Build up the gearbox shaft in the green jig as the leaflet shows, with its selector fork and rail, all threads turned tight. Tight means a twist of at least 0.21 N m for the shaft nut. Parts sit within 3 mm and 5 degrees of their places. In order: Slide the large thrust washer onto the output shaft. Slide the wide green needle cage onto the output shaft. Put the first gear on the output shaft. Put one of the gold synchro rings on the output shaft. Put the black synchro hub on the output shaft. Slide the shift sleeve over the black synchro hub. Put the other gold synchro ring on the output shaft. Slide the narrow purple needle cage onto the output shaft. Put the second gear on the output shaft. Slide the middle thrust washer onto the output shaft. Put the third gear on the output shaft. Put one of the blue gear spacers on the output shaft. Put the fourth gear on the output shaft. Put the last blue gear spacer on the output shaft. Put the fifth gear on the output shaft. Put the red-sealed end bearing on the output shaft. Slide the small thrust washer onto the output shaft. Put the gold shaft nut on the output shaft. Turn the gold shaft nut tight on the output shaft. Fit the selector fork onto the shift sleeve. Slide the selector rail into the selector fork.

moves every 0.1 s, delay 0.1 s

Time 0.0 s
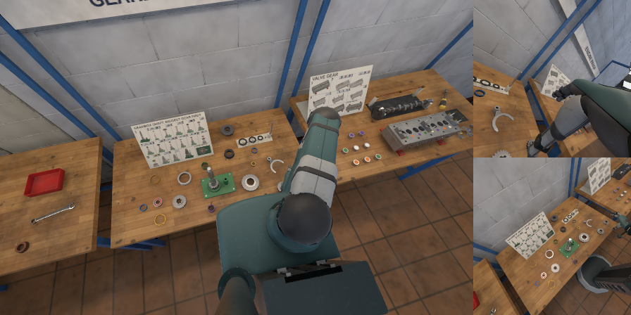C562 R559724340516588544538453580096t515488623i521606624m504606625e568628351 E490562

hold
Rm500498500
Ri498500500m500481499
Ri496500500m500456485
Ri495500500m501445462
Rm502460457
Ri498500500m502483469
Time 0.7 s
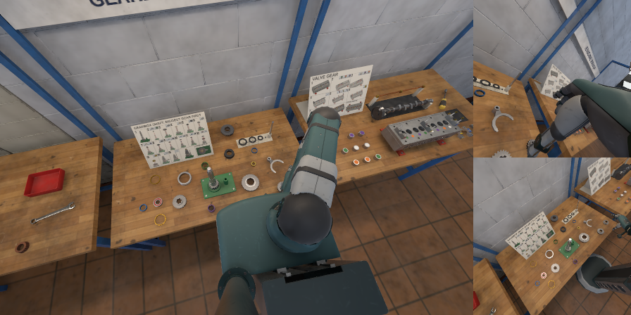C562 R559724340516588544538454580076t515488623i517605624m505552599e568628351 E490562

Rm501496487
Rm500499494
Rt500501500i500499500m500500496
R499499502500499500500t500512501i500489501
R497497506500498500500t500514501i500488501
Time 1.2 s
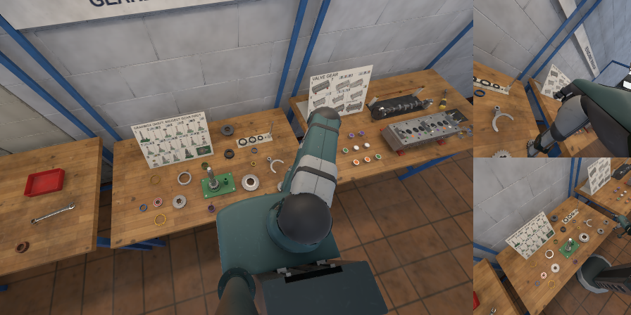C562 R559724340516588544538454580069t515489623i516604624m506544575e568628351 E490562

R494494513499497502500t500507501
R491491521498495503500t500505500i500495500
R487488531497493505500t500505501i500494501m500500499
R483484539496493506500t500511501i500489501m500500497
R480481544496493508500t500503500i500496500m500500499
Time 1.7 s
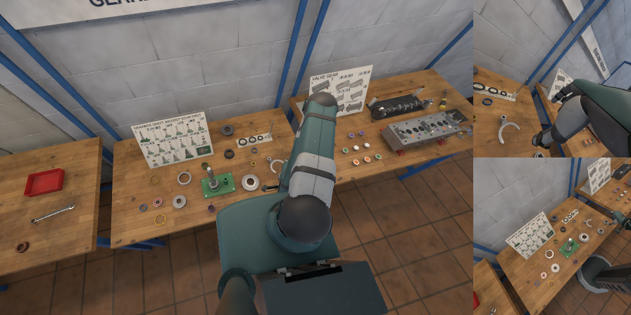C562 R554720352507591542533458585048t515503625i516589626m506544574e561616354 E490562

R478480547495494508500t500498499i500503499m500500501
R478480549494495509500
R477479549494497509500
R477479549494498509500
R478480548494499509500
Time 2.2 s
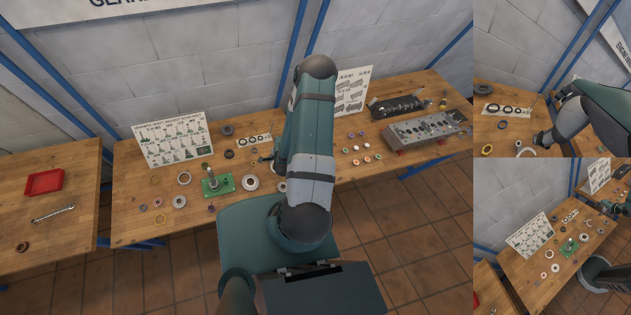C562 R542710377489594533531472591048t515503624i516590625m506544574e546585352 E490562

R478480549495500509500
R477480549495501509500
R477480548495502509500
R478480547495503509500
R479481545495504509500
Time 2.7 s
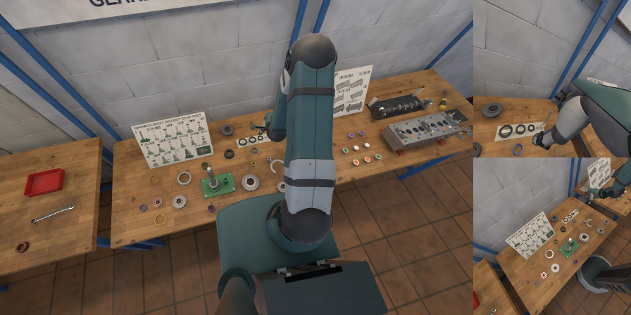C562 R530699403474593524536487592049t515503624i516590625m506544574e537569345 E490562

R481483541496504508500
R484485536497504507500
R486488531498503506500
R489490525498502504500
R491492519499501503500
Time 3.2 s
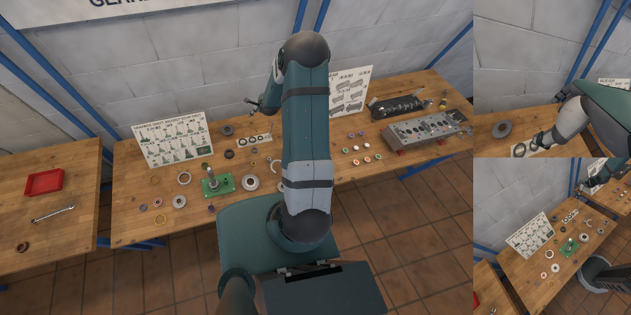C562 R520691423463591520544498590049t515503624i516590625m506544574e532567344 E490562

R494494514500501502500
R496496509
R498498504
R500499501500500500500
R500500500
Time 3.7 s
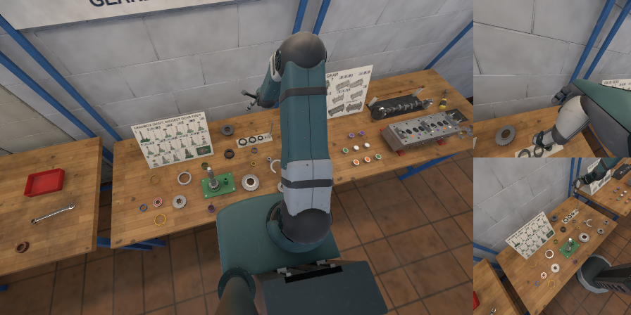C562 R517689429461590519545500590049t515503624i516590625m506544574e531568345 E490562

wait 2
R500501500
R500504500e500504500
R500508500e500509500
R500513500e500513500
R500516500e500516500
R500520500e500520500
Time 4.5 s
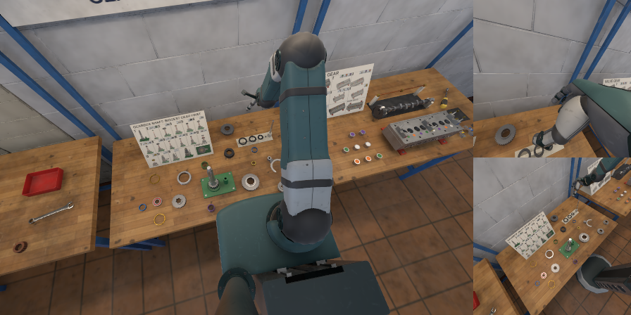C562 R517689429461590520544500590049t515503624i516590625m506544574e531568345 E490562

R500524500e500523501
R500526500e500524502
R500524500e500523502
R501521500e500520500
R501519500e500519499
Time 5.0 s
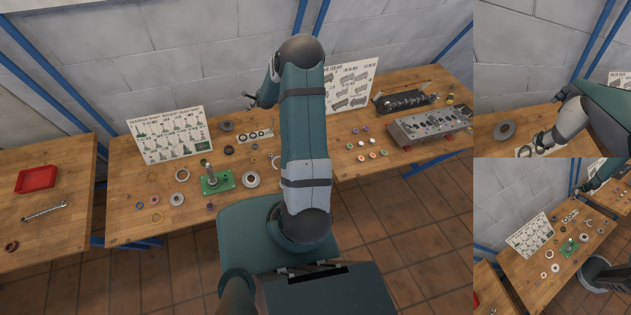C562 R517691429461590519544500590049t515503624i516590625m506544574e531570345 E490562

R500520499e500520499
R500521500e500521500
R500520500e500520500
R500518500e500519499
R500520500e500520499
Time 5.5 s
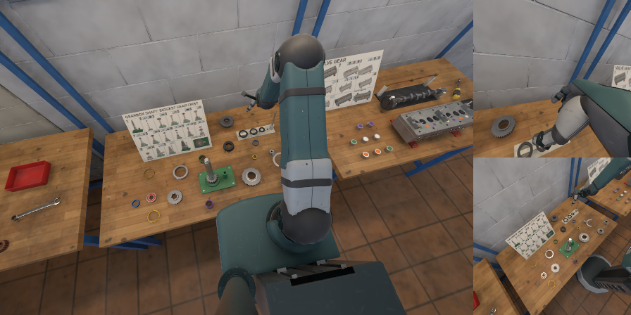C562 R517691429461590519544500590049t515503624i516590625m506544574e531570345 E490562

R500522500e500522500
R500523500e500522501
R500521500e500521500
R500519500e500520499
R500520500e500521499
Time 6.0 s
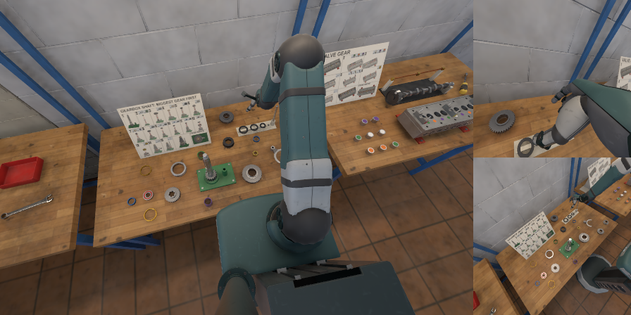C562 R517691429461590519544500590049t515503624i516590625m506544574e531570345 E490562

R500522500e500522500
R500522500e500522500
R500522500e500522500
R500523500e500522501
R500520500e500520500
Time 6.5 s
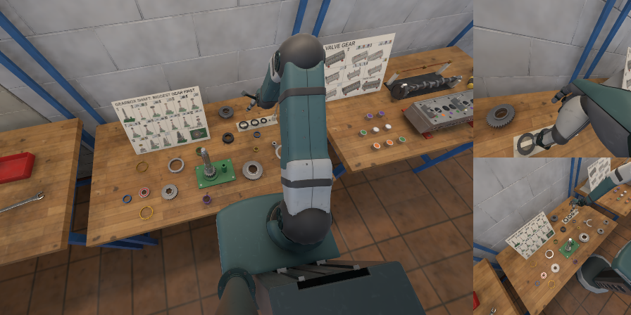C562 R517690429461590520544500590049t515503624i516590625m506544574e531569345 E490562

R500519500e500519499
R500520499e500520499
R500521500e500521500
R500521500e500521500
R500521500e500521500
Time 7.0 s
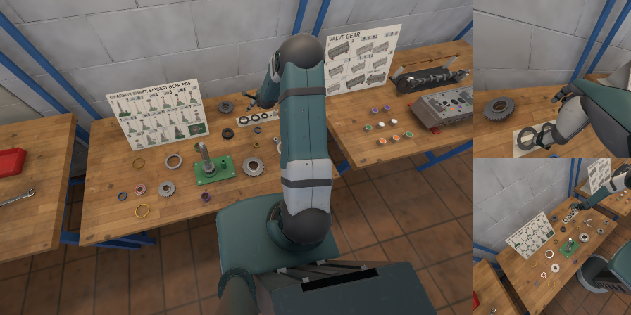C562 R517690429461590520544500590049t515503624i516590625m506544574e531569345 E490562

R500521500e500521500
R500518500e500519499
R501514500e500516497
R501510500e500511498
R500506500e500506499
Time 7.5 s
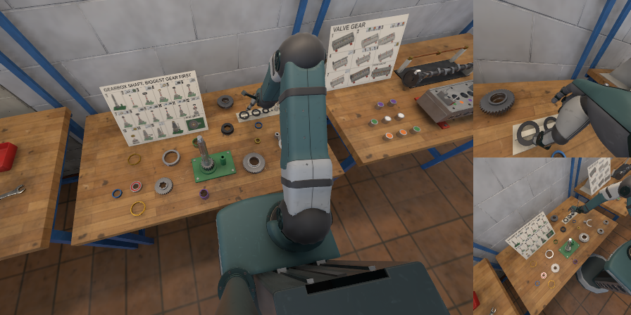C562 R517689429461590520544500590049t515503624i516590625m506544574e531568345 E490562

hold
hold
hold
hold
R499504500
R498509501
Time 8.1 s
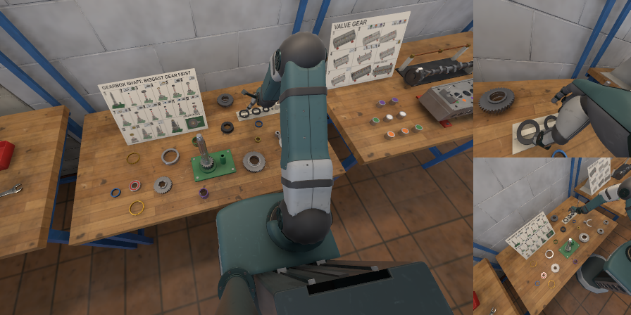C562 R517688429461590520544500590049t515503624i516590625m506544574e531568345 E490562

R496516502
R494521502500499500500
R495521502
R497518501
R499512500
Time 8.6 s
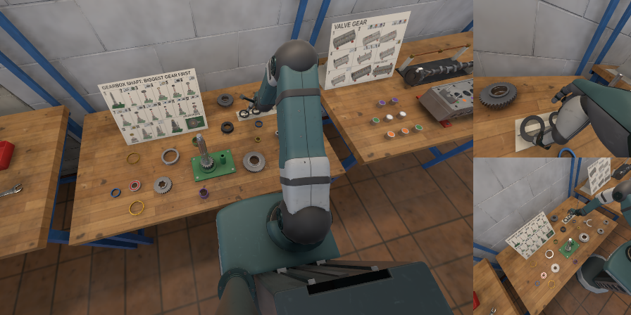C562 R515697429461590519543500590049t515503624i516590625m506544574e530575348 E490562

R500507500
hold
R501501500
hold
R500501500
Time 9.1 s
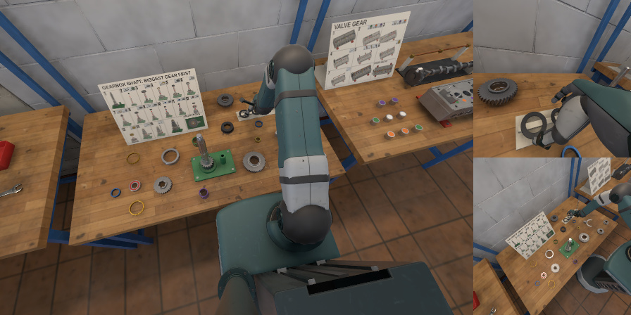C562 R515700430460590519543500590049t515503624i516590625m506544574e529578350 E490562

hold
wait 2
R498503499500500500500
R495508499500499500500
R491514500500498500500
R489519501500498500500
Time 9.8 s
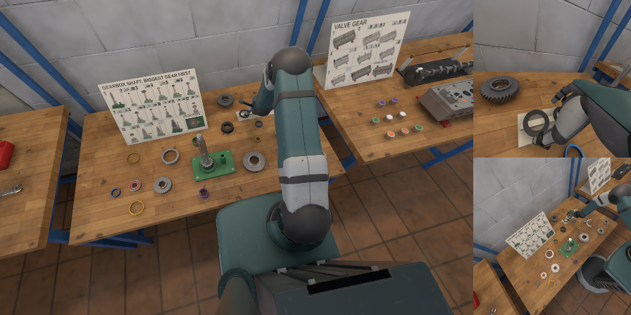C562 R513703429460590519543500591049t515503624i516590625m506544574e529579351 E490562

R490519502
R493515503500499500500
R495511502500499500500
R497507501
hold
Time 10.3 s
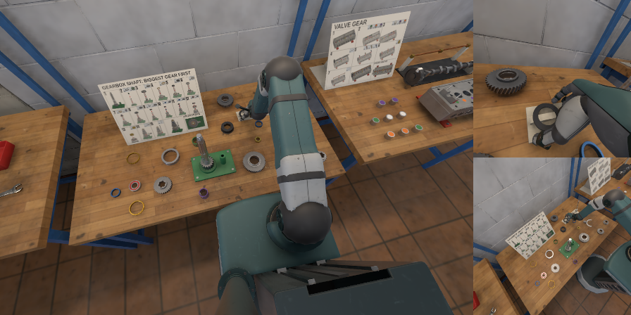C562 R509711430460590517540500592049t515503624i516590625m506544574e526587353 E490562

hold
hold
Rt500506500i500493500
hold
Rt500506500i500493500
Rt500505500i500494500
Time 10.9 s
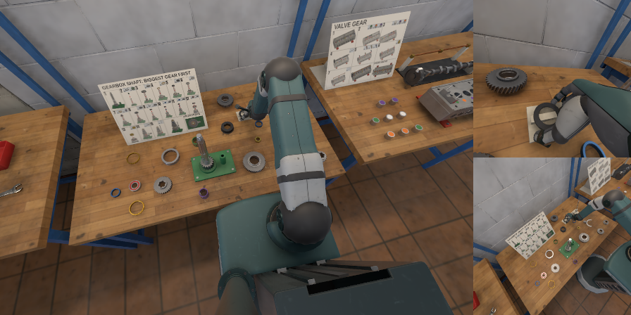C562 R509712431460590517540500592041t515508624i516584625m506544574e526588354 E490562

Rt500505500i500494500
Rt500501500i500499500
Rt500505500i500496500m500500498
Ri500495500m500500497
Rt500506500i500494500m500500497
Rm500500497
Rm500500497
Rm500500497
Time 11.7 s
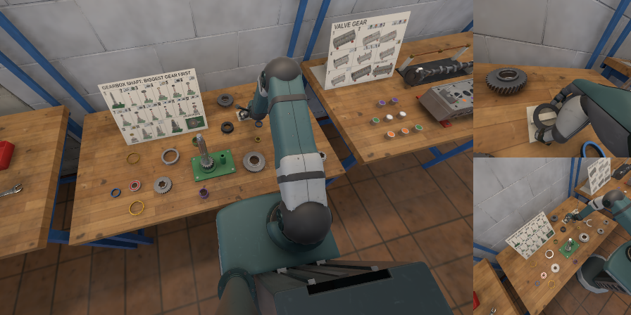C562 R509712431460590517540500592037t515510624i515581625m506544571e526588354 E490562

R500497500m500500497
R500494500
R499487500
R498478498
R496470493500499500500
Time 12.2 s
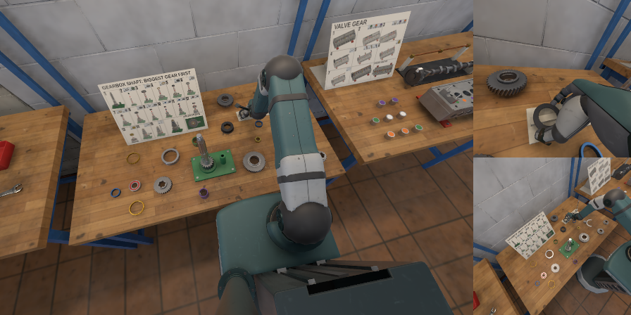C562 R509709430460590518540500592037t515510624i515581625m506544567e526585353 E490562

R493464486500498500500
R488460480500497500500
R484458474500496500500
R481460470499495500500
R479462467499495500500
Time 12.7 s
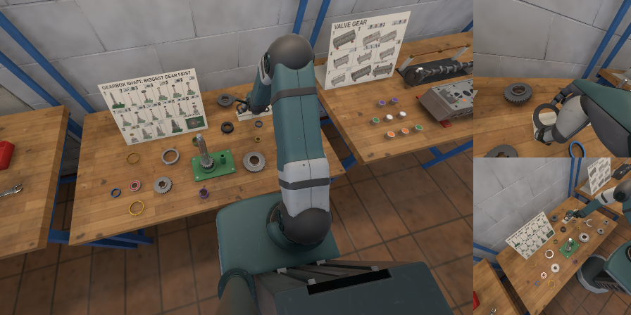C562 R504689422459590517537499593037t515510624i515581625m506544567e525567343 E490562

R477464465499495500500
R476466464500494500500
R476468463500493500500
R475469462499493500500
R474470461499493500500
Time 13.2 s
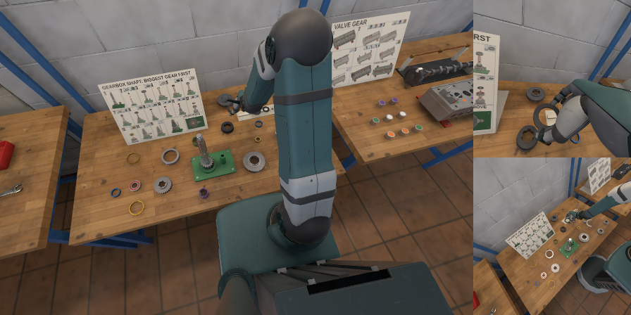C562 R494670403458590512527499596037t515510624i515581625m506544567e522549325 E490562

R474471460499492500500
R473472460500492500500
R473473459499491500500
R473475459499491500500
R473477459500490500500
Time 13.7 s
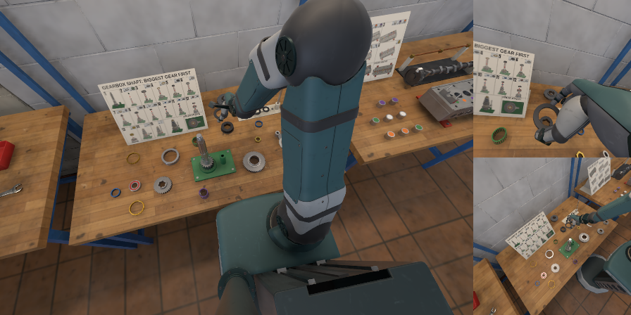C562 R481655382457590506513500599037t515510624i515581625m506544567e523536304 E490562

R474479461500490500500
R475482464499491500500
R478485467499492500500
R480489472499492500500
R483494477500493500500
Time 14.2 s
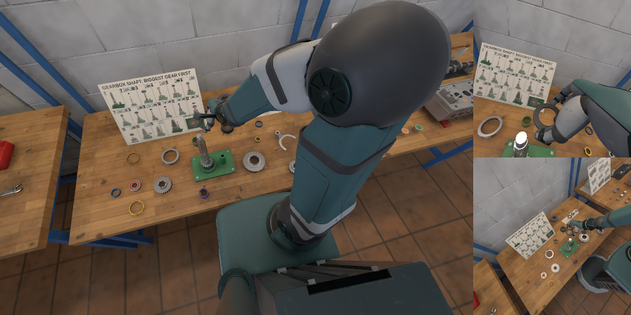C562 R470644363456590499496500600037t515510624i515581625m506544567e527531287 E490562

R486499481500495501500
R490502486499497501500
R495504493499498500500
hold
R499502499
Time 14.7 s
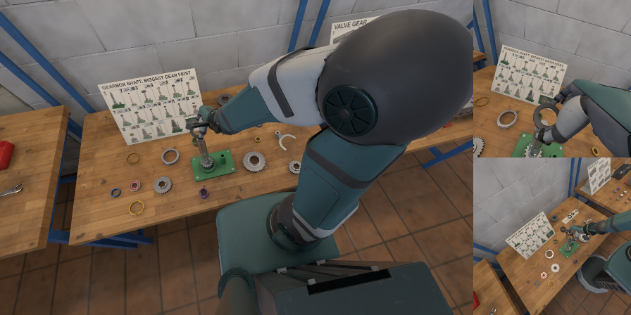C562 R464644354457590495488500599037t515510624i515581625m506544567e528530284 E490562

hold
hold
hold
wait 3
R500502498t501508500i501492500m500500498
R501505495499499499500t501509500
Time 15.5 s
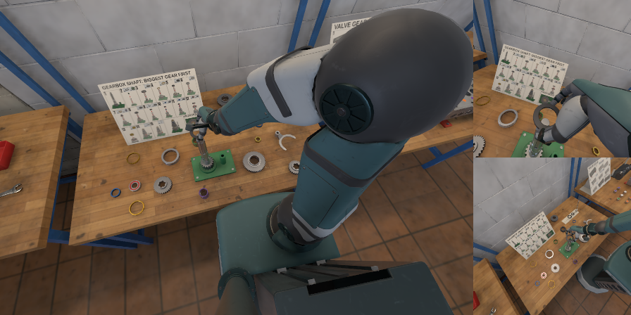C562 R464644354457590494488500599037t515510624i515581625m506544567e527530284 E490562

R501509495m500501497
R500513497
R500521499
R500530500
R500539500
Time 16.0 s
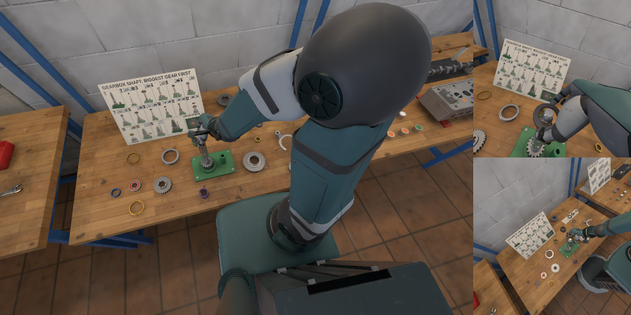C562 R464652352458590493487502599037t515511625i516581626m506545564e524532289 E490562

R500545500
R500546500
R500542500
R501536500
R501532500
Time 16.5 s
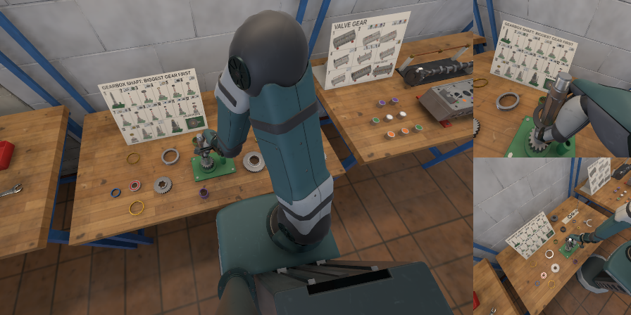C562 R464676352458590493487502599037t515511625i516581626m506545564e508542309 E490562

R501526500
R501520500
R501516500
R501516500
R500520500
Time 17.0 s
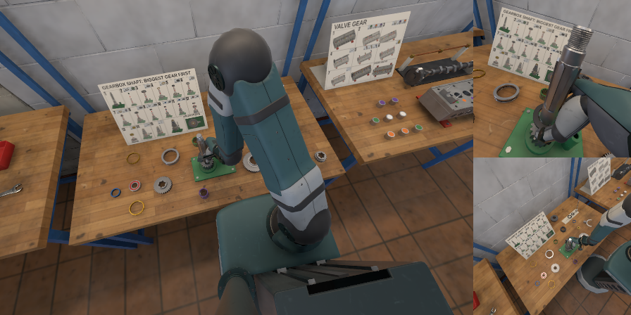C562 R464688352458590493487502599037t515511625i516581626m506545564e499553320 E490562

R500524500
R500523500
R500518500
R500512500
R500508500
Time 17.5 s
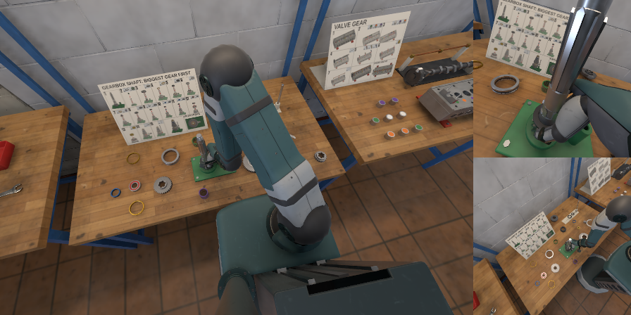C562 R464699352457590493487502599037t515511625i516581626m506545563e493564327 E490562

hold
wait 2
Rt500504500i500495500
Rt500499500i500499500
Rt500498500i500502500
Rt500496500i500504500
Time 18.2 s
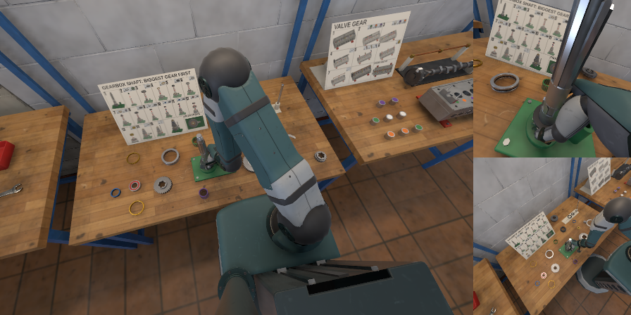C562 R464700352457590493487501599038t515510625i515581626m506545563e493566328 E490562

Rt500493500i500509500m500500502
Rt500494500m500499507
Rt500497500i500504500
Rm500499511
Rm500500510
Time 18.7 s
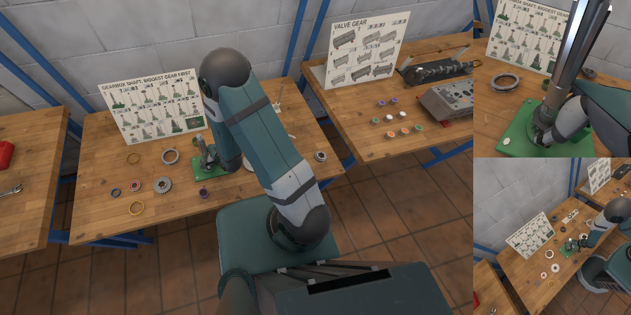C562 R464700352457590493487502599049t515503625i515590626m506544567e492566328 E490562

Rm500501511
R499500502m500501509
R500497503m500502507
R503490504500501500500
R507483505499503500500m500502505
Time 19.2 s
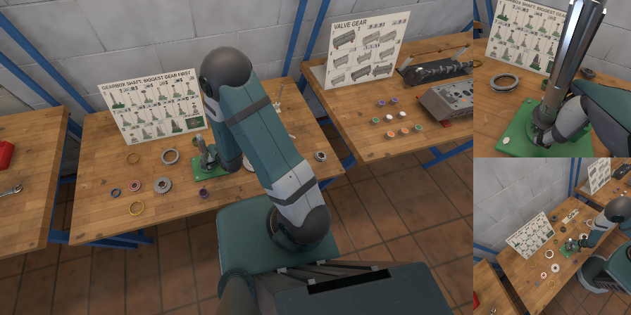C562 R465699352457590493487501599048t515503625i515590626m506543577e493565328 E490562

R513475508499505500500m500500499
R517468515500507501500m500499495
R517466522500509503500m500499494
R513468530500511505500
R506474535501511506500
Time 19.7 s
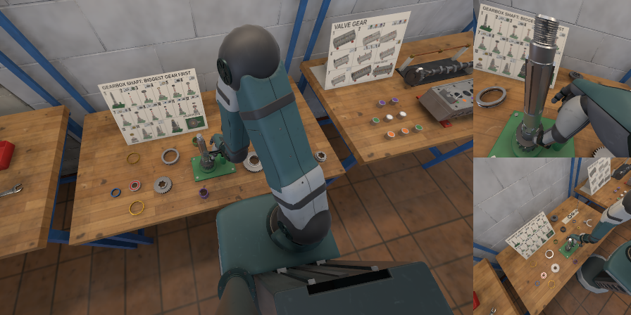C562 R471685358454589498499502600048t515503625i515590626m506544576e504552322 E490562

R497481537501509506500
R486489535501506507500
R476497532502504507500
R469507527502502507500
R465517521501500507500
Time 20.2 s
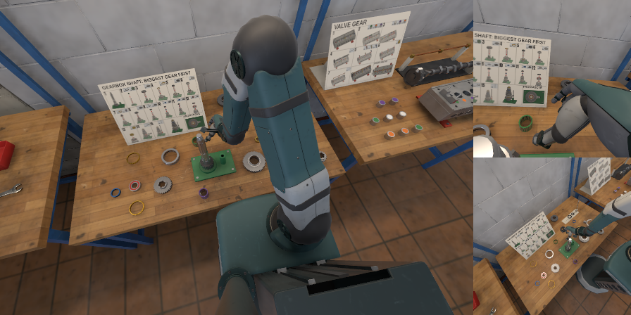C562 R466676377444583506513501599048t515503625i515590626m506543575e507550322 E490562

R467523515501499505500
R472527509501498504500
R479529505501498503500
R486528502501499502500
R493524501
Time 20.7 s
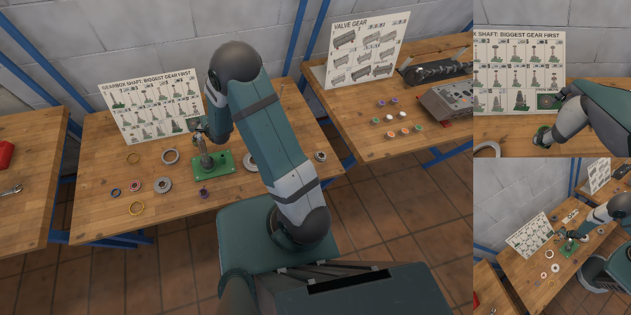C562 R450688385437577506511501599048t515503625i515590626m506543575e497565331 E490562

R497520500
R499515500
R500510499
R501505499
hold
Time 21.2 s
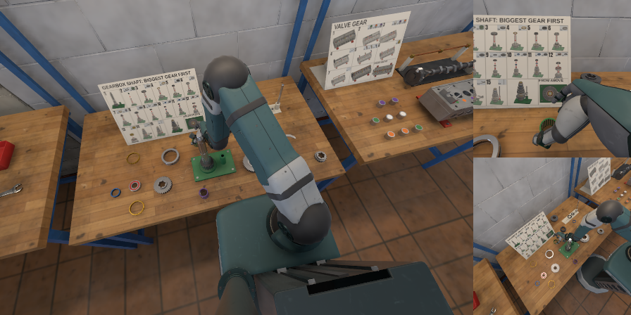C562 R447698385436577506510501599048t515503625i515590626m506543575e493574335 E490562

hold
hold
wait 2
R500504501t500503500i500497500
R501509501
R501516501t500503500
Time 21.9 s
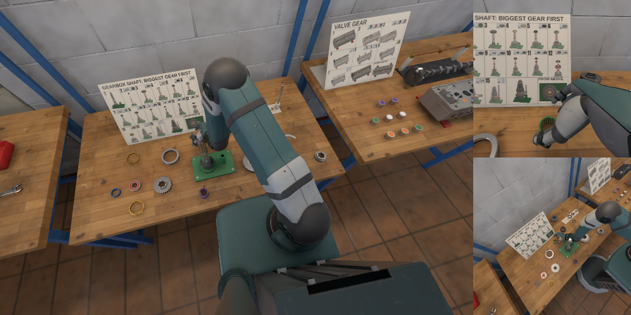C562 R448700385436577506511500599046t515505625i515589626m506543575e493575336 E490562

R501521501t500501500
R501520501t500505500i500495500m500500497
R501516500t501500500i500500499m500500499
R501511500t500504500i500496500m500500499
R500507500t500499500i500501500m500500501
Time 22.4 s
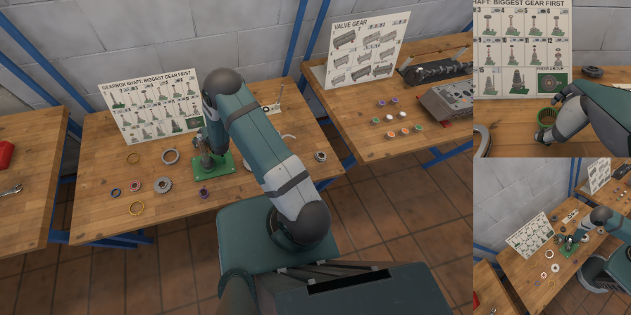C562 R448709385436577507511500599041t515508625i515585625m506543573e491584339 E490562

R500503500m500500501
hold
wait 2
Rt500503500i500496500
hold
Ri500496500
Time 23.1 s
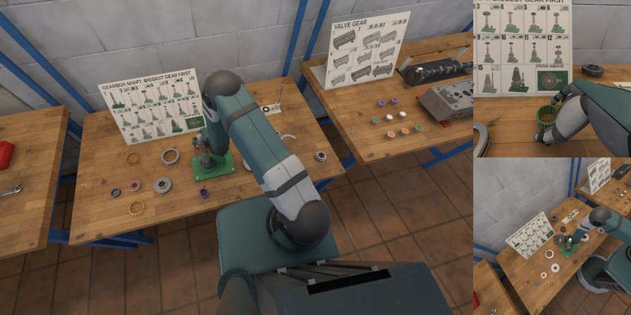C562 R448710385436577507511500599039t515509625i515584626m506543574e490585339 E490562

Rt500503500i500496500
Ri500495500
Rt500503500i500495500
Rt500503500i500495500
Rt500503500i500495500
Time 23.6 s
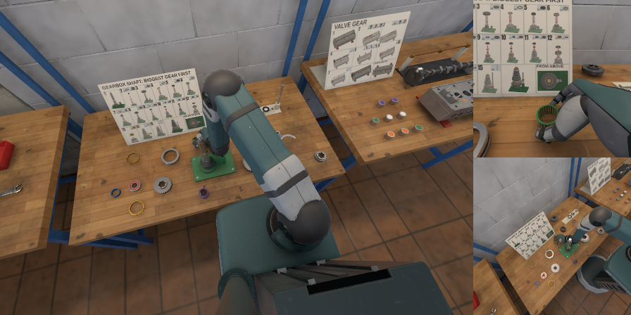C562 R448710385436577507511500599032t515513625i516577626m506543574e490585339 E490562

Rt500504500i499494500
Rt500505500i499494500
Rt500501499i500497499
Rt500505499i501494498m500500499
Rt501510499i502490498m500500497
Rt501512499i501490498
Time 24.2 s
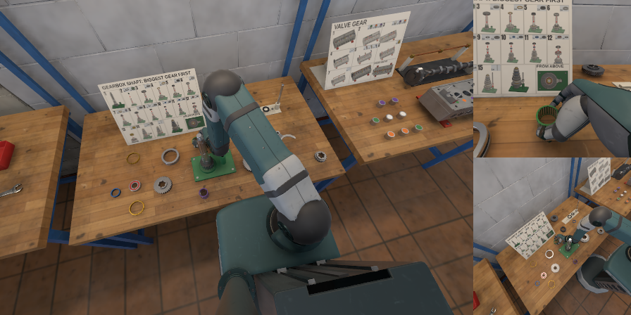C562 R448710385436577507511500599028t515515624i515572625m506543574e490585339 E490562

R500498500i501490498m500500497
R500495500i501489498m500500497
R501488501m500500497
R502481503500501500500m500500497
R504473507
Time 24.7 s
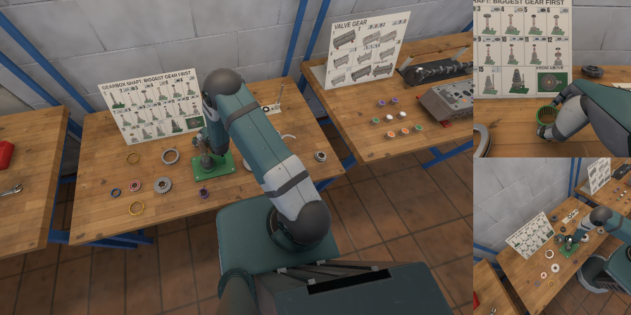C562 R448708385436577507511500599027t515516625i515572625m506544569e491583339 E490562

R507466513500503500500t501512498m500500497
R508462518500503500500
R506458522500503500500m500500497
R501456522500503500500
R495457520
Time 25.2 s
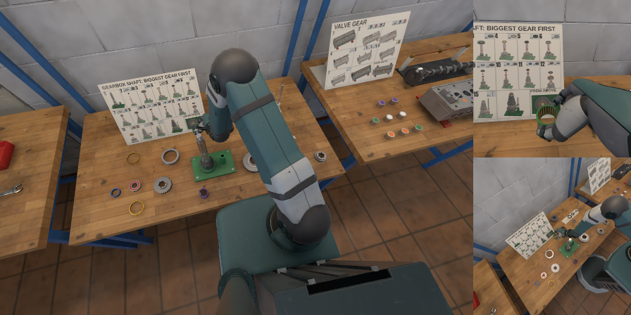C562 R451690393437577510515500599026t515516624i515572625m506544565e498568334 E490562

R489461515500500500500t500511499m500501499
R483465509500498500500
R480471504500497500500
R480477501501497500500
R482483499500497500500
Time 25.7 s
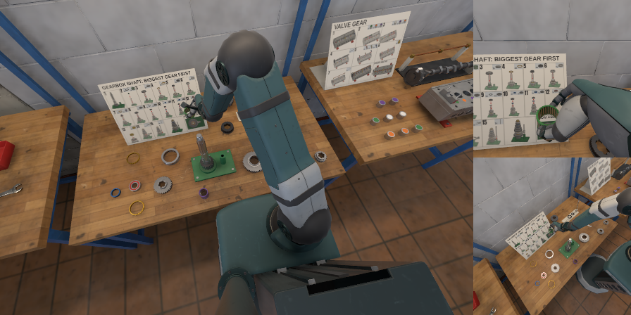C562 R444670400436577509514500599027t514516624i515572625m506545563e502557326 E490562

R485487497500497500500
R489491498
R493494499
R496496499
hold
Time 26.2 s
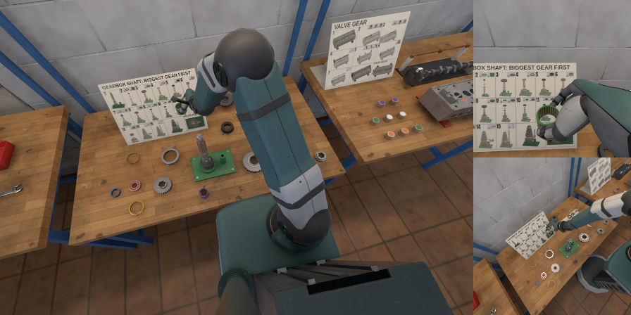C562 R437663399436577506510500599027t514516624i515572625m506545563e501555323 E490562

R500500499500500500500
hold
R500500500
hold
hold
B497500505
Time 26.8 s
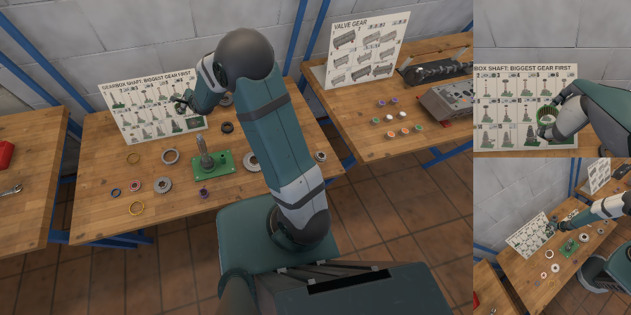C562 R437663399436577506510500599027t514516624i515572625m506545563e501555323 E490562

B487500518
B475499537
R499498496 B465498552
B460498559
B459498557
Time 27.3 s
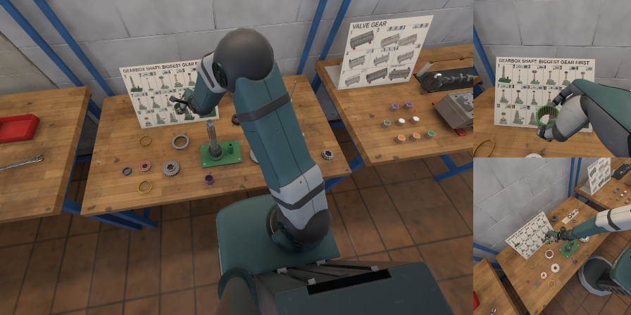C562 R437663399436577506510500600027t514516624i515572625m506545563e502555326 E490562

B465498550
B476499535
B489500515
R502501504
Rt502511498
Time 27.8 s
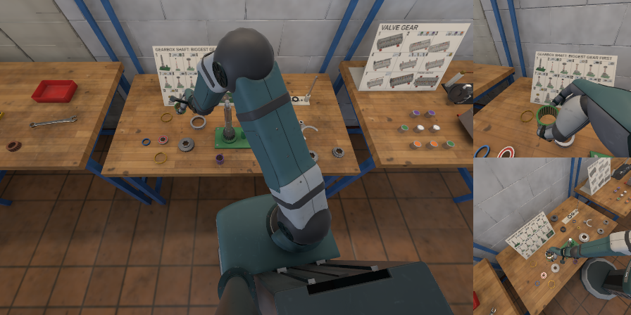C562 R437663399436576506510500599027t514516624i515572625m506545563e501555323 E490562

hold
R499499498
hold
hold
R504498499
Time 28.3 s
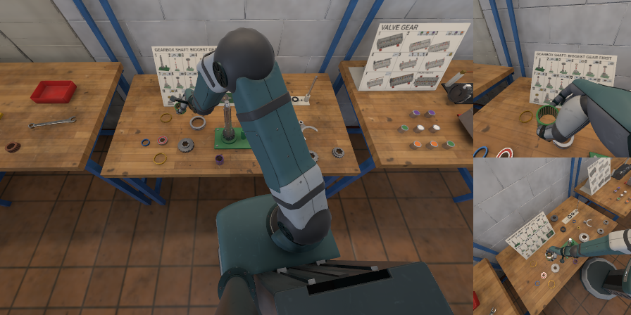C562 R437663399436577506510500599027t515516624i515572625m506545563e501555323 E490562

R508495499500501500500
R515491498500502500500
R522487497500503500500
R531481496500504500500
R537477495500506500500
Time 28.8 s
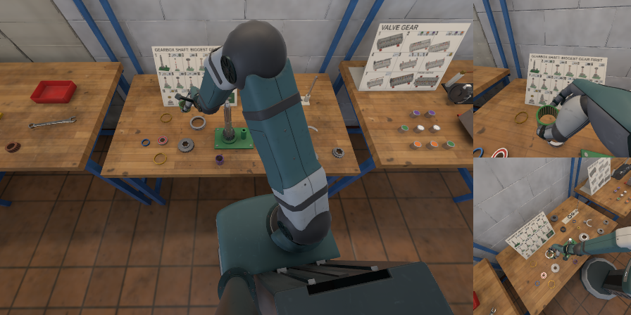C562 R445658398436577509514500599027t515516624i515572625m506545563e505551321 E490562

R542476494500506500500
R545475493500507500500
R546475494499508500500
R545476494499508500500
R542479495500507499500
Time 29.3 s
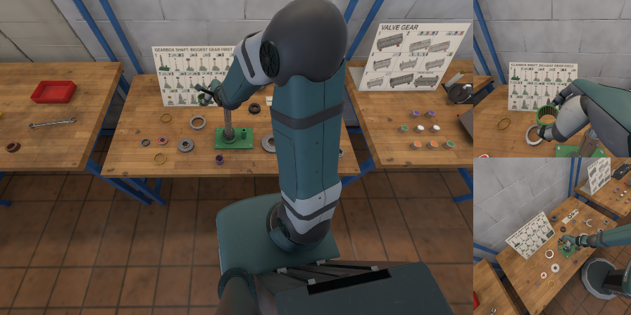C562 R468645395437576517527500596027t515516624i515572625m506545563e518539309 E490562

R538483495500507499500
R533487496500506500500
R529491497500505500500
R523497498500504499500
R517502498499503500500
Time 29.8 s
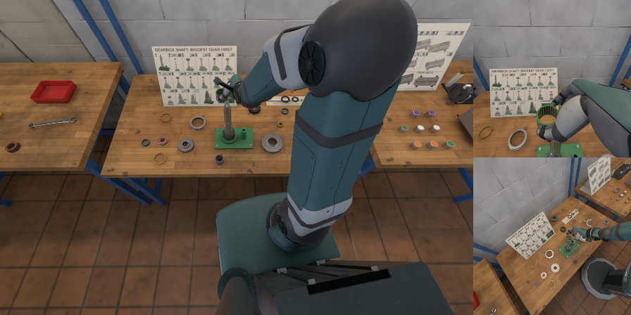C562 R486638393440576524538500593027t515516624i515572625m506545563e527533298 E490562

R510504499500502500500
R504505500
hold
hold
hold
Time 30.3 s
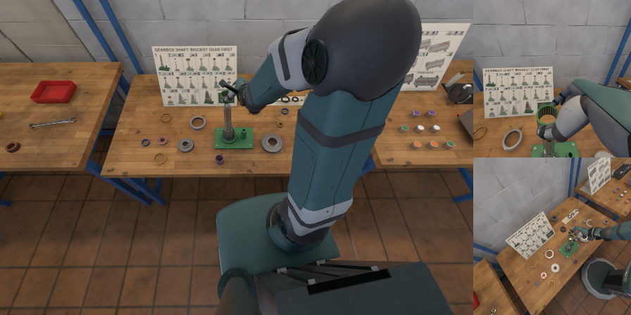C562 R489640392441576526540500592027t515516624i515572625m506545563e528533298 E490562

Rt500511499
hold
hold
hold
R500504500499500500500
R500510501499500499500
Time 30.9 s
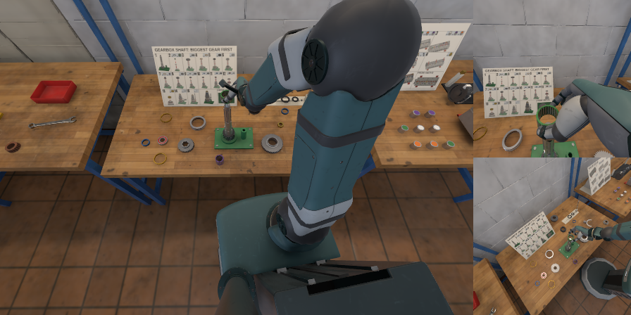C562 R489640392441576526540500592027t515516624i515572625m506545563e528533298 E490562

R500518501499499499500
R500527501499500499500
R500537500
R500544500500500500500
R500547500
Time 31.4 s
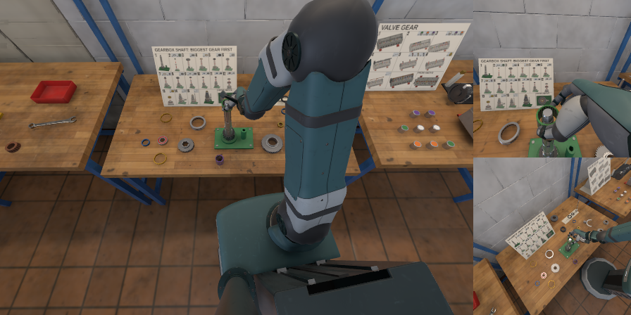C562 R489654393442578524539501592027t515516624i515572625m506545563e525538308 E490562

R500546500
R501540500
R501534500
R501528500
R501523500
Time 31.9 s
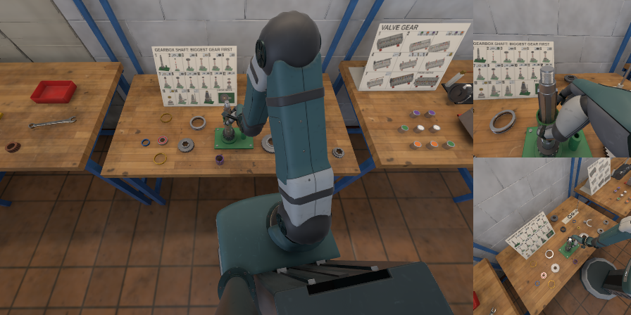C562 R489676392442578524539501592027t515516624i515572625m506545563e519551328 E490562

R501518500
R501516500
R501519499
R500522500
R500522501
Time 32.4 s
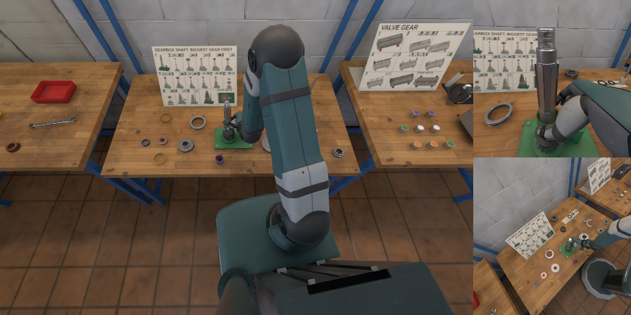C562 R489687392442578524539501592027t515516624i515572625m506545563e516560336 E490562

R500519500
R501513500
R501508500
hold
R500501500
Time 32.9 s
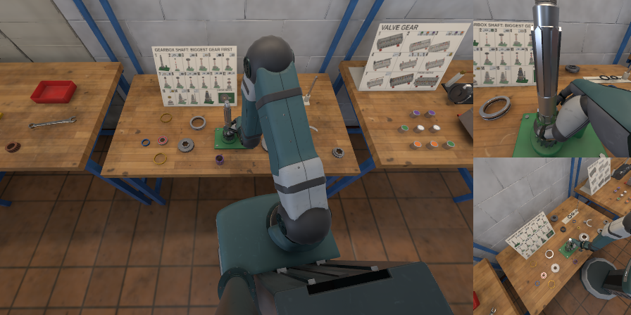C562 R489695393442578524539501592027t514516624i515571625m506545563e514568342 E490562

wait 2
Rt501509499i501492499
Rt500503500i500497500
Rt500499500i500501500
Rt500497500i500503500
Rt500495500i500505500
Rt500484500i500519500m500499505
Rt501476499i500528499m500498507
Rt501479498i500525498m500499507
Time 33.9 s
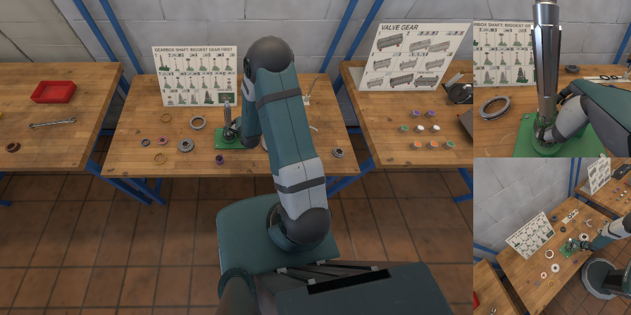C562 R489695393442578524539501592039t514508625i515580626m506544564e514568342 E490562

Rm500500506
Rm500501504
Rt500499500
Rm500500502
Rm500500501
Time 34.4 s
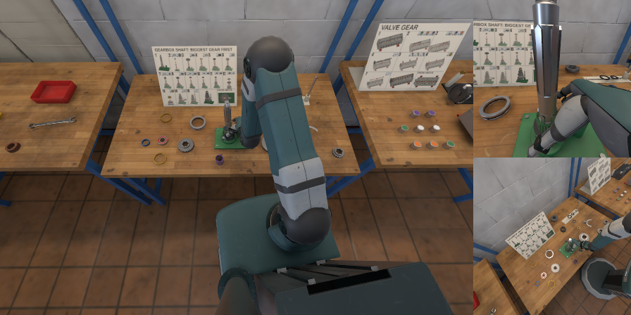C562 R489695393442578524539501592072t515487623i515605624m506544573e514568342 E490562

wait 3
R501499500
R502496499
R506494498500501500500
R514492495499503501500
R522491493499506501500
R533492491499509502500
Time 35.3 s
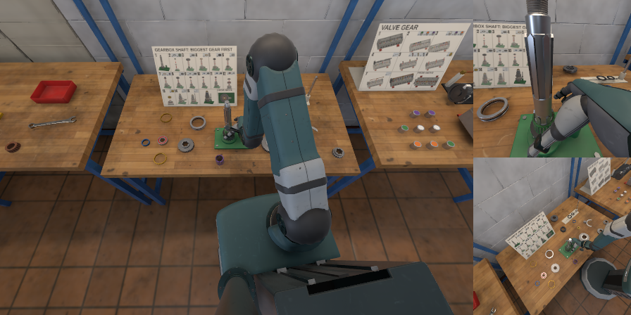C562 R492692391442578525541502591071t515488623i515605624m506543574e516566340 E490562

R542494490499511502500
R548498489498514503500
R551500488498515504500
R553502488498516504500
R553504488498517504500
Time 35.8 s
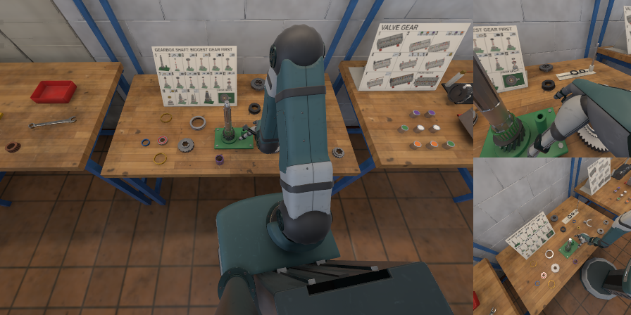C562 R514690386445575535560507580071t515488623i515605624m506543574e528562340 E490562

R553507488499517504500
R551508489499517503500
R546509490499515503500
R540510491500514503500
R534511492500512502500
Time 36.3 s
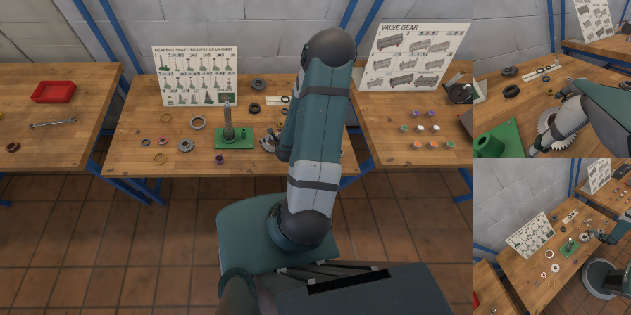C562 R541693381452573549580514558071t515488623i515605624m506544574e545565342 E490562

R528513493500509502500
R519514496500506501500
R511514498500503500500
R505511499500502500500
R502507500
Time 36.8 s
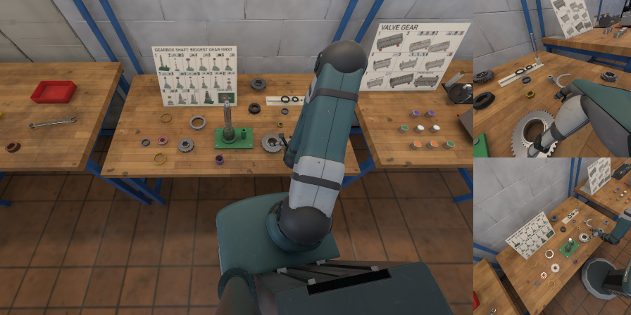C562 R553700378457571556587516546071t515488623i515605624m506544574e554573345 E490562

hold
hold
hold
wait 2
R498504502500499500500
R495508504500498500500
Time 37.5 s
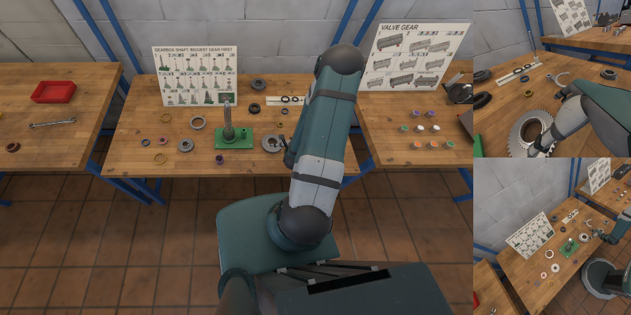C562 R553702378458571557588516545071t515488623i515605624m506544574e555575346 E490562

R491513508500497500500
R488517512500496500500
R489517512500496500500
R491513510500497500500
R494509507
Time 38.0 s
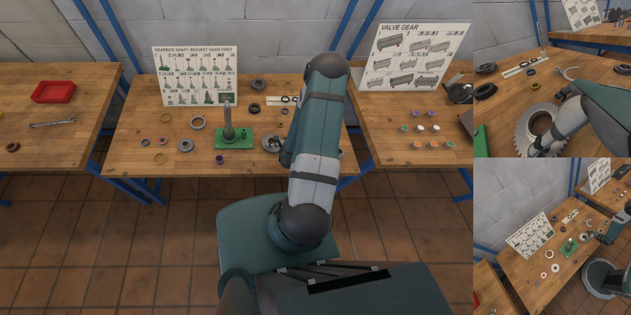C562 R548710383455571554585516550071t515488623i515605624m506544574e551582350 E490562

R497505504500499500500
R498502502
hold
R500500500
hold
Rt500505501i500495501
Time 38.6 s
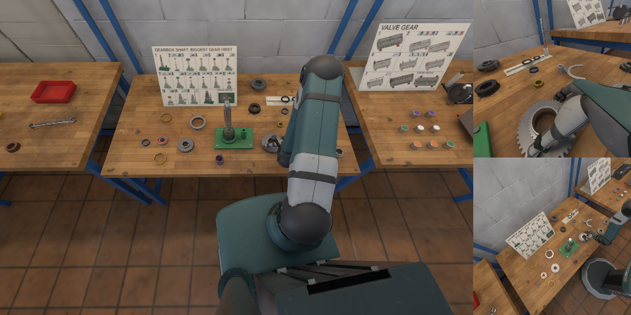C562 R547712385454571553584516552071t515488623i515605624m506544574e550585352 E490562

Rt500512501i500488501
Rt500514501i500487501
Rt500513500i500490499
Rt499502501i500501500
Rt499514502i500488502m500500498
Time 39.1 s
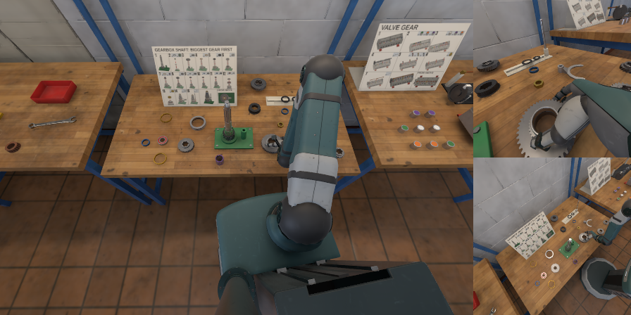C562 R547712385454571553584516552055t516499624i515594625m506544574e550585352 E490562

Rt500528500i502472501m500500497
Rt501539497i503461497m500500497
Rm500500497
Ri502461496m500500497
Rt499537496m500500497
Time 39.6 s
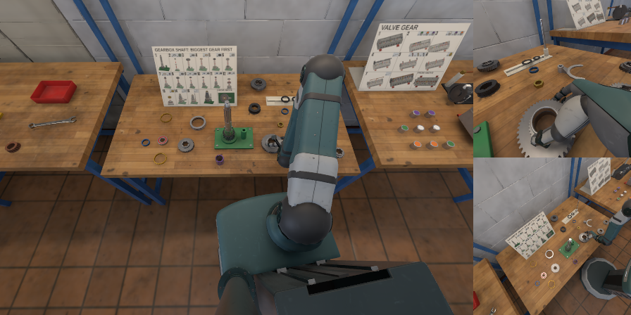C562 R547711385454571553584516551052t517501625i516593626m506544570e550584352 E490562

Rm500500497
hold
Rm500500497
hold
Rm500500497
hold
hold
Rm500501499
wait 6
R500498500
R499494500t498538496
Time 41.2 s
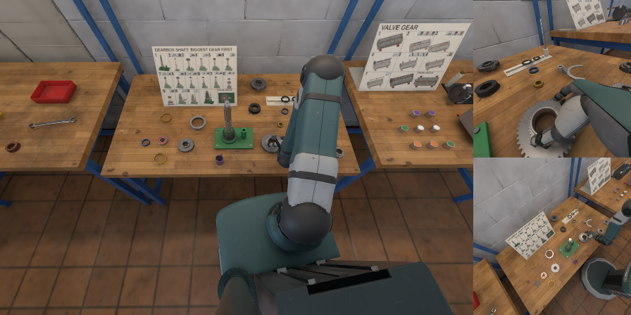C562 R547711385454571554584516551053t517501625i515592626m506545563e550585352 E490562

R498487501
R497479501500499500500
R495471500t507537497
R492462500500498500500t510537497
R487457502500497500500
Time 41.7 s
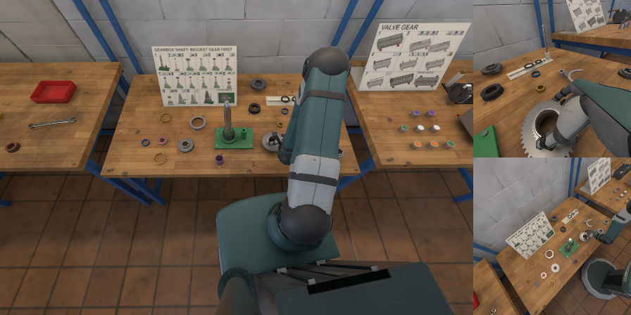C562 R546704385453571553584516552052t507502624i515593626m506545563e549576348 E490562

R483453503500496500500
R480451503500495501500t510537497
R477449504500494501500
R474449505500493500500
R472450505500493500500
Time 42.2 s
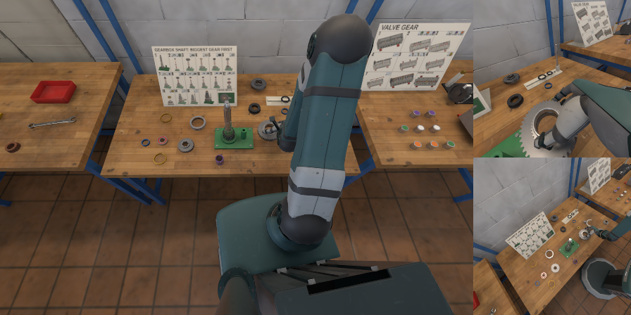C562 R537680386449571549579516559052t511501625i515592626m506545563e541553331 E490562

R470451505500493501500
R469452505500493501500
R467454506499492501500t509537496
R464456507500491500500
R462458507500491500500
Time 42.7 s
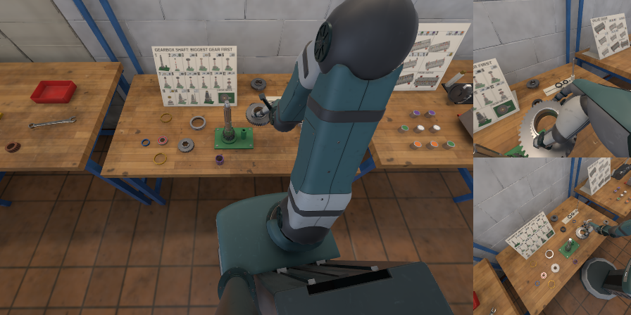C562 R522655389443571542571516569052t512501625i514592626m506545563e534536307 E490562

R461463507500491501500
R460469507500491501500
R461476506500492501500
R465485506500493501500
R469493505500494501500
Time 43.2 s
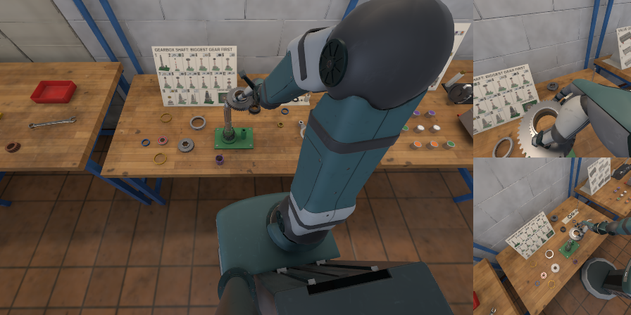C562 R502638393438571532559516579052t515501625i514593626m506545563e531532294 E490562

R476500503500495501500
R482504502500496500500t504537496
R490506500
R496504499
R499501499
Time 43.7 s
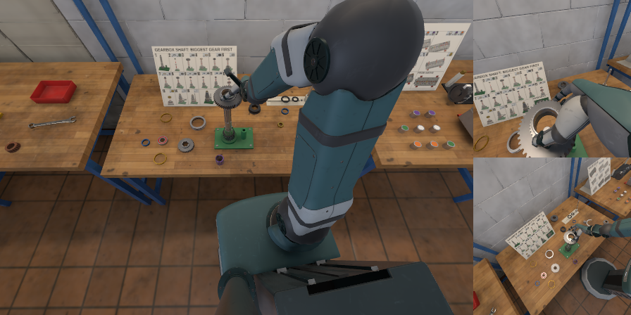C562 R492639395435571527552516584052t514502625i514593626m506545563e528534298 E490562

hold
hold
hold
hold
R500497498499500501500
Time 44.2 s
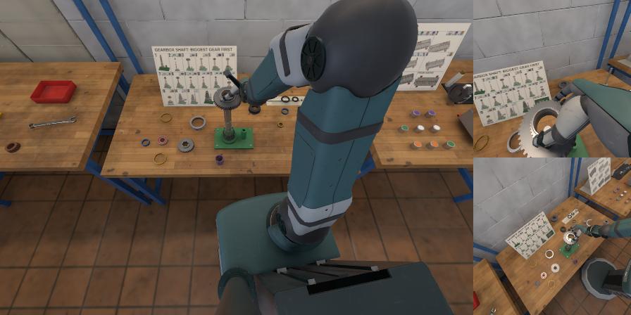C562 R491640395435571527552516584052t514502625i514593626m506545563e528534299 E490562

hold
hold
hold
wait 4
R499501499499500500500
R498506499498500500500
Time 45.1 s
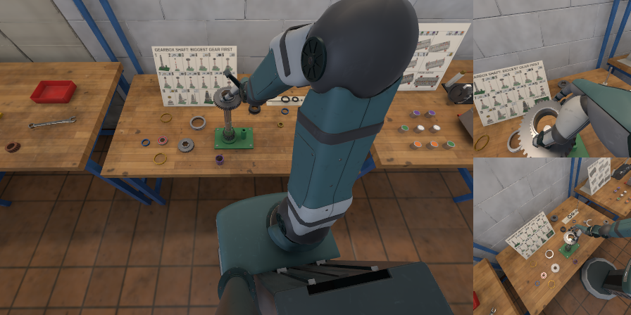C562 R491640395435571527552517584052t514502625i514593626m506545563e528534299 E490562

R498514500497500500500t507537496i503462496
R498522500
R498532500
R499540499499500500500
R500544498
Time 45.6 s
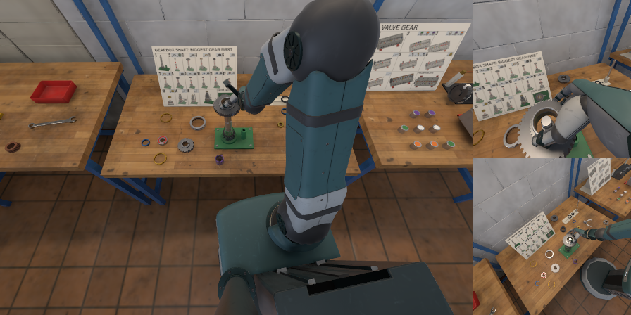C562 R490654395435572524552519583052t515502625i513593626m506545563e525538308 E490562

R501545498
R501543498
R500538499t504536496i504461496
R500532499
R501526498
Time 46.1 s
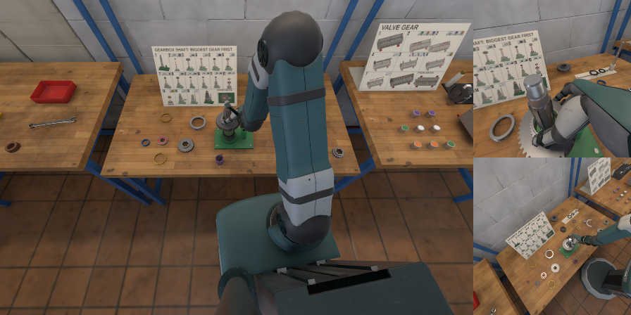C562 R490678395435572524552519583052t515502625i513593626m506545563e519552328 E490562

R501521498
R500516499
R500513499
R500512499
R500513499
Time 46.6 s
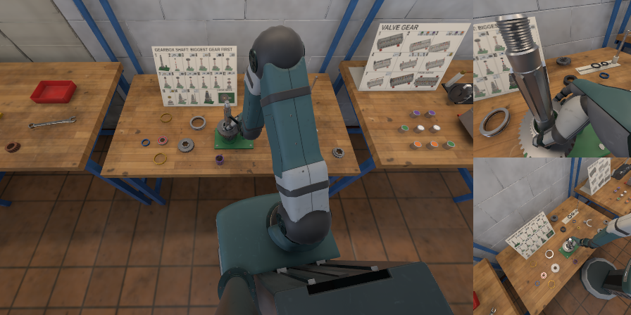C562 R490689395435572524552519583052t514502625i513593626m506545563e517561337 E490562

R500513499
R500509499
R500504499
R500501499
hold
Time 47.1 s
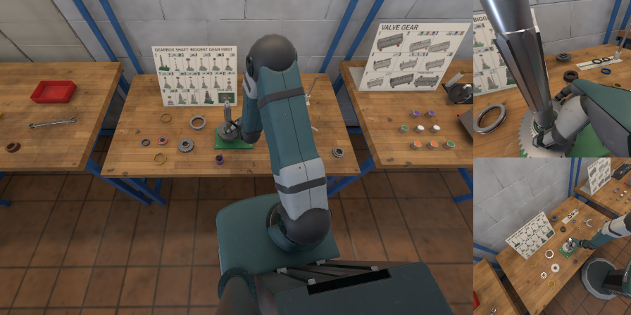C562 R490695395435572524552519583052t514502625i513593626m506545563e516567341 E490562

hold
R499500500t503519500i502480500
Rt499500500i499500500
Rt500498500i500502500
Rt500497500i499504500
Rt501493500i500507499m500499503
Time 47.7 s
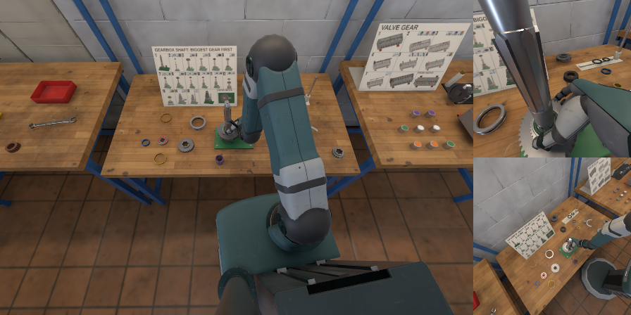C562 R490695395435572524552519583056t513499624i514595626m506545563e516568341 E490562

Rt501493500i501506499m500499506
Rt501496500i501503500m500500506
Rm500500506
Rt501501500i501500500m500500506
hold
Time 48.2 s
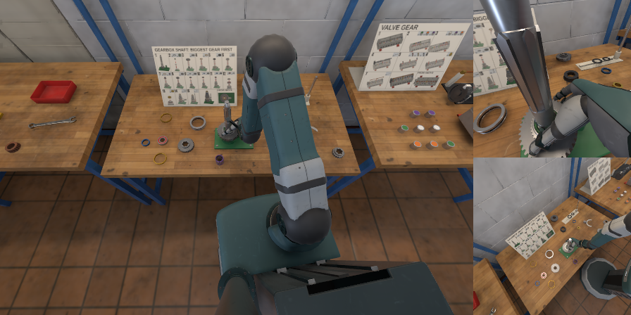C562 R490695395435572524552519583065t514492624i514601625m506544571e515568341 E490562

R502498499
R504496498
R508491496500501500500
R513485493500502500500
R516477488500502499500
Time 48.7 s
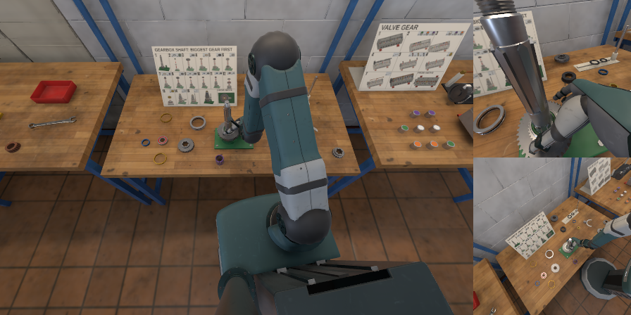C562 R493693394436572525553519582065t515493624i515601625m506544574e517565340 E490562

R516472482
R510470476500499498500
R501472472501496498500
R488476470501492497500
R475481469501488496500
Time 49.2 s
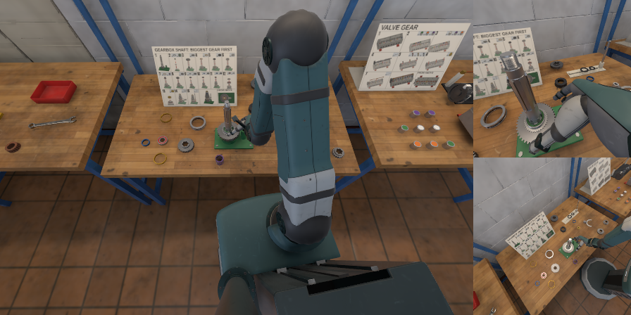C562 R497678382438574524552516584065t515493624i515601625m506544574e521551329 E490562

R465487471501485496500
R458493475501483496500
R453498480502482496500
R449501483502482497500
R446504486502483497500
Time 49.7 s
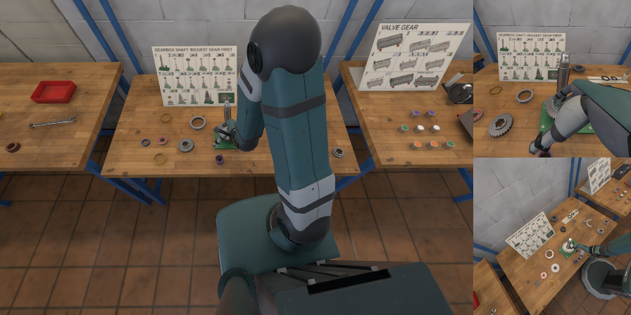C562 R478673368439579509527510596065t515493624i515601625m506544574e514545318 E490562

R445507489502483497500
R445510491502484497500
R444512493502485498500
R444514496503486498500
R446516498503487498500
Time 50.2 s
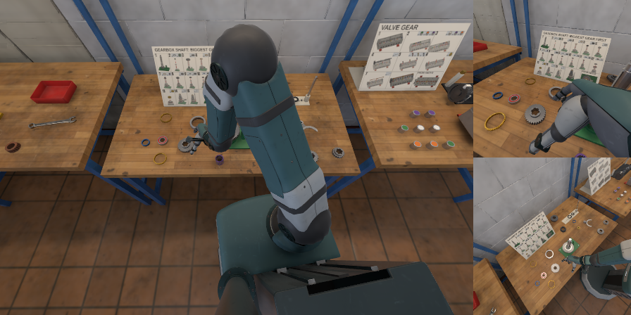C562 R449678363443582495498505600065t515493624i515601625m506544574e501550317 E490562

R448518499502489499500
R450520500502490499500
R454521500502491499500
R459521501502493500500
R467521501501495500500
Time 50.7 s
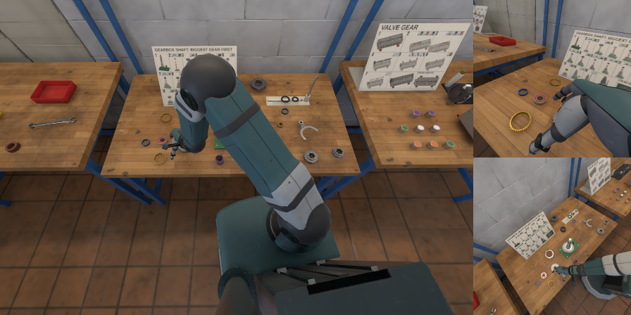C562 R424688363448584488480501598065t515493624i515601625m506544574e486563319 E490562

R474521500501496500500
R481519499501497500500
R487516498500498500500
R491512499500499500500
R494508499
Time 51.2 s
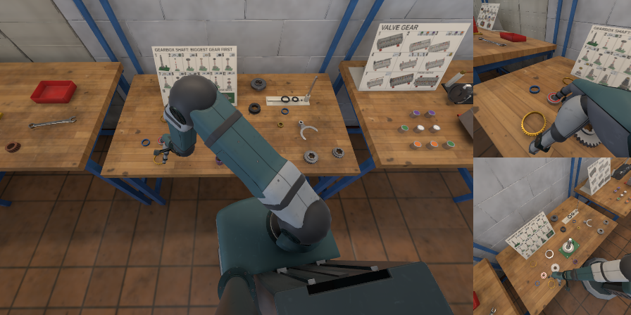C562 R413698363449585485473501596065t515493624i515601625m506544574e478574321 E490562

R497504499
hold
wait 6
R501500501
hold
hold
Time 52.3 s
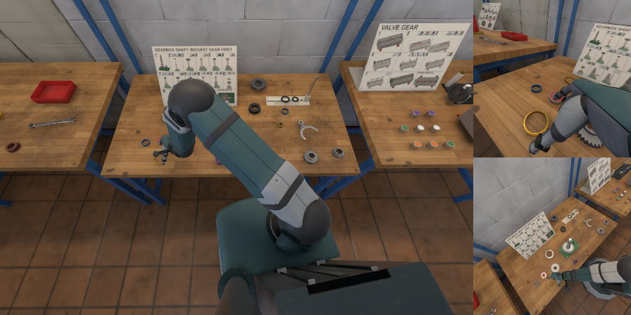C562 R412700363449585485473501596065t515493624i515601625m506544574e476576321 E490562

hold
R498504501t500513500i500486500
R495509503
R490516502500499500500t500506500i500495500
R487520501t500510500i500491500m500500499
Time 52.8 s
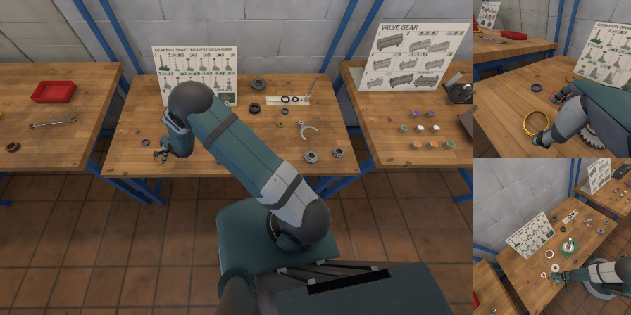C562 R410703364449585485473501596047t515504624i515588625m506544574e475578322 E490562

R488520500500498500500t500502500i500498500m500500501
R491516499
R494511498m500500501
R497506498
R498502499
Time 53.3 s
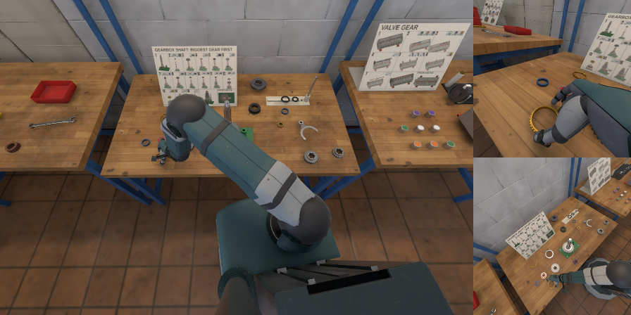C562 R405711363450585484471501596044t515507625i515587625m506544575e471588323 E490562

R500501500501500500500
hold
R500500500500500500500
Rt500504500i500494500
hold
Rt500504500i500494500
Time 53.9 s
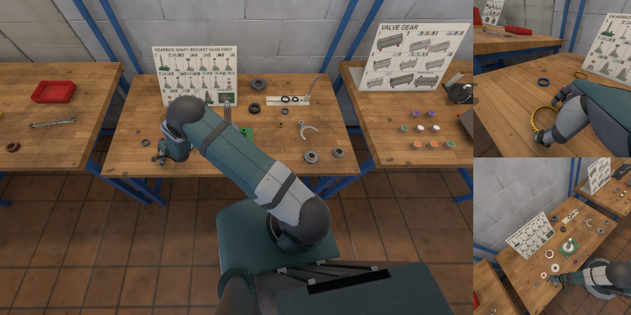C562 R404712363449585484470500595043t515507624i515585625m506544575e471589323 E490562

Rt500504500i500495500
Ri500495500
Rt500499500i500499500
Rt500505500i500494500m500500498
Rt500509499i501491499m500500497
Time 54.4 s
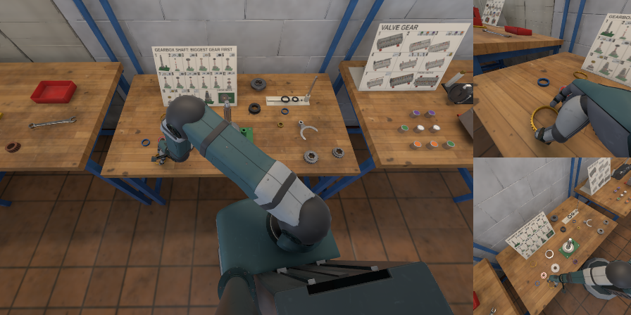C562 R404712363449585484470500595035t515511625i515578625m506544575e471589323 E490562

Rt500510499i501490499m500500497
Rt500510499i501490499m500500497
Rt500511499i501489498m500500497
R500497500t500512499i501488498m500500497
R501491500m500500497
R502481501
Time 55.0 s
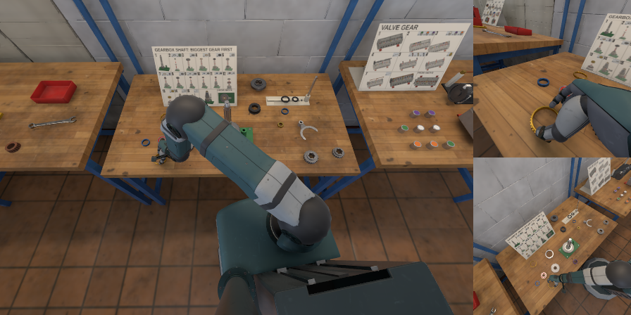C562 R404711363449585484470500596030t515514624i516575625m506544569e471588323 E490562

R504473502m500500497
R511465504500502500500
R519459506500503500500m500500497
R527457509500504500500
R532458510500505500500
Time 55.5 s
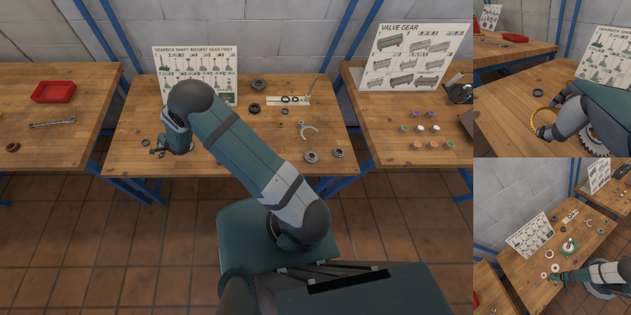C562 R409696365449585486473500596030t515514625i516575625m506544565e477574321 E490562

R535460512500506500500m500501498
R537462513500507500500
R539464514499507500500
R540465514499508499500
R542466515500508500500
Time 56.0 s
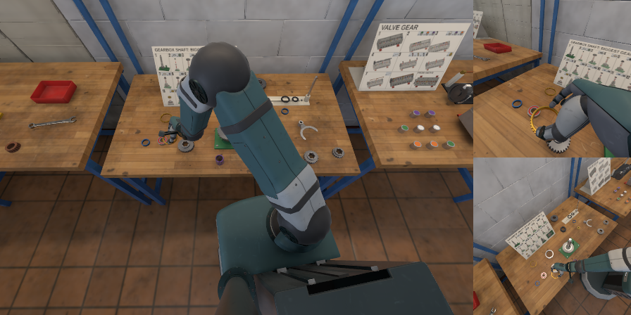C562 R428675371447585492484500599031t515514625i516575625m506545562e493555317 E490562

R543468515500508500500
R543469516500509500500
R544470516500509499500
R545471516500510499500
R546472516500510500500
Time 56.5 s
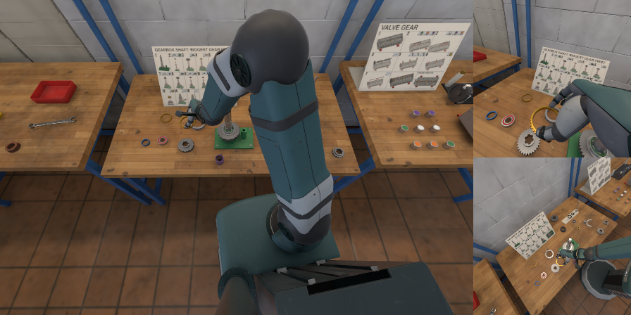C562 R451657379447585500500500600031t515514625i516575625m506545562e510542309 E490562

R547474517500510500500
R546476517500510499500
R543479515500510499500
R539482514500509500500
R534486513500508500500
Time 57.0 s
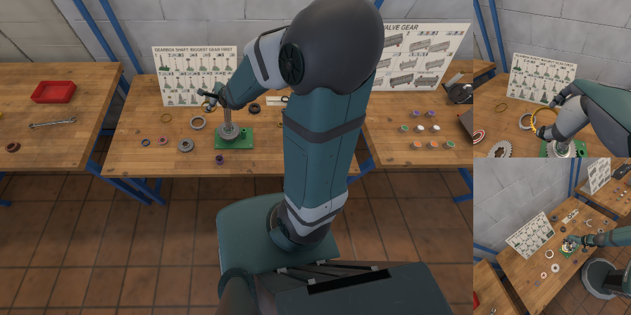C562 R474644387448585510519500598031t515514625i516575625m506545562e523535300 E490562

R530490511500507499500
R525495509500505499500
R519499507500504500500
R512502505500503500500
R505504502
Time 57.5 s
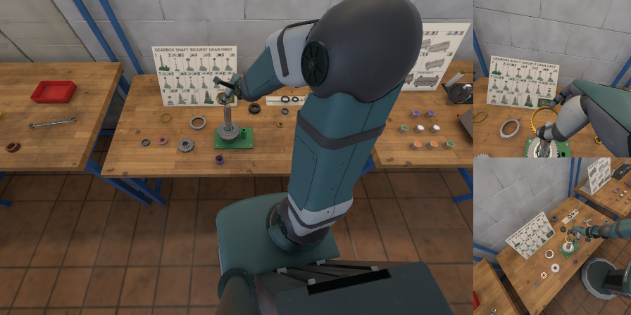C562 R488639392449585516530500595031t515514625i516575625m506545562e528533298 E490562

R502503500
R501502500
hold
hold
hold
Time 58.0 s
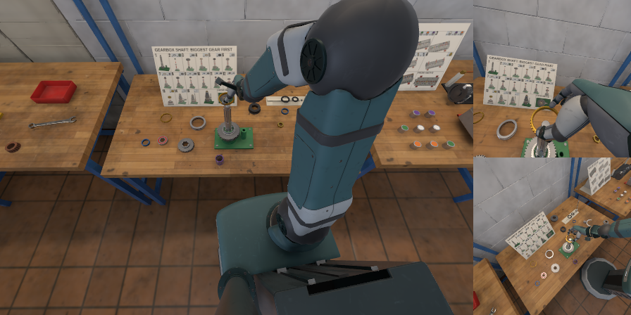C562 R489641393449585516531500595031t515514625i516575625m506545562e528534299 E490562

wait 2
R501503500500501501500
R501507499499502502500
R501515499499502502500
R501524499500502502500
R501534499
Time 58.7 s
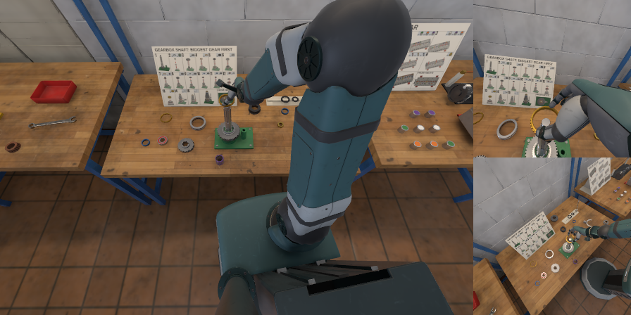C562 R489644393448584517533501594031t515514625i516575625m506545562e527535301 E490562

R501540500
R500545500
R500546500
R500544500
R501541500
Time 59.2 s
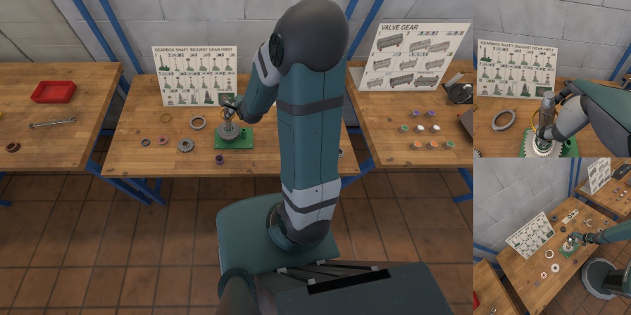C562 R489666392447583517534502594031t515514625i516575625m506545562e521544319 E490562

R501536500
R501531500
R501524500
R501520499
R501516499
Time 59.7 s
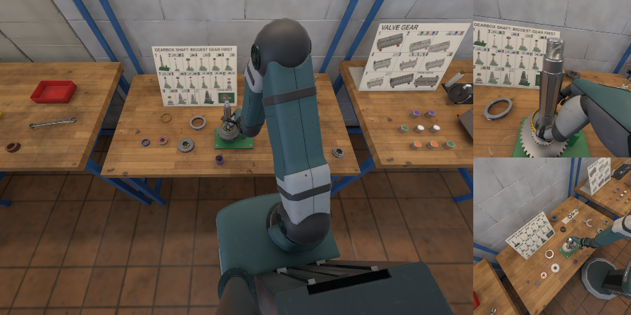C562 R490685393447583517534502594031t515514625i516575625m506545562e517557333 E490562

R500513500
R500509500
R500505500
R501503500
hold
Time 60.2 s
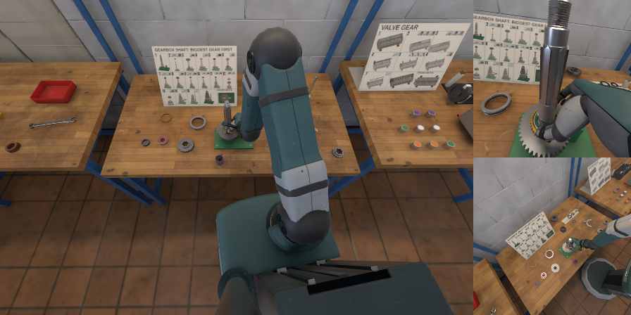C562 R490691392447583517534502594031t515514625i516575625m506545562e516562338 E490562

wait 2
Rt500510499i500491499m500500501
Rt500499501i499504501m500499505
R500500500t500486501i499518501m500501508
Rt500481500i499523500m500499509
Rt500481498i500521498m500499507
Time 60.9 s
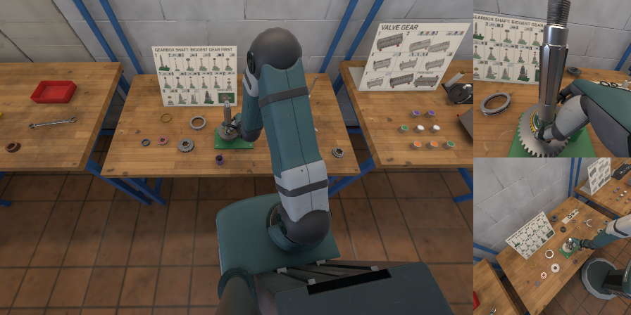C562 R490691393447583518534502594043t515507626i515586627m506545569e516563338 E490562

Rt500492498i500508498
Rt500498499
Ri500499500
R500498500
R500495500
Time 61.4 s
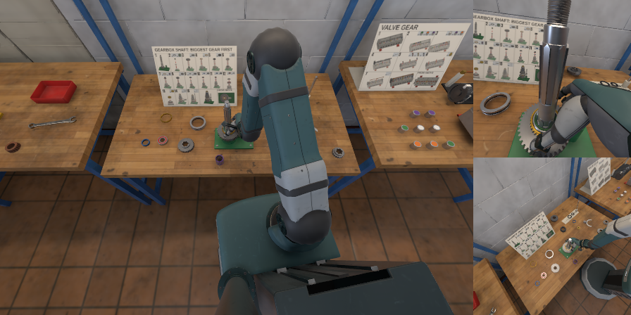C562 R490691393447583517534502594061t515495624i515598625m506543574e516563338 E490562

R503491501499500499500
R509488503499500498500
R517488507499500496500
R525491513498500493500
R532494521497499490500
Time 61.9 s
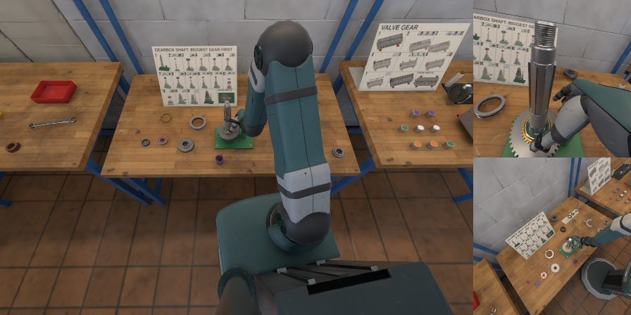C562 R495686395452586516534501594060t515495624i515598625m506543574e519558335 E490562

R537497529496498488500
R538499535496496487500
R535502539496493486500
R530504541497490486500
R525506541497489486500
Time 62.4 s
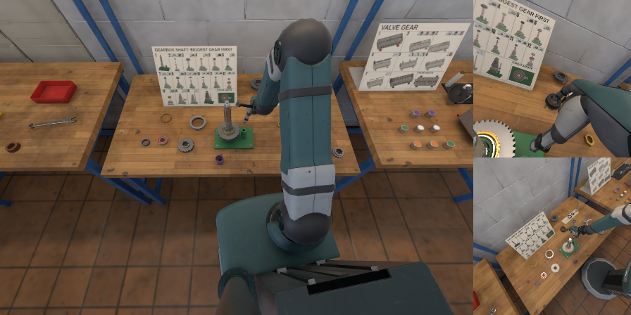C562 R513686412472596507526501596060t515495624i515598625m506543574e528558337 E490562

R520506541498488488500
R515507539499488489500
R510508536500489490500
R506509533501490491500
R504510528501491493500
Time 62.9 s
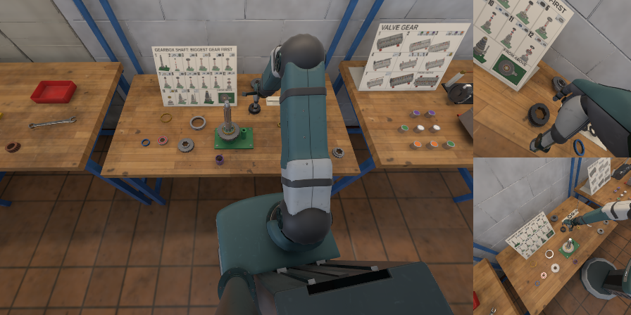C562 R522690432492600499505501600060t515495624i515598625m506543574e531570346 E490562

R502511524501492494500
R500512518501494496500
R499513511501497498500
R500511505500499499500
R500508501
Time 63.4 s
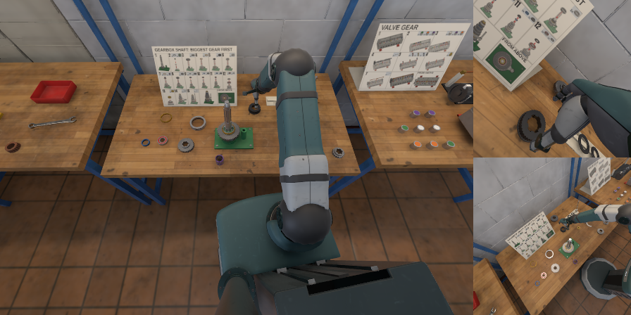C562 R523697442501600499494501600060t515495624i515598625m506543574e531581351 E490562

R500504500501500500500
hold
hold
hold
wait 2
R501505499500499499500
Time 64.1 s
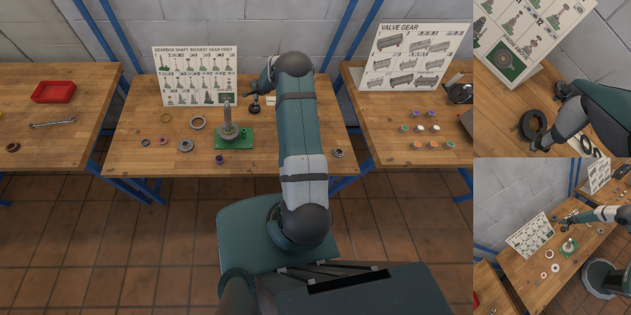C562 R523698443501600500494500600060t515495624i515598625m506543574e531583352 E490562

R501511499
R501519499500499499500
R501523499500499499500
R501523499500499499500
R501519500
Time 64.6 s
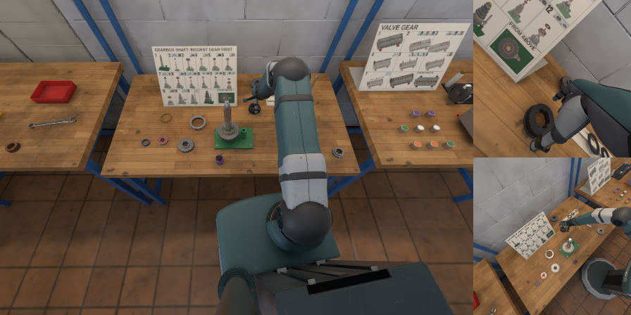C562 R523707442502600500492500600060t515495624i515598625m506543574e531588354 E490562

R501514500
R500508500
R500503500
hold
hold
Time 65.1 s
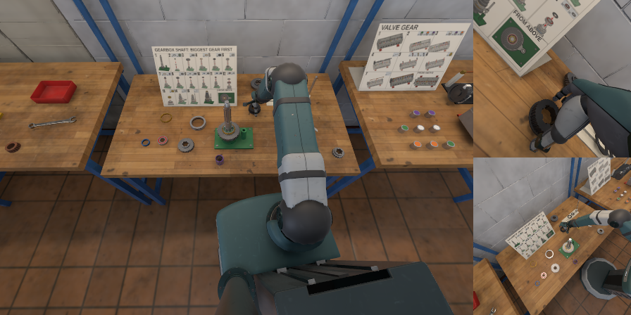C562 R524712442503600500492500600060t515495624i515598625m506543574e531593356 E490562

Rt500506500i500494500
hold
Rt500506500i500495500
Rt500506500i500494500
Rt500506500i500494500
Rt500506500i500494500
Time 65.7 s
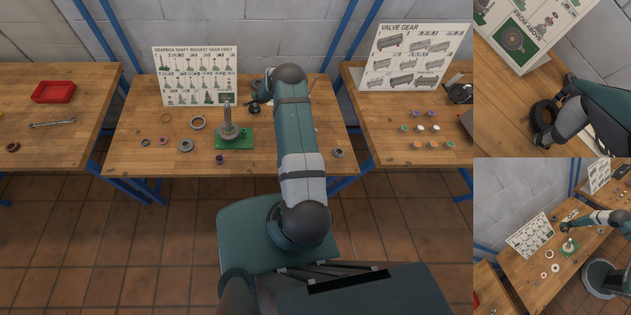C562 R524712442503600500492500600047t515504624i515589625m506543574e531593356 E490562

Rt500506500i500494500
Rt500501500i500494500
Rt500502500i500498500
Rt500507500i501494500m500500498
Rt500509500i501493500m500500497
Rt500509500i501492500m500500497
R500500500500501501500m500500497
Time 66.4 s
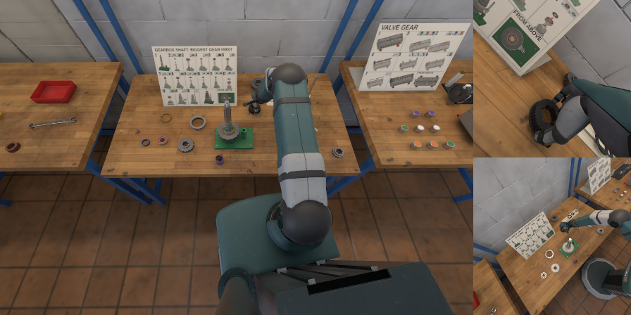C562 R524712442503600500492500600041t515507624i515584625m506543572e531593356 E490562

R500500500500503502500m500500497
R501500500500505504500m500500497
R501500500500509506500
R502500500500512509500t502508500m500500497
R502500500501514510500
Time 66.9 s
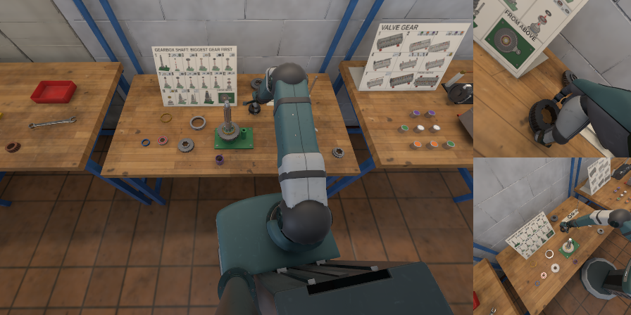C562 R524712442497600500500500600041t514507624i516584625m506543568e532593356 E490562

R502500499501514510500
R502500499501514510500m500501498
R503501499502514510500
R503501499503514511500
R502501499504514511500
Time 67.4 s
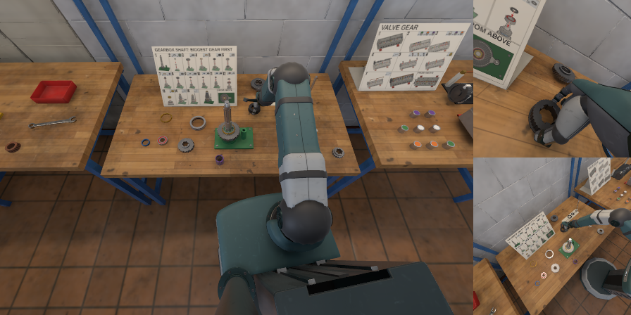C562 R524712442478597505526500597041t515507624i516584625m506544564e533593356 E490562

R502501498505513511500
R502501498505513511500
R502501498505512511500
R502501498506511510500
R502501498506510509500
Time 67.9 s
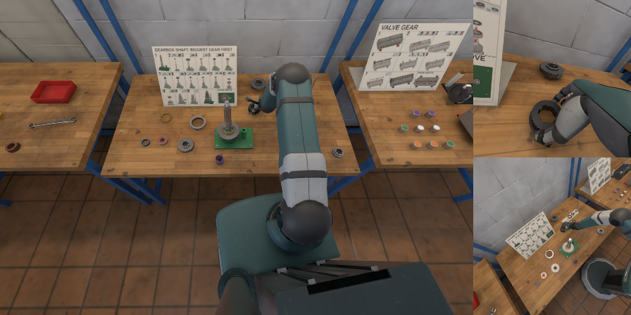C562 R524712442462590521549500587041t515508624i516584625m506544564e534593356 E490562

R502501499505507507500
R501501499503505505500
R500501499502503503500
hold
R500500500
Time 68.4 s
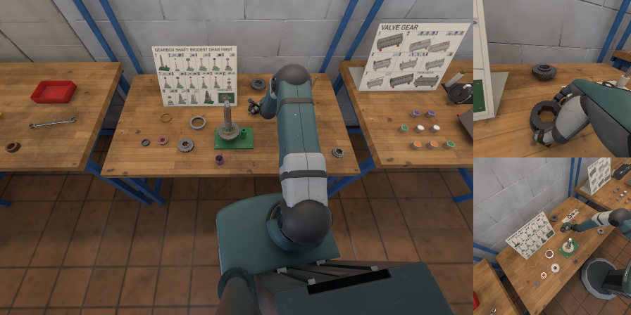C562 R524713441455583533559500581041t515508624i516584625m506544564e534594356 E490562

hold
Rt502508500i499492500
Rt503514500i500487499
Rt503521498i501480497
Rt502523498i502478497
Rt502523497i502478497m500501499
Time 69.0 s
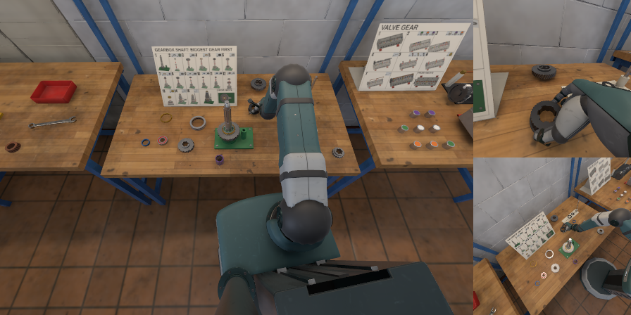C562 R524713441455583533559500581040t516508624i515583625m506544564e534594356 E490562

R500497500
R500493500
R499485499500500500500t501523497
R498476497
R495465494500499500500
R492456489500498500500
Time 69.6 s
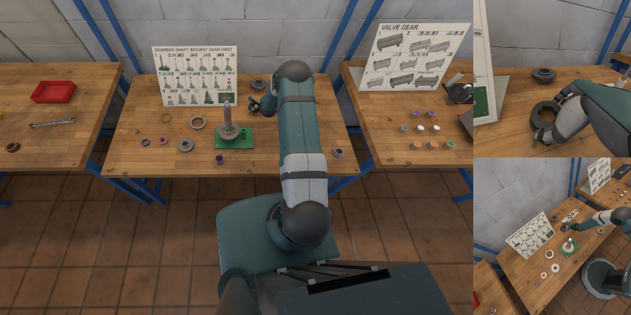C562 R524707441454583533559500581040t516509624i515583625m506545563e534589354 E490562

R489450485500498500500
R486449481499497500500
R484449479499496499500
R482449478500496499500
R481451476499496500500
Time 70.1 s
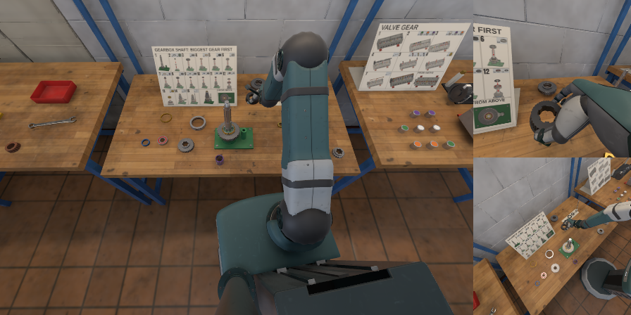C562 R518682432454583530555500584040t516509624i515583625m506545563e532566343 E490562

R479453474499496500500
R477454472499495500500
R476456470499494499500
R475459468500494499500
R474462467500493500500
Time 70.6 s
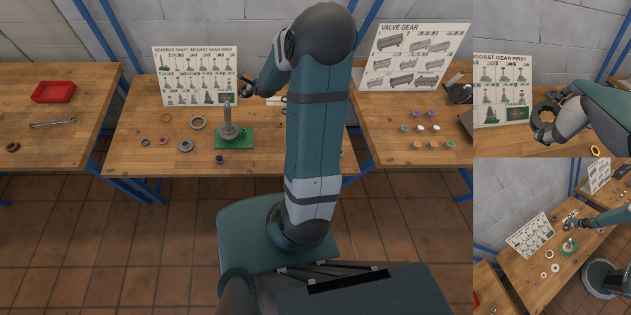C562 R508657418452584526548500588040t516509624i515583625m506545563e529546323 E490562

R473468467499493500500
R474474468499493500500
R476481470499493499500
R479488474499494499500
R481494478499495500500
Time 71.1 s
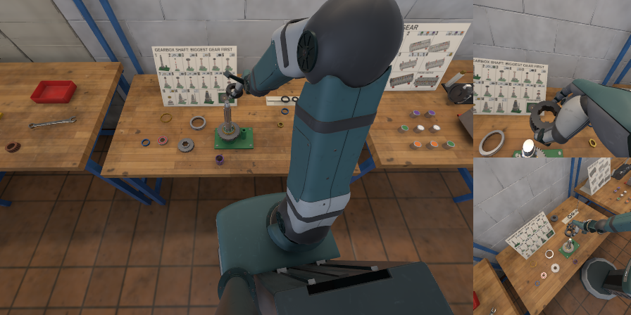C562 R496642401451585520537500593040t516509624i515583625m506545563e528535303 E490562

R484499482500496500500
R489502488500497500500
R494503494
R497503497
Rt500523497
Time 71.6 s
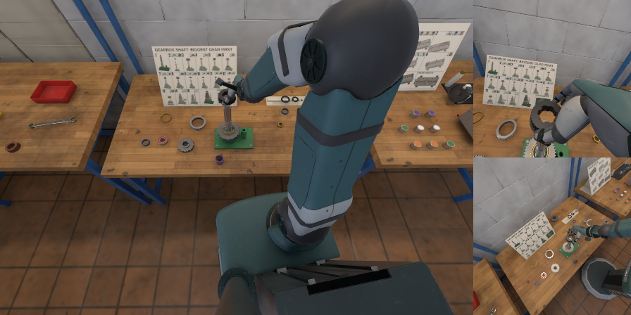C562 R489641393450585516531500595040t516509624i515583625m506545563e528534299 E490562

hold
R500499500500500500500
hold
hold
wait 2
R501503499500501501500
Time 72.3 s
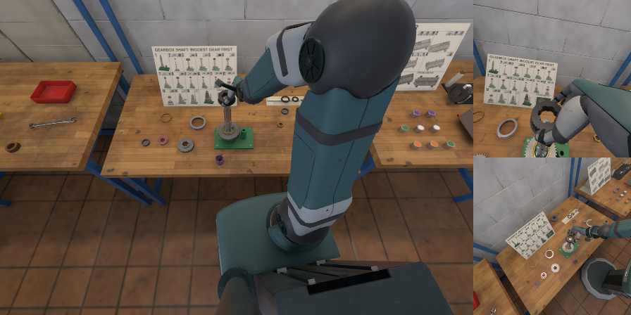C562 R489642392449585516531500595040t514509624i515583625m506545563e527534299 E490562

R501509499499501501500t503523498
R500519499499501501500
R500528500500501501500
R500536500500501501500
R501540500
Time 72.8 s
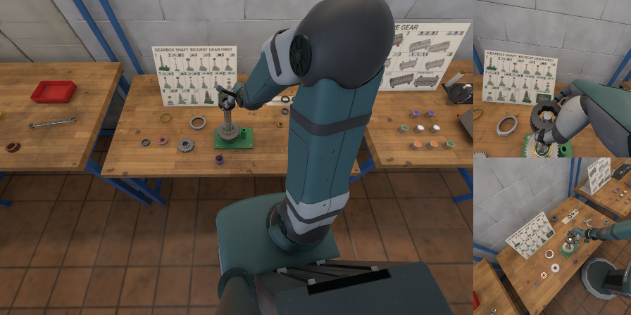C562 R489650392448584516532502595041t514509624i515583625m506545563e525536305 E490562

R501539499
R501534499
R500528500
R500522500
R501518499
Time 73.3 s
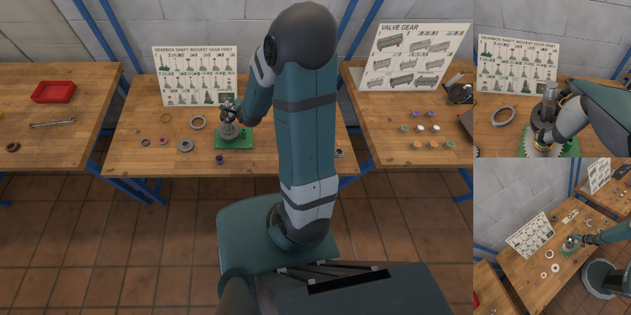C562 R489670392448584516533502595041t515509624i515583625m506545563e520546322 E490562

R501516499
R501518500
R500521500
R500519500
R501516500
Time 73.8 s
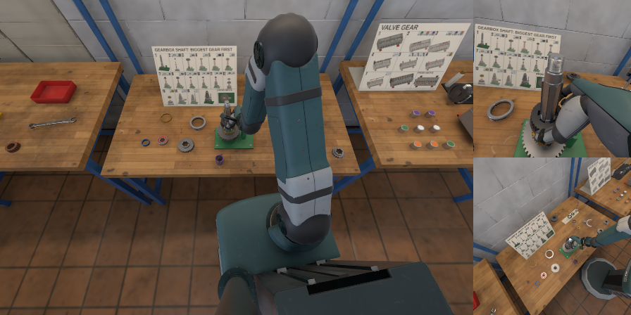C562 R489681392448584516533502595041t515509624i515583625m506545563e518554330 E490562

R501515499
R500514500
R500511500
R500507500
hold
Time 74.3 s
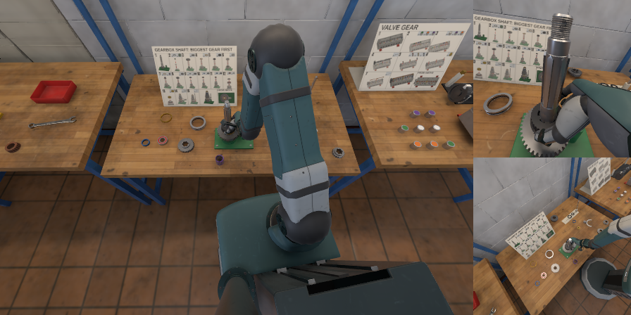C562 R489689392448584516533502595041t514508624i515583625m506545563e516560336 E490562

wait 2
R500501500t502518499i501484499
Rt501506500i501494500
Rt500499500i500501500
Rt500497500i500503500
Rt500495500i500505500
Rt500484499i500517499m500499505
Rt500482498i500520498m500500506
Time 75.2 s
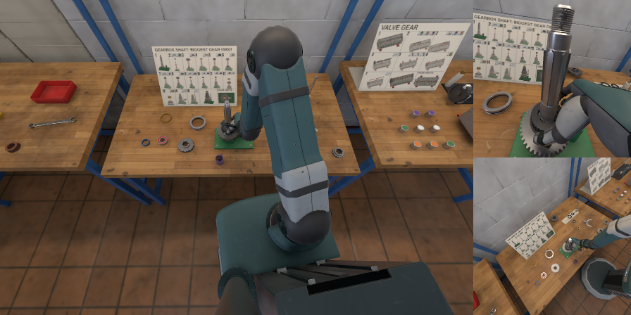C562 R489690392448584516533502595048t515503625i515588625m506545563e516561337 E490562

Rt501487498m500500506
Ri501505499m500500505
Rm500499504
Rm500499504
hold
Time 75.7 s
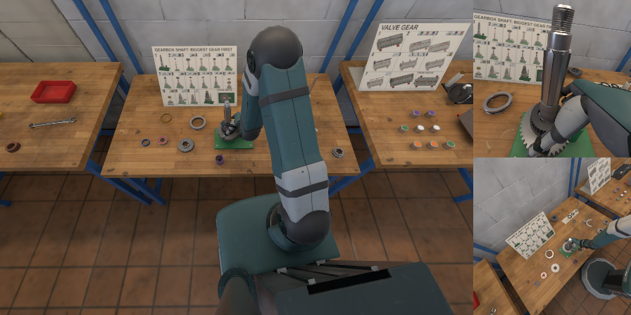C562 R489690392448584516533502595073t515487623i516606624m506544573e516561337 E490562

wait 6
R501499500
R502496499
R505492498500501500500
R509484497500502500500
R511475496500502500500
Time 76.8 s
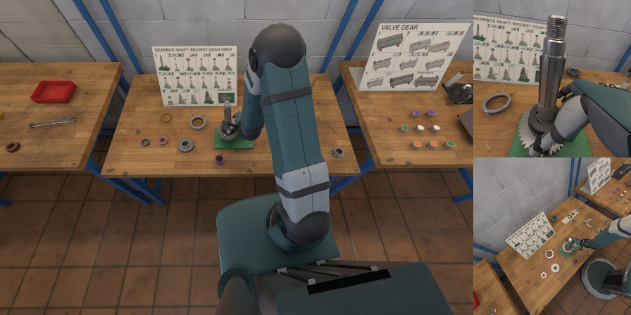C562 R491687391448584517534502594072t515487623i516606624m506544574e516560335 E490562

R512464496500502500500
R510455498500502500500
R503449502
R494448506500499500500
R484452510500497499500
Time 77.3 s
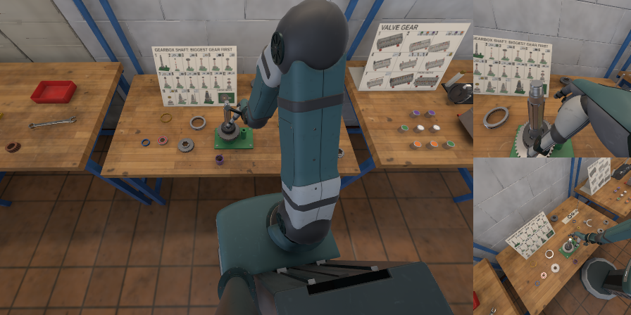C562 R494665391449584519536502593073t515487623i516606624m506544574e523544320 E490562

R475459514500495499500
R466471518500493499500
R459483520500493499500
R455498521500493500500
R454511521500493500500
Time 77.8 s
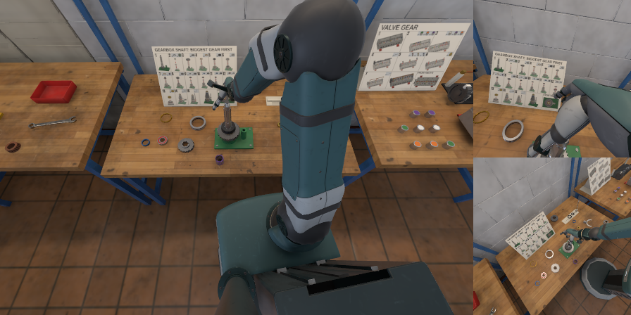C562 R478648400448584513526501597073t515487623i516606624m506544574e522539310 E490562

R455524520501493500500
R459533518501494500500
R464540516501495500500
R469544514501496500500
R474548511501497500500
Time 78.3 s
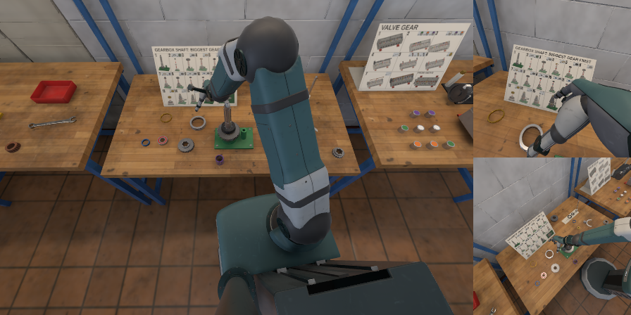C562 R456664410448585507514501599073t515487623i516606624m506544574e510552325 E490562

R478549509501497501500
R484547507
R490543505501499500500
R494539503500499500500
R496533502
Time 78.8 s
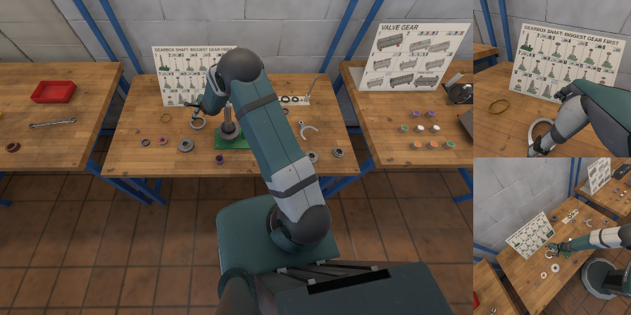C562 R447689414448585505510500599073t515487623i516606624m506544574e500572337 E490562

R498526501
R500520500
R501514500
R501508500
R501503500
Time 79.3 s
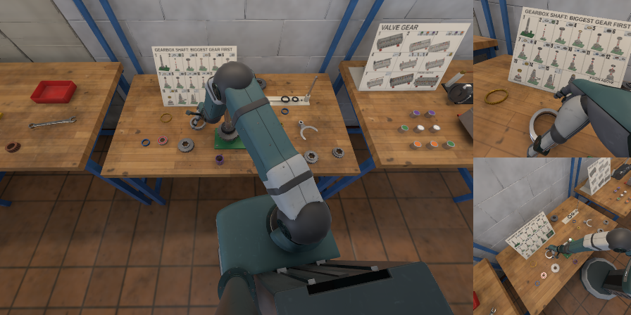C562 R446700414447585505510501600073t515487623i516606624m506544574e497582342 E490562

hold
hold
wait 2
R501504502
R501509503
R501516503
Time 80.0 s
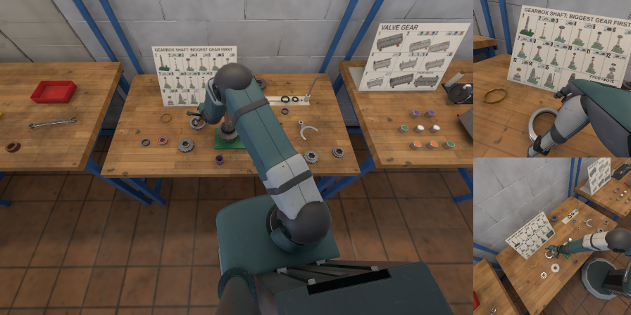C562 R446702415447585505510500599073t515487623i516606624m506544574e496583342 E490562

R501520503
R502521502
R501517501
R501511500
R500507500
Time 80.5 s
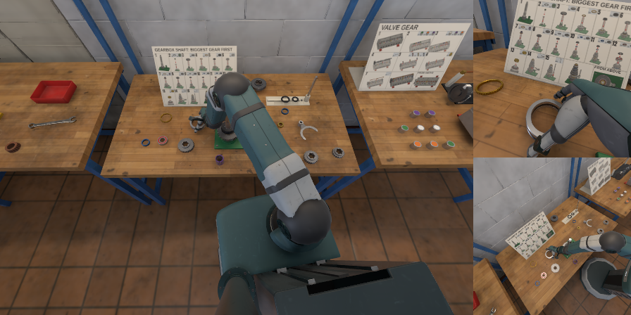C562 R446712415448585505510501599073t515487623i516606624m506544574e496592345 E490562

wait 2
R501500500
hold
R501500500500500500500
hold
Rt500518502i500488502
hold
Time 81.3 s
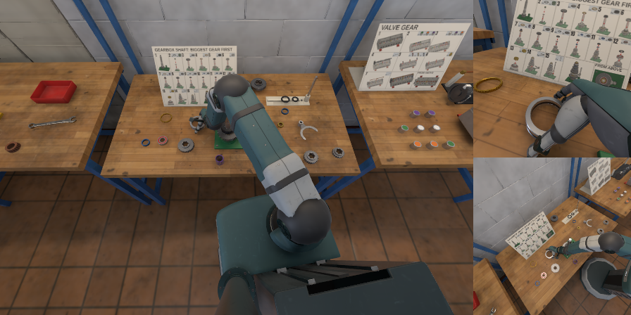C562 R447713416448585505510500599073t515487623i516606624m506544574e495593345 E490562

Rt500515501i500487501
Rt499500500i500498500
Rt500513501i500486502m500500499
Rt501528500i501472501m500500497
Rt502540497i502461498
Rm500500497
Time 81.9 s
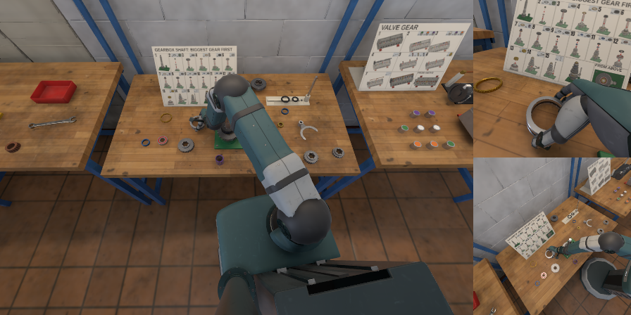C562 R447713416448585505510500599054t515500625i515595626m506544573e495593345 E490562

Rt503539495i502461496m500500497
Rm500500497
Rm500500497
hold
Rm500500497
hold
R500497500m500500497
R500493500
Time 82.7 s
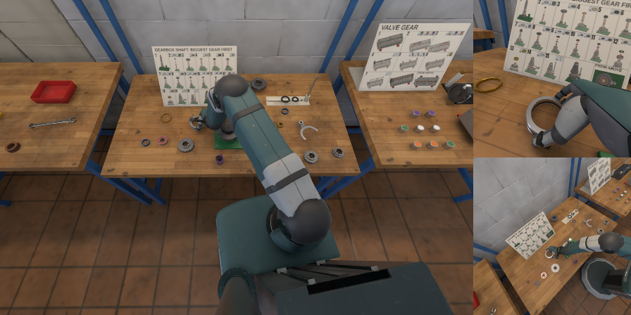C562 R447713416448585506510500599053t515501624i515594626m506544566e495594345 E490562

R500487498
R501479496m500501498
R503469492
R505462487
R507456483
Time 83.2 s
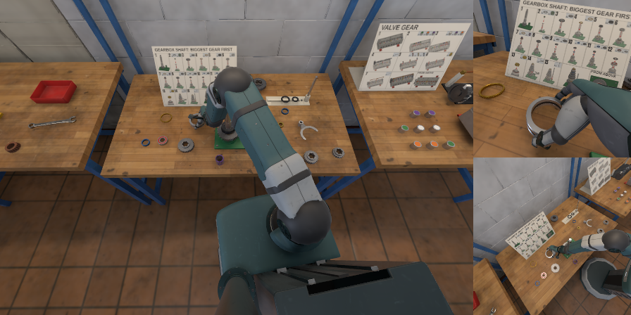C562 R447704414448585505510500599053t515501624i514593625m506545563e497585343 E490562

R509452481
R512450480
R514450479
R515450480500501500500t502539496i504462497
R517450481
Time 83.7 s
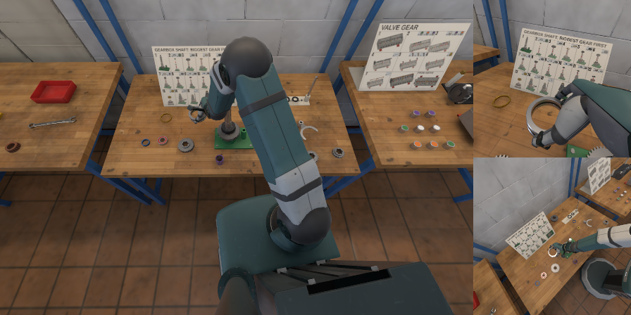C562 R453679404447585506511500599053t515501624i514593625m506545562e503561331 E490562

R521451481499502500500
R524452482499503500500
R527454484500503500500
R530456486500504500500
R533462489499505500500
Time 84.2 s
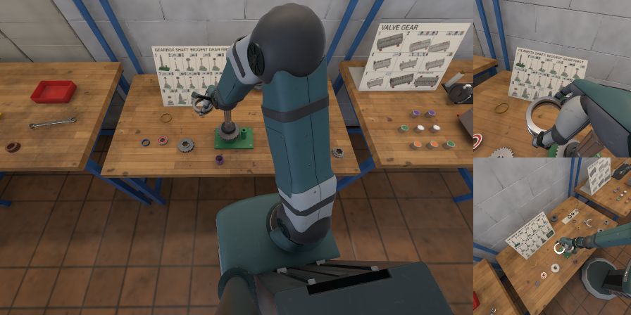C562 R465654394447585508515500599053t514501624i516593626m506545562e516542313 E490562

R534469493499506500500
R534478497500506500500
R532486500500506500500
R527494503499506500500
R521502504499505500500
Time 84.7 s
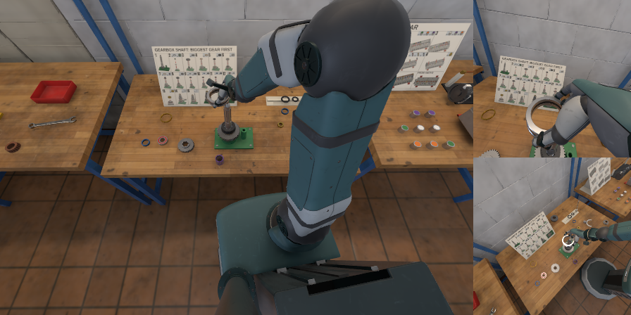C562 R483639391448585514526500597053t514501624i516593626m506545562e526533298 E490562

R515506503
R508506502
R503504501
R501502500500500500500
Rt504540496
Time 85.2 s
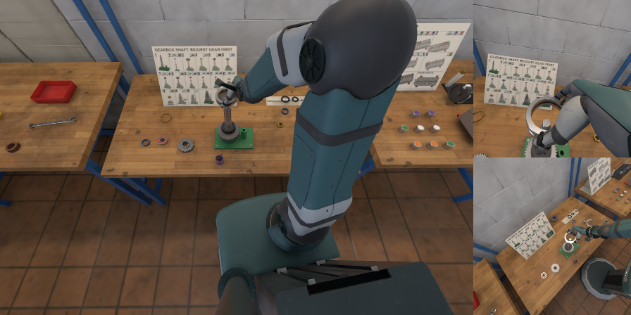C562 R489642392450585516530500595053t514501624i516593626m506545562e527534299 E490562

hold
hold
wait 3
R501502499501501501500t505540496
R501506498501502502500
R500514498500502502500
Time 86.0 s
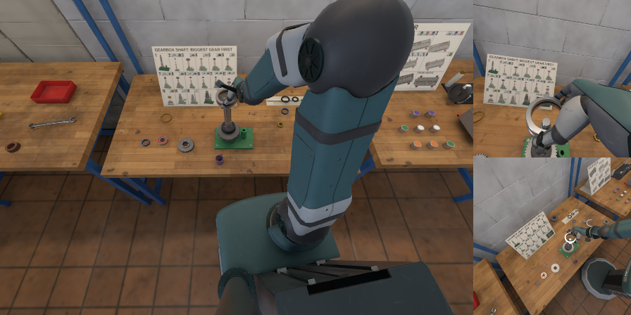C562 R489643392449584517531500595053t515501624i516593626m506545562e527534300 E490562

R500523498500502502500
R500533498
R501539499
R501543500
R500544500
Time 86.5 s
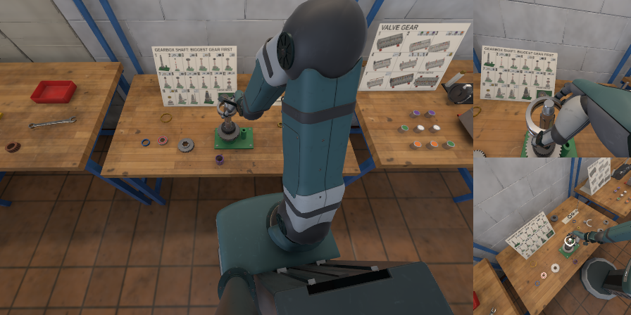C562 R489659391447583518533501594053t516501624i516593626m506545562e524539311 E490562

R500541499
R501535499
R501529500
R501524500
R501519499
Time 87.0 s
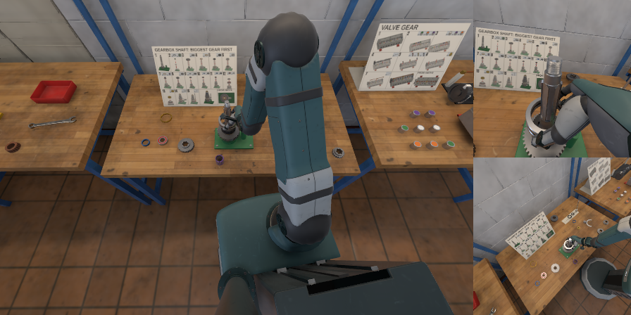C562 R489679391447583518533501594053t516501624i516593626m506545562e518552328 E490562

R501515499
R500513500
R500512500
R500509499
R501505499
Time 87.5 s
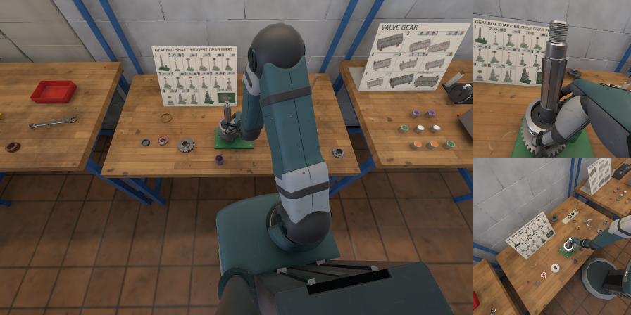C562 R489688391447583518533501594053t516501624i516594626m506545562e516559335 E490562

R501502499
hold
R500499500
hold
hold
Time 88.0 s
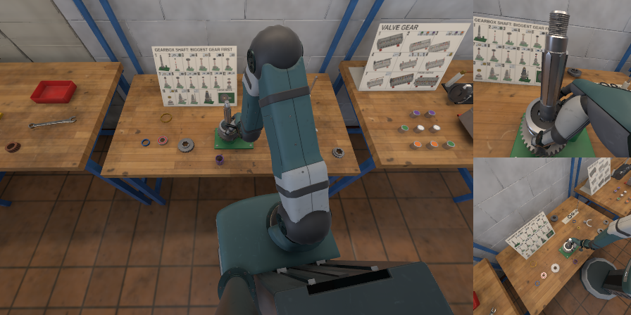C562 R489689391447583518533501594053t516501624i516593626m506545562e516561336 E490562

R500500500t501520500i500480501
Rt501500500i500500501
Rt500498500i500502500
Rt500496500i500503500
Rt500493500i500506499m500499503
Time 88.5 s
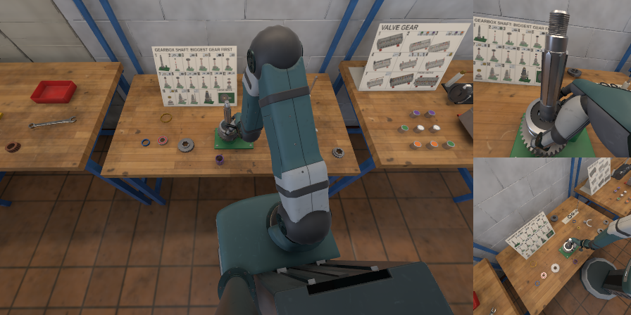C562 R489689392447583518533501594058t516498624i516597626m506545562e516561336 E490562

Rt500493500i500506499m500499506
Rt500497500i500502500
Rm500500506
Rm500500506
Rm500500505
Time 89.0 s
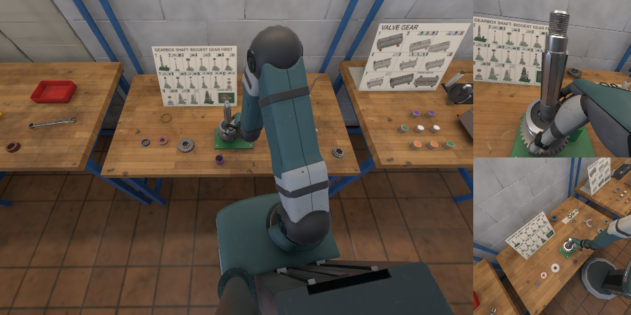C562 R489689391447583518533501594066t516492624i516602625m506544570e516561336 E490562

R501498499
R503495498500501500500
R507488498m500500501
R510481497500502500500
R511471497500502500500
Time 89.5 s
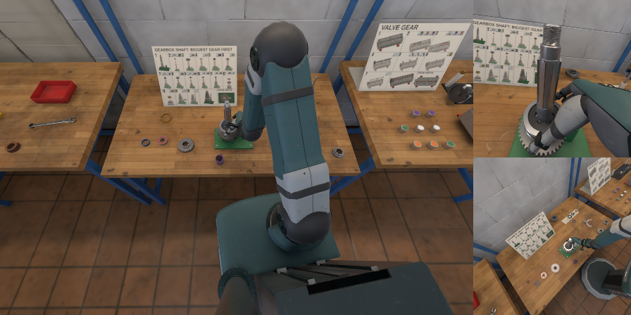C562 R491685391447583519535501594065t516492624i516601625m506544574e517559335 E490562

R510461498500502500500
R504454501
R496452506500499500500
R484454512500497499500
R473459517499495499500
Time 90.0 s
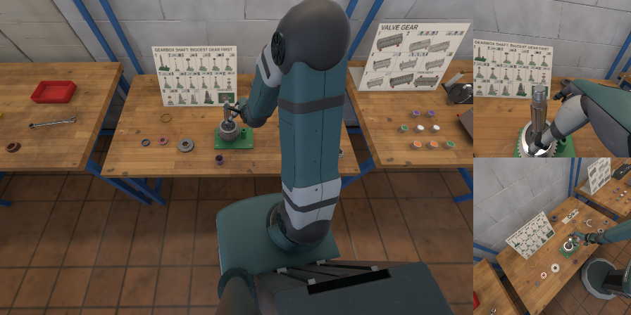C562 R493663392448583520536501593065t516492624i516601625m506544574e523543318 E490562

R464468521499493499500
R457478523500492499500
R453489524500492500500
R451498524500493500500
R450506523501493500500
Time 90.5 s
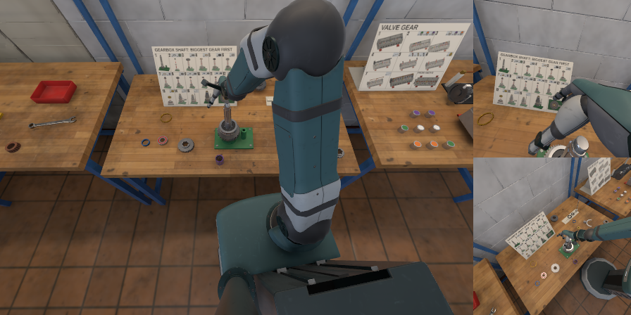C562 R472650404447584512523501597065t516492624i516601625m506544574e519541314 E490562

R451513521501493500500
R453519520501493500500
R454523519500494500500
R455527518500495500500
R457530516501495500500
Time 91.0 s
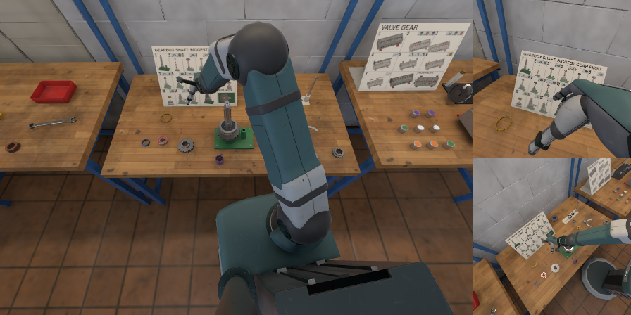C562 R446659415447585505511501599065t516492624i516601625m506544574e507554326 E490562

R459533515501495500500
R461536513501496500500
R463538512501496501500
R464539510501496501500
R468538508501497500500
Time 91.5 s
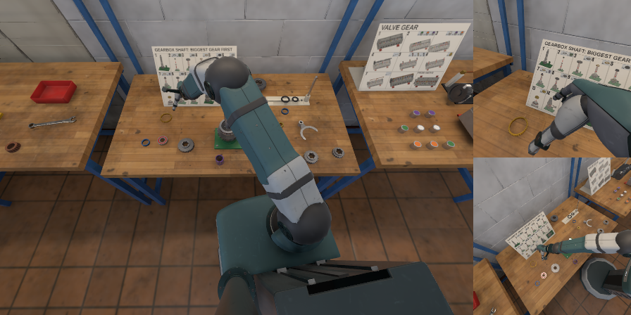C562 R424677422447585500502501600065t516492624i516601625m506544574e493575336 E490562

R472536506501497500500
R478533504501498501500
R482529503501498501500
R485524502
R489519500500499500500
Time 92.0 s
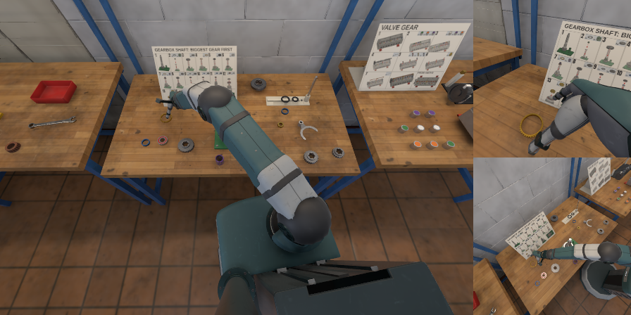C562 R411695424447585498496500600065t516492624i516601625m506544574e485598340 E490562

R493514500
R495509500
R497505500
hold
hold
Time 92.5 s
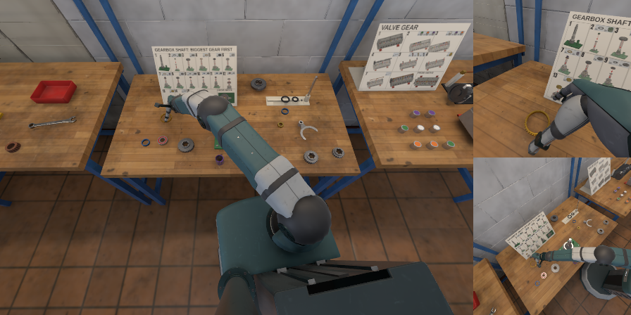C562 R407700424447585497495500600065t516492624i516601625m506544574e483606340 E490562

R501500500500500500500
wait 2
R499504502t499506500i499495500
R496509504t499512500i499489500
R492516505i500491500
R489520504501499500500t500508500i500495499
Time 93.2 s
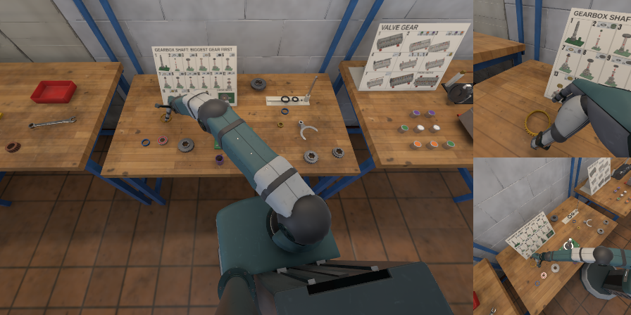C562 R406703425447585497495501600052t515501625i515592627m506544574e483610340 E490562

R490520502t500504500i500500499
R491516500500499501500i500498500
R493511500t500502500i500499500
R496506500t501510500i501491500m500500498
R499503500t500503500i500498500m499500500
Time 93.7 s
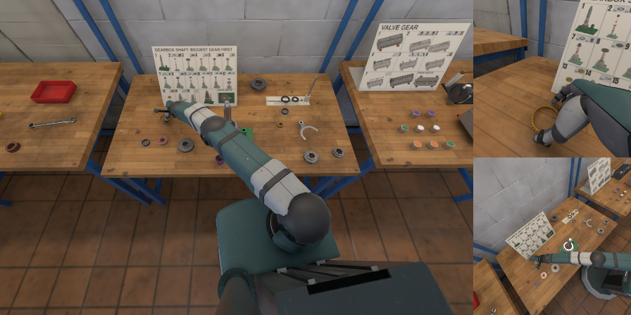C562 R401711426447585496494501600044t515507625i515588626m506544574e483626339 E490562

Rt501510500i501490500m500500498
Rt500494500i500503500m500500501
Rt499493499
Rt499491499i499506499
Rt500497500
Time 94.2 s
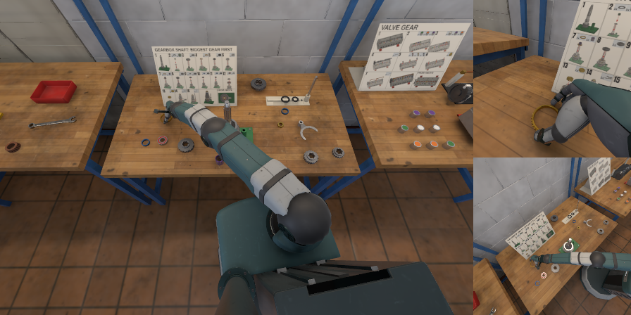C562 R401712426447585496494500600043t515507624i515586626m506544574e483627339 E490562

Rt500506500i500496500
Ri500494500
Rt500505500
Rt500504500i500495500
Ri500499500
Rt500499500
R500500500t500503500i500495500m500500499
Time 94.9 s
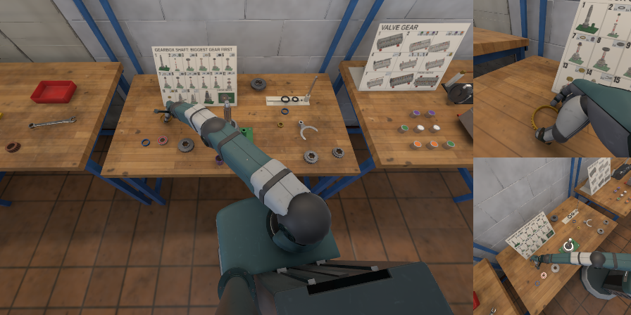C562 R401712426447585497494500600036t515512624i515582625m506544574e483627339 E490562

Rt500505500i501493500m500500497
Rt500506500i501492500
Rt500508499i500492499m500500497
R500499500t500508499i500492499m500500497
R500495500t500509499i500491499m500500497
R501486500t500510499i501490499m500500497
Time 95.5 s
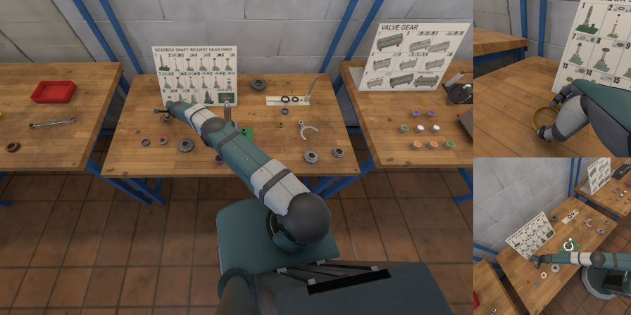C562 R401711426447585496494500600030t515515624i515577625m506544570e482627339 E490562

R503475499t500511498i501489498m500500497
R509467497500500500500t501512498i501488498m500500497
R517461494500501500500
R525458490500502500500m500500497
R530456487499502499500
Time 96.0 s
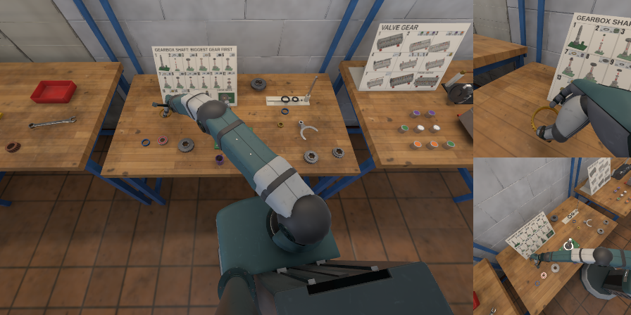C562 R405698425447585498495500600030t515515624i515576625m506544565e483607340 E490562

R534458486499503499500
R537461486500503499500
R539463484500503499500m500501499
R541465484499504500500
R542467484499504500500
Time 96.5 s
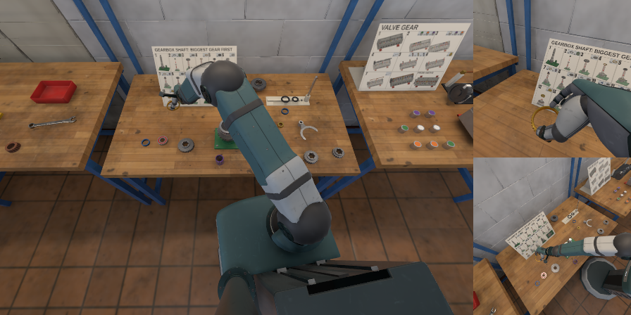C562 R424676417447585501500499600030t515515624i515576625m506544563e492574335 E490562

R542468483499504499500
R543468483499504499500
R544469483499505499500
R545471483499505500500
R545473483499506500500
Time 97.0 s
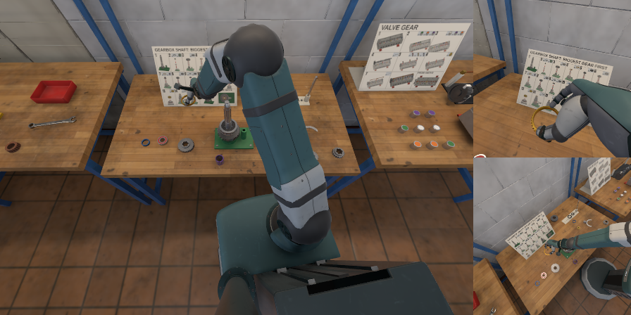C562 R447659409447585505509500600030t515515624i515576625m506545562e506553324 E490562

R545473483499506500500
R546474483500506499500
R545477483500506499500
R541480485499506500500
R536484487499506500500
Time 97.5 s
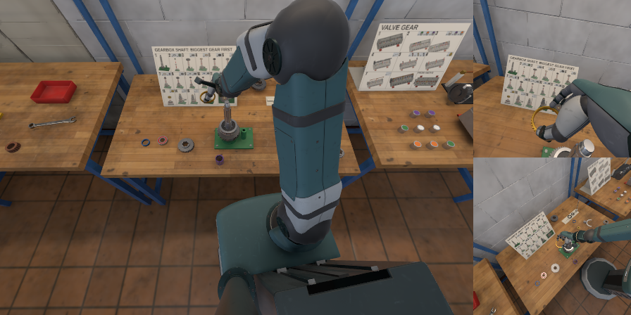C562 R471645399448585511520500598030t515515624i515576625m506545562e520539309 E490562

R532488489499505500500
R527493491500504499500
R522497493500504499500
R515501496
R507504498
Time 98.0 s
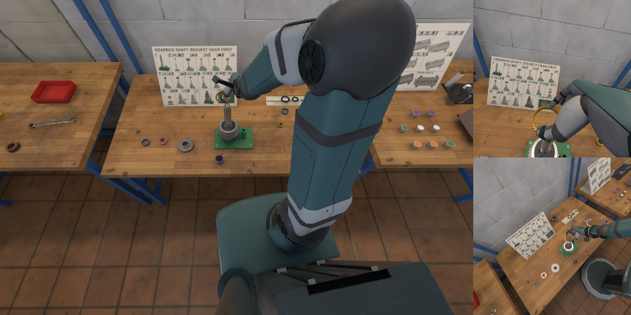C562 R487639393449585516529500596030t515515624i515576625m506545562e527533298 E490562

R503504500
hold
hold
R500500500
hold
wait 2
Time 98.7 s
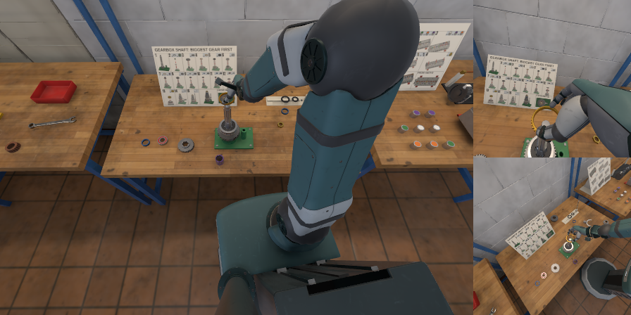C562 R489641393450585516530500595030t515515624i515576625m506545562e528534298 E490562

hold
R500503499500501501500
R501507499500502502500
R501513499499503503500
R501520499499503503500
R500529499
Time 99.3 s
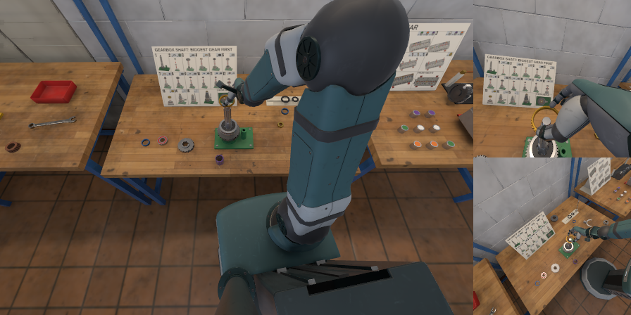C562 R489645392448583517533502594030t515515624i515576625m506545562e527534301 E490562

R500537500
R500543500
R501545500
R501541500
R501537500
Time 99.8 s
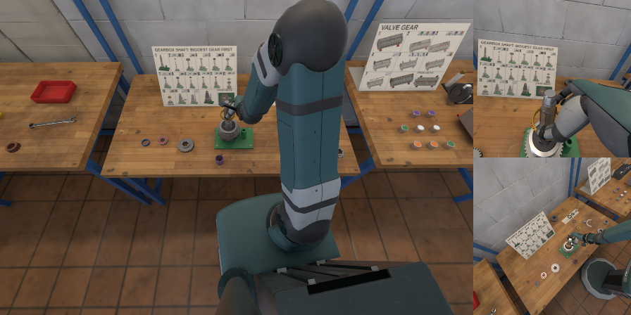C562 R489666392447583517534502594030t515515624i515576625m506545562e522543317 E490562

R501531500
R501526499
R500520500
R500515500
R501510500
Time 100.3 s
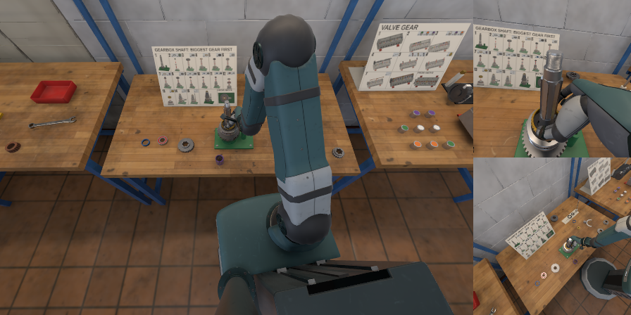C562 R489681392447583517534502594030t515515624i515576625m506545562e518554330 E490562

R501507500
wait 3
Rt500511499i501490499m500500501
Rt500504500i500498500m500499505
Rt500495500i500506500m500498508
Rt500492500i500509500m500500506
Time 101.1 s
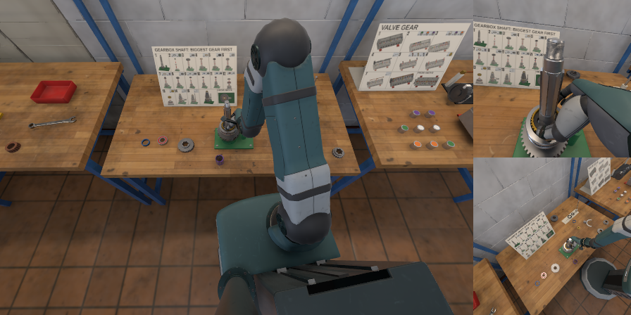C562 R489683392447583517534502594030t515515624i515576626m506544564e517556333 E490562

Rt500492500i500511500m500500506
Ri500506500m500500505
Ri500502500
Ri500499500
hold
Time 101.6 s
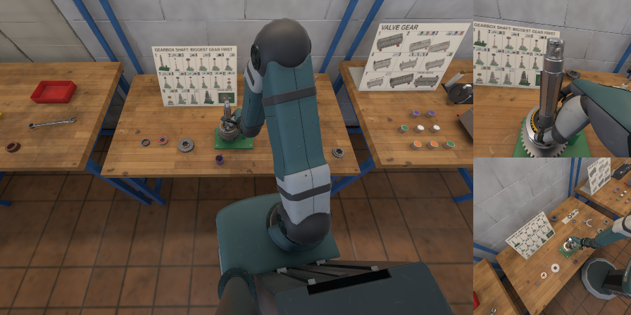C562 R489683392447583517534502594043t515507624i515587626m506543574e517556333 E490562

hold
R501498499
R503495499
R507490497500501500500
R511483494500502500500
R512480489500502500500
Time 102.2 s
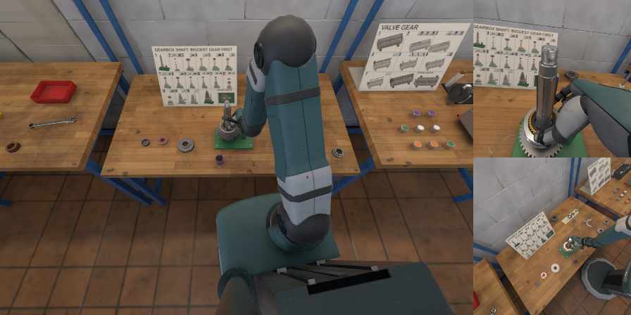C562 R491680391447583518535502594042t515507624i515586626m506543574e518554331 E490562

R511480484
R505487478500499500500
R498497472500497499500
R490508468500494499500
R483517465500492499500
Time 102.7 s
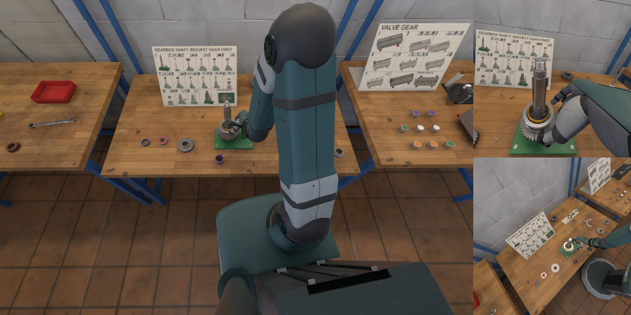C562 R494674380448584517534501594042t515507624i515586626m506543574e521546322 E490562

R479523466500491499500
R478526469500491499500
R479525473500491499500
R481523478500492500500
R484520483500494500500
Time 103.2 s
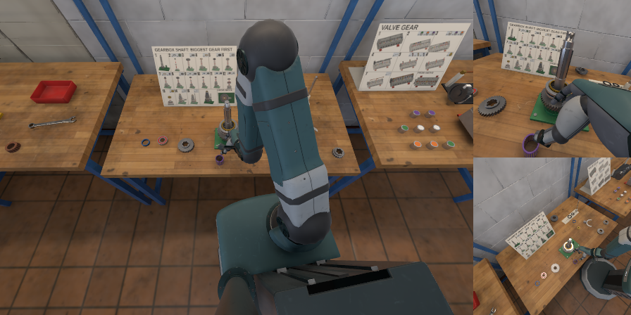C562 R484687363448585509518500598042t515507624i515586626m506543574e511554328 E490562

R487517487500495500500
R491514491500496500500
R494512494
R497510497500499500500
R499507499
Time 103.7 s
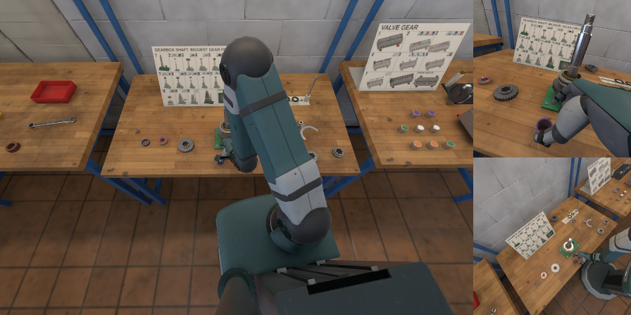C562 R479695358447585506511500599042t515507624i515586626m506543574e503564333 E490562

R500505500
R500502500
hold
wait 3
R499504501t500502500i500499500
R499509501t500507500i500494500m500500498
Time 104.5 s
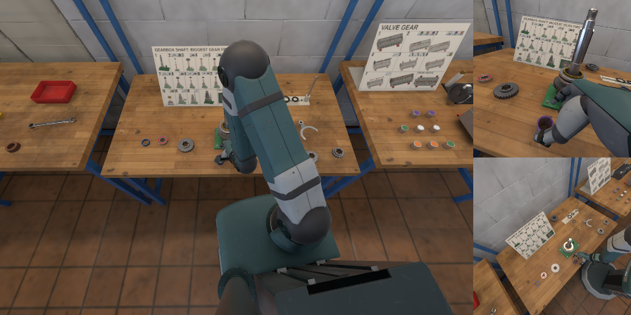C562 R479697358447585506511500599042t515507624i515586626m506543574e501566335 E490562

R499516502t500502500i500499500m500501500
R499520502t500507500i500493500m500500499
R499520501t500499500i500501500m500500501
R500517500
R500511500
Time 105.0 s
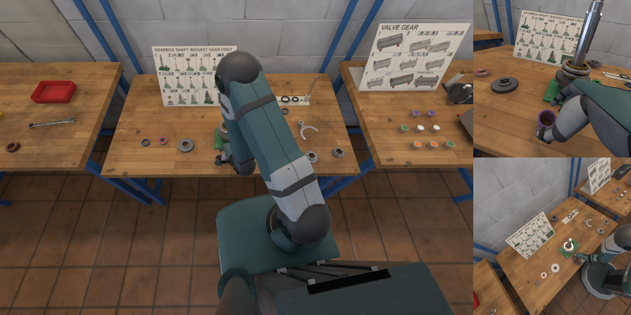C562 R478705358447585505511500599034t515513624i515580626m506544574e499575339 E490562

R500507500
hold
hold
hold
Rt500505500i500496500
hold
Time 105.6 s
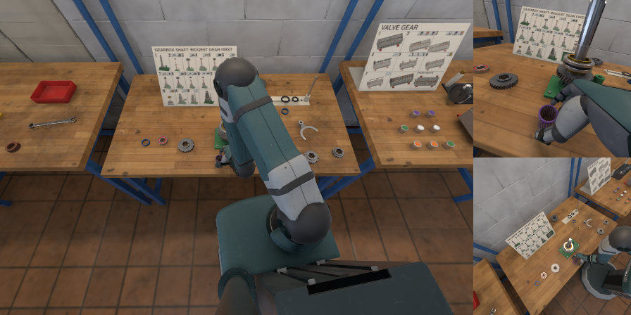C562 R478709358447585506511500599038t515511624i515583626m506544574e498579341 E490562

Ri500496500
Rt500504500i500495500
Rt500504500i500495500
Ri500494500
Rt500504500i500494500
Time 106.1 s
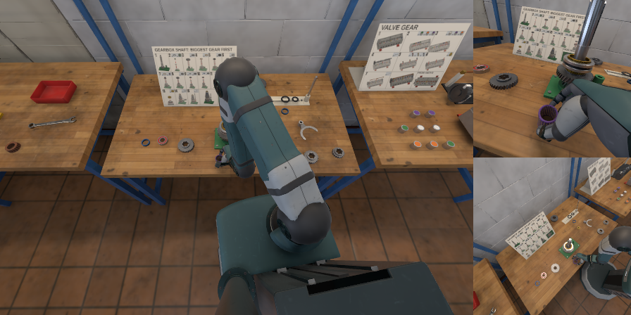C562 R478709358447585506511500599028t515517624i515576626m506544574e498579341 E490562

Rt500504500i500494500
Rt500504500i500494500
Rt500502500i500496499
Rt500506499i501493498m500500498
Rt500510498i501489497m500500497
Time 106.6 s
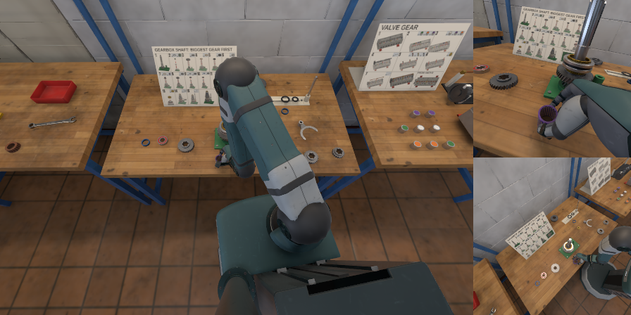C562 R478709358447585506511500599023t515519625i515571626m506544574e498579341 E490562

R500498500t500511498m500500497
R500494500t501512498i501489498m500500497
R499486501m500500497
R498479504500500500500m500500497
R495470508m500500497
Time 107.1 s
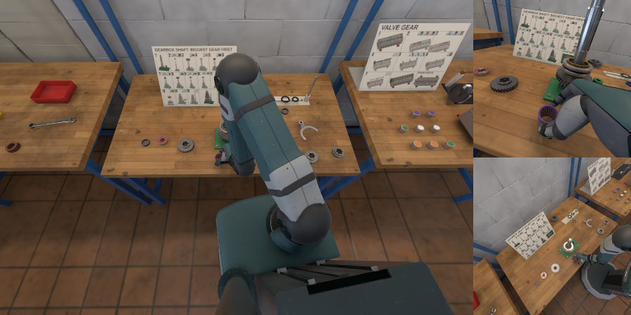C562 R478704359447585506511500599022t515520624i515570625m506544569e499576339 E490562

R493461512
R492454515m500500497
R493449518
R494448520500501500500m500500497
R495447521
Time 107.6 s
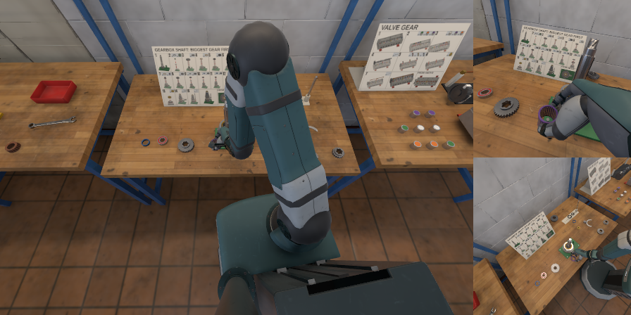C562 R474681367447585506511500599022t515520624i515570626m506544565e507554325 E490562

R498448522500502500500
R501448523500503500500m500501499
R504449524500504500500
R508451525500504500500
R513456525500505500500
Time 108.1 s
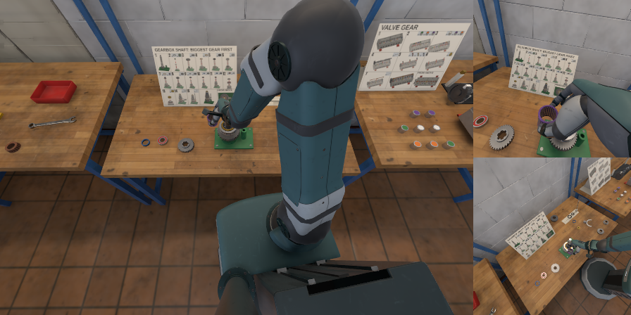C562 R474653379448585509516500599022t515520624i515570626m506545563e520537305 E490562

R517463523500505500500
R520472520500506500500
R522481517500506500500
R521488514500505500500
R519495510500504500500
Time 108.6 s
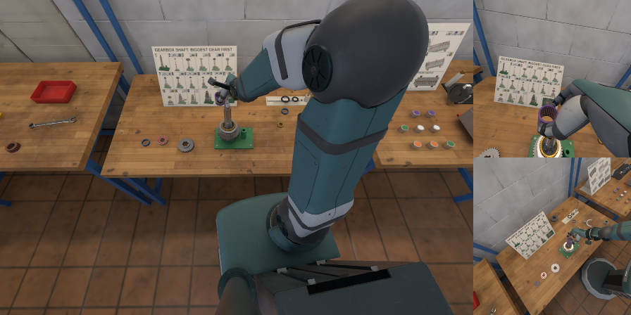C562 R484637390449585514527501596022t515520624i515570626m506545563e527533295 E490562

R514500506500503500500
R508503503
R504504502501501500500
hold
hold
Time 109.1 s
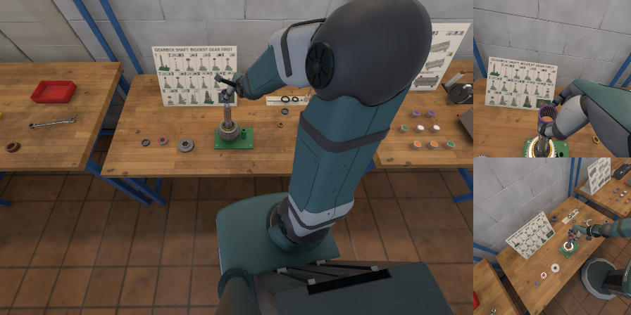C562 R489638392449585516530500595022t515520624i515570626m506545563e528533296 E490562

hold
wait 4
R500504499499500500500
R500509499
R500517500499500499500
R500525500
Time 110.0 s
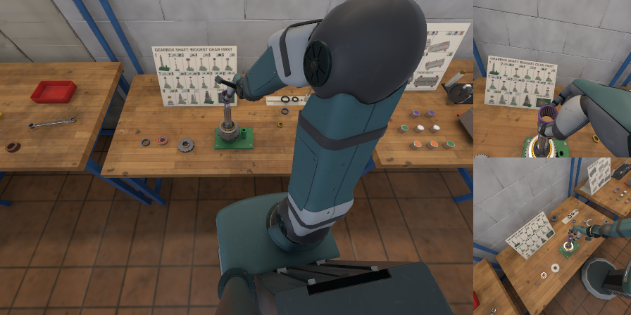C562 R489640392449585516531501595022t515520624i515570626m506545563e528533298 E490562

R500534500
R500539500500500500500
R500539500
R500535500
R501529499
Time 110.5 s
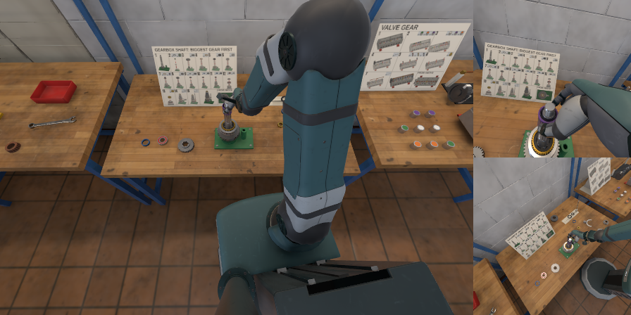C562 R489658392450585515530501595022t515520624i515570626m506545563e523539312 E490562

R501523500
R501519500
R500516500
R500517500
R500519500
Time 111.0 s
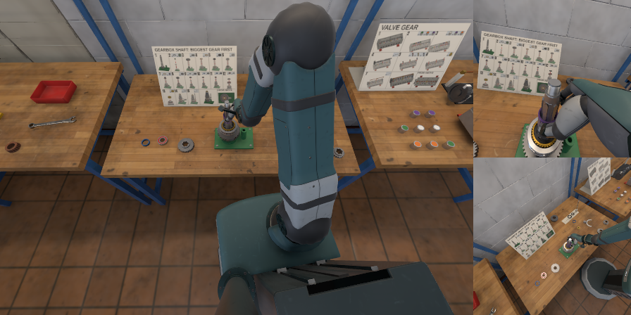C562 R489670392450585515530501595022t515520624i515570626m506545563e520546322 E490562

R500519500
R501517500
R501512500
R500507500
R500503499
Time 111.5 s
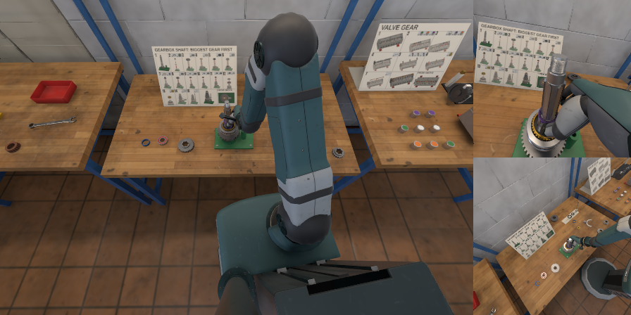C562 R489680392450585515530501595022t515520624i515570626m506545563e518553329 E490562

hold
hold
hold
R500500500t501506499i501494499
Rt500501500i500499500
Rt500498500i500502500
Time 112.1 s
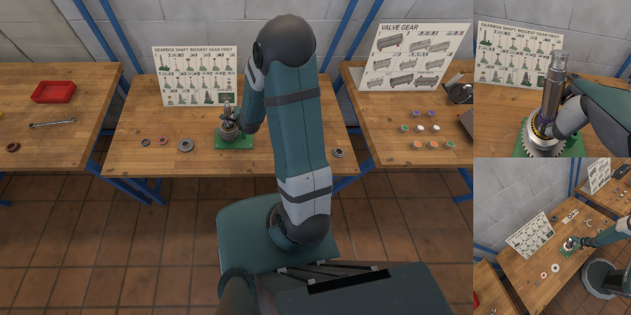C562 R489680392450585515530501595022t515520624i515570626m506545563e518553330 E490562

Rt500496500i500504500
Rt500490500i500512500m500499503
Rt500479499i500522499m500499506
Rt500473499i500525499m500500506
Ri500518499m500500506
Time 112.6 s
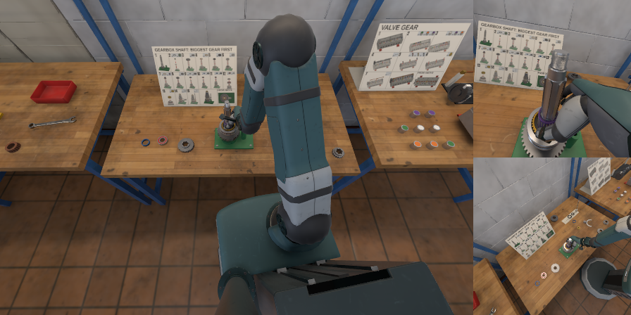C562 R489680392450585515530501595040t515509625i515584626m506544566e518553330 E490562

Rt500489498i500512498m500500505
Rm500500504
hold
hold
Rm500500501
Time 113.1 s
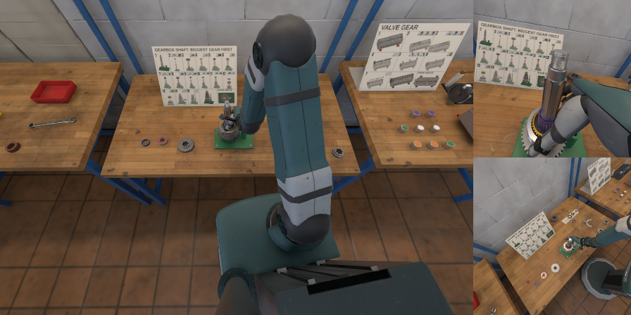C562 R489680392450585515530501595072t515488623i515606624m506544574e518553330 E490562

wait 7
R502498500
R504494499
R509489501500502500500
R516485505500504500500
R522483509500505500500
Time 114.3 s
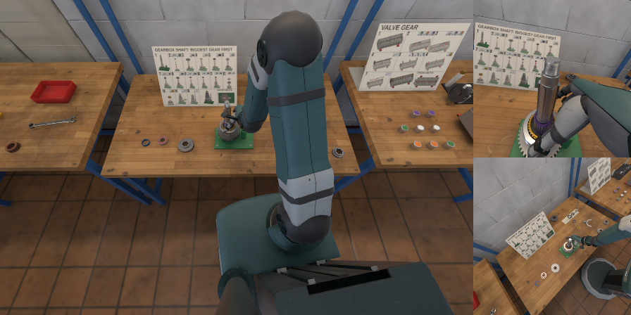C562 R492677392450585516532501595072t515488623i515606624m506544574e519551328 E490562

R525484511500506500500
R524485511500506500500
R520487509500505500500
R515491506500503500500
R510494504500502500500
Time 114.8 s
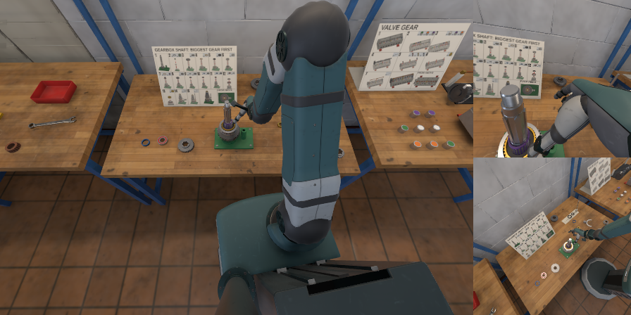C562 R503669398452585521541501591072t515488623i515606624m506544574e526546323 E490562

R506496503
hold
R501500500500500500500
hold
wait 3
B504500498
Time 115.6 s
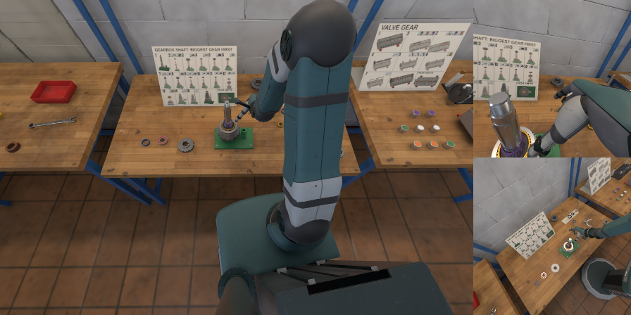C562 R505668398452585521543501590072t515488623i515606624m506544574e527545322 E490562

B515500491
B530499480
B541499472
R501501503 B543499472
B533499478
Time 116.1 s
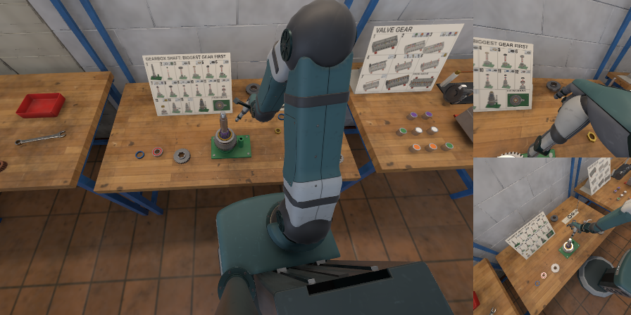C562 R505668398452585521543501590072t515488623i515606624m506544574e527545319 E490562

B517499488
R500498497
hold
hold
hold
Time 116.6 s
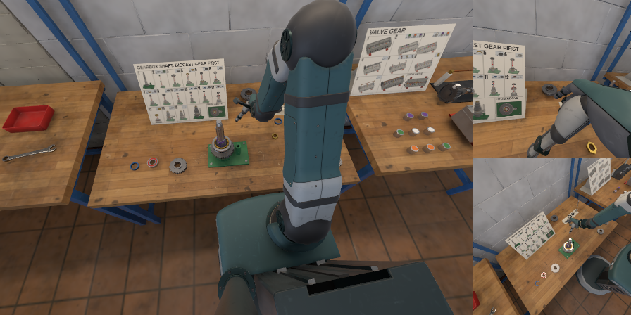C562 R505668399452585522543501590072t515488623i515606624m506544574e527545323 E490562

hold
hold
R500500500
hold
hold
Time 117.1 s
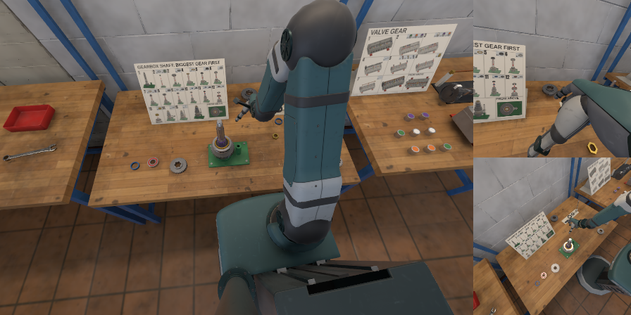C562 R505668398452585521543501590072t515488623i515606624m506544574e527545322 E490562

B500500500
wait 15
R501501504
R503503509
R505506516500501499500
R508508524500501498500
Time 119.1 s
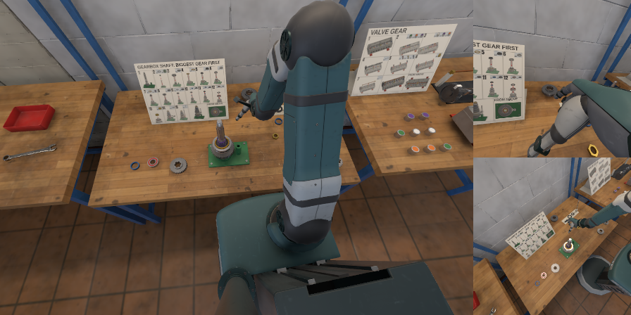C562 R506669401453585522543501590072t515488623i515606624m506544574e527546323 E490562

R511511533500501498500
R514514541500501497500
R515516546500501497500
R516517548501501497500
R517518549501501497500
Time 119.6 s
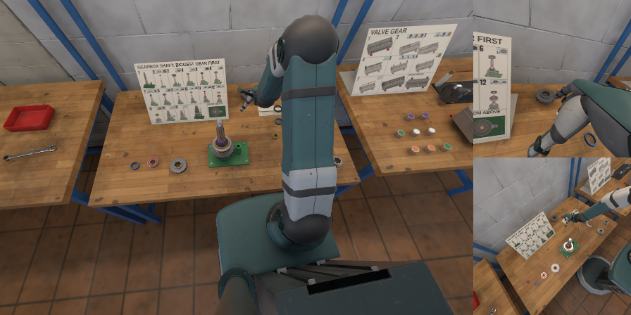C562 R512676422457588522545499589072t515488623i515606624m506544574e529556335 E490562

R517518549500500496500
R516518549500500496500
R515519547501500497500
R514519543501500497500
R512518538501499497500
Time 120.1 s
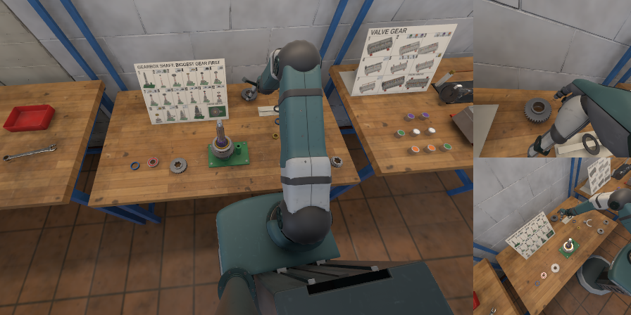C562 R519686448463590522544497590072t515488623i515606624m506544574e532574348 E490562

R509516532
R506516526501499498500
R502515518
R499514511
R498511505
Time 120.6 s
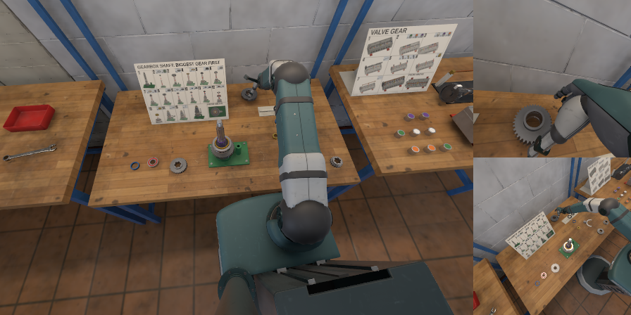C562 R522695462465591521543496590072t515488623i515606624m506544574e533592355 E490562

R499507502
R500503501
R500501500
hold
hold
hold
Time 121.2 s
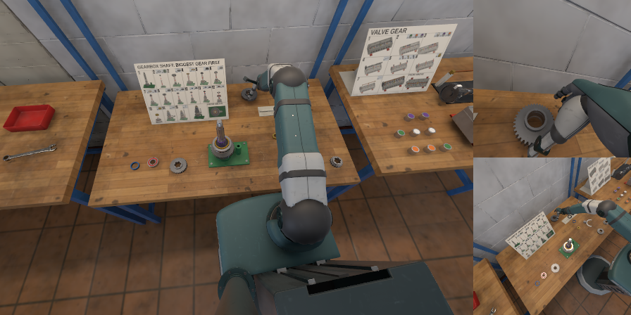C562 R521698463465591522543495590072t515488623i515606624m506544574e533596356 E490562

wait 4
R498504501500499500500
R495509503
R492517505500499500500
R491522505500499500500
R491521505501499500500
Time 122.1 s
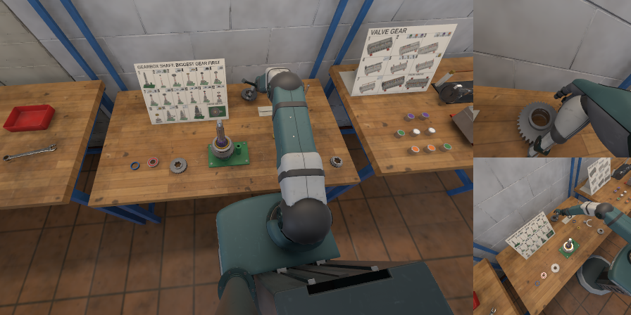C562 R519703464465591521541495591072t515488623i515606624m506544574e532601357 E490562

R493517504501499500500
R496512503
R498508502
R499504500500500500500
hold
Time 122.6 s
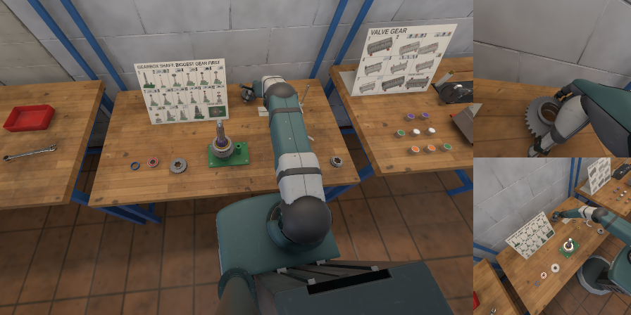C562 R516711466465591521540495591072t515488623i515606624m506544574e530611358 E490562

hold
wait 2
Rt500508502i500492502
Rt500518502i500482502
hold
Rt500506502i500494502
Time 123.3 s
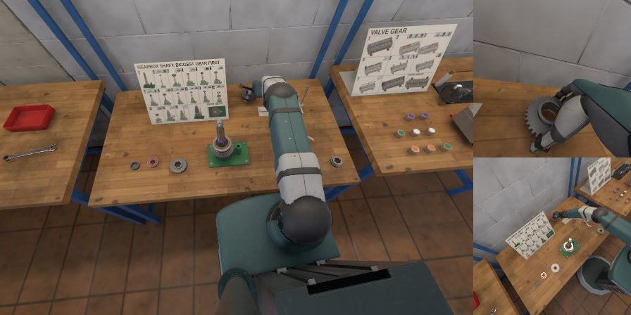C562 R516711466465591521540495591062t515494624i515599625m506544574e530611358 E490562

R500499500t501520503i501480503m500500498
Rt502535501i502464501m500500497
Rt502542499i502458499m500500497
Rm500500497
Rm500500497
Ri503460499m500500497
hold
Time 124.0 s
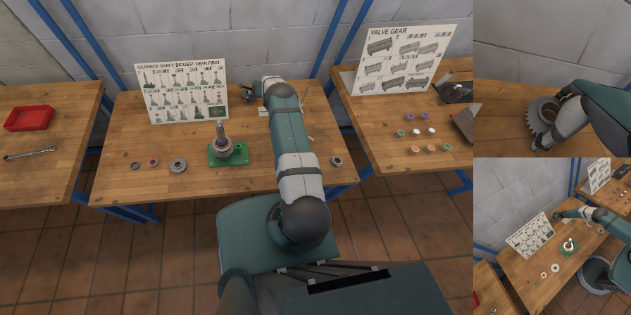C562 R516710466464591521540495592061t514495624i514598625m506544569e530611358 E490562

Rm500500497
hold
Rm500500497
hold
Rm500501497
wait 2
R500497500
R500493500
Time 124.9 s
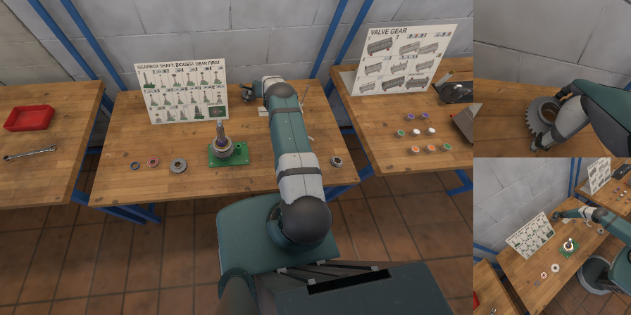C562 R516710466464591521540495591061t515495624i515598625m506545563e530611358 E490562

R499488499
R498481496
R497475491500499500500
R496469486
R494465481500499500500
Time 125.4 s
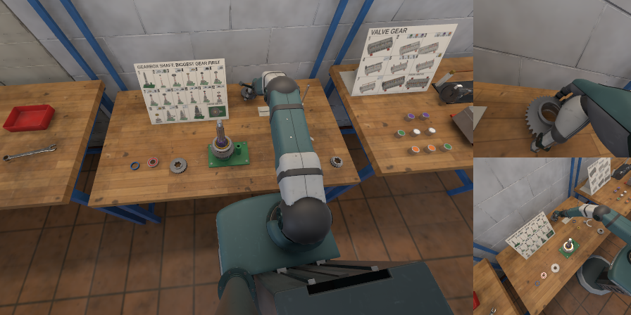C562 R515705464464591520540495592061t514495624i515598625m506545563e530603357 E490562

R491463475500498500500
R489460470500498500500
R487458467500497500500
R486457464499497500500
R486458462499497500500
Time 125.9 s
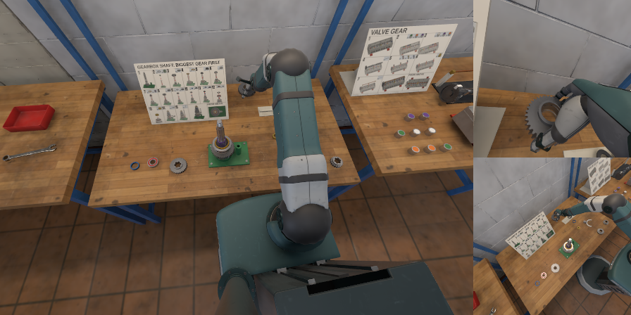C562 R511686450464591520537494593061t514495624i515598625m506545563e528578350 E490562

R485459461499497500500
R485461460499496500500
R484463460500496500500t504540499
R483464459500496500500
R483466457499495500500
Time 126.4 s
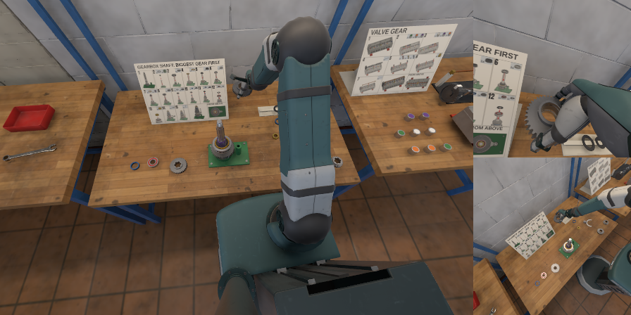C562 R504666429463591518531494595061t514495624i515598625m506545563e526555333 E490562

R483467456499495500500
R483469455499495500500
R482470454499494500500
R482472453499494500500
R481474453499494500500
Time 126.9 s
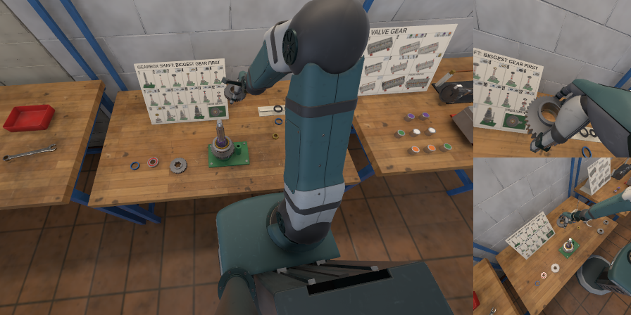C562 R496650406462591515523494597061t514495624i515598625m506545563e526539312 E490562

R481478453499493500500
R482481455499493500500
R483485459499493500500
R485488463500494500500
R487492468500494500500
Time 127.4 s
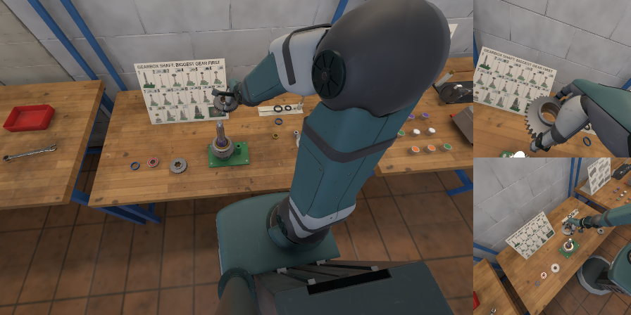C562 R487640382460591510511494599061t514495624i515598625m506545563e529531290 E490562

R489495473499495500500
R490498479499496500500
R493499485
R495500492500498500500
R498501496500499500500
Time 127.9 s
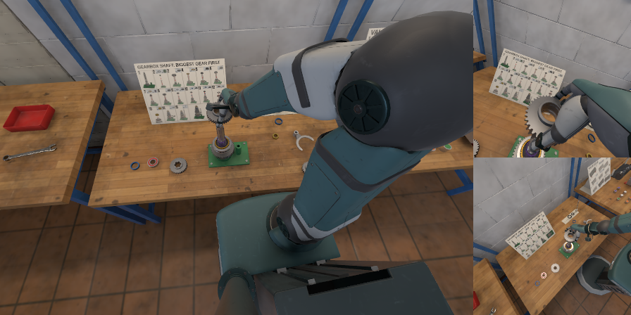C562 R482638369460591506503495600061t514495624i515598625m506545563e532530281 E490562

hold
hold
hold
hold
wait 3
R500502499
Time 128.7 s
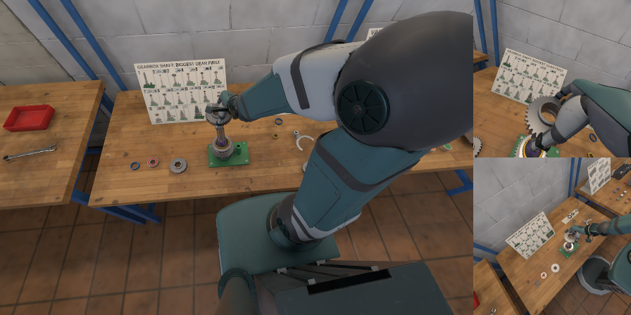C562 R482639368460591506502495600061t514495624i515598625m506545563e531530282 E490562

R500507498499500500500
R500516498
R500524499
R500534499
R501539500t504540499
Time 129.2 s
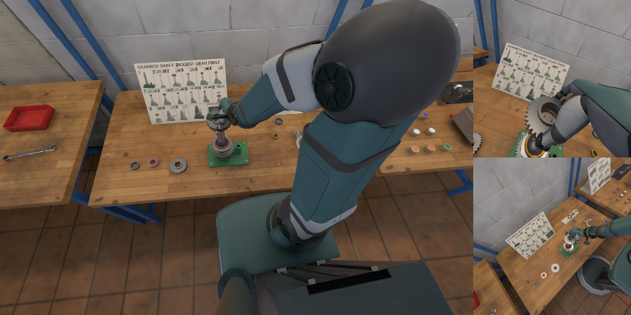C562 R481649368460591505502496600061t514495624i515598625m506545563e528531289 E490562

R501539499
R501534499
R501528499
R501522500
R501517500
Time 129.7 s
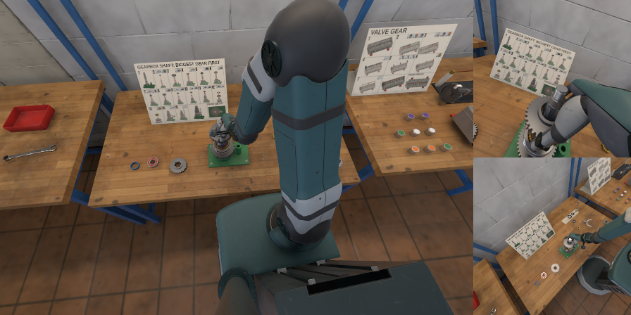C562 R481668367459591505502496600061t515495624i515598625m506545562e518539309 E490562

R501514499
R501514499
R501516500
R500515500
R500512500
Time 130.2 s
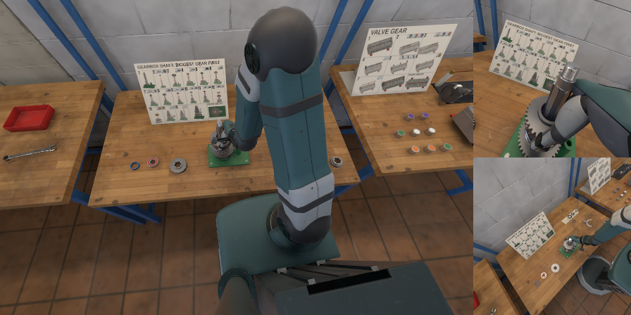C562 R481678367460591505503496600061t515495624i515598625m506545562e514546318 E490562

R501508500
R501505500
R501502500
hold
hold
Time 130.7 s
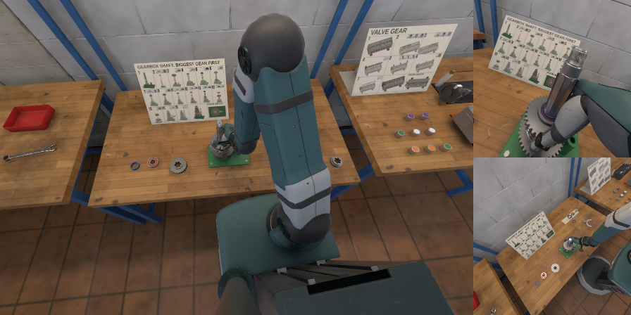C562 R481682367459591505503496600061t515495624i515598625m506545562e511550323 E490562

R500499500t502530501i502469501
Rt500510502i500490502
Rt500499500i500501500
Rt500497500i500503500
Rt501497499i500504499
Rt500495499i500505499m500499505
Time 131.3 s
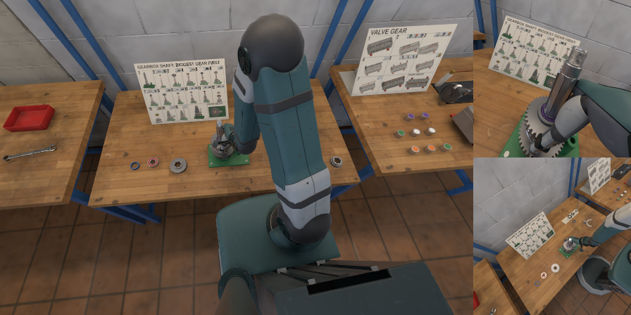C562 R481682368459591505503495600066t515492624i515601625m506545562e511550324 E490562

Rt500496499i500504499m500499506
Ri501505498m500499511
Ri500503499m500501509
Rt500501500i501500500m500500508
Rm500501509
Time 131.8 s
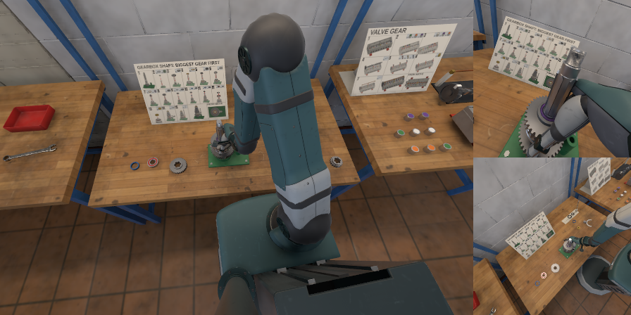C562 R481682367459591505503495600073t515487623i515607623m506543570e511550323 E490562

Ri500499500m500501509
Rm500502510
hold
hold
hold
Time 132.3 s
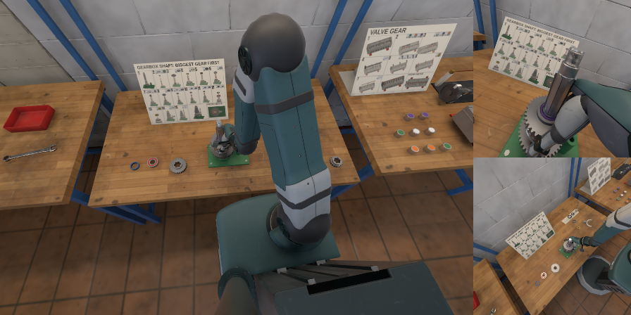C562 R481682367459591506503495600071t515488623i515606623m506543576e511550323 E490562

hold
hold
Rm500501504
hold
Rm499501503
hold
Rm500501502
Rm500501502
hold
Rm500500502
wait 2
Rm501499502
hold
Rm500499501
hold
Rm500498501
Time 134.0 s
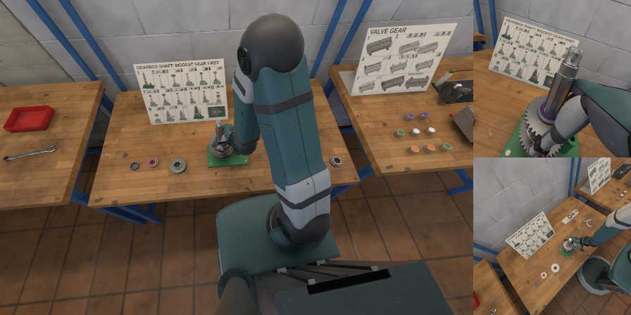C562 R480682366458590505503496600072t515488623i515606623m506545575e510550323 E490562

hold
hold
R499501503m500497501
hold
Rm500496501
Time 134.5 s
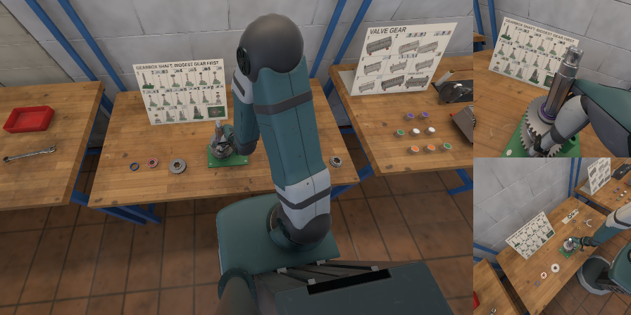C562 R479682366457590505504496600072t515488623i515606623m506545574e509550322 E490562

R499501504
R499501504
R495500498500500499500t500502501i500497501 B500500500
Rt500506501i500493502m501495501
Ri499491503m501493499 B500500502
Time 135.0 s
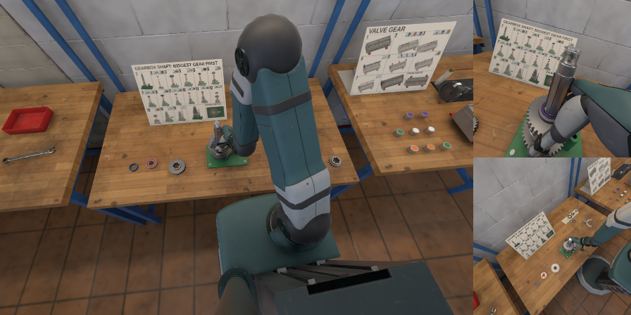C562 R477682364452588504507499600074t515489623i516608623m506548576e506550321 E490562

R496503505503495491500t500504501i499488504m501490497 B500500503
R495505507i499483505m500493499
R495504505i500482505m499495500
R495501498500500500500t500499500 B500500500
R496501499500500499500i499481505m499496501
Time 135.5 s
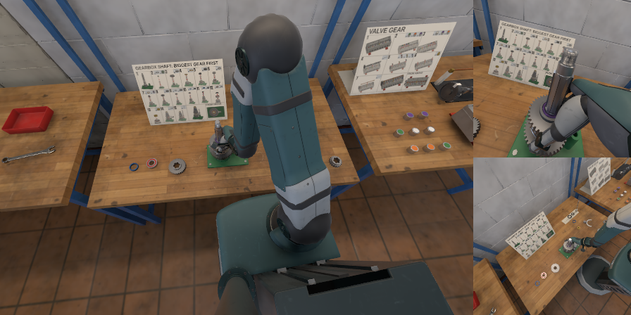C562 R478681364452587506508498600066t515494625i516608623m507542573e508550321 E490562

Ri499479506
R496502500i499476506m499498501
Ri499474506
Ri499472506m498498501
Ri499470506
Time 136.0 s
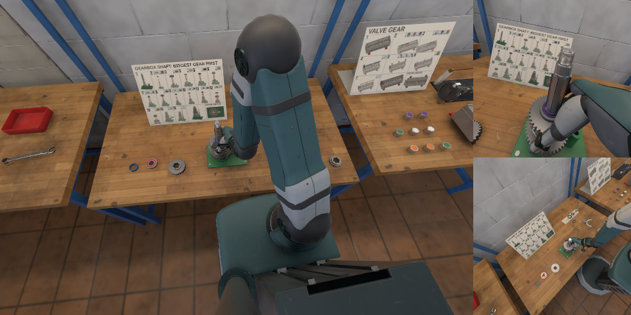C562 R478681363450586506510498599067t515493624i516609622m507541574e508550322 E490562

Ri499468506m498499501
Ri498467506
R496502500500497495500i498465506m499500501
Ri499463505
Ri499462505
Ri499460505m499500502
Ri499459504
Ri499458504
Ri499457504
Ri499456503m499501503
hold
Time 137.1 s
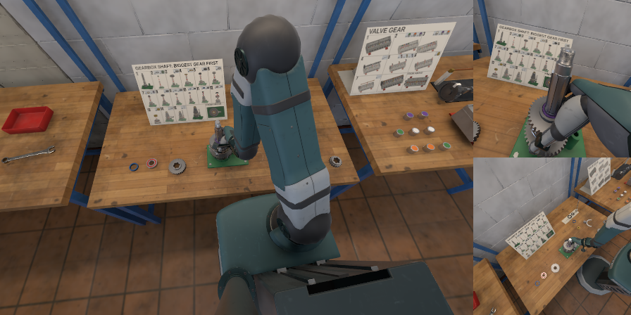C562 R479681364450586508510497599066t515493624i516607623m506541572e508551322 E490562

hold
R497501501t500497499i499461504m500502503
R500500503498499496500t500495499i499463505m500502504
R502499505498500496500i499464505m500503505
R504499506498501496500i499466504m500503506
R505500506497501497500m500504506
R506500504498501497500i499474503
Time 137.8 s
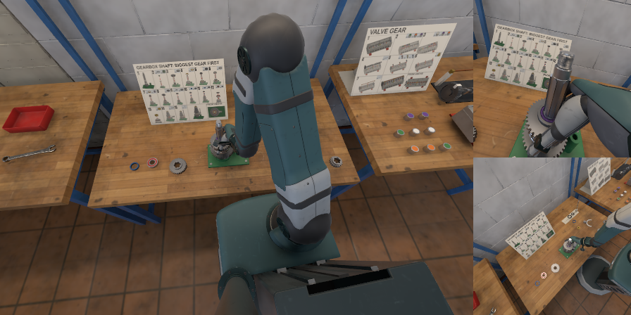C562 R480680367451587509511497599067t515488623i515599626m506542572e511550323 E490562

R507501501498501498500i499479502m500502505
Ri500484501
Ri500489501m500500499
Ri499493501
Rt499503501i498497500
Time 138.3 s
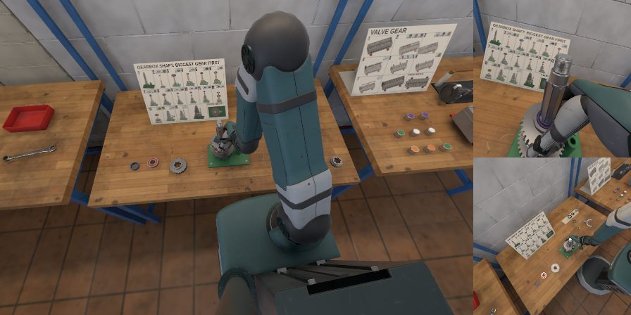C562 R482680369452587509513497599067t516486622i515589628m506545578e513549322 E490562

Rt499504501i498500499m500499498
Ri498502499
Rt498505502i498502499
R502501497i498504498m500499499
Rt498505502i498506498
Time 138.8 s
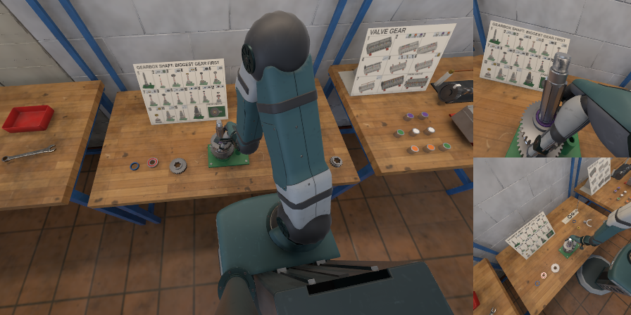C562 R482680369452588508513498599066t516487623i515593627m506544575e513549323 E490562

Ri499508497
R501501499t498505501i499509496
Rt499504501i500510496
hold
Rt500503501i501505499
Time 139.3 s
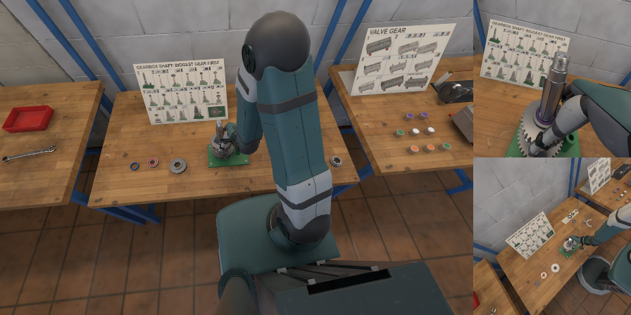C562 R483680368453588507513499599066t515491624i514600625m506544574e513549323 E490562

Rt499502500
Rt499501500i501503499
Rt499500500
Rt499500500
Rt499500500
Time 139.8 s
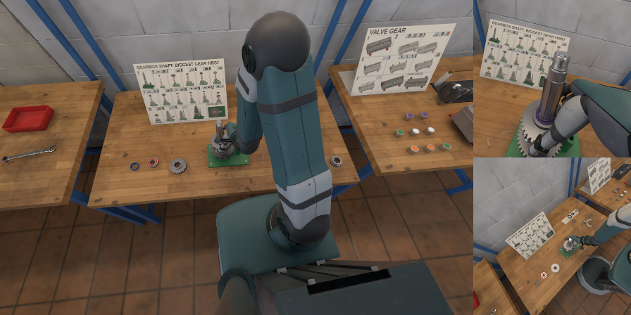C562 R483680368453588507513499599070t515489623i515605624m506544574e513549323 E490562

Ri500501500
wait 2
Rt500500499
hold
Rt501500499
Rt501500500
hold
Rt500499501
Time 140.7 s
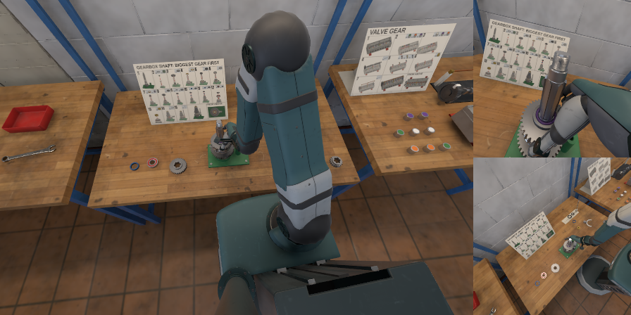C562 R483680368453588507513499599071t515489622i515606624m506544574e513549323 E490562

hold
hold
hold
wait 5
R502497499
R504494498
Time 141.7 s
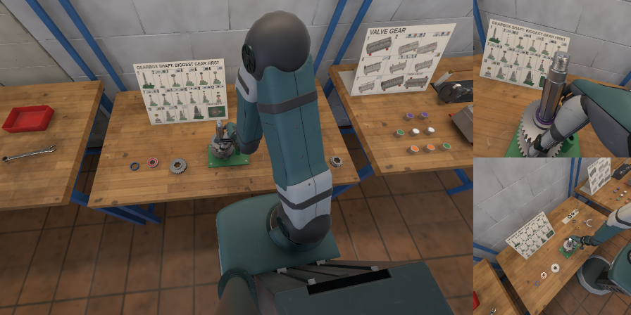C562 R483680368453588507513499599072t515488623i515606624m506544574e513549323 E490562

R508490499500502500500
R513486503500503500500
R519486512500505500500
R524489523500508500500
R529494532499509499500
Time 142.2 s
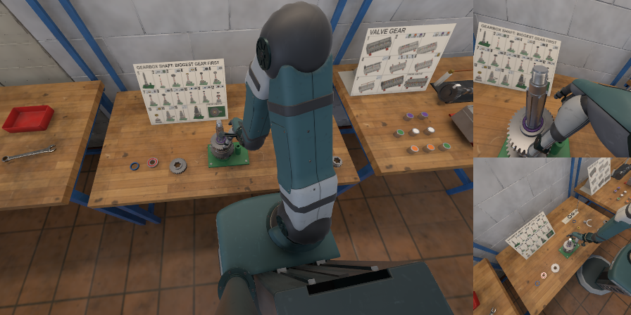C562 R489674371453588511519498598072t515488623i515606624m506544574e518544318 E490562

R533498538499510499500
R536500540500511499500
R538502540500510499500
R539504539500510499500
R540506538500510499500
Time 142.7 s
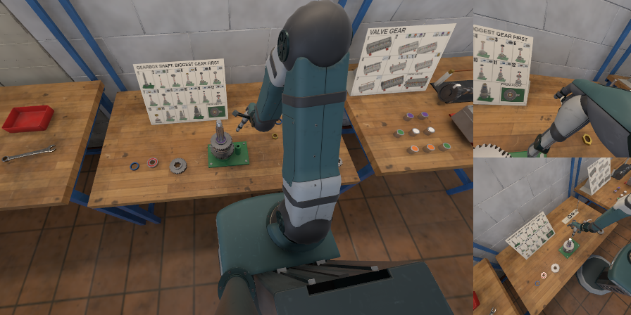C562 R507673392457589518537499593072t515488623i515606624m506544574e526546323 E490562

R541508537500509499500
R542509536500509499500
R543510535500509499500
R543511534500508499500
R543512532500508499500
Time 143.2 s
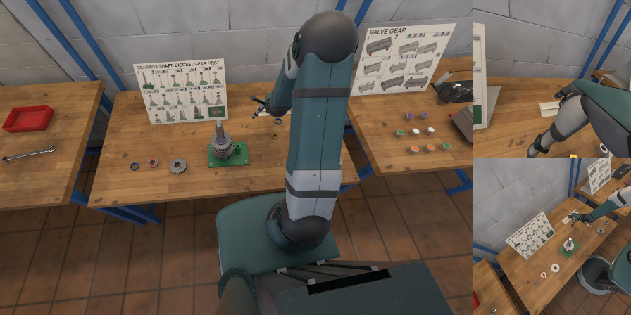C562 R528678412461589524552500585072t515488623i515606624m506544574e535553332 E490562

R544513530500508499500
R544515529500507499500
R543517527500507499500
R540518524500506499500
R535518520500505499500
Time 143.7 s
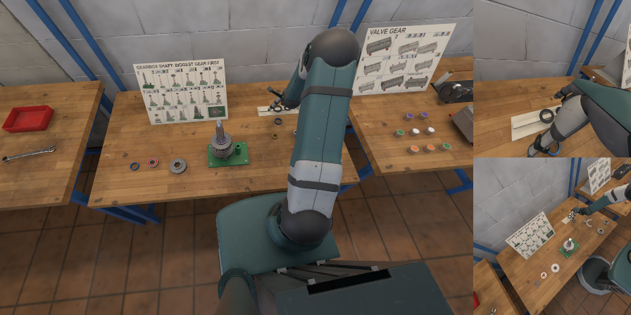C562 R550686428465590528563500578072t515488623i515606624m506544574e545564341 E490562

R528519516500504500500
R521519514500503500500
R512518510
R504516507
R500512504
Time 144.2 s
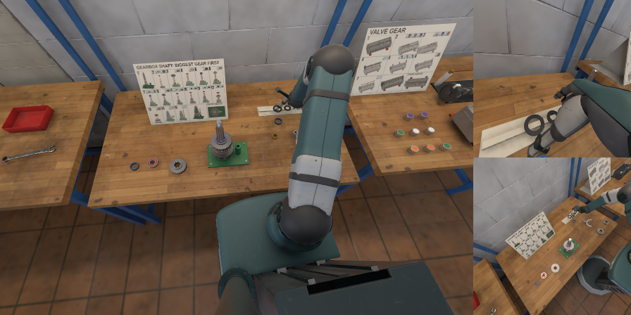C562 R560696435467590529567501575072t515488623i515606624m506544574e551576348 E490562

R499508502
hold
R500501500
R500500500
hold
hold
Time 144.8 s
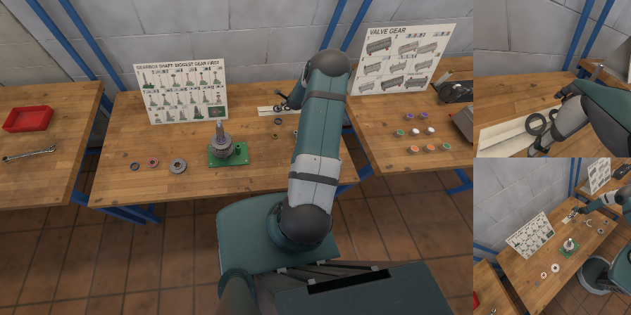C562 R560699437467590529567500575072t515488623i515606624m506544574e551580350 E490562

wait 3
R499504501t500506501i500497501
R497510501500499500500t500516502i500488502
R495517503t500515501
R493521505500498500500t500512500i500487500
R493521506t500501500i500498500
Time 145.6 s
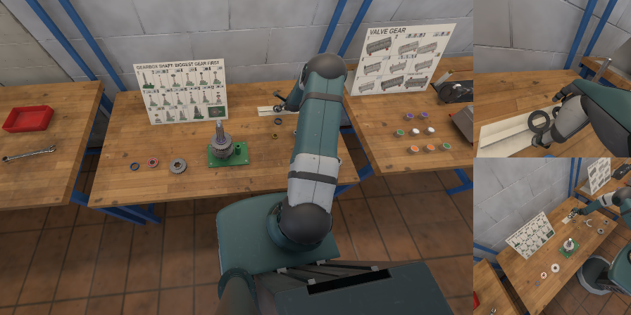C562 R558704438467590529566500575051t515503625i515594626m506544574e551583351 E490562

R494517505501499500500t500514500i501484500m500500498
R496511503501499500500t500505500i500496500m501500500
R497507502t501517499i501485500m500500498
Rt500495499i500504499m500500501
hold
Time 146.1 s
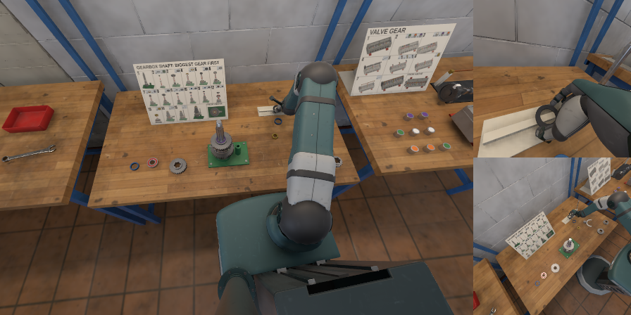C562 R556711440467590528564500577031t516516625i516580626m506544573e549591354 E490562

Rt499490500i499507500
Rt500496500i500503500
Rt500506500i500495500
Rt500506500i500496500
Rt500505500i500495500
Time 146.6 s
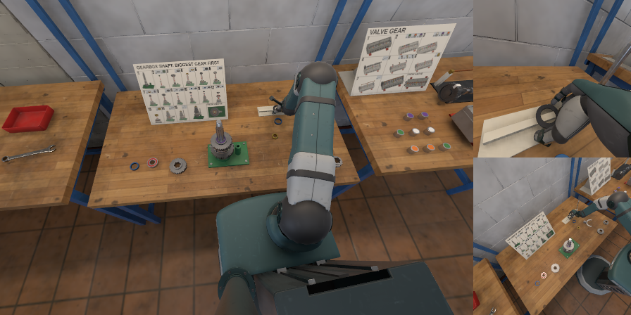C562 R556711440467590529564500577039t515510624i515584625m506544574e549591354 E490562

Rt500504500i500495500
Ri500495500
Rt500503500i500495500
Rt500499500i500499500
Rt500503500i500496500m500500499
Rt500505500m500500497
Rt500506500i500495500
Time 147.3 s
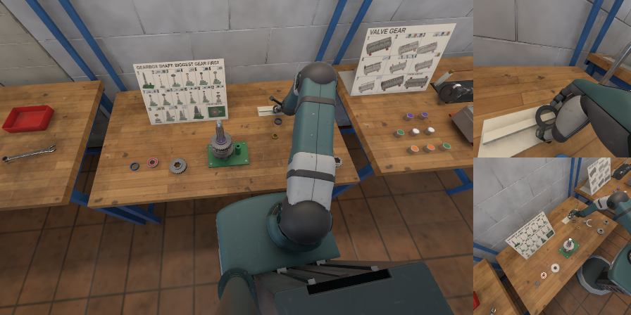C562 R556711440467590529564500577032t515514624i515578626m506544574e549591354 E490562

Rt500506499i500494499m500500497
Rt500506499m500500497
Rm500500497
R500496500m500500497
R500491500
R498483498
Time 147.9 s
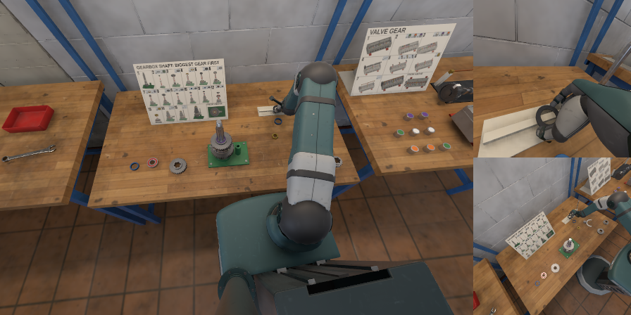C562 R556711440467590529564500577031t515515624i515577625m506544568e549591354 E490562

R494477494500499500500
R487471487500498500500
R480467481500497500500
R474465476499496500500
R470466474499495500500
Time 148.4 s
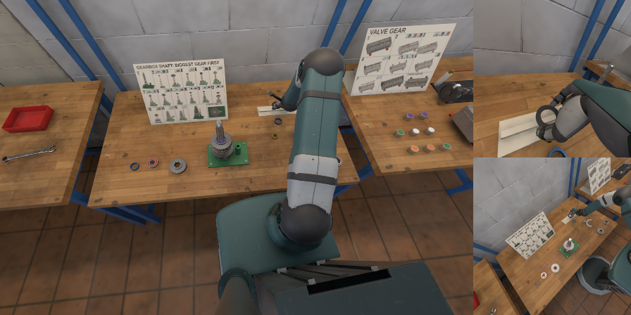C562 R551698434466590528562499578031t515515624i515577625m506544567e547577349 E490562

R469467472500495500500
R468468471500494500500
R467469470499494500500
R466470470499494500500
R465471470499493500500
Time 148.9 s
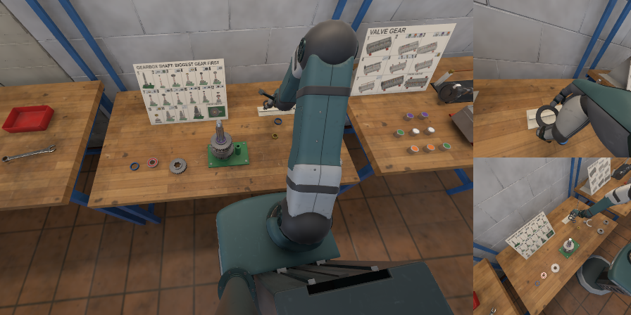C562 R535680419464590525555499584031t515515624i515577625m506544567e539558337 E490562

R465472469500493500500
R464472469500493500500
R464473469499492500500
R464473468499492500500
R463474468499491501500
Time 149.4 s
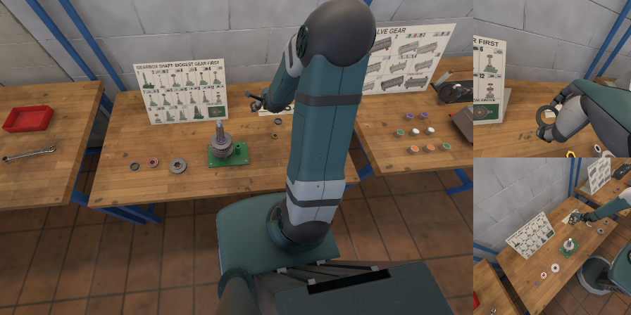C562 R518664402461590520543499590031t515515624i515577625m506544567e532543320 E490562

R463474468500491500500
R463475468500490500500
R463476468499490500500
R463478469499490500500
R466480471500490501500
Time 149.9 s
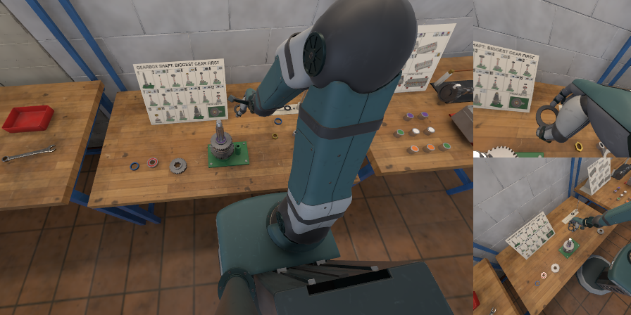C562 R500651385459590513528499596031t515515624i515577625m506544567e529534300 E490562

R469483474500491501500
R473487477499492500500
R476491480499493500500
R480495484499494500500
R485499488500496500500
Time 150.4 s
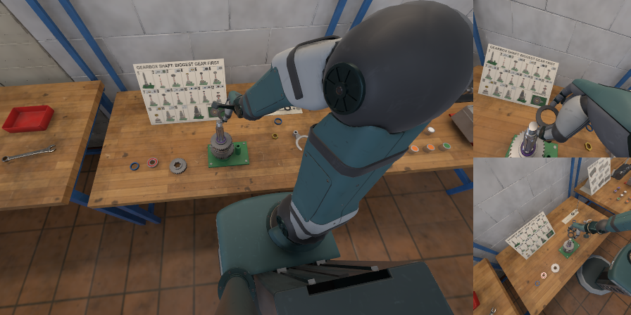C562 R486643371457590506513499599031t515515624i515577625m506544567e530530286 E490562

R491503493500497500500
R495504497
R498503499
hold
hold
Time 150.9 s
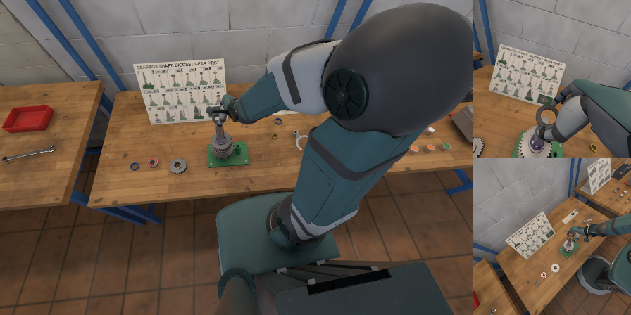C562 R482644368457590504508499600031t515515624i515577625m506544567e530530286 E490562

hold
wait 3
Rt499506500i501494500m500500499
R500500500t499507499i501493499
R500503500t499508499i501492499m500501498
R499508499t500509499i501491499m500501498
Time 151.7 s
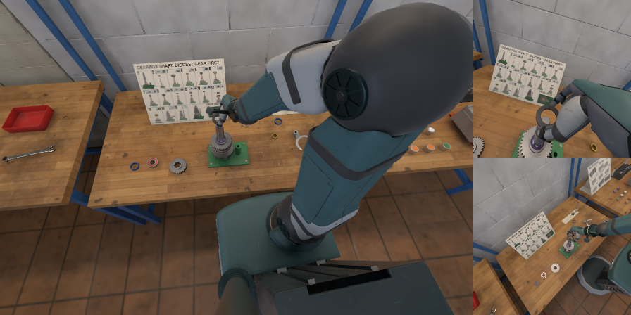C562 R482644368457590504508499600031t514515624i515577625m506544566e529530286 E490562

R499516499500499500500t501509499m500501498
R499523499m500500498
R499531500
R500537500
R500538500
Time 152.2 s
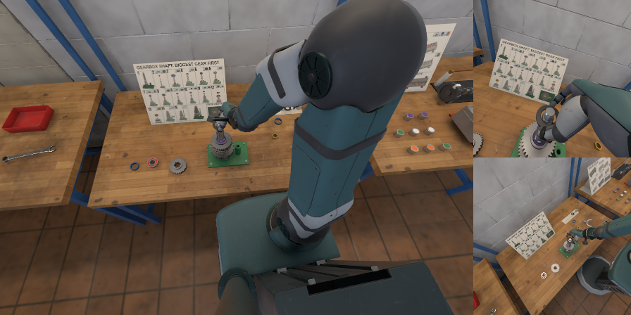C562 R481654368457590504507499600031t514515624i515577625m506545563e525533296 E490562

R500535500
R501530500500500500500
R501525500
R501520500
R500515500
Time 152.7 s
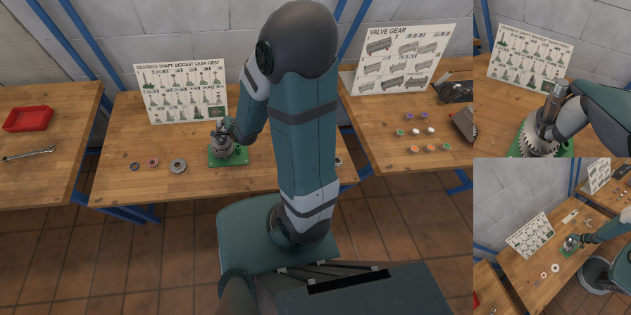C562 R481672368457590503507500600031t514515624i515577625m506545563e516542313 E490562

R500510500
R501506500
R501503500t502509499
hold
R500500500
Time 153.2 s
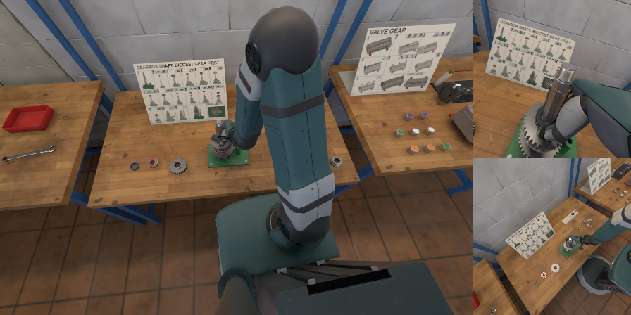C562 R481677368457590504507499600031t514515624i515577625m506545563e514546318 E490562

hold
hold
hold
hold
Rt500504500i500496500
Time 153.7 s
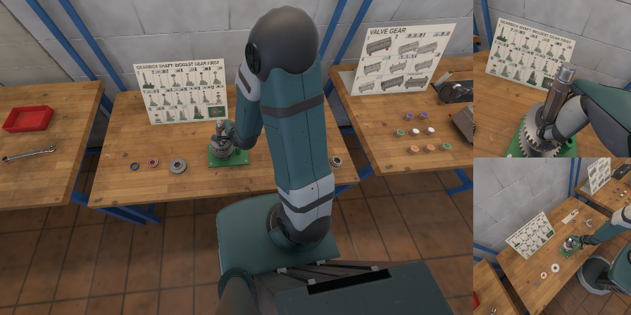C562 R481677368457590504507500600031t515515624i515577625m506545563e514546318 E490562

Rt500499500i500499500
Rt500498500i500502500
Rt500496500i500504500
Rt500490500i500511500m500499503
Rt500480500i500521500m500500506
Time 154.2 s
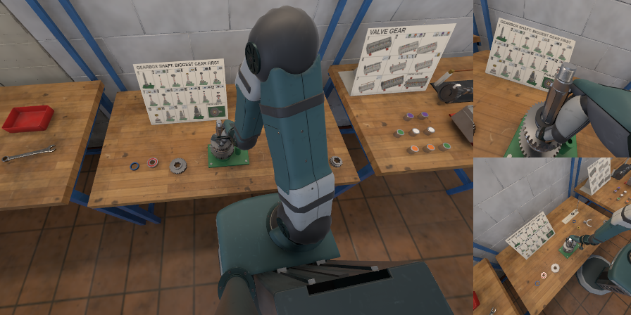C562 R481677368457590504507500600036t515511624i515580626m506544563e514546318 E490562

Rt501481500i501521499m500499507
Rt501487499i501513498m500500506
Rm500500505
hold
Rm500500503
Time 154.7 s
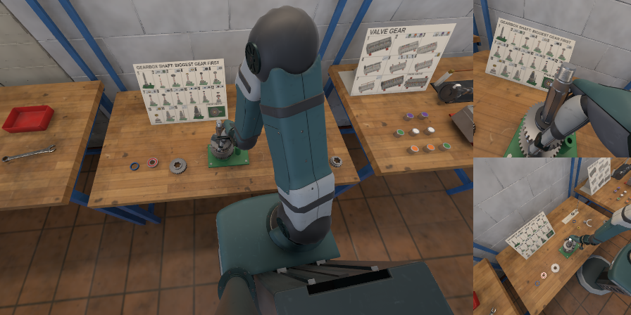C562 R481677368457590504507500600067t515490624i516602625m506544573e514546318 E490562

Rm500500503
Rm500500503
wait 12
Rm500501501
hold
hold
hold
hold
Rm500500501
hold
Rm500499500
hold
hold
hold
hold
hold
hold
hold
hold
hold
Rm501500500
hold
hold
hold
hold
Rm500499501
hold
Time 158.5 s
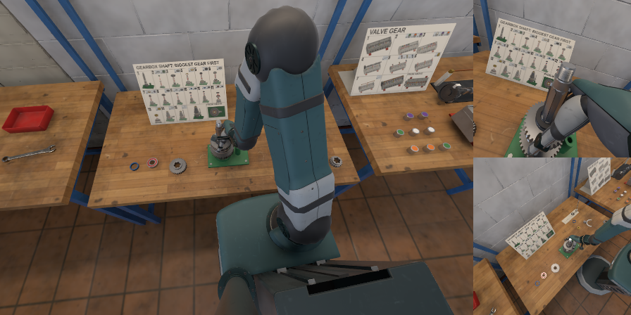C562 R481677367456590503507500600068t515490624i516602625m507544574e513546318 E490562

hold
Rm499499501
hold
R501498501
R503495501500500499500m500499500
R506488501500501499500
R509478501
R510470502500501498500
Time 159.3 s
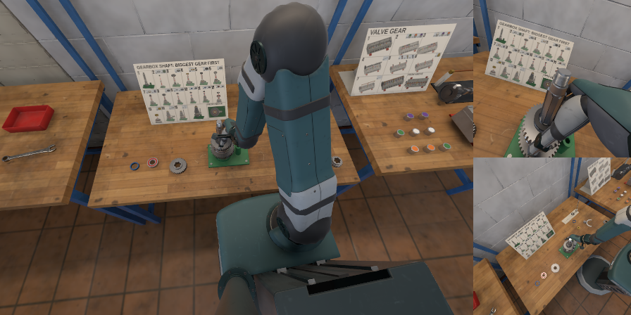C562 R483673367457590504508500600067t515490624i516602625m506543575e516543316 E490562

R507463503500499497500m500501500
R499462504500496496500
R490466505500493495500
R482474505500490494500
R475482504500487493500
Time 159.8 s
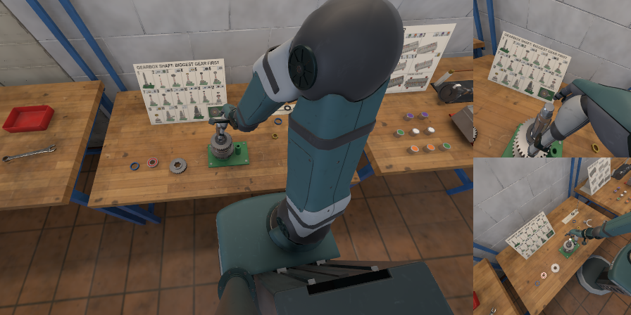C562 R482655369463593501501499600068t515490624i516602625m506544575e524534298 E490562

R470490502500485492500
R467496500501484492500
R466503497502483492500
R466509495502483493500
R466513493503484494500
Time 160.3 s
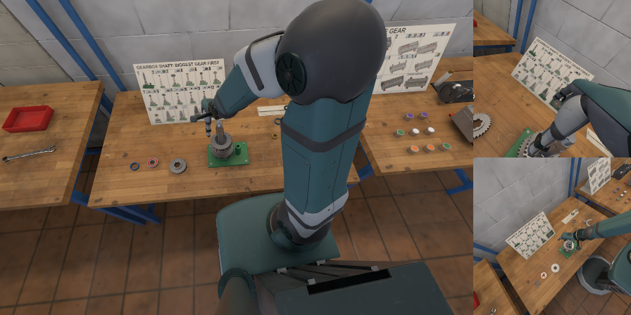C562 R467653369479598494472499596068t515490624i516602625m506544575e520534297 E490562

R466516492503483494500
R467519490503483494500
R468523488503483494500
R469526486504483495500
R469528485505483495500
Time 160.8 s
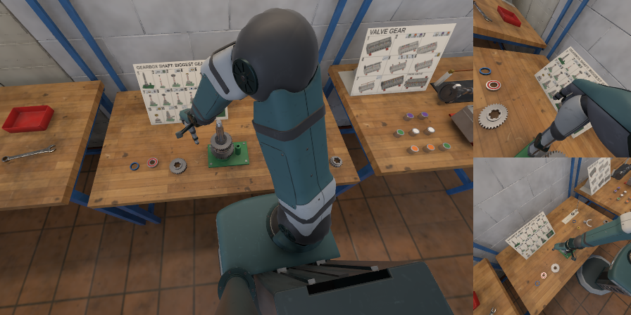C562 R450663365493600496443500582068t515490624i516602625m506544575e509540305 E490562

R469531484505484495500
R470534482505484496500
R472535482505485496500
R475534482505486497500
R479532482504487497500
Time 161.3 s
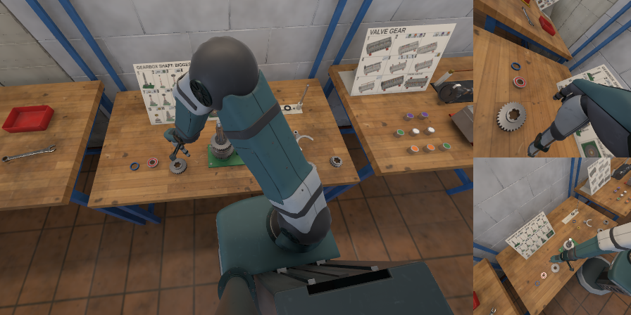C562 R435681357502600504421499561068t515490624i516602625m506544575e493551311 E490562

R482529484504489498500
R486525486503491499500
R489520489502494499500
R493515492501496500500
R496512495501497500500
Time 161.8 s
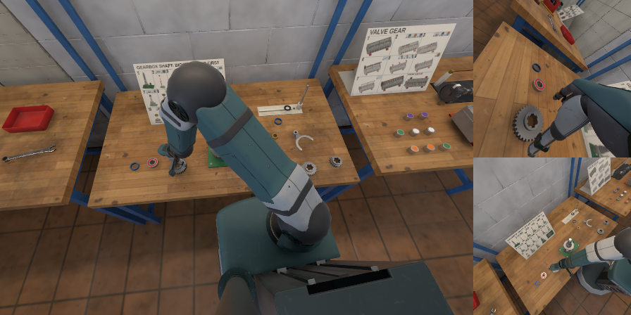C562 R427695350505599510412499547068t515490624i516602625m506544575e482561313 E490562

R498510497
R499508499
R500505499
hold
hold
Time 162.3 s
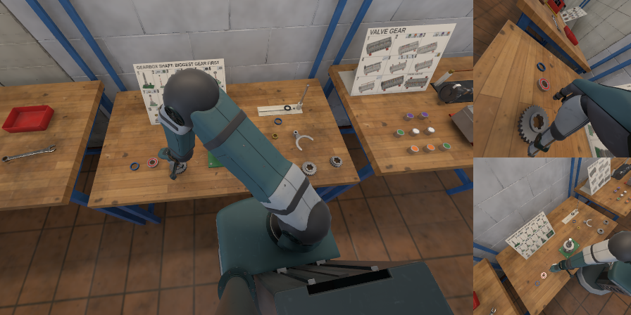C562 R427699349504599511411499545068t515490624i516602625m506544575e479565314 E490562

hold
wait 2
R500504502500501500500
R500510504
R501518506500502501500
R502524506
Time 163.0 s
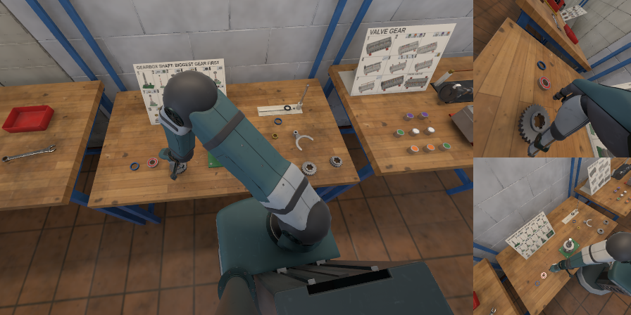C562 R426702350504599511411499546068t515490624i516602625m506544575e478567315 E490562

R501523505500501500500
R501519503500501500500
R501513501
R501508501
hold
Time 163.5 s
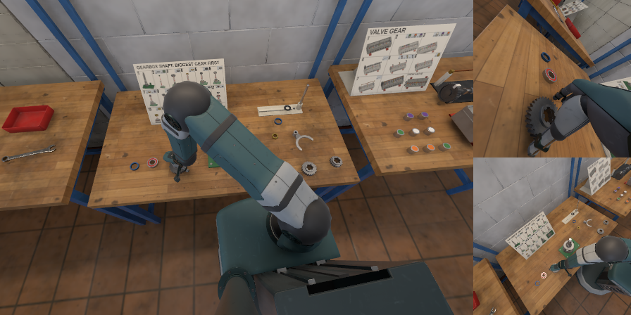C562 R427712352504599510412499548068t515490624i516602625m506544575e475576319 E490562

hold
hold
Rt499507501i499496501
hold
Rt500506500i500497500
Rt500504500i500500499
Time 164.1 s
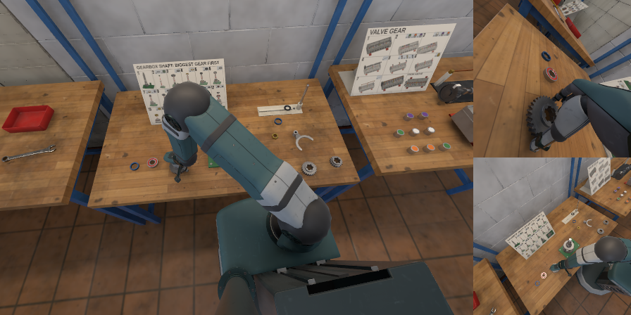C562 R427713352504599510412498548059t515496625i515597626m506544575e474577319 E490562

Rt500504500i500501499
Rt500502500i500507498
Rt500504500i500503499m500500499
Rt500507501i500499500m500500497
hold
R500500500499502501500t500508501i500499500m500500497
R500500501497504501500m500500497
R501500501495508502500t501508501m500500497
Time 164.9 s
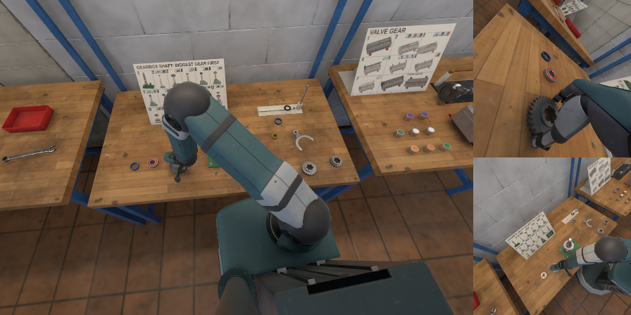C562 R427713352503599510413498549054t514499625i515594627m506544572e474577319 E490562

R501500502493511504500m500500497
R502500502492513505500t502507501m500500497
R502500502492514506500
R502500502492515507500i499499500m500500497
R502500502493515507500
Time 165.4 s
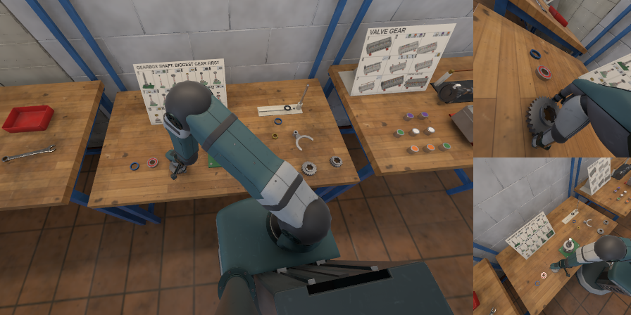C562 R427712352496600497425499566054t514500625i516594627m506544567e475577320 E490562

R503501502493514508500
R503501502493514508500m500501498
R503501501493514509500
R503501501494514509500
R503501501494514510500
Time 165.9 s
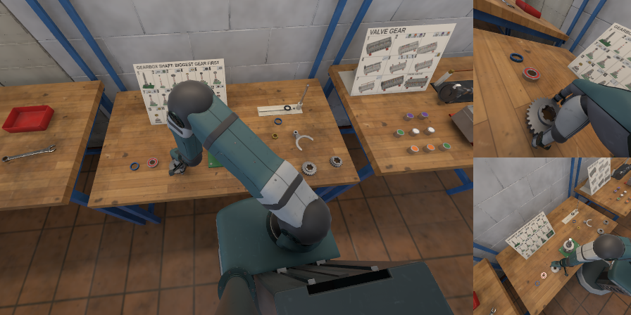C562 R427713352479597487445499584054t515500625i515595627m506545563e476578322 E490562

R503501501494513510500
R503501501495513511500
R503501501495512512500
R503501500496511511500
R503502500497509509500
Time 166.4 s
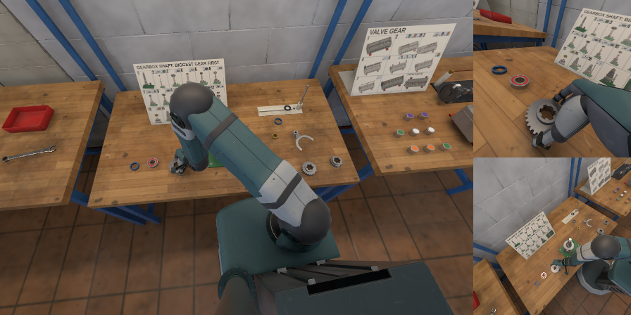C562 R428713352457589486467499594054t515500625i515594627m506545563e475581323 E490562

R503501500498506507500
R502501500499504504500
R501501501499502502500
hold
hold
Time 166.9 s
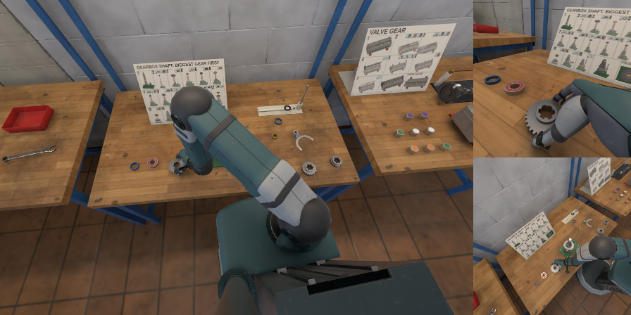C562 R428713352446583487477500597054t515500625i516594627m506545563e475584325 E490562

Rt502516500i499489501m500500502
Rt502529499i500475501
Rt503538496i501466499m500500501
Rt503539496i501467499m500500499
Ri501468499
Rt503541496i501469499m500500498
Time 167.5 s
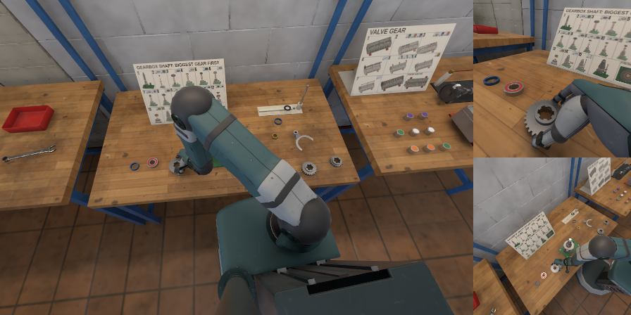C562 R428713353446583488477499597053t515500625i515591628m506545564e475584325 E490562

Ri501470499
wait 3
R500499498
R500495498
R500487500
R499477504t504540496i502470499
R498468508500501500500t504541496i502473499
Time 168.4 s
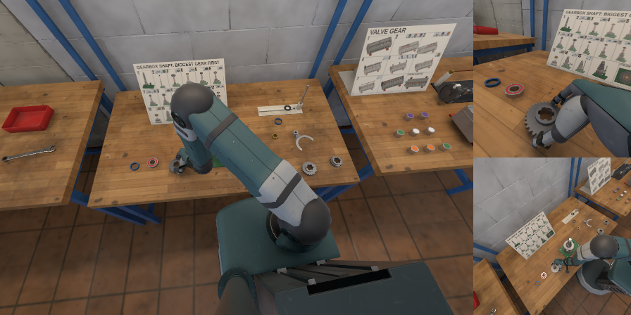C562 R428709353446583488477499597037t515510626i515580629m506545563e476581324 E490562

R497462512500502500500t499501500i499505498m500499512
R497456517500502500500t497477502i498522498
R497462516500502500500t497476502i499516498
R498481509i500511498
Ri500505499
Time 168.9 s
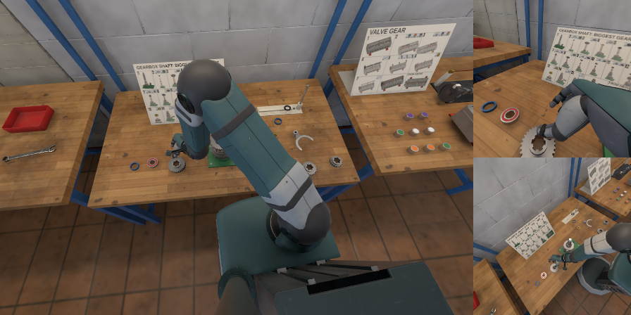C562 R427690360445583490480499598030t515515625i515578626m506544574e484565320 E490562

hold
hold
R502502499t501495500i500505500
R504505497t501483500i500517500
R508509495t501481500i500518500
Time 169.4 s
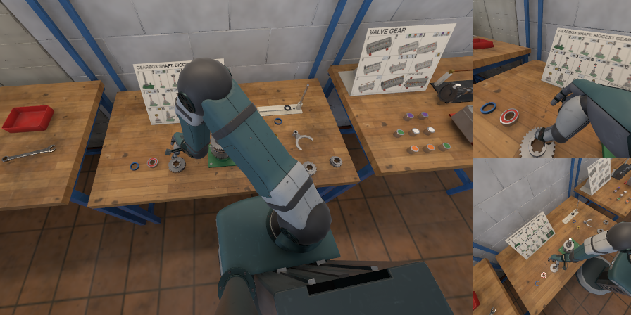C562 R427690360445583490480499598040t515509625i515585625m506544574e484565320 E490562

R512513492500501500500t500484499i500513500
R514516491t500492499i500507499
R512516492499501500500
R508515495
R504513498
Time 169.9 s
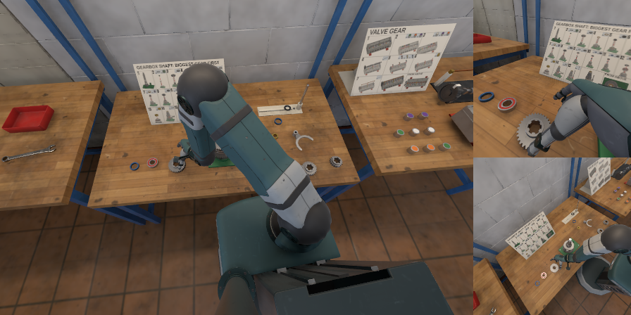C562 R433698356445583490482500598068t515490624i515603625m506544574e483569322 E490562

R501510500
R500506500
hold
hold
R501500500
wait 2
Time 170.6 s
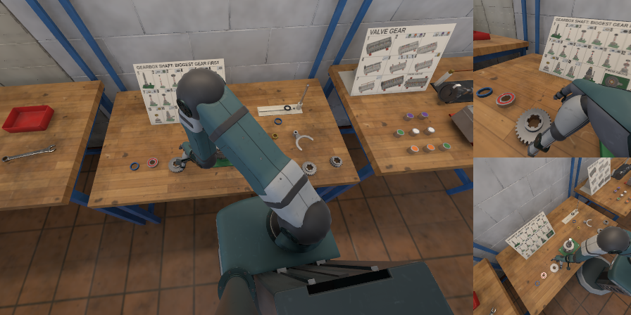C562 R434701356445583490482500598069t516490624i515604624m506544574e481573324 E490562

R500500500
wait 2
R499503499500501502500
R497508498500501503500
R492516497500501504500
R488521496499500504500
R488520496
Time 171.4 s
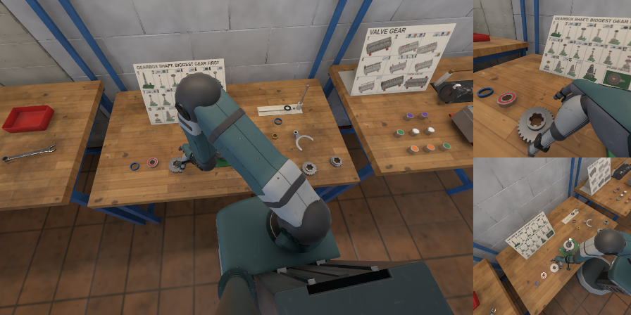C562 R432705355442581490483500599069t516490624i515604624m506544574e479577325 E490562

R489516498500499501500
R492510499
R495506499500499500500
R498503499
hold
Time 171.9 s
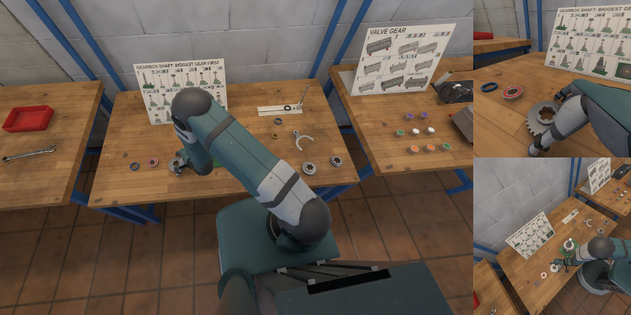C562 R427713354440579489481500598069t516490624i515604624m506544574e474585325 E490562

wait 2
Rt499507501i500495501
hold
Rt500506500i500494500
Rt500504500i500495500
Rt500504500i500495500
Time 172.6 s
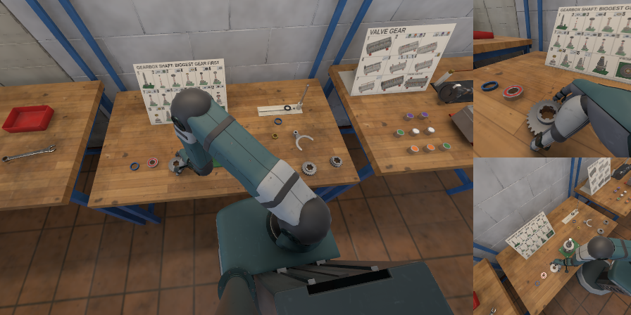C562 R427713353440580488481500598059t515497625i515598625m506544574e474586325 E490562

Rt500505500i500495500
Rt500502500i500495500
Rt500503501i500497501m500500499
Rt500507501i500493501m500500497
Rt500508501
R500500500500499499500m500500497
R499499500501498498500m500500497
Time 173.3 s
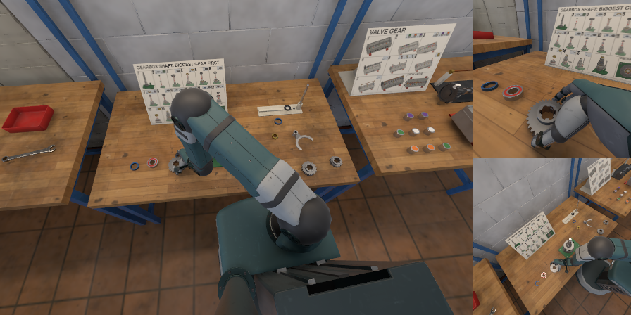C562 R427713354441580488481500598053t515500625i515593625m506544572e474586325 E490562

R499499500501496495500m500500497
R499499500502494492500m500500497
R498499500502494493500
R498499500501496495500i501493501m500500497
R499499500501497497500
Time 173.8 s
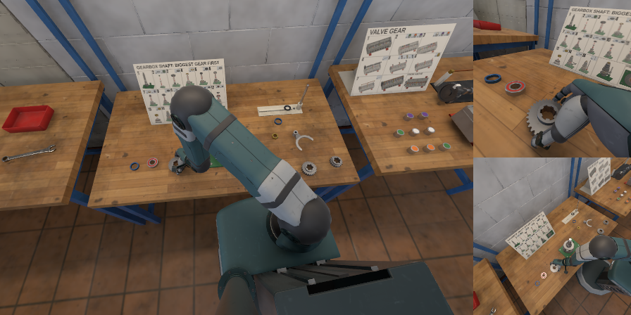C562 R426713354450586486473500596053t515500625i515593625m506544567e475583324 E490562

Rm500500497
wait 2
Rt499516501i501484501
Rt500529499i502471499m500500501
Rt501539496i503462496m500501500
Rm500501499
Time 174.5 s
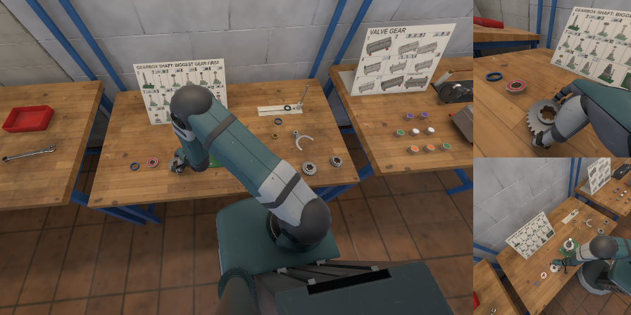C562 R426713354452587486472499596052t515501625i515592626m506544564e475582324 E490562

Ri503462495
hold
hold
R500500500500500500500
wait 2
R500497500
R500493500500500500500
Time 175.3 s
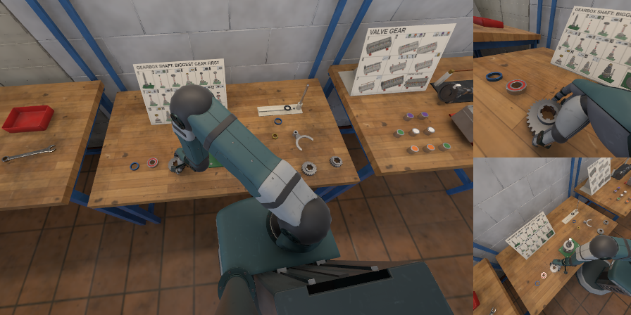C562 R426713354452587486472500596051t514502625i516592626m506545563e475582324 E490562

R500485502
R500475505500501500500t505537496m500500499
R499466511
R498458517500502500500
R497453523500503500500
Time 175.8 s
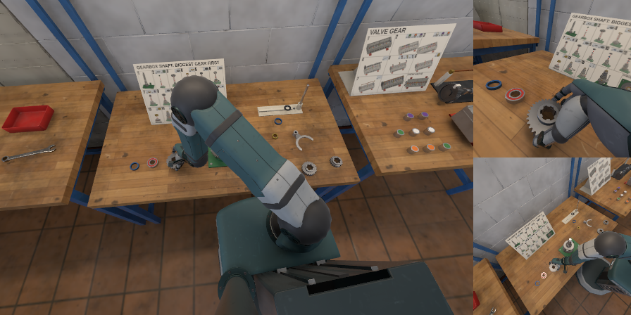C562 R426703356452587486473500596051t514502625i516592626m506545563e479574322 E490562

R497451526500503500500
R496453527500503500500
R496457525500503500500
R497462523500503500500t505538496i502462495
R498468520
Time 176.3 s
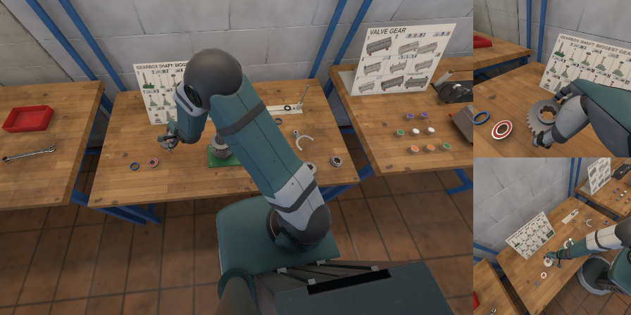C562 R424679369452587489478500598051t514502625i516592626m506545562e489558318 E490562

R499473516500502500500
R499478512
R499484509501501501500
R500489506
R500493503
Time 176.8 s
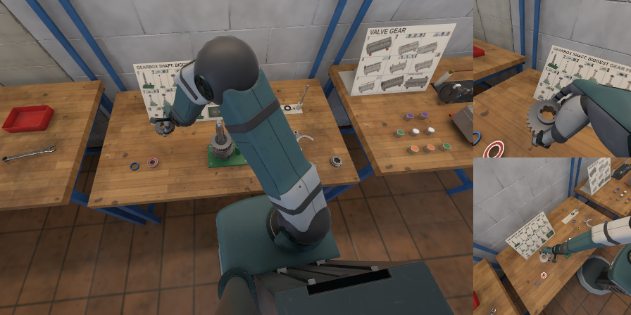C562 R423667377451587491482500598051t515502625i515592626m506545562e494553316 E490562

hold
hold
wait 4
B500500499
B497500491
B493500477
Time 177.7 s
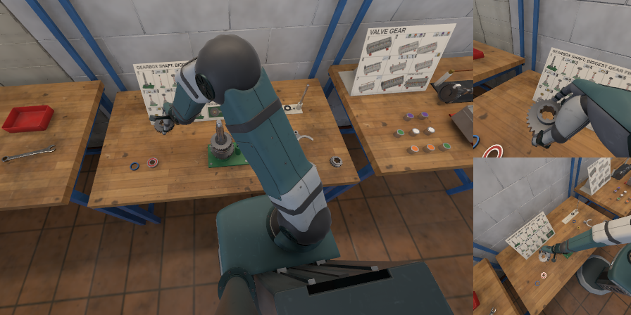C562 R423665378451587491482499598051t515502625i515592626m506545562e495553315 E490562

R502498500 B489500461
B485501447
R502498500499500500500 B481501437
B480501432
B480501431
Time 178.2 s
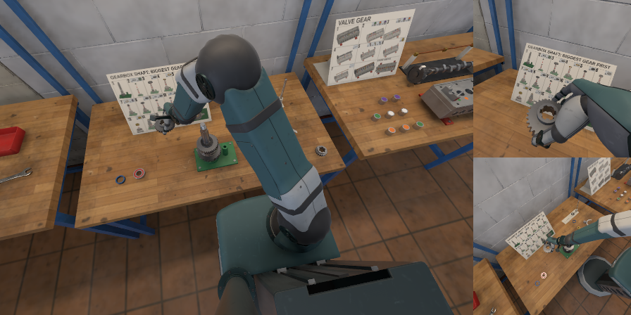C562 R423666378451587491482500598051t516502625i515592626m506545562e495553315 E490562

B481501433
R500499501500500500500 B482501441
B486501453
R500498499 B490500468
B495500484
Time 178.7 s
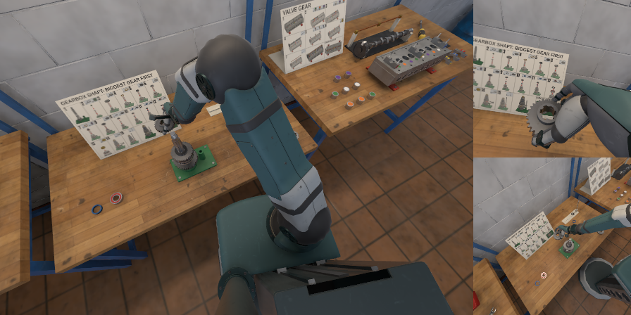C562 R423665378451587491482500598051t516502625i515592626m506545562e495553316 E490562

R499499499
hold
hold
hold
hold
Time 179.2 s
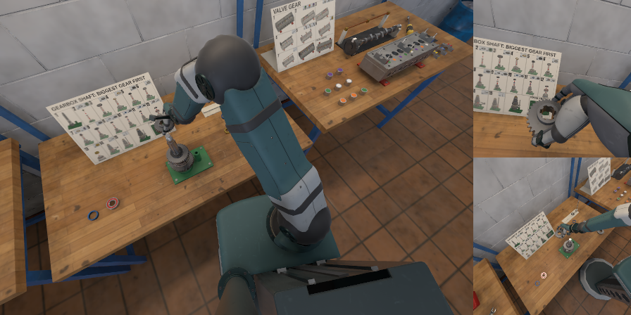C562 R423665378451587491482500598051t516502625i515592626m506545562e495553315 E490562

E512500
E538500
E569500
E589500
E588500
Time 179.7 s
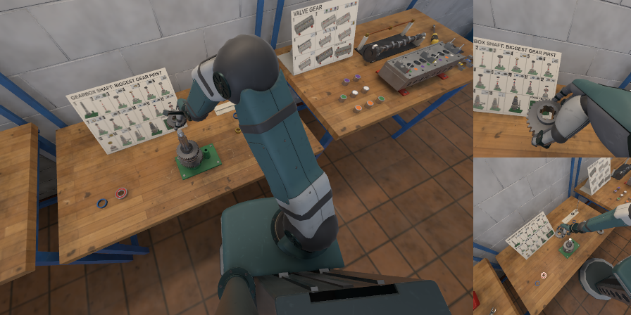C562 R441665386450587497495500600051t516502625i515592626m506545562e505553315 E498562

E566500
hold
hold
Rt502538496
hold
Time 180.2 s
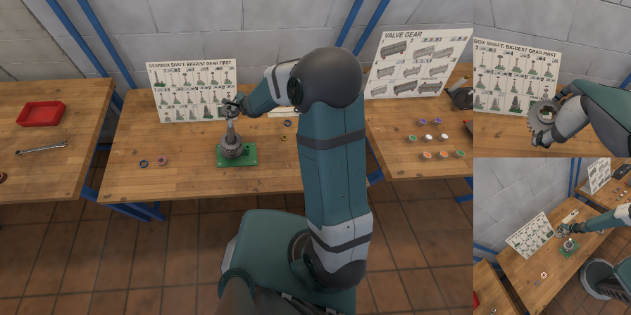C562 R493665397452587513527500596051t516502625i515592626m506545562e530553309 E516562

hold
hold
hold
R500495499
R500490499
R501482496
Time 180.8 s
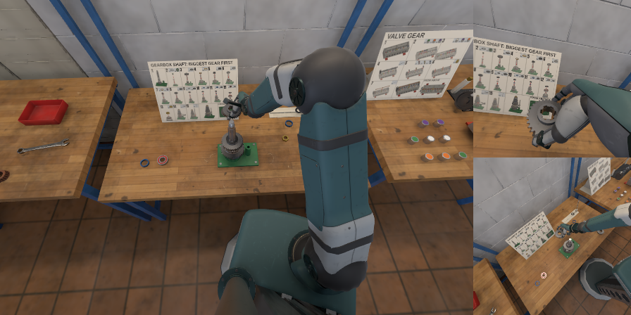C562 R494665397452587514528500596051t515502625i515592626m506545562e530552308 E517562

R501476492500500500500
R500469485
R500465478500499501500
R501464471
R501467467500499501500
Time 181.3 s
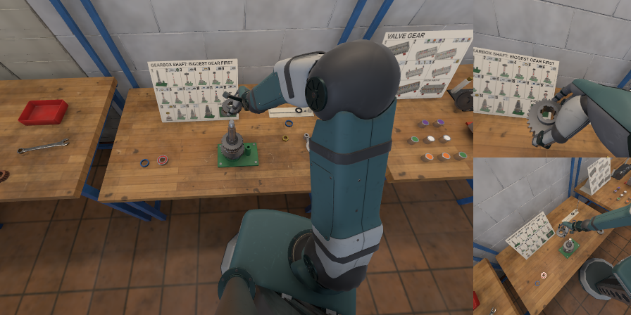C562 R494652391451586514527500596051t515502625i515592626m506545562e533544298 E517562

R500473466500499501500
R499479467500499501500
R499486469500499501500
R500492473500499501500
R500500480500499501500
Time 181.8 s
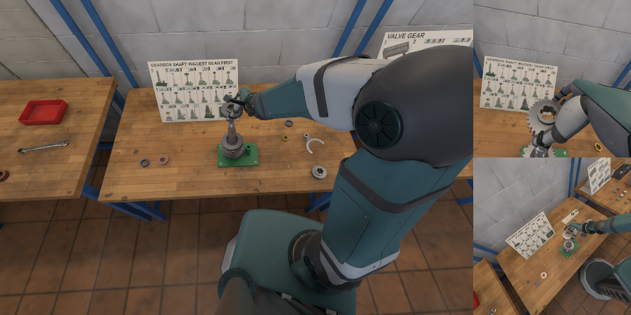C562 R494639374449585513525500597051t514502625i515592626m506545562e538534279 E517562

R499506487
R498507493
R499504497
R500501499
hold
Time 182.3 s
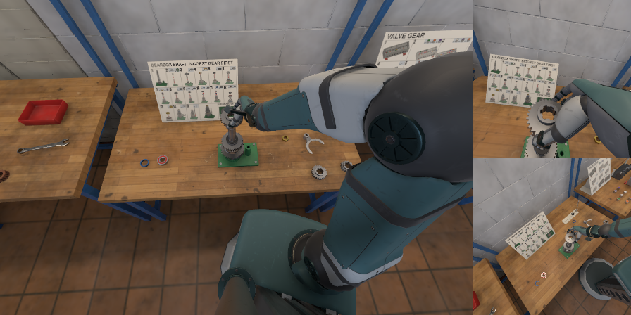C562 R494642367448585513524500597051t514502625i515592626m506545562e539533277 E517562

Rt505538496
hold
hold
hold
hold
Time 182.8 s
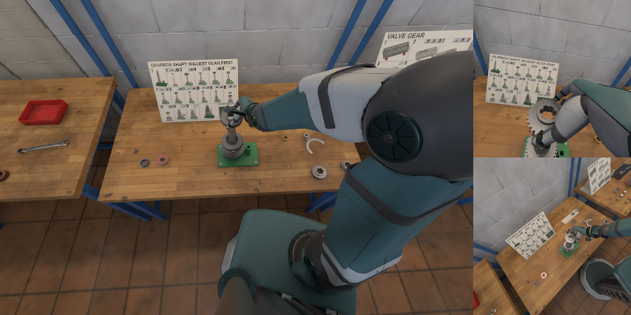C562 R494642367448585513524500597051t516502625i515592626m506545562e538533277 E517562

R500502499
R500507499500501501500
R500512499
R500515499500501501500
R500515499
R501513499
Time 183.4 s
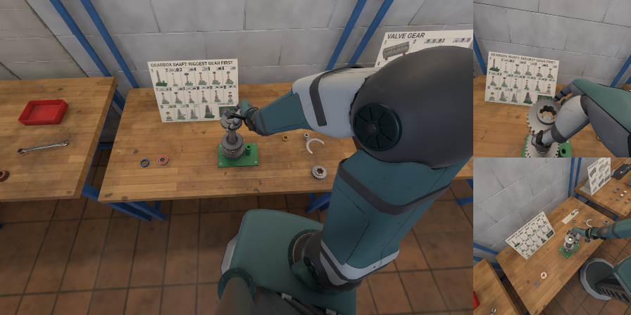C562 R494647367447584513525501597051t516502625i515592626m506545562e537535281 E517562

R501513499
R501513499
R500515500t502538496
R500518500
R500521500
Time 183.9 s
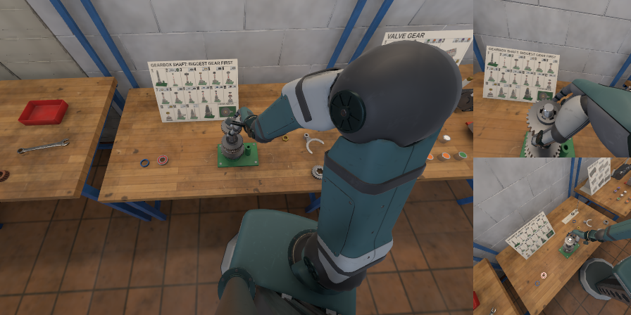C562 R494656367447584513526501597052t516502625i515592626m506545562e534538288 E517562

R501523500
R501524500
R500523500
R500520500
R501516500
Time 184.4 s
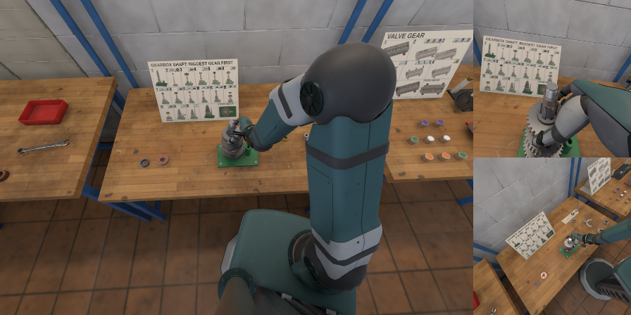C562 R494669367447584513525501597052t515502625i515592626m506545562e530545299 E517562

R501510500
R501505500
R500502500
hold
hold
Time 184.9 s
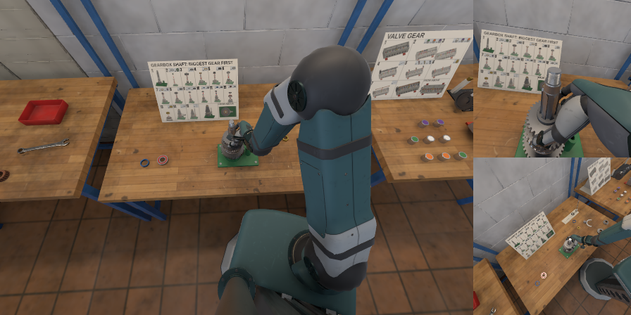C562 R494674367447584513526501597052t515501625i515591626m506545562e528549303 E517562

hold
R500500500t502521500i501479500
Rt500502500i500498500
Rt500498500i500502500
Rt500497500i500504500
Rt500497500i500504500
hold
Ri500503500m500499503
Rt501498500m500499507
Ri500502500m500499508
Rm500499507
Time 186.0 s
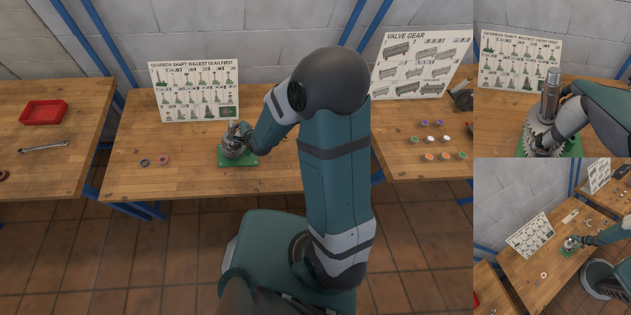C562 R494674367447584513526501597061t515495625i515599626m506544566e528549303 E517562

Rt500499500m500500505
hold
R501498499
R503495499500501500500m500500501
R507489498
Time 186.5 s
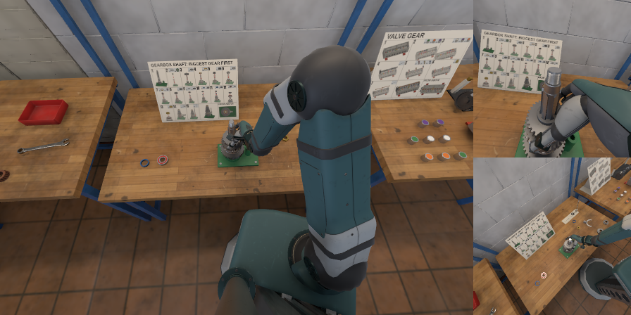C562 R494674367447584513526501597063t515494624i515600626m506544574e528549303 E517562

R510481497500502500500
R509472495
R505464494
R496462493500499500500
R484466494500496500500
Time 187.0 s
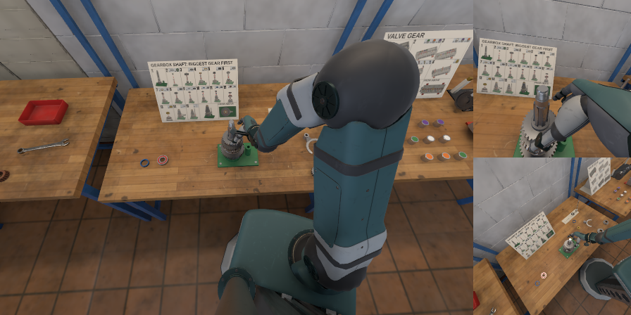C562 R498662365447584515528501596063t515493624i515600626m506543574e533541292 E517562

R470473495500493499500
R457481496500490499500
R448490496500489500500
R444498496500488500500
R444506496500489500500
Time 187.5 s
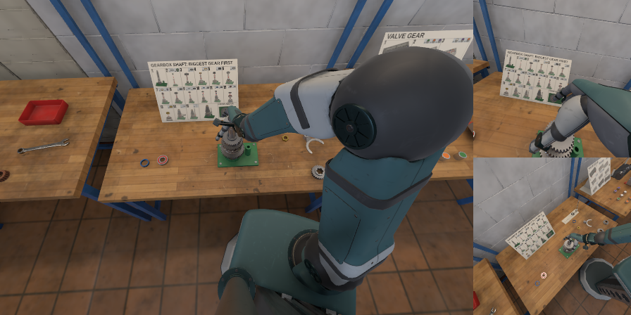C562 R481649362446584507514500599063t515493624i515600626m506543574e532536283 E517562

R444512496500489500500
R444516496501490500500
R446520497501491501500
R447523497500492501500
R449525497500492501500
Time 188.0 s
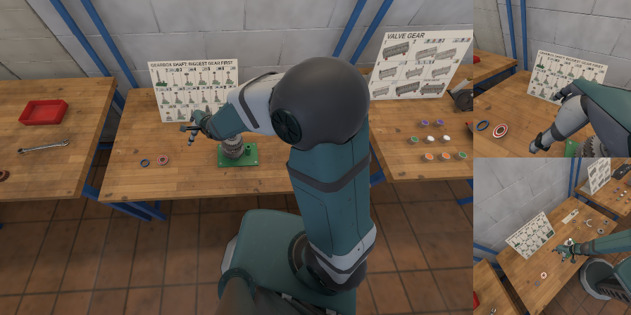C562 R452656361447585497495500600063t515493624i515600626m506543574e518544290 E517562

R451528497501493500500
R452530498501493500500
R453531498500494501500
R454533498500494501500
R456535498501494501500
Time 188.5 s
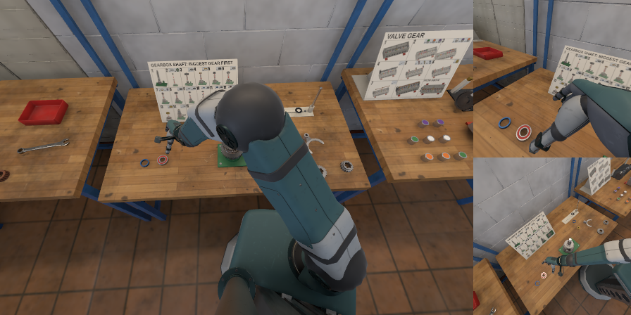C562 R425671359448585490481500598063t515494624i515600626m506543574e501560298 E517562

R458536498501495501500
R461536498500496501500
R466534498500496500500
R472531498501497500500
R477527498501497501500
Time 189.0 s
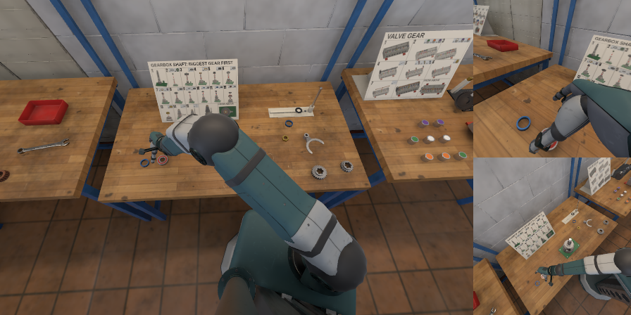C562 R403689358449585485472500596063t515494624i515600626m506543574e487581302 E517562

R482523498
R487519498500499501500
R491514499
R495509499
R498505499500499500500
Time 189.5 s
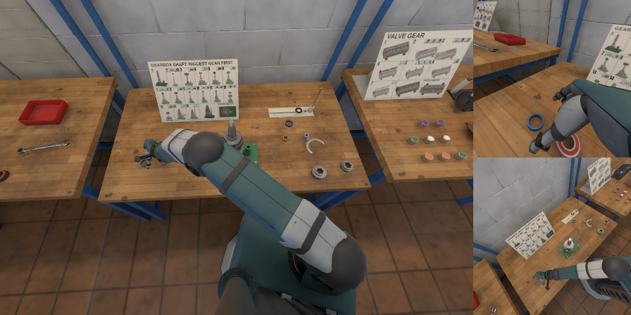C562 R394700357449585484469499595063t515494624i515600626m506543574e482595302 E517562

R499502499
R500501500
hold
hold
hold
R499504501t500510500i500490500
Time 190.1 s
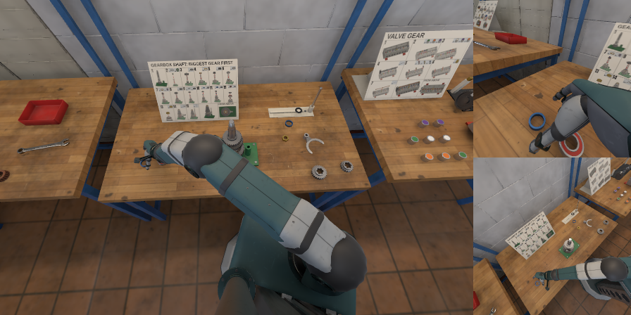C562 R393702357450585484468499595063t515494624i515600626m506543574e481596302 E517562

R496509502t500512500i500489500
R492515501t500510499i500490499
R489520500500499500500t500506500i500497500
R489519499t500509500i500491500m500500499
R491516498501499501500t500504500i500496500m500501500
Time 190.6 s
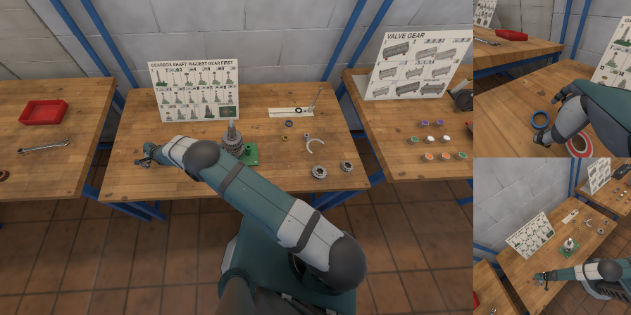C562 R390708357450585483467500594044t515506624i515587625m506543574e480604302 E517562

R494511498t501511499i501489499m500500499
R497506499t500499500i500501500m500500501
R499502499500500500500t500498500
Rt499495500
R500502500
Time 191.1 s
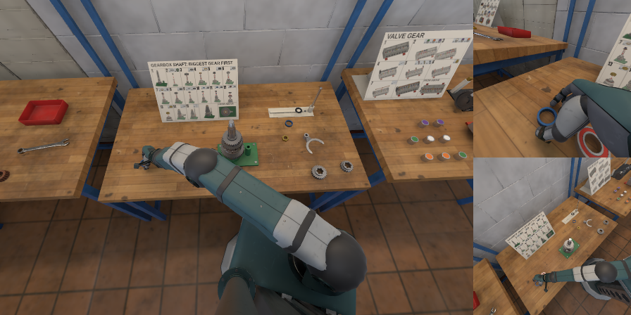C562 R386713356450585483466499594034t516513624i515582626m506544574e478611302 E517562

Rt498496500
Rt498496500
Rt498504500i500496500
Rt499505500
Ri500496500
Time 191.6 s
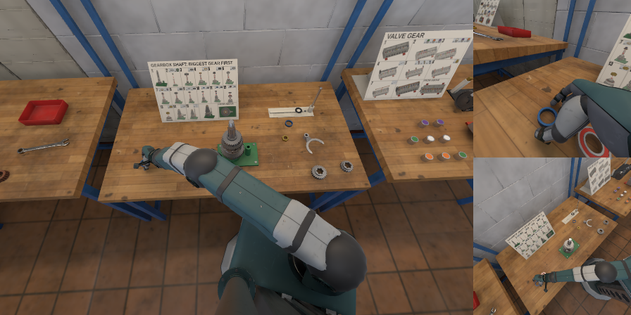C562 R386713356450585483466499594035t516512624i515581626m506544575e478611302 E517562

Ri500495500
Rt499504500i500495500
Rt499504500i500495500
Rt499500500i500494500
Ri500494500
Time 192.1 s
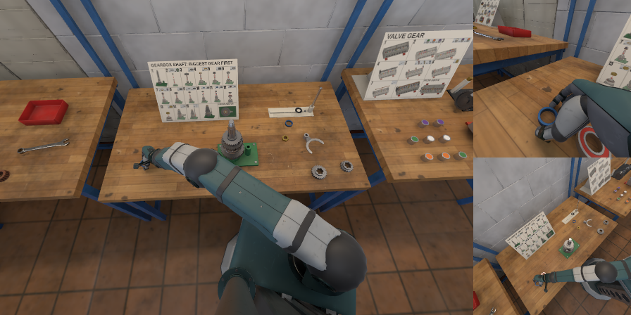C562 R386713356450585483466499594030t517514624i515574626m506544575e478611302 E517562

Ri500494500
Ri500494500
Ri499493500
Ri500493499
Rt499503500i500496499
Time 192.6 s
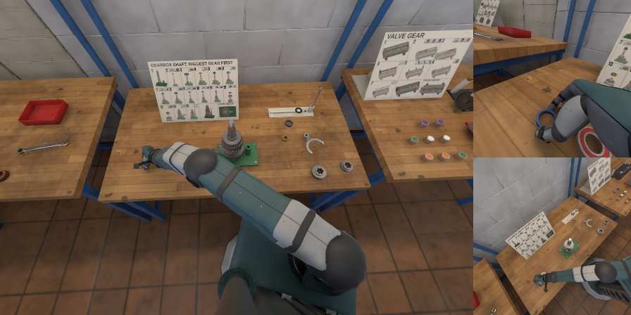C562 R386713356449585483466499594028t516513624i515567626m506544575e478611302 E517562

Rt499508499i500494498m500500498
Rt499512499i501491497m500500497
Rt499513499i501489497m500500497
R501501500m500500497
R501497500m500500497
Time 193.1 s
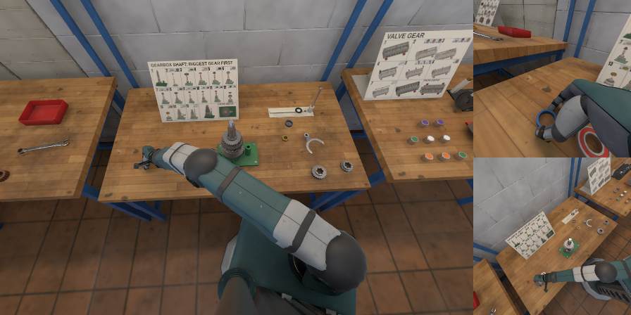C562 R386713356450585483466499594026t517514624i515566625m506544572e478611302 E517562

R501492500m500500497
R505483501t500511499i502490498m500500497
R511475502500501500500t500507499i501494499m500500497
R520468502500502500500t500506500m500500497
R529465503500503500500t501507499
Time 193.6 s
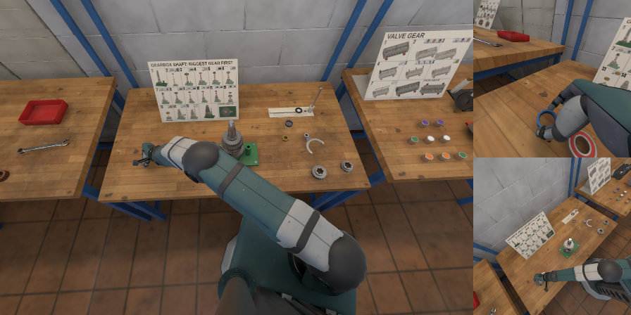C562 R390705357449585484467499594026t515514624i515566626m506544567e479603302 E517562

R537464504500504500500
R541464504500504499500t501508499i501493498
R543466504499505499500t500509499i501491498
R544467504499505500500t500510499i501490498m500501499
R545468504500505500500t501511499m500501498
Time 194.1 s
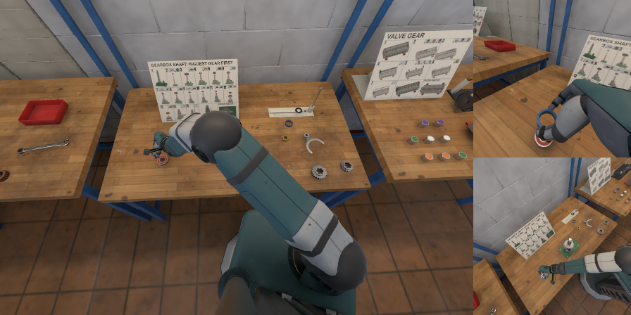C562 R411686359448585488475499597026t516514624i515566626m506544565e489578302 E517562

R545468504500506499500t501512499i502488497
R546469504499506499500
R547470505499506499500m500500499
R547471505500507500500
R547472505500507500500
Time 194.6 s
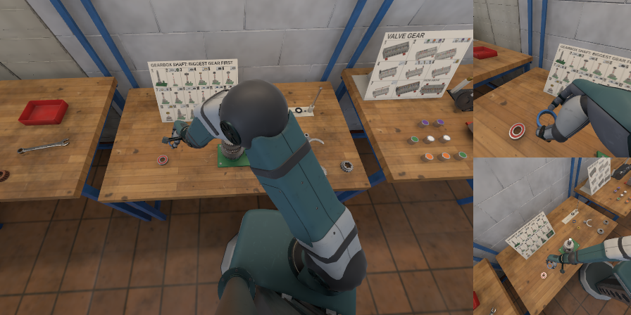C562 R435669361447585494486499599026t516514624i515566626m506545563e504558299 E517562

R548472505500507499500
R548472505499508499500
R549473505499508499500
R549474506500509500500
R549475506500509500500
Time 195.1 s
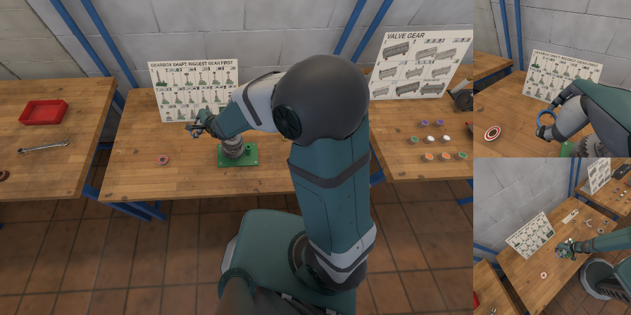C562 R461654364447585501501499600026t516514624i515566626m506545563e521544291 E517562

R548476505500509499500
R545478505500508499500
R541482505500508499500
R536486505499507500500
R531490504500507500500
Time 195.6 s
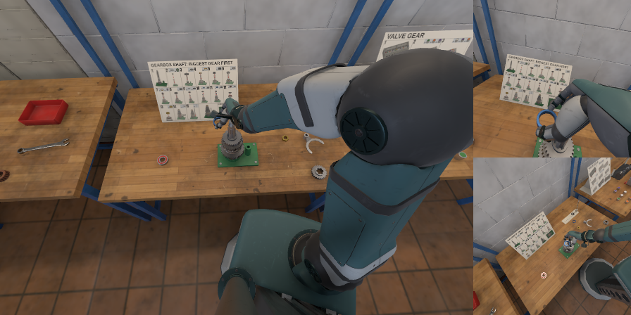C562 R484643366448585510516499599026t516514624i515566626m506545563e534535281 E517562

R525494504500505500500
R519498503500504499500t502510499i501491498
R512502502t502507499i501494498
R505504501t501506500i500495499m500500502
hold
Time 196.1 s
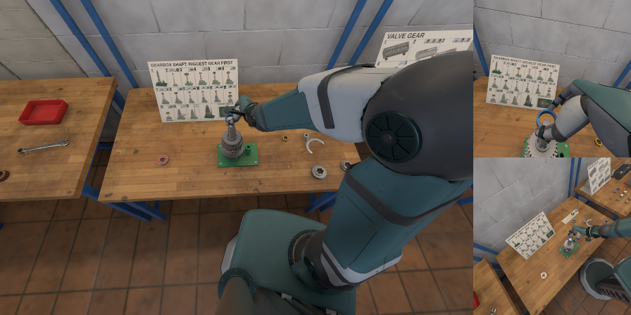C562 R494642368449585513523499597026t517514624i515566626m506545563e538534277 E517562

R501501500m500499503
Rt500506499
hold
hold
hold
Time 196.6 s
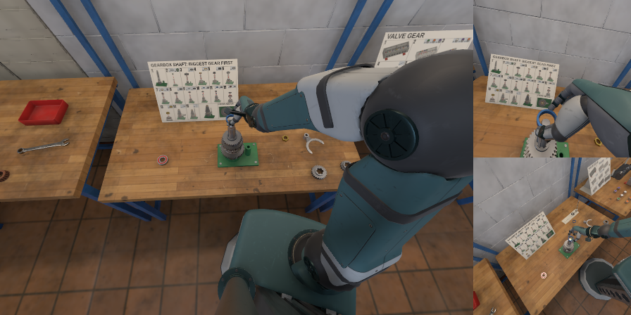C562 R494642368449585513523499597026t517515624i515567626m507544566e538534278 E517562

R500500500
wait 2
R500504501500501501500
R500509501
R500516501
R500522501
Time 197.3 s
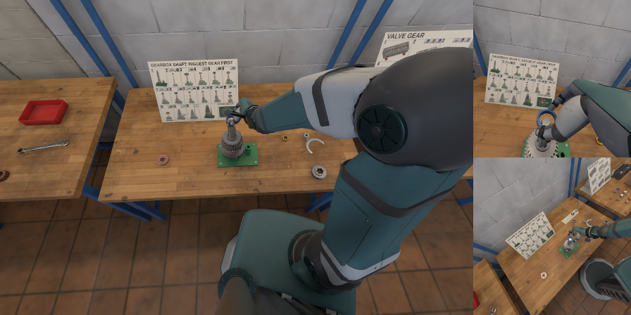C562 R494645368448584514524499597026t517515624i515567626m507544566e538534280 E517562

R500521501
R500518500
R501517500
R501519500
R500522500
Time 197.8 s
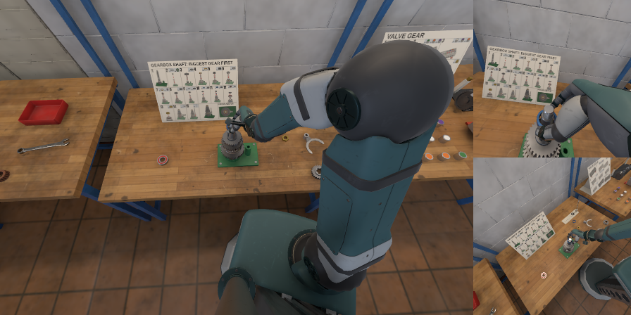C562 R494656369448584514524499597026t517515624i515567626m507544566e534538288 E517562

R500525500t499505499i501493498m500500501
R500523500
R501519500
R501513500
R501508499
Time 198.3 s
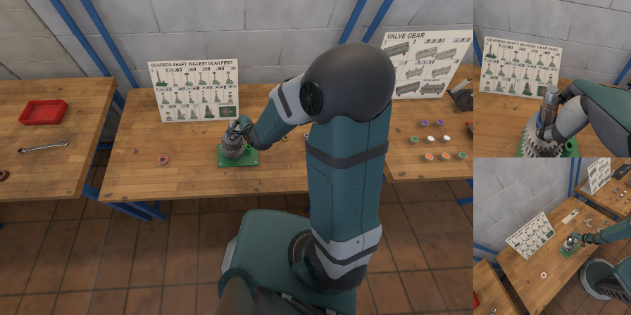C562 R494668368448585514524499597026t516514624i515567625m507544567e530545298 E517562

R500503499t500506500i501494499
hold
R500500500
hold
hold
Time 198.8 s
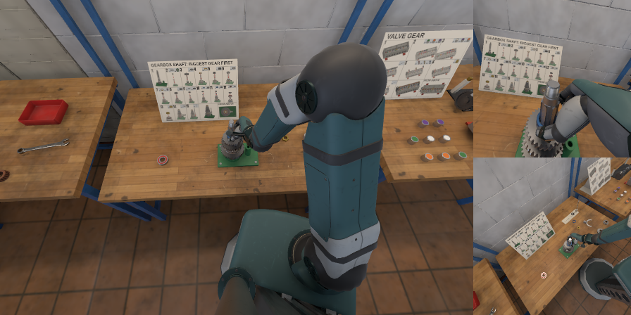C562 R494669368448584514524499597026t516514624i515567626m507544567e530546300 E517562

Rt500503500i500497500
Rt500501500i500501500
Rt500498500i500502500
Rt500496500i500504500
Rt500490500i500516500m500500502
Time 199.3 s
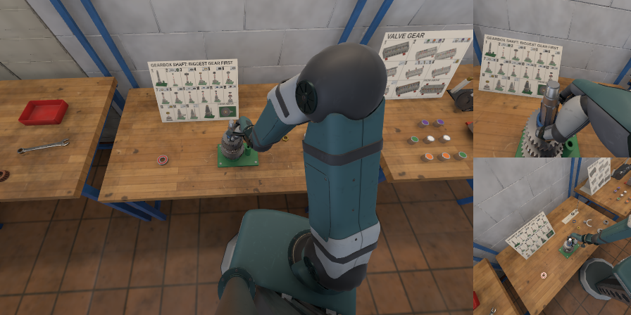C562 R494669368448584514524499597028t516513624i515569626m507544567e530546300 E517562

Rt500480500i500526499m500501503
Rt500482500i501525499m500500505
Rt499491499i500515499m500500505
Rt499500500i500505500
Rt500502500m500500502
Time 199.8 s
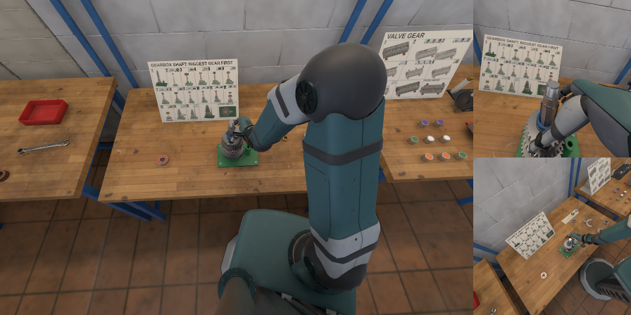C562 R494669368448584514524499597062t515493624i515598625m507544573e530546300 E517562

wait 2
R502498499
R504495499500501500500
R510491500500503501500
R519489503500505501500
R530490508500508501500
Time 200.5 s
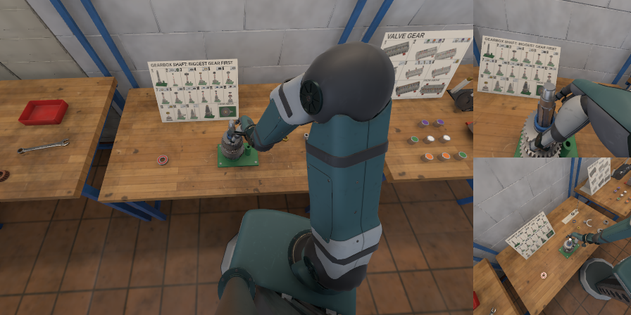C562 R496667368448584515526499597061t515495625i515598626m507544574e531544298 E517562

R541495512500511501500
R549500513501513501500
R553504513501514502500
R556508511501515502500
R557511507502515502500
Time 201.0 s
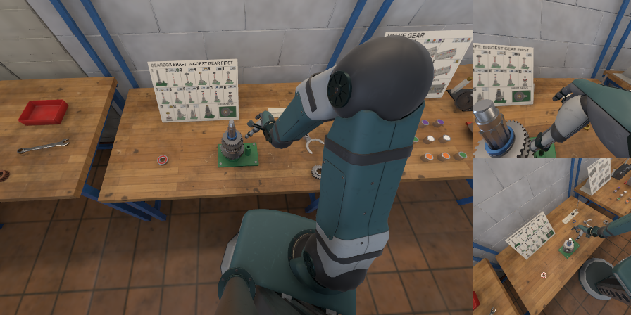C562 R517665374450582526545499589061t515495625i515598626m507544574e540543299 E517562

R558513503502515502500
R558514499502515502500
R557516494502515502500
R556517489502515502500
R554519484502515502500
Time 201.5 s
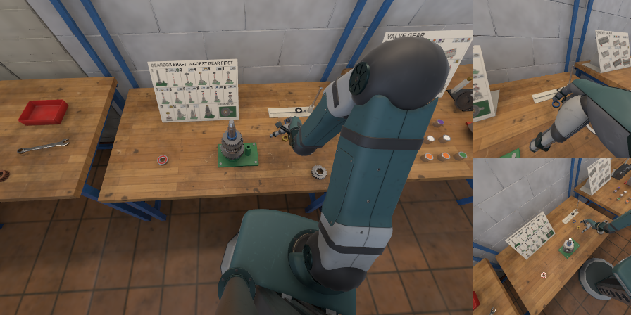C562 R547672376455579542568499574061t515495624i515598626m507544574e551548306 E517562

R552520480502515502500
R550521475502515502500
R548521470503515501500
R545521467503515501500
R541522464502515501500
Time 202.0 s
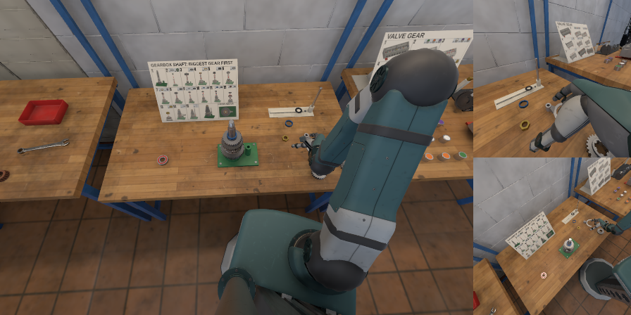C562 R573682365466575556585500552061t515495624i515598626m507544574e567557312 E517562

R537522461502514501500
R533521459502514501500
R527520461502513500500
R522518465502511500500
R517516470502510500500
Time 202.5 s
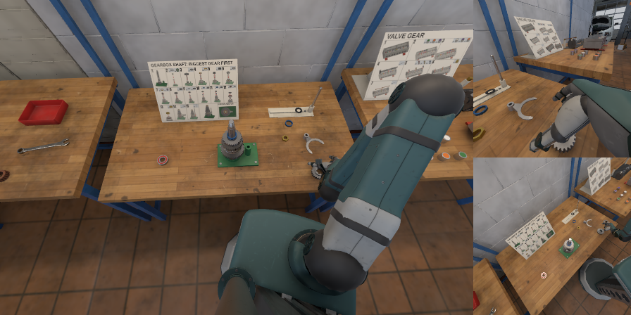C562 R592693346480572566596500529061t515495624i515598626m507544574e585571316 E517562

R513515474501508500500
R509514480500506500500
R505513488500504500500
R502511494
R501509498
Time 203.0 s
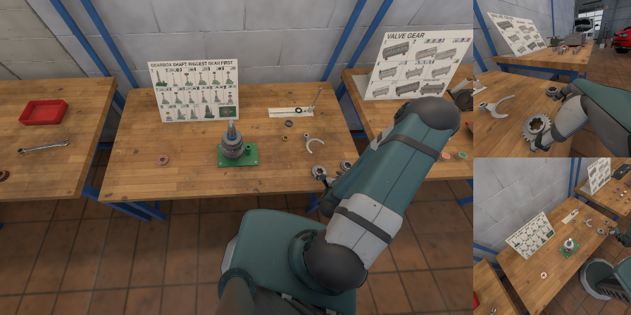C562 R598701334488571570599500517061t515495624i515598626m507544574e596584316 E517562

R501506499
hold
hold
hold
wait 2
R500500501498499500500
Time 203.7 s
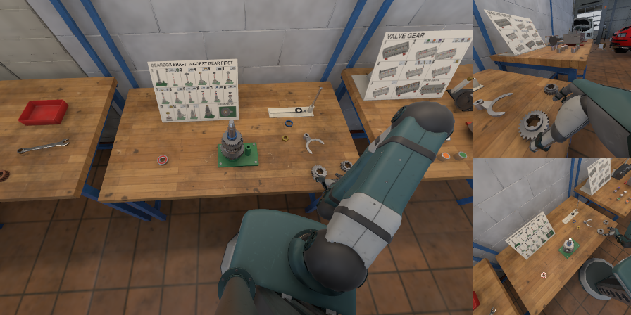C562 R598703333489571570599500516061t515495624i515598626m507544574e597587316 E517562

R500500502496497499500
R499499503494496499500
R499500504493495499500
R499500504492494498500
R499500505491493498500
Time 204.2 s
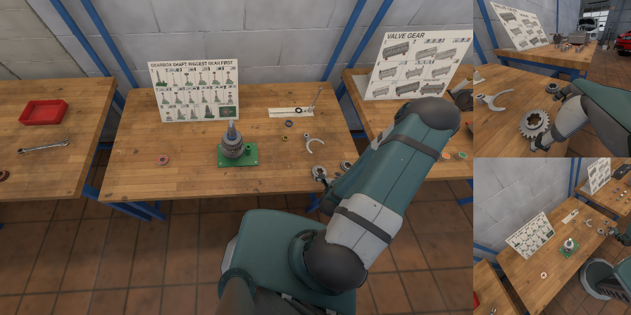C562 R598704334486576563598500521061t515495624i515598626m507544574e595582316 E517562

R499500505491493498500
R499500504492493497500
R500500504492492497500
R500500505492492497500
R499499504492492497500
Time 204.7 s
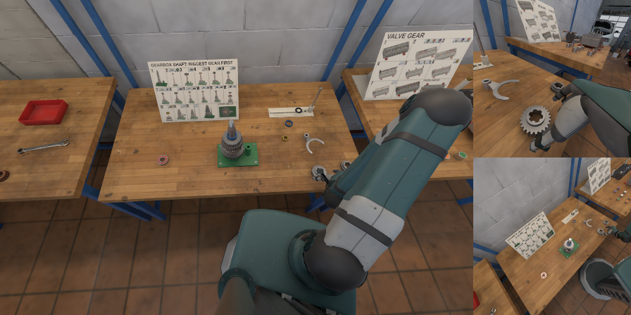C562 R598704336483586548594500534061t515495624i515598626m507544574e592575314 E517562

R499500504492492497500
R499500504493491497500
R499500504493491496500
R499500504493491496500
R499500504494491496500
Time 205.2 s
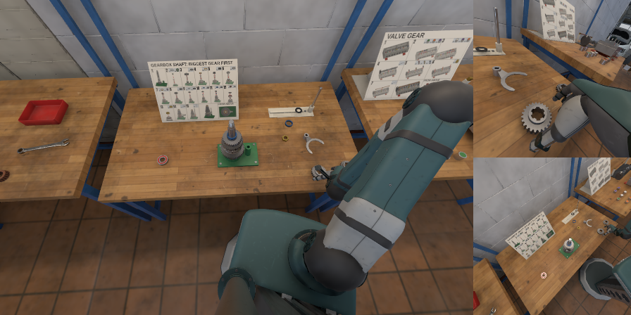C562 R597705337482593532587500549061t515495624i515598626m507544574e589569312 E517562

R499501504494491496500
R499501504494491496500
R498500504494491496500
R498500504495491496500
R498501504495491496500
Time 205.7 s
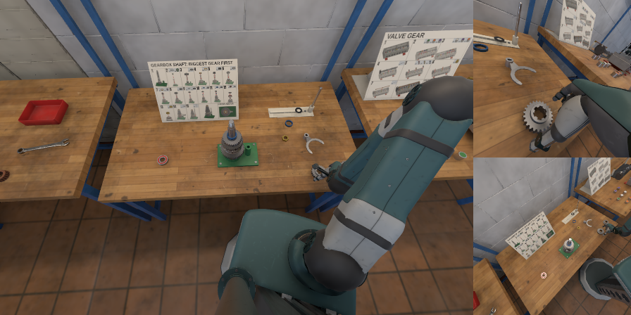C562 R597705339485597519578500563061t515495624i515598626m507544574e587567312 E517562

R499501503495491496500
R499501503496491495500
R498501504496490495500
R498501504496490495500
R498501503496491495500
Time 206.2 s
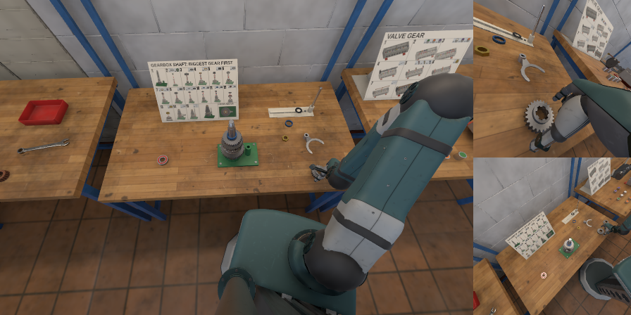C562 R596706341491599508565500576061t515495624i515598626m507544574e585566312 E517562

R498501503496491495500
R498501503496490495500
R498501503497490495500
R498501503497491495500
R498501502497491495500
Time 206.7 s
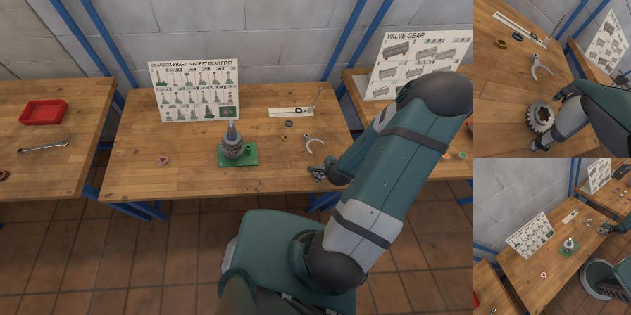C562 R596706342500600500550500586061t515495624i515598626m507544574e583566313 E517562

R498501502497490494500
R498502503498490494500
R498502503498491494500
R498502502498491494500
R498502502498491494500
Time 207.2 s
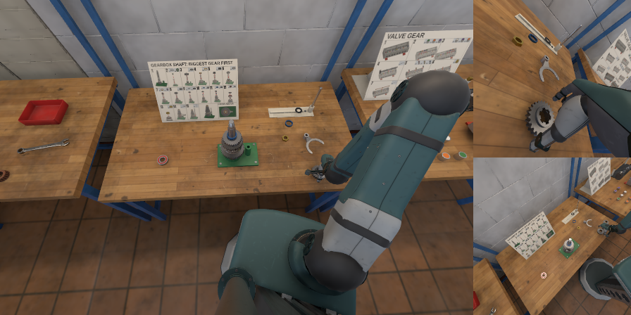C562 R595707343511599496534500594061t515495624i515598626m507544574e582566314 E517562

R499503502498492495500
R499504502499494496500
R500506501
R501509500500499499500
R502510499
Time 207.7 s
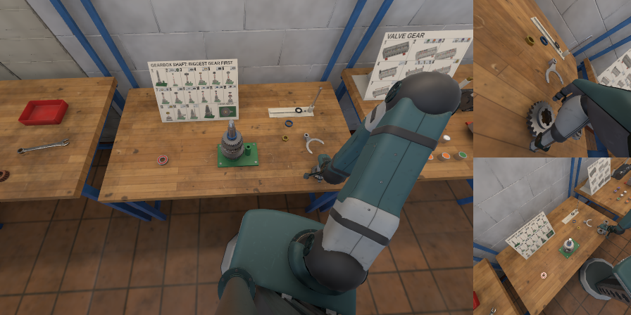C562 R595709344520598496522500598061t515495624i515598626m507544574e581569316 E517562

R502508499
hold
R500501500
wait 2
Rt500505500i500496500
hold
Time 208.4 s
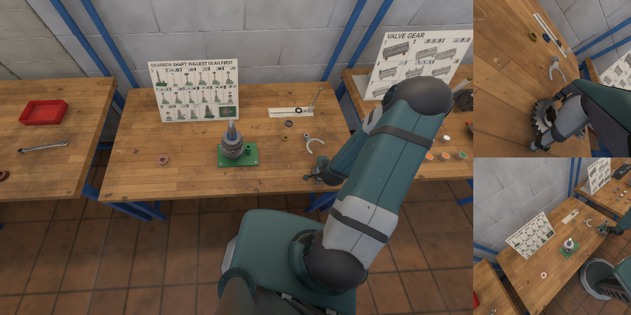C562 R596713344520598496522500598057t516498625i515596626m507544574e583572318 E517562

Ri500497500
Rt500504500i500497500
Rt500504500i500497500
Rt500504500i500497500
Rt500504500i500497500
Rt500504500i500497500
Rt500504500i500497500
Rt500499500i500497500
Ri500497500
Rt500502500i500499500
Rt500507500i500496500m500500498
Rt500508500i500494500m500500497
R500500500500501501500t500508500m500500497
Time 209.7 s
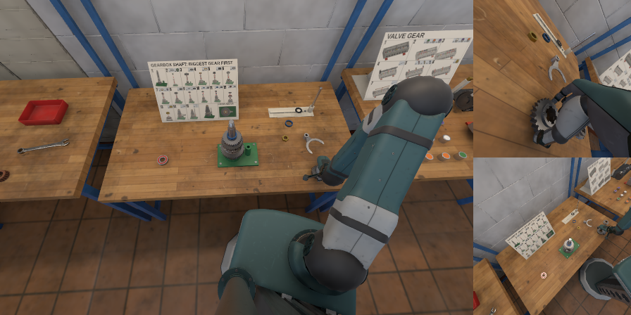C562 R596713344520598496522500598045t515506624i515587626m507544573e583572318 E517562

R501500500500503502500i500493500m500500497
R501499500501506504500m500500497
R502499500502510506500t501508500m500500497
R502500500503512508500m500500497
R502500499504514509500
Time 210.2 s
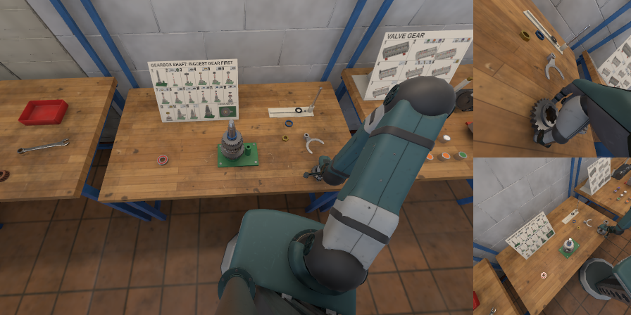C562 R596713344512599496532500595044t515506624i515587626m507544568e583572317 E517562

R502499499504515509500m500500497
R502500499504515509500
R502500499505515509500
R502500498506515508500m500501499
R502500498506515508500
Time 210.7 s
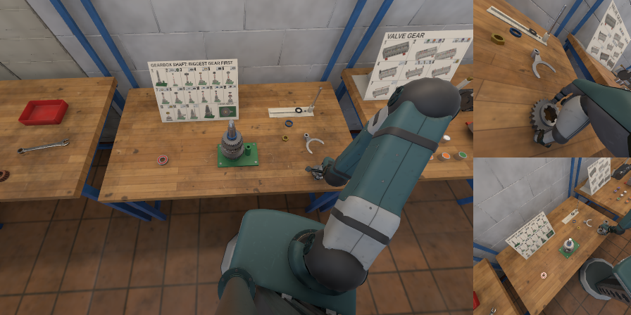C562 R596713344495600504557500582044t515506624i515587626m507544564e585572316 E517562

R502500498506515508500
R502500498507514508500
R501500497508514507500
R501500497509514507500
R501501497509514507500
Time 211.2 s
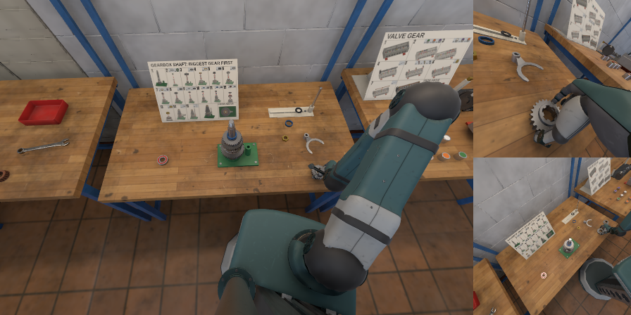C562 R596713343484597520577500564044t515506624i515587625m507545564e587574316 E517562

R501501498510514507500
R501501497510513506500
R501501497510512506500
R500501497510510505500
R500501498508508504500
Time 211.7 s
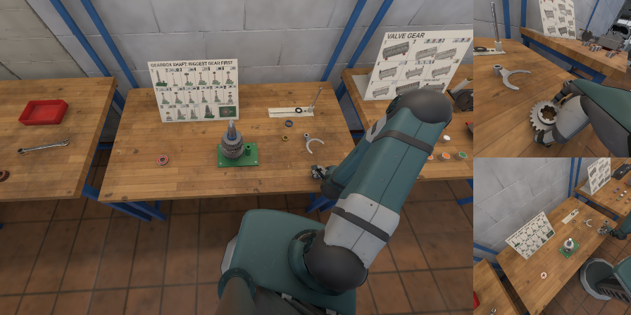C562 R596713343480589542590500543044t515506624i515587625m507545564e590580318 E517562

R500501499505505502500
R500500499503503501500
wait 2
R500500500500500500500t501510500i501490500
Rt502519499i502482499m500500501
Rt502527497i502473497
Rt502527497m500500499
Rt502528496i502472496
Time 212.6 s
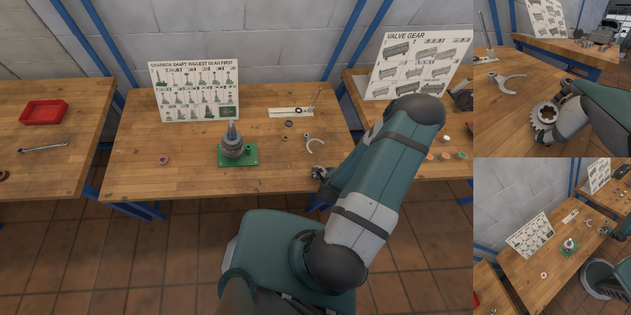C562 R596713343480585549593500537043t515508624i515586625m507545564e591584319 E517562

R500499500
R500496500
R499491501
R496482503500499500500
R492474506500497500500
R484468511500494500500
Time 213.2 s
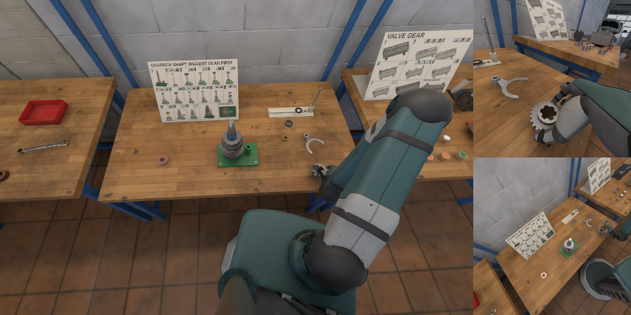C562 R595708343479585549592500538043t515508624i515586625m507545563e590579318 E517562

R476465517500491500500
R468464520500489500500
R464464521500488500500
R461465521500488500500
R459466520500487500500
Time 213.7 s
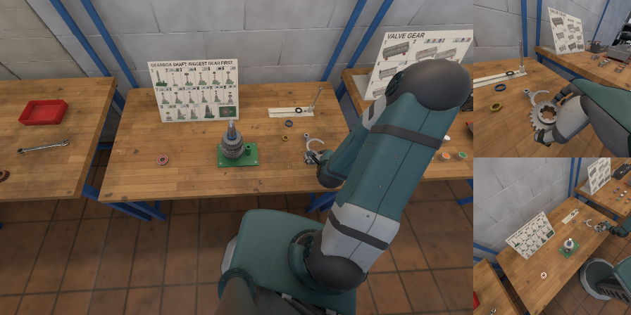C562 R580689353472585544584500554043t515508624i515586625m507545563e574560312 E517562

R457467519500487500500
R456467518500487500500
R455468517500487500500
R455469516500488500500
R454469514500488500500
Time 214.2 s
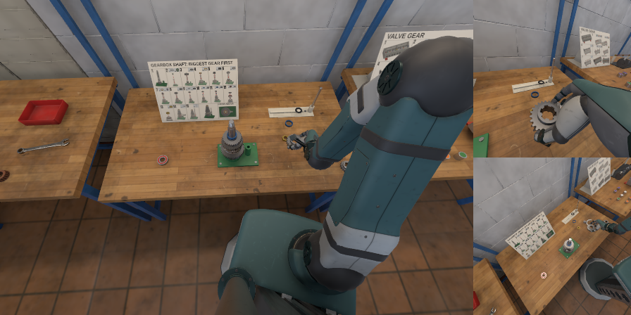C562 R558672362463586536569500572043t515508624i515586625m507545563e557545300 E517562

R452470512500488500500
R451470511500487500500
R451470510500488500500
R450472508500488500500
R449472507500488500500
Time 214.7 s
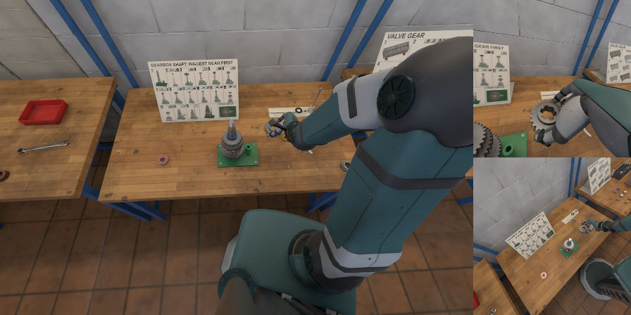C562 R533657367457586526551500586043t515508624i515586625m507545563e547536286 E517562

R449473505500488500500
R450475503500489500500
R454478501500489500500
R458481500500490500500
R463485498500492501500
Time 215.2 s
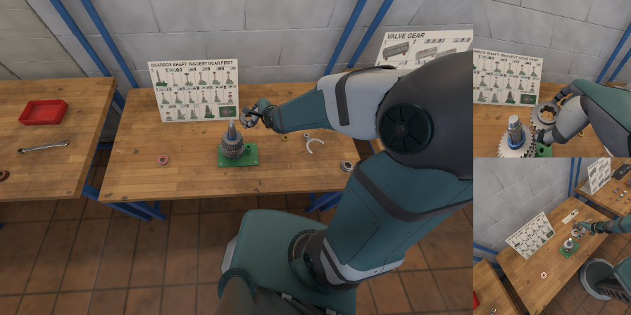C562 R508644369453587516532500595043t515508624i515586625m507545563e542533278 E517562

R468488497500493501500
R474493497500494500500
R480498498500496500500
R488502498500498501500
R495503498
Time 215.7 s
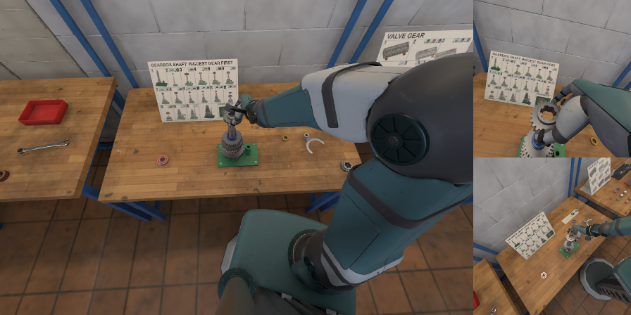C562 R495641368451587510522500598043t515508624i515586625m507545563e539533276 E517562

Rt503528496
hold
hold
R500499500
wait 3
R500502499500499499500
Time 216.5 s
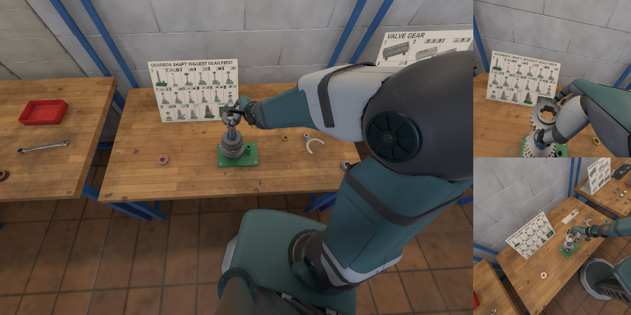C562 R494642367451587510521500598043t515508624i515586625m507545563e538533277 E517562

R500505499500498498500
R500511499500497498500
R500514499501497498500
R500515500
R500513500
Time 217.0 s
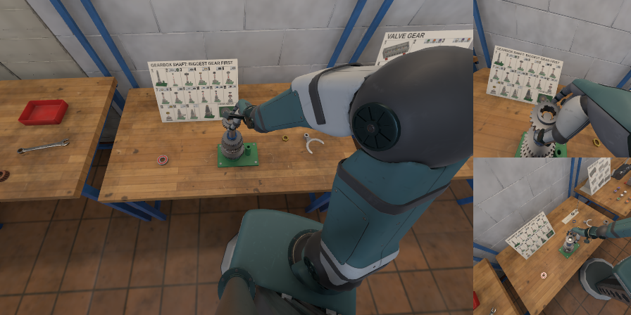C562 R494648367454588509518499598043t516508624i515586625m507545563e537535280 E517562

R501512499
R501512499500500500500
R501513500
R500515500
R500518500
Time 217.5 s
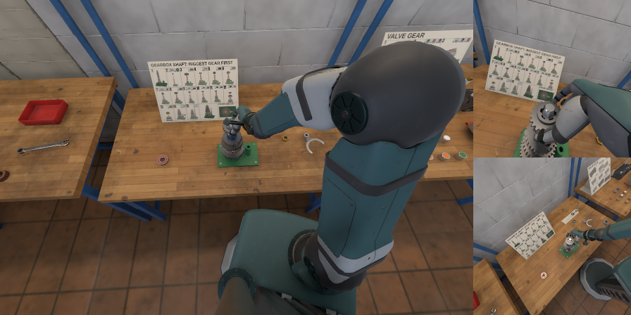C562 R494655367454588509518499598043t516508624i515586625m507545563e535538286 E517562

R500521500
R500519500
R500515500
R501510500
R500506500
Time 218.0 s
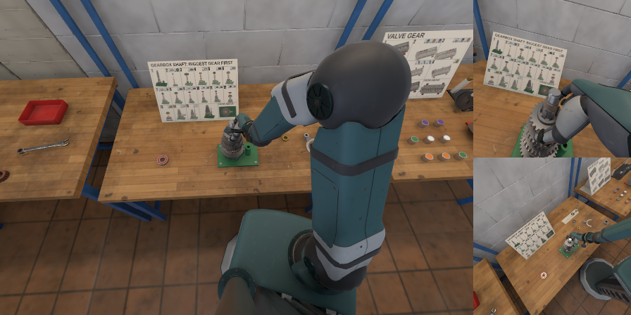C562 R494665367454588509518499598043t516508624i515586625m507545563e531542295 E517562

R500502500
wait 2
R500501500t501514499i501486499
Rt499500500i500500501
R500500500t500498500i500502500
Rt500496500i500504500
Rt500492500i500508500m500499503
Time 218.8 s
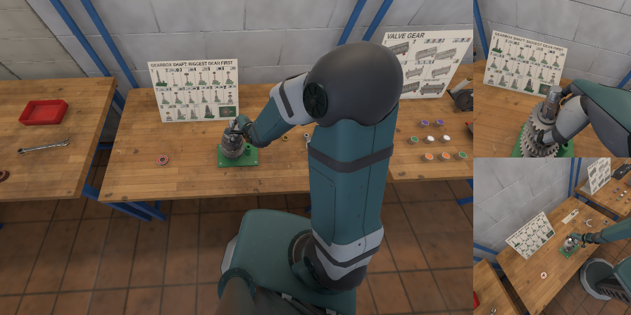C562 R494666367454588509518499598046t515506624i515588626m507545563e531543296 E517562

Rm500500506
Rt500496500i501503500m500500506
Rm500500506
Ri500499500m500499505
Rm500499504
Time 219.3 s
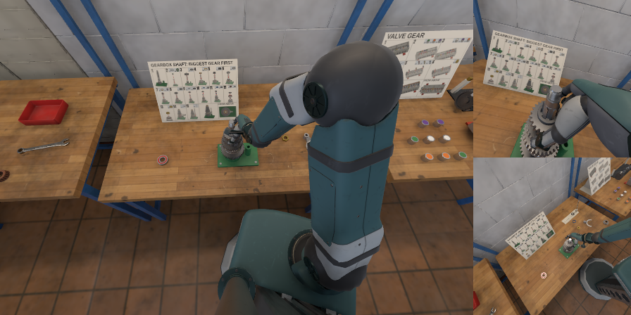C562 R494666367454588509518499598056t516498624i515595626m507544570e531543296 E517562

R501498500
R503495499
R509491500500502500500
R516488503500504500500
R525490508500506500500
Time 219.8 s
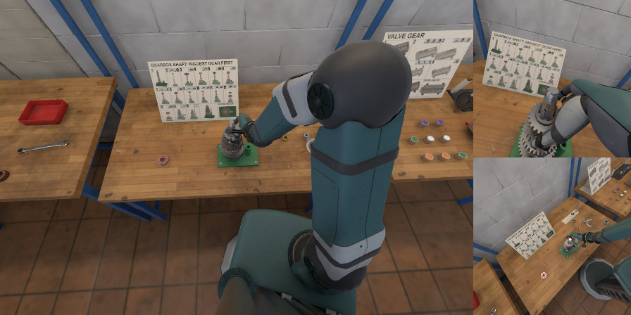C562 R496664367454588510519499598055t516498624i515595626m507543574e532542294 E517562

R535496513500509501500
R542503519500511501500
R546509522500512501500
R547513524500512501500
R547516525501512501500
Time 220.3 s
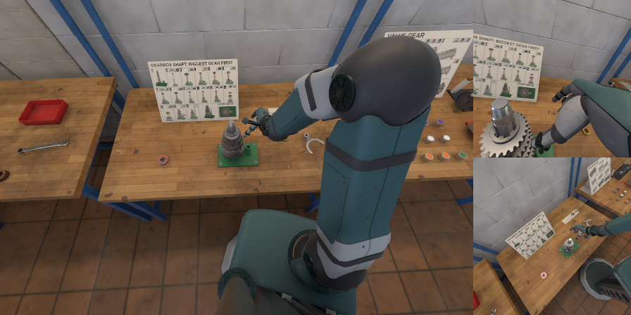C562 R514663375455588518535499594055t516498624i515595626m507543574e539542296 E517562

R547519526501511500500
R547520526501511500500
R547521525501511501500
R546522525501510501500
R545523525501509500500
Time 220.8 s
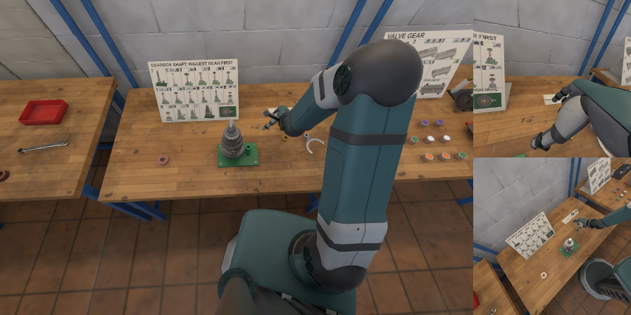C562 R537673389458586527554500584055t516498624i515595626m507543574e547551309 E517562

R545524525501509500500
R544525524501509501500
R542525523501508501500
R538524522501507500500
R534523519501506500500
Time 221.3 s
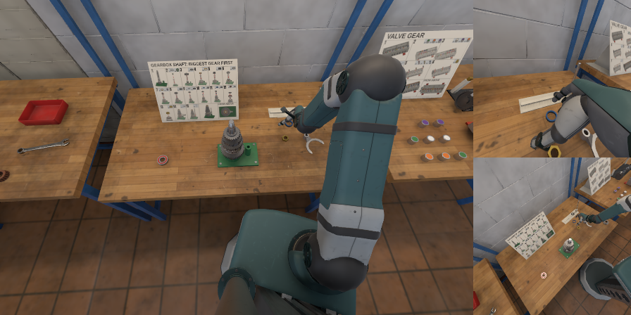C562 R559686403462586535567500574055t516498624i515595626m507543574e557565321 E517562

R529522516501505500500
R523520513501504500500
R517518509501503500500
R511516505
R506513502
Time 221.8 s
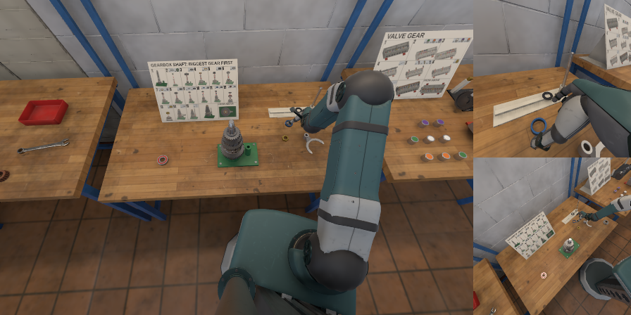C562 R573698411464585539573499568055t516498624i515595626m507543574e564577328 E517562

R503510500
R502505500
hold
hold
hold
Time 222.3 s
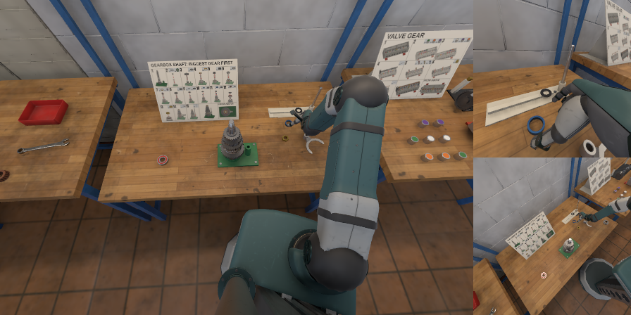C562 R574702412465585539573499568055t516498624i515595626m507543574e565581329 E517562

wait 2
R498504500t499512500i500490500
R497510501
R494516504500499500500t500506500i500495500
R492520506t501506500i501495500
R492520507500498500500t500502500i500497500
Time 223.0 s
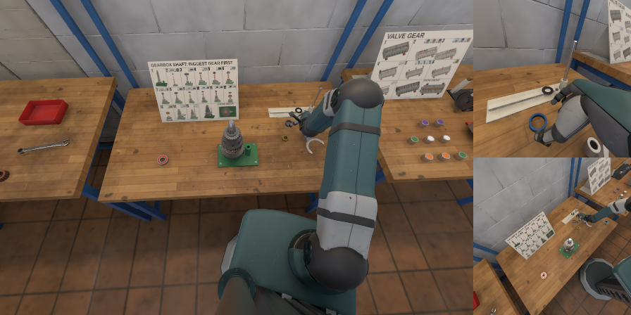C562 R573706412464585539573499569041t515508625i515586626m507543574e564585331 E517562

R493516507t500507500i500493500m500500499
R496510505t500499500i500501500m500500501
R498506502t500499500i500501500
R499503501
Rt499498500
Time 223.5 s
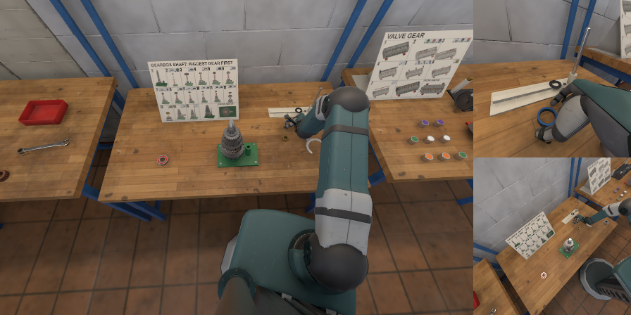C562 R570713415463585538571499570036t516512625i515583626m507543574e563592334 E517562

hold
Rt499497500
Rt499503500i500496500
Rt499504500
Ri500496500
Rt499504500i500495500
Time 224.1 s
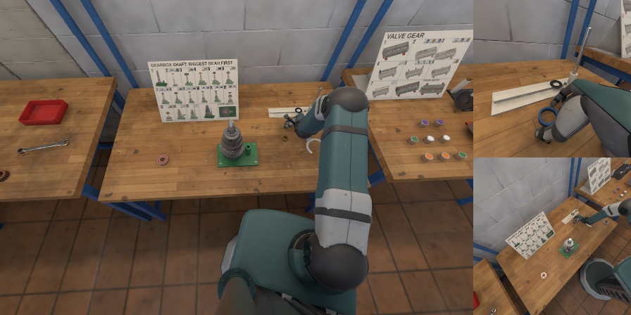C562 R569713416463585538571500570034t516513624i515580626m507543575e563592334 E517562

Rt499504500i500495500
Ri500494500
Rt499499500i500493500
Ri500493500
Ri500493500
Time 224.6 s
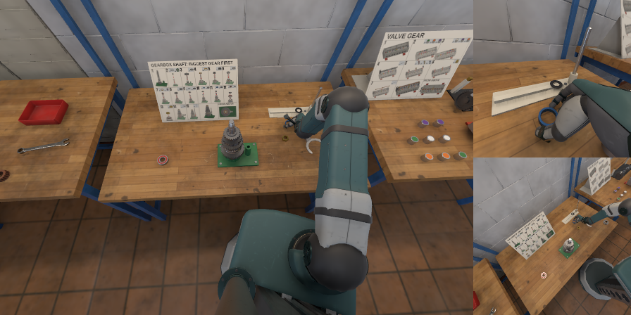C562 R569713416463585538571499570030t516514625i515574626m507543575e563592334 E517562

Ri500492499
R500502499500500500500i500492499
Ri500492500
Rt499504500i500497499m500500499
Rt499509499i501494498m500500498
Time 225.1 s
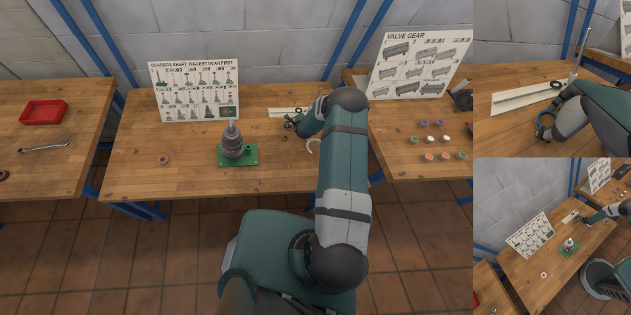C562 R570713416463585539571499570027t516512625i515566626m507543575e563592334 E517562

Rt500514498i501490496m500500497
Ri501490497m500500497
R501501500i501489497m500500497
R501498500m500500497
R501492499m500500497
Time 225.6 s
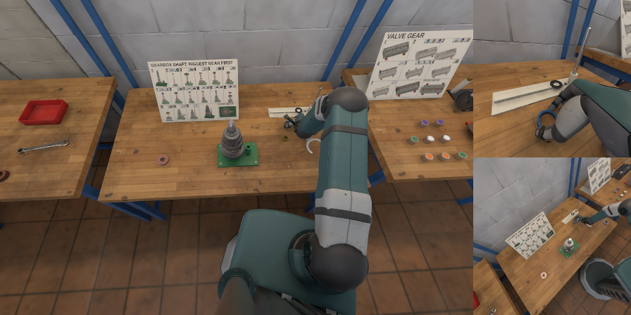C562 R569713416463585538571499570025t516514624i515565625m507543570e563592334 E517562

R498483497t500509499i501492498m500500497
R494475495500499500500t500506500i501495499m500500497
R486468491500497500500
R478464487500496500500m500501499
R471462483500495500500t501507500i501494499
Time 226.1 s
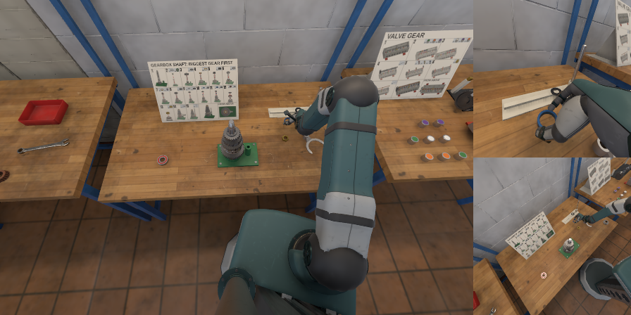C562 R565701412463585538570499572026t516513624i515566625m507543566e561583330 E517562

R468462481500494500500t501509499i501493498
R465463480499494500500i501491498m500500499
R464464479499494500500t500510499i501490498m500500498
R462465478500493500500t500511499i501489498
R462466478500493500500t501512499i502488497m500501498
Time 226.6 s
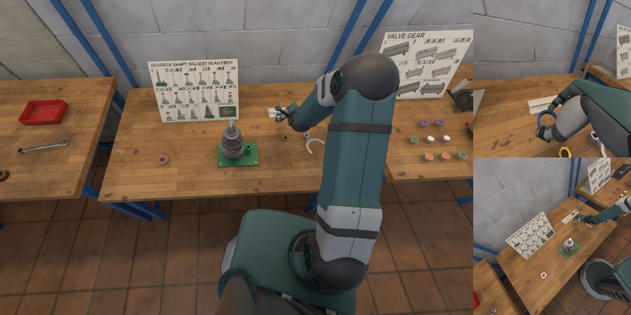C562 R549681401459585534562498579026t516514624i515566626m507544565e553562320 E517562

R461467478499493500500
R460467478499492500500
R460467477500492500500
R460468477500492501500
R459469476499491501500
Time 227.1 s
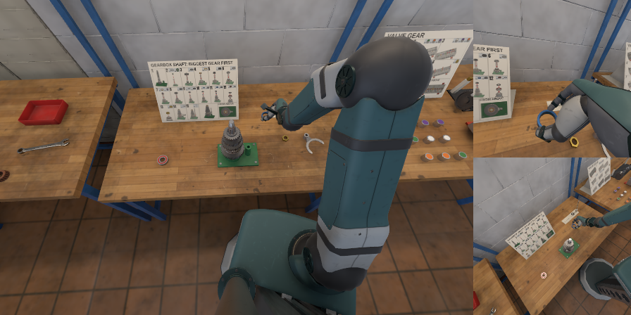C562 R529663389455585528550498586026t516514625i516565626m507545563e545547304 E517562

R458470476499491500500
R458471477500490500500
R460473478500491500500
R463476479499491500500
R466479480499492500500
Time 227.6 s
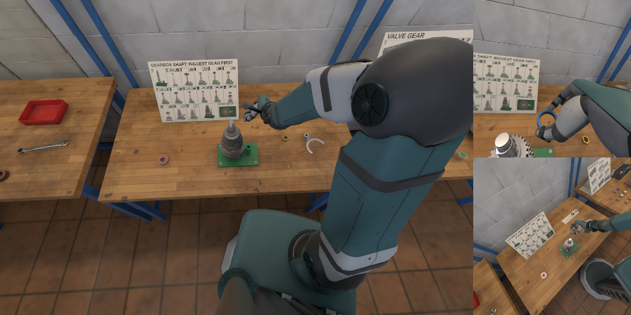C562 R509648377451585520536498593026t516514625i516565626m507545563e540537287 E517562

R470484483500493501500
R474488486500494501500
R479493488500495500500t502511499i501491498
R484497491500496500500t501508499i500494498
R490501495t501506500i500495499m500499501
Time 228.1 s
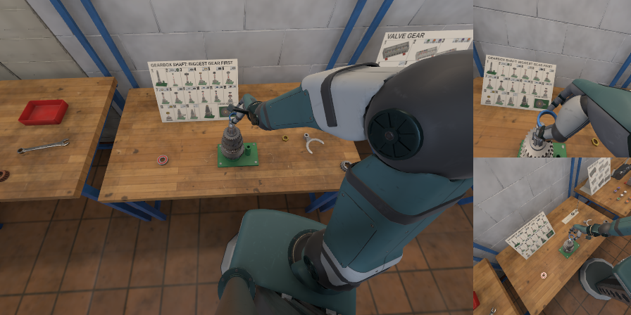C562 R496641369449585514525498597026t516514625i515565626m507545563e539534278 E517562

R495504498m500499502
Rm500499503
R499501499
R499500499500500500500
hold
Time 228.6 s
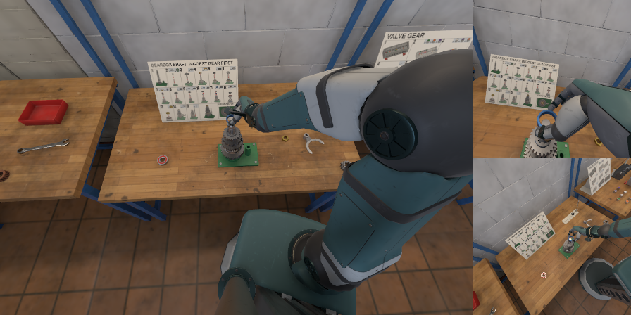C562 R494642368449585514524499597026t516514625i515566626m507544566e538534278 E517562

hold
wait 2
R500503501
R500508502499501500500
R500515502499501501500
R500520502
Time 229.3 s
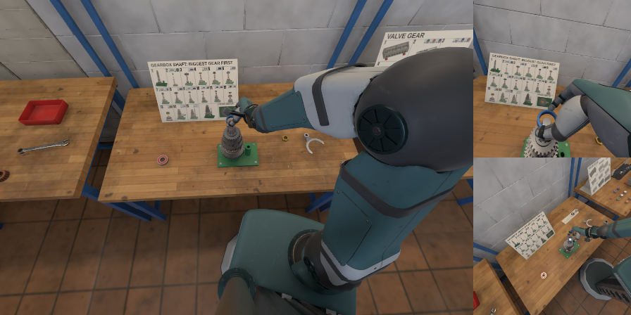C562 R494645368448585513524500597026t516514625i515566626m507544566e538534279 E517562

R500520501
R500518500
R500516500
R500515500
R500515500
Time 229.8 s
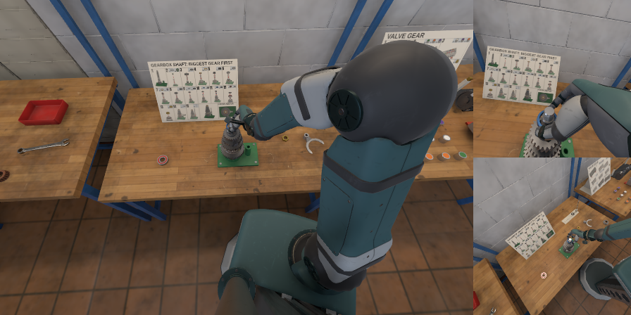C562 R493655369448584513524500597026t516514625i515566626m507544566e534538288 E517562

R501515500
R501511500
R500507500
hold
R500501500
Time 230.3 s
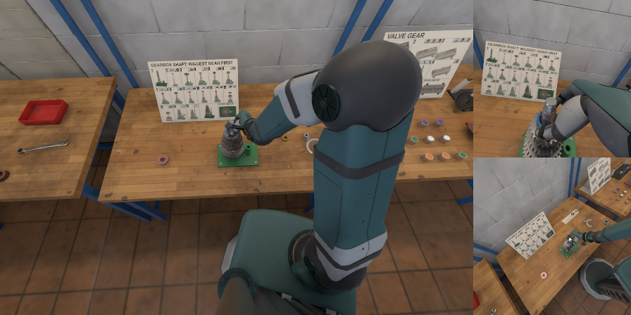C562 R493661369448584513524500597026t516514625i515566626m507544566e532541293 E517562

hold
hold
hold
Rt500503499i501497499
Rt500501500i500499500
Rt500498500i500502500
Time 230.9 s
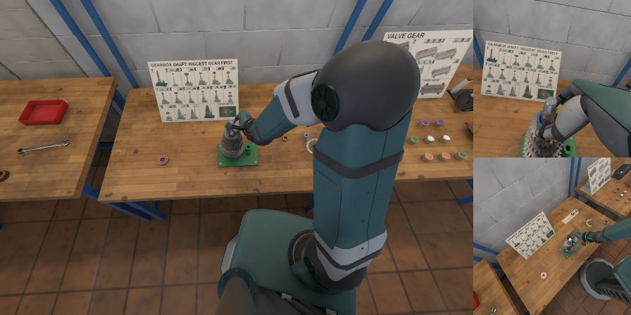C562 R493661369448584513524500597027t516514625i515567626m507544566e532541293 E517562

Rt500496500i500504500
Rt500490500i500516499m500500502
Rt499482499i500526499
Rt499488499i500520499m499500506
Rt499498500
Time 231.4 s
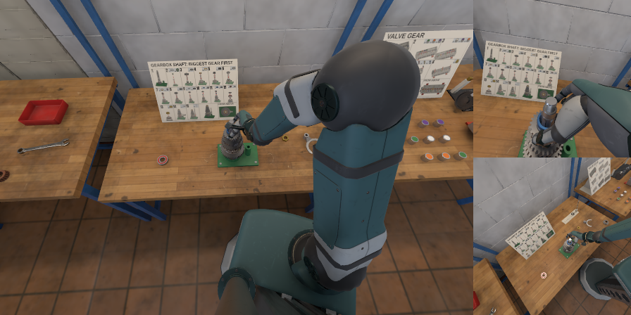C562 R493661369448584513524500597051t516500625i515588626m507544568e532541293 E517562

Rm500500505
Rt500503500
hold
hold
R502498499i500499500
R504495499500501500500
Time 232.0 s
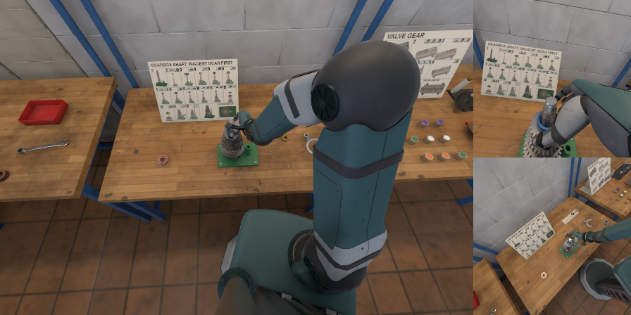C562 R494661369448584513524500597052t515501624i515593625m507544574e532541293 E517562

R510491499500502500500
R518489499500504500500
R529491500500506499500
R540495502499508498500
R548500502499509498500
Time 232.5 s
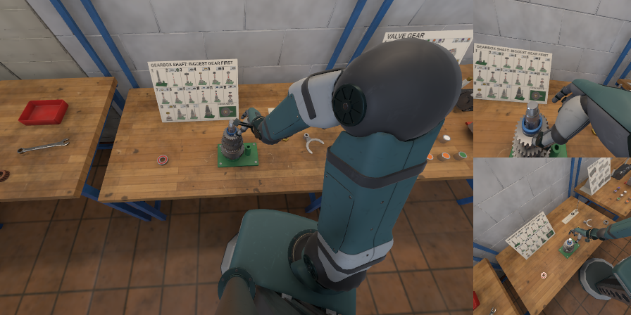C562 R504656369450585517531500595052t515501624i515592625m507544574e536538289 E517562

R553504502499510498500
R555508501499511498500
R556510501499511497500
R557511500499511497500
R557512498499511497500
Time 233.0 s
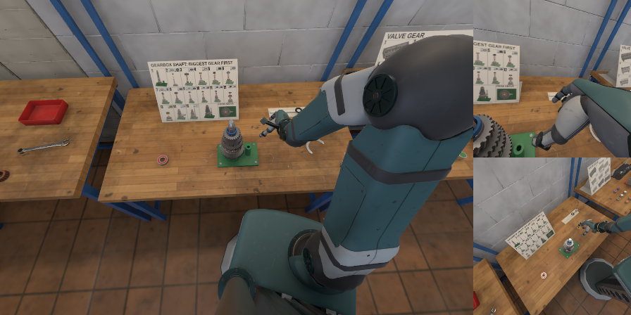C562 R531660369457587524549500587052t515501624i515592625m507544574e544538289 E517562

R556513496499512498500
R556514496498512498500
R556515495498511497500
R556515494498511497500
R556515492498511498500
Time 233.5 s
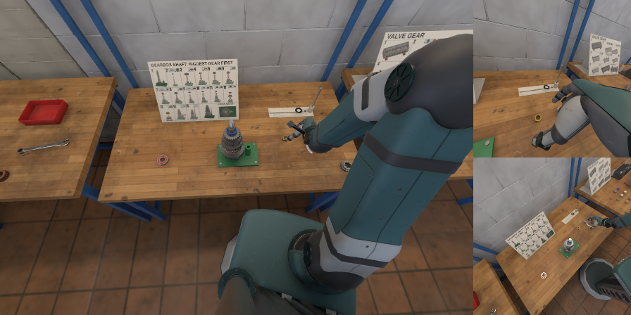C562 R560667367466589530566500575052t515501624i515592625m507544574e554540294 E517562

R556516491499511498500
R555517489499511497500
R555518488498511498500
R554518487498510498500
R554518486498510498500
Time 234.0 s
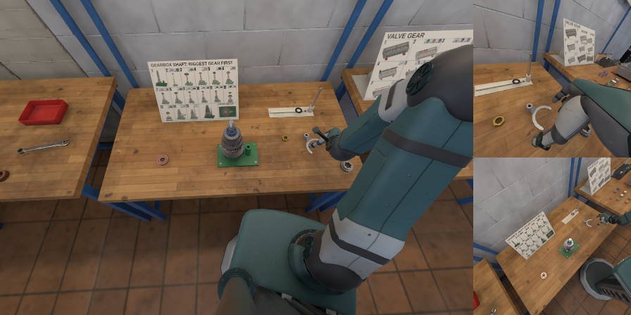C562 R588676363475591533580500560052t515501624i515592625m507544574e567546299 E517562

R553518485498510498500
R552520483498510498500
R550520482498509498500
R548519482498509499500
R543519482498508499500
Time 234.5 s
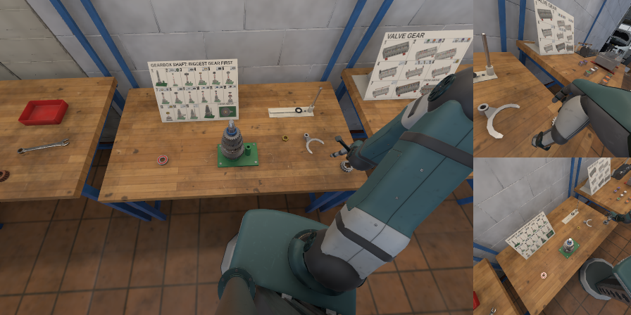C562 R614686355483593533589500545052t515501624i515592625m507544574e582553301 E517562

R538518483498507499500
R532516485498505499500
R525514487499504499500
R518514490499503499500
R511513493500502499500
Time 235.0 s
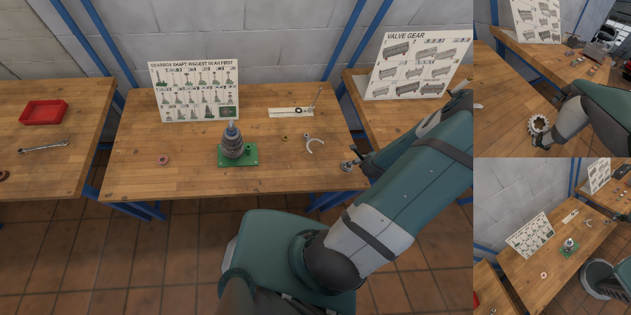C562 R631695348487594532593500536052t515501624i515592625m507544574e594561301 E517562

R506512496
R503508498
R501505499
R500502499500500500500
hold
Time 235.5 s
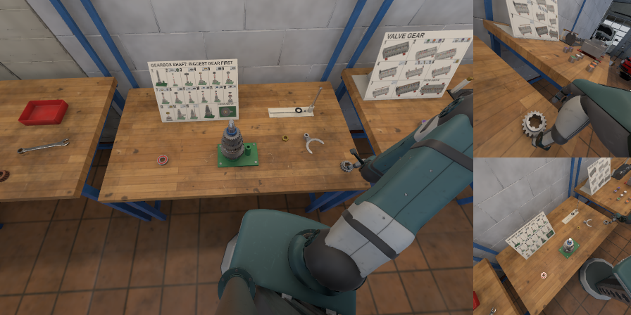C562 R633700347488594532594500534052t515501624i515592625m507544574e598566302 E517562

R500500500
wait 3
R499504502499499500500
R499509504499498500500
R498517507499497500500
R497522508499497500500
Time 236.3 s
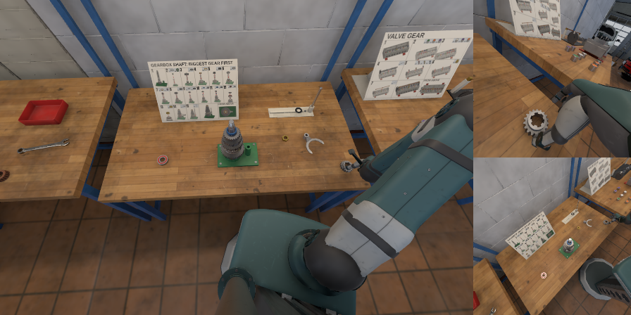C562 R632703348488594531593500536052t515501624i515592625m507544574e598568303 E517562

R497522507
R497518506500498500500
R498512504
R499507502
R500504501
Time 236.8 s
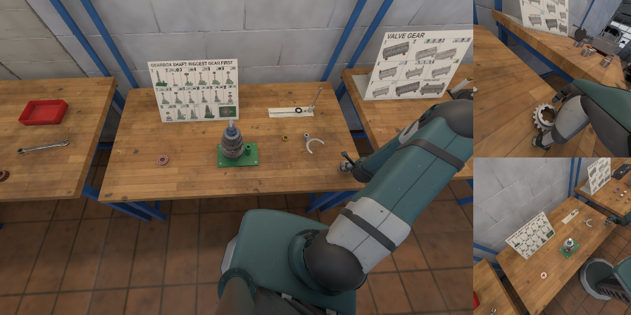C562 R631712351487595529592501539052t515501624i515592625m507544574e601577308 E517562

R500501501
hold
hold
Rt500506500i500493500
hold
Rt500506500i500493500
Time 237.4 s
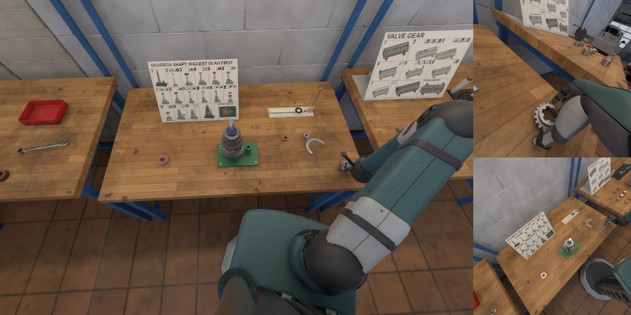C562 R631713351487595530592500539047t515504624i515588625m507544574e601578308 E517562

Rt500505500i500494500
Rt500505500i500494500
Rt500505500i500494500
Rt500504500i500500501
Rt500501500i500498500
Rt500505500i501494500m500500498
Rt500506500i501491499m500500497
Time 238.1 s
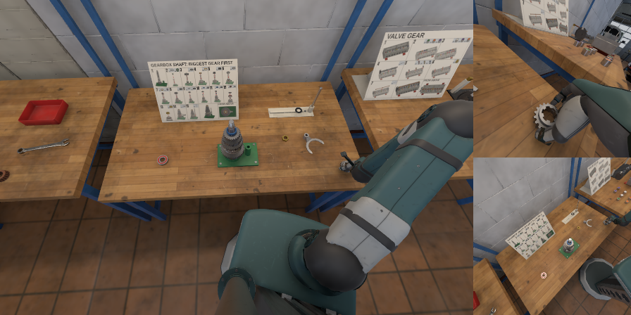C562 R631713351487595530592500539037t515511624i515581625m507544574e601578308 E517562

Rt500507500m500500497
R500500499501501500500m500500497
R500500499503503501500t501508500m500500497
R500500499505506502500m500500497
R500500499507507502500m500500497
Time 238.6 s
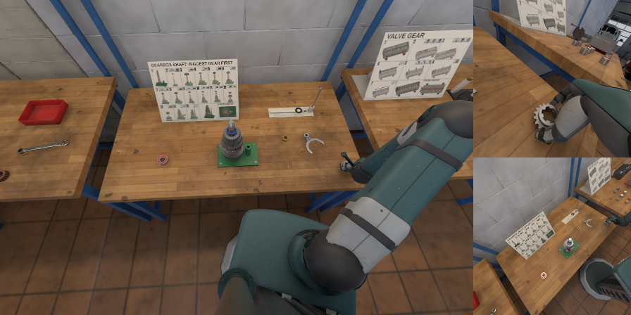C562 R631713351487594533593500536035t515511625i515580625m507544569e601578308 E517562

R500501498507507502500
R500501498507507502500m500500497
R500500499505505501500
R500500499503503501500
Ri500492499m500501498
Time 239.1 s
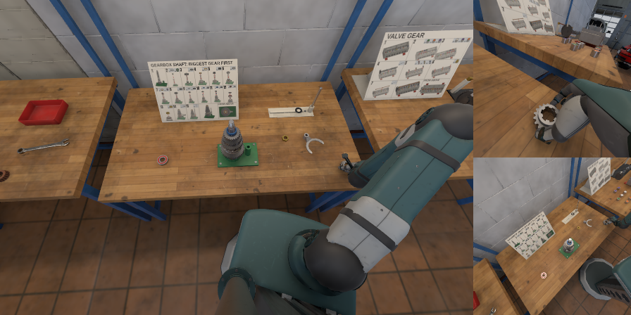C562 R631713351488589544597500526035t515512625i515580625m507544565e602580309 E517562

R500500500501501500500
R500500500
hold
Rt500509499i501490499m500500501
Rt501516498i502484498
Rt501520497i503480497
Rt501520497i503479497m500500499
R500499500t501521497
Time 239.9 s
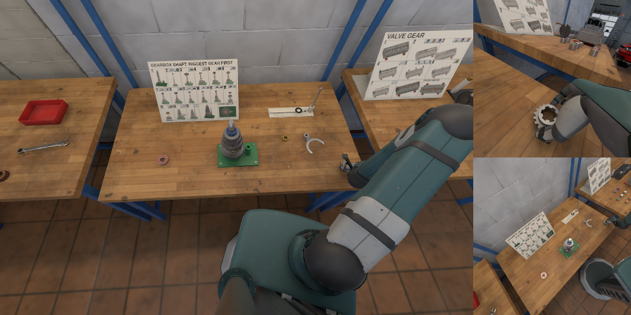C562 R631713351488588546597500524035t516512624i515580625m507545564e602581309 E517562

R500495500i502479496
R499490500
R494483500500499500500
R488476501500497500500
R477470503500495500500
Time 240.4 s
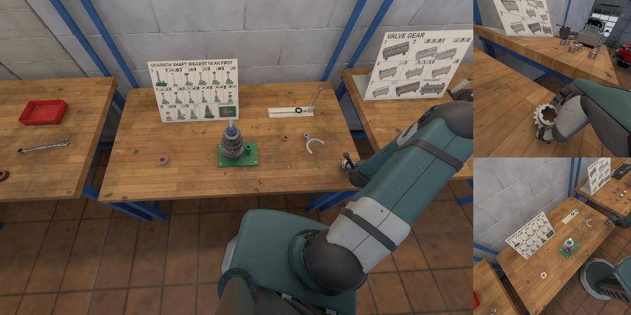C562 R630709351488588545597500525035t515512625i516579625m507545563e600577308 E517562

R467467505500493500500
R459467506500492500500
R455468506500491500500
R453470507500490500500
R451471508499489500500
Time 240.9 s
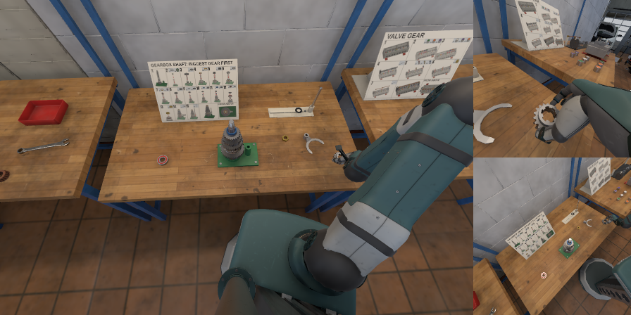C562 R612692353483589543593500537035t515512625i516579625m507545563e587560305 E517562

R450472508499488500500
R449472508500488500500
R448473508500488501500
R448474508500487501500
R448475508500486500500
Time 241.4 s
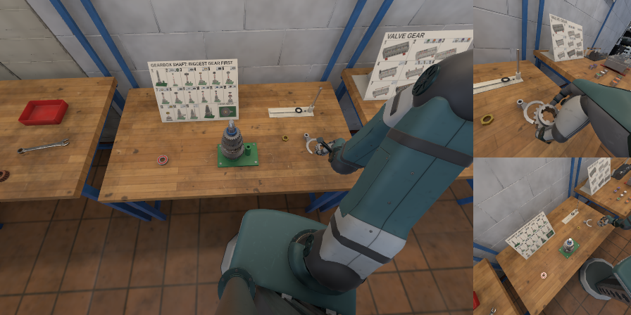C562 R587677356475589538583500556035t515512625i516579625m507545563e569546299 E517562

R448475509500486500500
R447475509499486501500
R447475508499486501500
R446476508500486500500
R446476508500485500500
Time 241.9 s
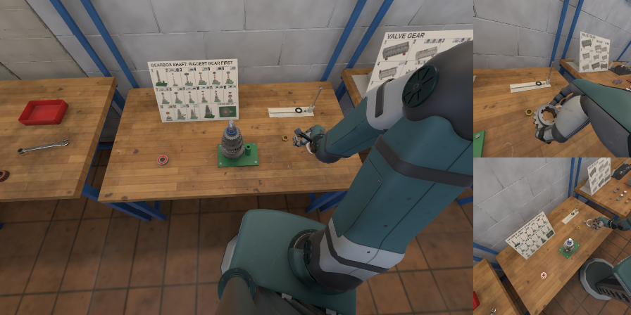C562 R560664359466589530567500575035t515512625i516579625m507545563e555537287 E517562

R445476508500485500500
R445477508500486501500t503521497
R445478508500486501500
R445478508500486500500
R445479507500487500500
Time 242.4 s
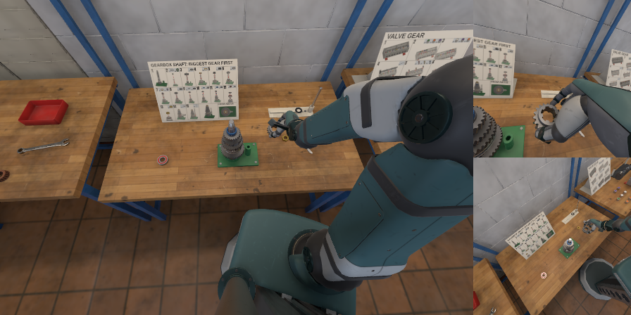C562 R532652363461590520545500589035t516512625i516579625m507545563e546533277 E517562

R446480507500488501500
R450482507500489501500
R454484506500490500500
R460488504500491500500
R466491504500493501500
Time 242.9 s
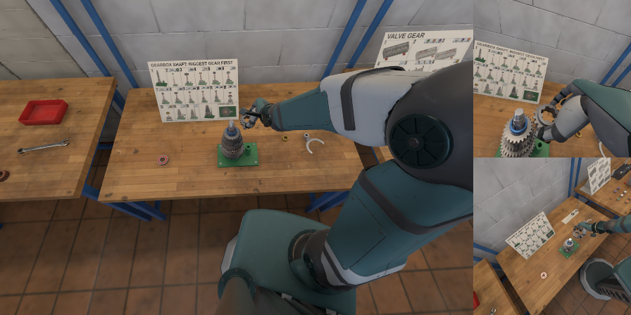C562 R507643366458590510524500597035t516512625i515579625m507545563e542532274 E517562

R472495503500495501500
R479498502500496500500
R487501501
R494503500
R498502500
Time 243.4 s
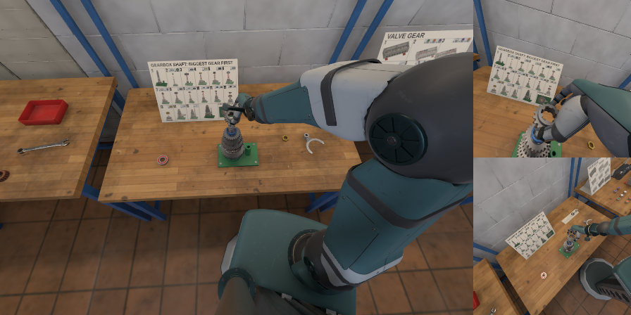C562 R494641367457590506515500599035t517512625i515579625m507545563e539533277 E517562

R500501500500500500500
R500500499
hold
hold
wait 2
R500502500500499499500t500521497
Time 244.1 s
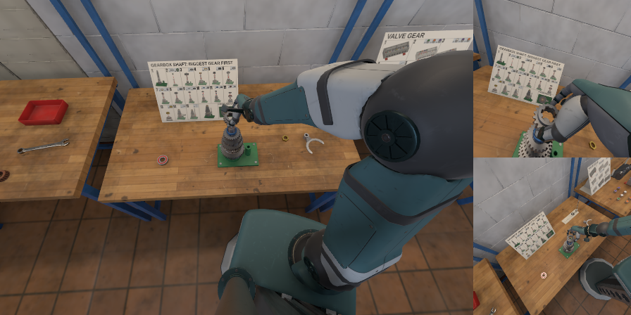C562 R494642367457590506515500599035t517512625i515579625m507545563e538534277 E517562

R500505500500498498500
R499511500500497497500
R499515500500497497500
R500516500
R500514500
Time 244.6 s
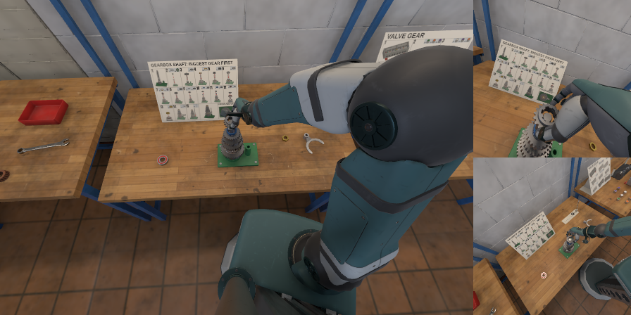C562 R493648367460592504511500599035t515512625i515579625m507545563e537535281 E517562

R501513500
R501513500
R500515500
R500514500
R500511500
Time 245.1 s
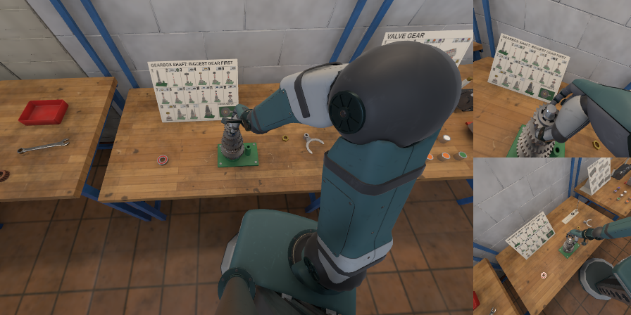C562 R493656368460592504511500599035t515512625i516579625m507545563e534538287 E517562

R501507500
R501503500
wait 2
R500501500t501516498i501485498
Rt500506500i500495500
Rt500499500i500501500
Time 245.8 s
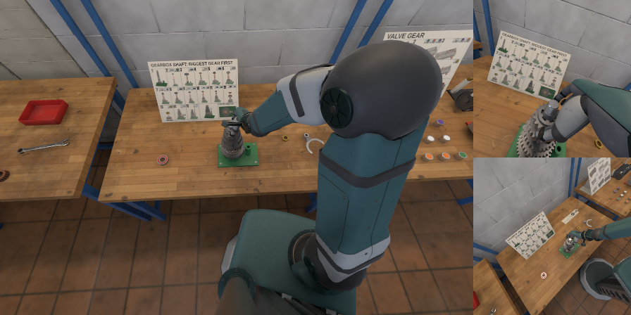C562 R493658368460592504511500599035t516512625i515579625m507545563e533539290 E517562

Rt500497500i500503500
Rt500495500i500505500
Rt499492500i500509500m500499505
Rt499495500i500507500m500498507
Rt500498500m500498507
Rt500501500m500500506
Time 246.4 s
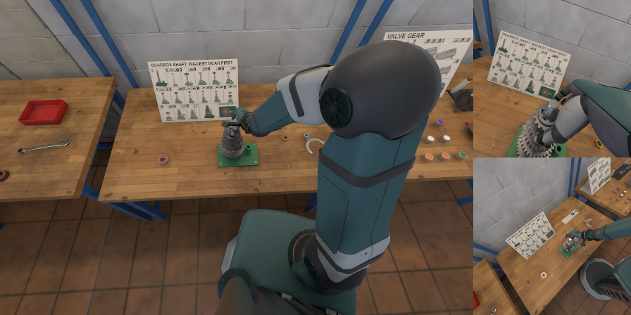C562 R493659367460592504511500599047t515504625i515589625m507544567e533539290 E517562

hold
R500499500m499501503
R500496500
R500492500m500500501
R496486500500499500500
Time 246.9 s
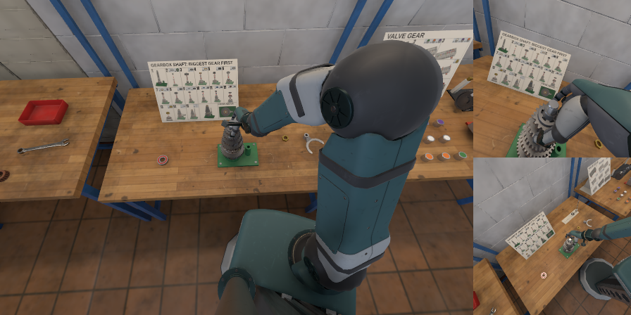C562 R493658367460592504511500599047t515505625i515589625m506544574e533539289 E517562

R489484499500498500500
R478488499500496500500
R468495498500494500500
R459504498500492501500
R452511497500492501500
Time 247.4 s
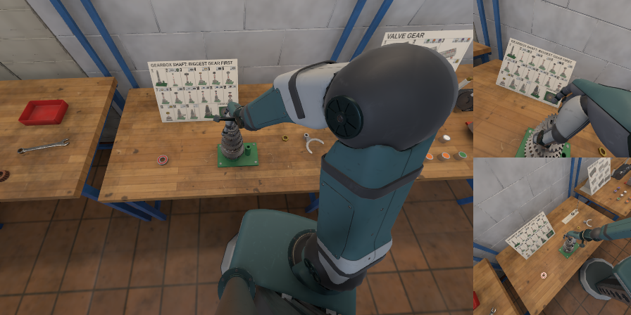C562 R485652367460592502505500600047t515505625i515589625m506543574e532538286 E517562

R450516497500492501500
R450519496500492501500
R451522496500492501500
R451524495500493502500
R452526495500493502500
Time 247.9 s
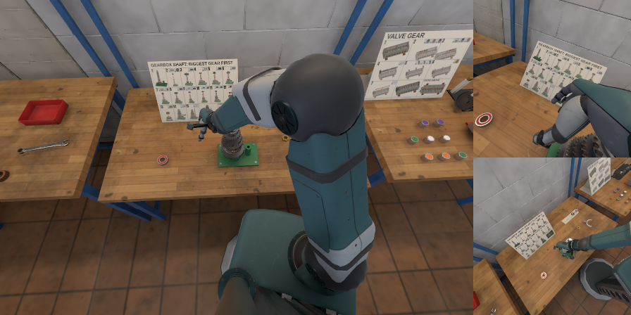C562 R459661366459591495489501599047t515505625i515589625m506543574e519546294 E517562

R453528495501493501500
R455530495500494501500
R457531495500495502500
R459532495500495502500
R462533495500495501500
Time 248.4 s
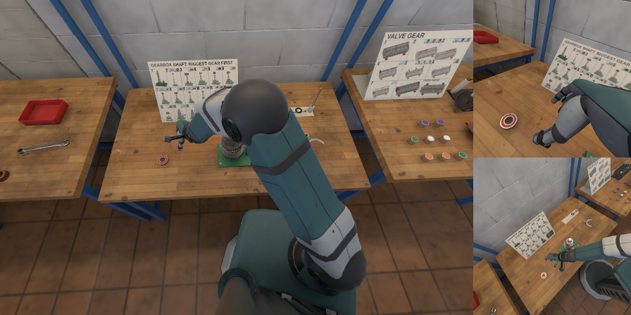C562 R435676363458590490478501597047t515505625i515589625m506543574e503561301 E517562

R467532496501496501500
R473530496501496501500
R479527496500497501500
R483524496500498501500
R488520497
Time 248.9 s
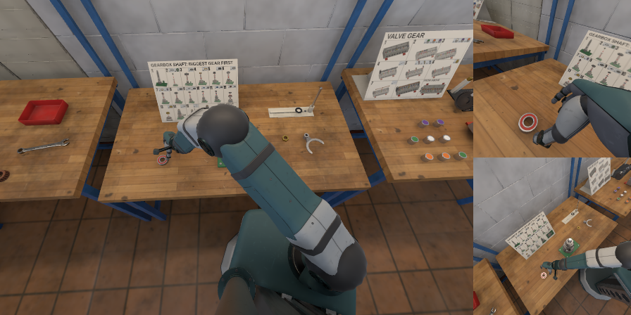C562 R418693361459590487470500595047t515505625i515589625m506543574e492577304 E517562

R492515498500499501500
R495510498
R497507499
R499503500
hold
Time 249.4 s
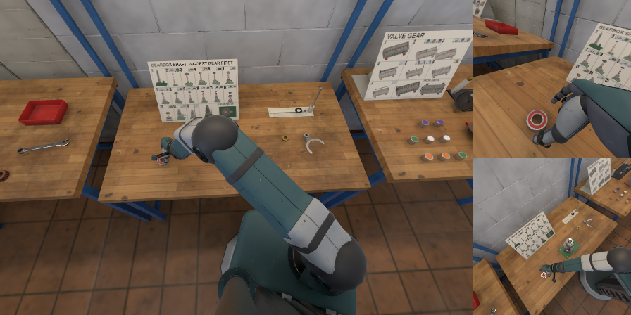C562 R414700360458590486469500595047t515505625i515589625m506543574e488585305 E517562

hold
hold
hold
R499504501
R497509502
R493517502500499500500
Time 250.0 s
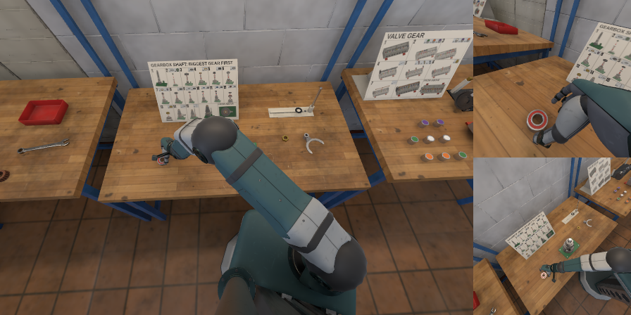C562 R413702360458590486469500595047t515505625i515589625m506543574e488586306 E517562

R491521501
R491521499500499500500
R492517498500499500500
R495512498
R497507499
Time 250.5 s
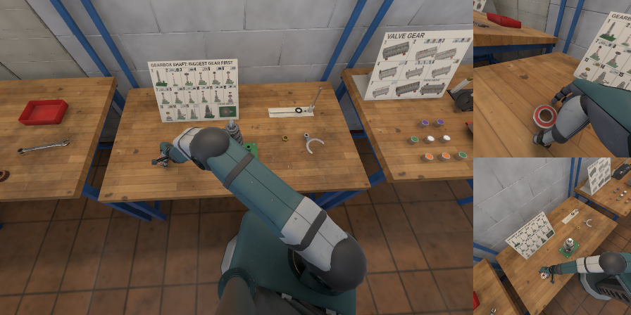C562 R409712360459590485467501594047t515505625i515589625m506543574e485596306 E517562

hold
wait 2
Rt500503500i500495500
hold
Rt500503500i500495500
Rt500503500i500495500
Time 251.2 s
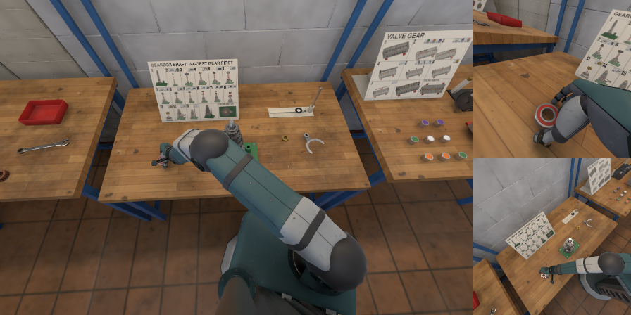C562 R408713360459590485467500594043t515507625i515586625m506543574e484598306 E517562

Rt500503500i500495500
Rt500503500i500495500
Rt500503500i500495500
Rt500503500i500495500
Rt500503500i500501500
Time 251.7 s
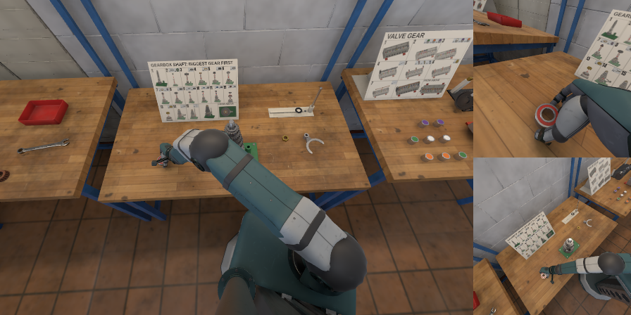C562 R408713360459590485467500594035t515511625i515579625m506543574e484598306 E517562

Rt500504500i500502500
Rt500499500i500499500
Rt500504499i500493499m500500499
Rt501509499i501488499m500500497
Rt501513499i501486498
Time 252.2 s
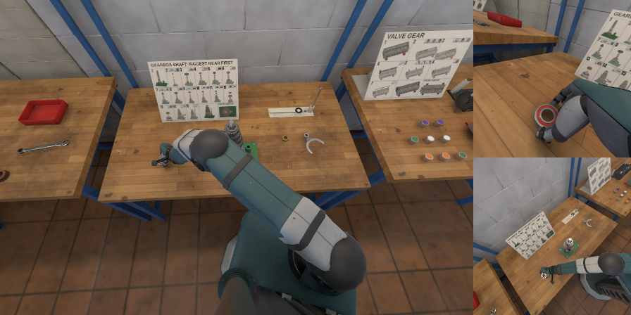C562 R408713360459590485467500594032t515513624i515576625m506544574e484598306 E517562

R500498500t501512499m500500497
R500494500t501514498i502486497m500500497
R501486500i502486498m500500497
R503478500m500500497
R508469500m500500497
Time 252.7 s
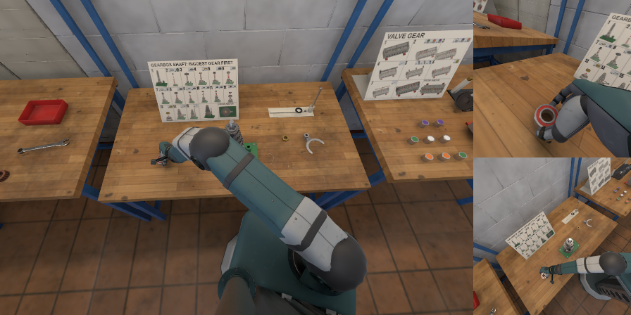C562 R409709360459590485467500594030t515514624i516575625m506544569e485595306 E517562

R514462501500501500500
R522458502500502500500m500500497
R529458502500503500500
R534459503500504500500
R536460503499505500500m500501498
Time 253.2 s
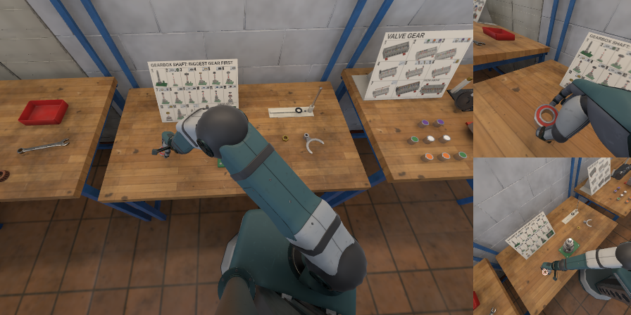C562 R420688361458590488471499596030t515514624i516575626m506544565e492576304 E517562

R539462503499505499500
R540464503499505499500
R542466504500506500500
R543467504500506500500
R544468504499507499500
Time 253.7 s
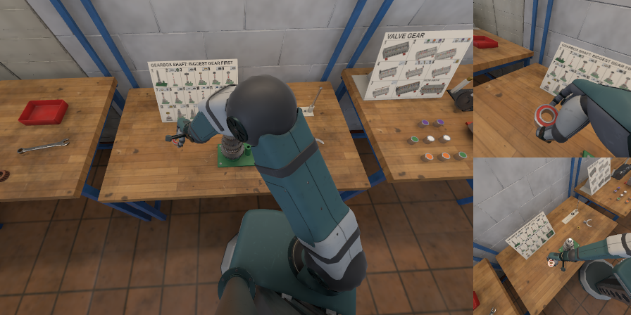C562 R441669363456590492481499598031t515514624i516575626m506545563e507556299 E517562

R545469504499507499500
R546470504500508500500
R547471505500508500500
R547472505500508499500
R547474505499508499500
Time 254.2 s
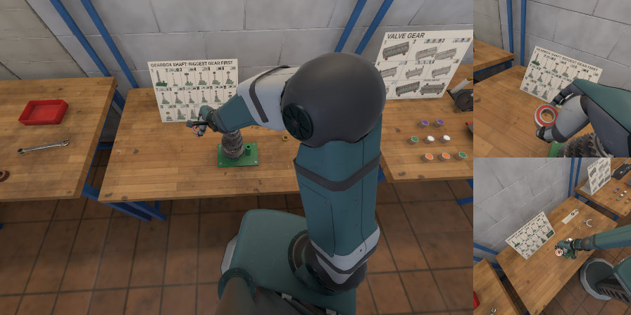C562 R465653365456590498495500600031t515514624i516575626m506545563e523542290 E517562

R545477504499509499500
R541480504500508500500
R537484504500507500500
R532488504500506499500
R527493503500505499500
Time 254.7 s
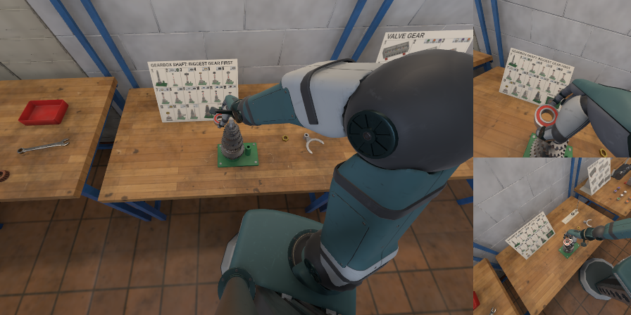C562 R486642367456590504509500600031t515514624i516575626m506545563e535535279 E517562

R522498502500505500500
R515501502
R507504502
R503504501
hold
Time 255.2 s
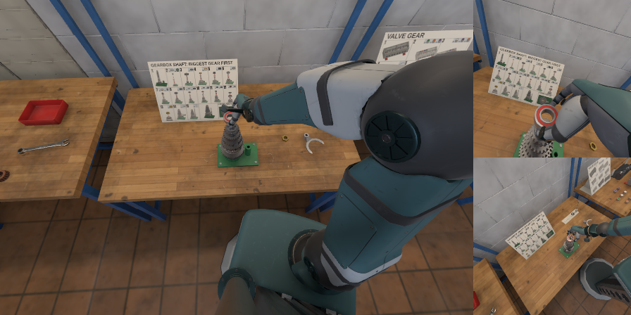C562 R493642368457590507515500599031t515514624i516575626m506545563e538534277 E517562

hold
R501500500500500500500
hold
hold
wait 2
R501501500499501501500
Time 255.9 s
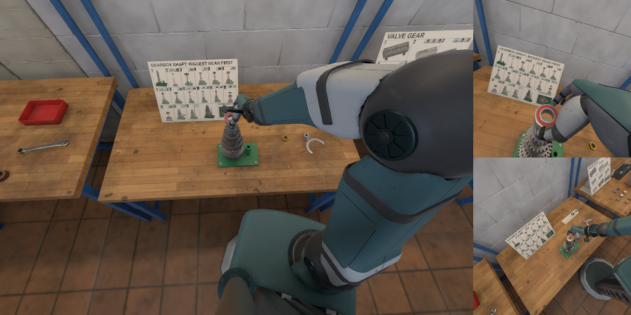C562 R494642368457590507515500599031t515514624i516575626m506545563e538534278 E517562

R501505500
R501510500499501501500
R501514500
R501515499500500500500
R500513499
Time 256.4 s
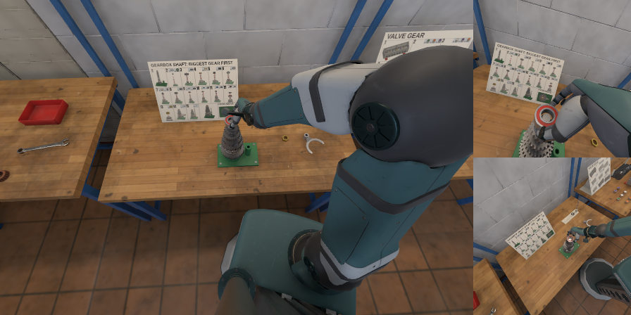C562 R494647368456590506517501599031t515514624i516575626m506545563e537535281 E517562

R500511500
R500510500
R501508500
R500505500
R500502500
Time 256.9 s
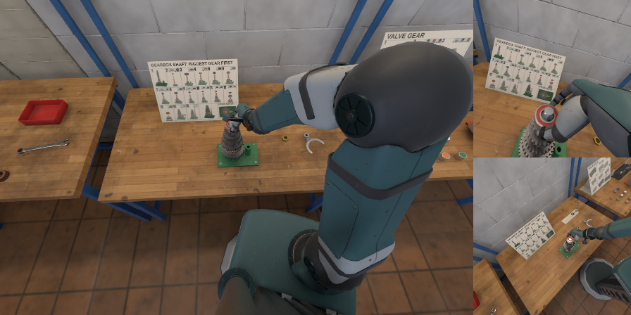C562 R494653367456590506516501599031t515514624i516575626m506545563e535537285 E517562

hold
hold
Rt501507500i500493499
Rt500499500i500499500
Rt500498500i500502500
Rt500496500i500504500
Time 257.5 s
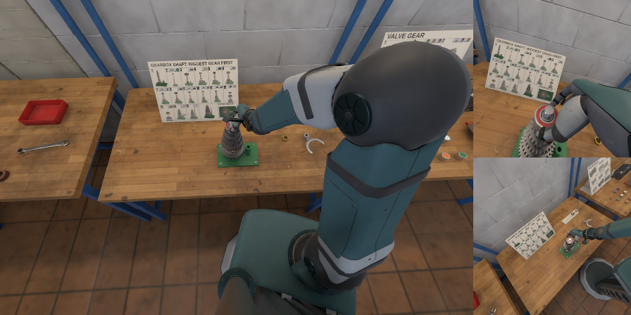C562 R494653368456590507516501599033t515512624i515576626m506545563e535537286 E517562

Rt500493500i500510500m500499503
Rt500495500m500499506
Rt500499500i500505500m500500506
Rm500500506
Rt500502500m500500505
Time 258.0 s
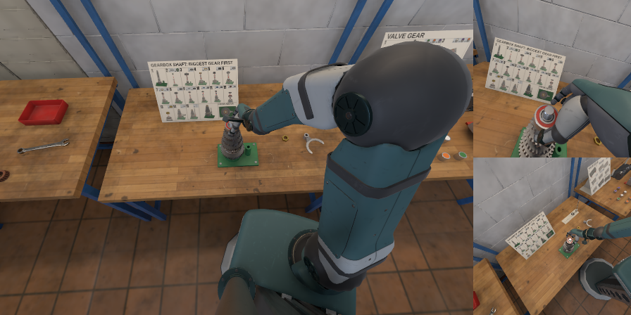C562 R494653368456590507516501599043t515507624i515585626m506544569e535537286 E517562

Rm500500504
R501498500
R503495499500501500500
R508491501500502500500m500500501
R515488505500503499500
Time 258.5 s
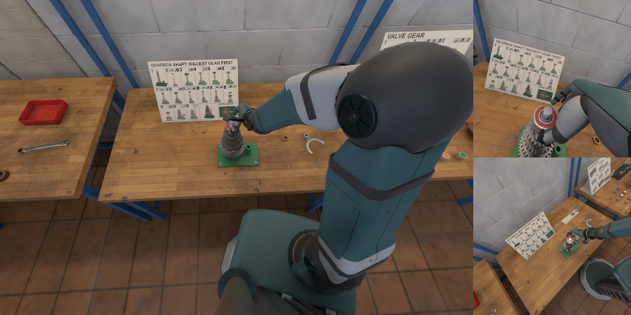C562 R495652367456589507517501598041t515508624i515585626m506544574e536537285 E517562

R524491512500504498500
R533497520499505497500
R538504526499506496500
R542510530499506495500
R544513532499505495500
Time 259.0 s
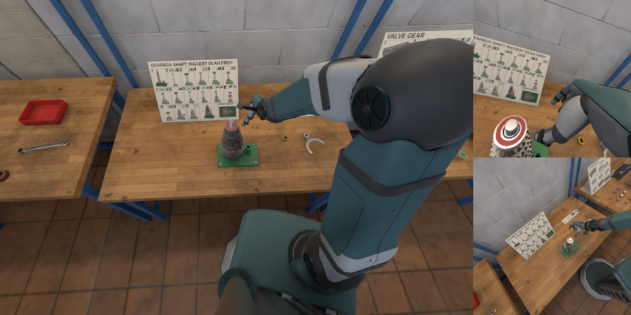C562 R510650377461592509526501597041t515508624i515585626m506544574e539536286 E517562

R544515532499505495500
R544517532499504495500
R544518533499504495500
R543519533499503495500
R542520533499502495500
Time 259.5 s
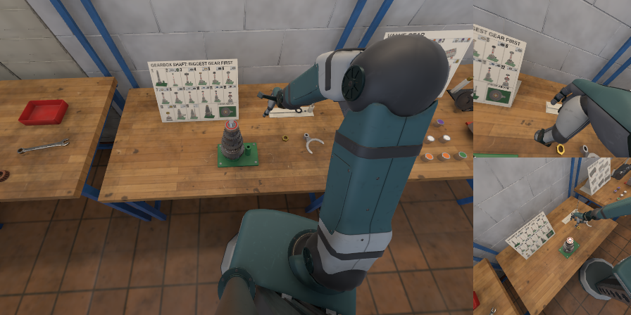C562 R533659395470595510534501594041t515508624i515585626m506544574e545544300 E517562

R542521532499502495500
R542521532499502495500
R541522532499501495500
R540523533499501495500
R540523533499500495500
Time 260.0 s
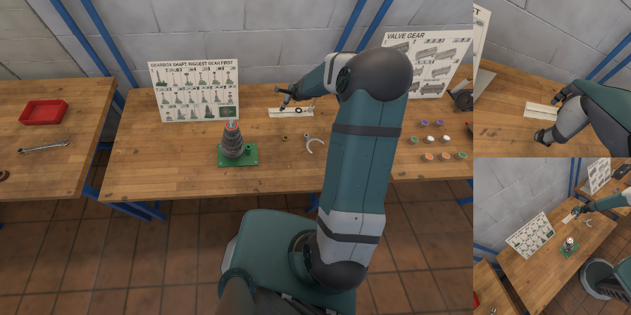C562 R554671412479598507536501593041t515508624i515585626m506544574e552557315 E517562

R539524532499500495500
R538524531500499495500
R537525530500499495500
R533524527499499496500
R529522524500499497500
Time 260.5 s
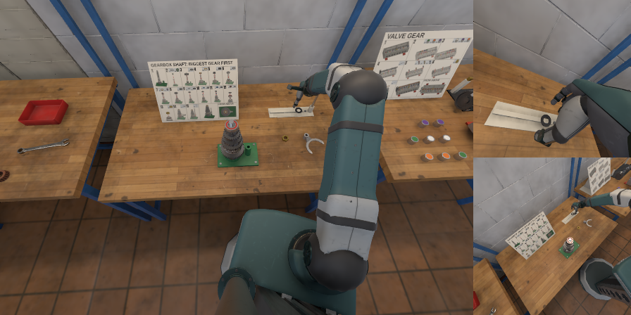C562 R574684429487599504535501594041t515508624i515585626m506544574e561577328 E517562

R525520521500499497500
R520518517500499497500
R514517512
R509516507
R505513503
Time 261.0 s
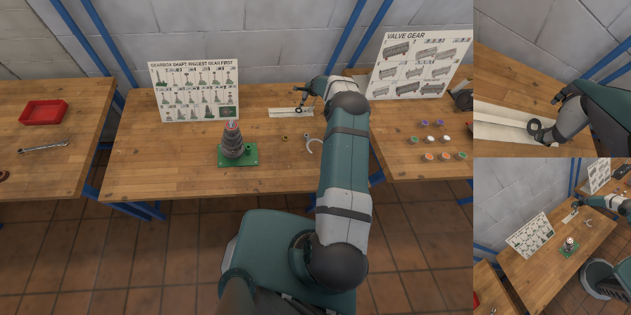C562 R585694438491600502534501594041t515508624i515585626m506544574e566596334 E517562

R502508501
R500505500
hold
hold
hold
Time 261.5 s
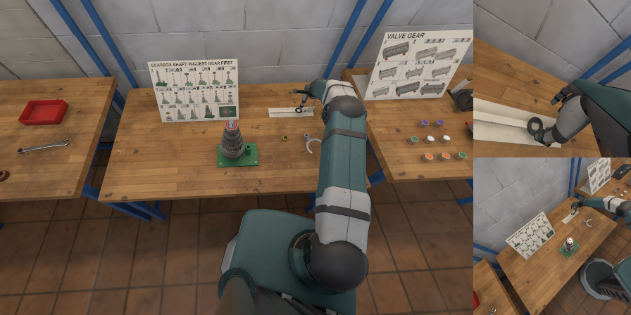C562 R585697439491600503534500594041t515508624i515585626m506544574e567600335 E517562

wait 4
R500504498t500504500i500496500
R501510497
R501518497t500504500i500496500
R500524497
R499524498t500507499i500494499m500500498
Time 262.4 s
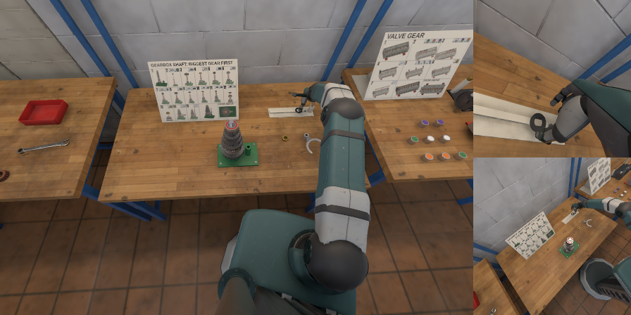C562 R586703437492600503534500594035t515512624i515581626m506544574e567603335 E517562

R498520499500499500500t500501500i500498500m499500500
R499513500i500501500m500500501
R499508500m500500501
hold
R500501500
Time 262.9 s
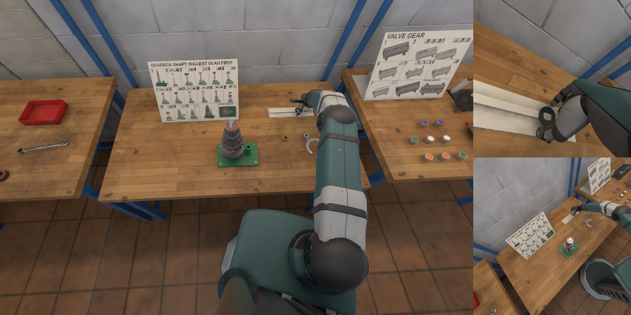C562 R585711437492600503533500594033t515514624i515580625m506544574e567610336 E517562

hold
R501500500500500500500
Rt500505500i500495500
hold
Rt500505500i500495500
Rt500504500i500495500
Rt500504500i500495500
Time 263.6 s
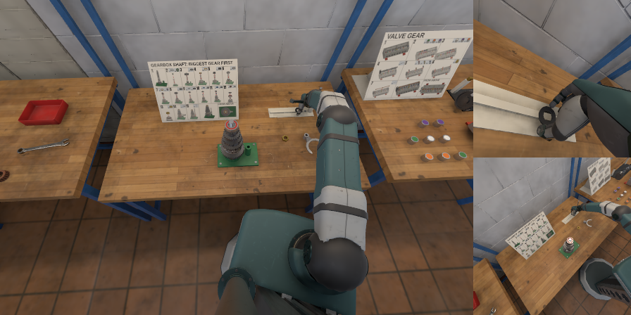C562 R585711437492600503533500594027t515518624i515576626m506544574e567610336 E517562

Rt500504500i500495500
Rt500500499i500499500
Rt500504499i500495499m500500499
Rt500505499i500494499m500500497
hold
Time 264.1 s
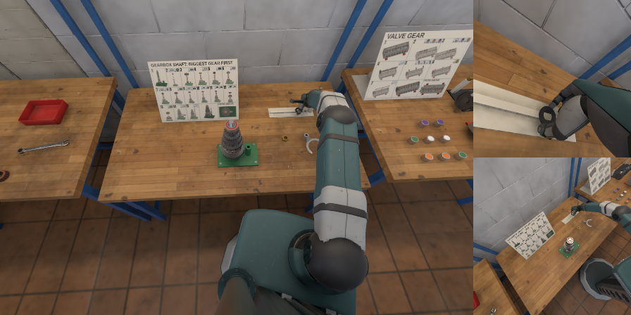C562 R585711437492600503533500594023t515520624i515572626m506544574e567610336 E517562

Rt501506499m500500497
Ri501495499m500500497
R500499500m500500497
R500495500m500500497
R499490499
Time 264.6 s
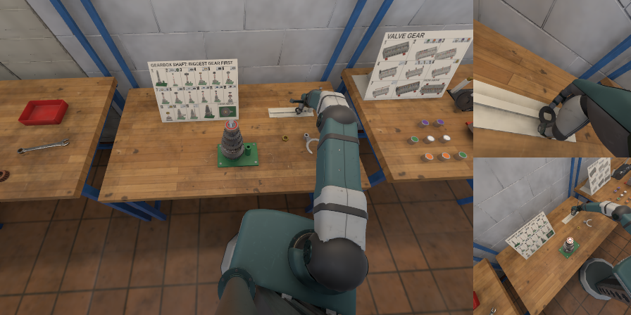C562 R585711437492600503533500594022t515521624i515571625m506544569e567610336 E517562

R495482496
R490475493500499500500
R482469487500498500500
R474466481500496500500
R468465476499495500500
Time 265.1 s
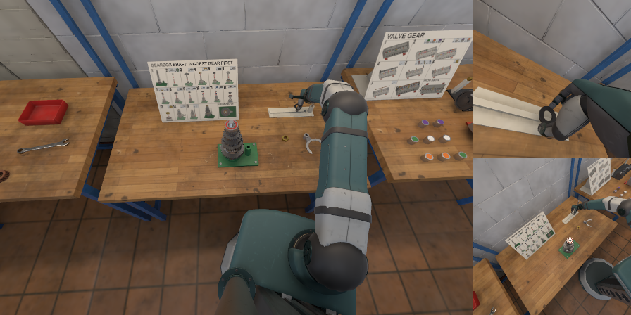C562 R579698433492600503531499595022t515521624i515572625m506544567e565596334 E517562

R465467473499495500500
R463468472499495500500
R461469472499494500500
R460470472499494500500
R459470471499494500500
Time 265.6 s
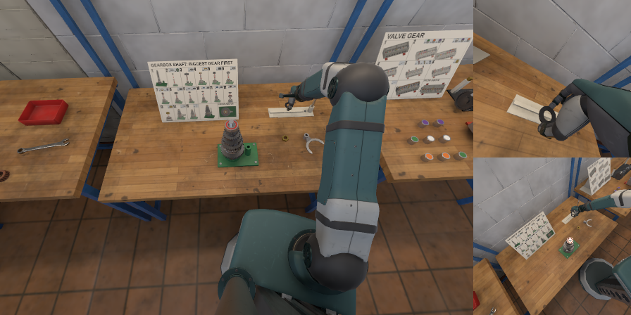C562 R561681418492600503521499598022t515521624i515571625m506544567e556571325 E517562

R459471471499493500500
R459472470499493500500
R458473470499493500500
R457473470499492500500
R457474470499492500500
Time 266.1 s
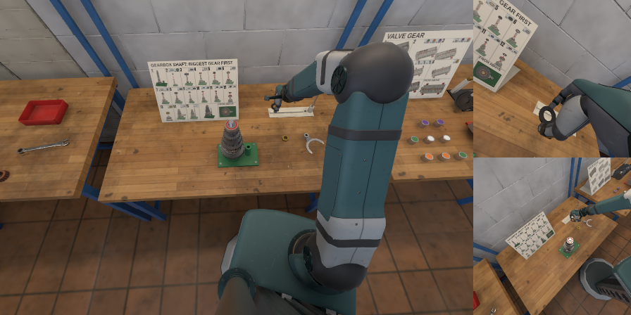C562 R540666402492600502509499600022t515521624i515571625m506544567e547553311 E517562

R457474470499492500500t499505500m500500499
R457475470499491500500
R457476470499491500500
R456477469499490500500
R456478470499490500500
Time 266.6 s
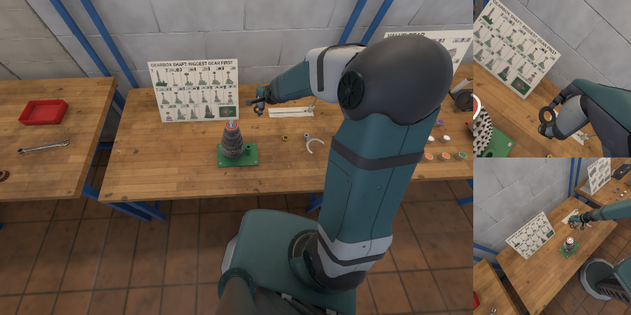C562 R518652386492600500492499600022t514521625i515571625m506544566e541541295 E517562

R459480472499491500500
R463483474499491501500
R467487477500492500500
R471490481500493500500t501505499
R477495485499495500500
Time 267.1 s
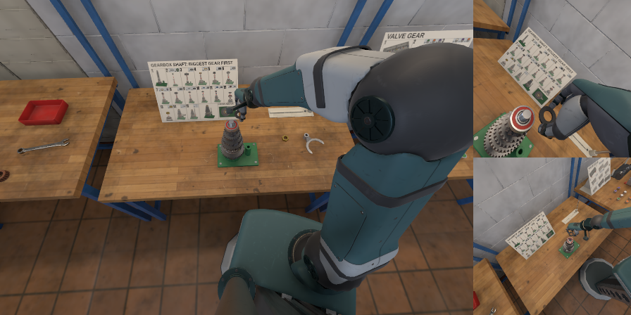C562 R499643372492600499476499597022t514521625i515571625m506544566e538535283 E517562

R482499488499496500500
R489502492
R495504496
hold
R499501500500500500500
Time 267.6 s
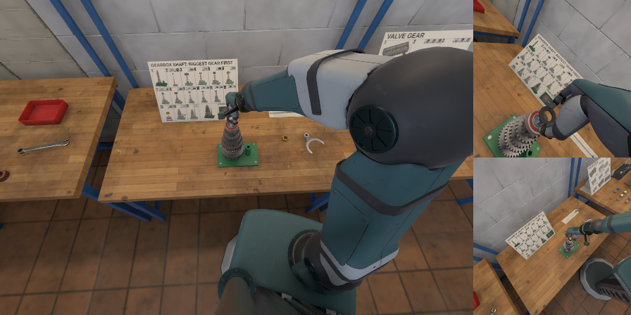C562 R493644368492600497471500596022t515521624i515571625m506544566e536535280 E517562

R499500500
hold
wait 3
R500503499t502508499i501493499m500501499
R500507498i501492499m500501498
R500511499499500500500t501509499m500501498
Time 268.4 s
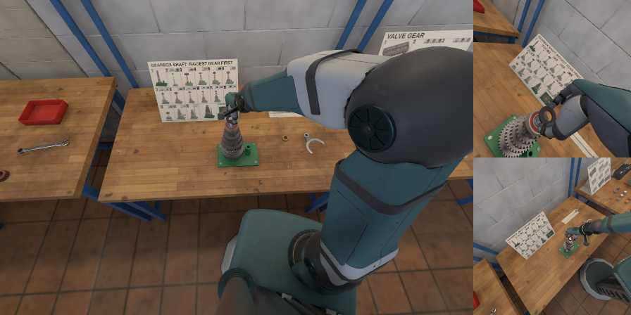C562 R493644368492600497471500596022t515521624i515571625m506544566e536535281 E517562

R500512499m500500498
R500510500
R500507500
hold
hold
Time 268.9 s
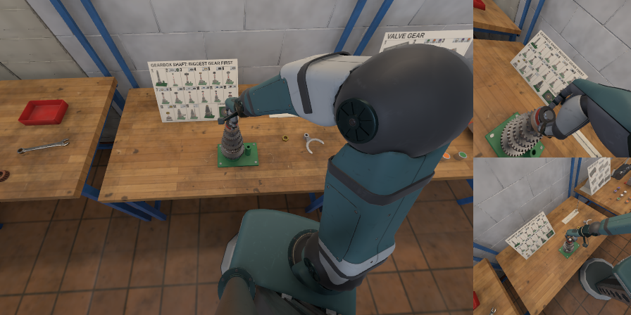C562 R493649367492600496471501596022t516521625i516571626m506545563e534536284 E517562

hold
Rt500504499i500495499
Rt500499500i500499500
Rt500498500i500502500
Rt500496500i500505500
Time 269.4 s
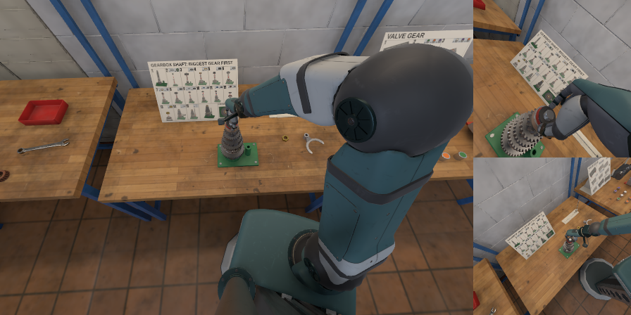C562 R493650367492600496471501596023t515520625i515572626m506545563e534536284 E517562

Rt500493500i500509500m500499503
Rt500494500i500507500m500500506
Rt500497500i500503500m500499507
Rm500500506
Rm500500505
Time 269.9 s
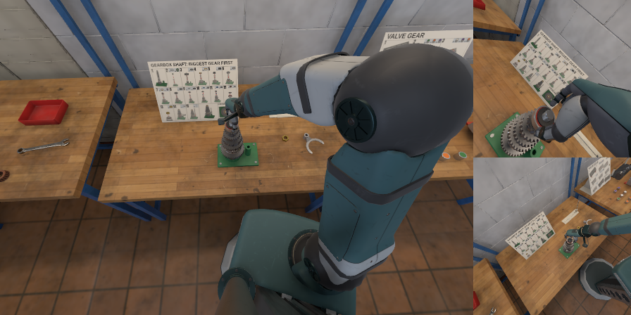C562 R493650367492600496471501596033t515514625i515580626m506544570e534536284 E517562

hold
R501498500
R501494500
R504493501500501500500
R510494504500503500500
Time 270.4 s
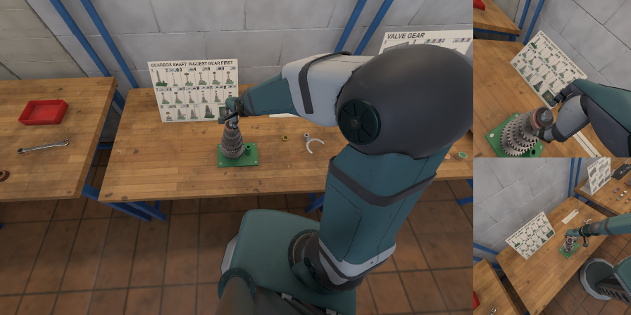C562 R493648367492600496472501596033t515513625i515580626m506544574e535536283 E517562

R519500507500505501500
R528508510500508501500
R536516512500510501500
R543522515500512501500
R547526516500513501500
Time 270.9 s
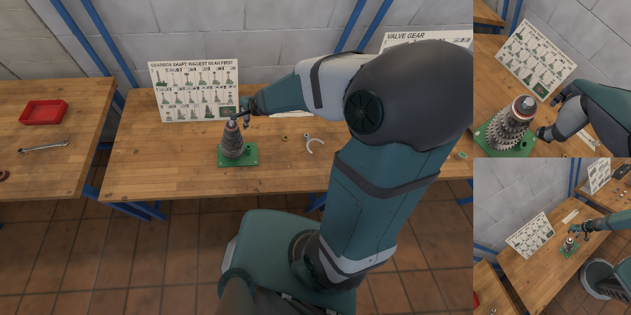C562 R507652372490599497485501599033t515513625i515580626m506544574e538537285 E517562

R548528516501513501500
R548530516501512501500
R548531516501512501500
R548531516501512501500
R547531515500512501500
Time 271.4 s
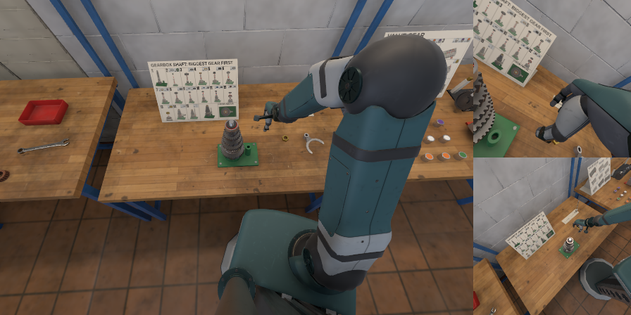C562 R531668381487599501508501600033t515513625i515580626m506544574e543543299 E517562

R547533515500512501500
R546533515501511501500
R543532513501510501500
R538530511501508500500
R532528510501507500500
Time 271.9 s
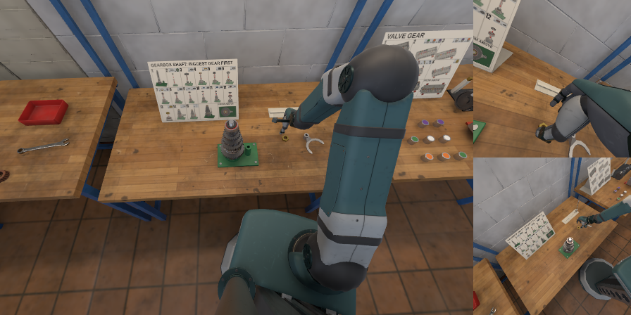C562 R553685388485599503528501596033t515513625i515580626m506544574e552555314 E517562

R527525508501506500500
R520521506501504500500
R513519503501503500500
R506515501
R503510501
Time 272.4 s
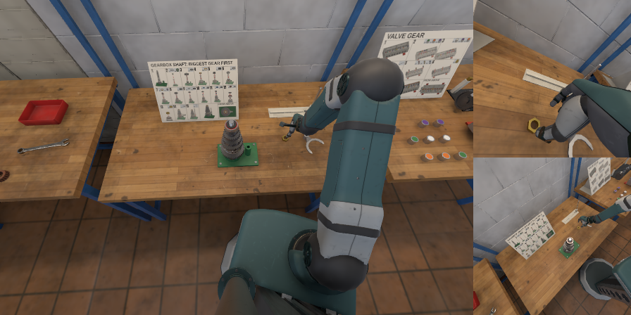C562 R563697392484599506536500593033t515513625i515580626m506544574e558566322 E517562

R502505500
hold
R500500499
hold
R500500500
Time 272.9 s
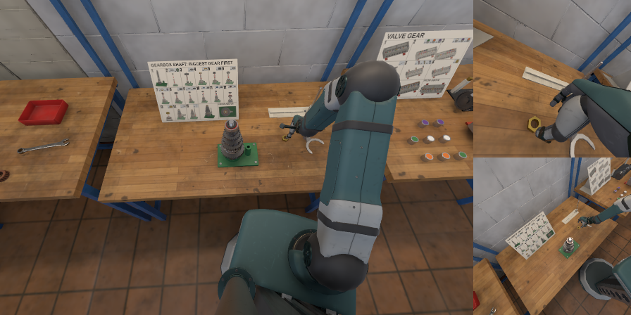C562 R564699392485599506536500593033t515513625i515580626m506544574e559568323 E517562

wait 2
R499505499
R499510499
R498518499
R497523500500499500500
R496523500
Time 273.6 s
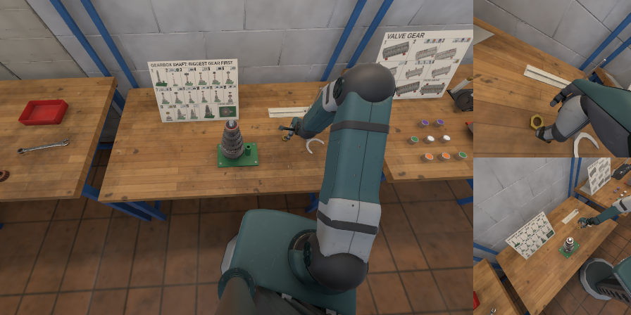C562 R563704391485599506536500593033t515513625i515580626m506544574e559572325 E517562

R497519501
R498513501
R499508500
R499504500
hold
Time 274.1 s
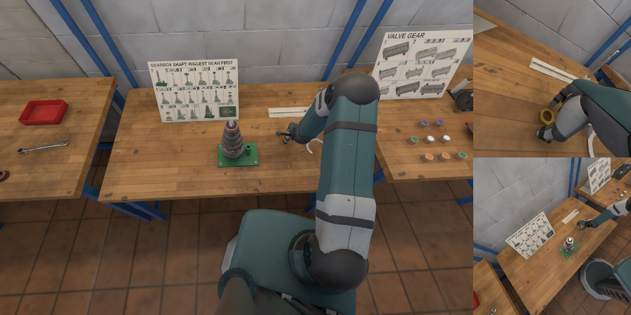C562 R562713392484599506535500594033t515513625i515580626m506544574e559579329 E517562

R500500500
hold
Rt500505500i500495500
hold
Rt500505500i500494500
Rt500505500i500494500
Ri500494500
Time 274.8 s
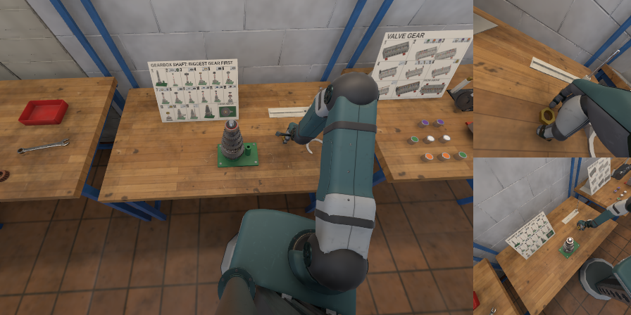C562 R562713392484599506535500594027t515517625i515575626m506544574e559579330 E517562

Rt500505500i500493500
Rt500505500i500493500
Rt500505500i500493500
Rt499506500i500493500
Rt500503499i500496499
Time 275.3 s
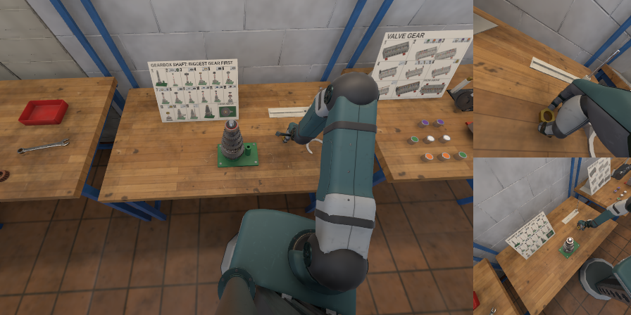C562 R562713392484599506535500594017t516523625i515566626m506544574e559579329 E517562

Rt500507498i501493497m500500499
Rt501511497i502489496m500500497
Rt501512497i502489496
R500496500m500500497
R500490500i501489497m500500497
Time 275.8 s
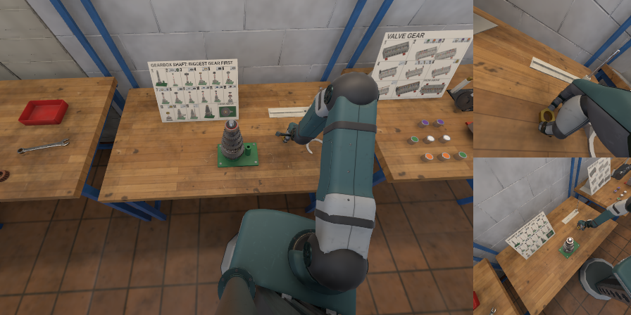C562 R562713392484599506535500594015t515524624i516564625m507544571e559579329 E517562

R498482499500499500500m500500497
R496474498
R491465497500498500500m500500497
R484459495500497500500
R477456492500495500500
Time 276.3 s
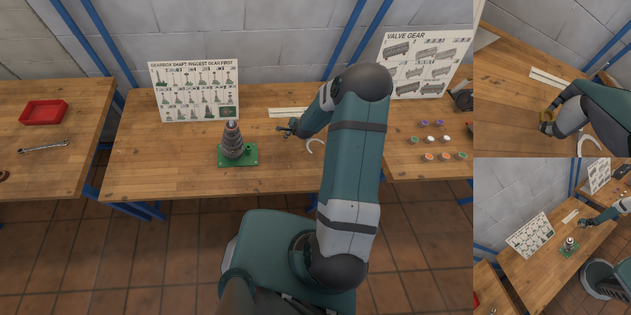C562 R559699391485599506533500594015t515524624i515564625m507544567e557570324 E517562

R472455490499494500500m500500497
R468457489499494500500
R465459489500493500500
R463461488500492500500
R461462487499492500500
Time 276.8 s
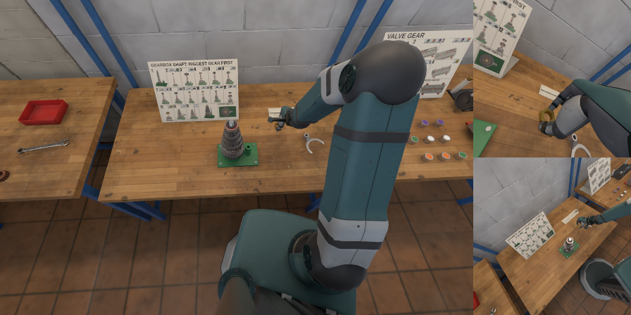C562 R543676385484599504522499598015t515524624i515564625m507544564e549551310 E517562

R460463487499492500500
R459464487500491500500
R457466486500491500500
R456467486499491501500
R456469486499490500500
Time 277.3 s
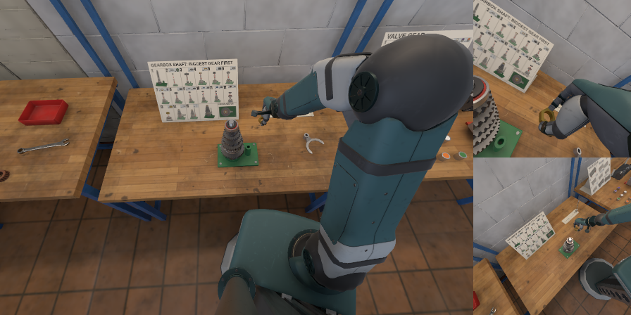C562 R523657378484599502506499600015t515524624i515564625m507544563e542540293 E517562

R457471486500490500500
R459475486500491500500
R462479487499492500500
R466483489499493500500
R471487491500494501500
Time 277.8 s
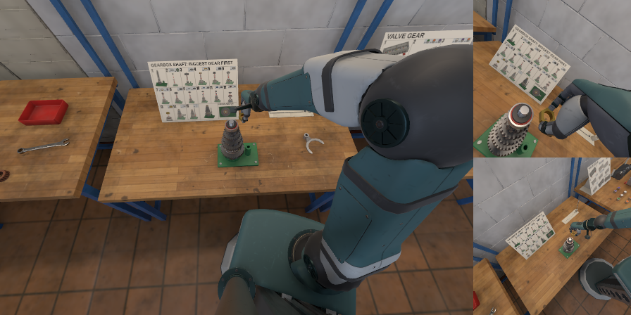C562 R503643371484599498489500599015t515524624i515564625m507544563e539535281 E517562

R477493492500495501500
R482499494500496500500
R489503497
R495504498
R498503499
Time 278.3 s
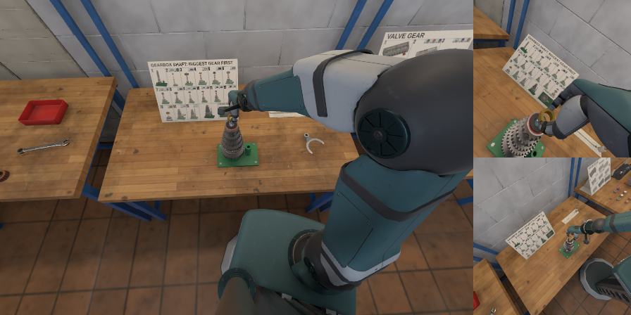C562 R494641368484599497482500598015t515524624i515564625m507544563e537534278 E517562

R499501499500500500500
hold
R500500500
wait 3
R500503500499500500500
R500507500
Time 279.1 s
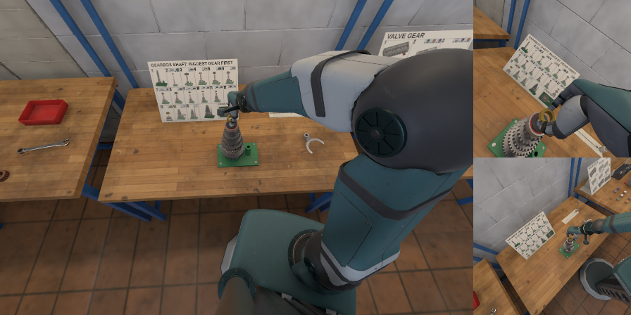C562 R493642368484599497482500598015t515524624i515564625m507544563e537534279 E517562

R500510500499500500500
R500510500
R500508500
R501506500
R501503500500502501500
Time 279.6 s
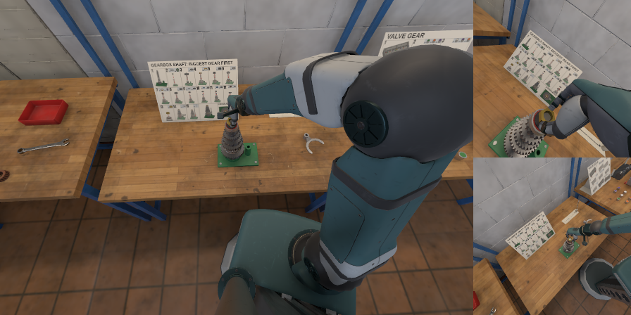C562 R493647368484599496482502598015t515524624i515564625m507544563e536536282 E517562

R501501499499504503500
R502501499499508505500
R502501499499511508500
R502501498499512510500
R503501498500513510500
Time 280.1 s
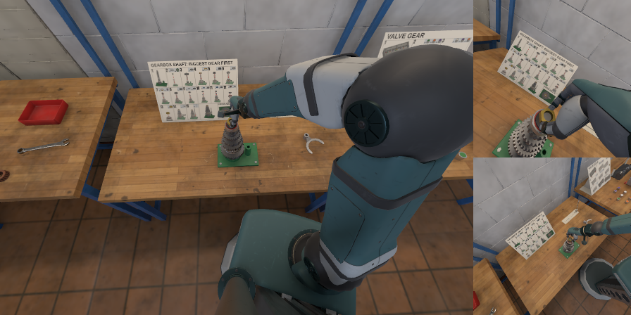C562 R493647368474597497495501600015t515524624i515564625m507544563e536536282 E517562

R503501499500512510500
R502501498500510509500
R502501499500507507500
R501501499500504504500
R501501499500502502500
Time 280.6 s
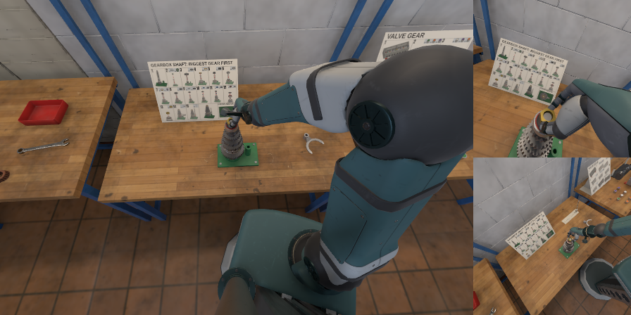C562 R493647367460591504512502599015t514525624i515565626m507544563e536535281 E517562

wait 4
Rt501505499i501494498
Rt499500500i500499500
Rt500498500i500502500
Rt500496500i500504500
Rt500489500i500512499m500500502
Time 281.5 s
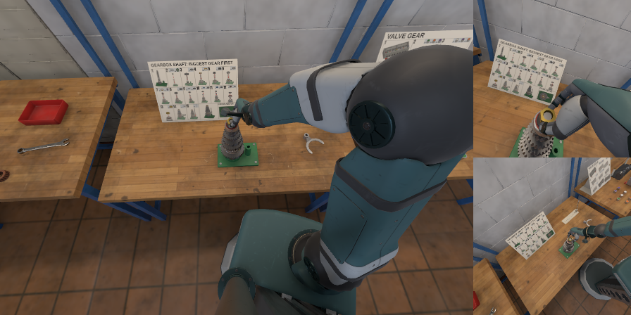C562 R494647367459591504513502599017t514523624i515567626m507544563e537535281 E517562

Rt500491500i500514499m500500506
Rt500495500i500508500m500499507
Rm500499507
Rt501501500m499500505
Ri500499500
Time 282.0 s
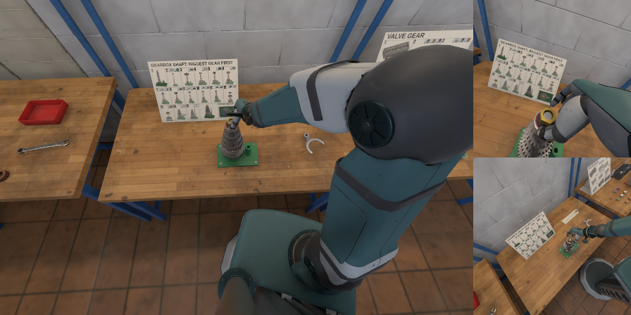C562 R494648367459591504513502599031t514515624i515579625m507543572e536535281 E517562

R500499500500499499500
R499499500500497497500m500500501
R499500501500493494500
R499500501500489490500
R498500500500487489500
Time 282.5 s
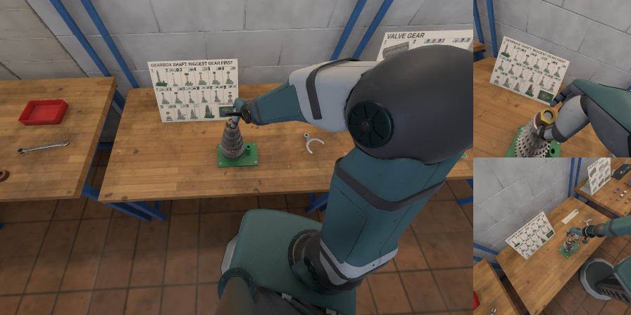C562 R494647368465594501506501600030t515515624i515579625m506543574e536535282 E517562

R498499500500486489500
R498499499501485489500
R498500499502485489500
R499501498502485489500
R499500497503485490500
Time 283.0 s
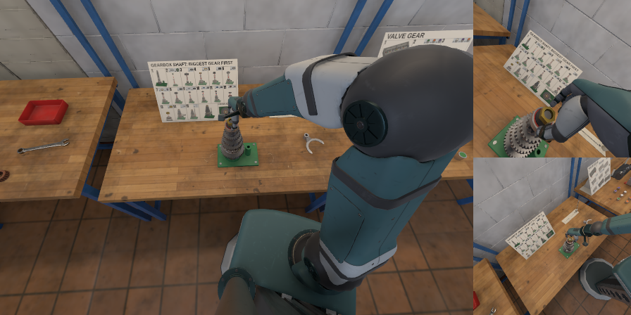C562 R494648367486599496479501598030t515515624i515579625m506543574e536536282 E517562

R500500495503486491500
R500501494503488493500
R504501495502493495500
R512501495501499498500
R516501493500502500500
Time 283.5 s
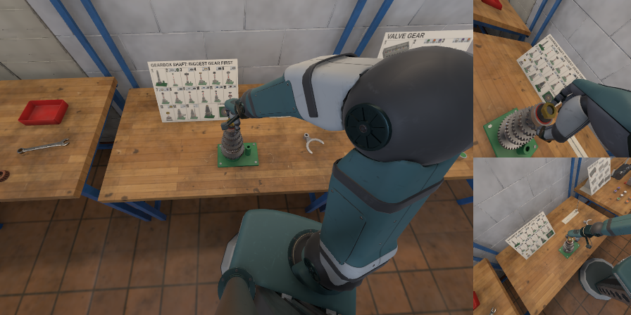C562 R495648365500600500460500592031t515515624i515580625m506543574e536535281 E517562

R515500490500502500500
R511500487i501495500
R506500484i501494500
R499499483499499500500i502493500
R492500484499497500500
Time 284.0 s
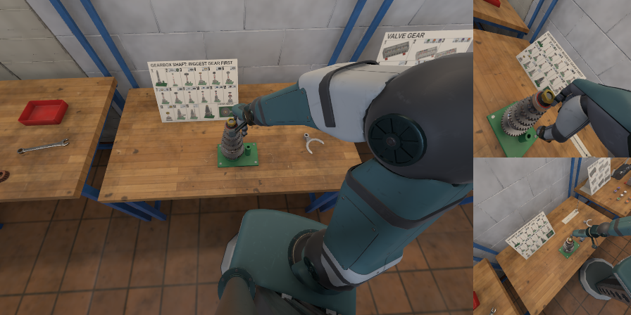C562 R501648359500600500463500593031t515516624i514580625m506543574e538533276 E517562

R486500489500496500500i502496500
R483501495500496500500
R483501502500496500500i501502500
R483501508i500505500
R487501513i500507501
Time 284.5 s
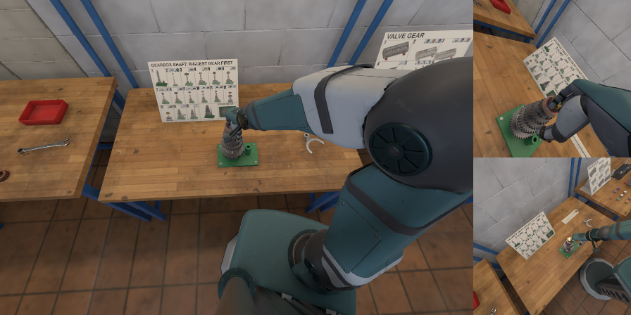C562 R495648356500600500457500590026t515516624i516571625m506543574e537533275 E517562

R493500516i499509501
R500500517500502500500i498511501
R508500517500503500500i498510500
R515500513500504500500
R518500506500505501500i498501500
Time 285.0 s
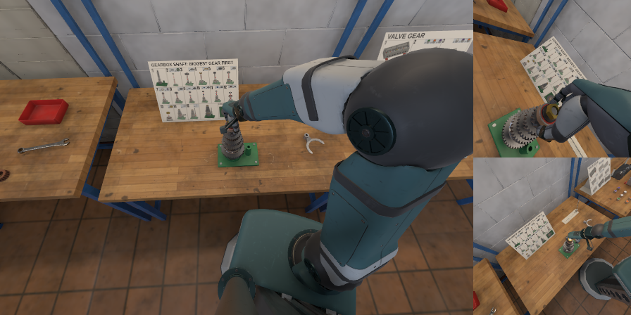C562 R494648363501600500458500591032t515516624i516583626m506543574e536535280 E517562

R517499498500504501500i498498500
R514499492500502500500i499496500
R510500488i500495500
R506500485i501493500
R500500484500499500500i502492500
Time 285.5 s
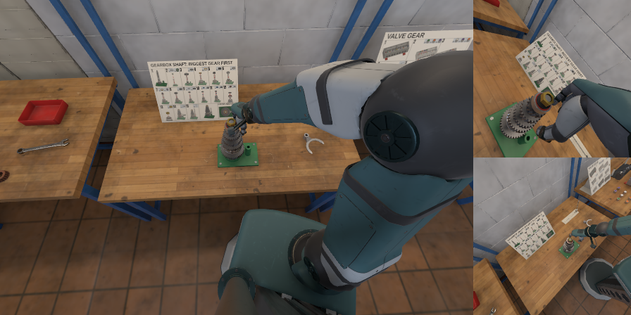C562 R501648360500600500463500593033t515516624i513585625m506543574e538534277 E517562

R493500484500497500500i502492500
R487500489500496500500i502494500
R483501495500495499500
R482501502499496500500i501500500
R483501508499497500500i501503500
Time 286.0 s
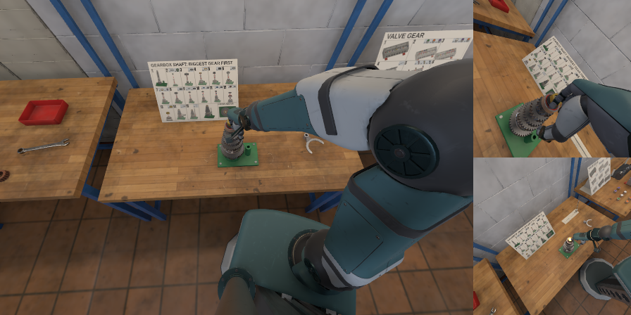C562 R497648355500600501458500591027t515516624i515572625m506543574e538533274 E517562

R487501513i501506500
R493500517500500500500i500508501
R500500518500502501500i499510501
R507500517500504501500i498510501
R515500512500504500500i498508500
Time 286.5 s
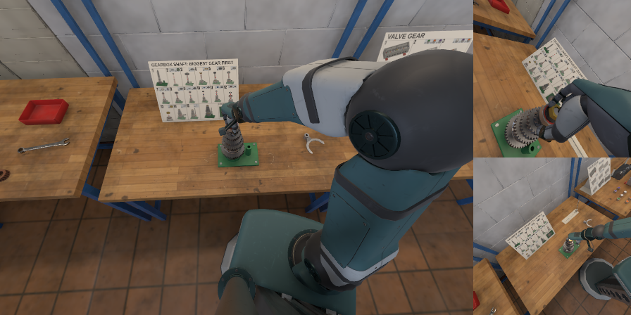C562 R493648362500600500458500591030t515516624i518578625m506543574e536534279 E517562

R518500506500504500500i498503500
R517500499500504500500i497499500
R515500493i497496500
R511500487i499494500
R506499485i500494500
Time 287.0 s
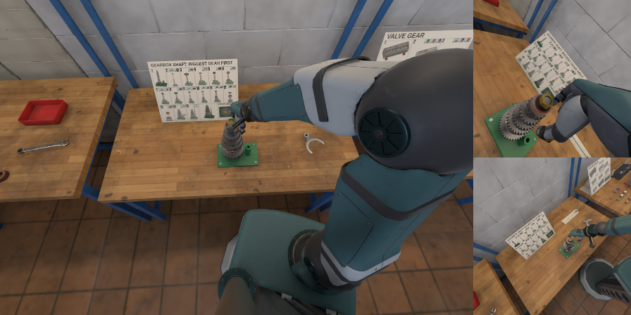C562 R500648362500600500463500593033t515516624i513584625m506543574e537534279 E517562

R500500484500498500500i501493500
R493500485500497500500i502493500
R487500489500496500500i502494500
R483500495500496500500
R482501502500496500500
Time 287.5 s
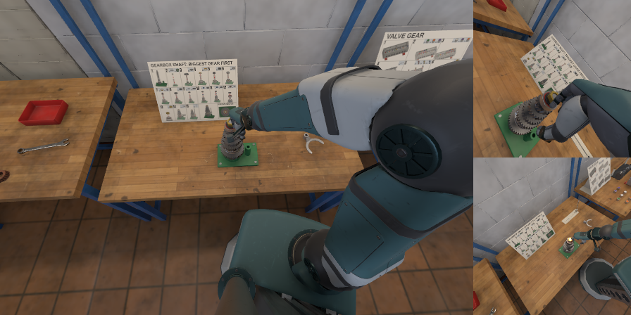C562 R498648355500600500459500591028t515515624i514574625m506543574e538533274 E517562

R483501508i501503500
R487501513i501506500
R493500517i500508500
R500500518500501500500i499511501
R508500517500503500500i498511501
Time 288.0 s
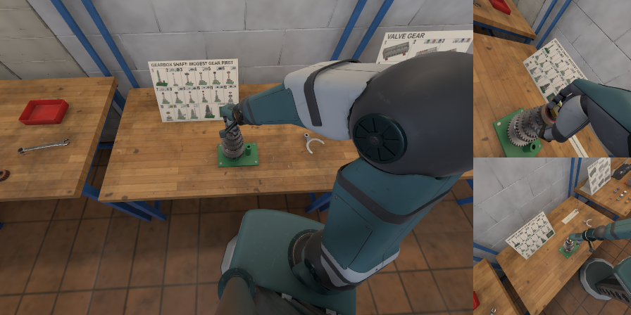C562 R492648360500600500457500590027t515516624i518572624m506543574e536534278 E517562

R511500513500504500500i498509501
R508500506i498503500
R503500502500501500500i498499500
R501500500i498497500
R500500500i499495500
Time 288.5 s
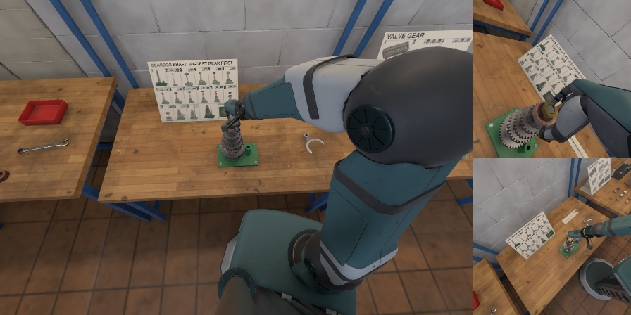C562 R495648364500600500460500592033t515516624i515584626m506543574e536535281 E517562

Ri500495500
Ri500495499
Ri500494499
Ri501494499
R504499499i501493500
R511499499500502500500
R515500496500503500500i501493500
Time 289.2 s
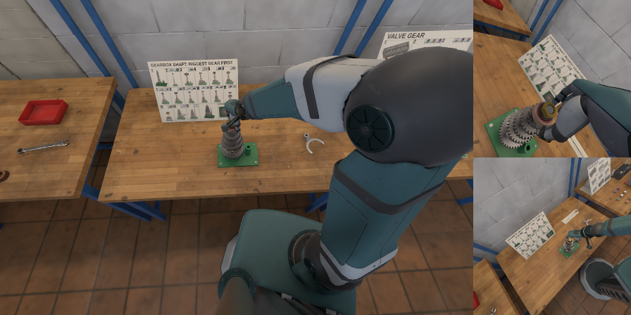C562 R495648364500600500460500592032t515515624i514581625m506543574e536535280 E517562

R514500491500502500500i502493500
R510500486i502492500
R506500483
R500500483500498500500i502493500
R492500485500497500500
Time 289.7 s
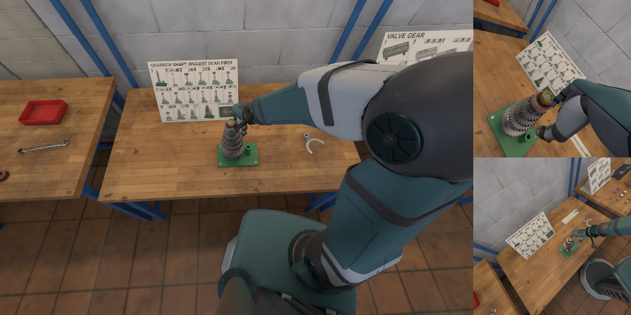C562 R501648359500600500463500593029t515516624i515577625m506543574e538533276 E517562

R487500490500496500500
R484500495499496500500i500503500
R484500501499497500500i499505500
R485500507500497500500i499507500
R489500513i499507500
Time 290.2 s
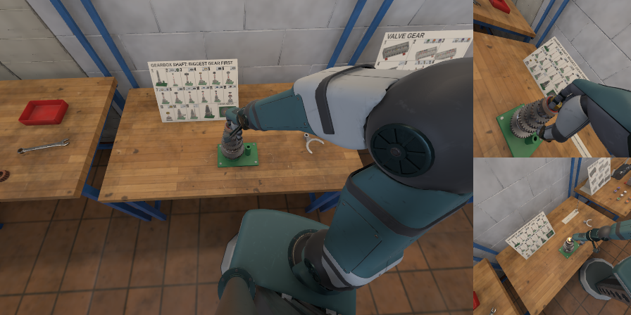C562 R495648355500600500457500590027t515516624i516573625m506543574e537533275 E517562

R495500516500501500500i499507500
R501500517i498509500
R509500516500503500500i497508500
R515500512500505500500i497505500
R518499506500505501500
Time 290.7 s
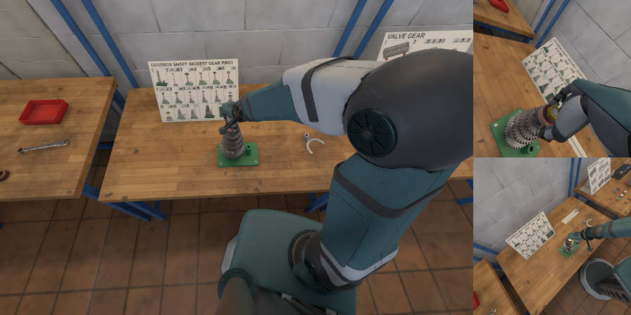C562 R493648362501600500458500591032t515516624i516582625m506543574e536535280 E517562

R518500499500504500500i499497500
R516500492i500496500
R511500488i501495500
R506500485i502494500
R500500484500499500500i502492500
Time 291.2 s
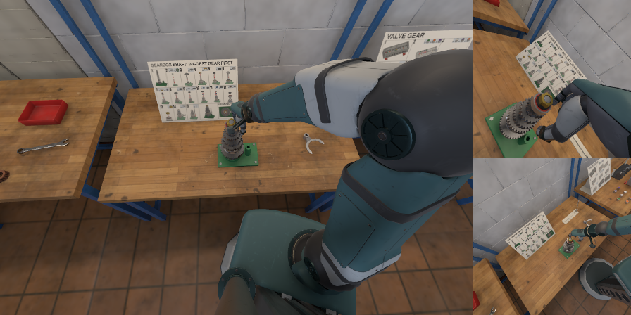C562 R500648361500600500463500593033t515516624i513584625m506543574e538534277 E517562

R493500484500497500500
R487500489500496500500i502495501
R483500495500496500500
R483500502500496500500
R485500507i500502500
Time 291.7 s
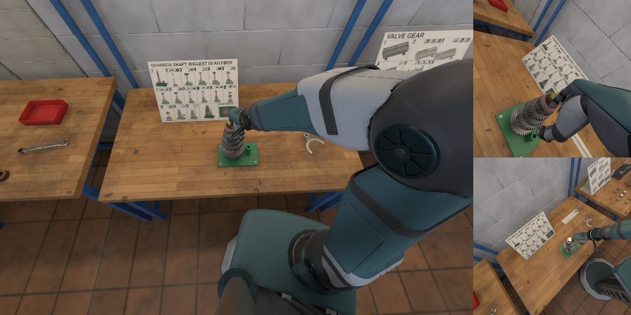C562 R497648355500600500459500591028t515516624i516574626m506543574e538533274 E517562

R489500512i500504500
R493500516i500507500
R500500518500502500500i499509500
R508500517500503500500i498510500
R515500512500504500500i498508500
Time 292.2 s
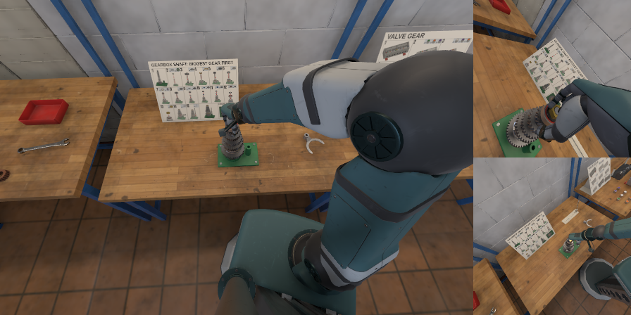C562 R492648361500600500457500590028t515516624i518575625m506543574e536534279 E517562

R519500506500504500500i498502500
R518500498500504500500i497498500
R516500492i498496500
R512500487i499494500
R507499485i500492500
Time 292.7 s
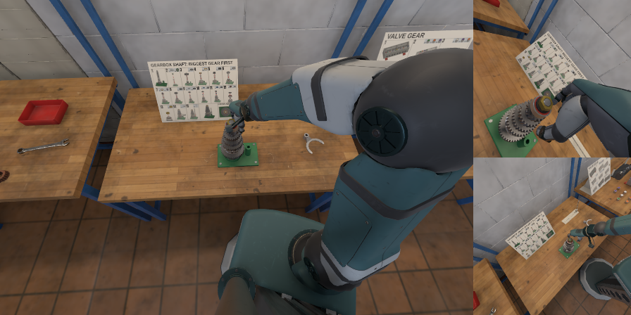C562 R499648362500600500462500593034t515516624i514586625m506543574e538534278 E517562

R500499484500499500500i501491500
R493500486500497500500i502492500
R487500489500496500500i502494500
R483500493500495500500
R481500499500496500500i501500500
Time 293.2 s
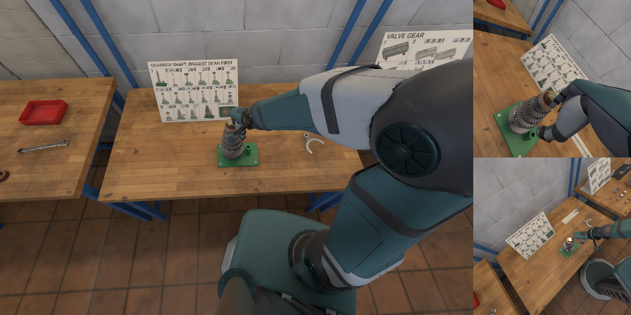C562 R499648355500600500460500592028t515515624i515575625m506543574e538533274 E517562

R480500505500497500500i500503500
R485500512
R494500518500501500500i500504500
R503500518500503500500
R511500514500504500500
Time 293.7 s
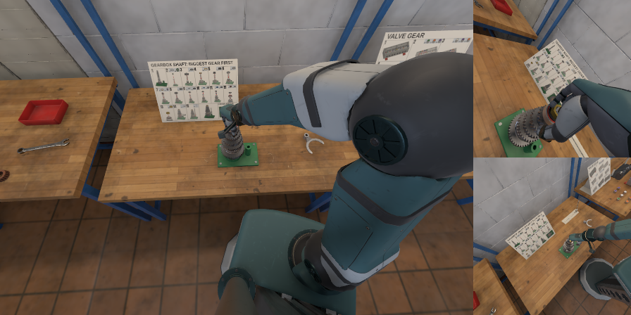C562 R491648359500600500456500590029t515516624i516577625m506543574e536534278 E517562

R512500509
R508500504
R505500501500501500500i499497500
Ri499496500
R502500499i499495500
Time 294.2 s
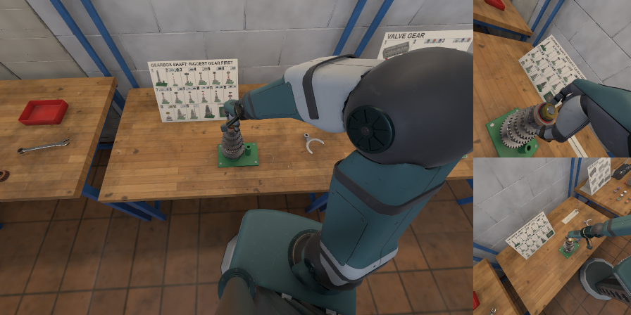C562 R494648364500600500459500591032t515516624i516582625m506543574e536535280 E517562

Ri499494500
Ri499494500
Ri499493500
R502500499
Ri500492500
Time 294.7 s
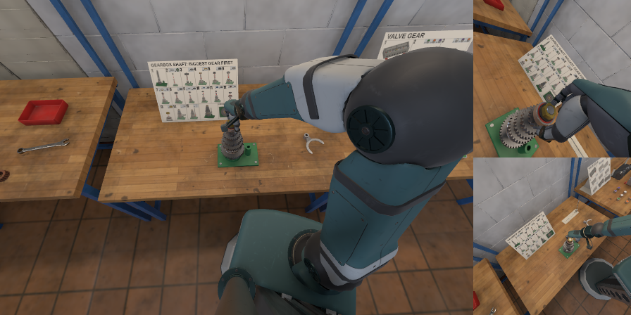C562 R494648364500600500460500591032t515516624i514581626m506543574e536535280 E517562

R502500499500500500500
Ri501492499
R507501499500501500500i501492499
R513502499500503500500i501492499
R516502494500503500500i501491499
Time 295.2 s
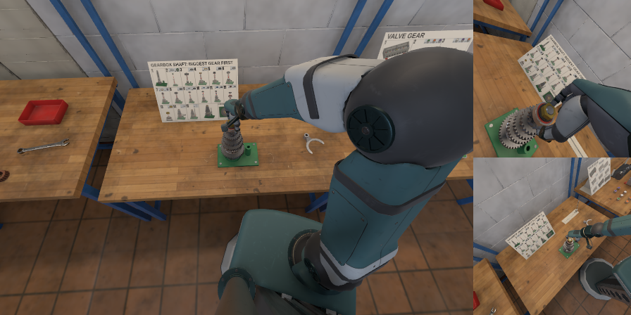C562 R495648364500600500460500592031t515516624i515580626m506543574e536535280 E517562

R515501489500502500500
R510500484i501491499
R504500482
R497500483499498500500
R491500486499496499500i501497500
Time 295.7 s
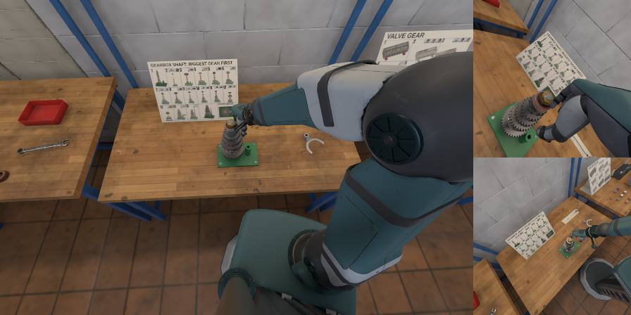C562 R501648359499600500463499593028t515516624i515574625m506543574e538533276 E517562

R486500490500495500500i501502500
R484500494500496500500i500505501
R482500500500496500500i500506501
R481500507500497500500
R488500514
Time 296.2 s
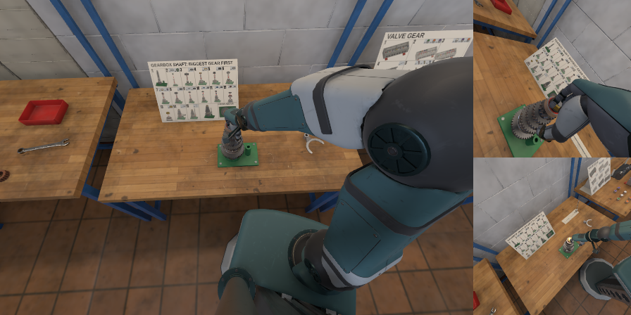C562 R494649355500600500456500590029t515516624i516576625m506543574e537533275 E517562

R498500518500502500500
R507500517500503500500
R512500513500504500500
R516500509500504500500i499500500
R519500505500504500500i498498499
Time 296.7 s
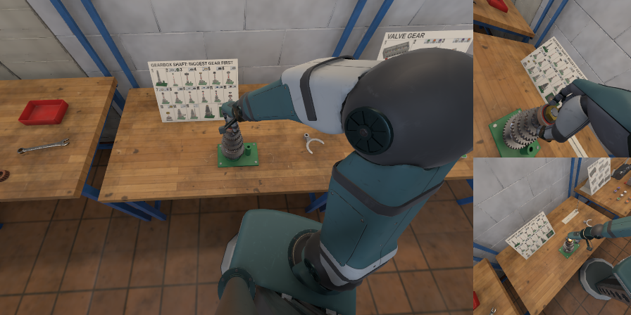C562 R493648363500600500458500591031t515516624i516580626m506543574e535535280 E517562

R521500498500504500500
R522500491500504500500i499494499
R514499485i500496500
R503500481500499500500i500496500
R494500483500497500500i501500500
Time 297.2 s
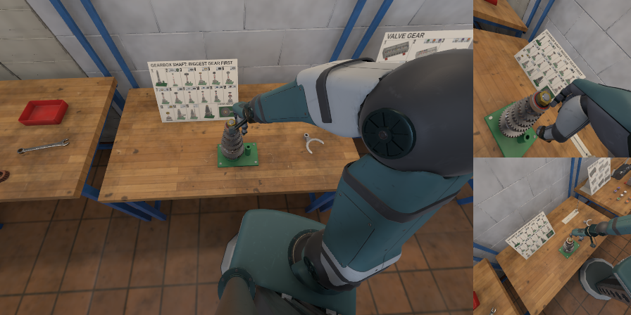C562 R502649361500600500464500593030t515516624i515578625m506543574e538534277 E517562

R489500488500496500500
R484500492500495500500i501503501
R482501495500495500500
R481501501500496500500i500504501
R481501508499497500500i500505500
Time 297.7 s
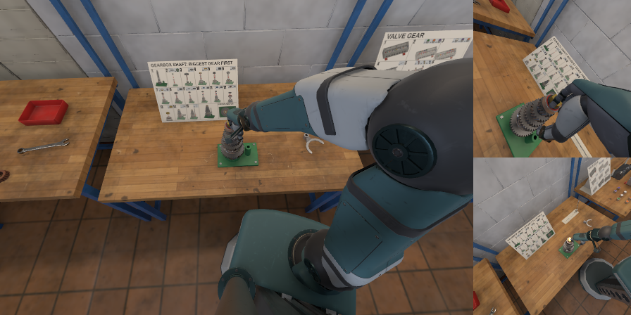C562 R496648355500600500457500590029t515516624i515575625m506543574e538533275 E517562

R488500515499499500500i500501500
R497499518500502500500
R506499517500503501500
R512500512500504500500i500499500
R516500508501504500500
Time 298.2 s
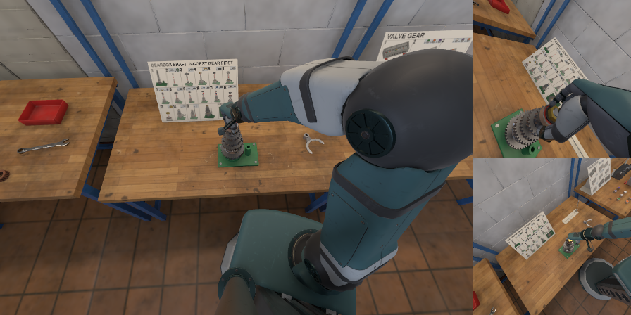C562 R492649362500600500457500590030t515516624i516579626m506543574e535535280 E517562

R520500506500504500500
R524500500500505500500
R523500492500504500500i499494499
R513500485i499494499
R502500481500499500500i500499500
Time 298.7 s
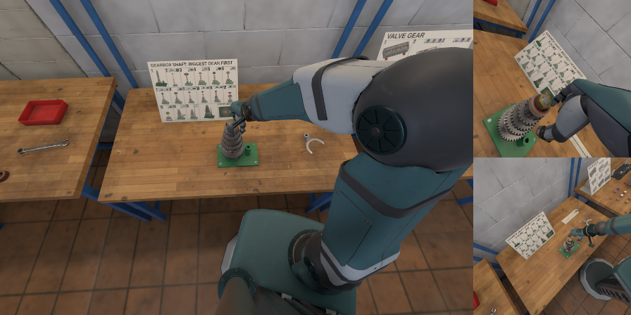C562 R501649363500600500464500593030t515516624i515579625m506543574e538534279 E517562

R494500483500497500500
R489500487500496500500
R485500492500495500500i500501500
R481500495500495500500i501503500
R480501502500496500500i500504500
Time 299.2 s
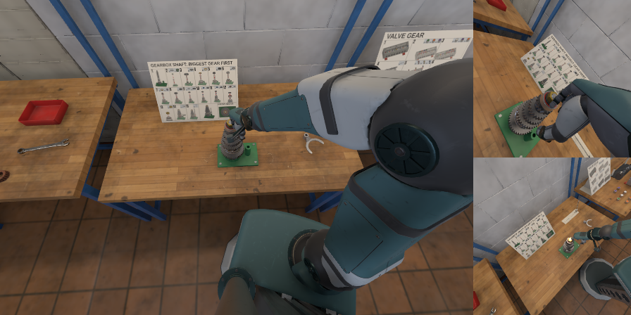C562 R498648355500600500459500591029t515515624i515576625m506543574e538533274 E517562

R481500508499497500500
R488500515500499500500i500505501
R497501518500501500500i500501500
R506500517500503500500i500499500
R512499512500504500500
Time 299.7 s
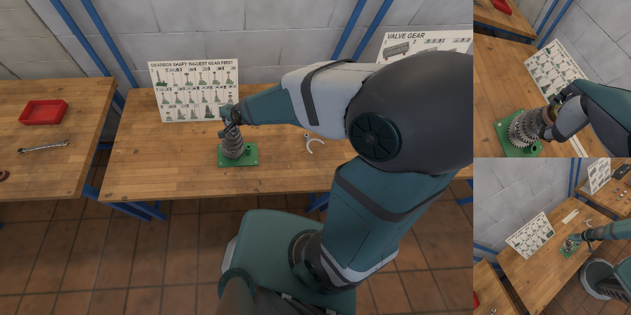C562 R491649360500600500456500590031t515516624i516580626m506543574e535535279 E517562

R509499508501501499500
R504500505502496497500i499497500
R501500504503492495500i499496500
R499500504504489493500i499496500
R497500503505487492500i500496500
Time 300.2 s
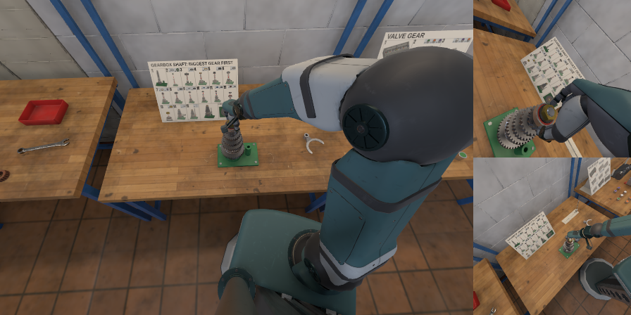C562 R494649365504600503453500588031t515516624i515580626m506543574e535535281 E517562

R497500503506486492500i500498500
R497500502506486492500i500501500
R498500501507486492500
R498500500507487492500
R498500499508487493500
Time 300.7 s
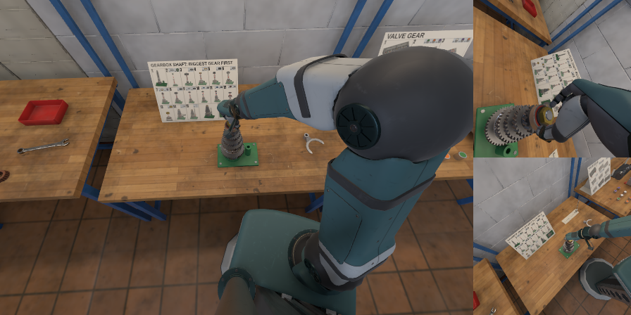C562 R493649367517597516432500573030t515516624i515578626m506543574e534536282 E517562

R499500498508488493500
R499501498507489494500
R499500499506492496500
R500500499504495497500
hold
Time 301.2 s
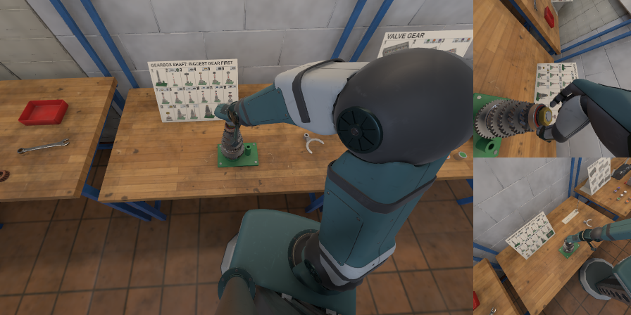C562 R492649367523592533418500558030t515516624i515578626m506543574e534536281 E517562

hold
R500500500500500500500
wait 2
R500500499501498499500t500505500i500494500
R500501499503497498500
R500500499503497499500i500494500
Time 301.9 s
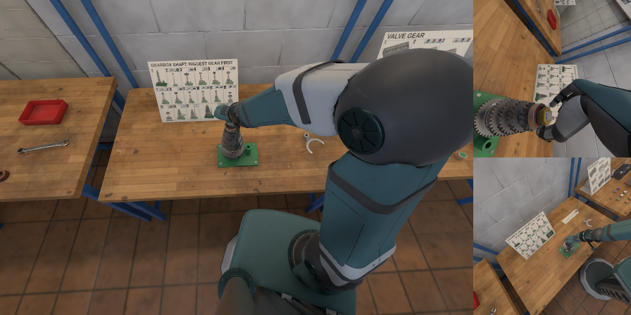C562 R492649367524590536416500555029t515516624i515577626m506543574e534535281 E517562

R500500500503497499500t500503501i500494500
R500500500t500503501i500494500
Rt500504500i500494500
Rt500506500i500494500
Rt499506500i500494500
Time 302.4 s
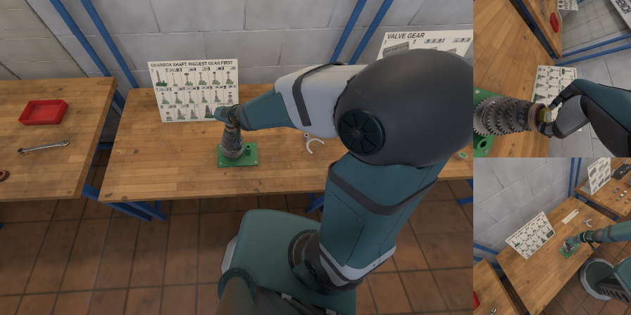C562 R492649367524588540414499552018t516522625i515568626m506543574e534535281 E517562

Rt500506499i501493498
Rt501519494i503480493m500500497
R501500500499501500500t503532488i505469486
R501500500498502501500t504535485i506466483m500500497
R501499501496505503500t504536485i506465483m500500497
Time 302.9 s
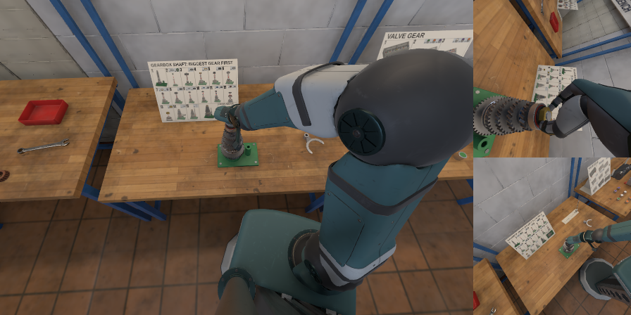C562 R492649367524589539415500552013t515526624i517565626m506543572e534535281 E517562

R500499501493508504500m500500497
R501499501492510505500m500500497
R502499502492511506500t506536485m500500497
R502499502492512507500
R502499502492513507500t508536485m500500497
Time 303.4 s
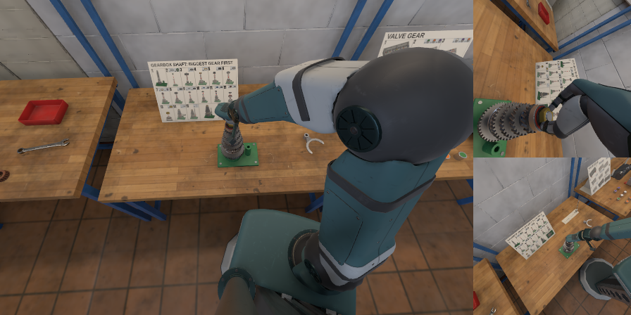C562 R492649367520595524425500566013t512526624i515564625m506544567e534536282 E517562

R502499502493513507500
R503499502493513507500m500500497
R503499502494513507500
R503499502494513507500
R503499502495514508500t511536485i506466484m500501499
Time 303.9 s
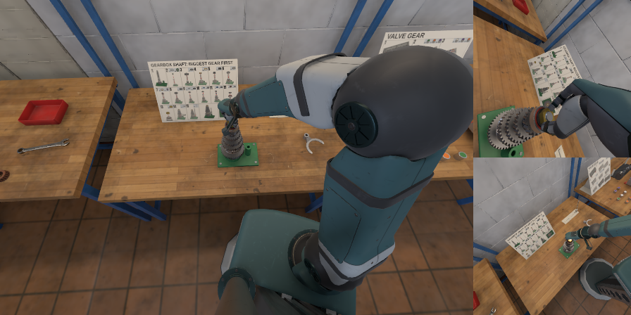C562 R492649367511599508442500582013t511526624i516564625m506544563e534536283 E517562

R504499502495514508500
R504499501495514508500
R503500501496513508500
R503500501497513508500t513536485
R504500500497514509500
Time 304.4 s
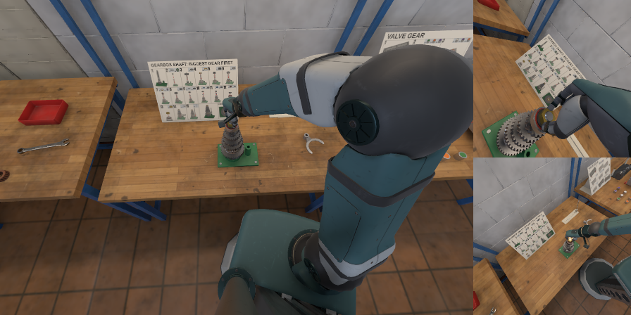C562 R492649367496600499464500593013t510526624i517564625m506545563e534536283 E517562

R504500500497514509500
R504500500497514509500t515536485
R504500500498513509500
R504500500499513510500
R504500499499513510500
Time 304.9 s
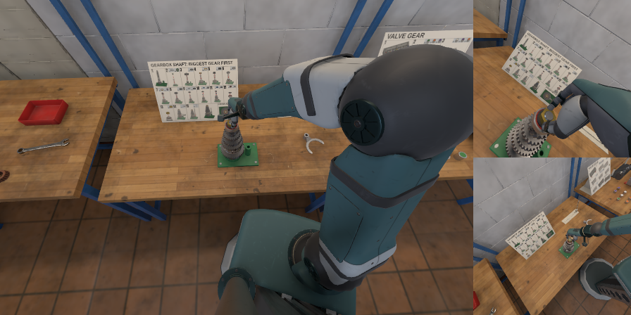C562 R493648367479598498488500599013t510527624i517565626m506545563e535536283 E517562

R503500499499511509500t516536485
R503501499500509508500
R503501499500508507500
R503500499500507505500t517535485
R503500500500505504500
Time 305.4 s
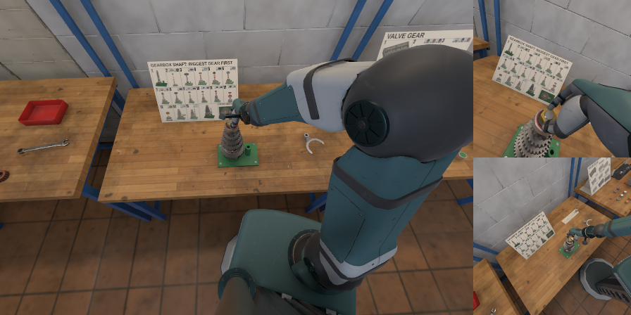C562 R493649367465594502505500600013t510527624i517565626m506545563e536536282 E517562

R502500500500504503500
R502500500
R502500500500501501500t517535484i505465483
hold
hold
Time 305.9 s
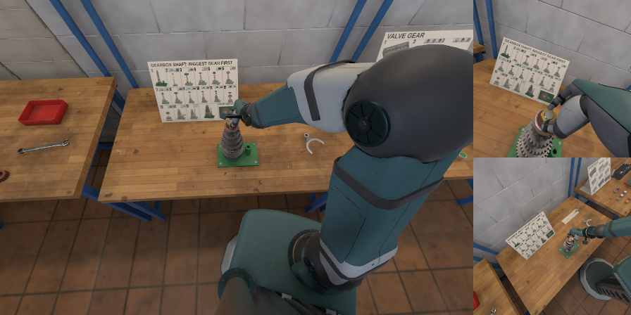C562 R493649367461592503509500600013t512527624i516566626m506545563e536535282 E517562

hold
hold
Rt510519495i502481494
Rt499500500i500499500
Rt500498500i500502500
Rt500496500i500504500
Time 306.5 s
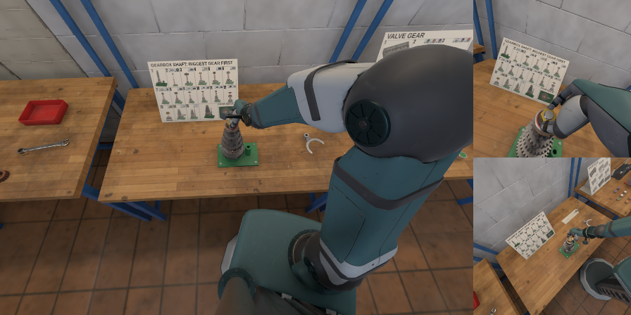C562 R493649367461592504509500600015t512526624i516567626m506545563e536535282 E517562

Rt502491500i500509499m500499503
R501500500t503490500i500510499m500499506
Rt502494500i499506499m500500507
Rt501499500i499501500m500500506
Rm500500506
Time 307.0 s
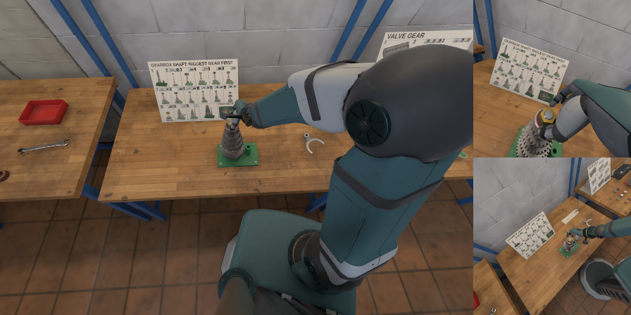C562 R493649367461592504510500600029t514516624i516577625m506544569e536535282 E517562

hold
hold
Rt501500500
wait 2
R501498500
R502494500500501500500
R507493500500501499500
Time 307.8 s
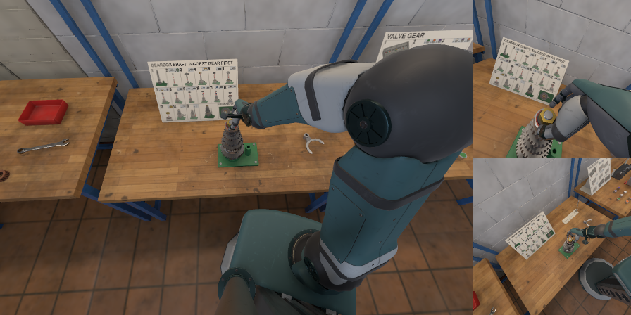C562 R494648367461592504510500600028t515517624i515577625m506544574e536535282 E517562

R514495502500500497500
R521500505500499494500
R529507508499497491500
R537514511499495488500
R543519514499494486500
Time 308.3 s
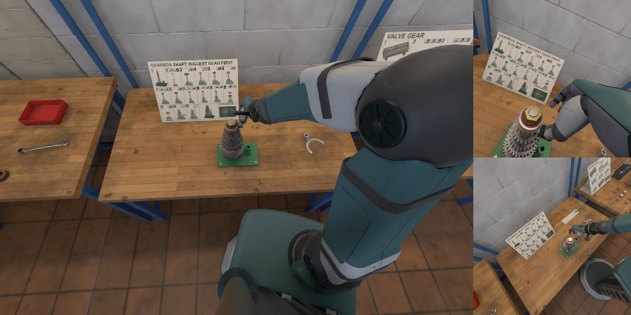C562 R503648369469595503508500600028t515517624i515577625m506544574e539535281 E517562

R547522515500492485500
R547524514500491485500
R547525514501490485500
R547526514502489485500
R547527513502489485500
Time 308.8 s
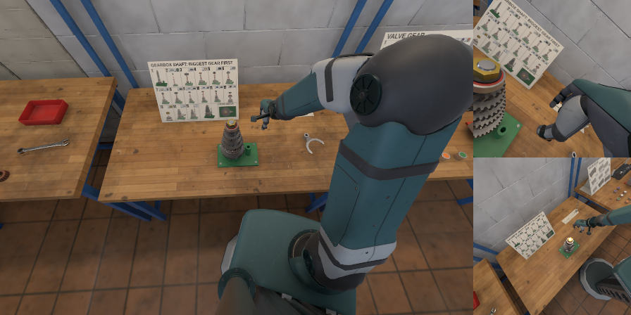C562 R527660376495600500493500600028t515517624i515577625m506544574e543539293 E517562

R546527513503490485500
R546527513503490485500
R546529512504491485500
R545530512504492486500
R544529512504493487500
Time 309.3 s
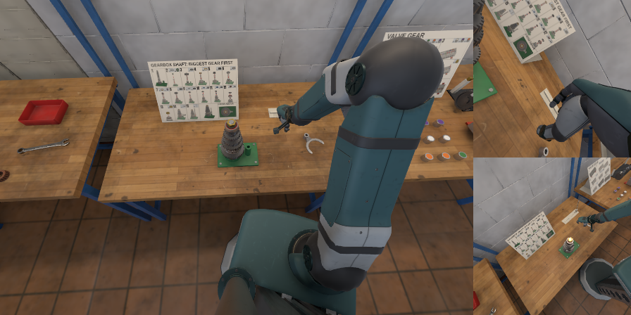C562 R552675383522597506474500596028t515517624i515577625m506544574e550549307 E517562

R541528511505494487500
R537527510505495489500
R532524509504497491500
R527521507503498492500
R521518506502499494500
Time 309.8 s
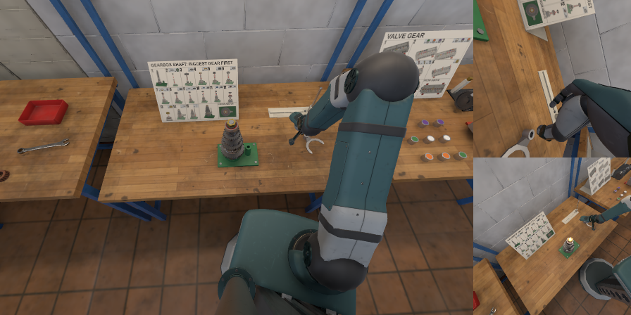C562 R573690390541590516464500593028t515517624i515577625m506544574e559561318 E517562

R515515505502500497500
R510513503
R506508501
R503504500500500499500
R501502500
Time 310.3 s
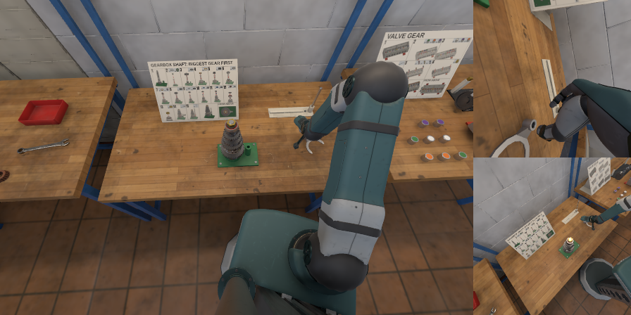C562 R580697392546587518463500593028t515517624i515577625m506544574e563569323 E517562

hold
hold
hold
hold
R502504500500501500500
R505509500
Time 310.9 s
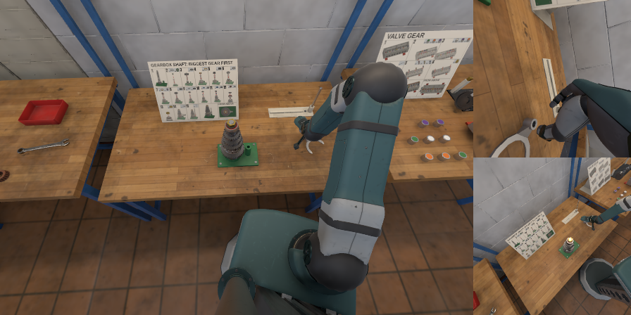C562 R581698392547587518463500593028t515517624i515577625m506544574e563569323 E517562

R509515501500502500500
R512520502500502500500
R511520502500502500500
R509517502500502500500
R506512502
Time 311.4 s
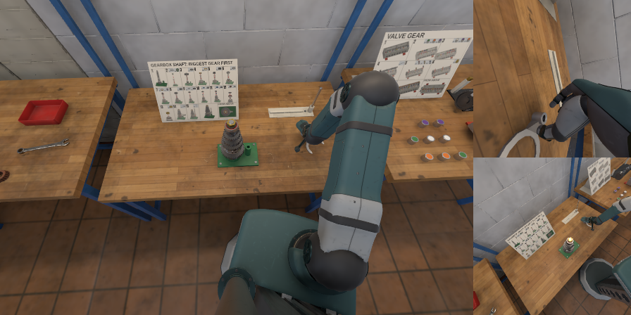C562 R586707393547587517466500594028t515517624i515577625m506544574e566577327 E517562

R504507501
hold
R501500500
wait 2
Rt500505500i500495500
R500500500
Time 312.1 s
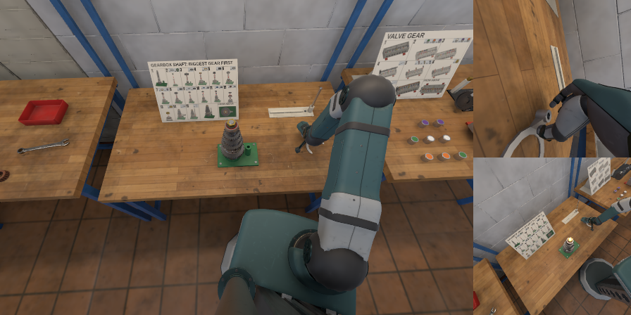C562 R587710394547587516467500594028t515517624i515576625m506544574e567580328 E517562

Ri500495500
Rt500504500i500495500
Ri500495500
Rt500503500i500494500
Rt500503500i500494500
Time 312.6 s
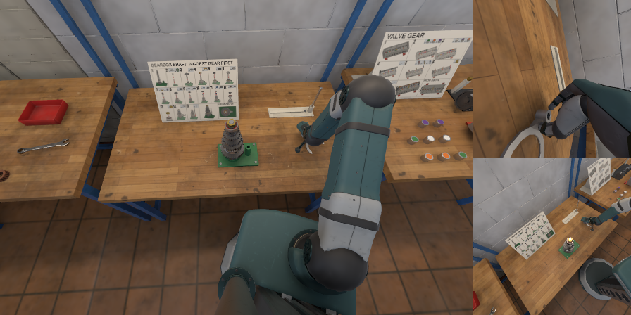C562 R587710394547587516467500594017t516524624i515568626m506544574e567580328 E517562

Rt500504500i500494500
Ri500494500
Rt500504500i500499499
Rt499501500i500496499
Rt500505499i501493498m500500499
Rt501509498i502489497m500500497
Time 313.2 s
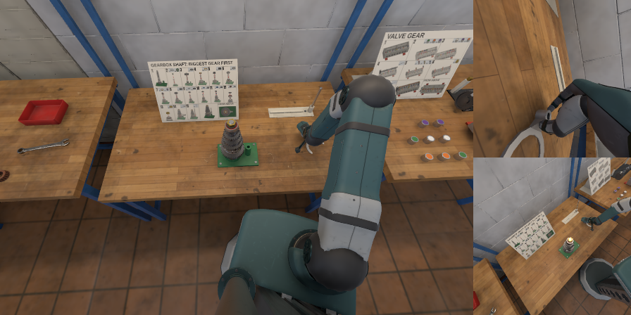C562 R587710394547587516467500594011t515527625i515563626m506544574e567580328 E517562

Rt501510497i502489496
R500500500500501501500t501511497i502489497m500500497
R501500501500503503500m500500497
R502499502499505505500m500500497
R503499503498508508500m500500497
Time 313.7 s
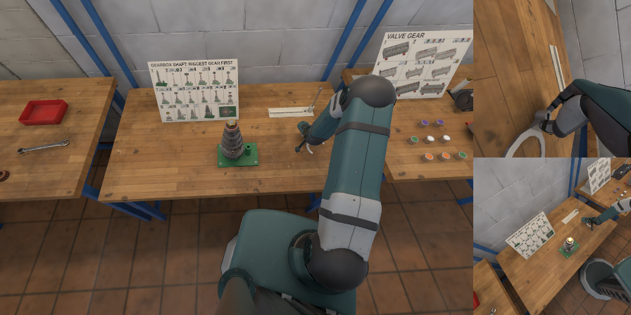C562 R587710394545588515470500595010t516527624i516561625m506544569e567580328 E517562

R505499503497511511500
R506499503497513512500m500500497
R506499503498514512500
R506499504499514511500m500500497
R507499503500514511500
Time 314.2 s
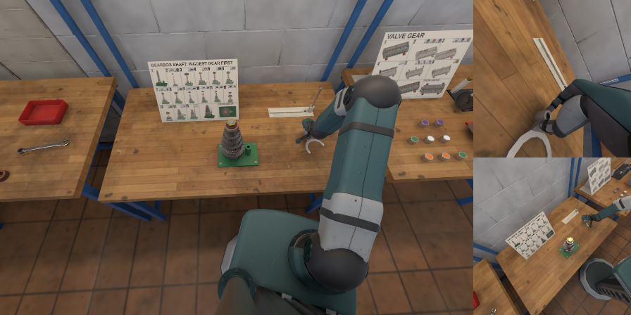C562 R589710395528596502492500600010t515527624i516561626m506544565e569579327 E517562

R508499502500515511500
R507500501501515511500m500501498
R507500501501515510500
R507500501502515510500
R508500500502515510500
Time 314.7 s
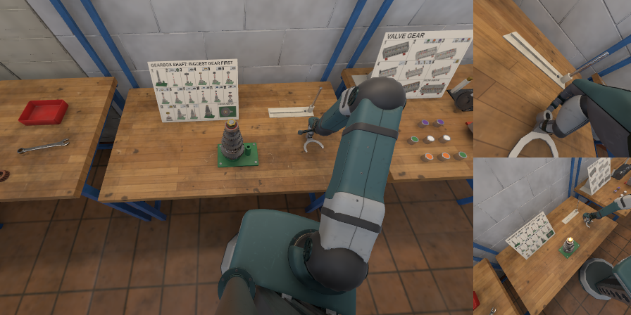C562 R592710396508600498520500598011t515527624i516561626m507545562e572580327 E517562

R508500500503515510500
R507500499504516510500
R507500499504515509500
R508500498505515509500
R507500497505515509500
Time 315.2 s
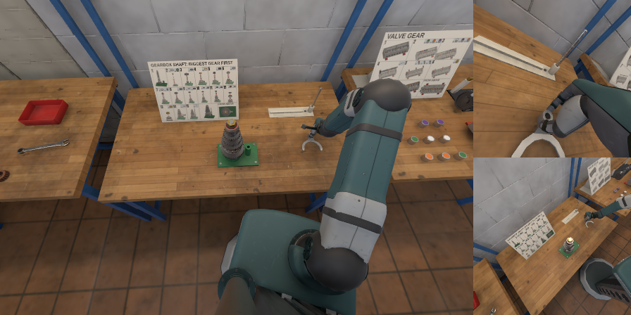C562 R595710396491599505547500588011t515527624i516561626m507545562e575581326 E517562

R506500497506515509500t503511498
R506501497507515509500
R506501496507515508500
R506501496508514508500
R506501496508514508500
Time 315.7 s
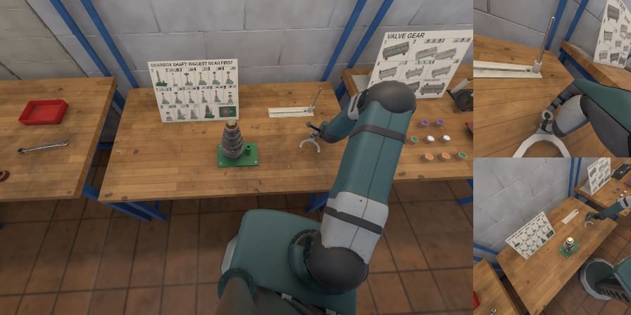C562 R598710395478595522570500571011t516527624i516561626m507545562e577581325 E517562

R505501496508513508500
R504501496508511507500
R503501496507508505500
R502500497505506503500
R501500498503503502500
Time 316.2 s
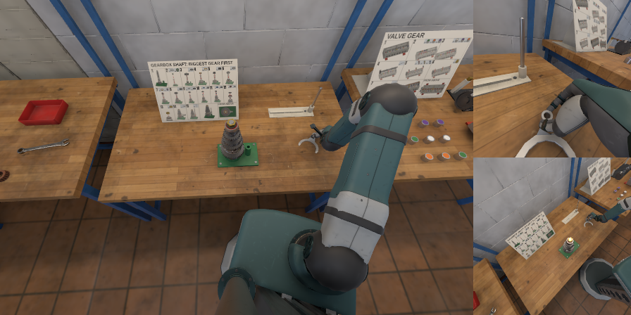C562 R600710394473588540583500556011t516527625i516561626m507545562e579583325 E517562

hold
hold
Rt501508498i500492498
Rt500503499i500497499
Rt500499500i500501500
Rt500497500i500503500
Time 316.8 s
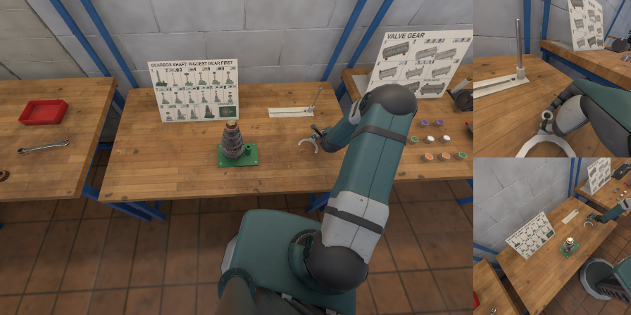C562 R600710394473587542584500554011t516527624i515562626m507545562e580583325 E517562

Rt500495500i500505500
Rt500487499i500515499m500499505
Rt500492500i500512500m500499504
Rt500496500m500498508
Rt499501500m500499507
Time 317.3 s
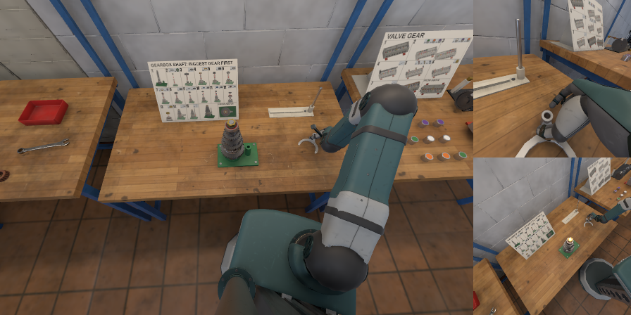C562 R600710394473587542584500554029t516516624i516576625m507544566e580583325 E517562

Rm500500506
hold
Rm500501502
hold
R501500501499498499500
R500500501497496497500
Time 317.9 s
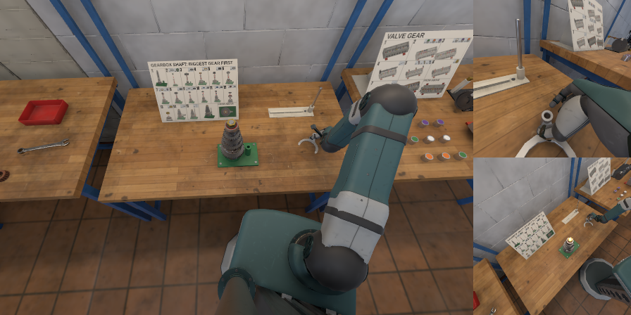C562 R600710394473587542584500554028t515517624i516576626m507544574e580583325 E517562

R500499501493493495500
R499499502491490494500
R499499502491488492500
R500498502491487492500
R499498502491486492500
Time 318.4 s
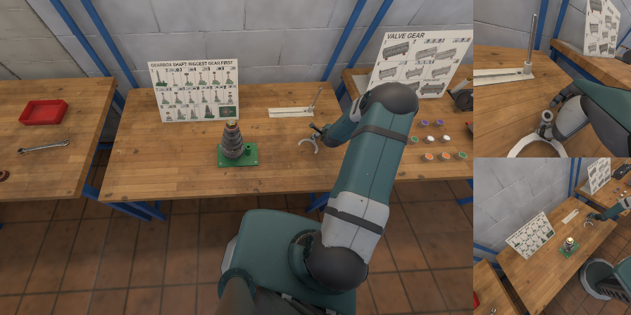C562 R600710394476593527575500566028t515517624i516576626m507544574e579582325 E517562

R499499503492486491500
R499500502493486491500
R498500501493486491500
R498499501494485491500
R498499502495485491500
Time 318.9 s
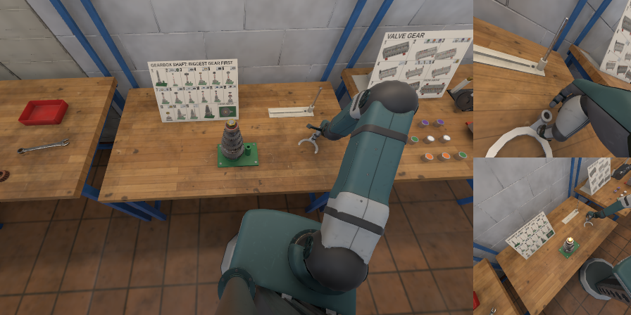C562 R600710394488599508555500584028t515517624i516576626m507544574e578581325 E517562

R498500502496485491500
R498500501496485491500
R498500500496486491500
R498500500497485490500
R498500500498485490500
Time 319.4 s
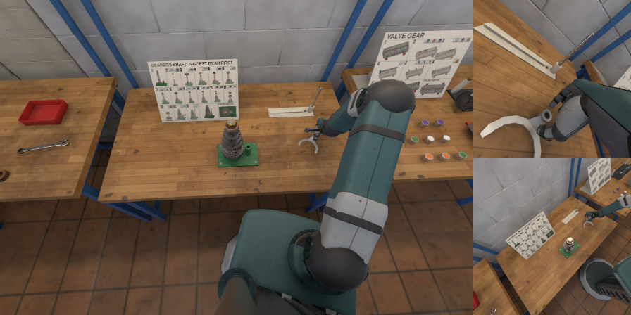C562 R600710394505600498530500595028t515517624i516576626m507544574e576580325 E517562

R497500500498486490500
R497500500499486489500
R498500500499486489500
R498501500500488491500
R498501499500491492500
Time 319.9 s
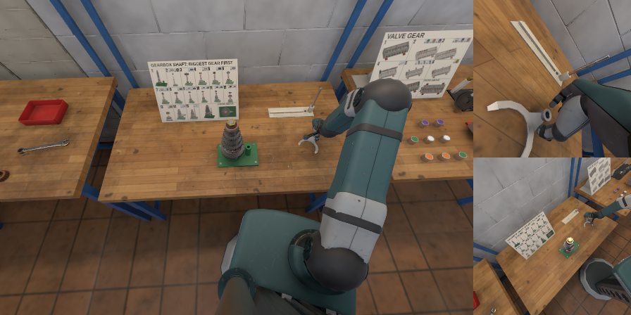C562 R599709394525597499503500600028t515517624i516576626m507544574e575580326 E517562

R499500499500494495500
R500500500500496497500
R500500500500498498500
hold
hold
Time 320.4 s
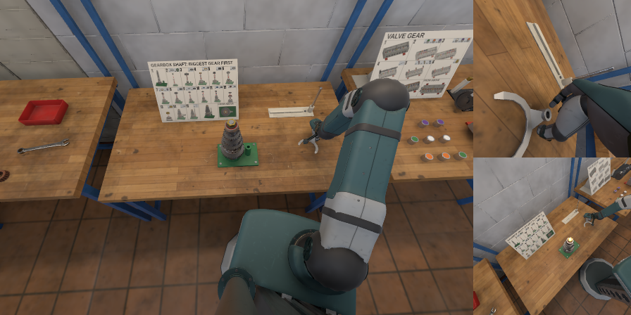C562 R599710394534594503491500600028t515517624i516576626m507544574e574581326 E517562

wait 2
R498500500t500505500i500494499
R496500499500499500500
Ri500495500
Rt500504500i500497500
Ri500496500
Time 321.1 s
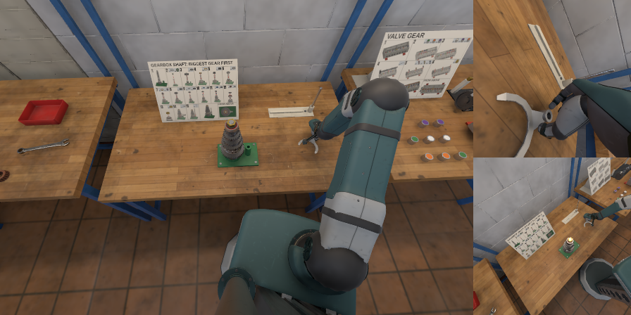C562 R598710394534594503491500600021t515522624i516571625m507544574e574580326 E517562

Rt500504500i500496500
Rt500504500i500496500
Rt500504500i500496500
R500500500500502502500t500504500i500496500
R501500500500504504500t500504500i500496500
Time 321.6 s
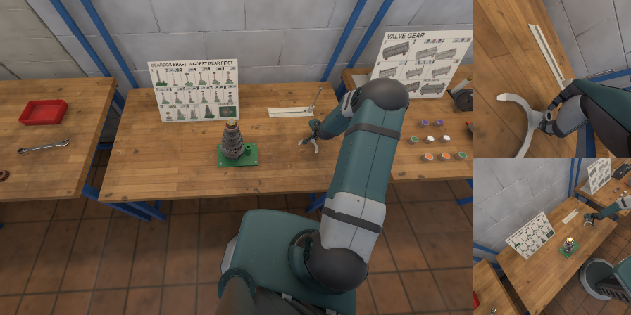C562 R598710394534594503491500600013t515527624i516566625m507544574e573580326 E517562

R503500499500507506500t500501500i500499500
R504499499500510508500t500505498i500495498m500500498
R505499498501513510500t501507498i501492498m500500497
R506500497501515510500t501509498i501490498m500500497
R507499497501515510500t501510498i501490498m500500497
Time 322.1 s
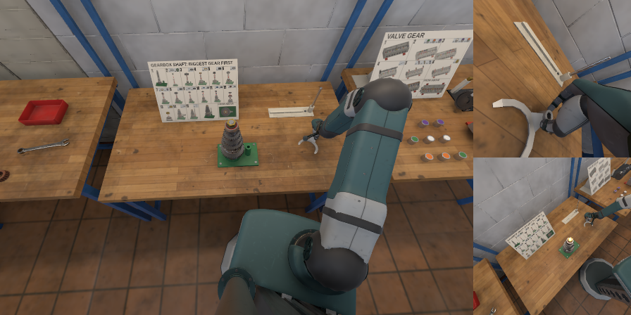C562 R599710393522597499506500600010t515529624i515564625m507544573e575580326 E517562

R506499496502515510500t501507499i501494498m500500497
R506500496503515510500t501504499i501497499m500500497
R506500495503516510500m500500497
R505500494503515510500i500496499
R505500494504515509500
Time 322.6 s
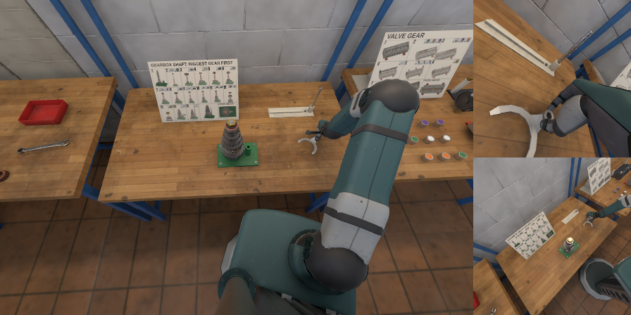C562 R601710391503600499535500594010t515529624i516564625m507544568e578580325 E517562

R505500494505515509500
R504500494505515509500
R504500494506515509500
R503501493507515509500
R503501493506513508500
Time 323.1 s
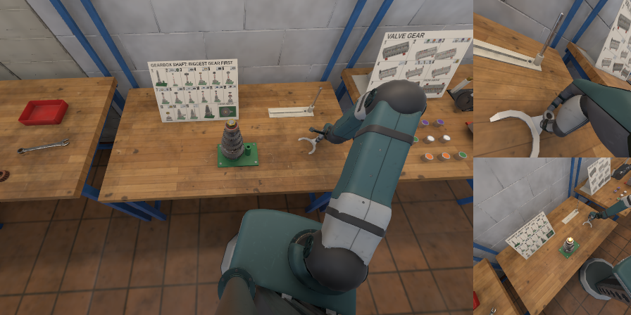C562 R603709389487599510560500580010t515529624i515564625m507544567e580579323 E517562

R502500494506511506500
R502500496505508504500
R501500498503505503500
hold
hold
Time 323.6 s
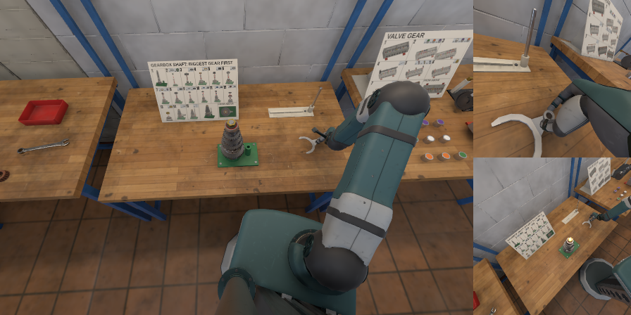C562 R603710387479595523574500568010t515529624i515564625m507544567e581579323 E517562

Rt500503499i500497499
Rt500501500i500499500
Rt500499500i500501500
Rt500497500i500503500
Rt500495500i500505500
Rt500489500i500512500m500500502
Rt500492500i500509500
Ri500506500m500500506
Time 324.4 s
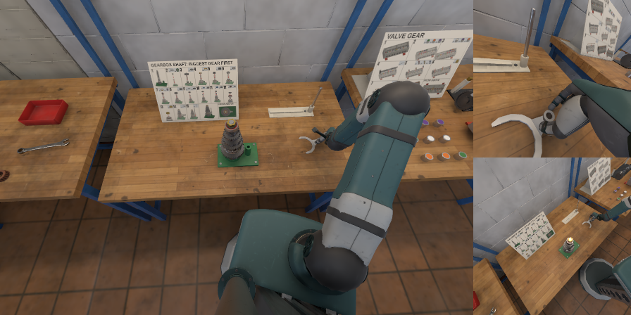C562 R603710387479595523574500567019t515523624i515570625m507544567e581579323 E517562

Rt500498500
Rm499500504
hold
hold
hold
R500500500499498499500
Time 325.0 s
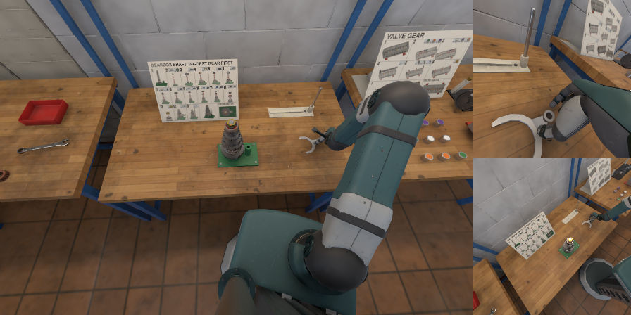C562 R603710387479595523574500567027t515518624i515576625m506544574e581579323 E517562

R500500500497496498500
R499500501495492495500
R498500501494489493500
R497499502494487492500
R497499502494486492500
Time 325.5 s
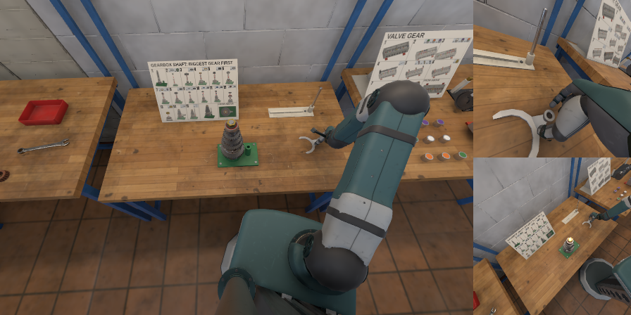C562 R603710387484598515566500575027t515517624i515576625m506544574e581579323 E517562

R497500501494486492500
R497500501494485491500
R497500501495485491500
R497500501496486491500
R497500501496486491500
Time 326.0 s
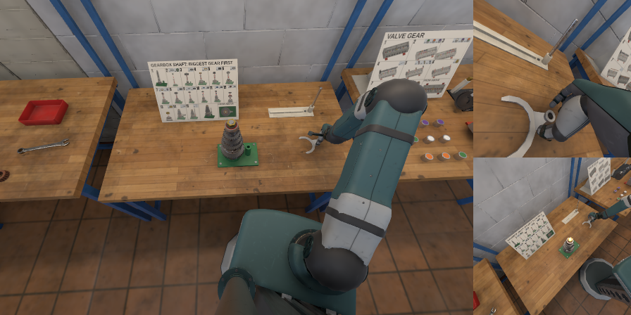C562 R602710387498600501543500590027t515517624i515576625m506544574e579578323 E517562

R497500501497485490500
R496500500497485490500
R496501500498486490500
R496501500498486490500
R496502499499486490500
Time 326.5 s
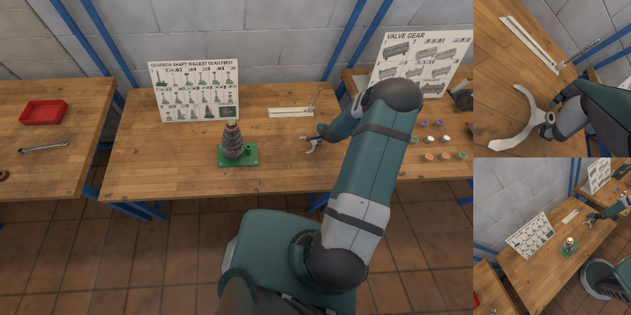C562 R601710387517599498517500599027t515517624i515576625m506544574e577578324 E517562

R497503499500487489500
R497504499500487489500
R497504499500489491500
R497504499500491493500
R498503499501494495500
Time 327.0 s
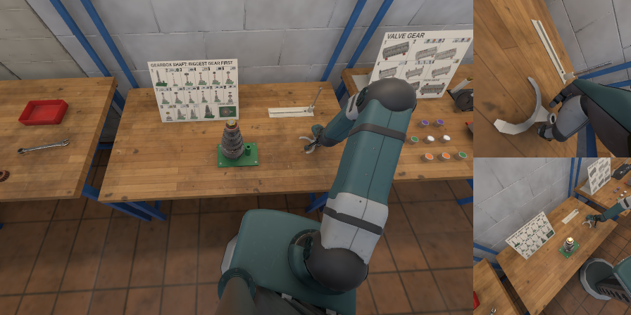C562 R600711387535593503492500600027t515517624i515576625m506544574e576579325 E517562

R499502500501496496500
hold
hold
hold
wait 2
R499500498501495495500t501505500i500495500
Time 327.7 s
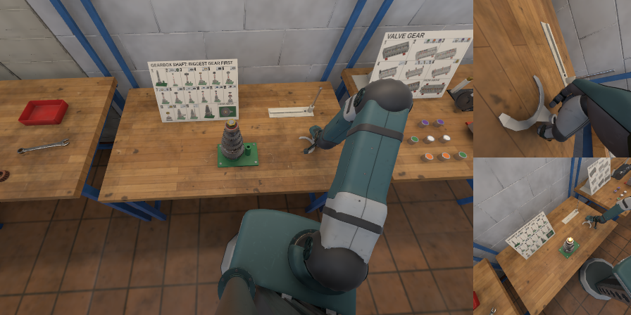C562 R600712387541591506486500599027t515517624i515576625m506544574e575580326 E517562

R499501497502491490500
R499501498501493492500t500505500i500495500m500500501
Rt500504500i500495500
Rt500503500i500495500
Rt500503500i500495500
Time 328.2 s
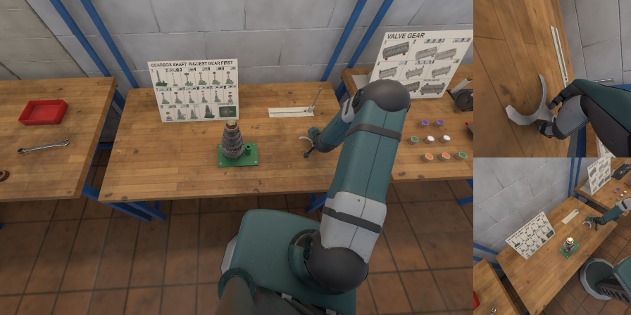C562 R600712386549587512477500597019t515523624i516571626m506544574e575581326 E517562

Rt500504500i500495500
Ri500495500
R500500500500502502500t500504500i500494500
R500500500499504504500t500504500i500494500
R501499501499506507500t500499500i500494500
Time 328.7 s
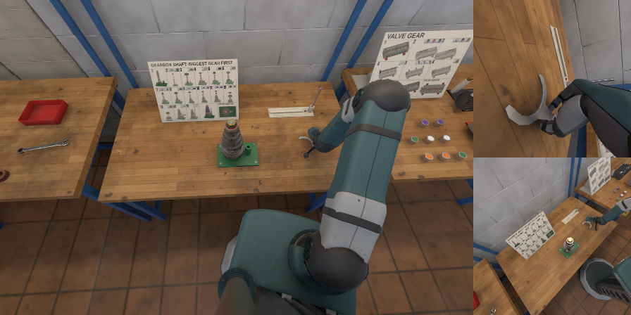C562 R600712386548587511478500597011t515527624i516563626m506544574e575581326 E517562

R502499501499509509500t500501500i500497499
R502499501498512511500t501506499i501495498m500500497
R502499501499513512500t501506499i501497499
R502499501500514512500t501507499i500496499m500500497
R503499501500514512500i500496499m500500497
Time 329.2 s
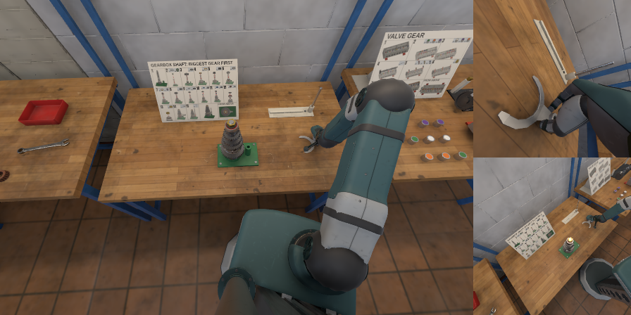C562 R600712386533594502496500600009t515528625i516559625m506544572e576580325 E517562

R503499500500514511500m500500497
R503499500501515511500
R502499500502515511500
R502499500503515510500
R502499499503515510500
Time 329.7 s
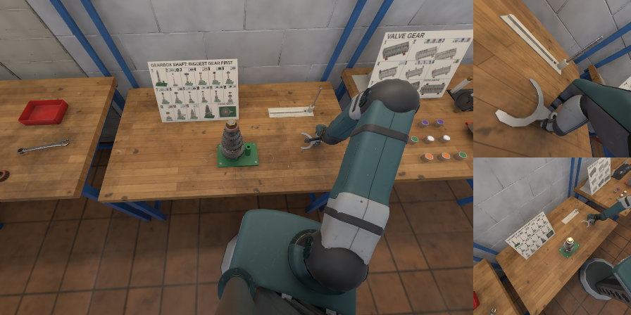C562 R600712386511599497523500597008t515529625i516559626m506544569e577580325 E517562

R502500499504515510500
R502500499504515509500
R502500499504514509500
R502500499505513508500
R502500498505512507500
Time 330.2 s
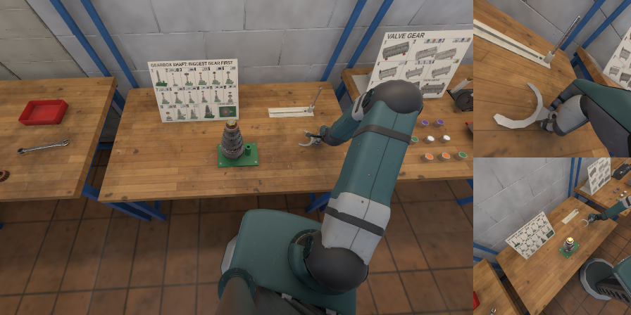C562 R601712386493600504549500587008t515529625i516559626m506544569e579580324 E517562

R502500499503508505500
R501500499502505503500
hold
hold
hold
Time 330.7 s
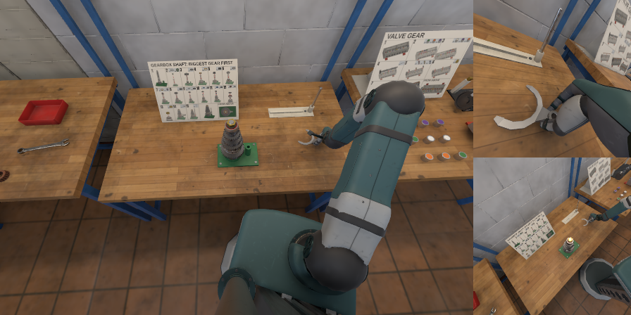C562 R601712386486598511561500580008t515529625i516559626m506544569e580580324 E517562

Rt501509498i501492498
Rt501514496i502487496m500500498
Rt502517495i503484494m500500497
hold
Rt502518495i503483494m500500497
Rt502518494m500500497
hold
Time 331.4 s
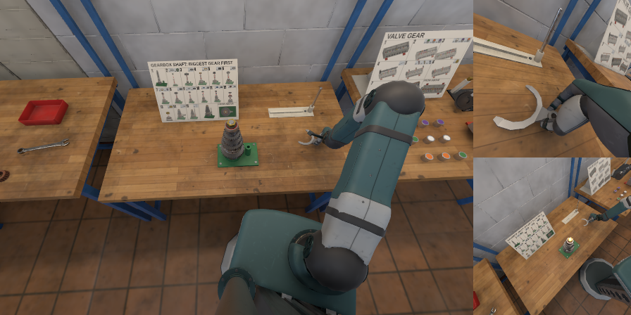C562 R601712386486598511560500580006t515530625i516558626m506544565e580580324 E517562

hold
hold
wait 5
R500497500
R500493500
R499486500
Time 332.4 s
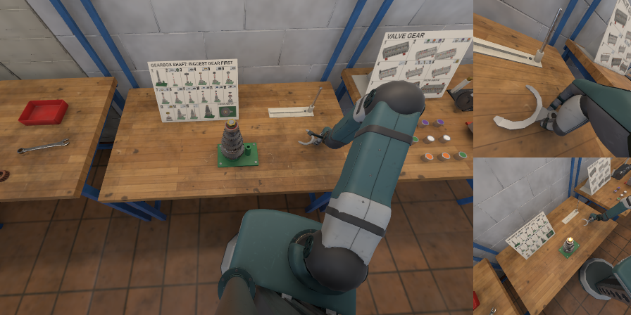C562 R601712386486598511560500580006t515531624i516559626m506544564e580580324 E517562

R498479500
R493475498500499500500t502519494i503481492m500501499
R485475495500498501500t503522492i504477490
R474477492500497501500t503526490i504474488
R464478489500495501500t504529488i506472486
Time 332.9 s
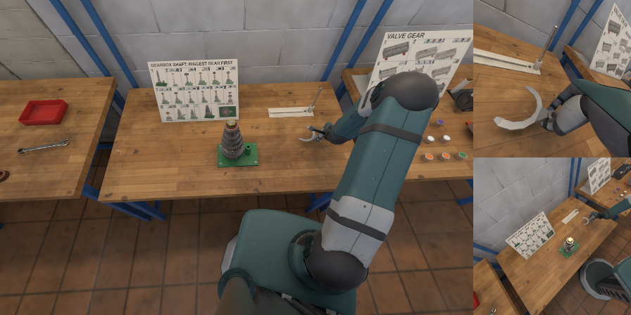C562 R598701385486598511559500581006t515531624i516558626m506545563e576570320 E517562

R455481487501494501500t504532486i506469484
R450484486501493502500t505535484i507466481
R447487485500492502500
R445488484500491502500
R445490484501491502500
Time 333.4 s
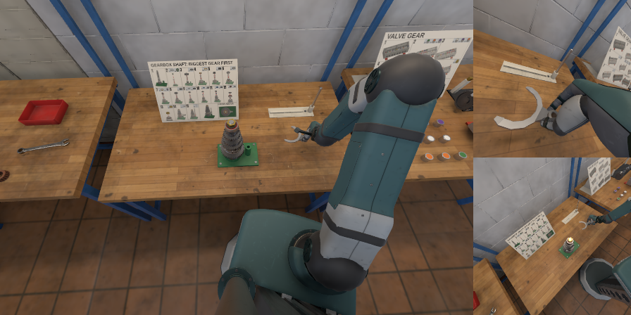C562 R575692377483598510550500587005t515532624i516558626m506545563e564559315 E517562

R444492485501490502500
R445494485500490502500
R446495486500490502500
R450496487500491502500
R456496489500491502500
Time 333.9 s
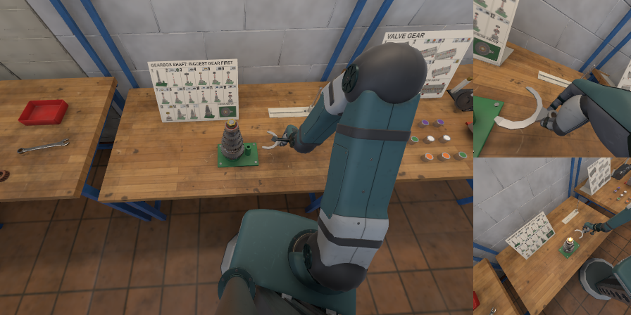C562 R547688369479597508533500594005t515532624i516558626m506545563e551553311 E517562

R462497490500492502500
R468498492500493501500
R475499495500495501500
R480499496500496501500
R486499498500497501500
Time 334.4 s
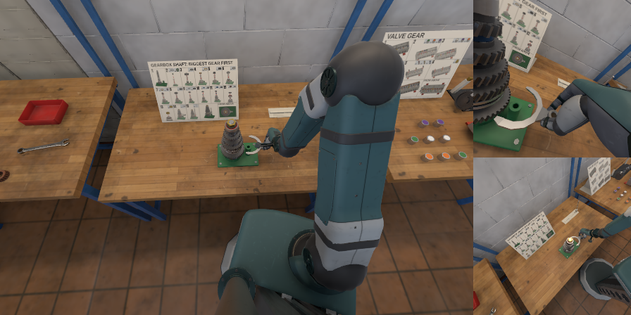C562 R529686364476597505520500598005t515532624i516558626m506545563e542551309 E517562

R490499499
R494500499500499501500
R498500500
hold
R500499500
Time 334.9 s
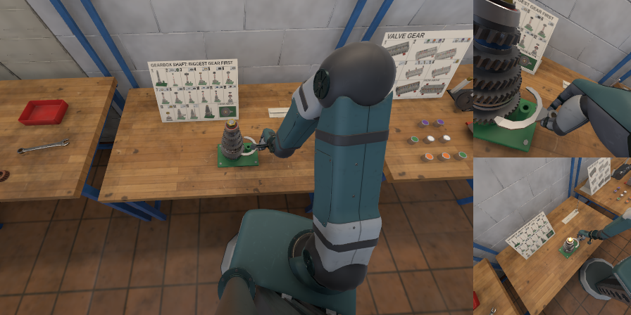C562 R524686363475597504517500599005t515532624i516558626m506545563e539551309 E517562

hold
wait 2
R499499500500499500500
R498499501501499500500
R495499503502498499500
R492500504502496499500
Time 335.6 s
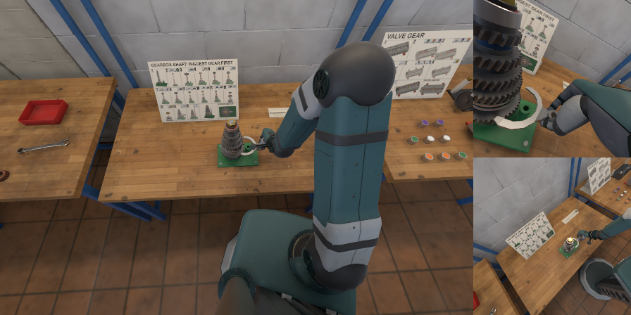C562 R524686364476597505516499599005t515532624i516558626m506545563e539551309 E517562

R489500504502496499500
R486500505501496500500
R484499504501496500500
R485499503500496500500
R486499502500497500500
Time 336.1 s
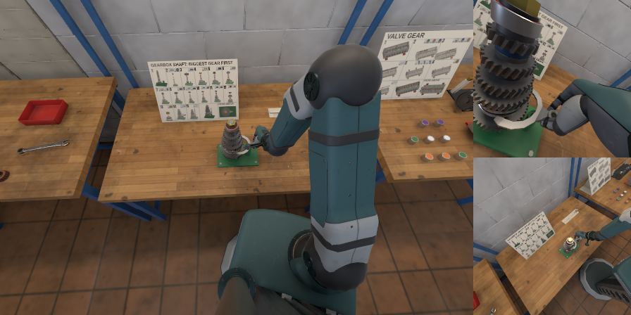C562 R517686366477597505508496600005t515532624i516558626m506545563e536553310 E517562

R487500502500497500500
R488500502500497500500
R489499502
R491499501500498501500
R493499500
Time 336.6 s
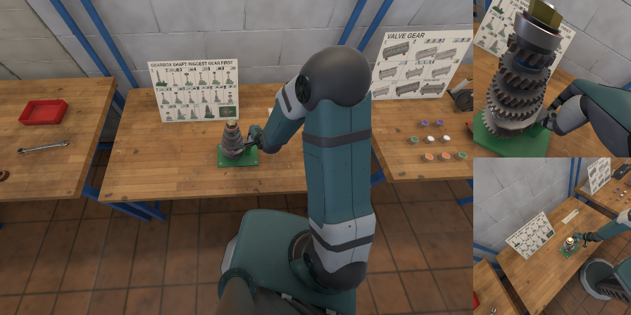C562 R511686368476597504504497600005t515532624i516558626m506545563e533553310 E517562

R496499501
R498499503
hold
hold
hold
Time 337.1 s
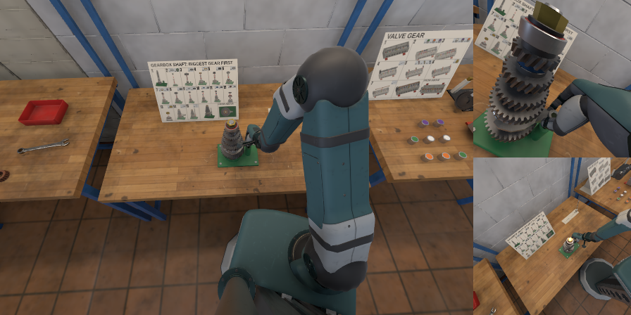C562 R509686368476597504503497600005t514532624i516558626m506545563e532554310 E517562

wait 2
R500500500500500500500t502518494i503482493
Rt501500500i500499500
Rt500498500i500502500
Rt500496500i499504500
Rt501491499i500511499m500500502
Rt501491500i500512499m500498507
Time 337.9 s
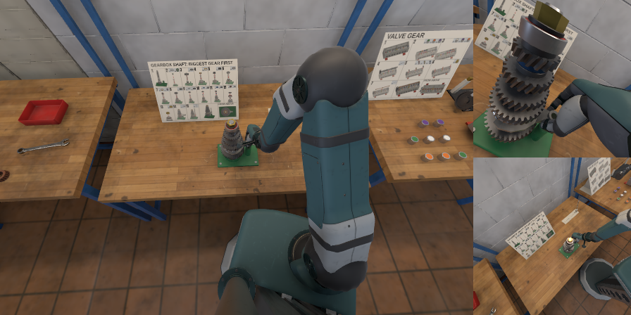C562 R509686368476597504503497600010t514528624i515561626m506545563e532554310 E517562

Rt501496500i500507499m500499504
Rm500499506
Rt500502500i500499500m500500506
hold
Rm500500502
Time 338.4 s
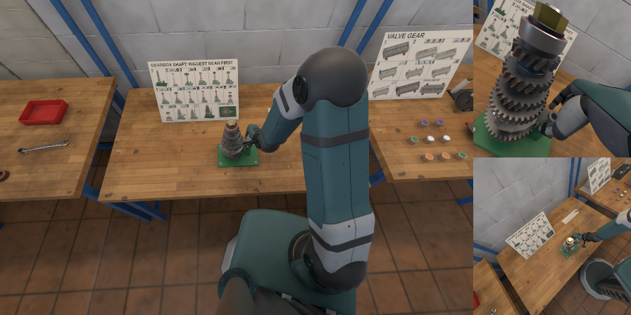C562 R509686368476597504503497600020t515522624i515571625m506543571e532554310 E517562

Rm500500501
R500499500
Rm500500501
R501498500
R501494500
R502487501
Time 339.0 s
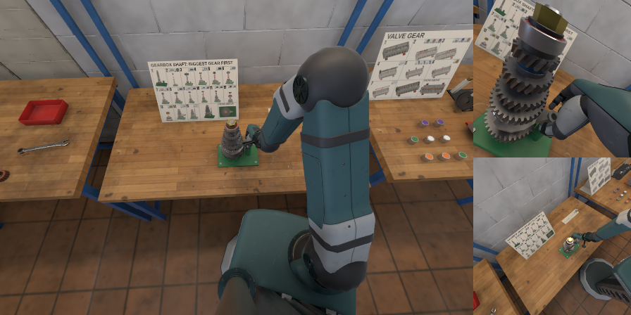C562 R510686368476597504503497600019t515523624i515571625m506543574e532553310 E517562

R504479502500502501500
R512474507500505502500
R523471513500510503500
R532472519500514505500
R537477523501516506500
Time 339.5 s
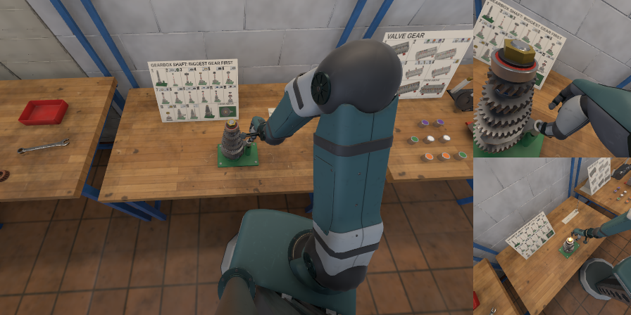C562 R515674372474596506511497599019t515523624i515571625m506543574e537546302 E517562

R541482525501516506500
R543486526501517506500
R545489526502517506500
R547491527503517506500
R548493528503516506500
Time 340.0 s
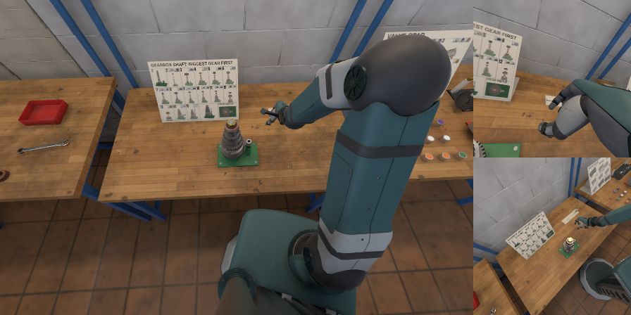C562 R535665385466592517541498591019t515523624i515571625m506543574e546544301 E517562

R548495528504516506500
R549496528505516506500
R549497528505515506500
R549499528505514505500
R549501528505513505500
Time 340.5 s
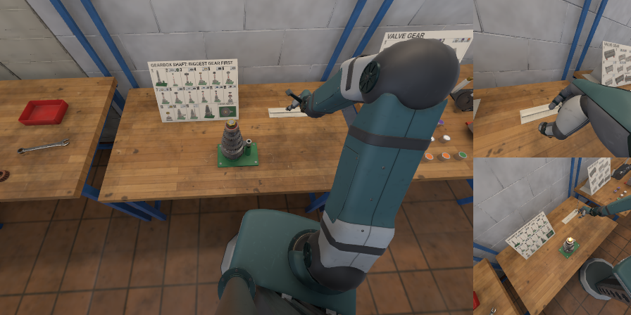C562 R560662401463586534566499575019t515523624i515570625m506543574e555549306 E517562

R549502528506513505500
R548503527506512505500
R547504527506511504500
R545505526506510504500
R541506523506509504500
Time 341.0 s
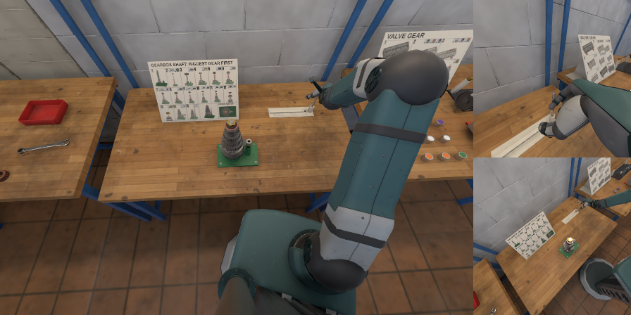C562 R584662417465579551582500558019t515523624i515570625m506543574e565558314 E517562

R537507520505508503500
R531508517504506502500
R526509514504505502500
R519511510503504501500
R512512506502502500500
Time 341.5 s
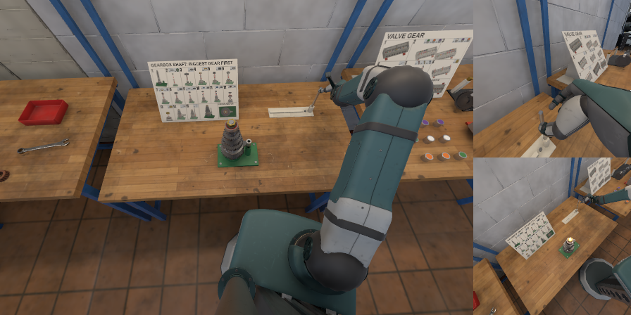C562 R602666429468572561589501546019t515523624i515570625m506543574e573570321 E517562

R506511503501501500500
R502508501
R501505499
hold
hold
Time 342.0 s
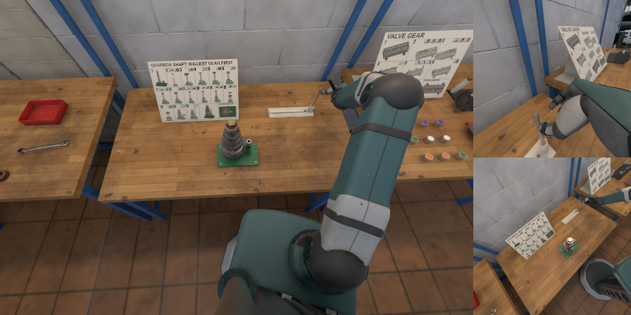C562 R606671430469571563590500544019t515523624i515570625m506543574e575575323 E517562

R500500500
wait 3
R499504502
R497508504
R495514508500499500500
R493518510500499500500
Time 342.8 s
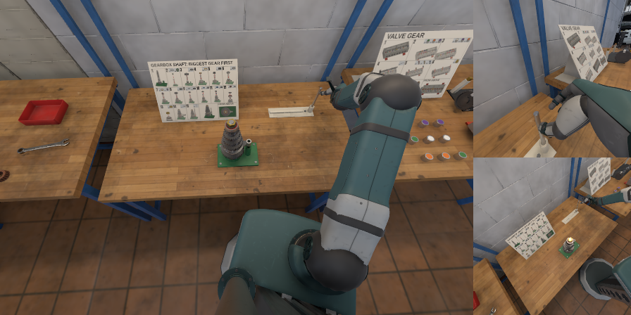C562 R605672431469571563590500544019t515523624i515570625m506543574e575576324 E517562

R493516511501499500500
R495512510501499500500
R497509507500499500500
R498505505
R499502502
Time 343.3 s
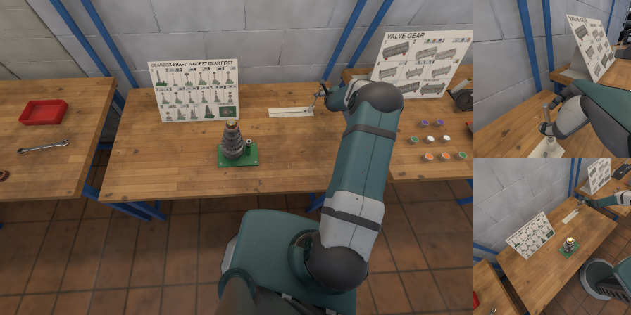C562 R602680436467571563589500546019t515523624i515570625m506543574e574584328 E517562

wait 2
R500500500
Rt500504500i500497500
hold
Rt500504500i500497500
Rt500503500i500497500
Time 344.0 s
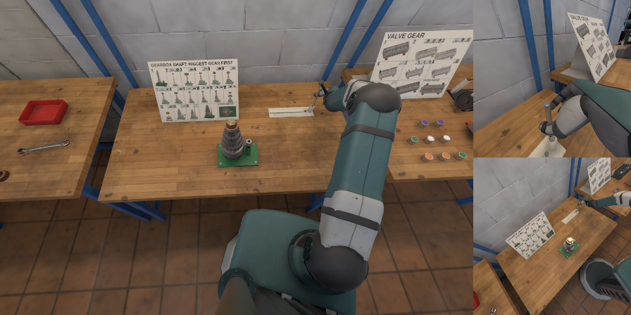C562 R602681437467571563589500547015t515526624i516569625m506543574e574585328 E517562

Rt500503500i500497500
Rt500503500i500497500
Rt500503500i500497500
Rt500503500i500497500
Rt500503500i500497500
Rt500498500i500496500
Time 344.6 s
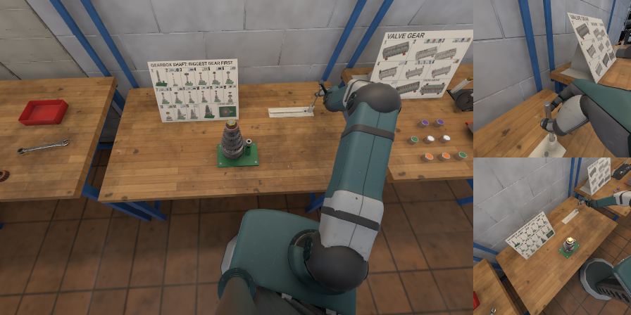C562 R602681437467571563589500547008t515531624i516564625m506543574e574585328 E517562

Ri500496500
Ri500496500
Ri500496500
Ri500496500
Ri501496500
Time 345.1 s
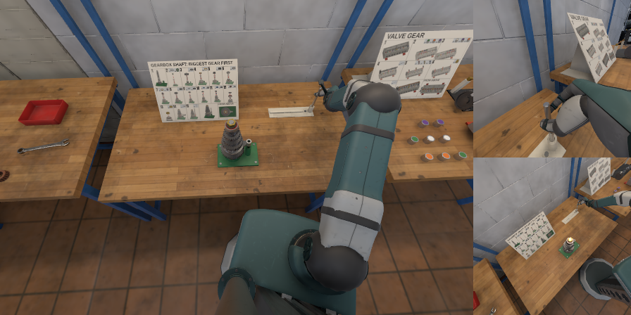C562 R602681437467571563589500547006t515529624i516558625m506543574e574585328 E517562

Ri501495500
Ri501495500
Rt500502500i500498499
Rt500506499i500495498m500500499
Rt501509498i501492496m500500497
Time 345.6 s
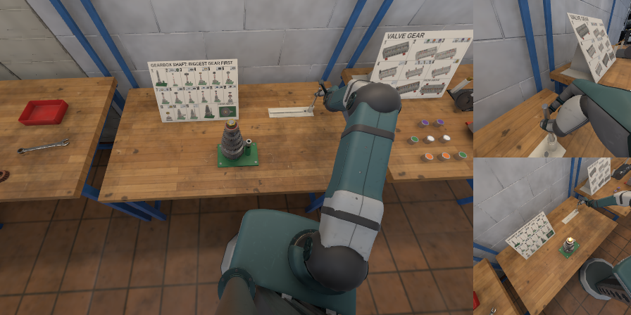C562 R602681437467571563589500546004t515529624i517554626m506543574e574585328 E517562

hold
Rt501509498i502490497m500500497
Rm500500497
Rm500500497
Ri501490496m500500497
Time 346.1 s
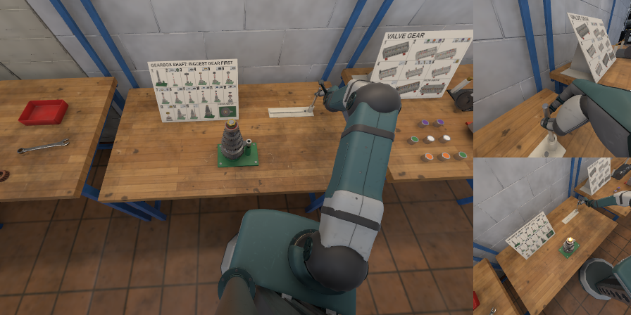C562 R602681437467571563589500547002t515532624i517553626m506544570e574585328 E517562

Rt500510498m500500497
R500499500t501510497m500500497
R500497500i502489496m500500497
R500493500t501510497m500500497
R500485500t501511497i502488495m500501498
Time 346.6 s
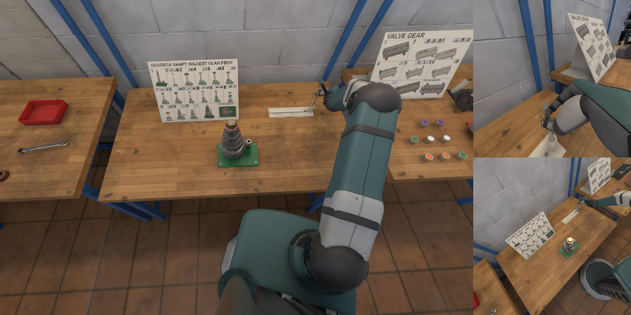C562 R602680437467571562589500547002t515532624i516553625m506544565e574585328 E517562

R500478500m500501498
R500470500t502512497i502488495
R499465499
R497464497
R493465495500499500500
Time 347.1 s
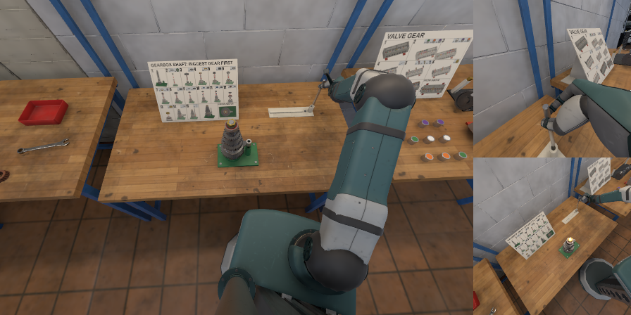C562 R602666437467571563589500546002t515532624i516553625m506545563e573576325 E517562

R484467489500498500500
R475469482500497500500
R467472475500496500500
R462476471499495500500
R457481468499495500500
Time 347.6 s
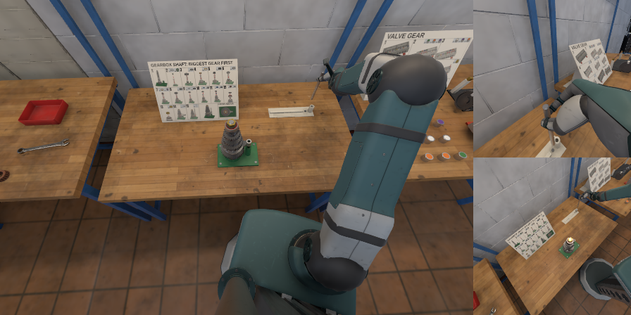C562 R590649427464571561586500551002t515532624i516553625m506545563e567560315 E517562

R456485467500494500500
R454488467500494500500
R454490467499493501500
R453492467499493500500
R453494467500492500500
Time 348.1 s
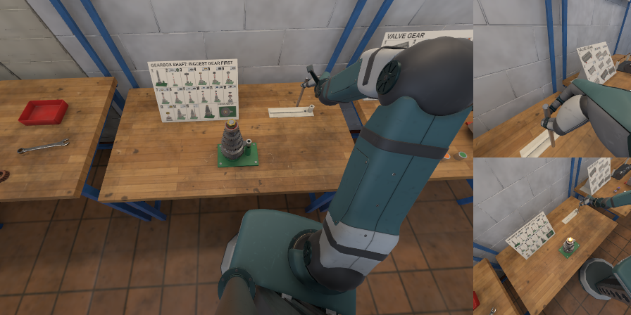C562 R567642409458571557580500560002t515532624i516553625m506545563e557545301 E517562

R453496467500492500500
R453497466499492501500
R452498466499491501500
R452499466500490500500
R453501467500490500500
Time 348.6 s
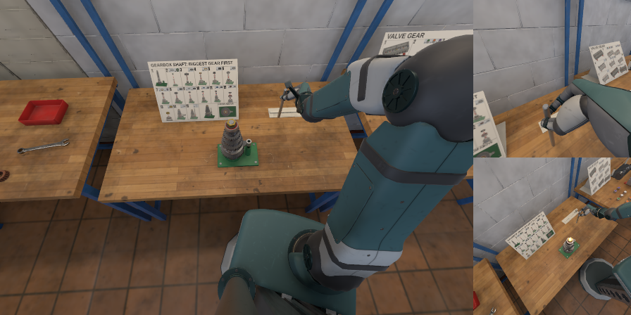C562 R543640391450571550570500571002t515532624i516553625m506545563e550537288 E517562

R454502468499490501500
R456503470499490501500
R461504472500491500500
R466506476500492500500
R471507480500493500500
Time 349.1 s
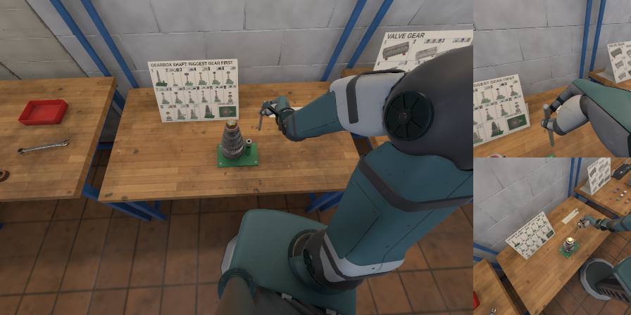C562 R522642374442571541557500582002t515532624i516553625m506545563e545534280 E517562

R477508485500494500500
R483508489500496501500
R490507494500498501500
R495506497
R498504499499499500500
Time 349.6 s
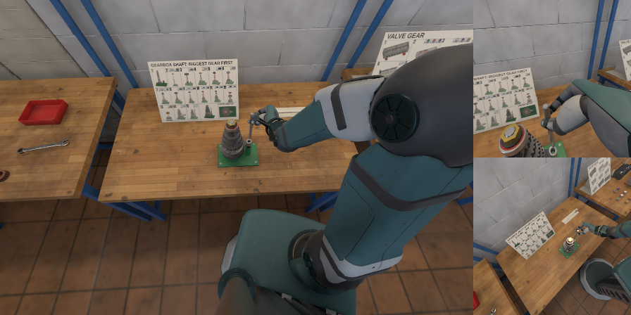C562 R513646368439570536551500586002t515532624i516553625m506545563e542534281 E517562

hold
hold
hold
hold
hold
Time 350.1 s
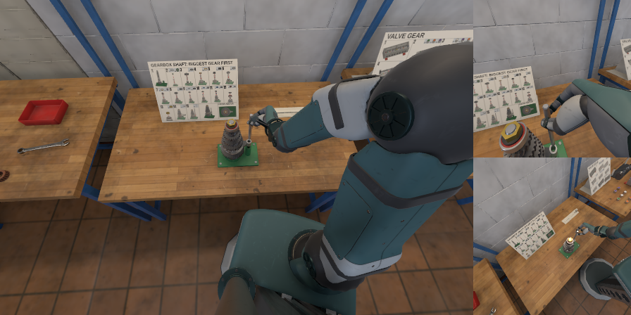C562 R512647368439571535551500586002t515532624i516553625m506545563e541535282 E517562

hold
R500500500
R501501500499501501500
R501503501497502501500
R501505501496502501500
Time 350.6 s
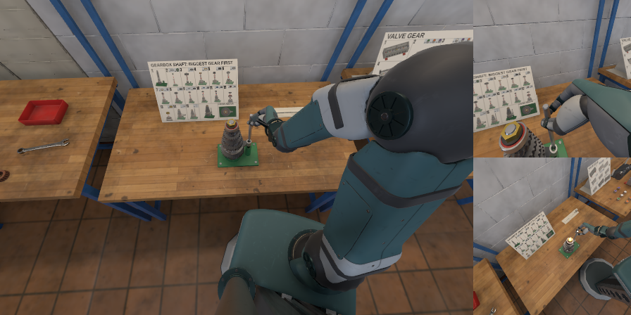C562 R513647368439571535552502586002t515532624i516553625m506545563e541535282 E517562

R501507501t503513496i502489496
R500510500499501501500
R500513500
R500516500
R501520500
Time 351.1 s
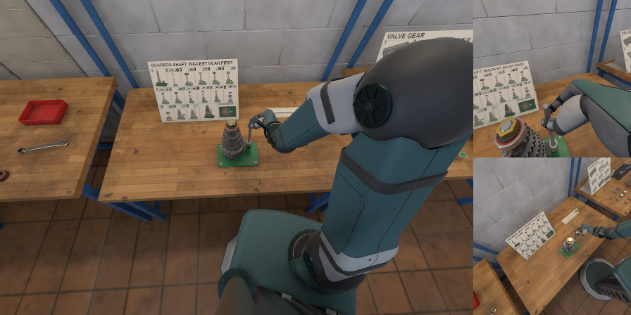C562 R513653368438571534553506585002t515532624i517554626m506545563e540537286 E517562

R501522500
R501519501
R500516500
R500514499
R501514499
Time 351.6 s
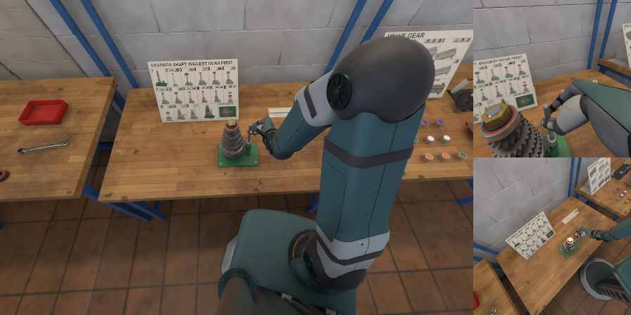C562 R513663369438571534553506585002t515533624i517554626m506545563e538542297 E517562

R501515500
R500516500
R500513500
R500507500
R501503500
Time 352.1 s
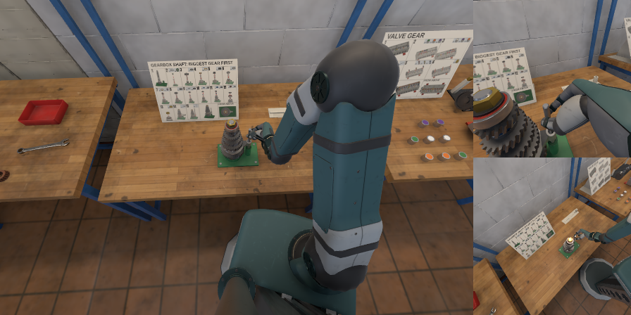C562 R513671368438571534553506585002t515533624i517554626m506545563e536548304 E517562

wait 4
Rt501506499i501494498
Rt501500500i500499500
Rt500498500i500502500
Rt500496500i499504500
Rt500490499i499515499m500500502
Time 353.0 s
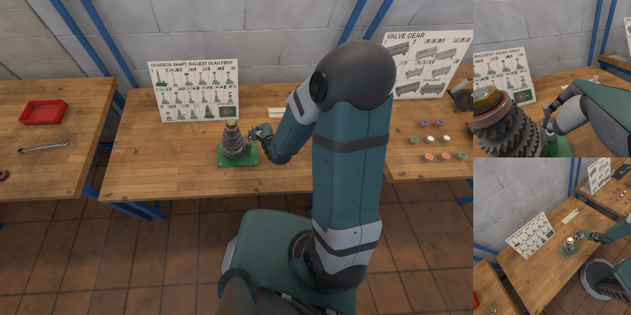C562 R513671369438571534553505585005t515530624i516555626m506545563e536549305 E517562

Rt500479500i499525499m500497504
Rt500486500i499520499m500500505
Rt500493500i500511500m500500506
Rm500500506
Rm500500506
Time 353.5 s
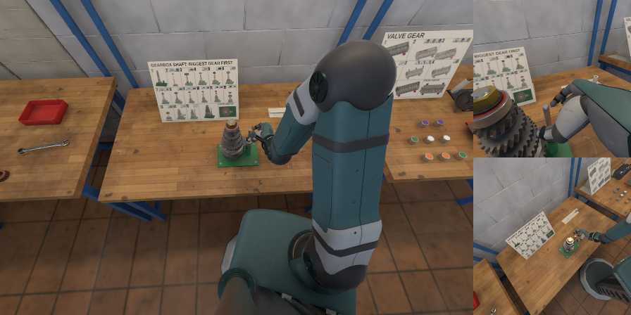C562 R513671369438571534553505585033t515514624i515579625m506544569e536549305 E517562

hold
hold
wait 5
R500499500
R501498499
R504496497500501500500
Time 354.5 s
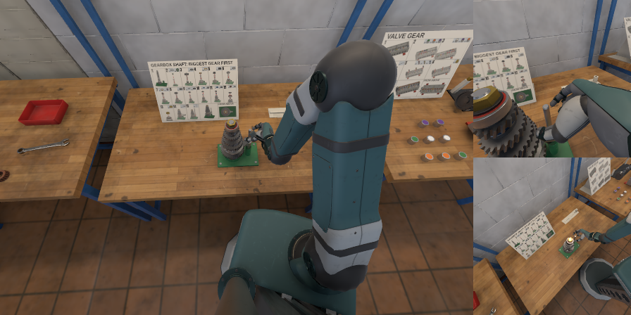C562 R513671369438571534553505585033t515514624i515580625m506544574e536549305 E517562

R511492497500502500500
R519487497500504500500
R529484499500507500500
R540483503500510500500
R545485505500511500500
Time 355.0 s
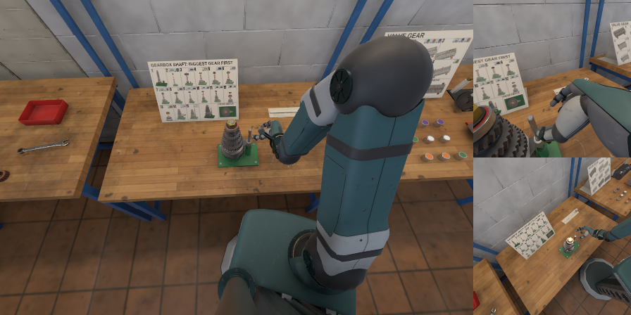C562 R523665368441571539560505580033t515514624i515580625m506544574e541544300 E517562

R545487508500511500500
R541489509500510499500
R537492508500508499500
R531493506500507500500
R525495505500506500500
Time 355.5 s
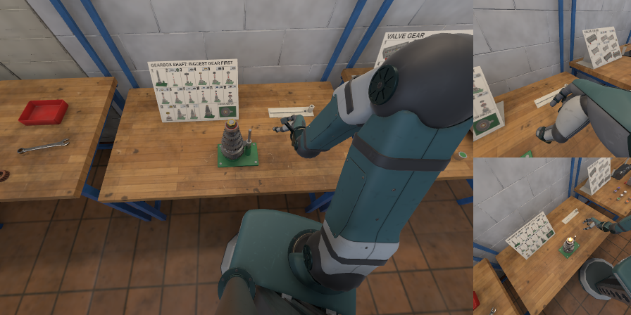C562 R544659372449571549573505568033t515514624i515580625m506544574e549540294 E517562

R518496504500504500500
R512497503500503500500
R507499501
R504500500
hold
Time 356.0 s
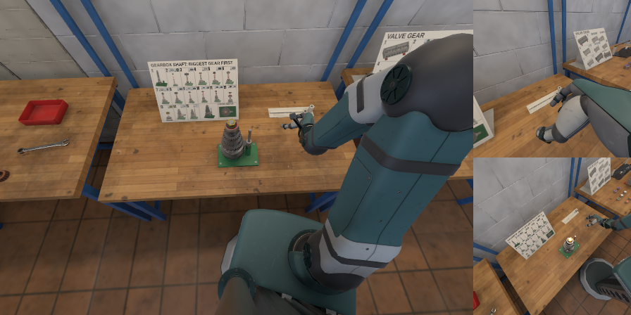C562 R551657374452571552577506564033t515514624i515580625m506544574e552539293 E517562

hold
hold
hold
hold
hold
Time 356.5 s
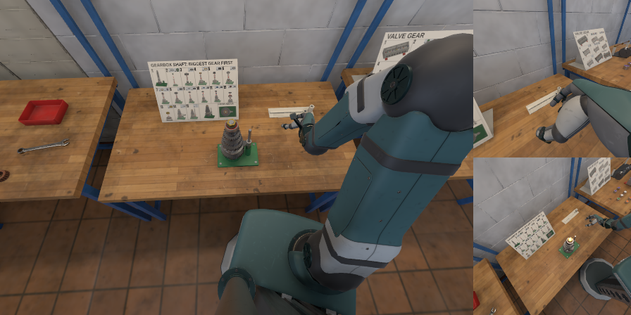C562 R551657374452571552577506563033t515514624i515580625m506544574e552539293 E517562

hold
hold
hold
hold
hold
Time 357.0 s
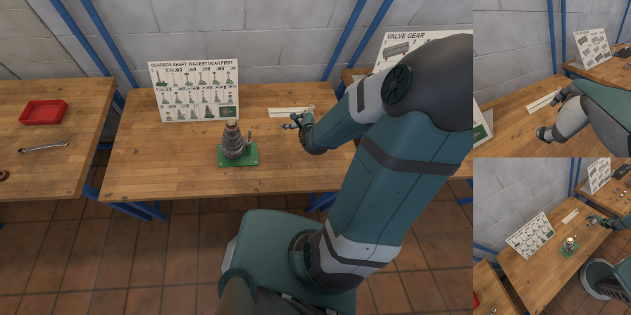C562 R551657374452571552577506563033t515514624i515580625m506544574e552539293 E517562

done
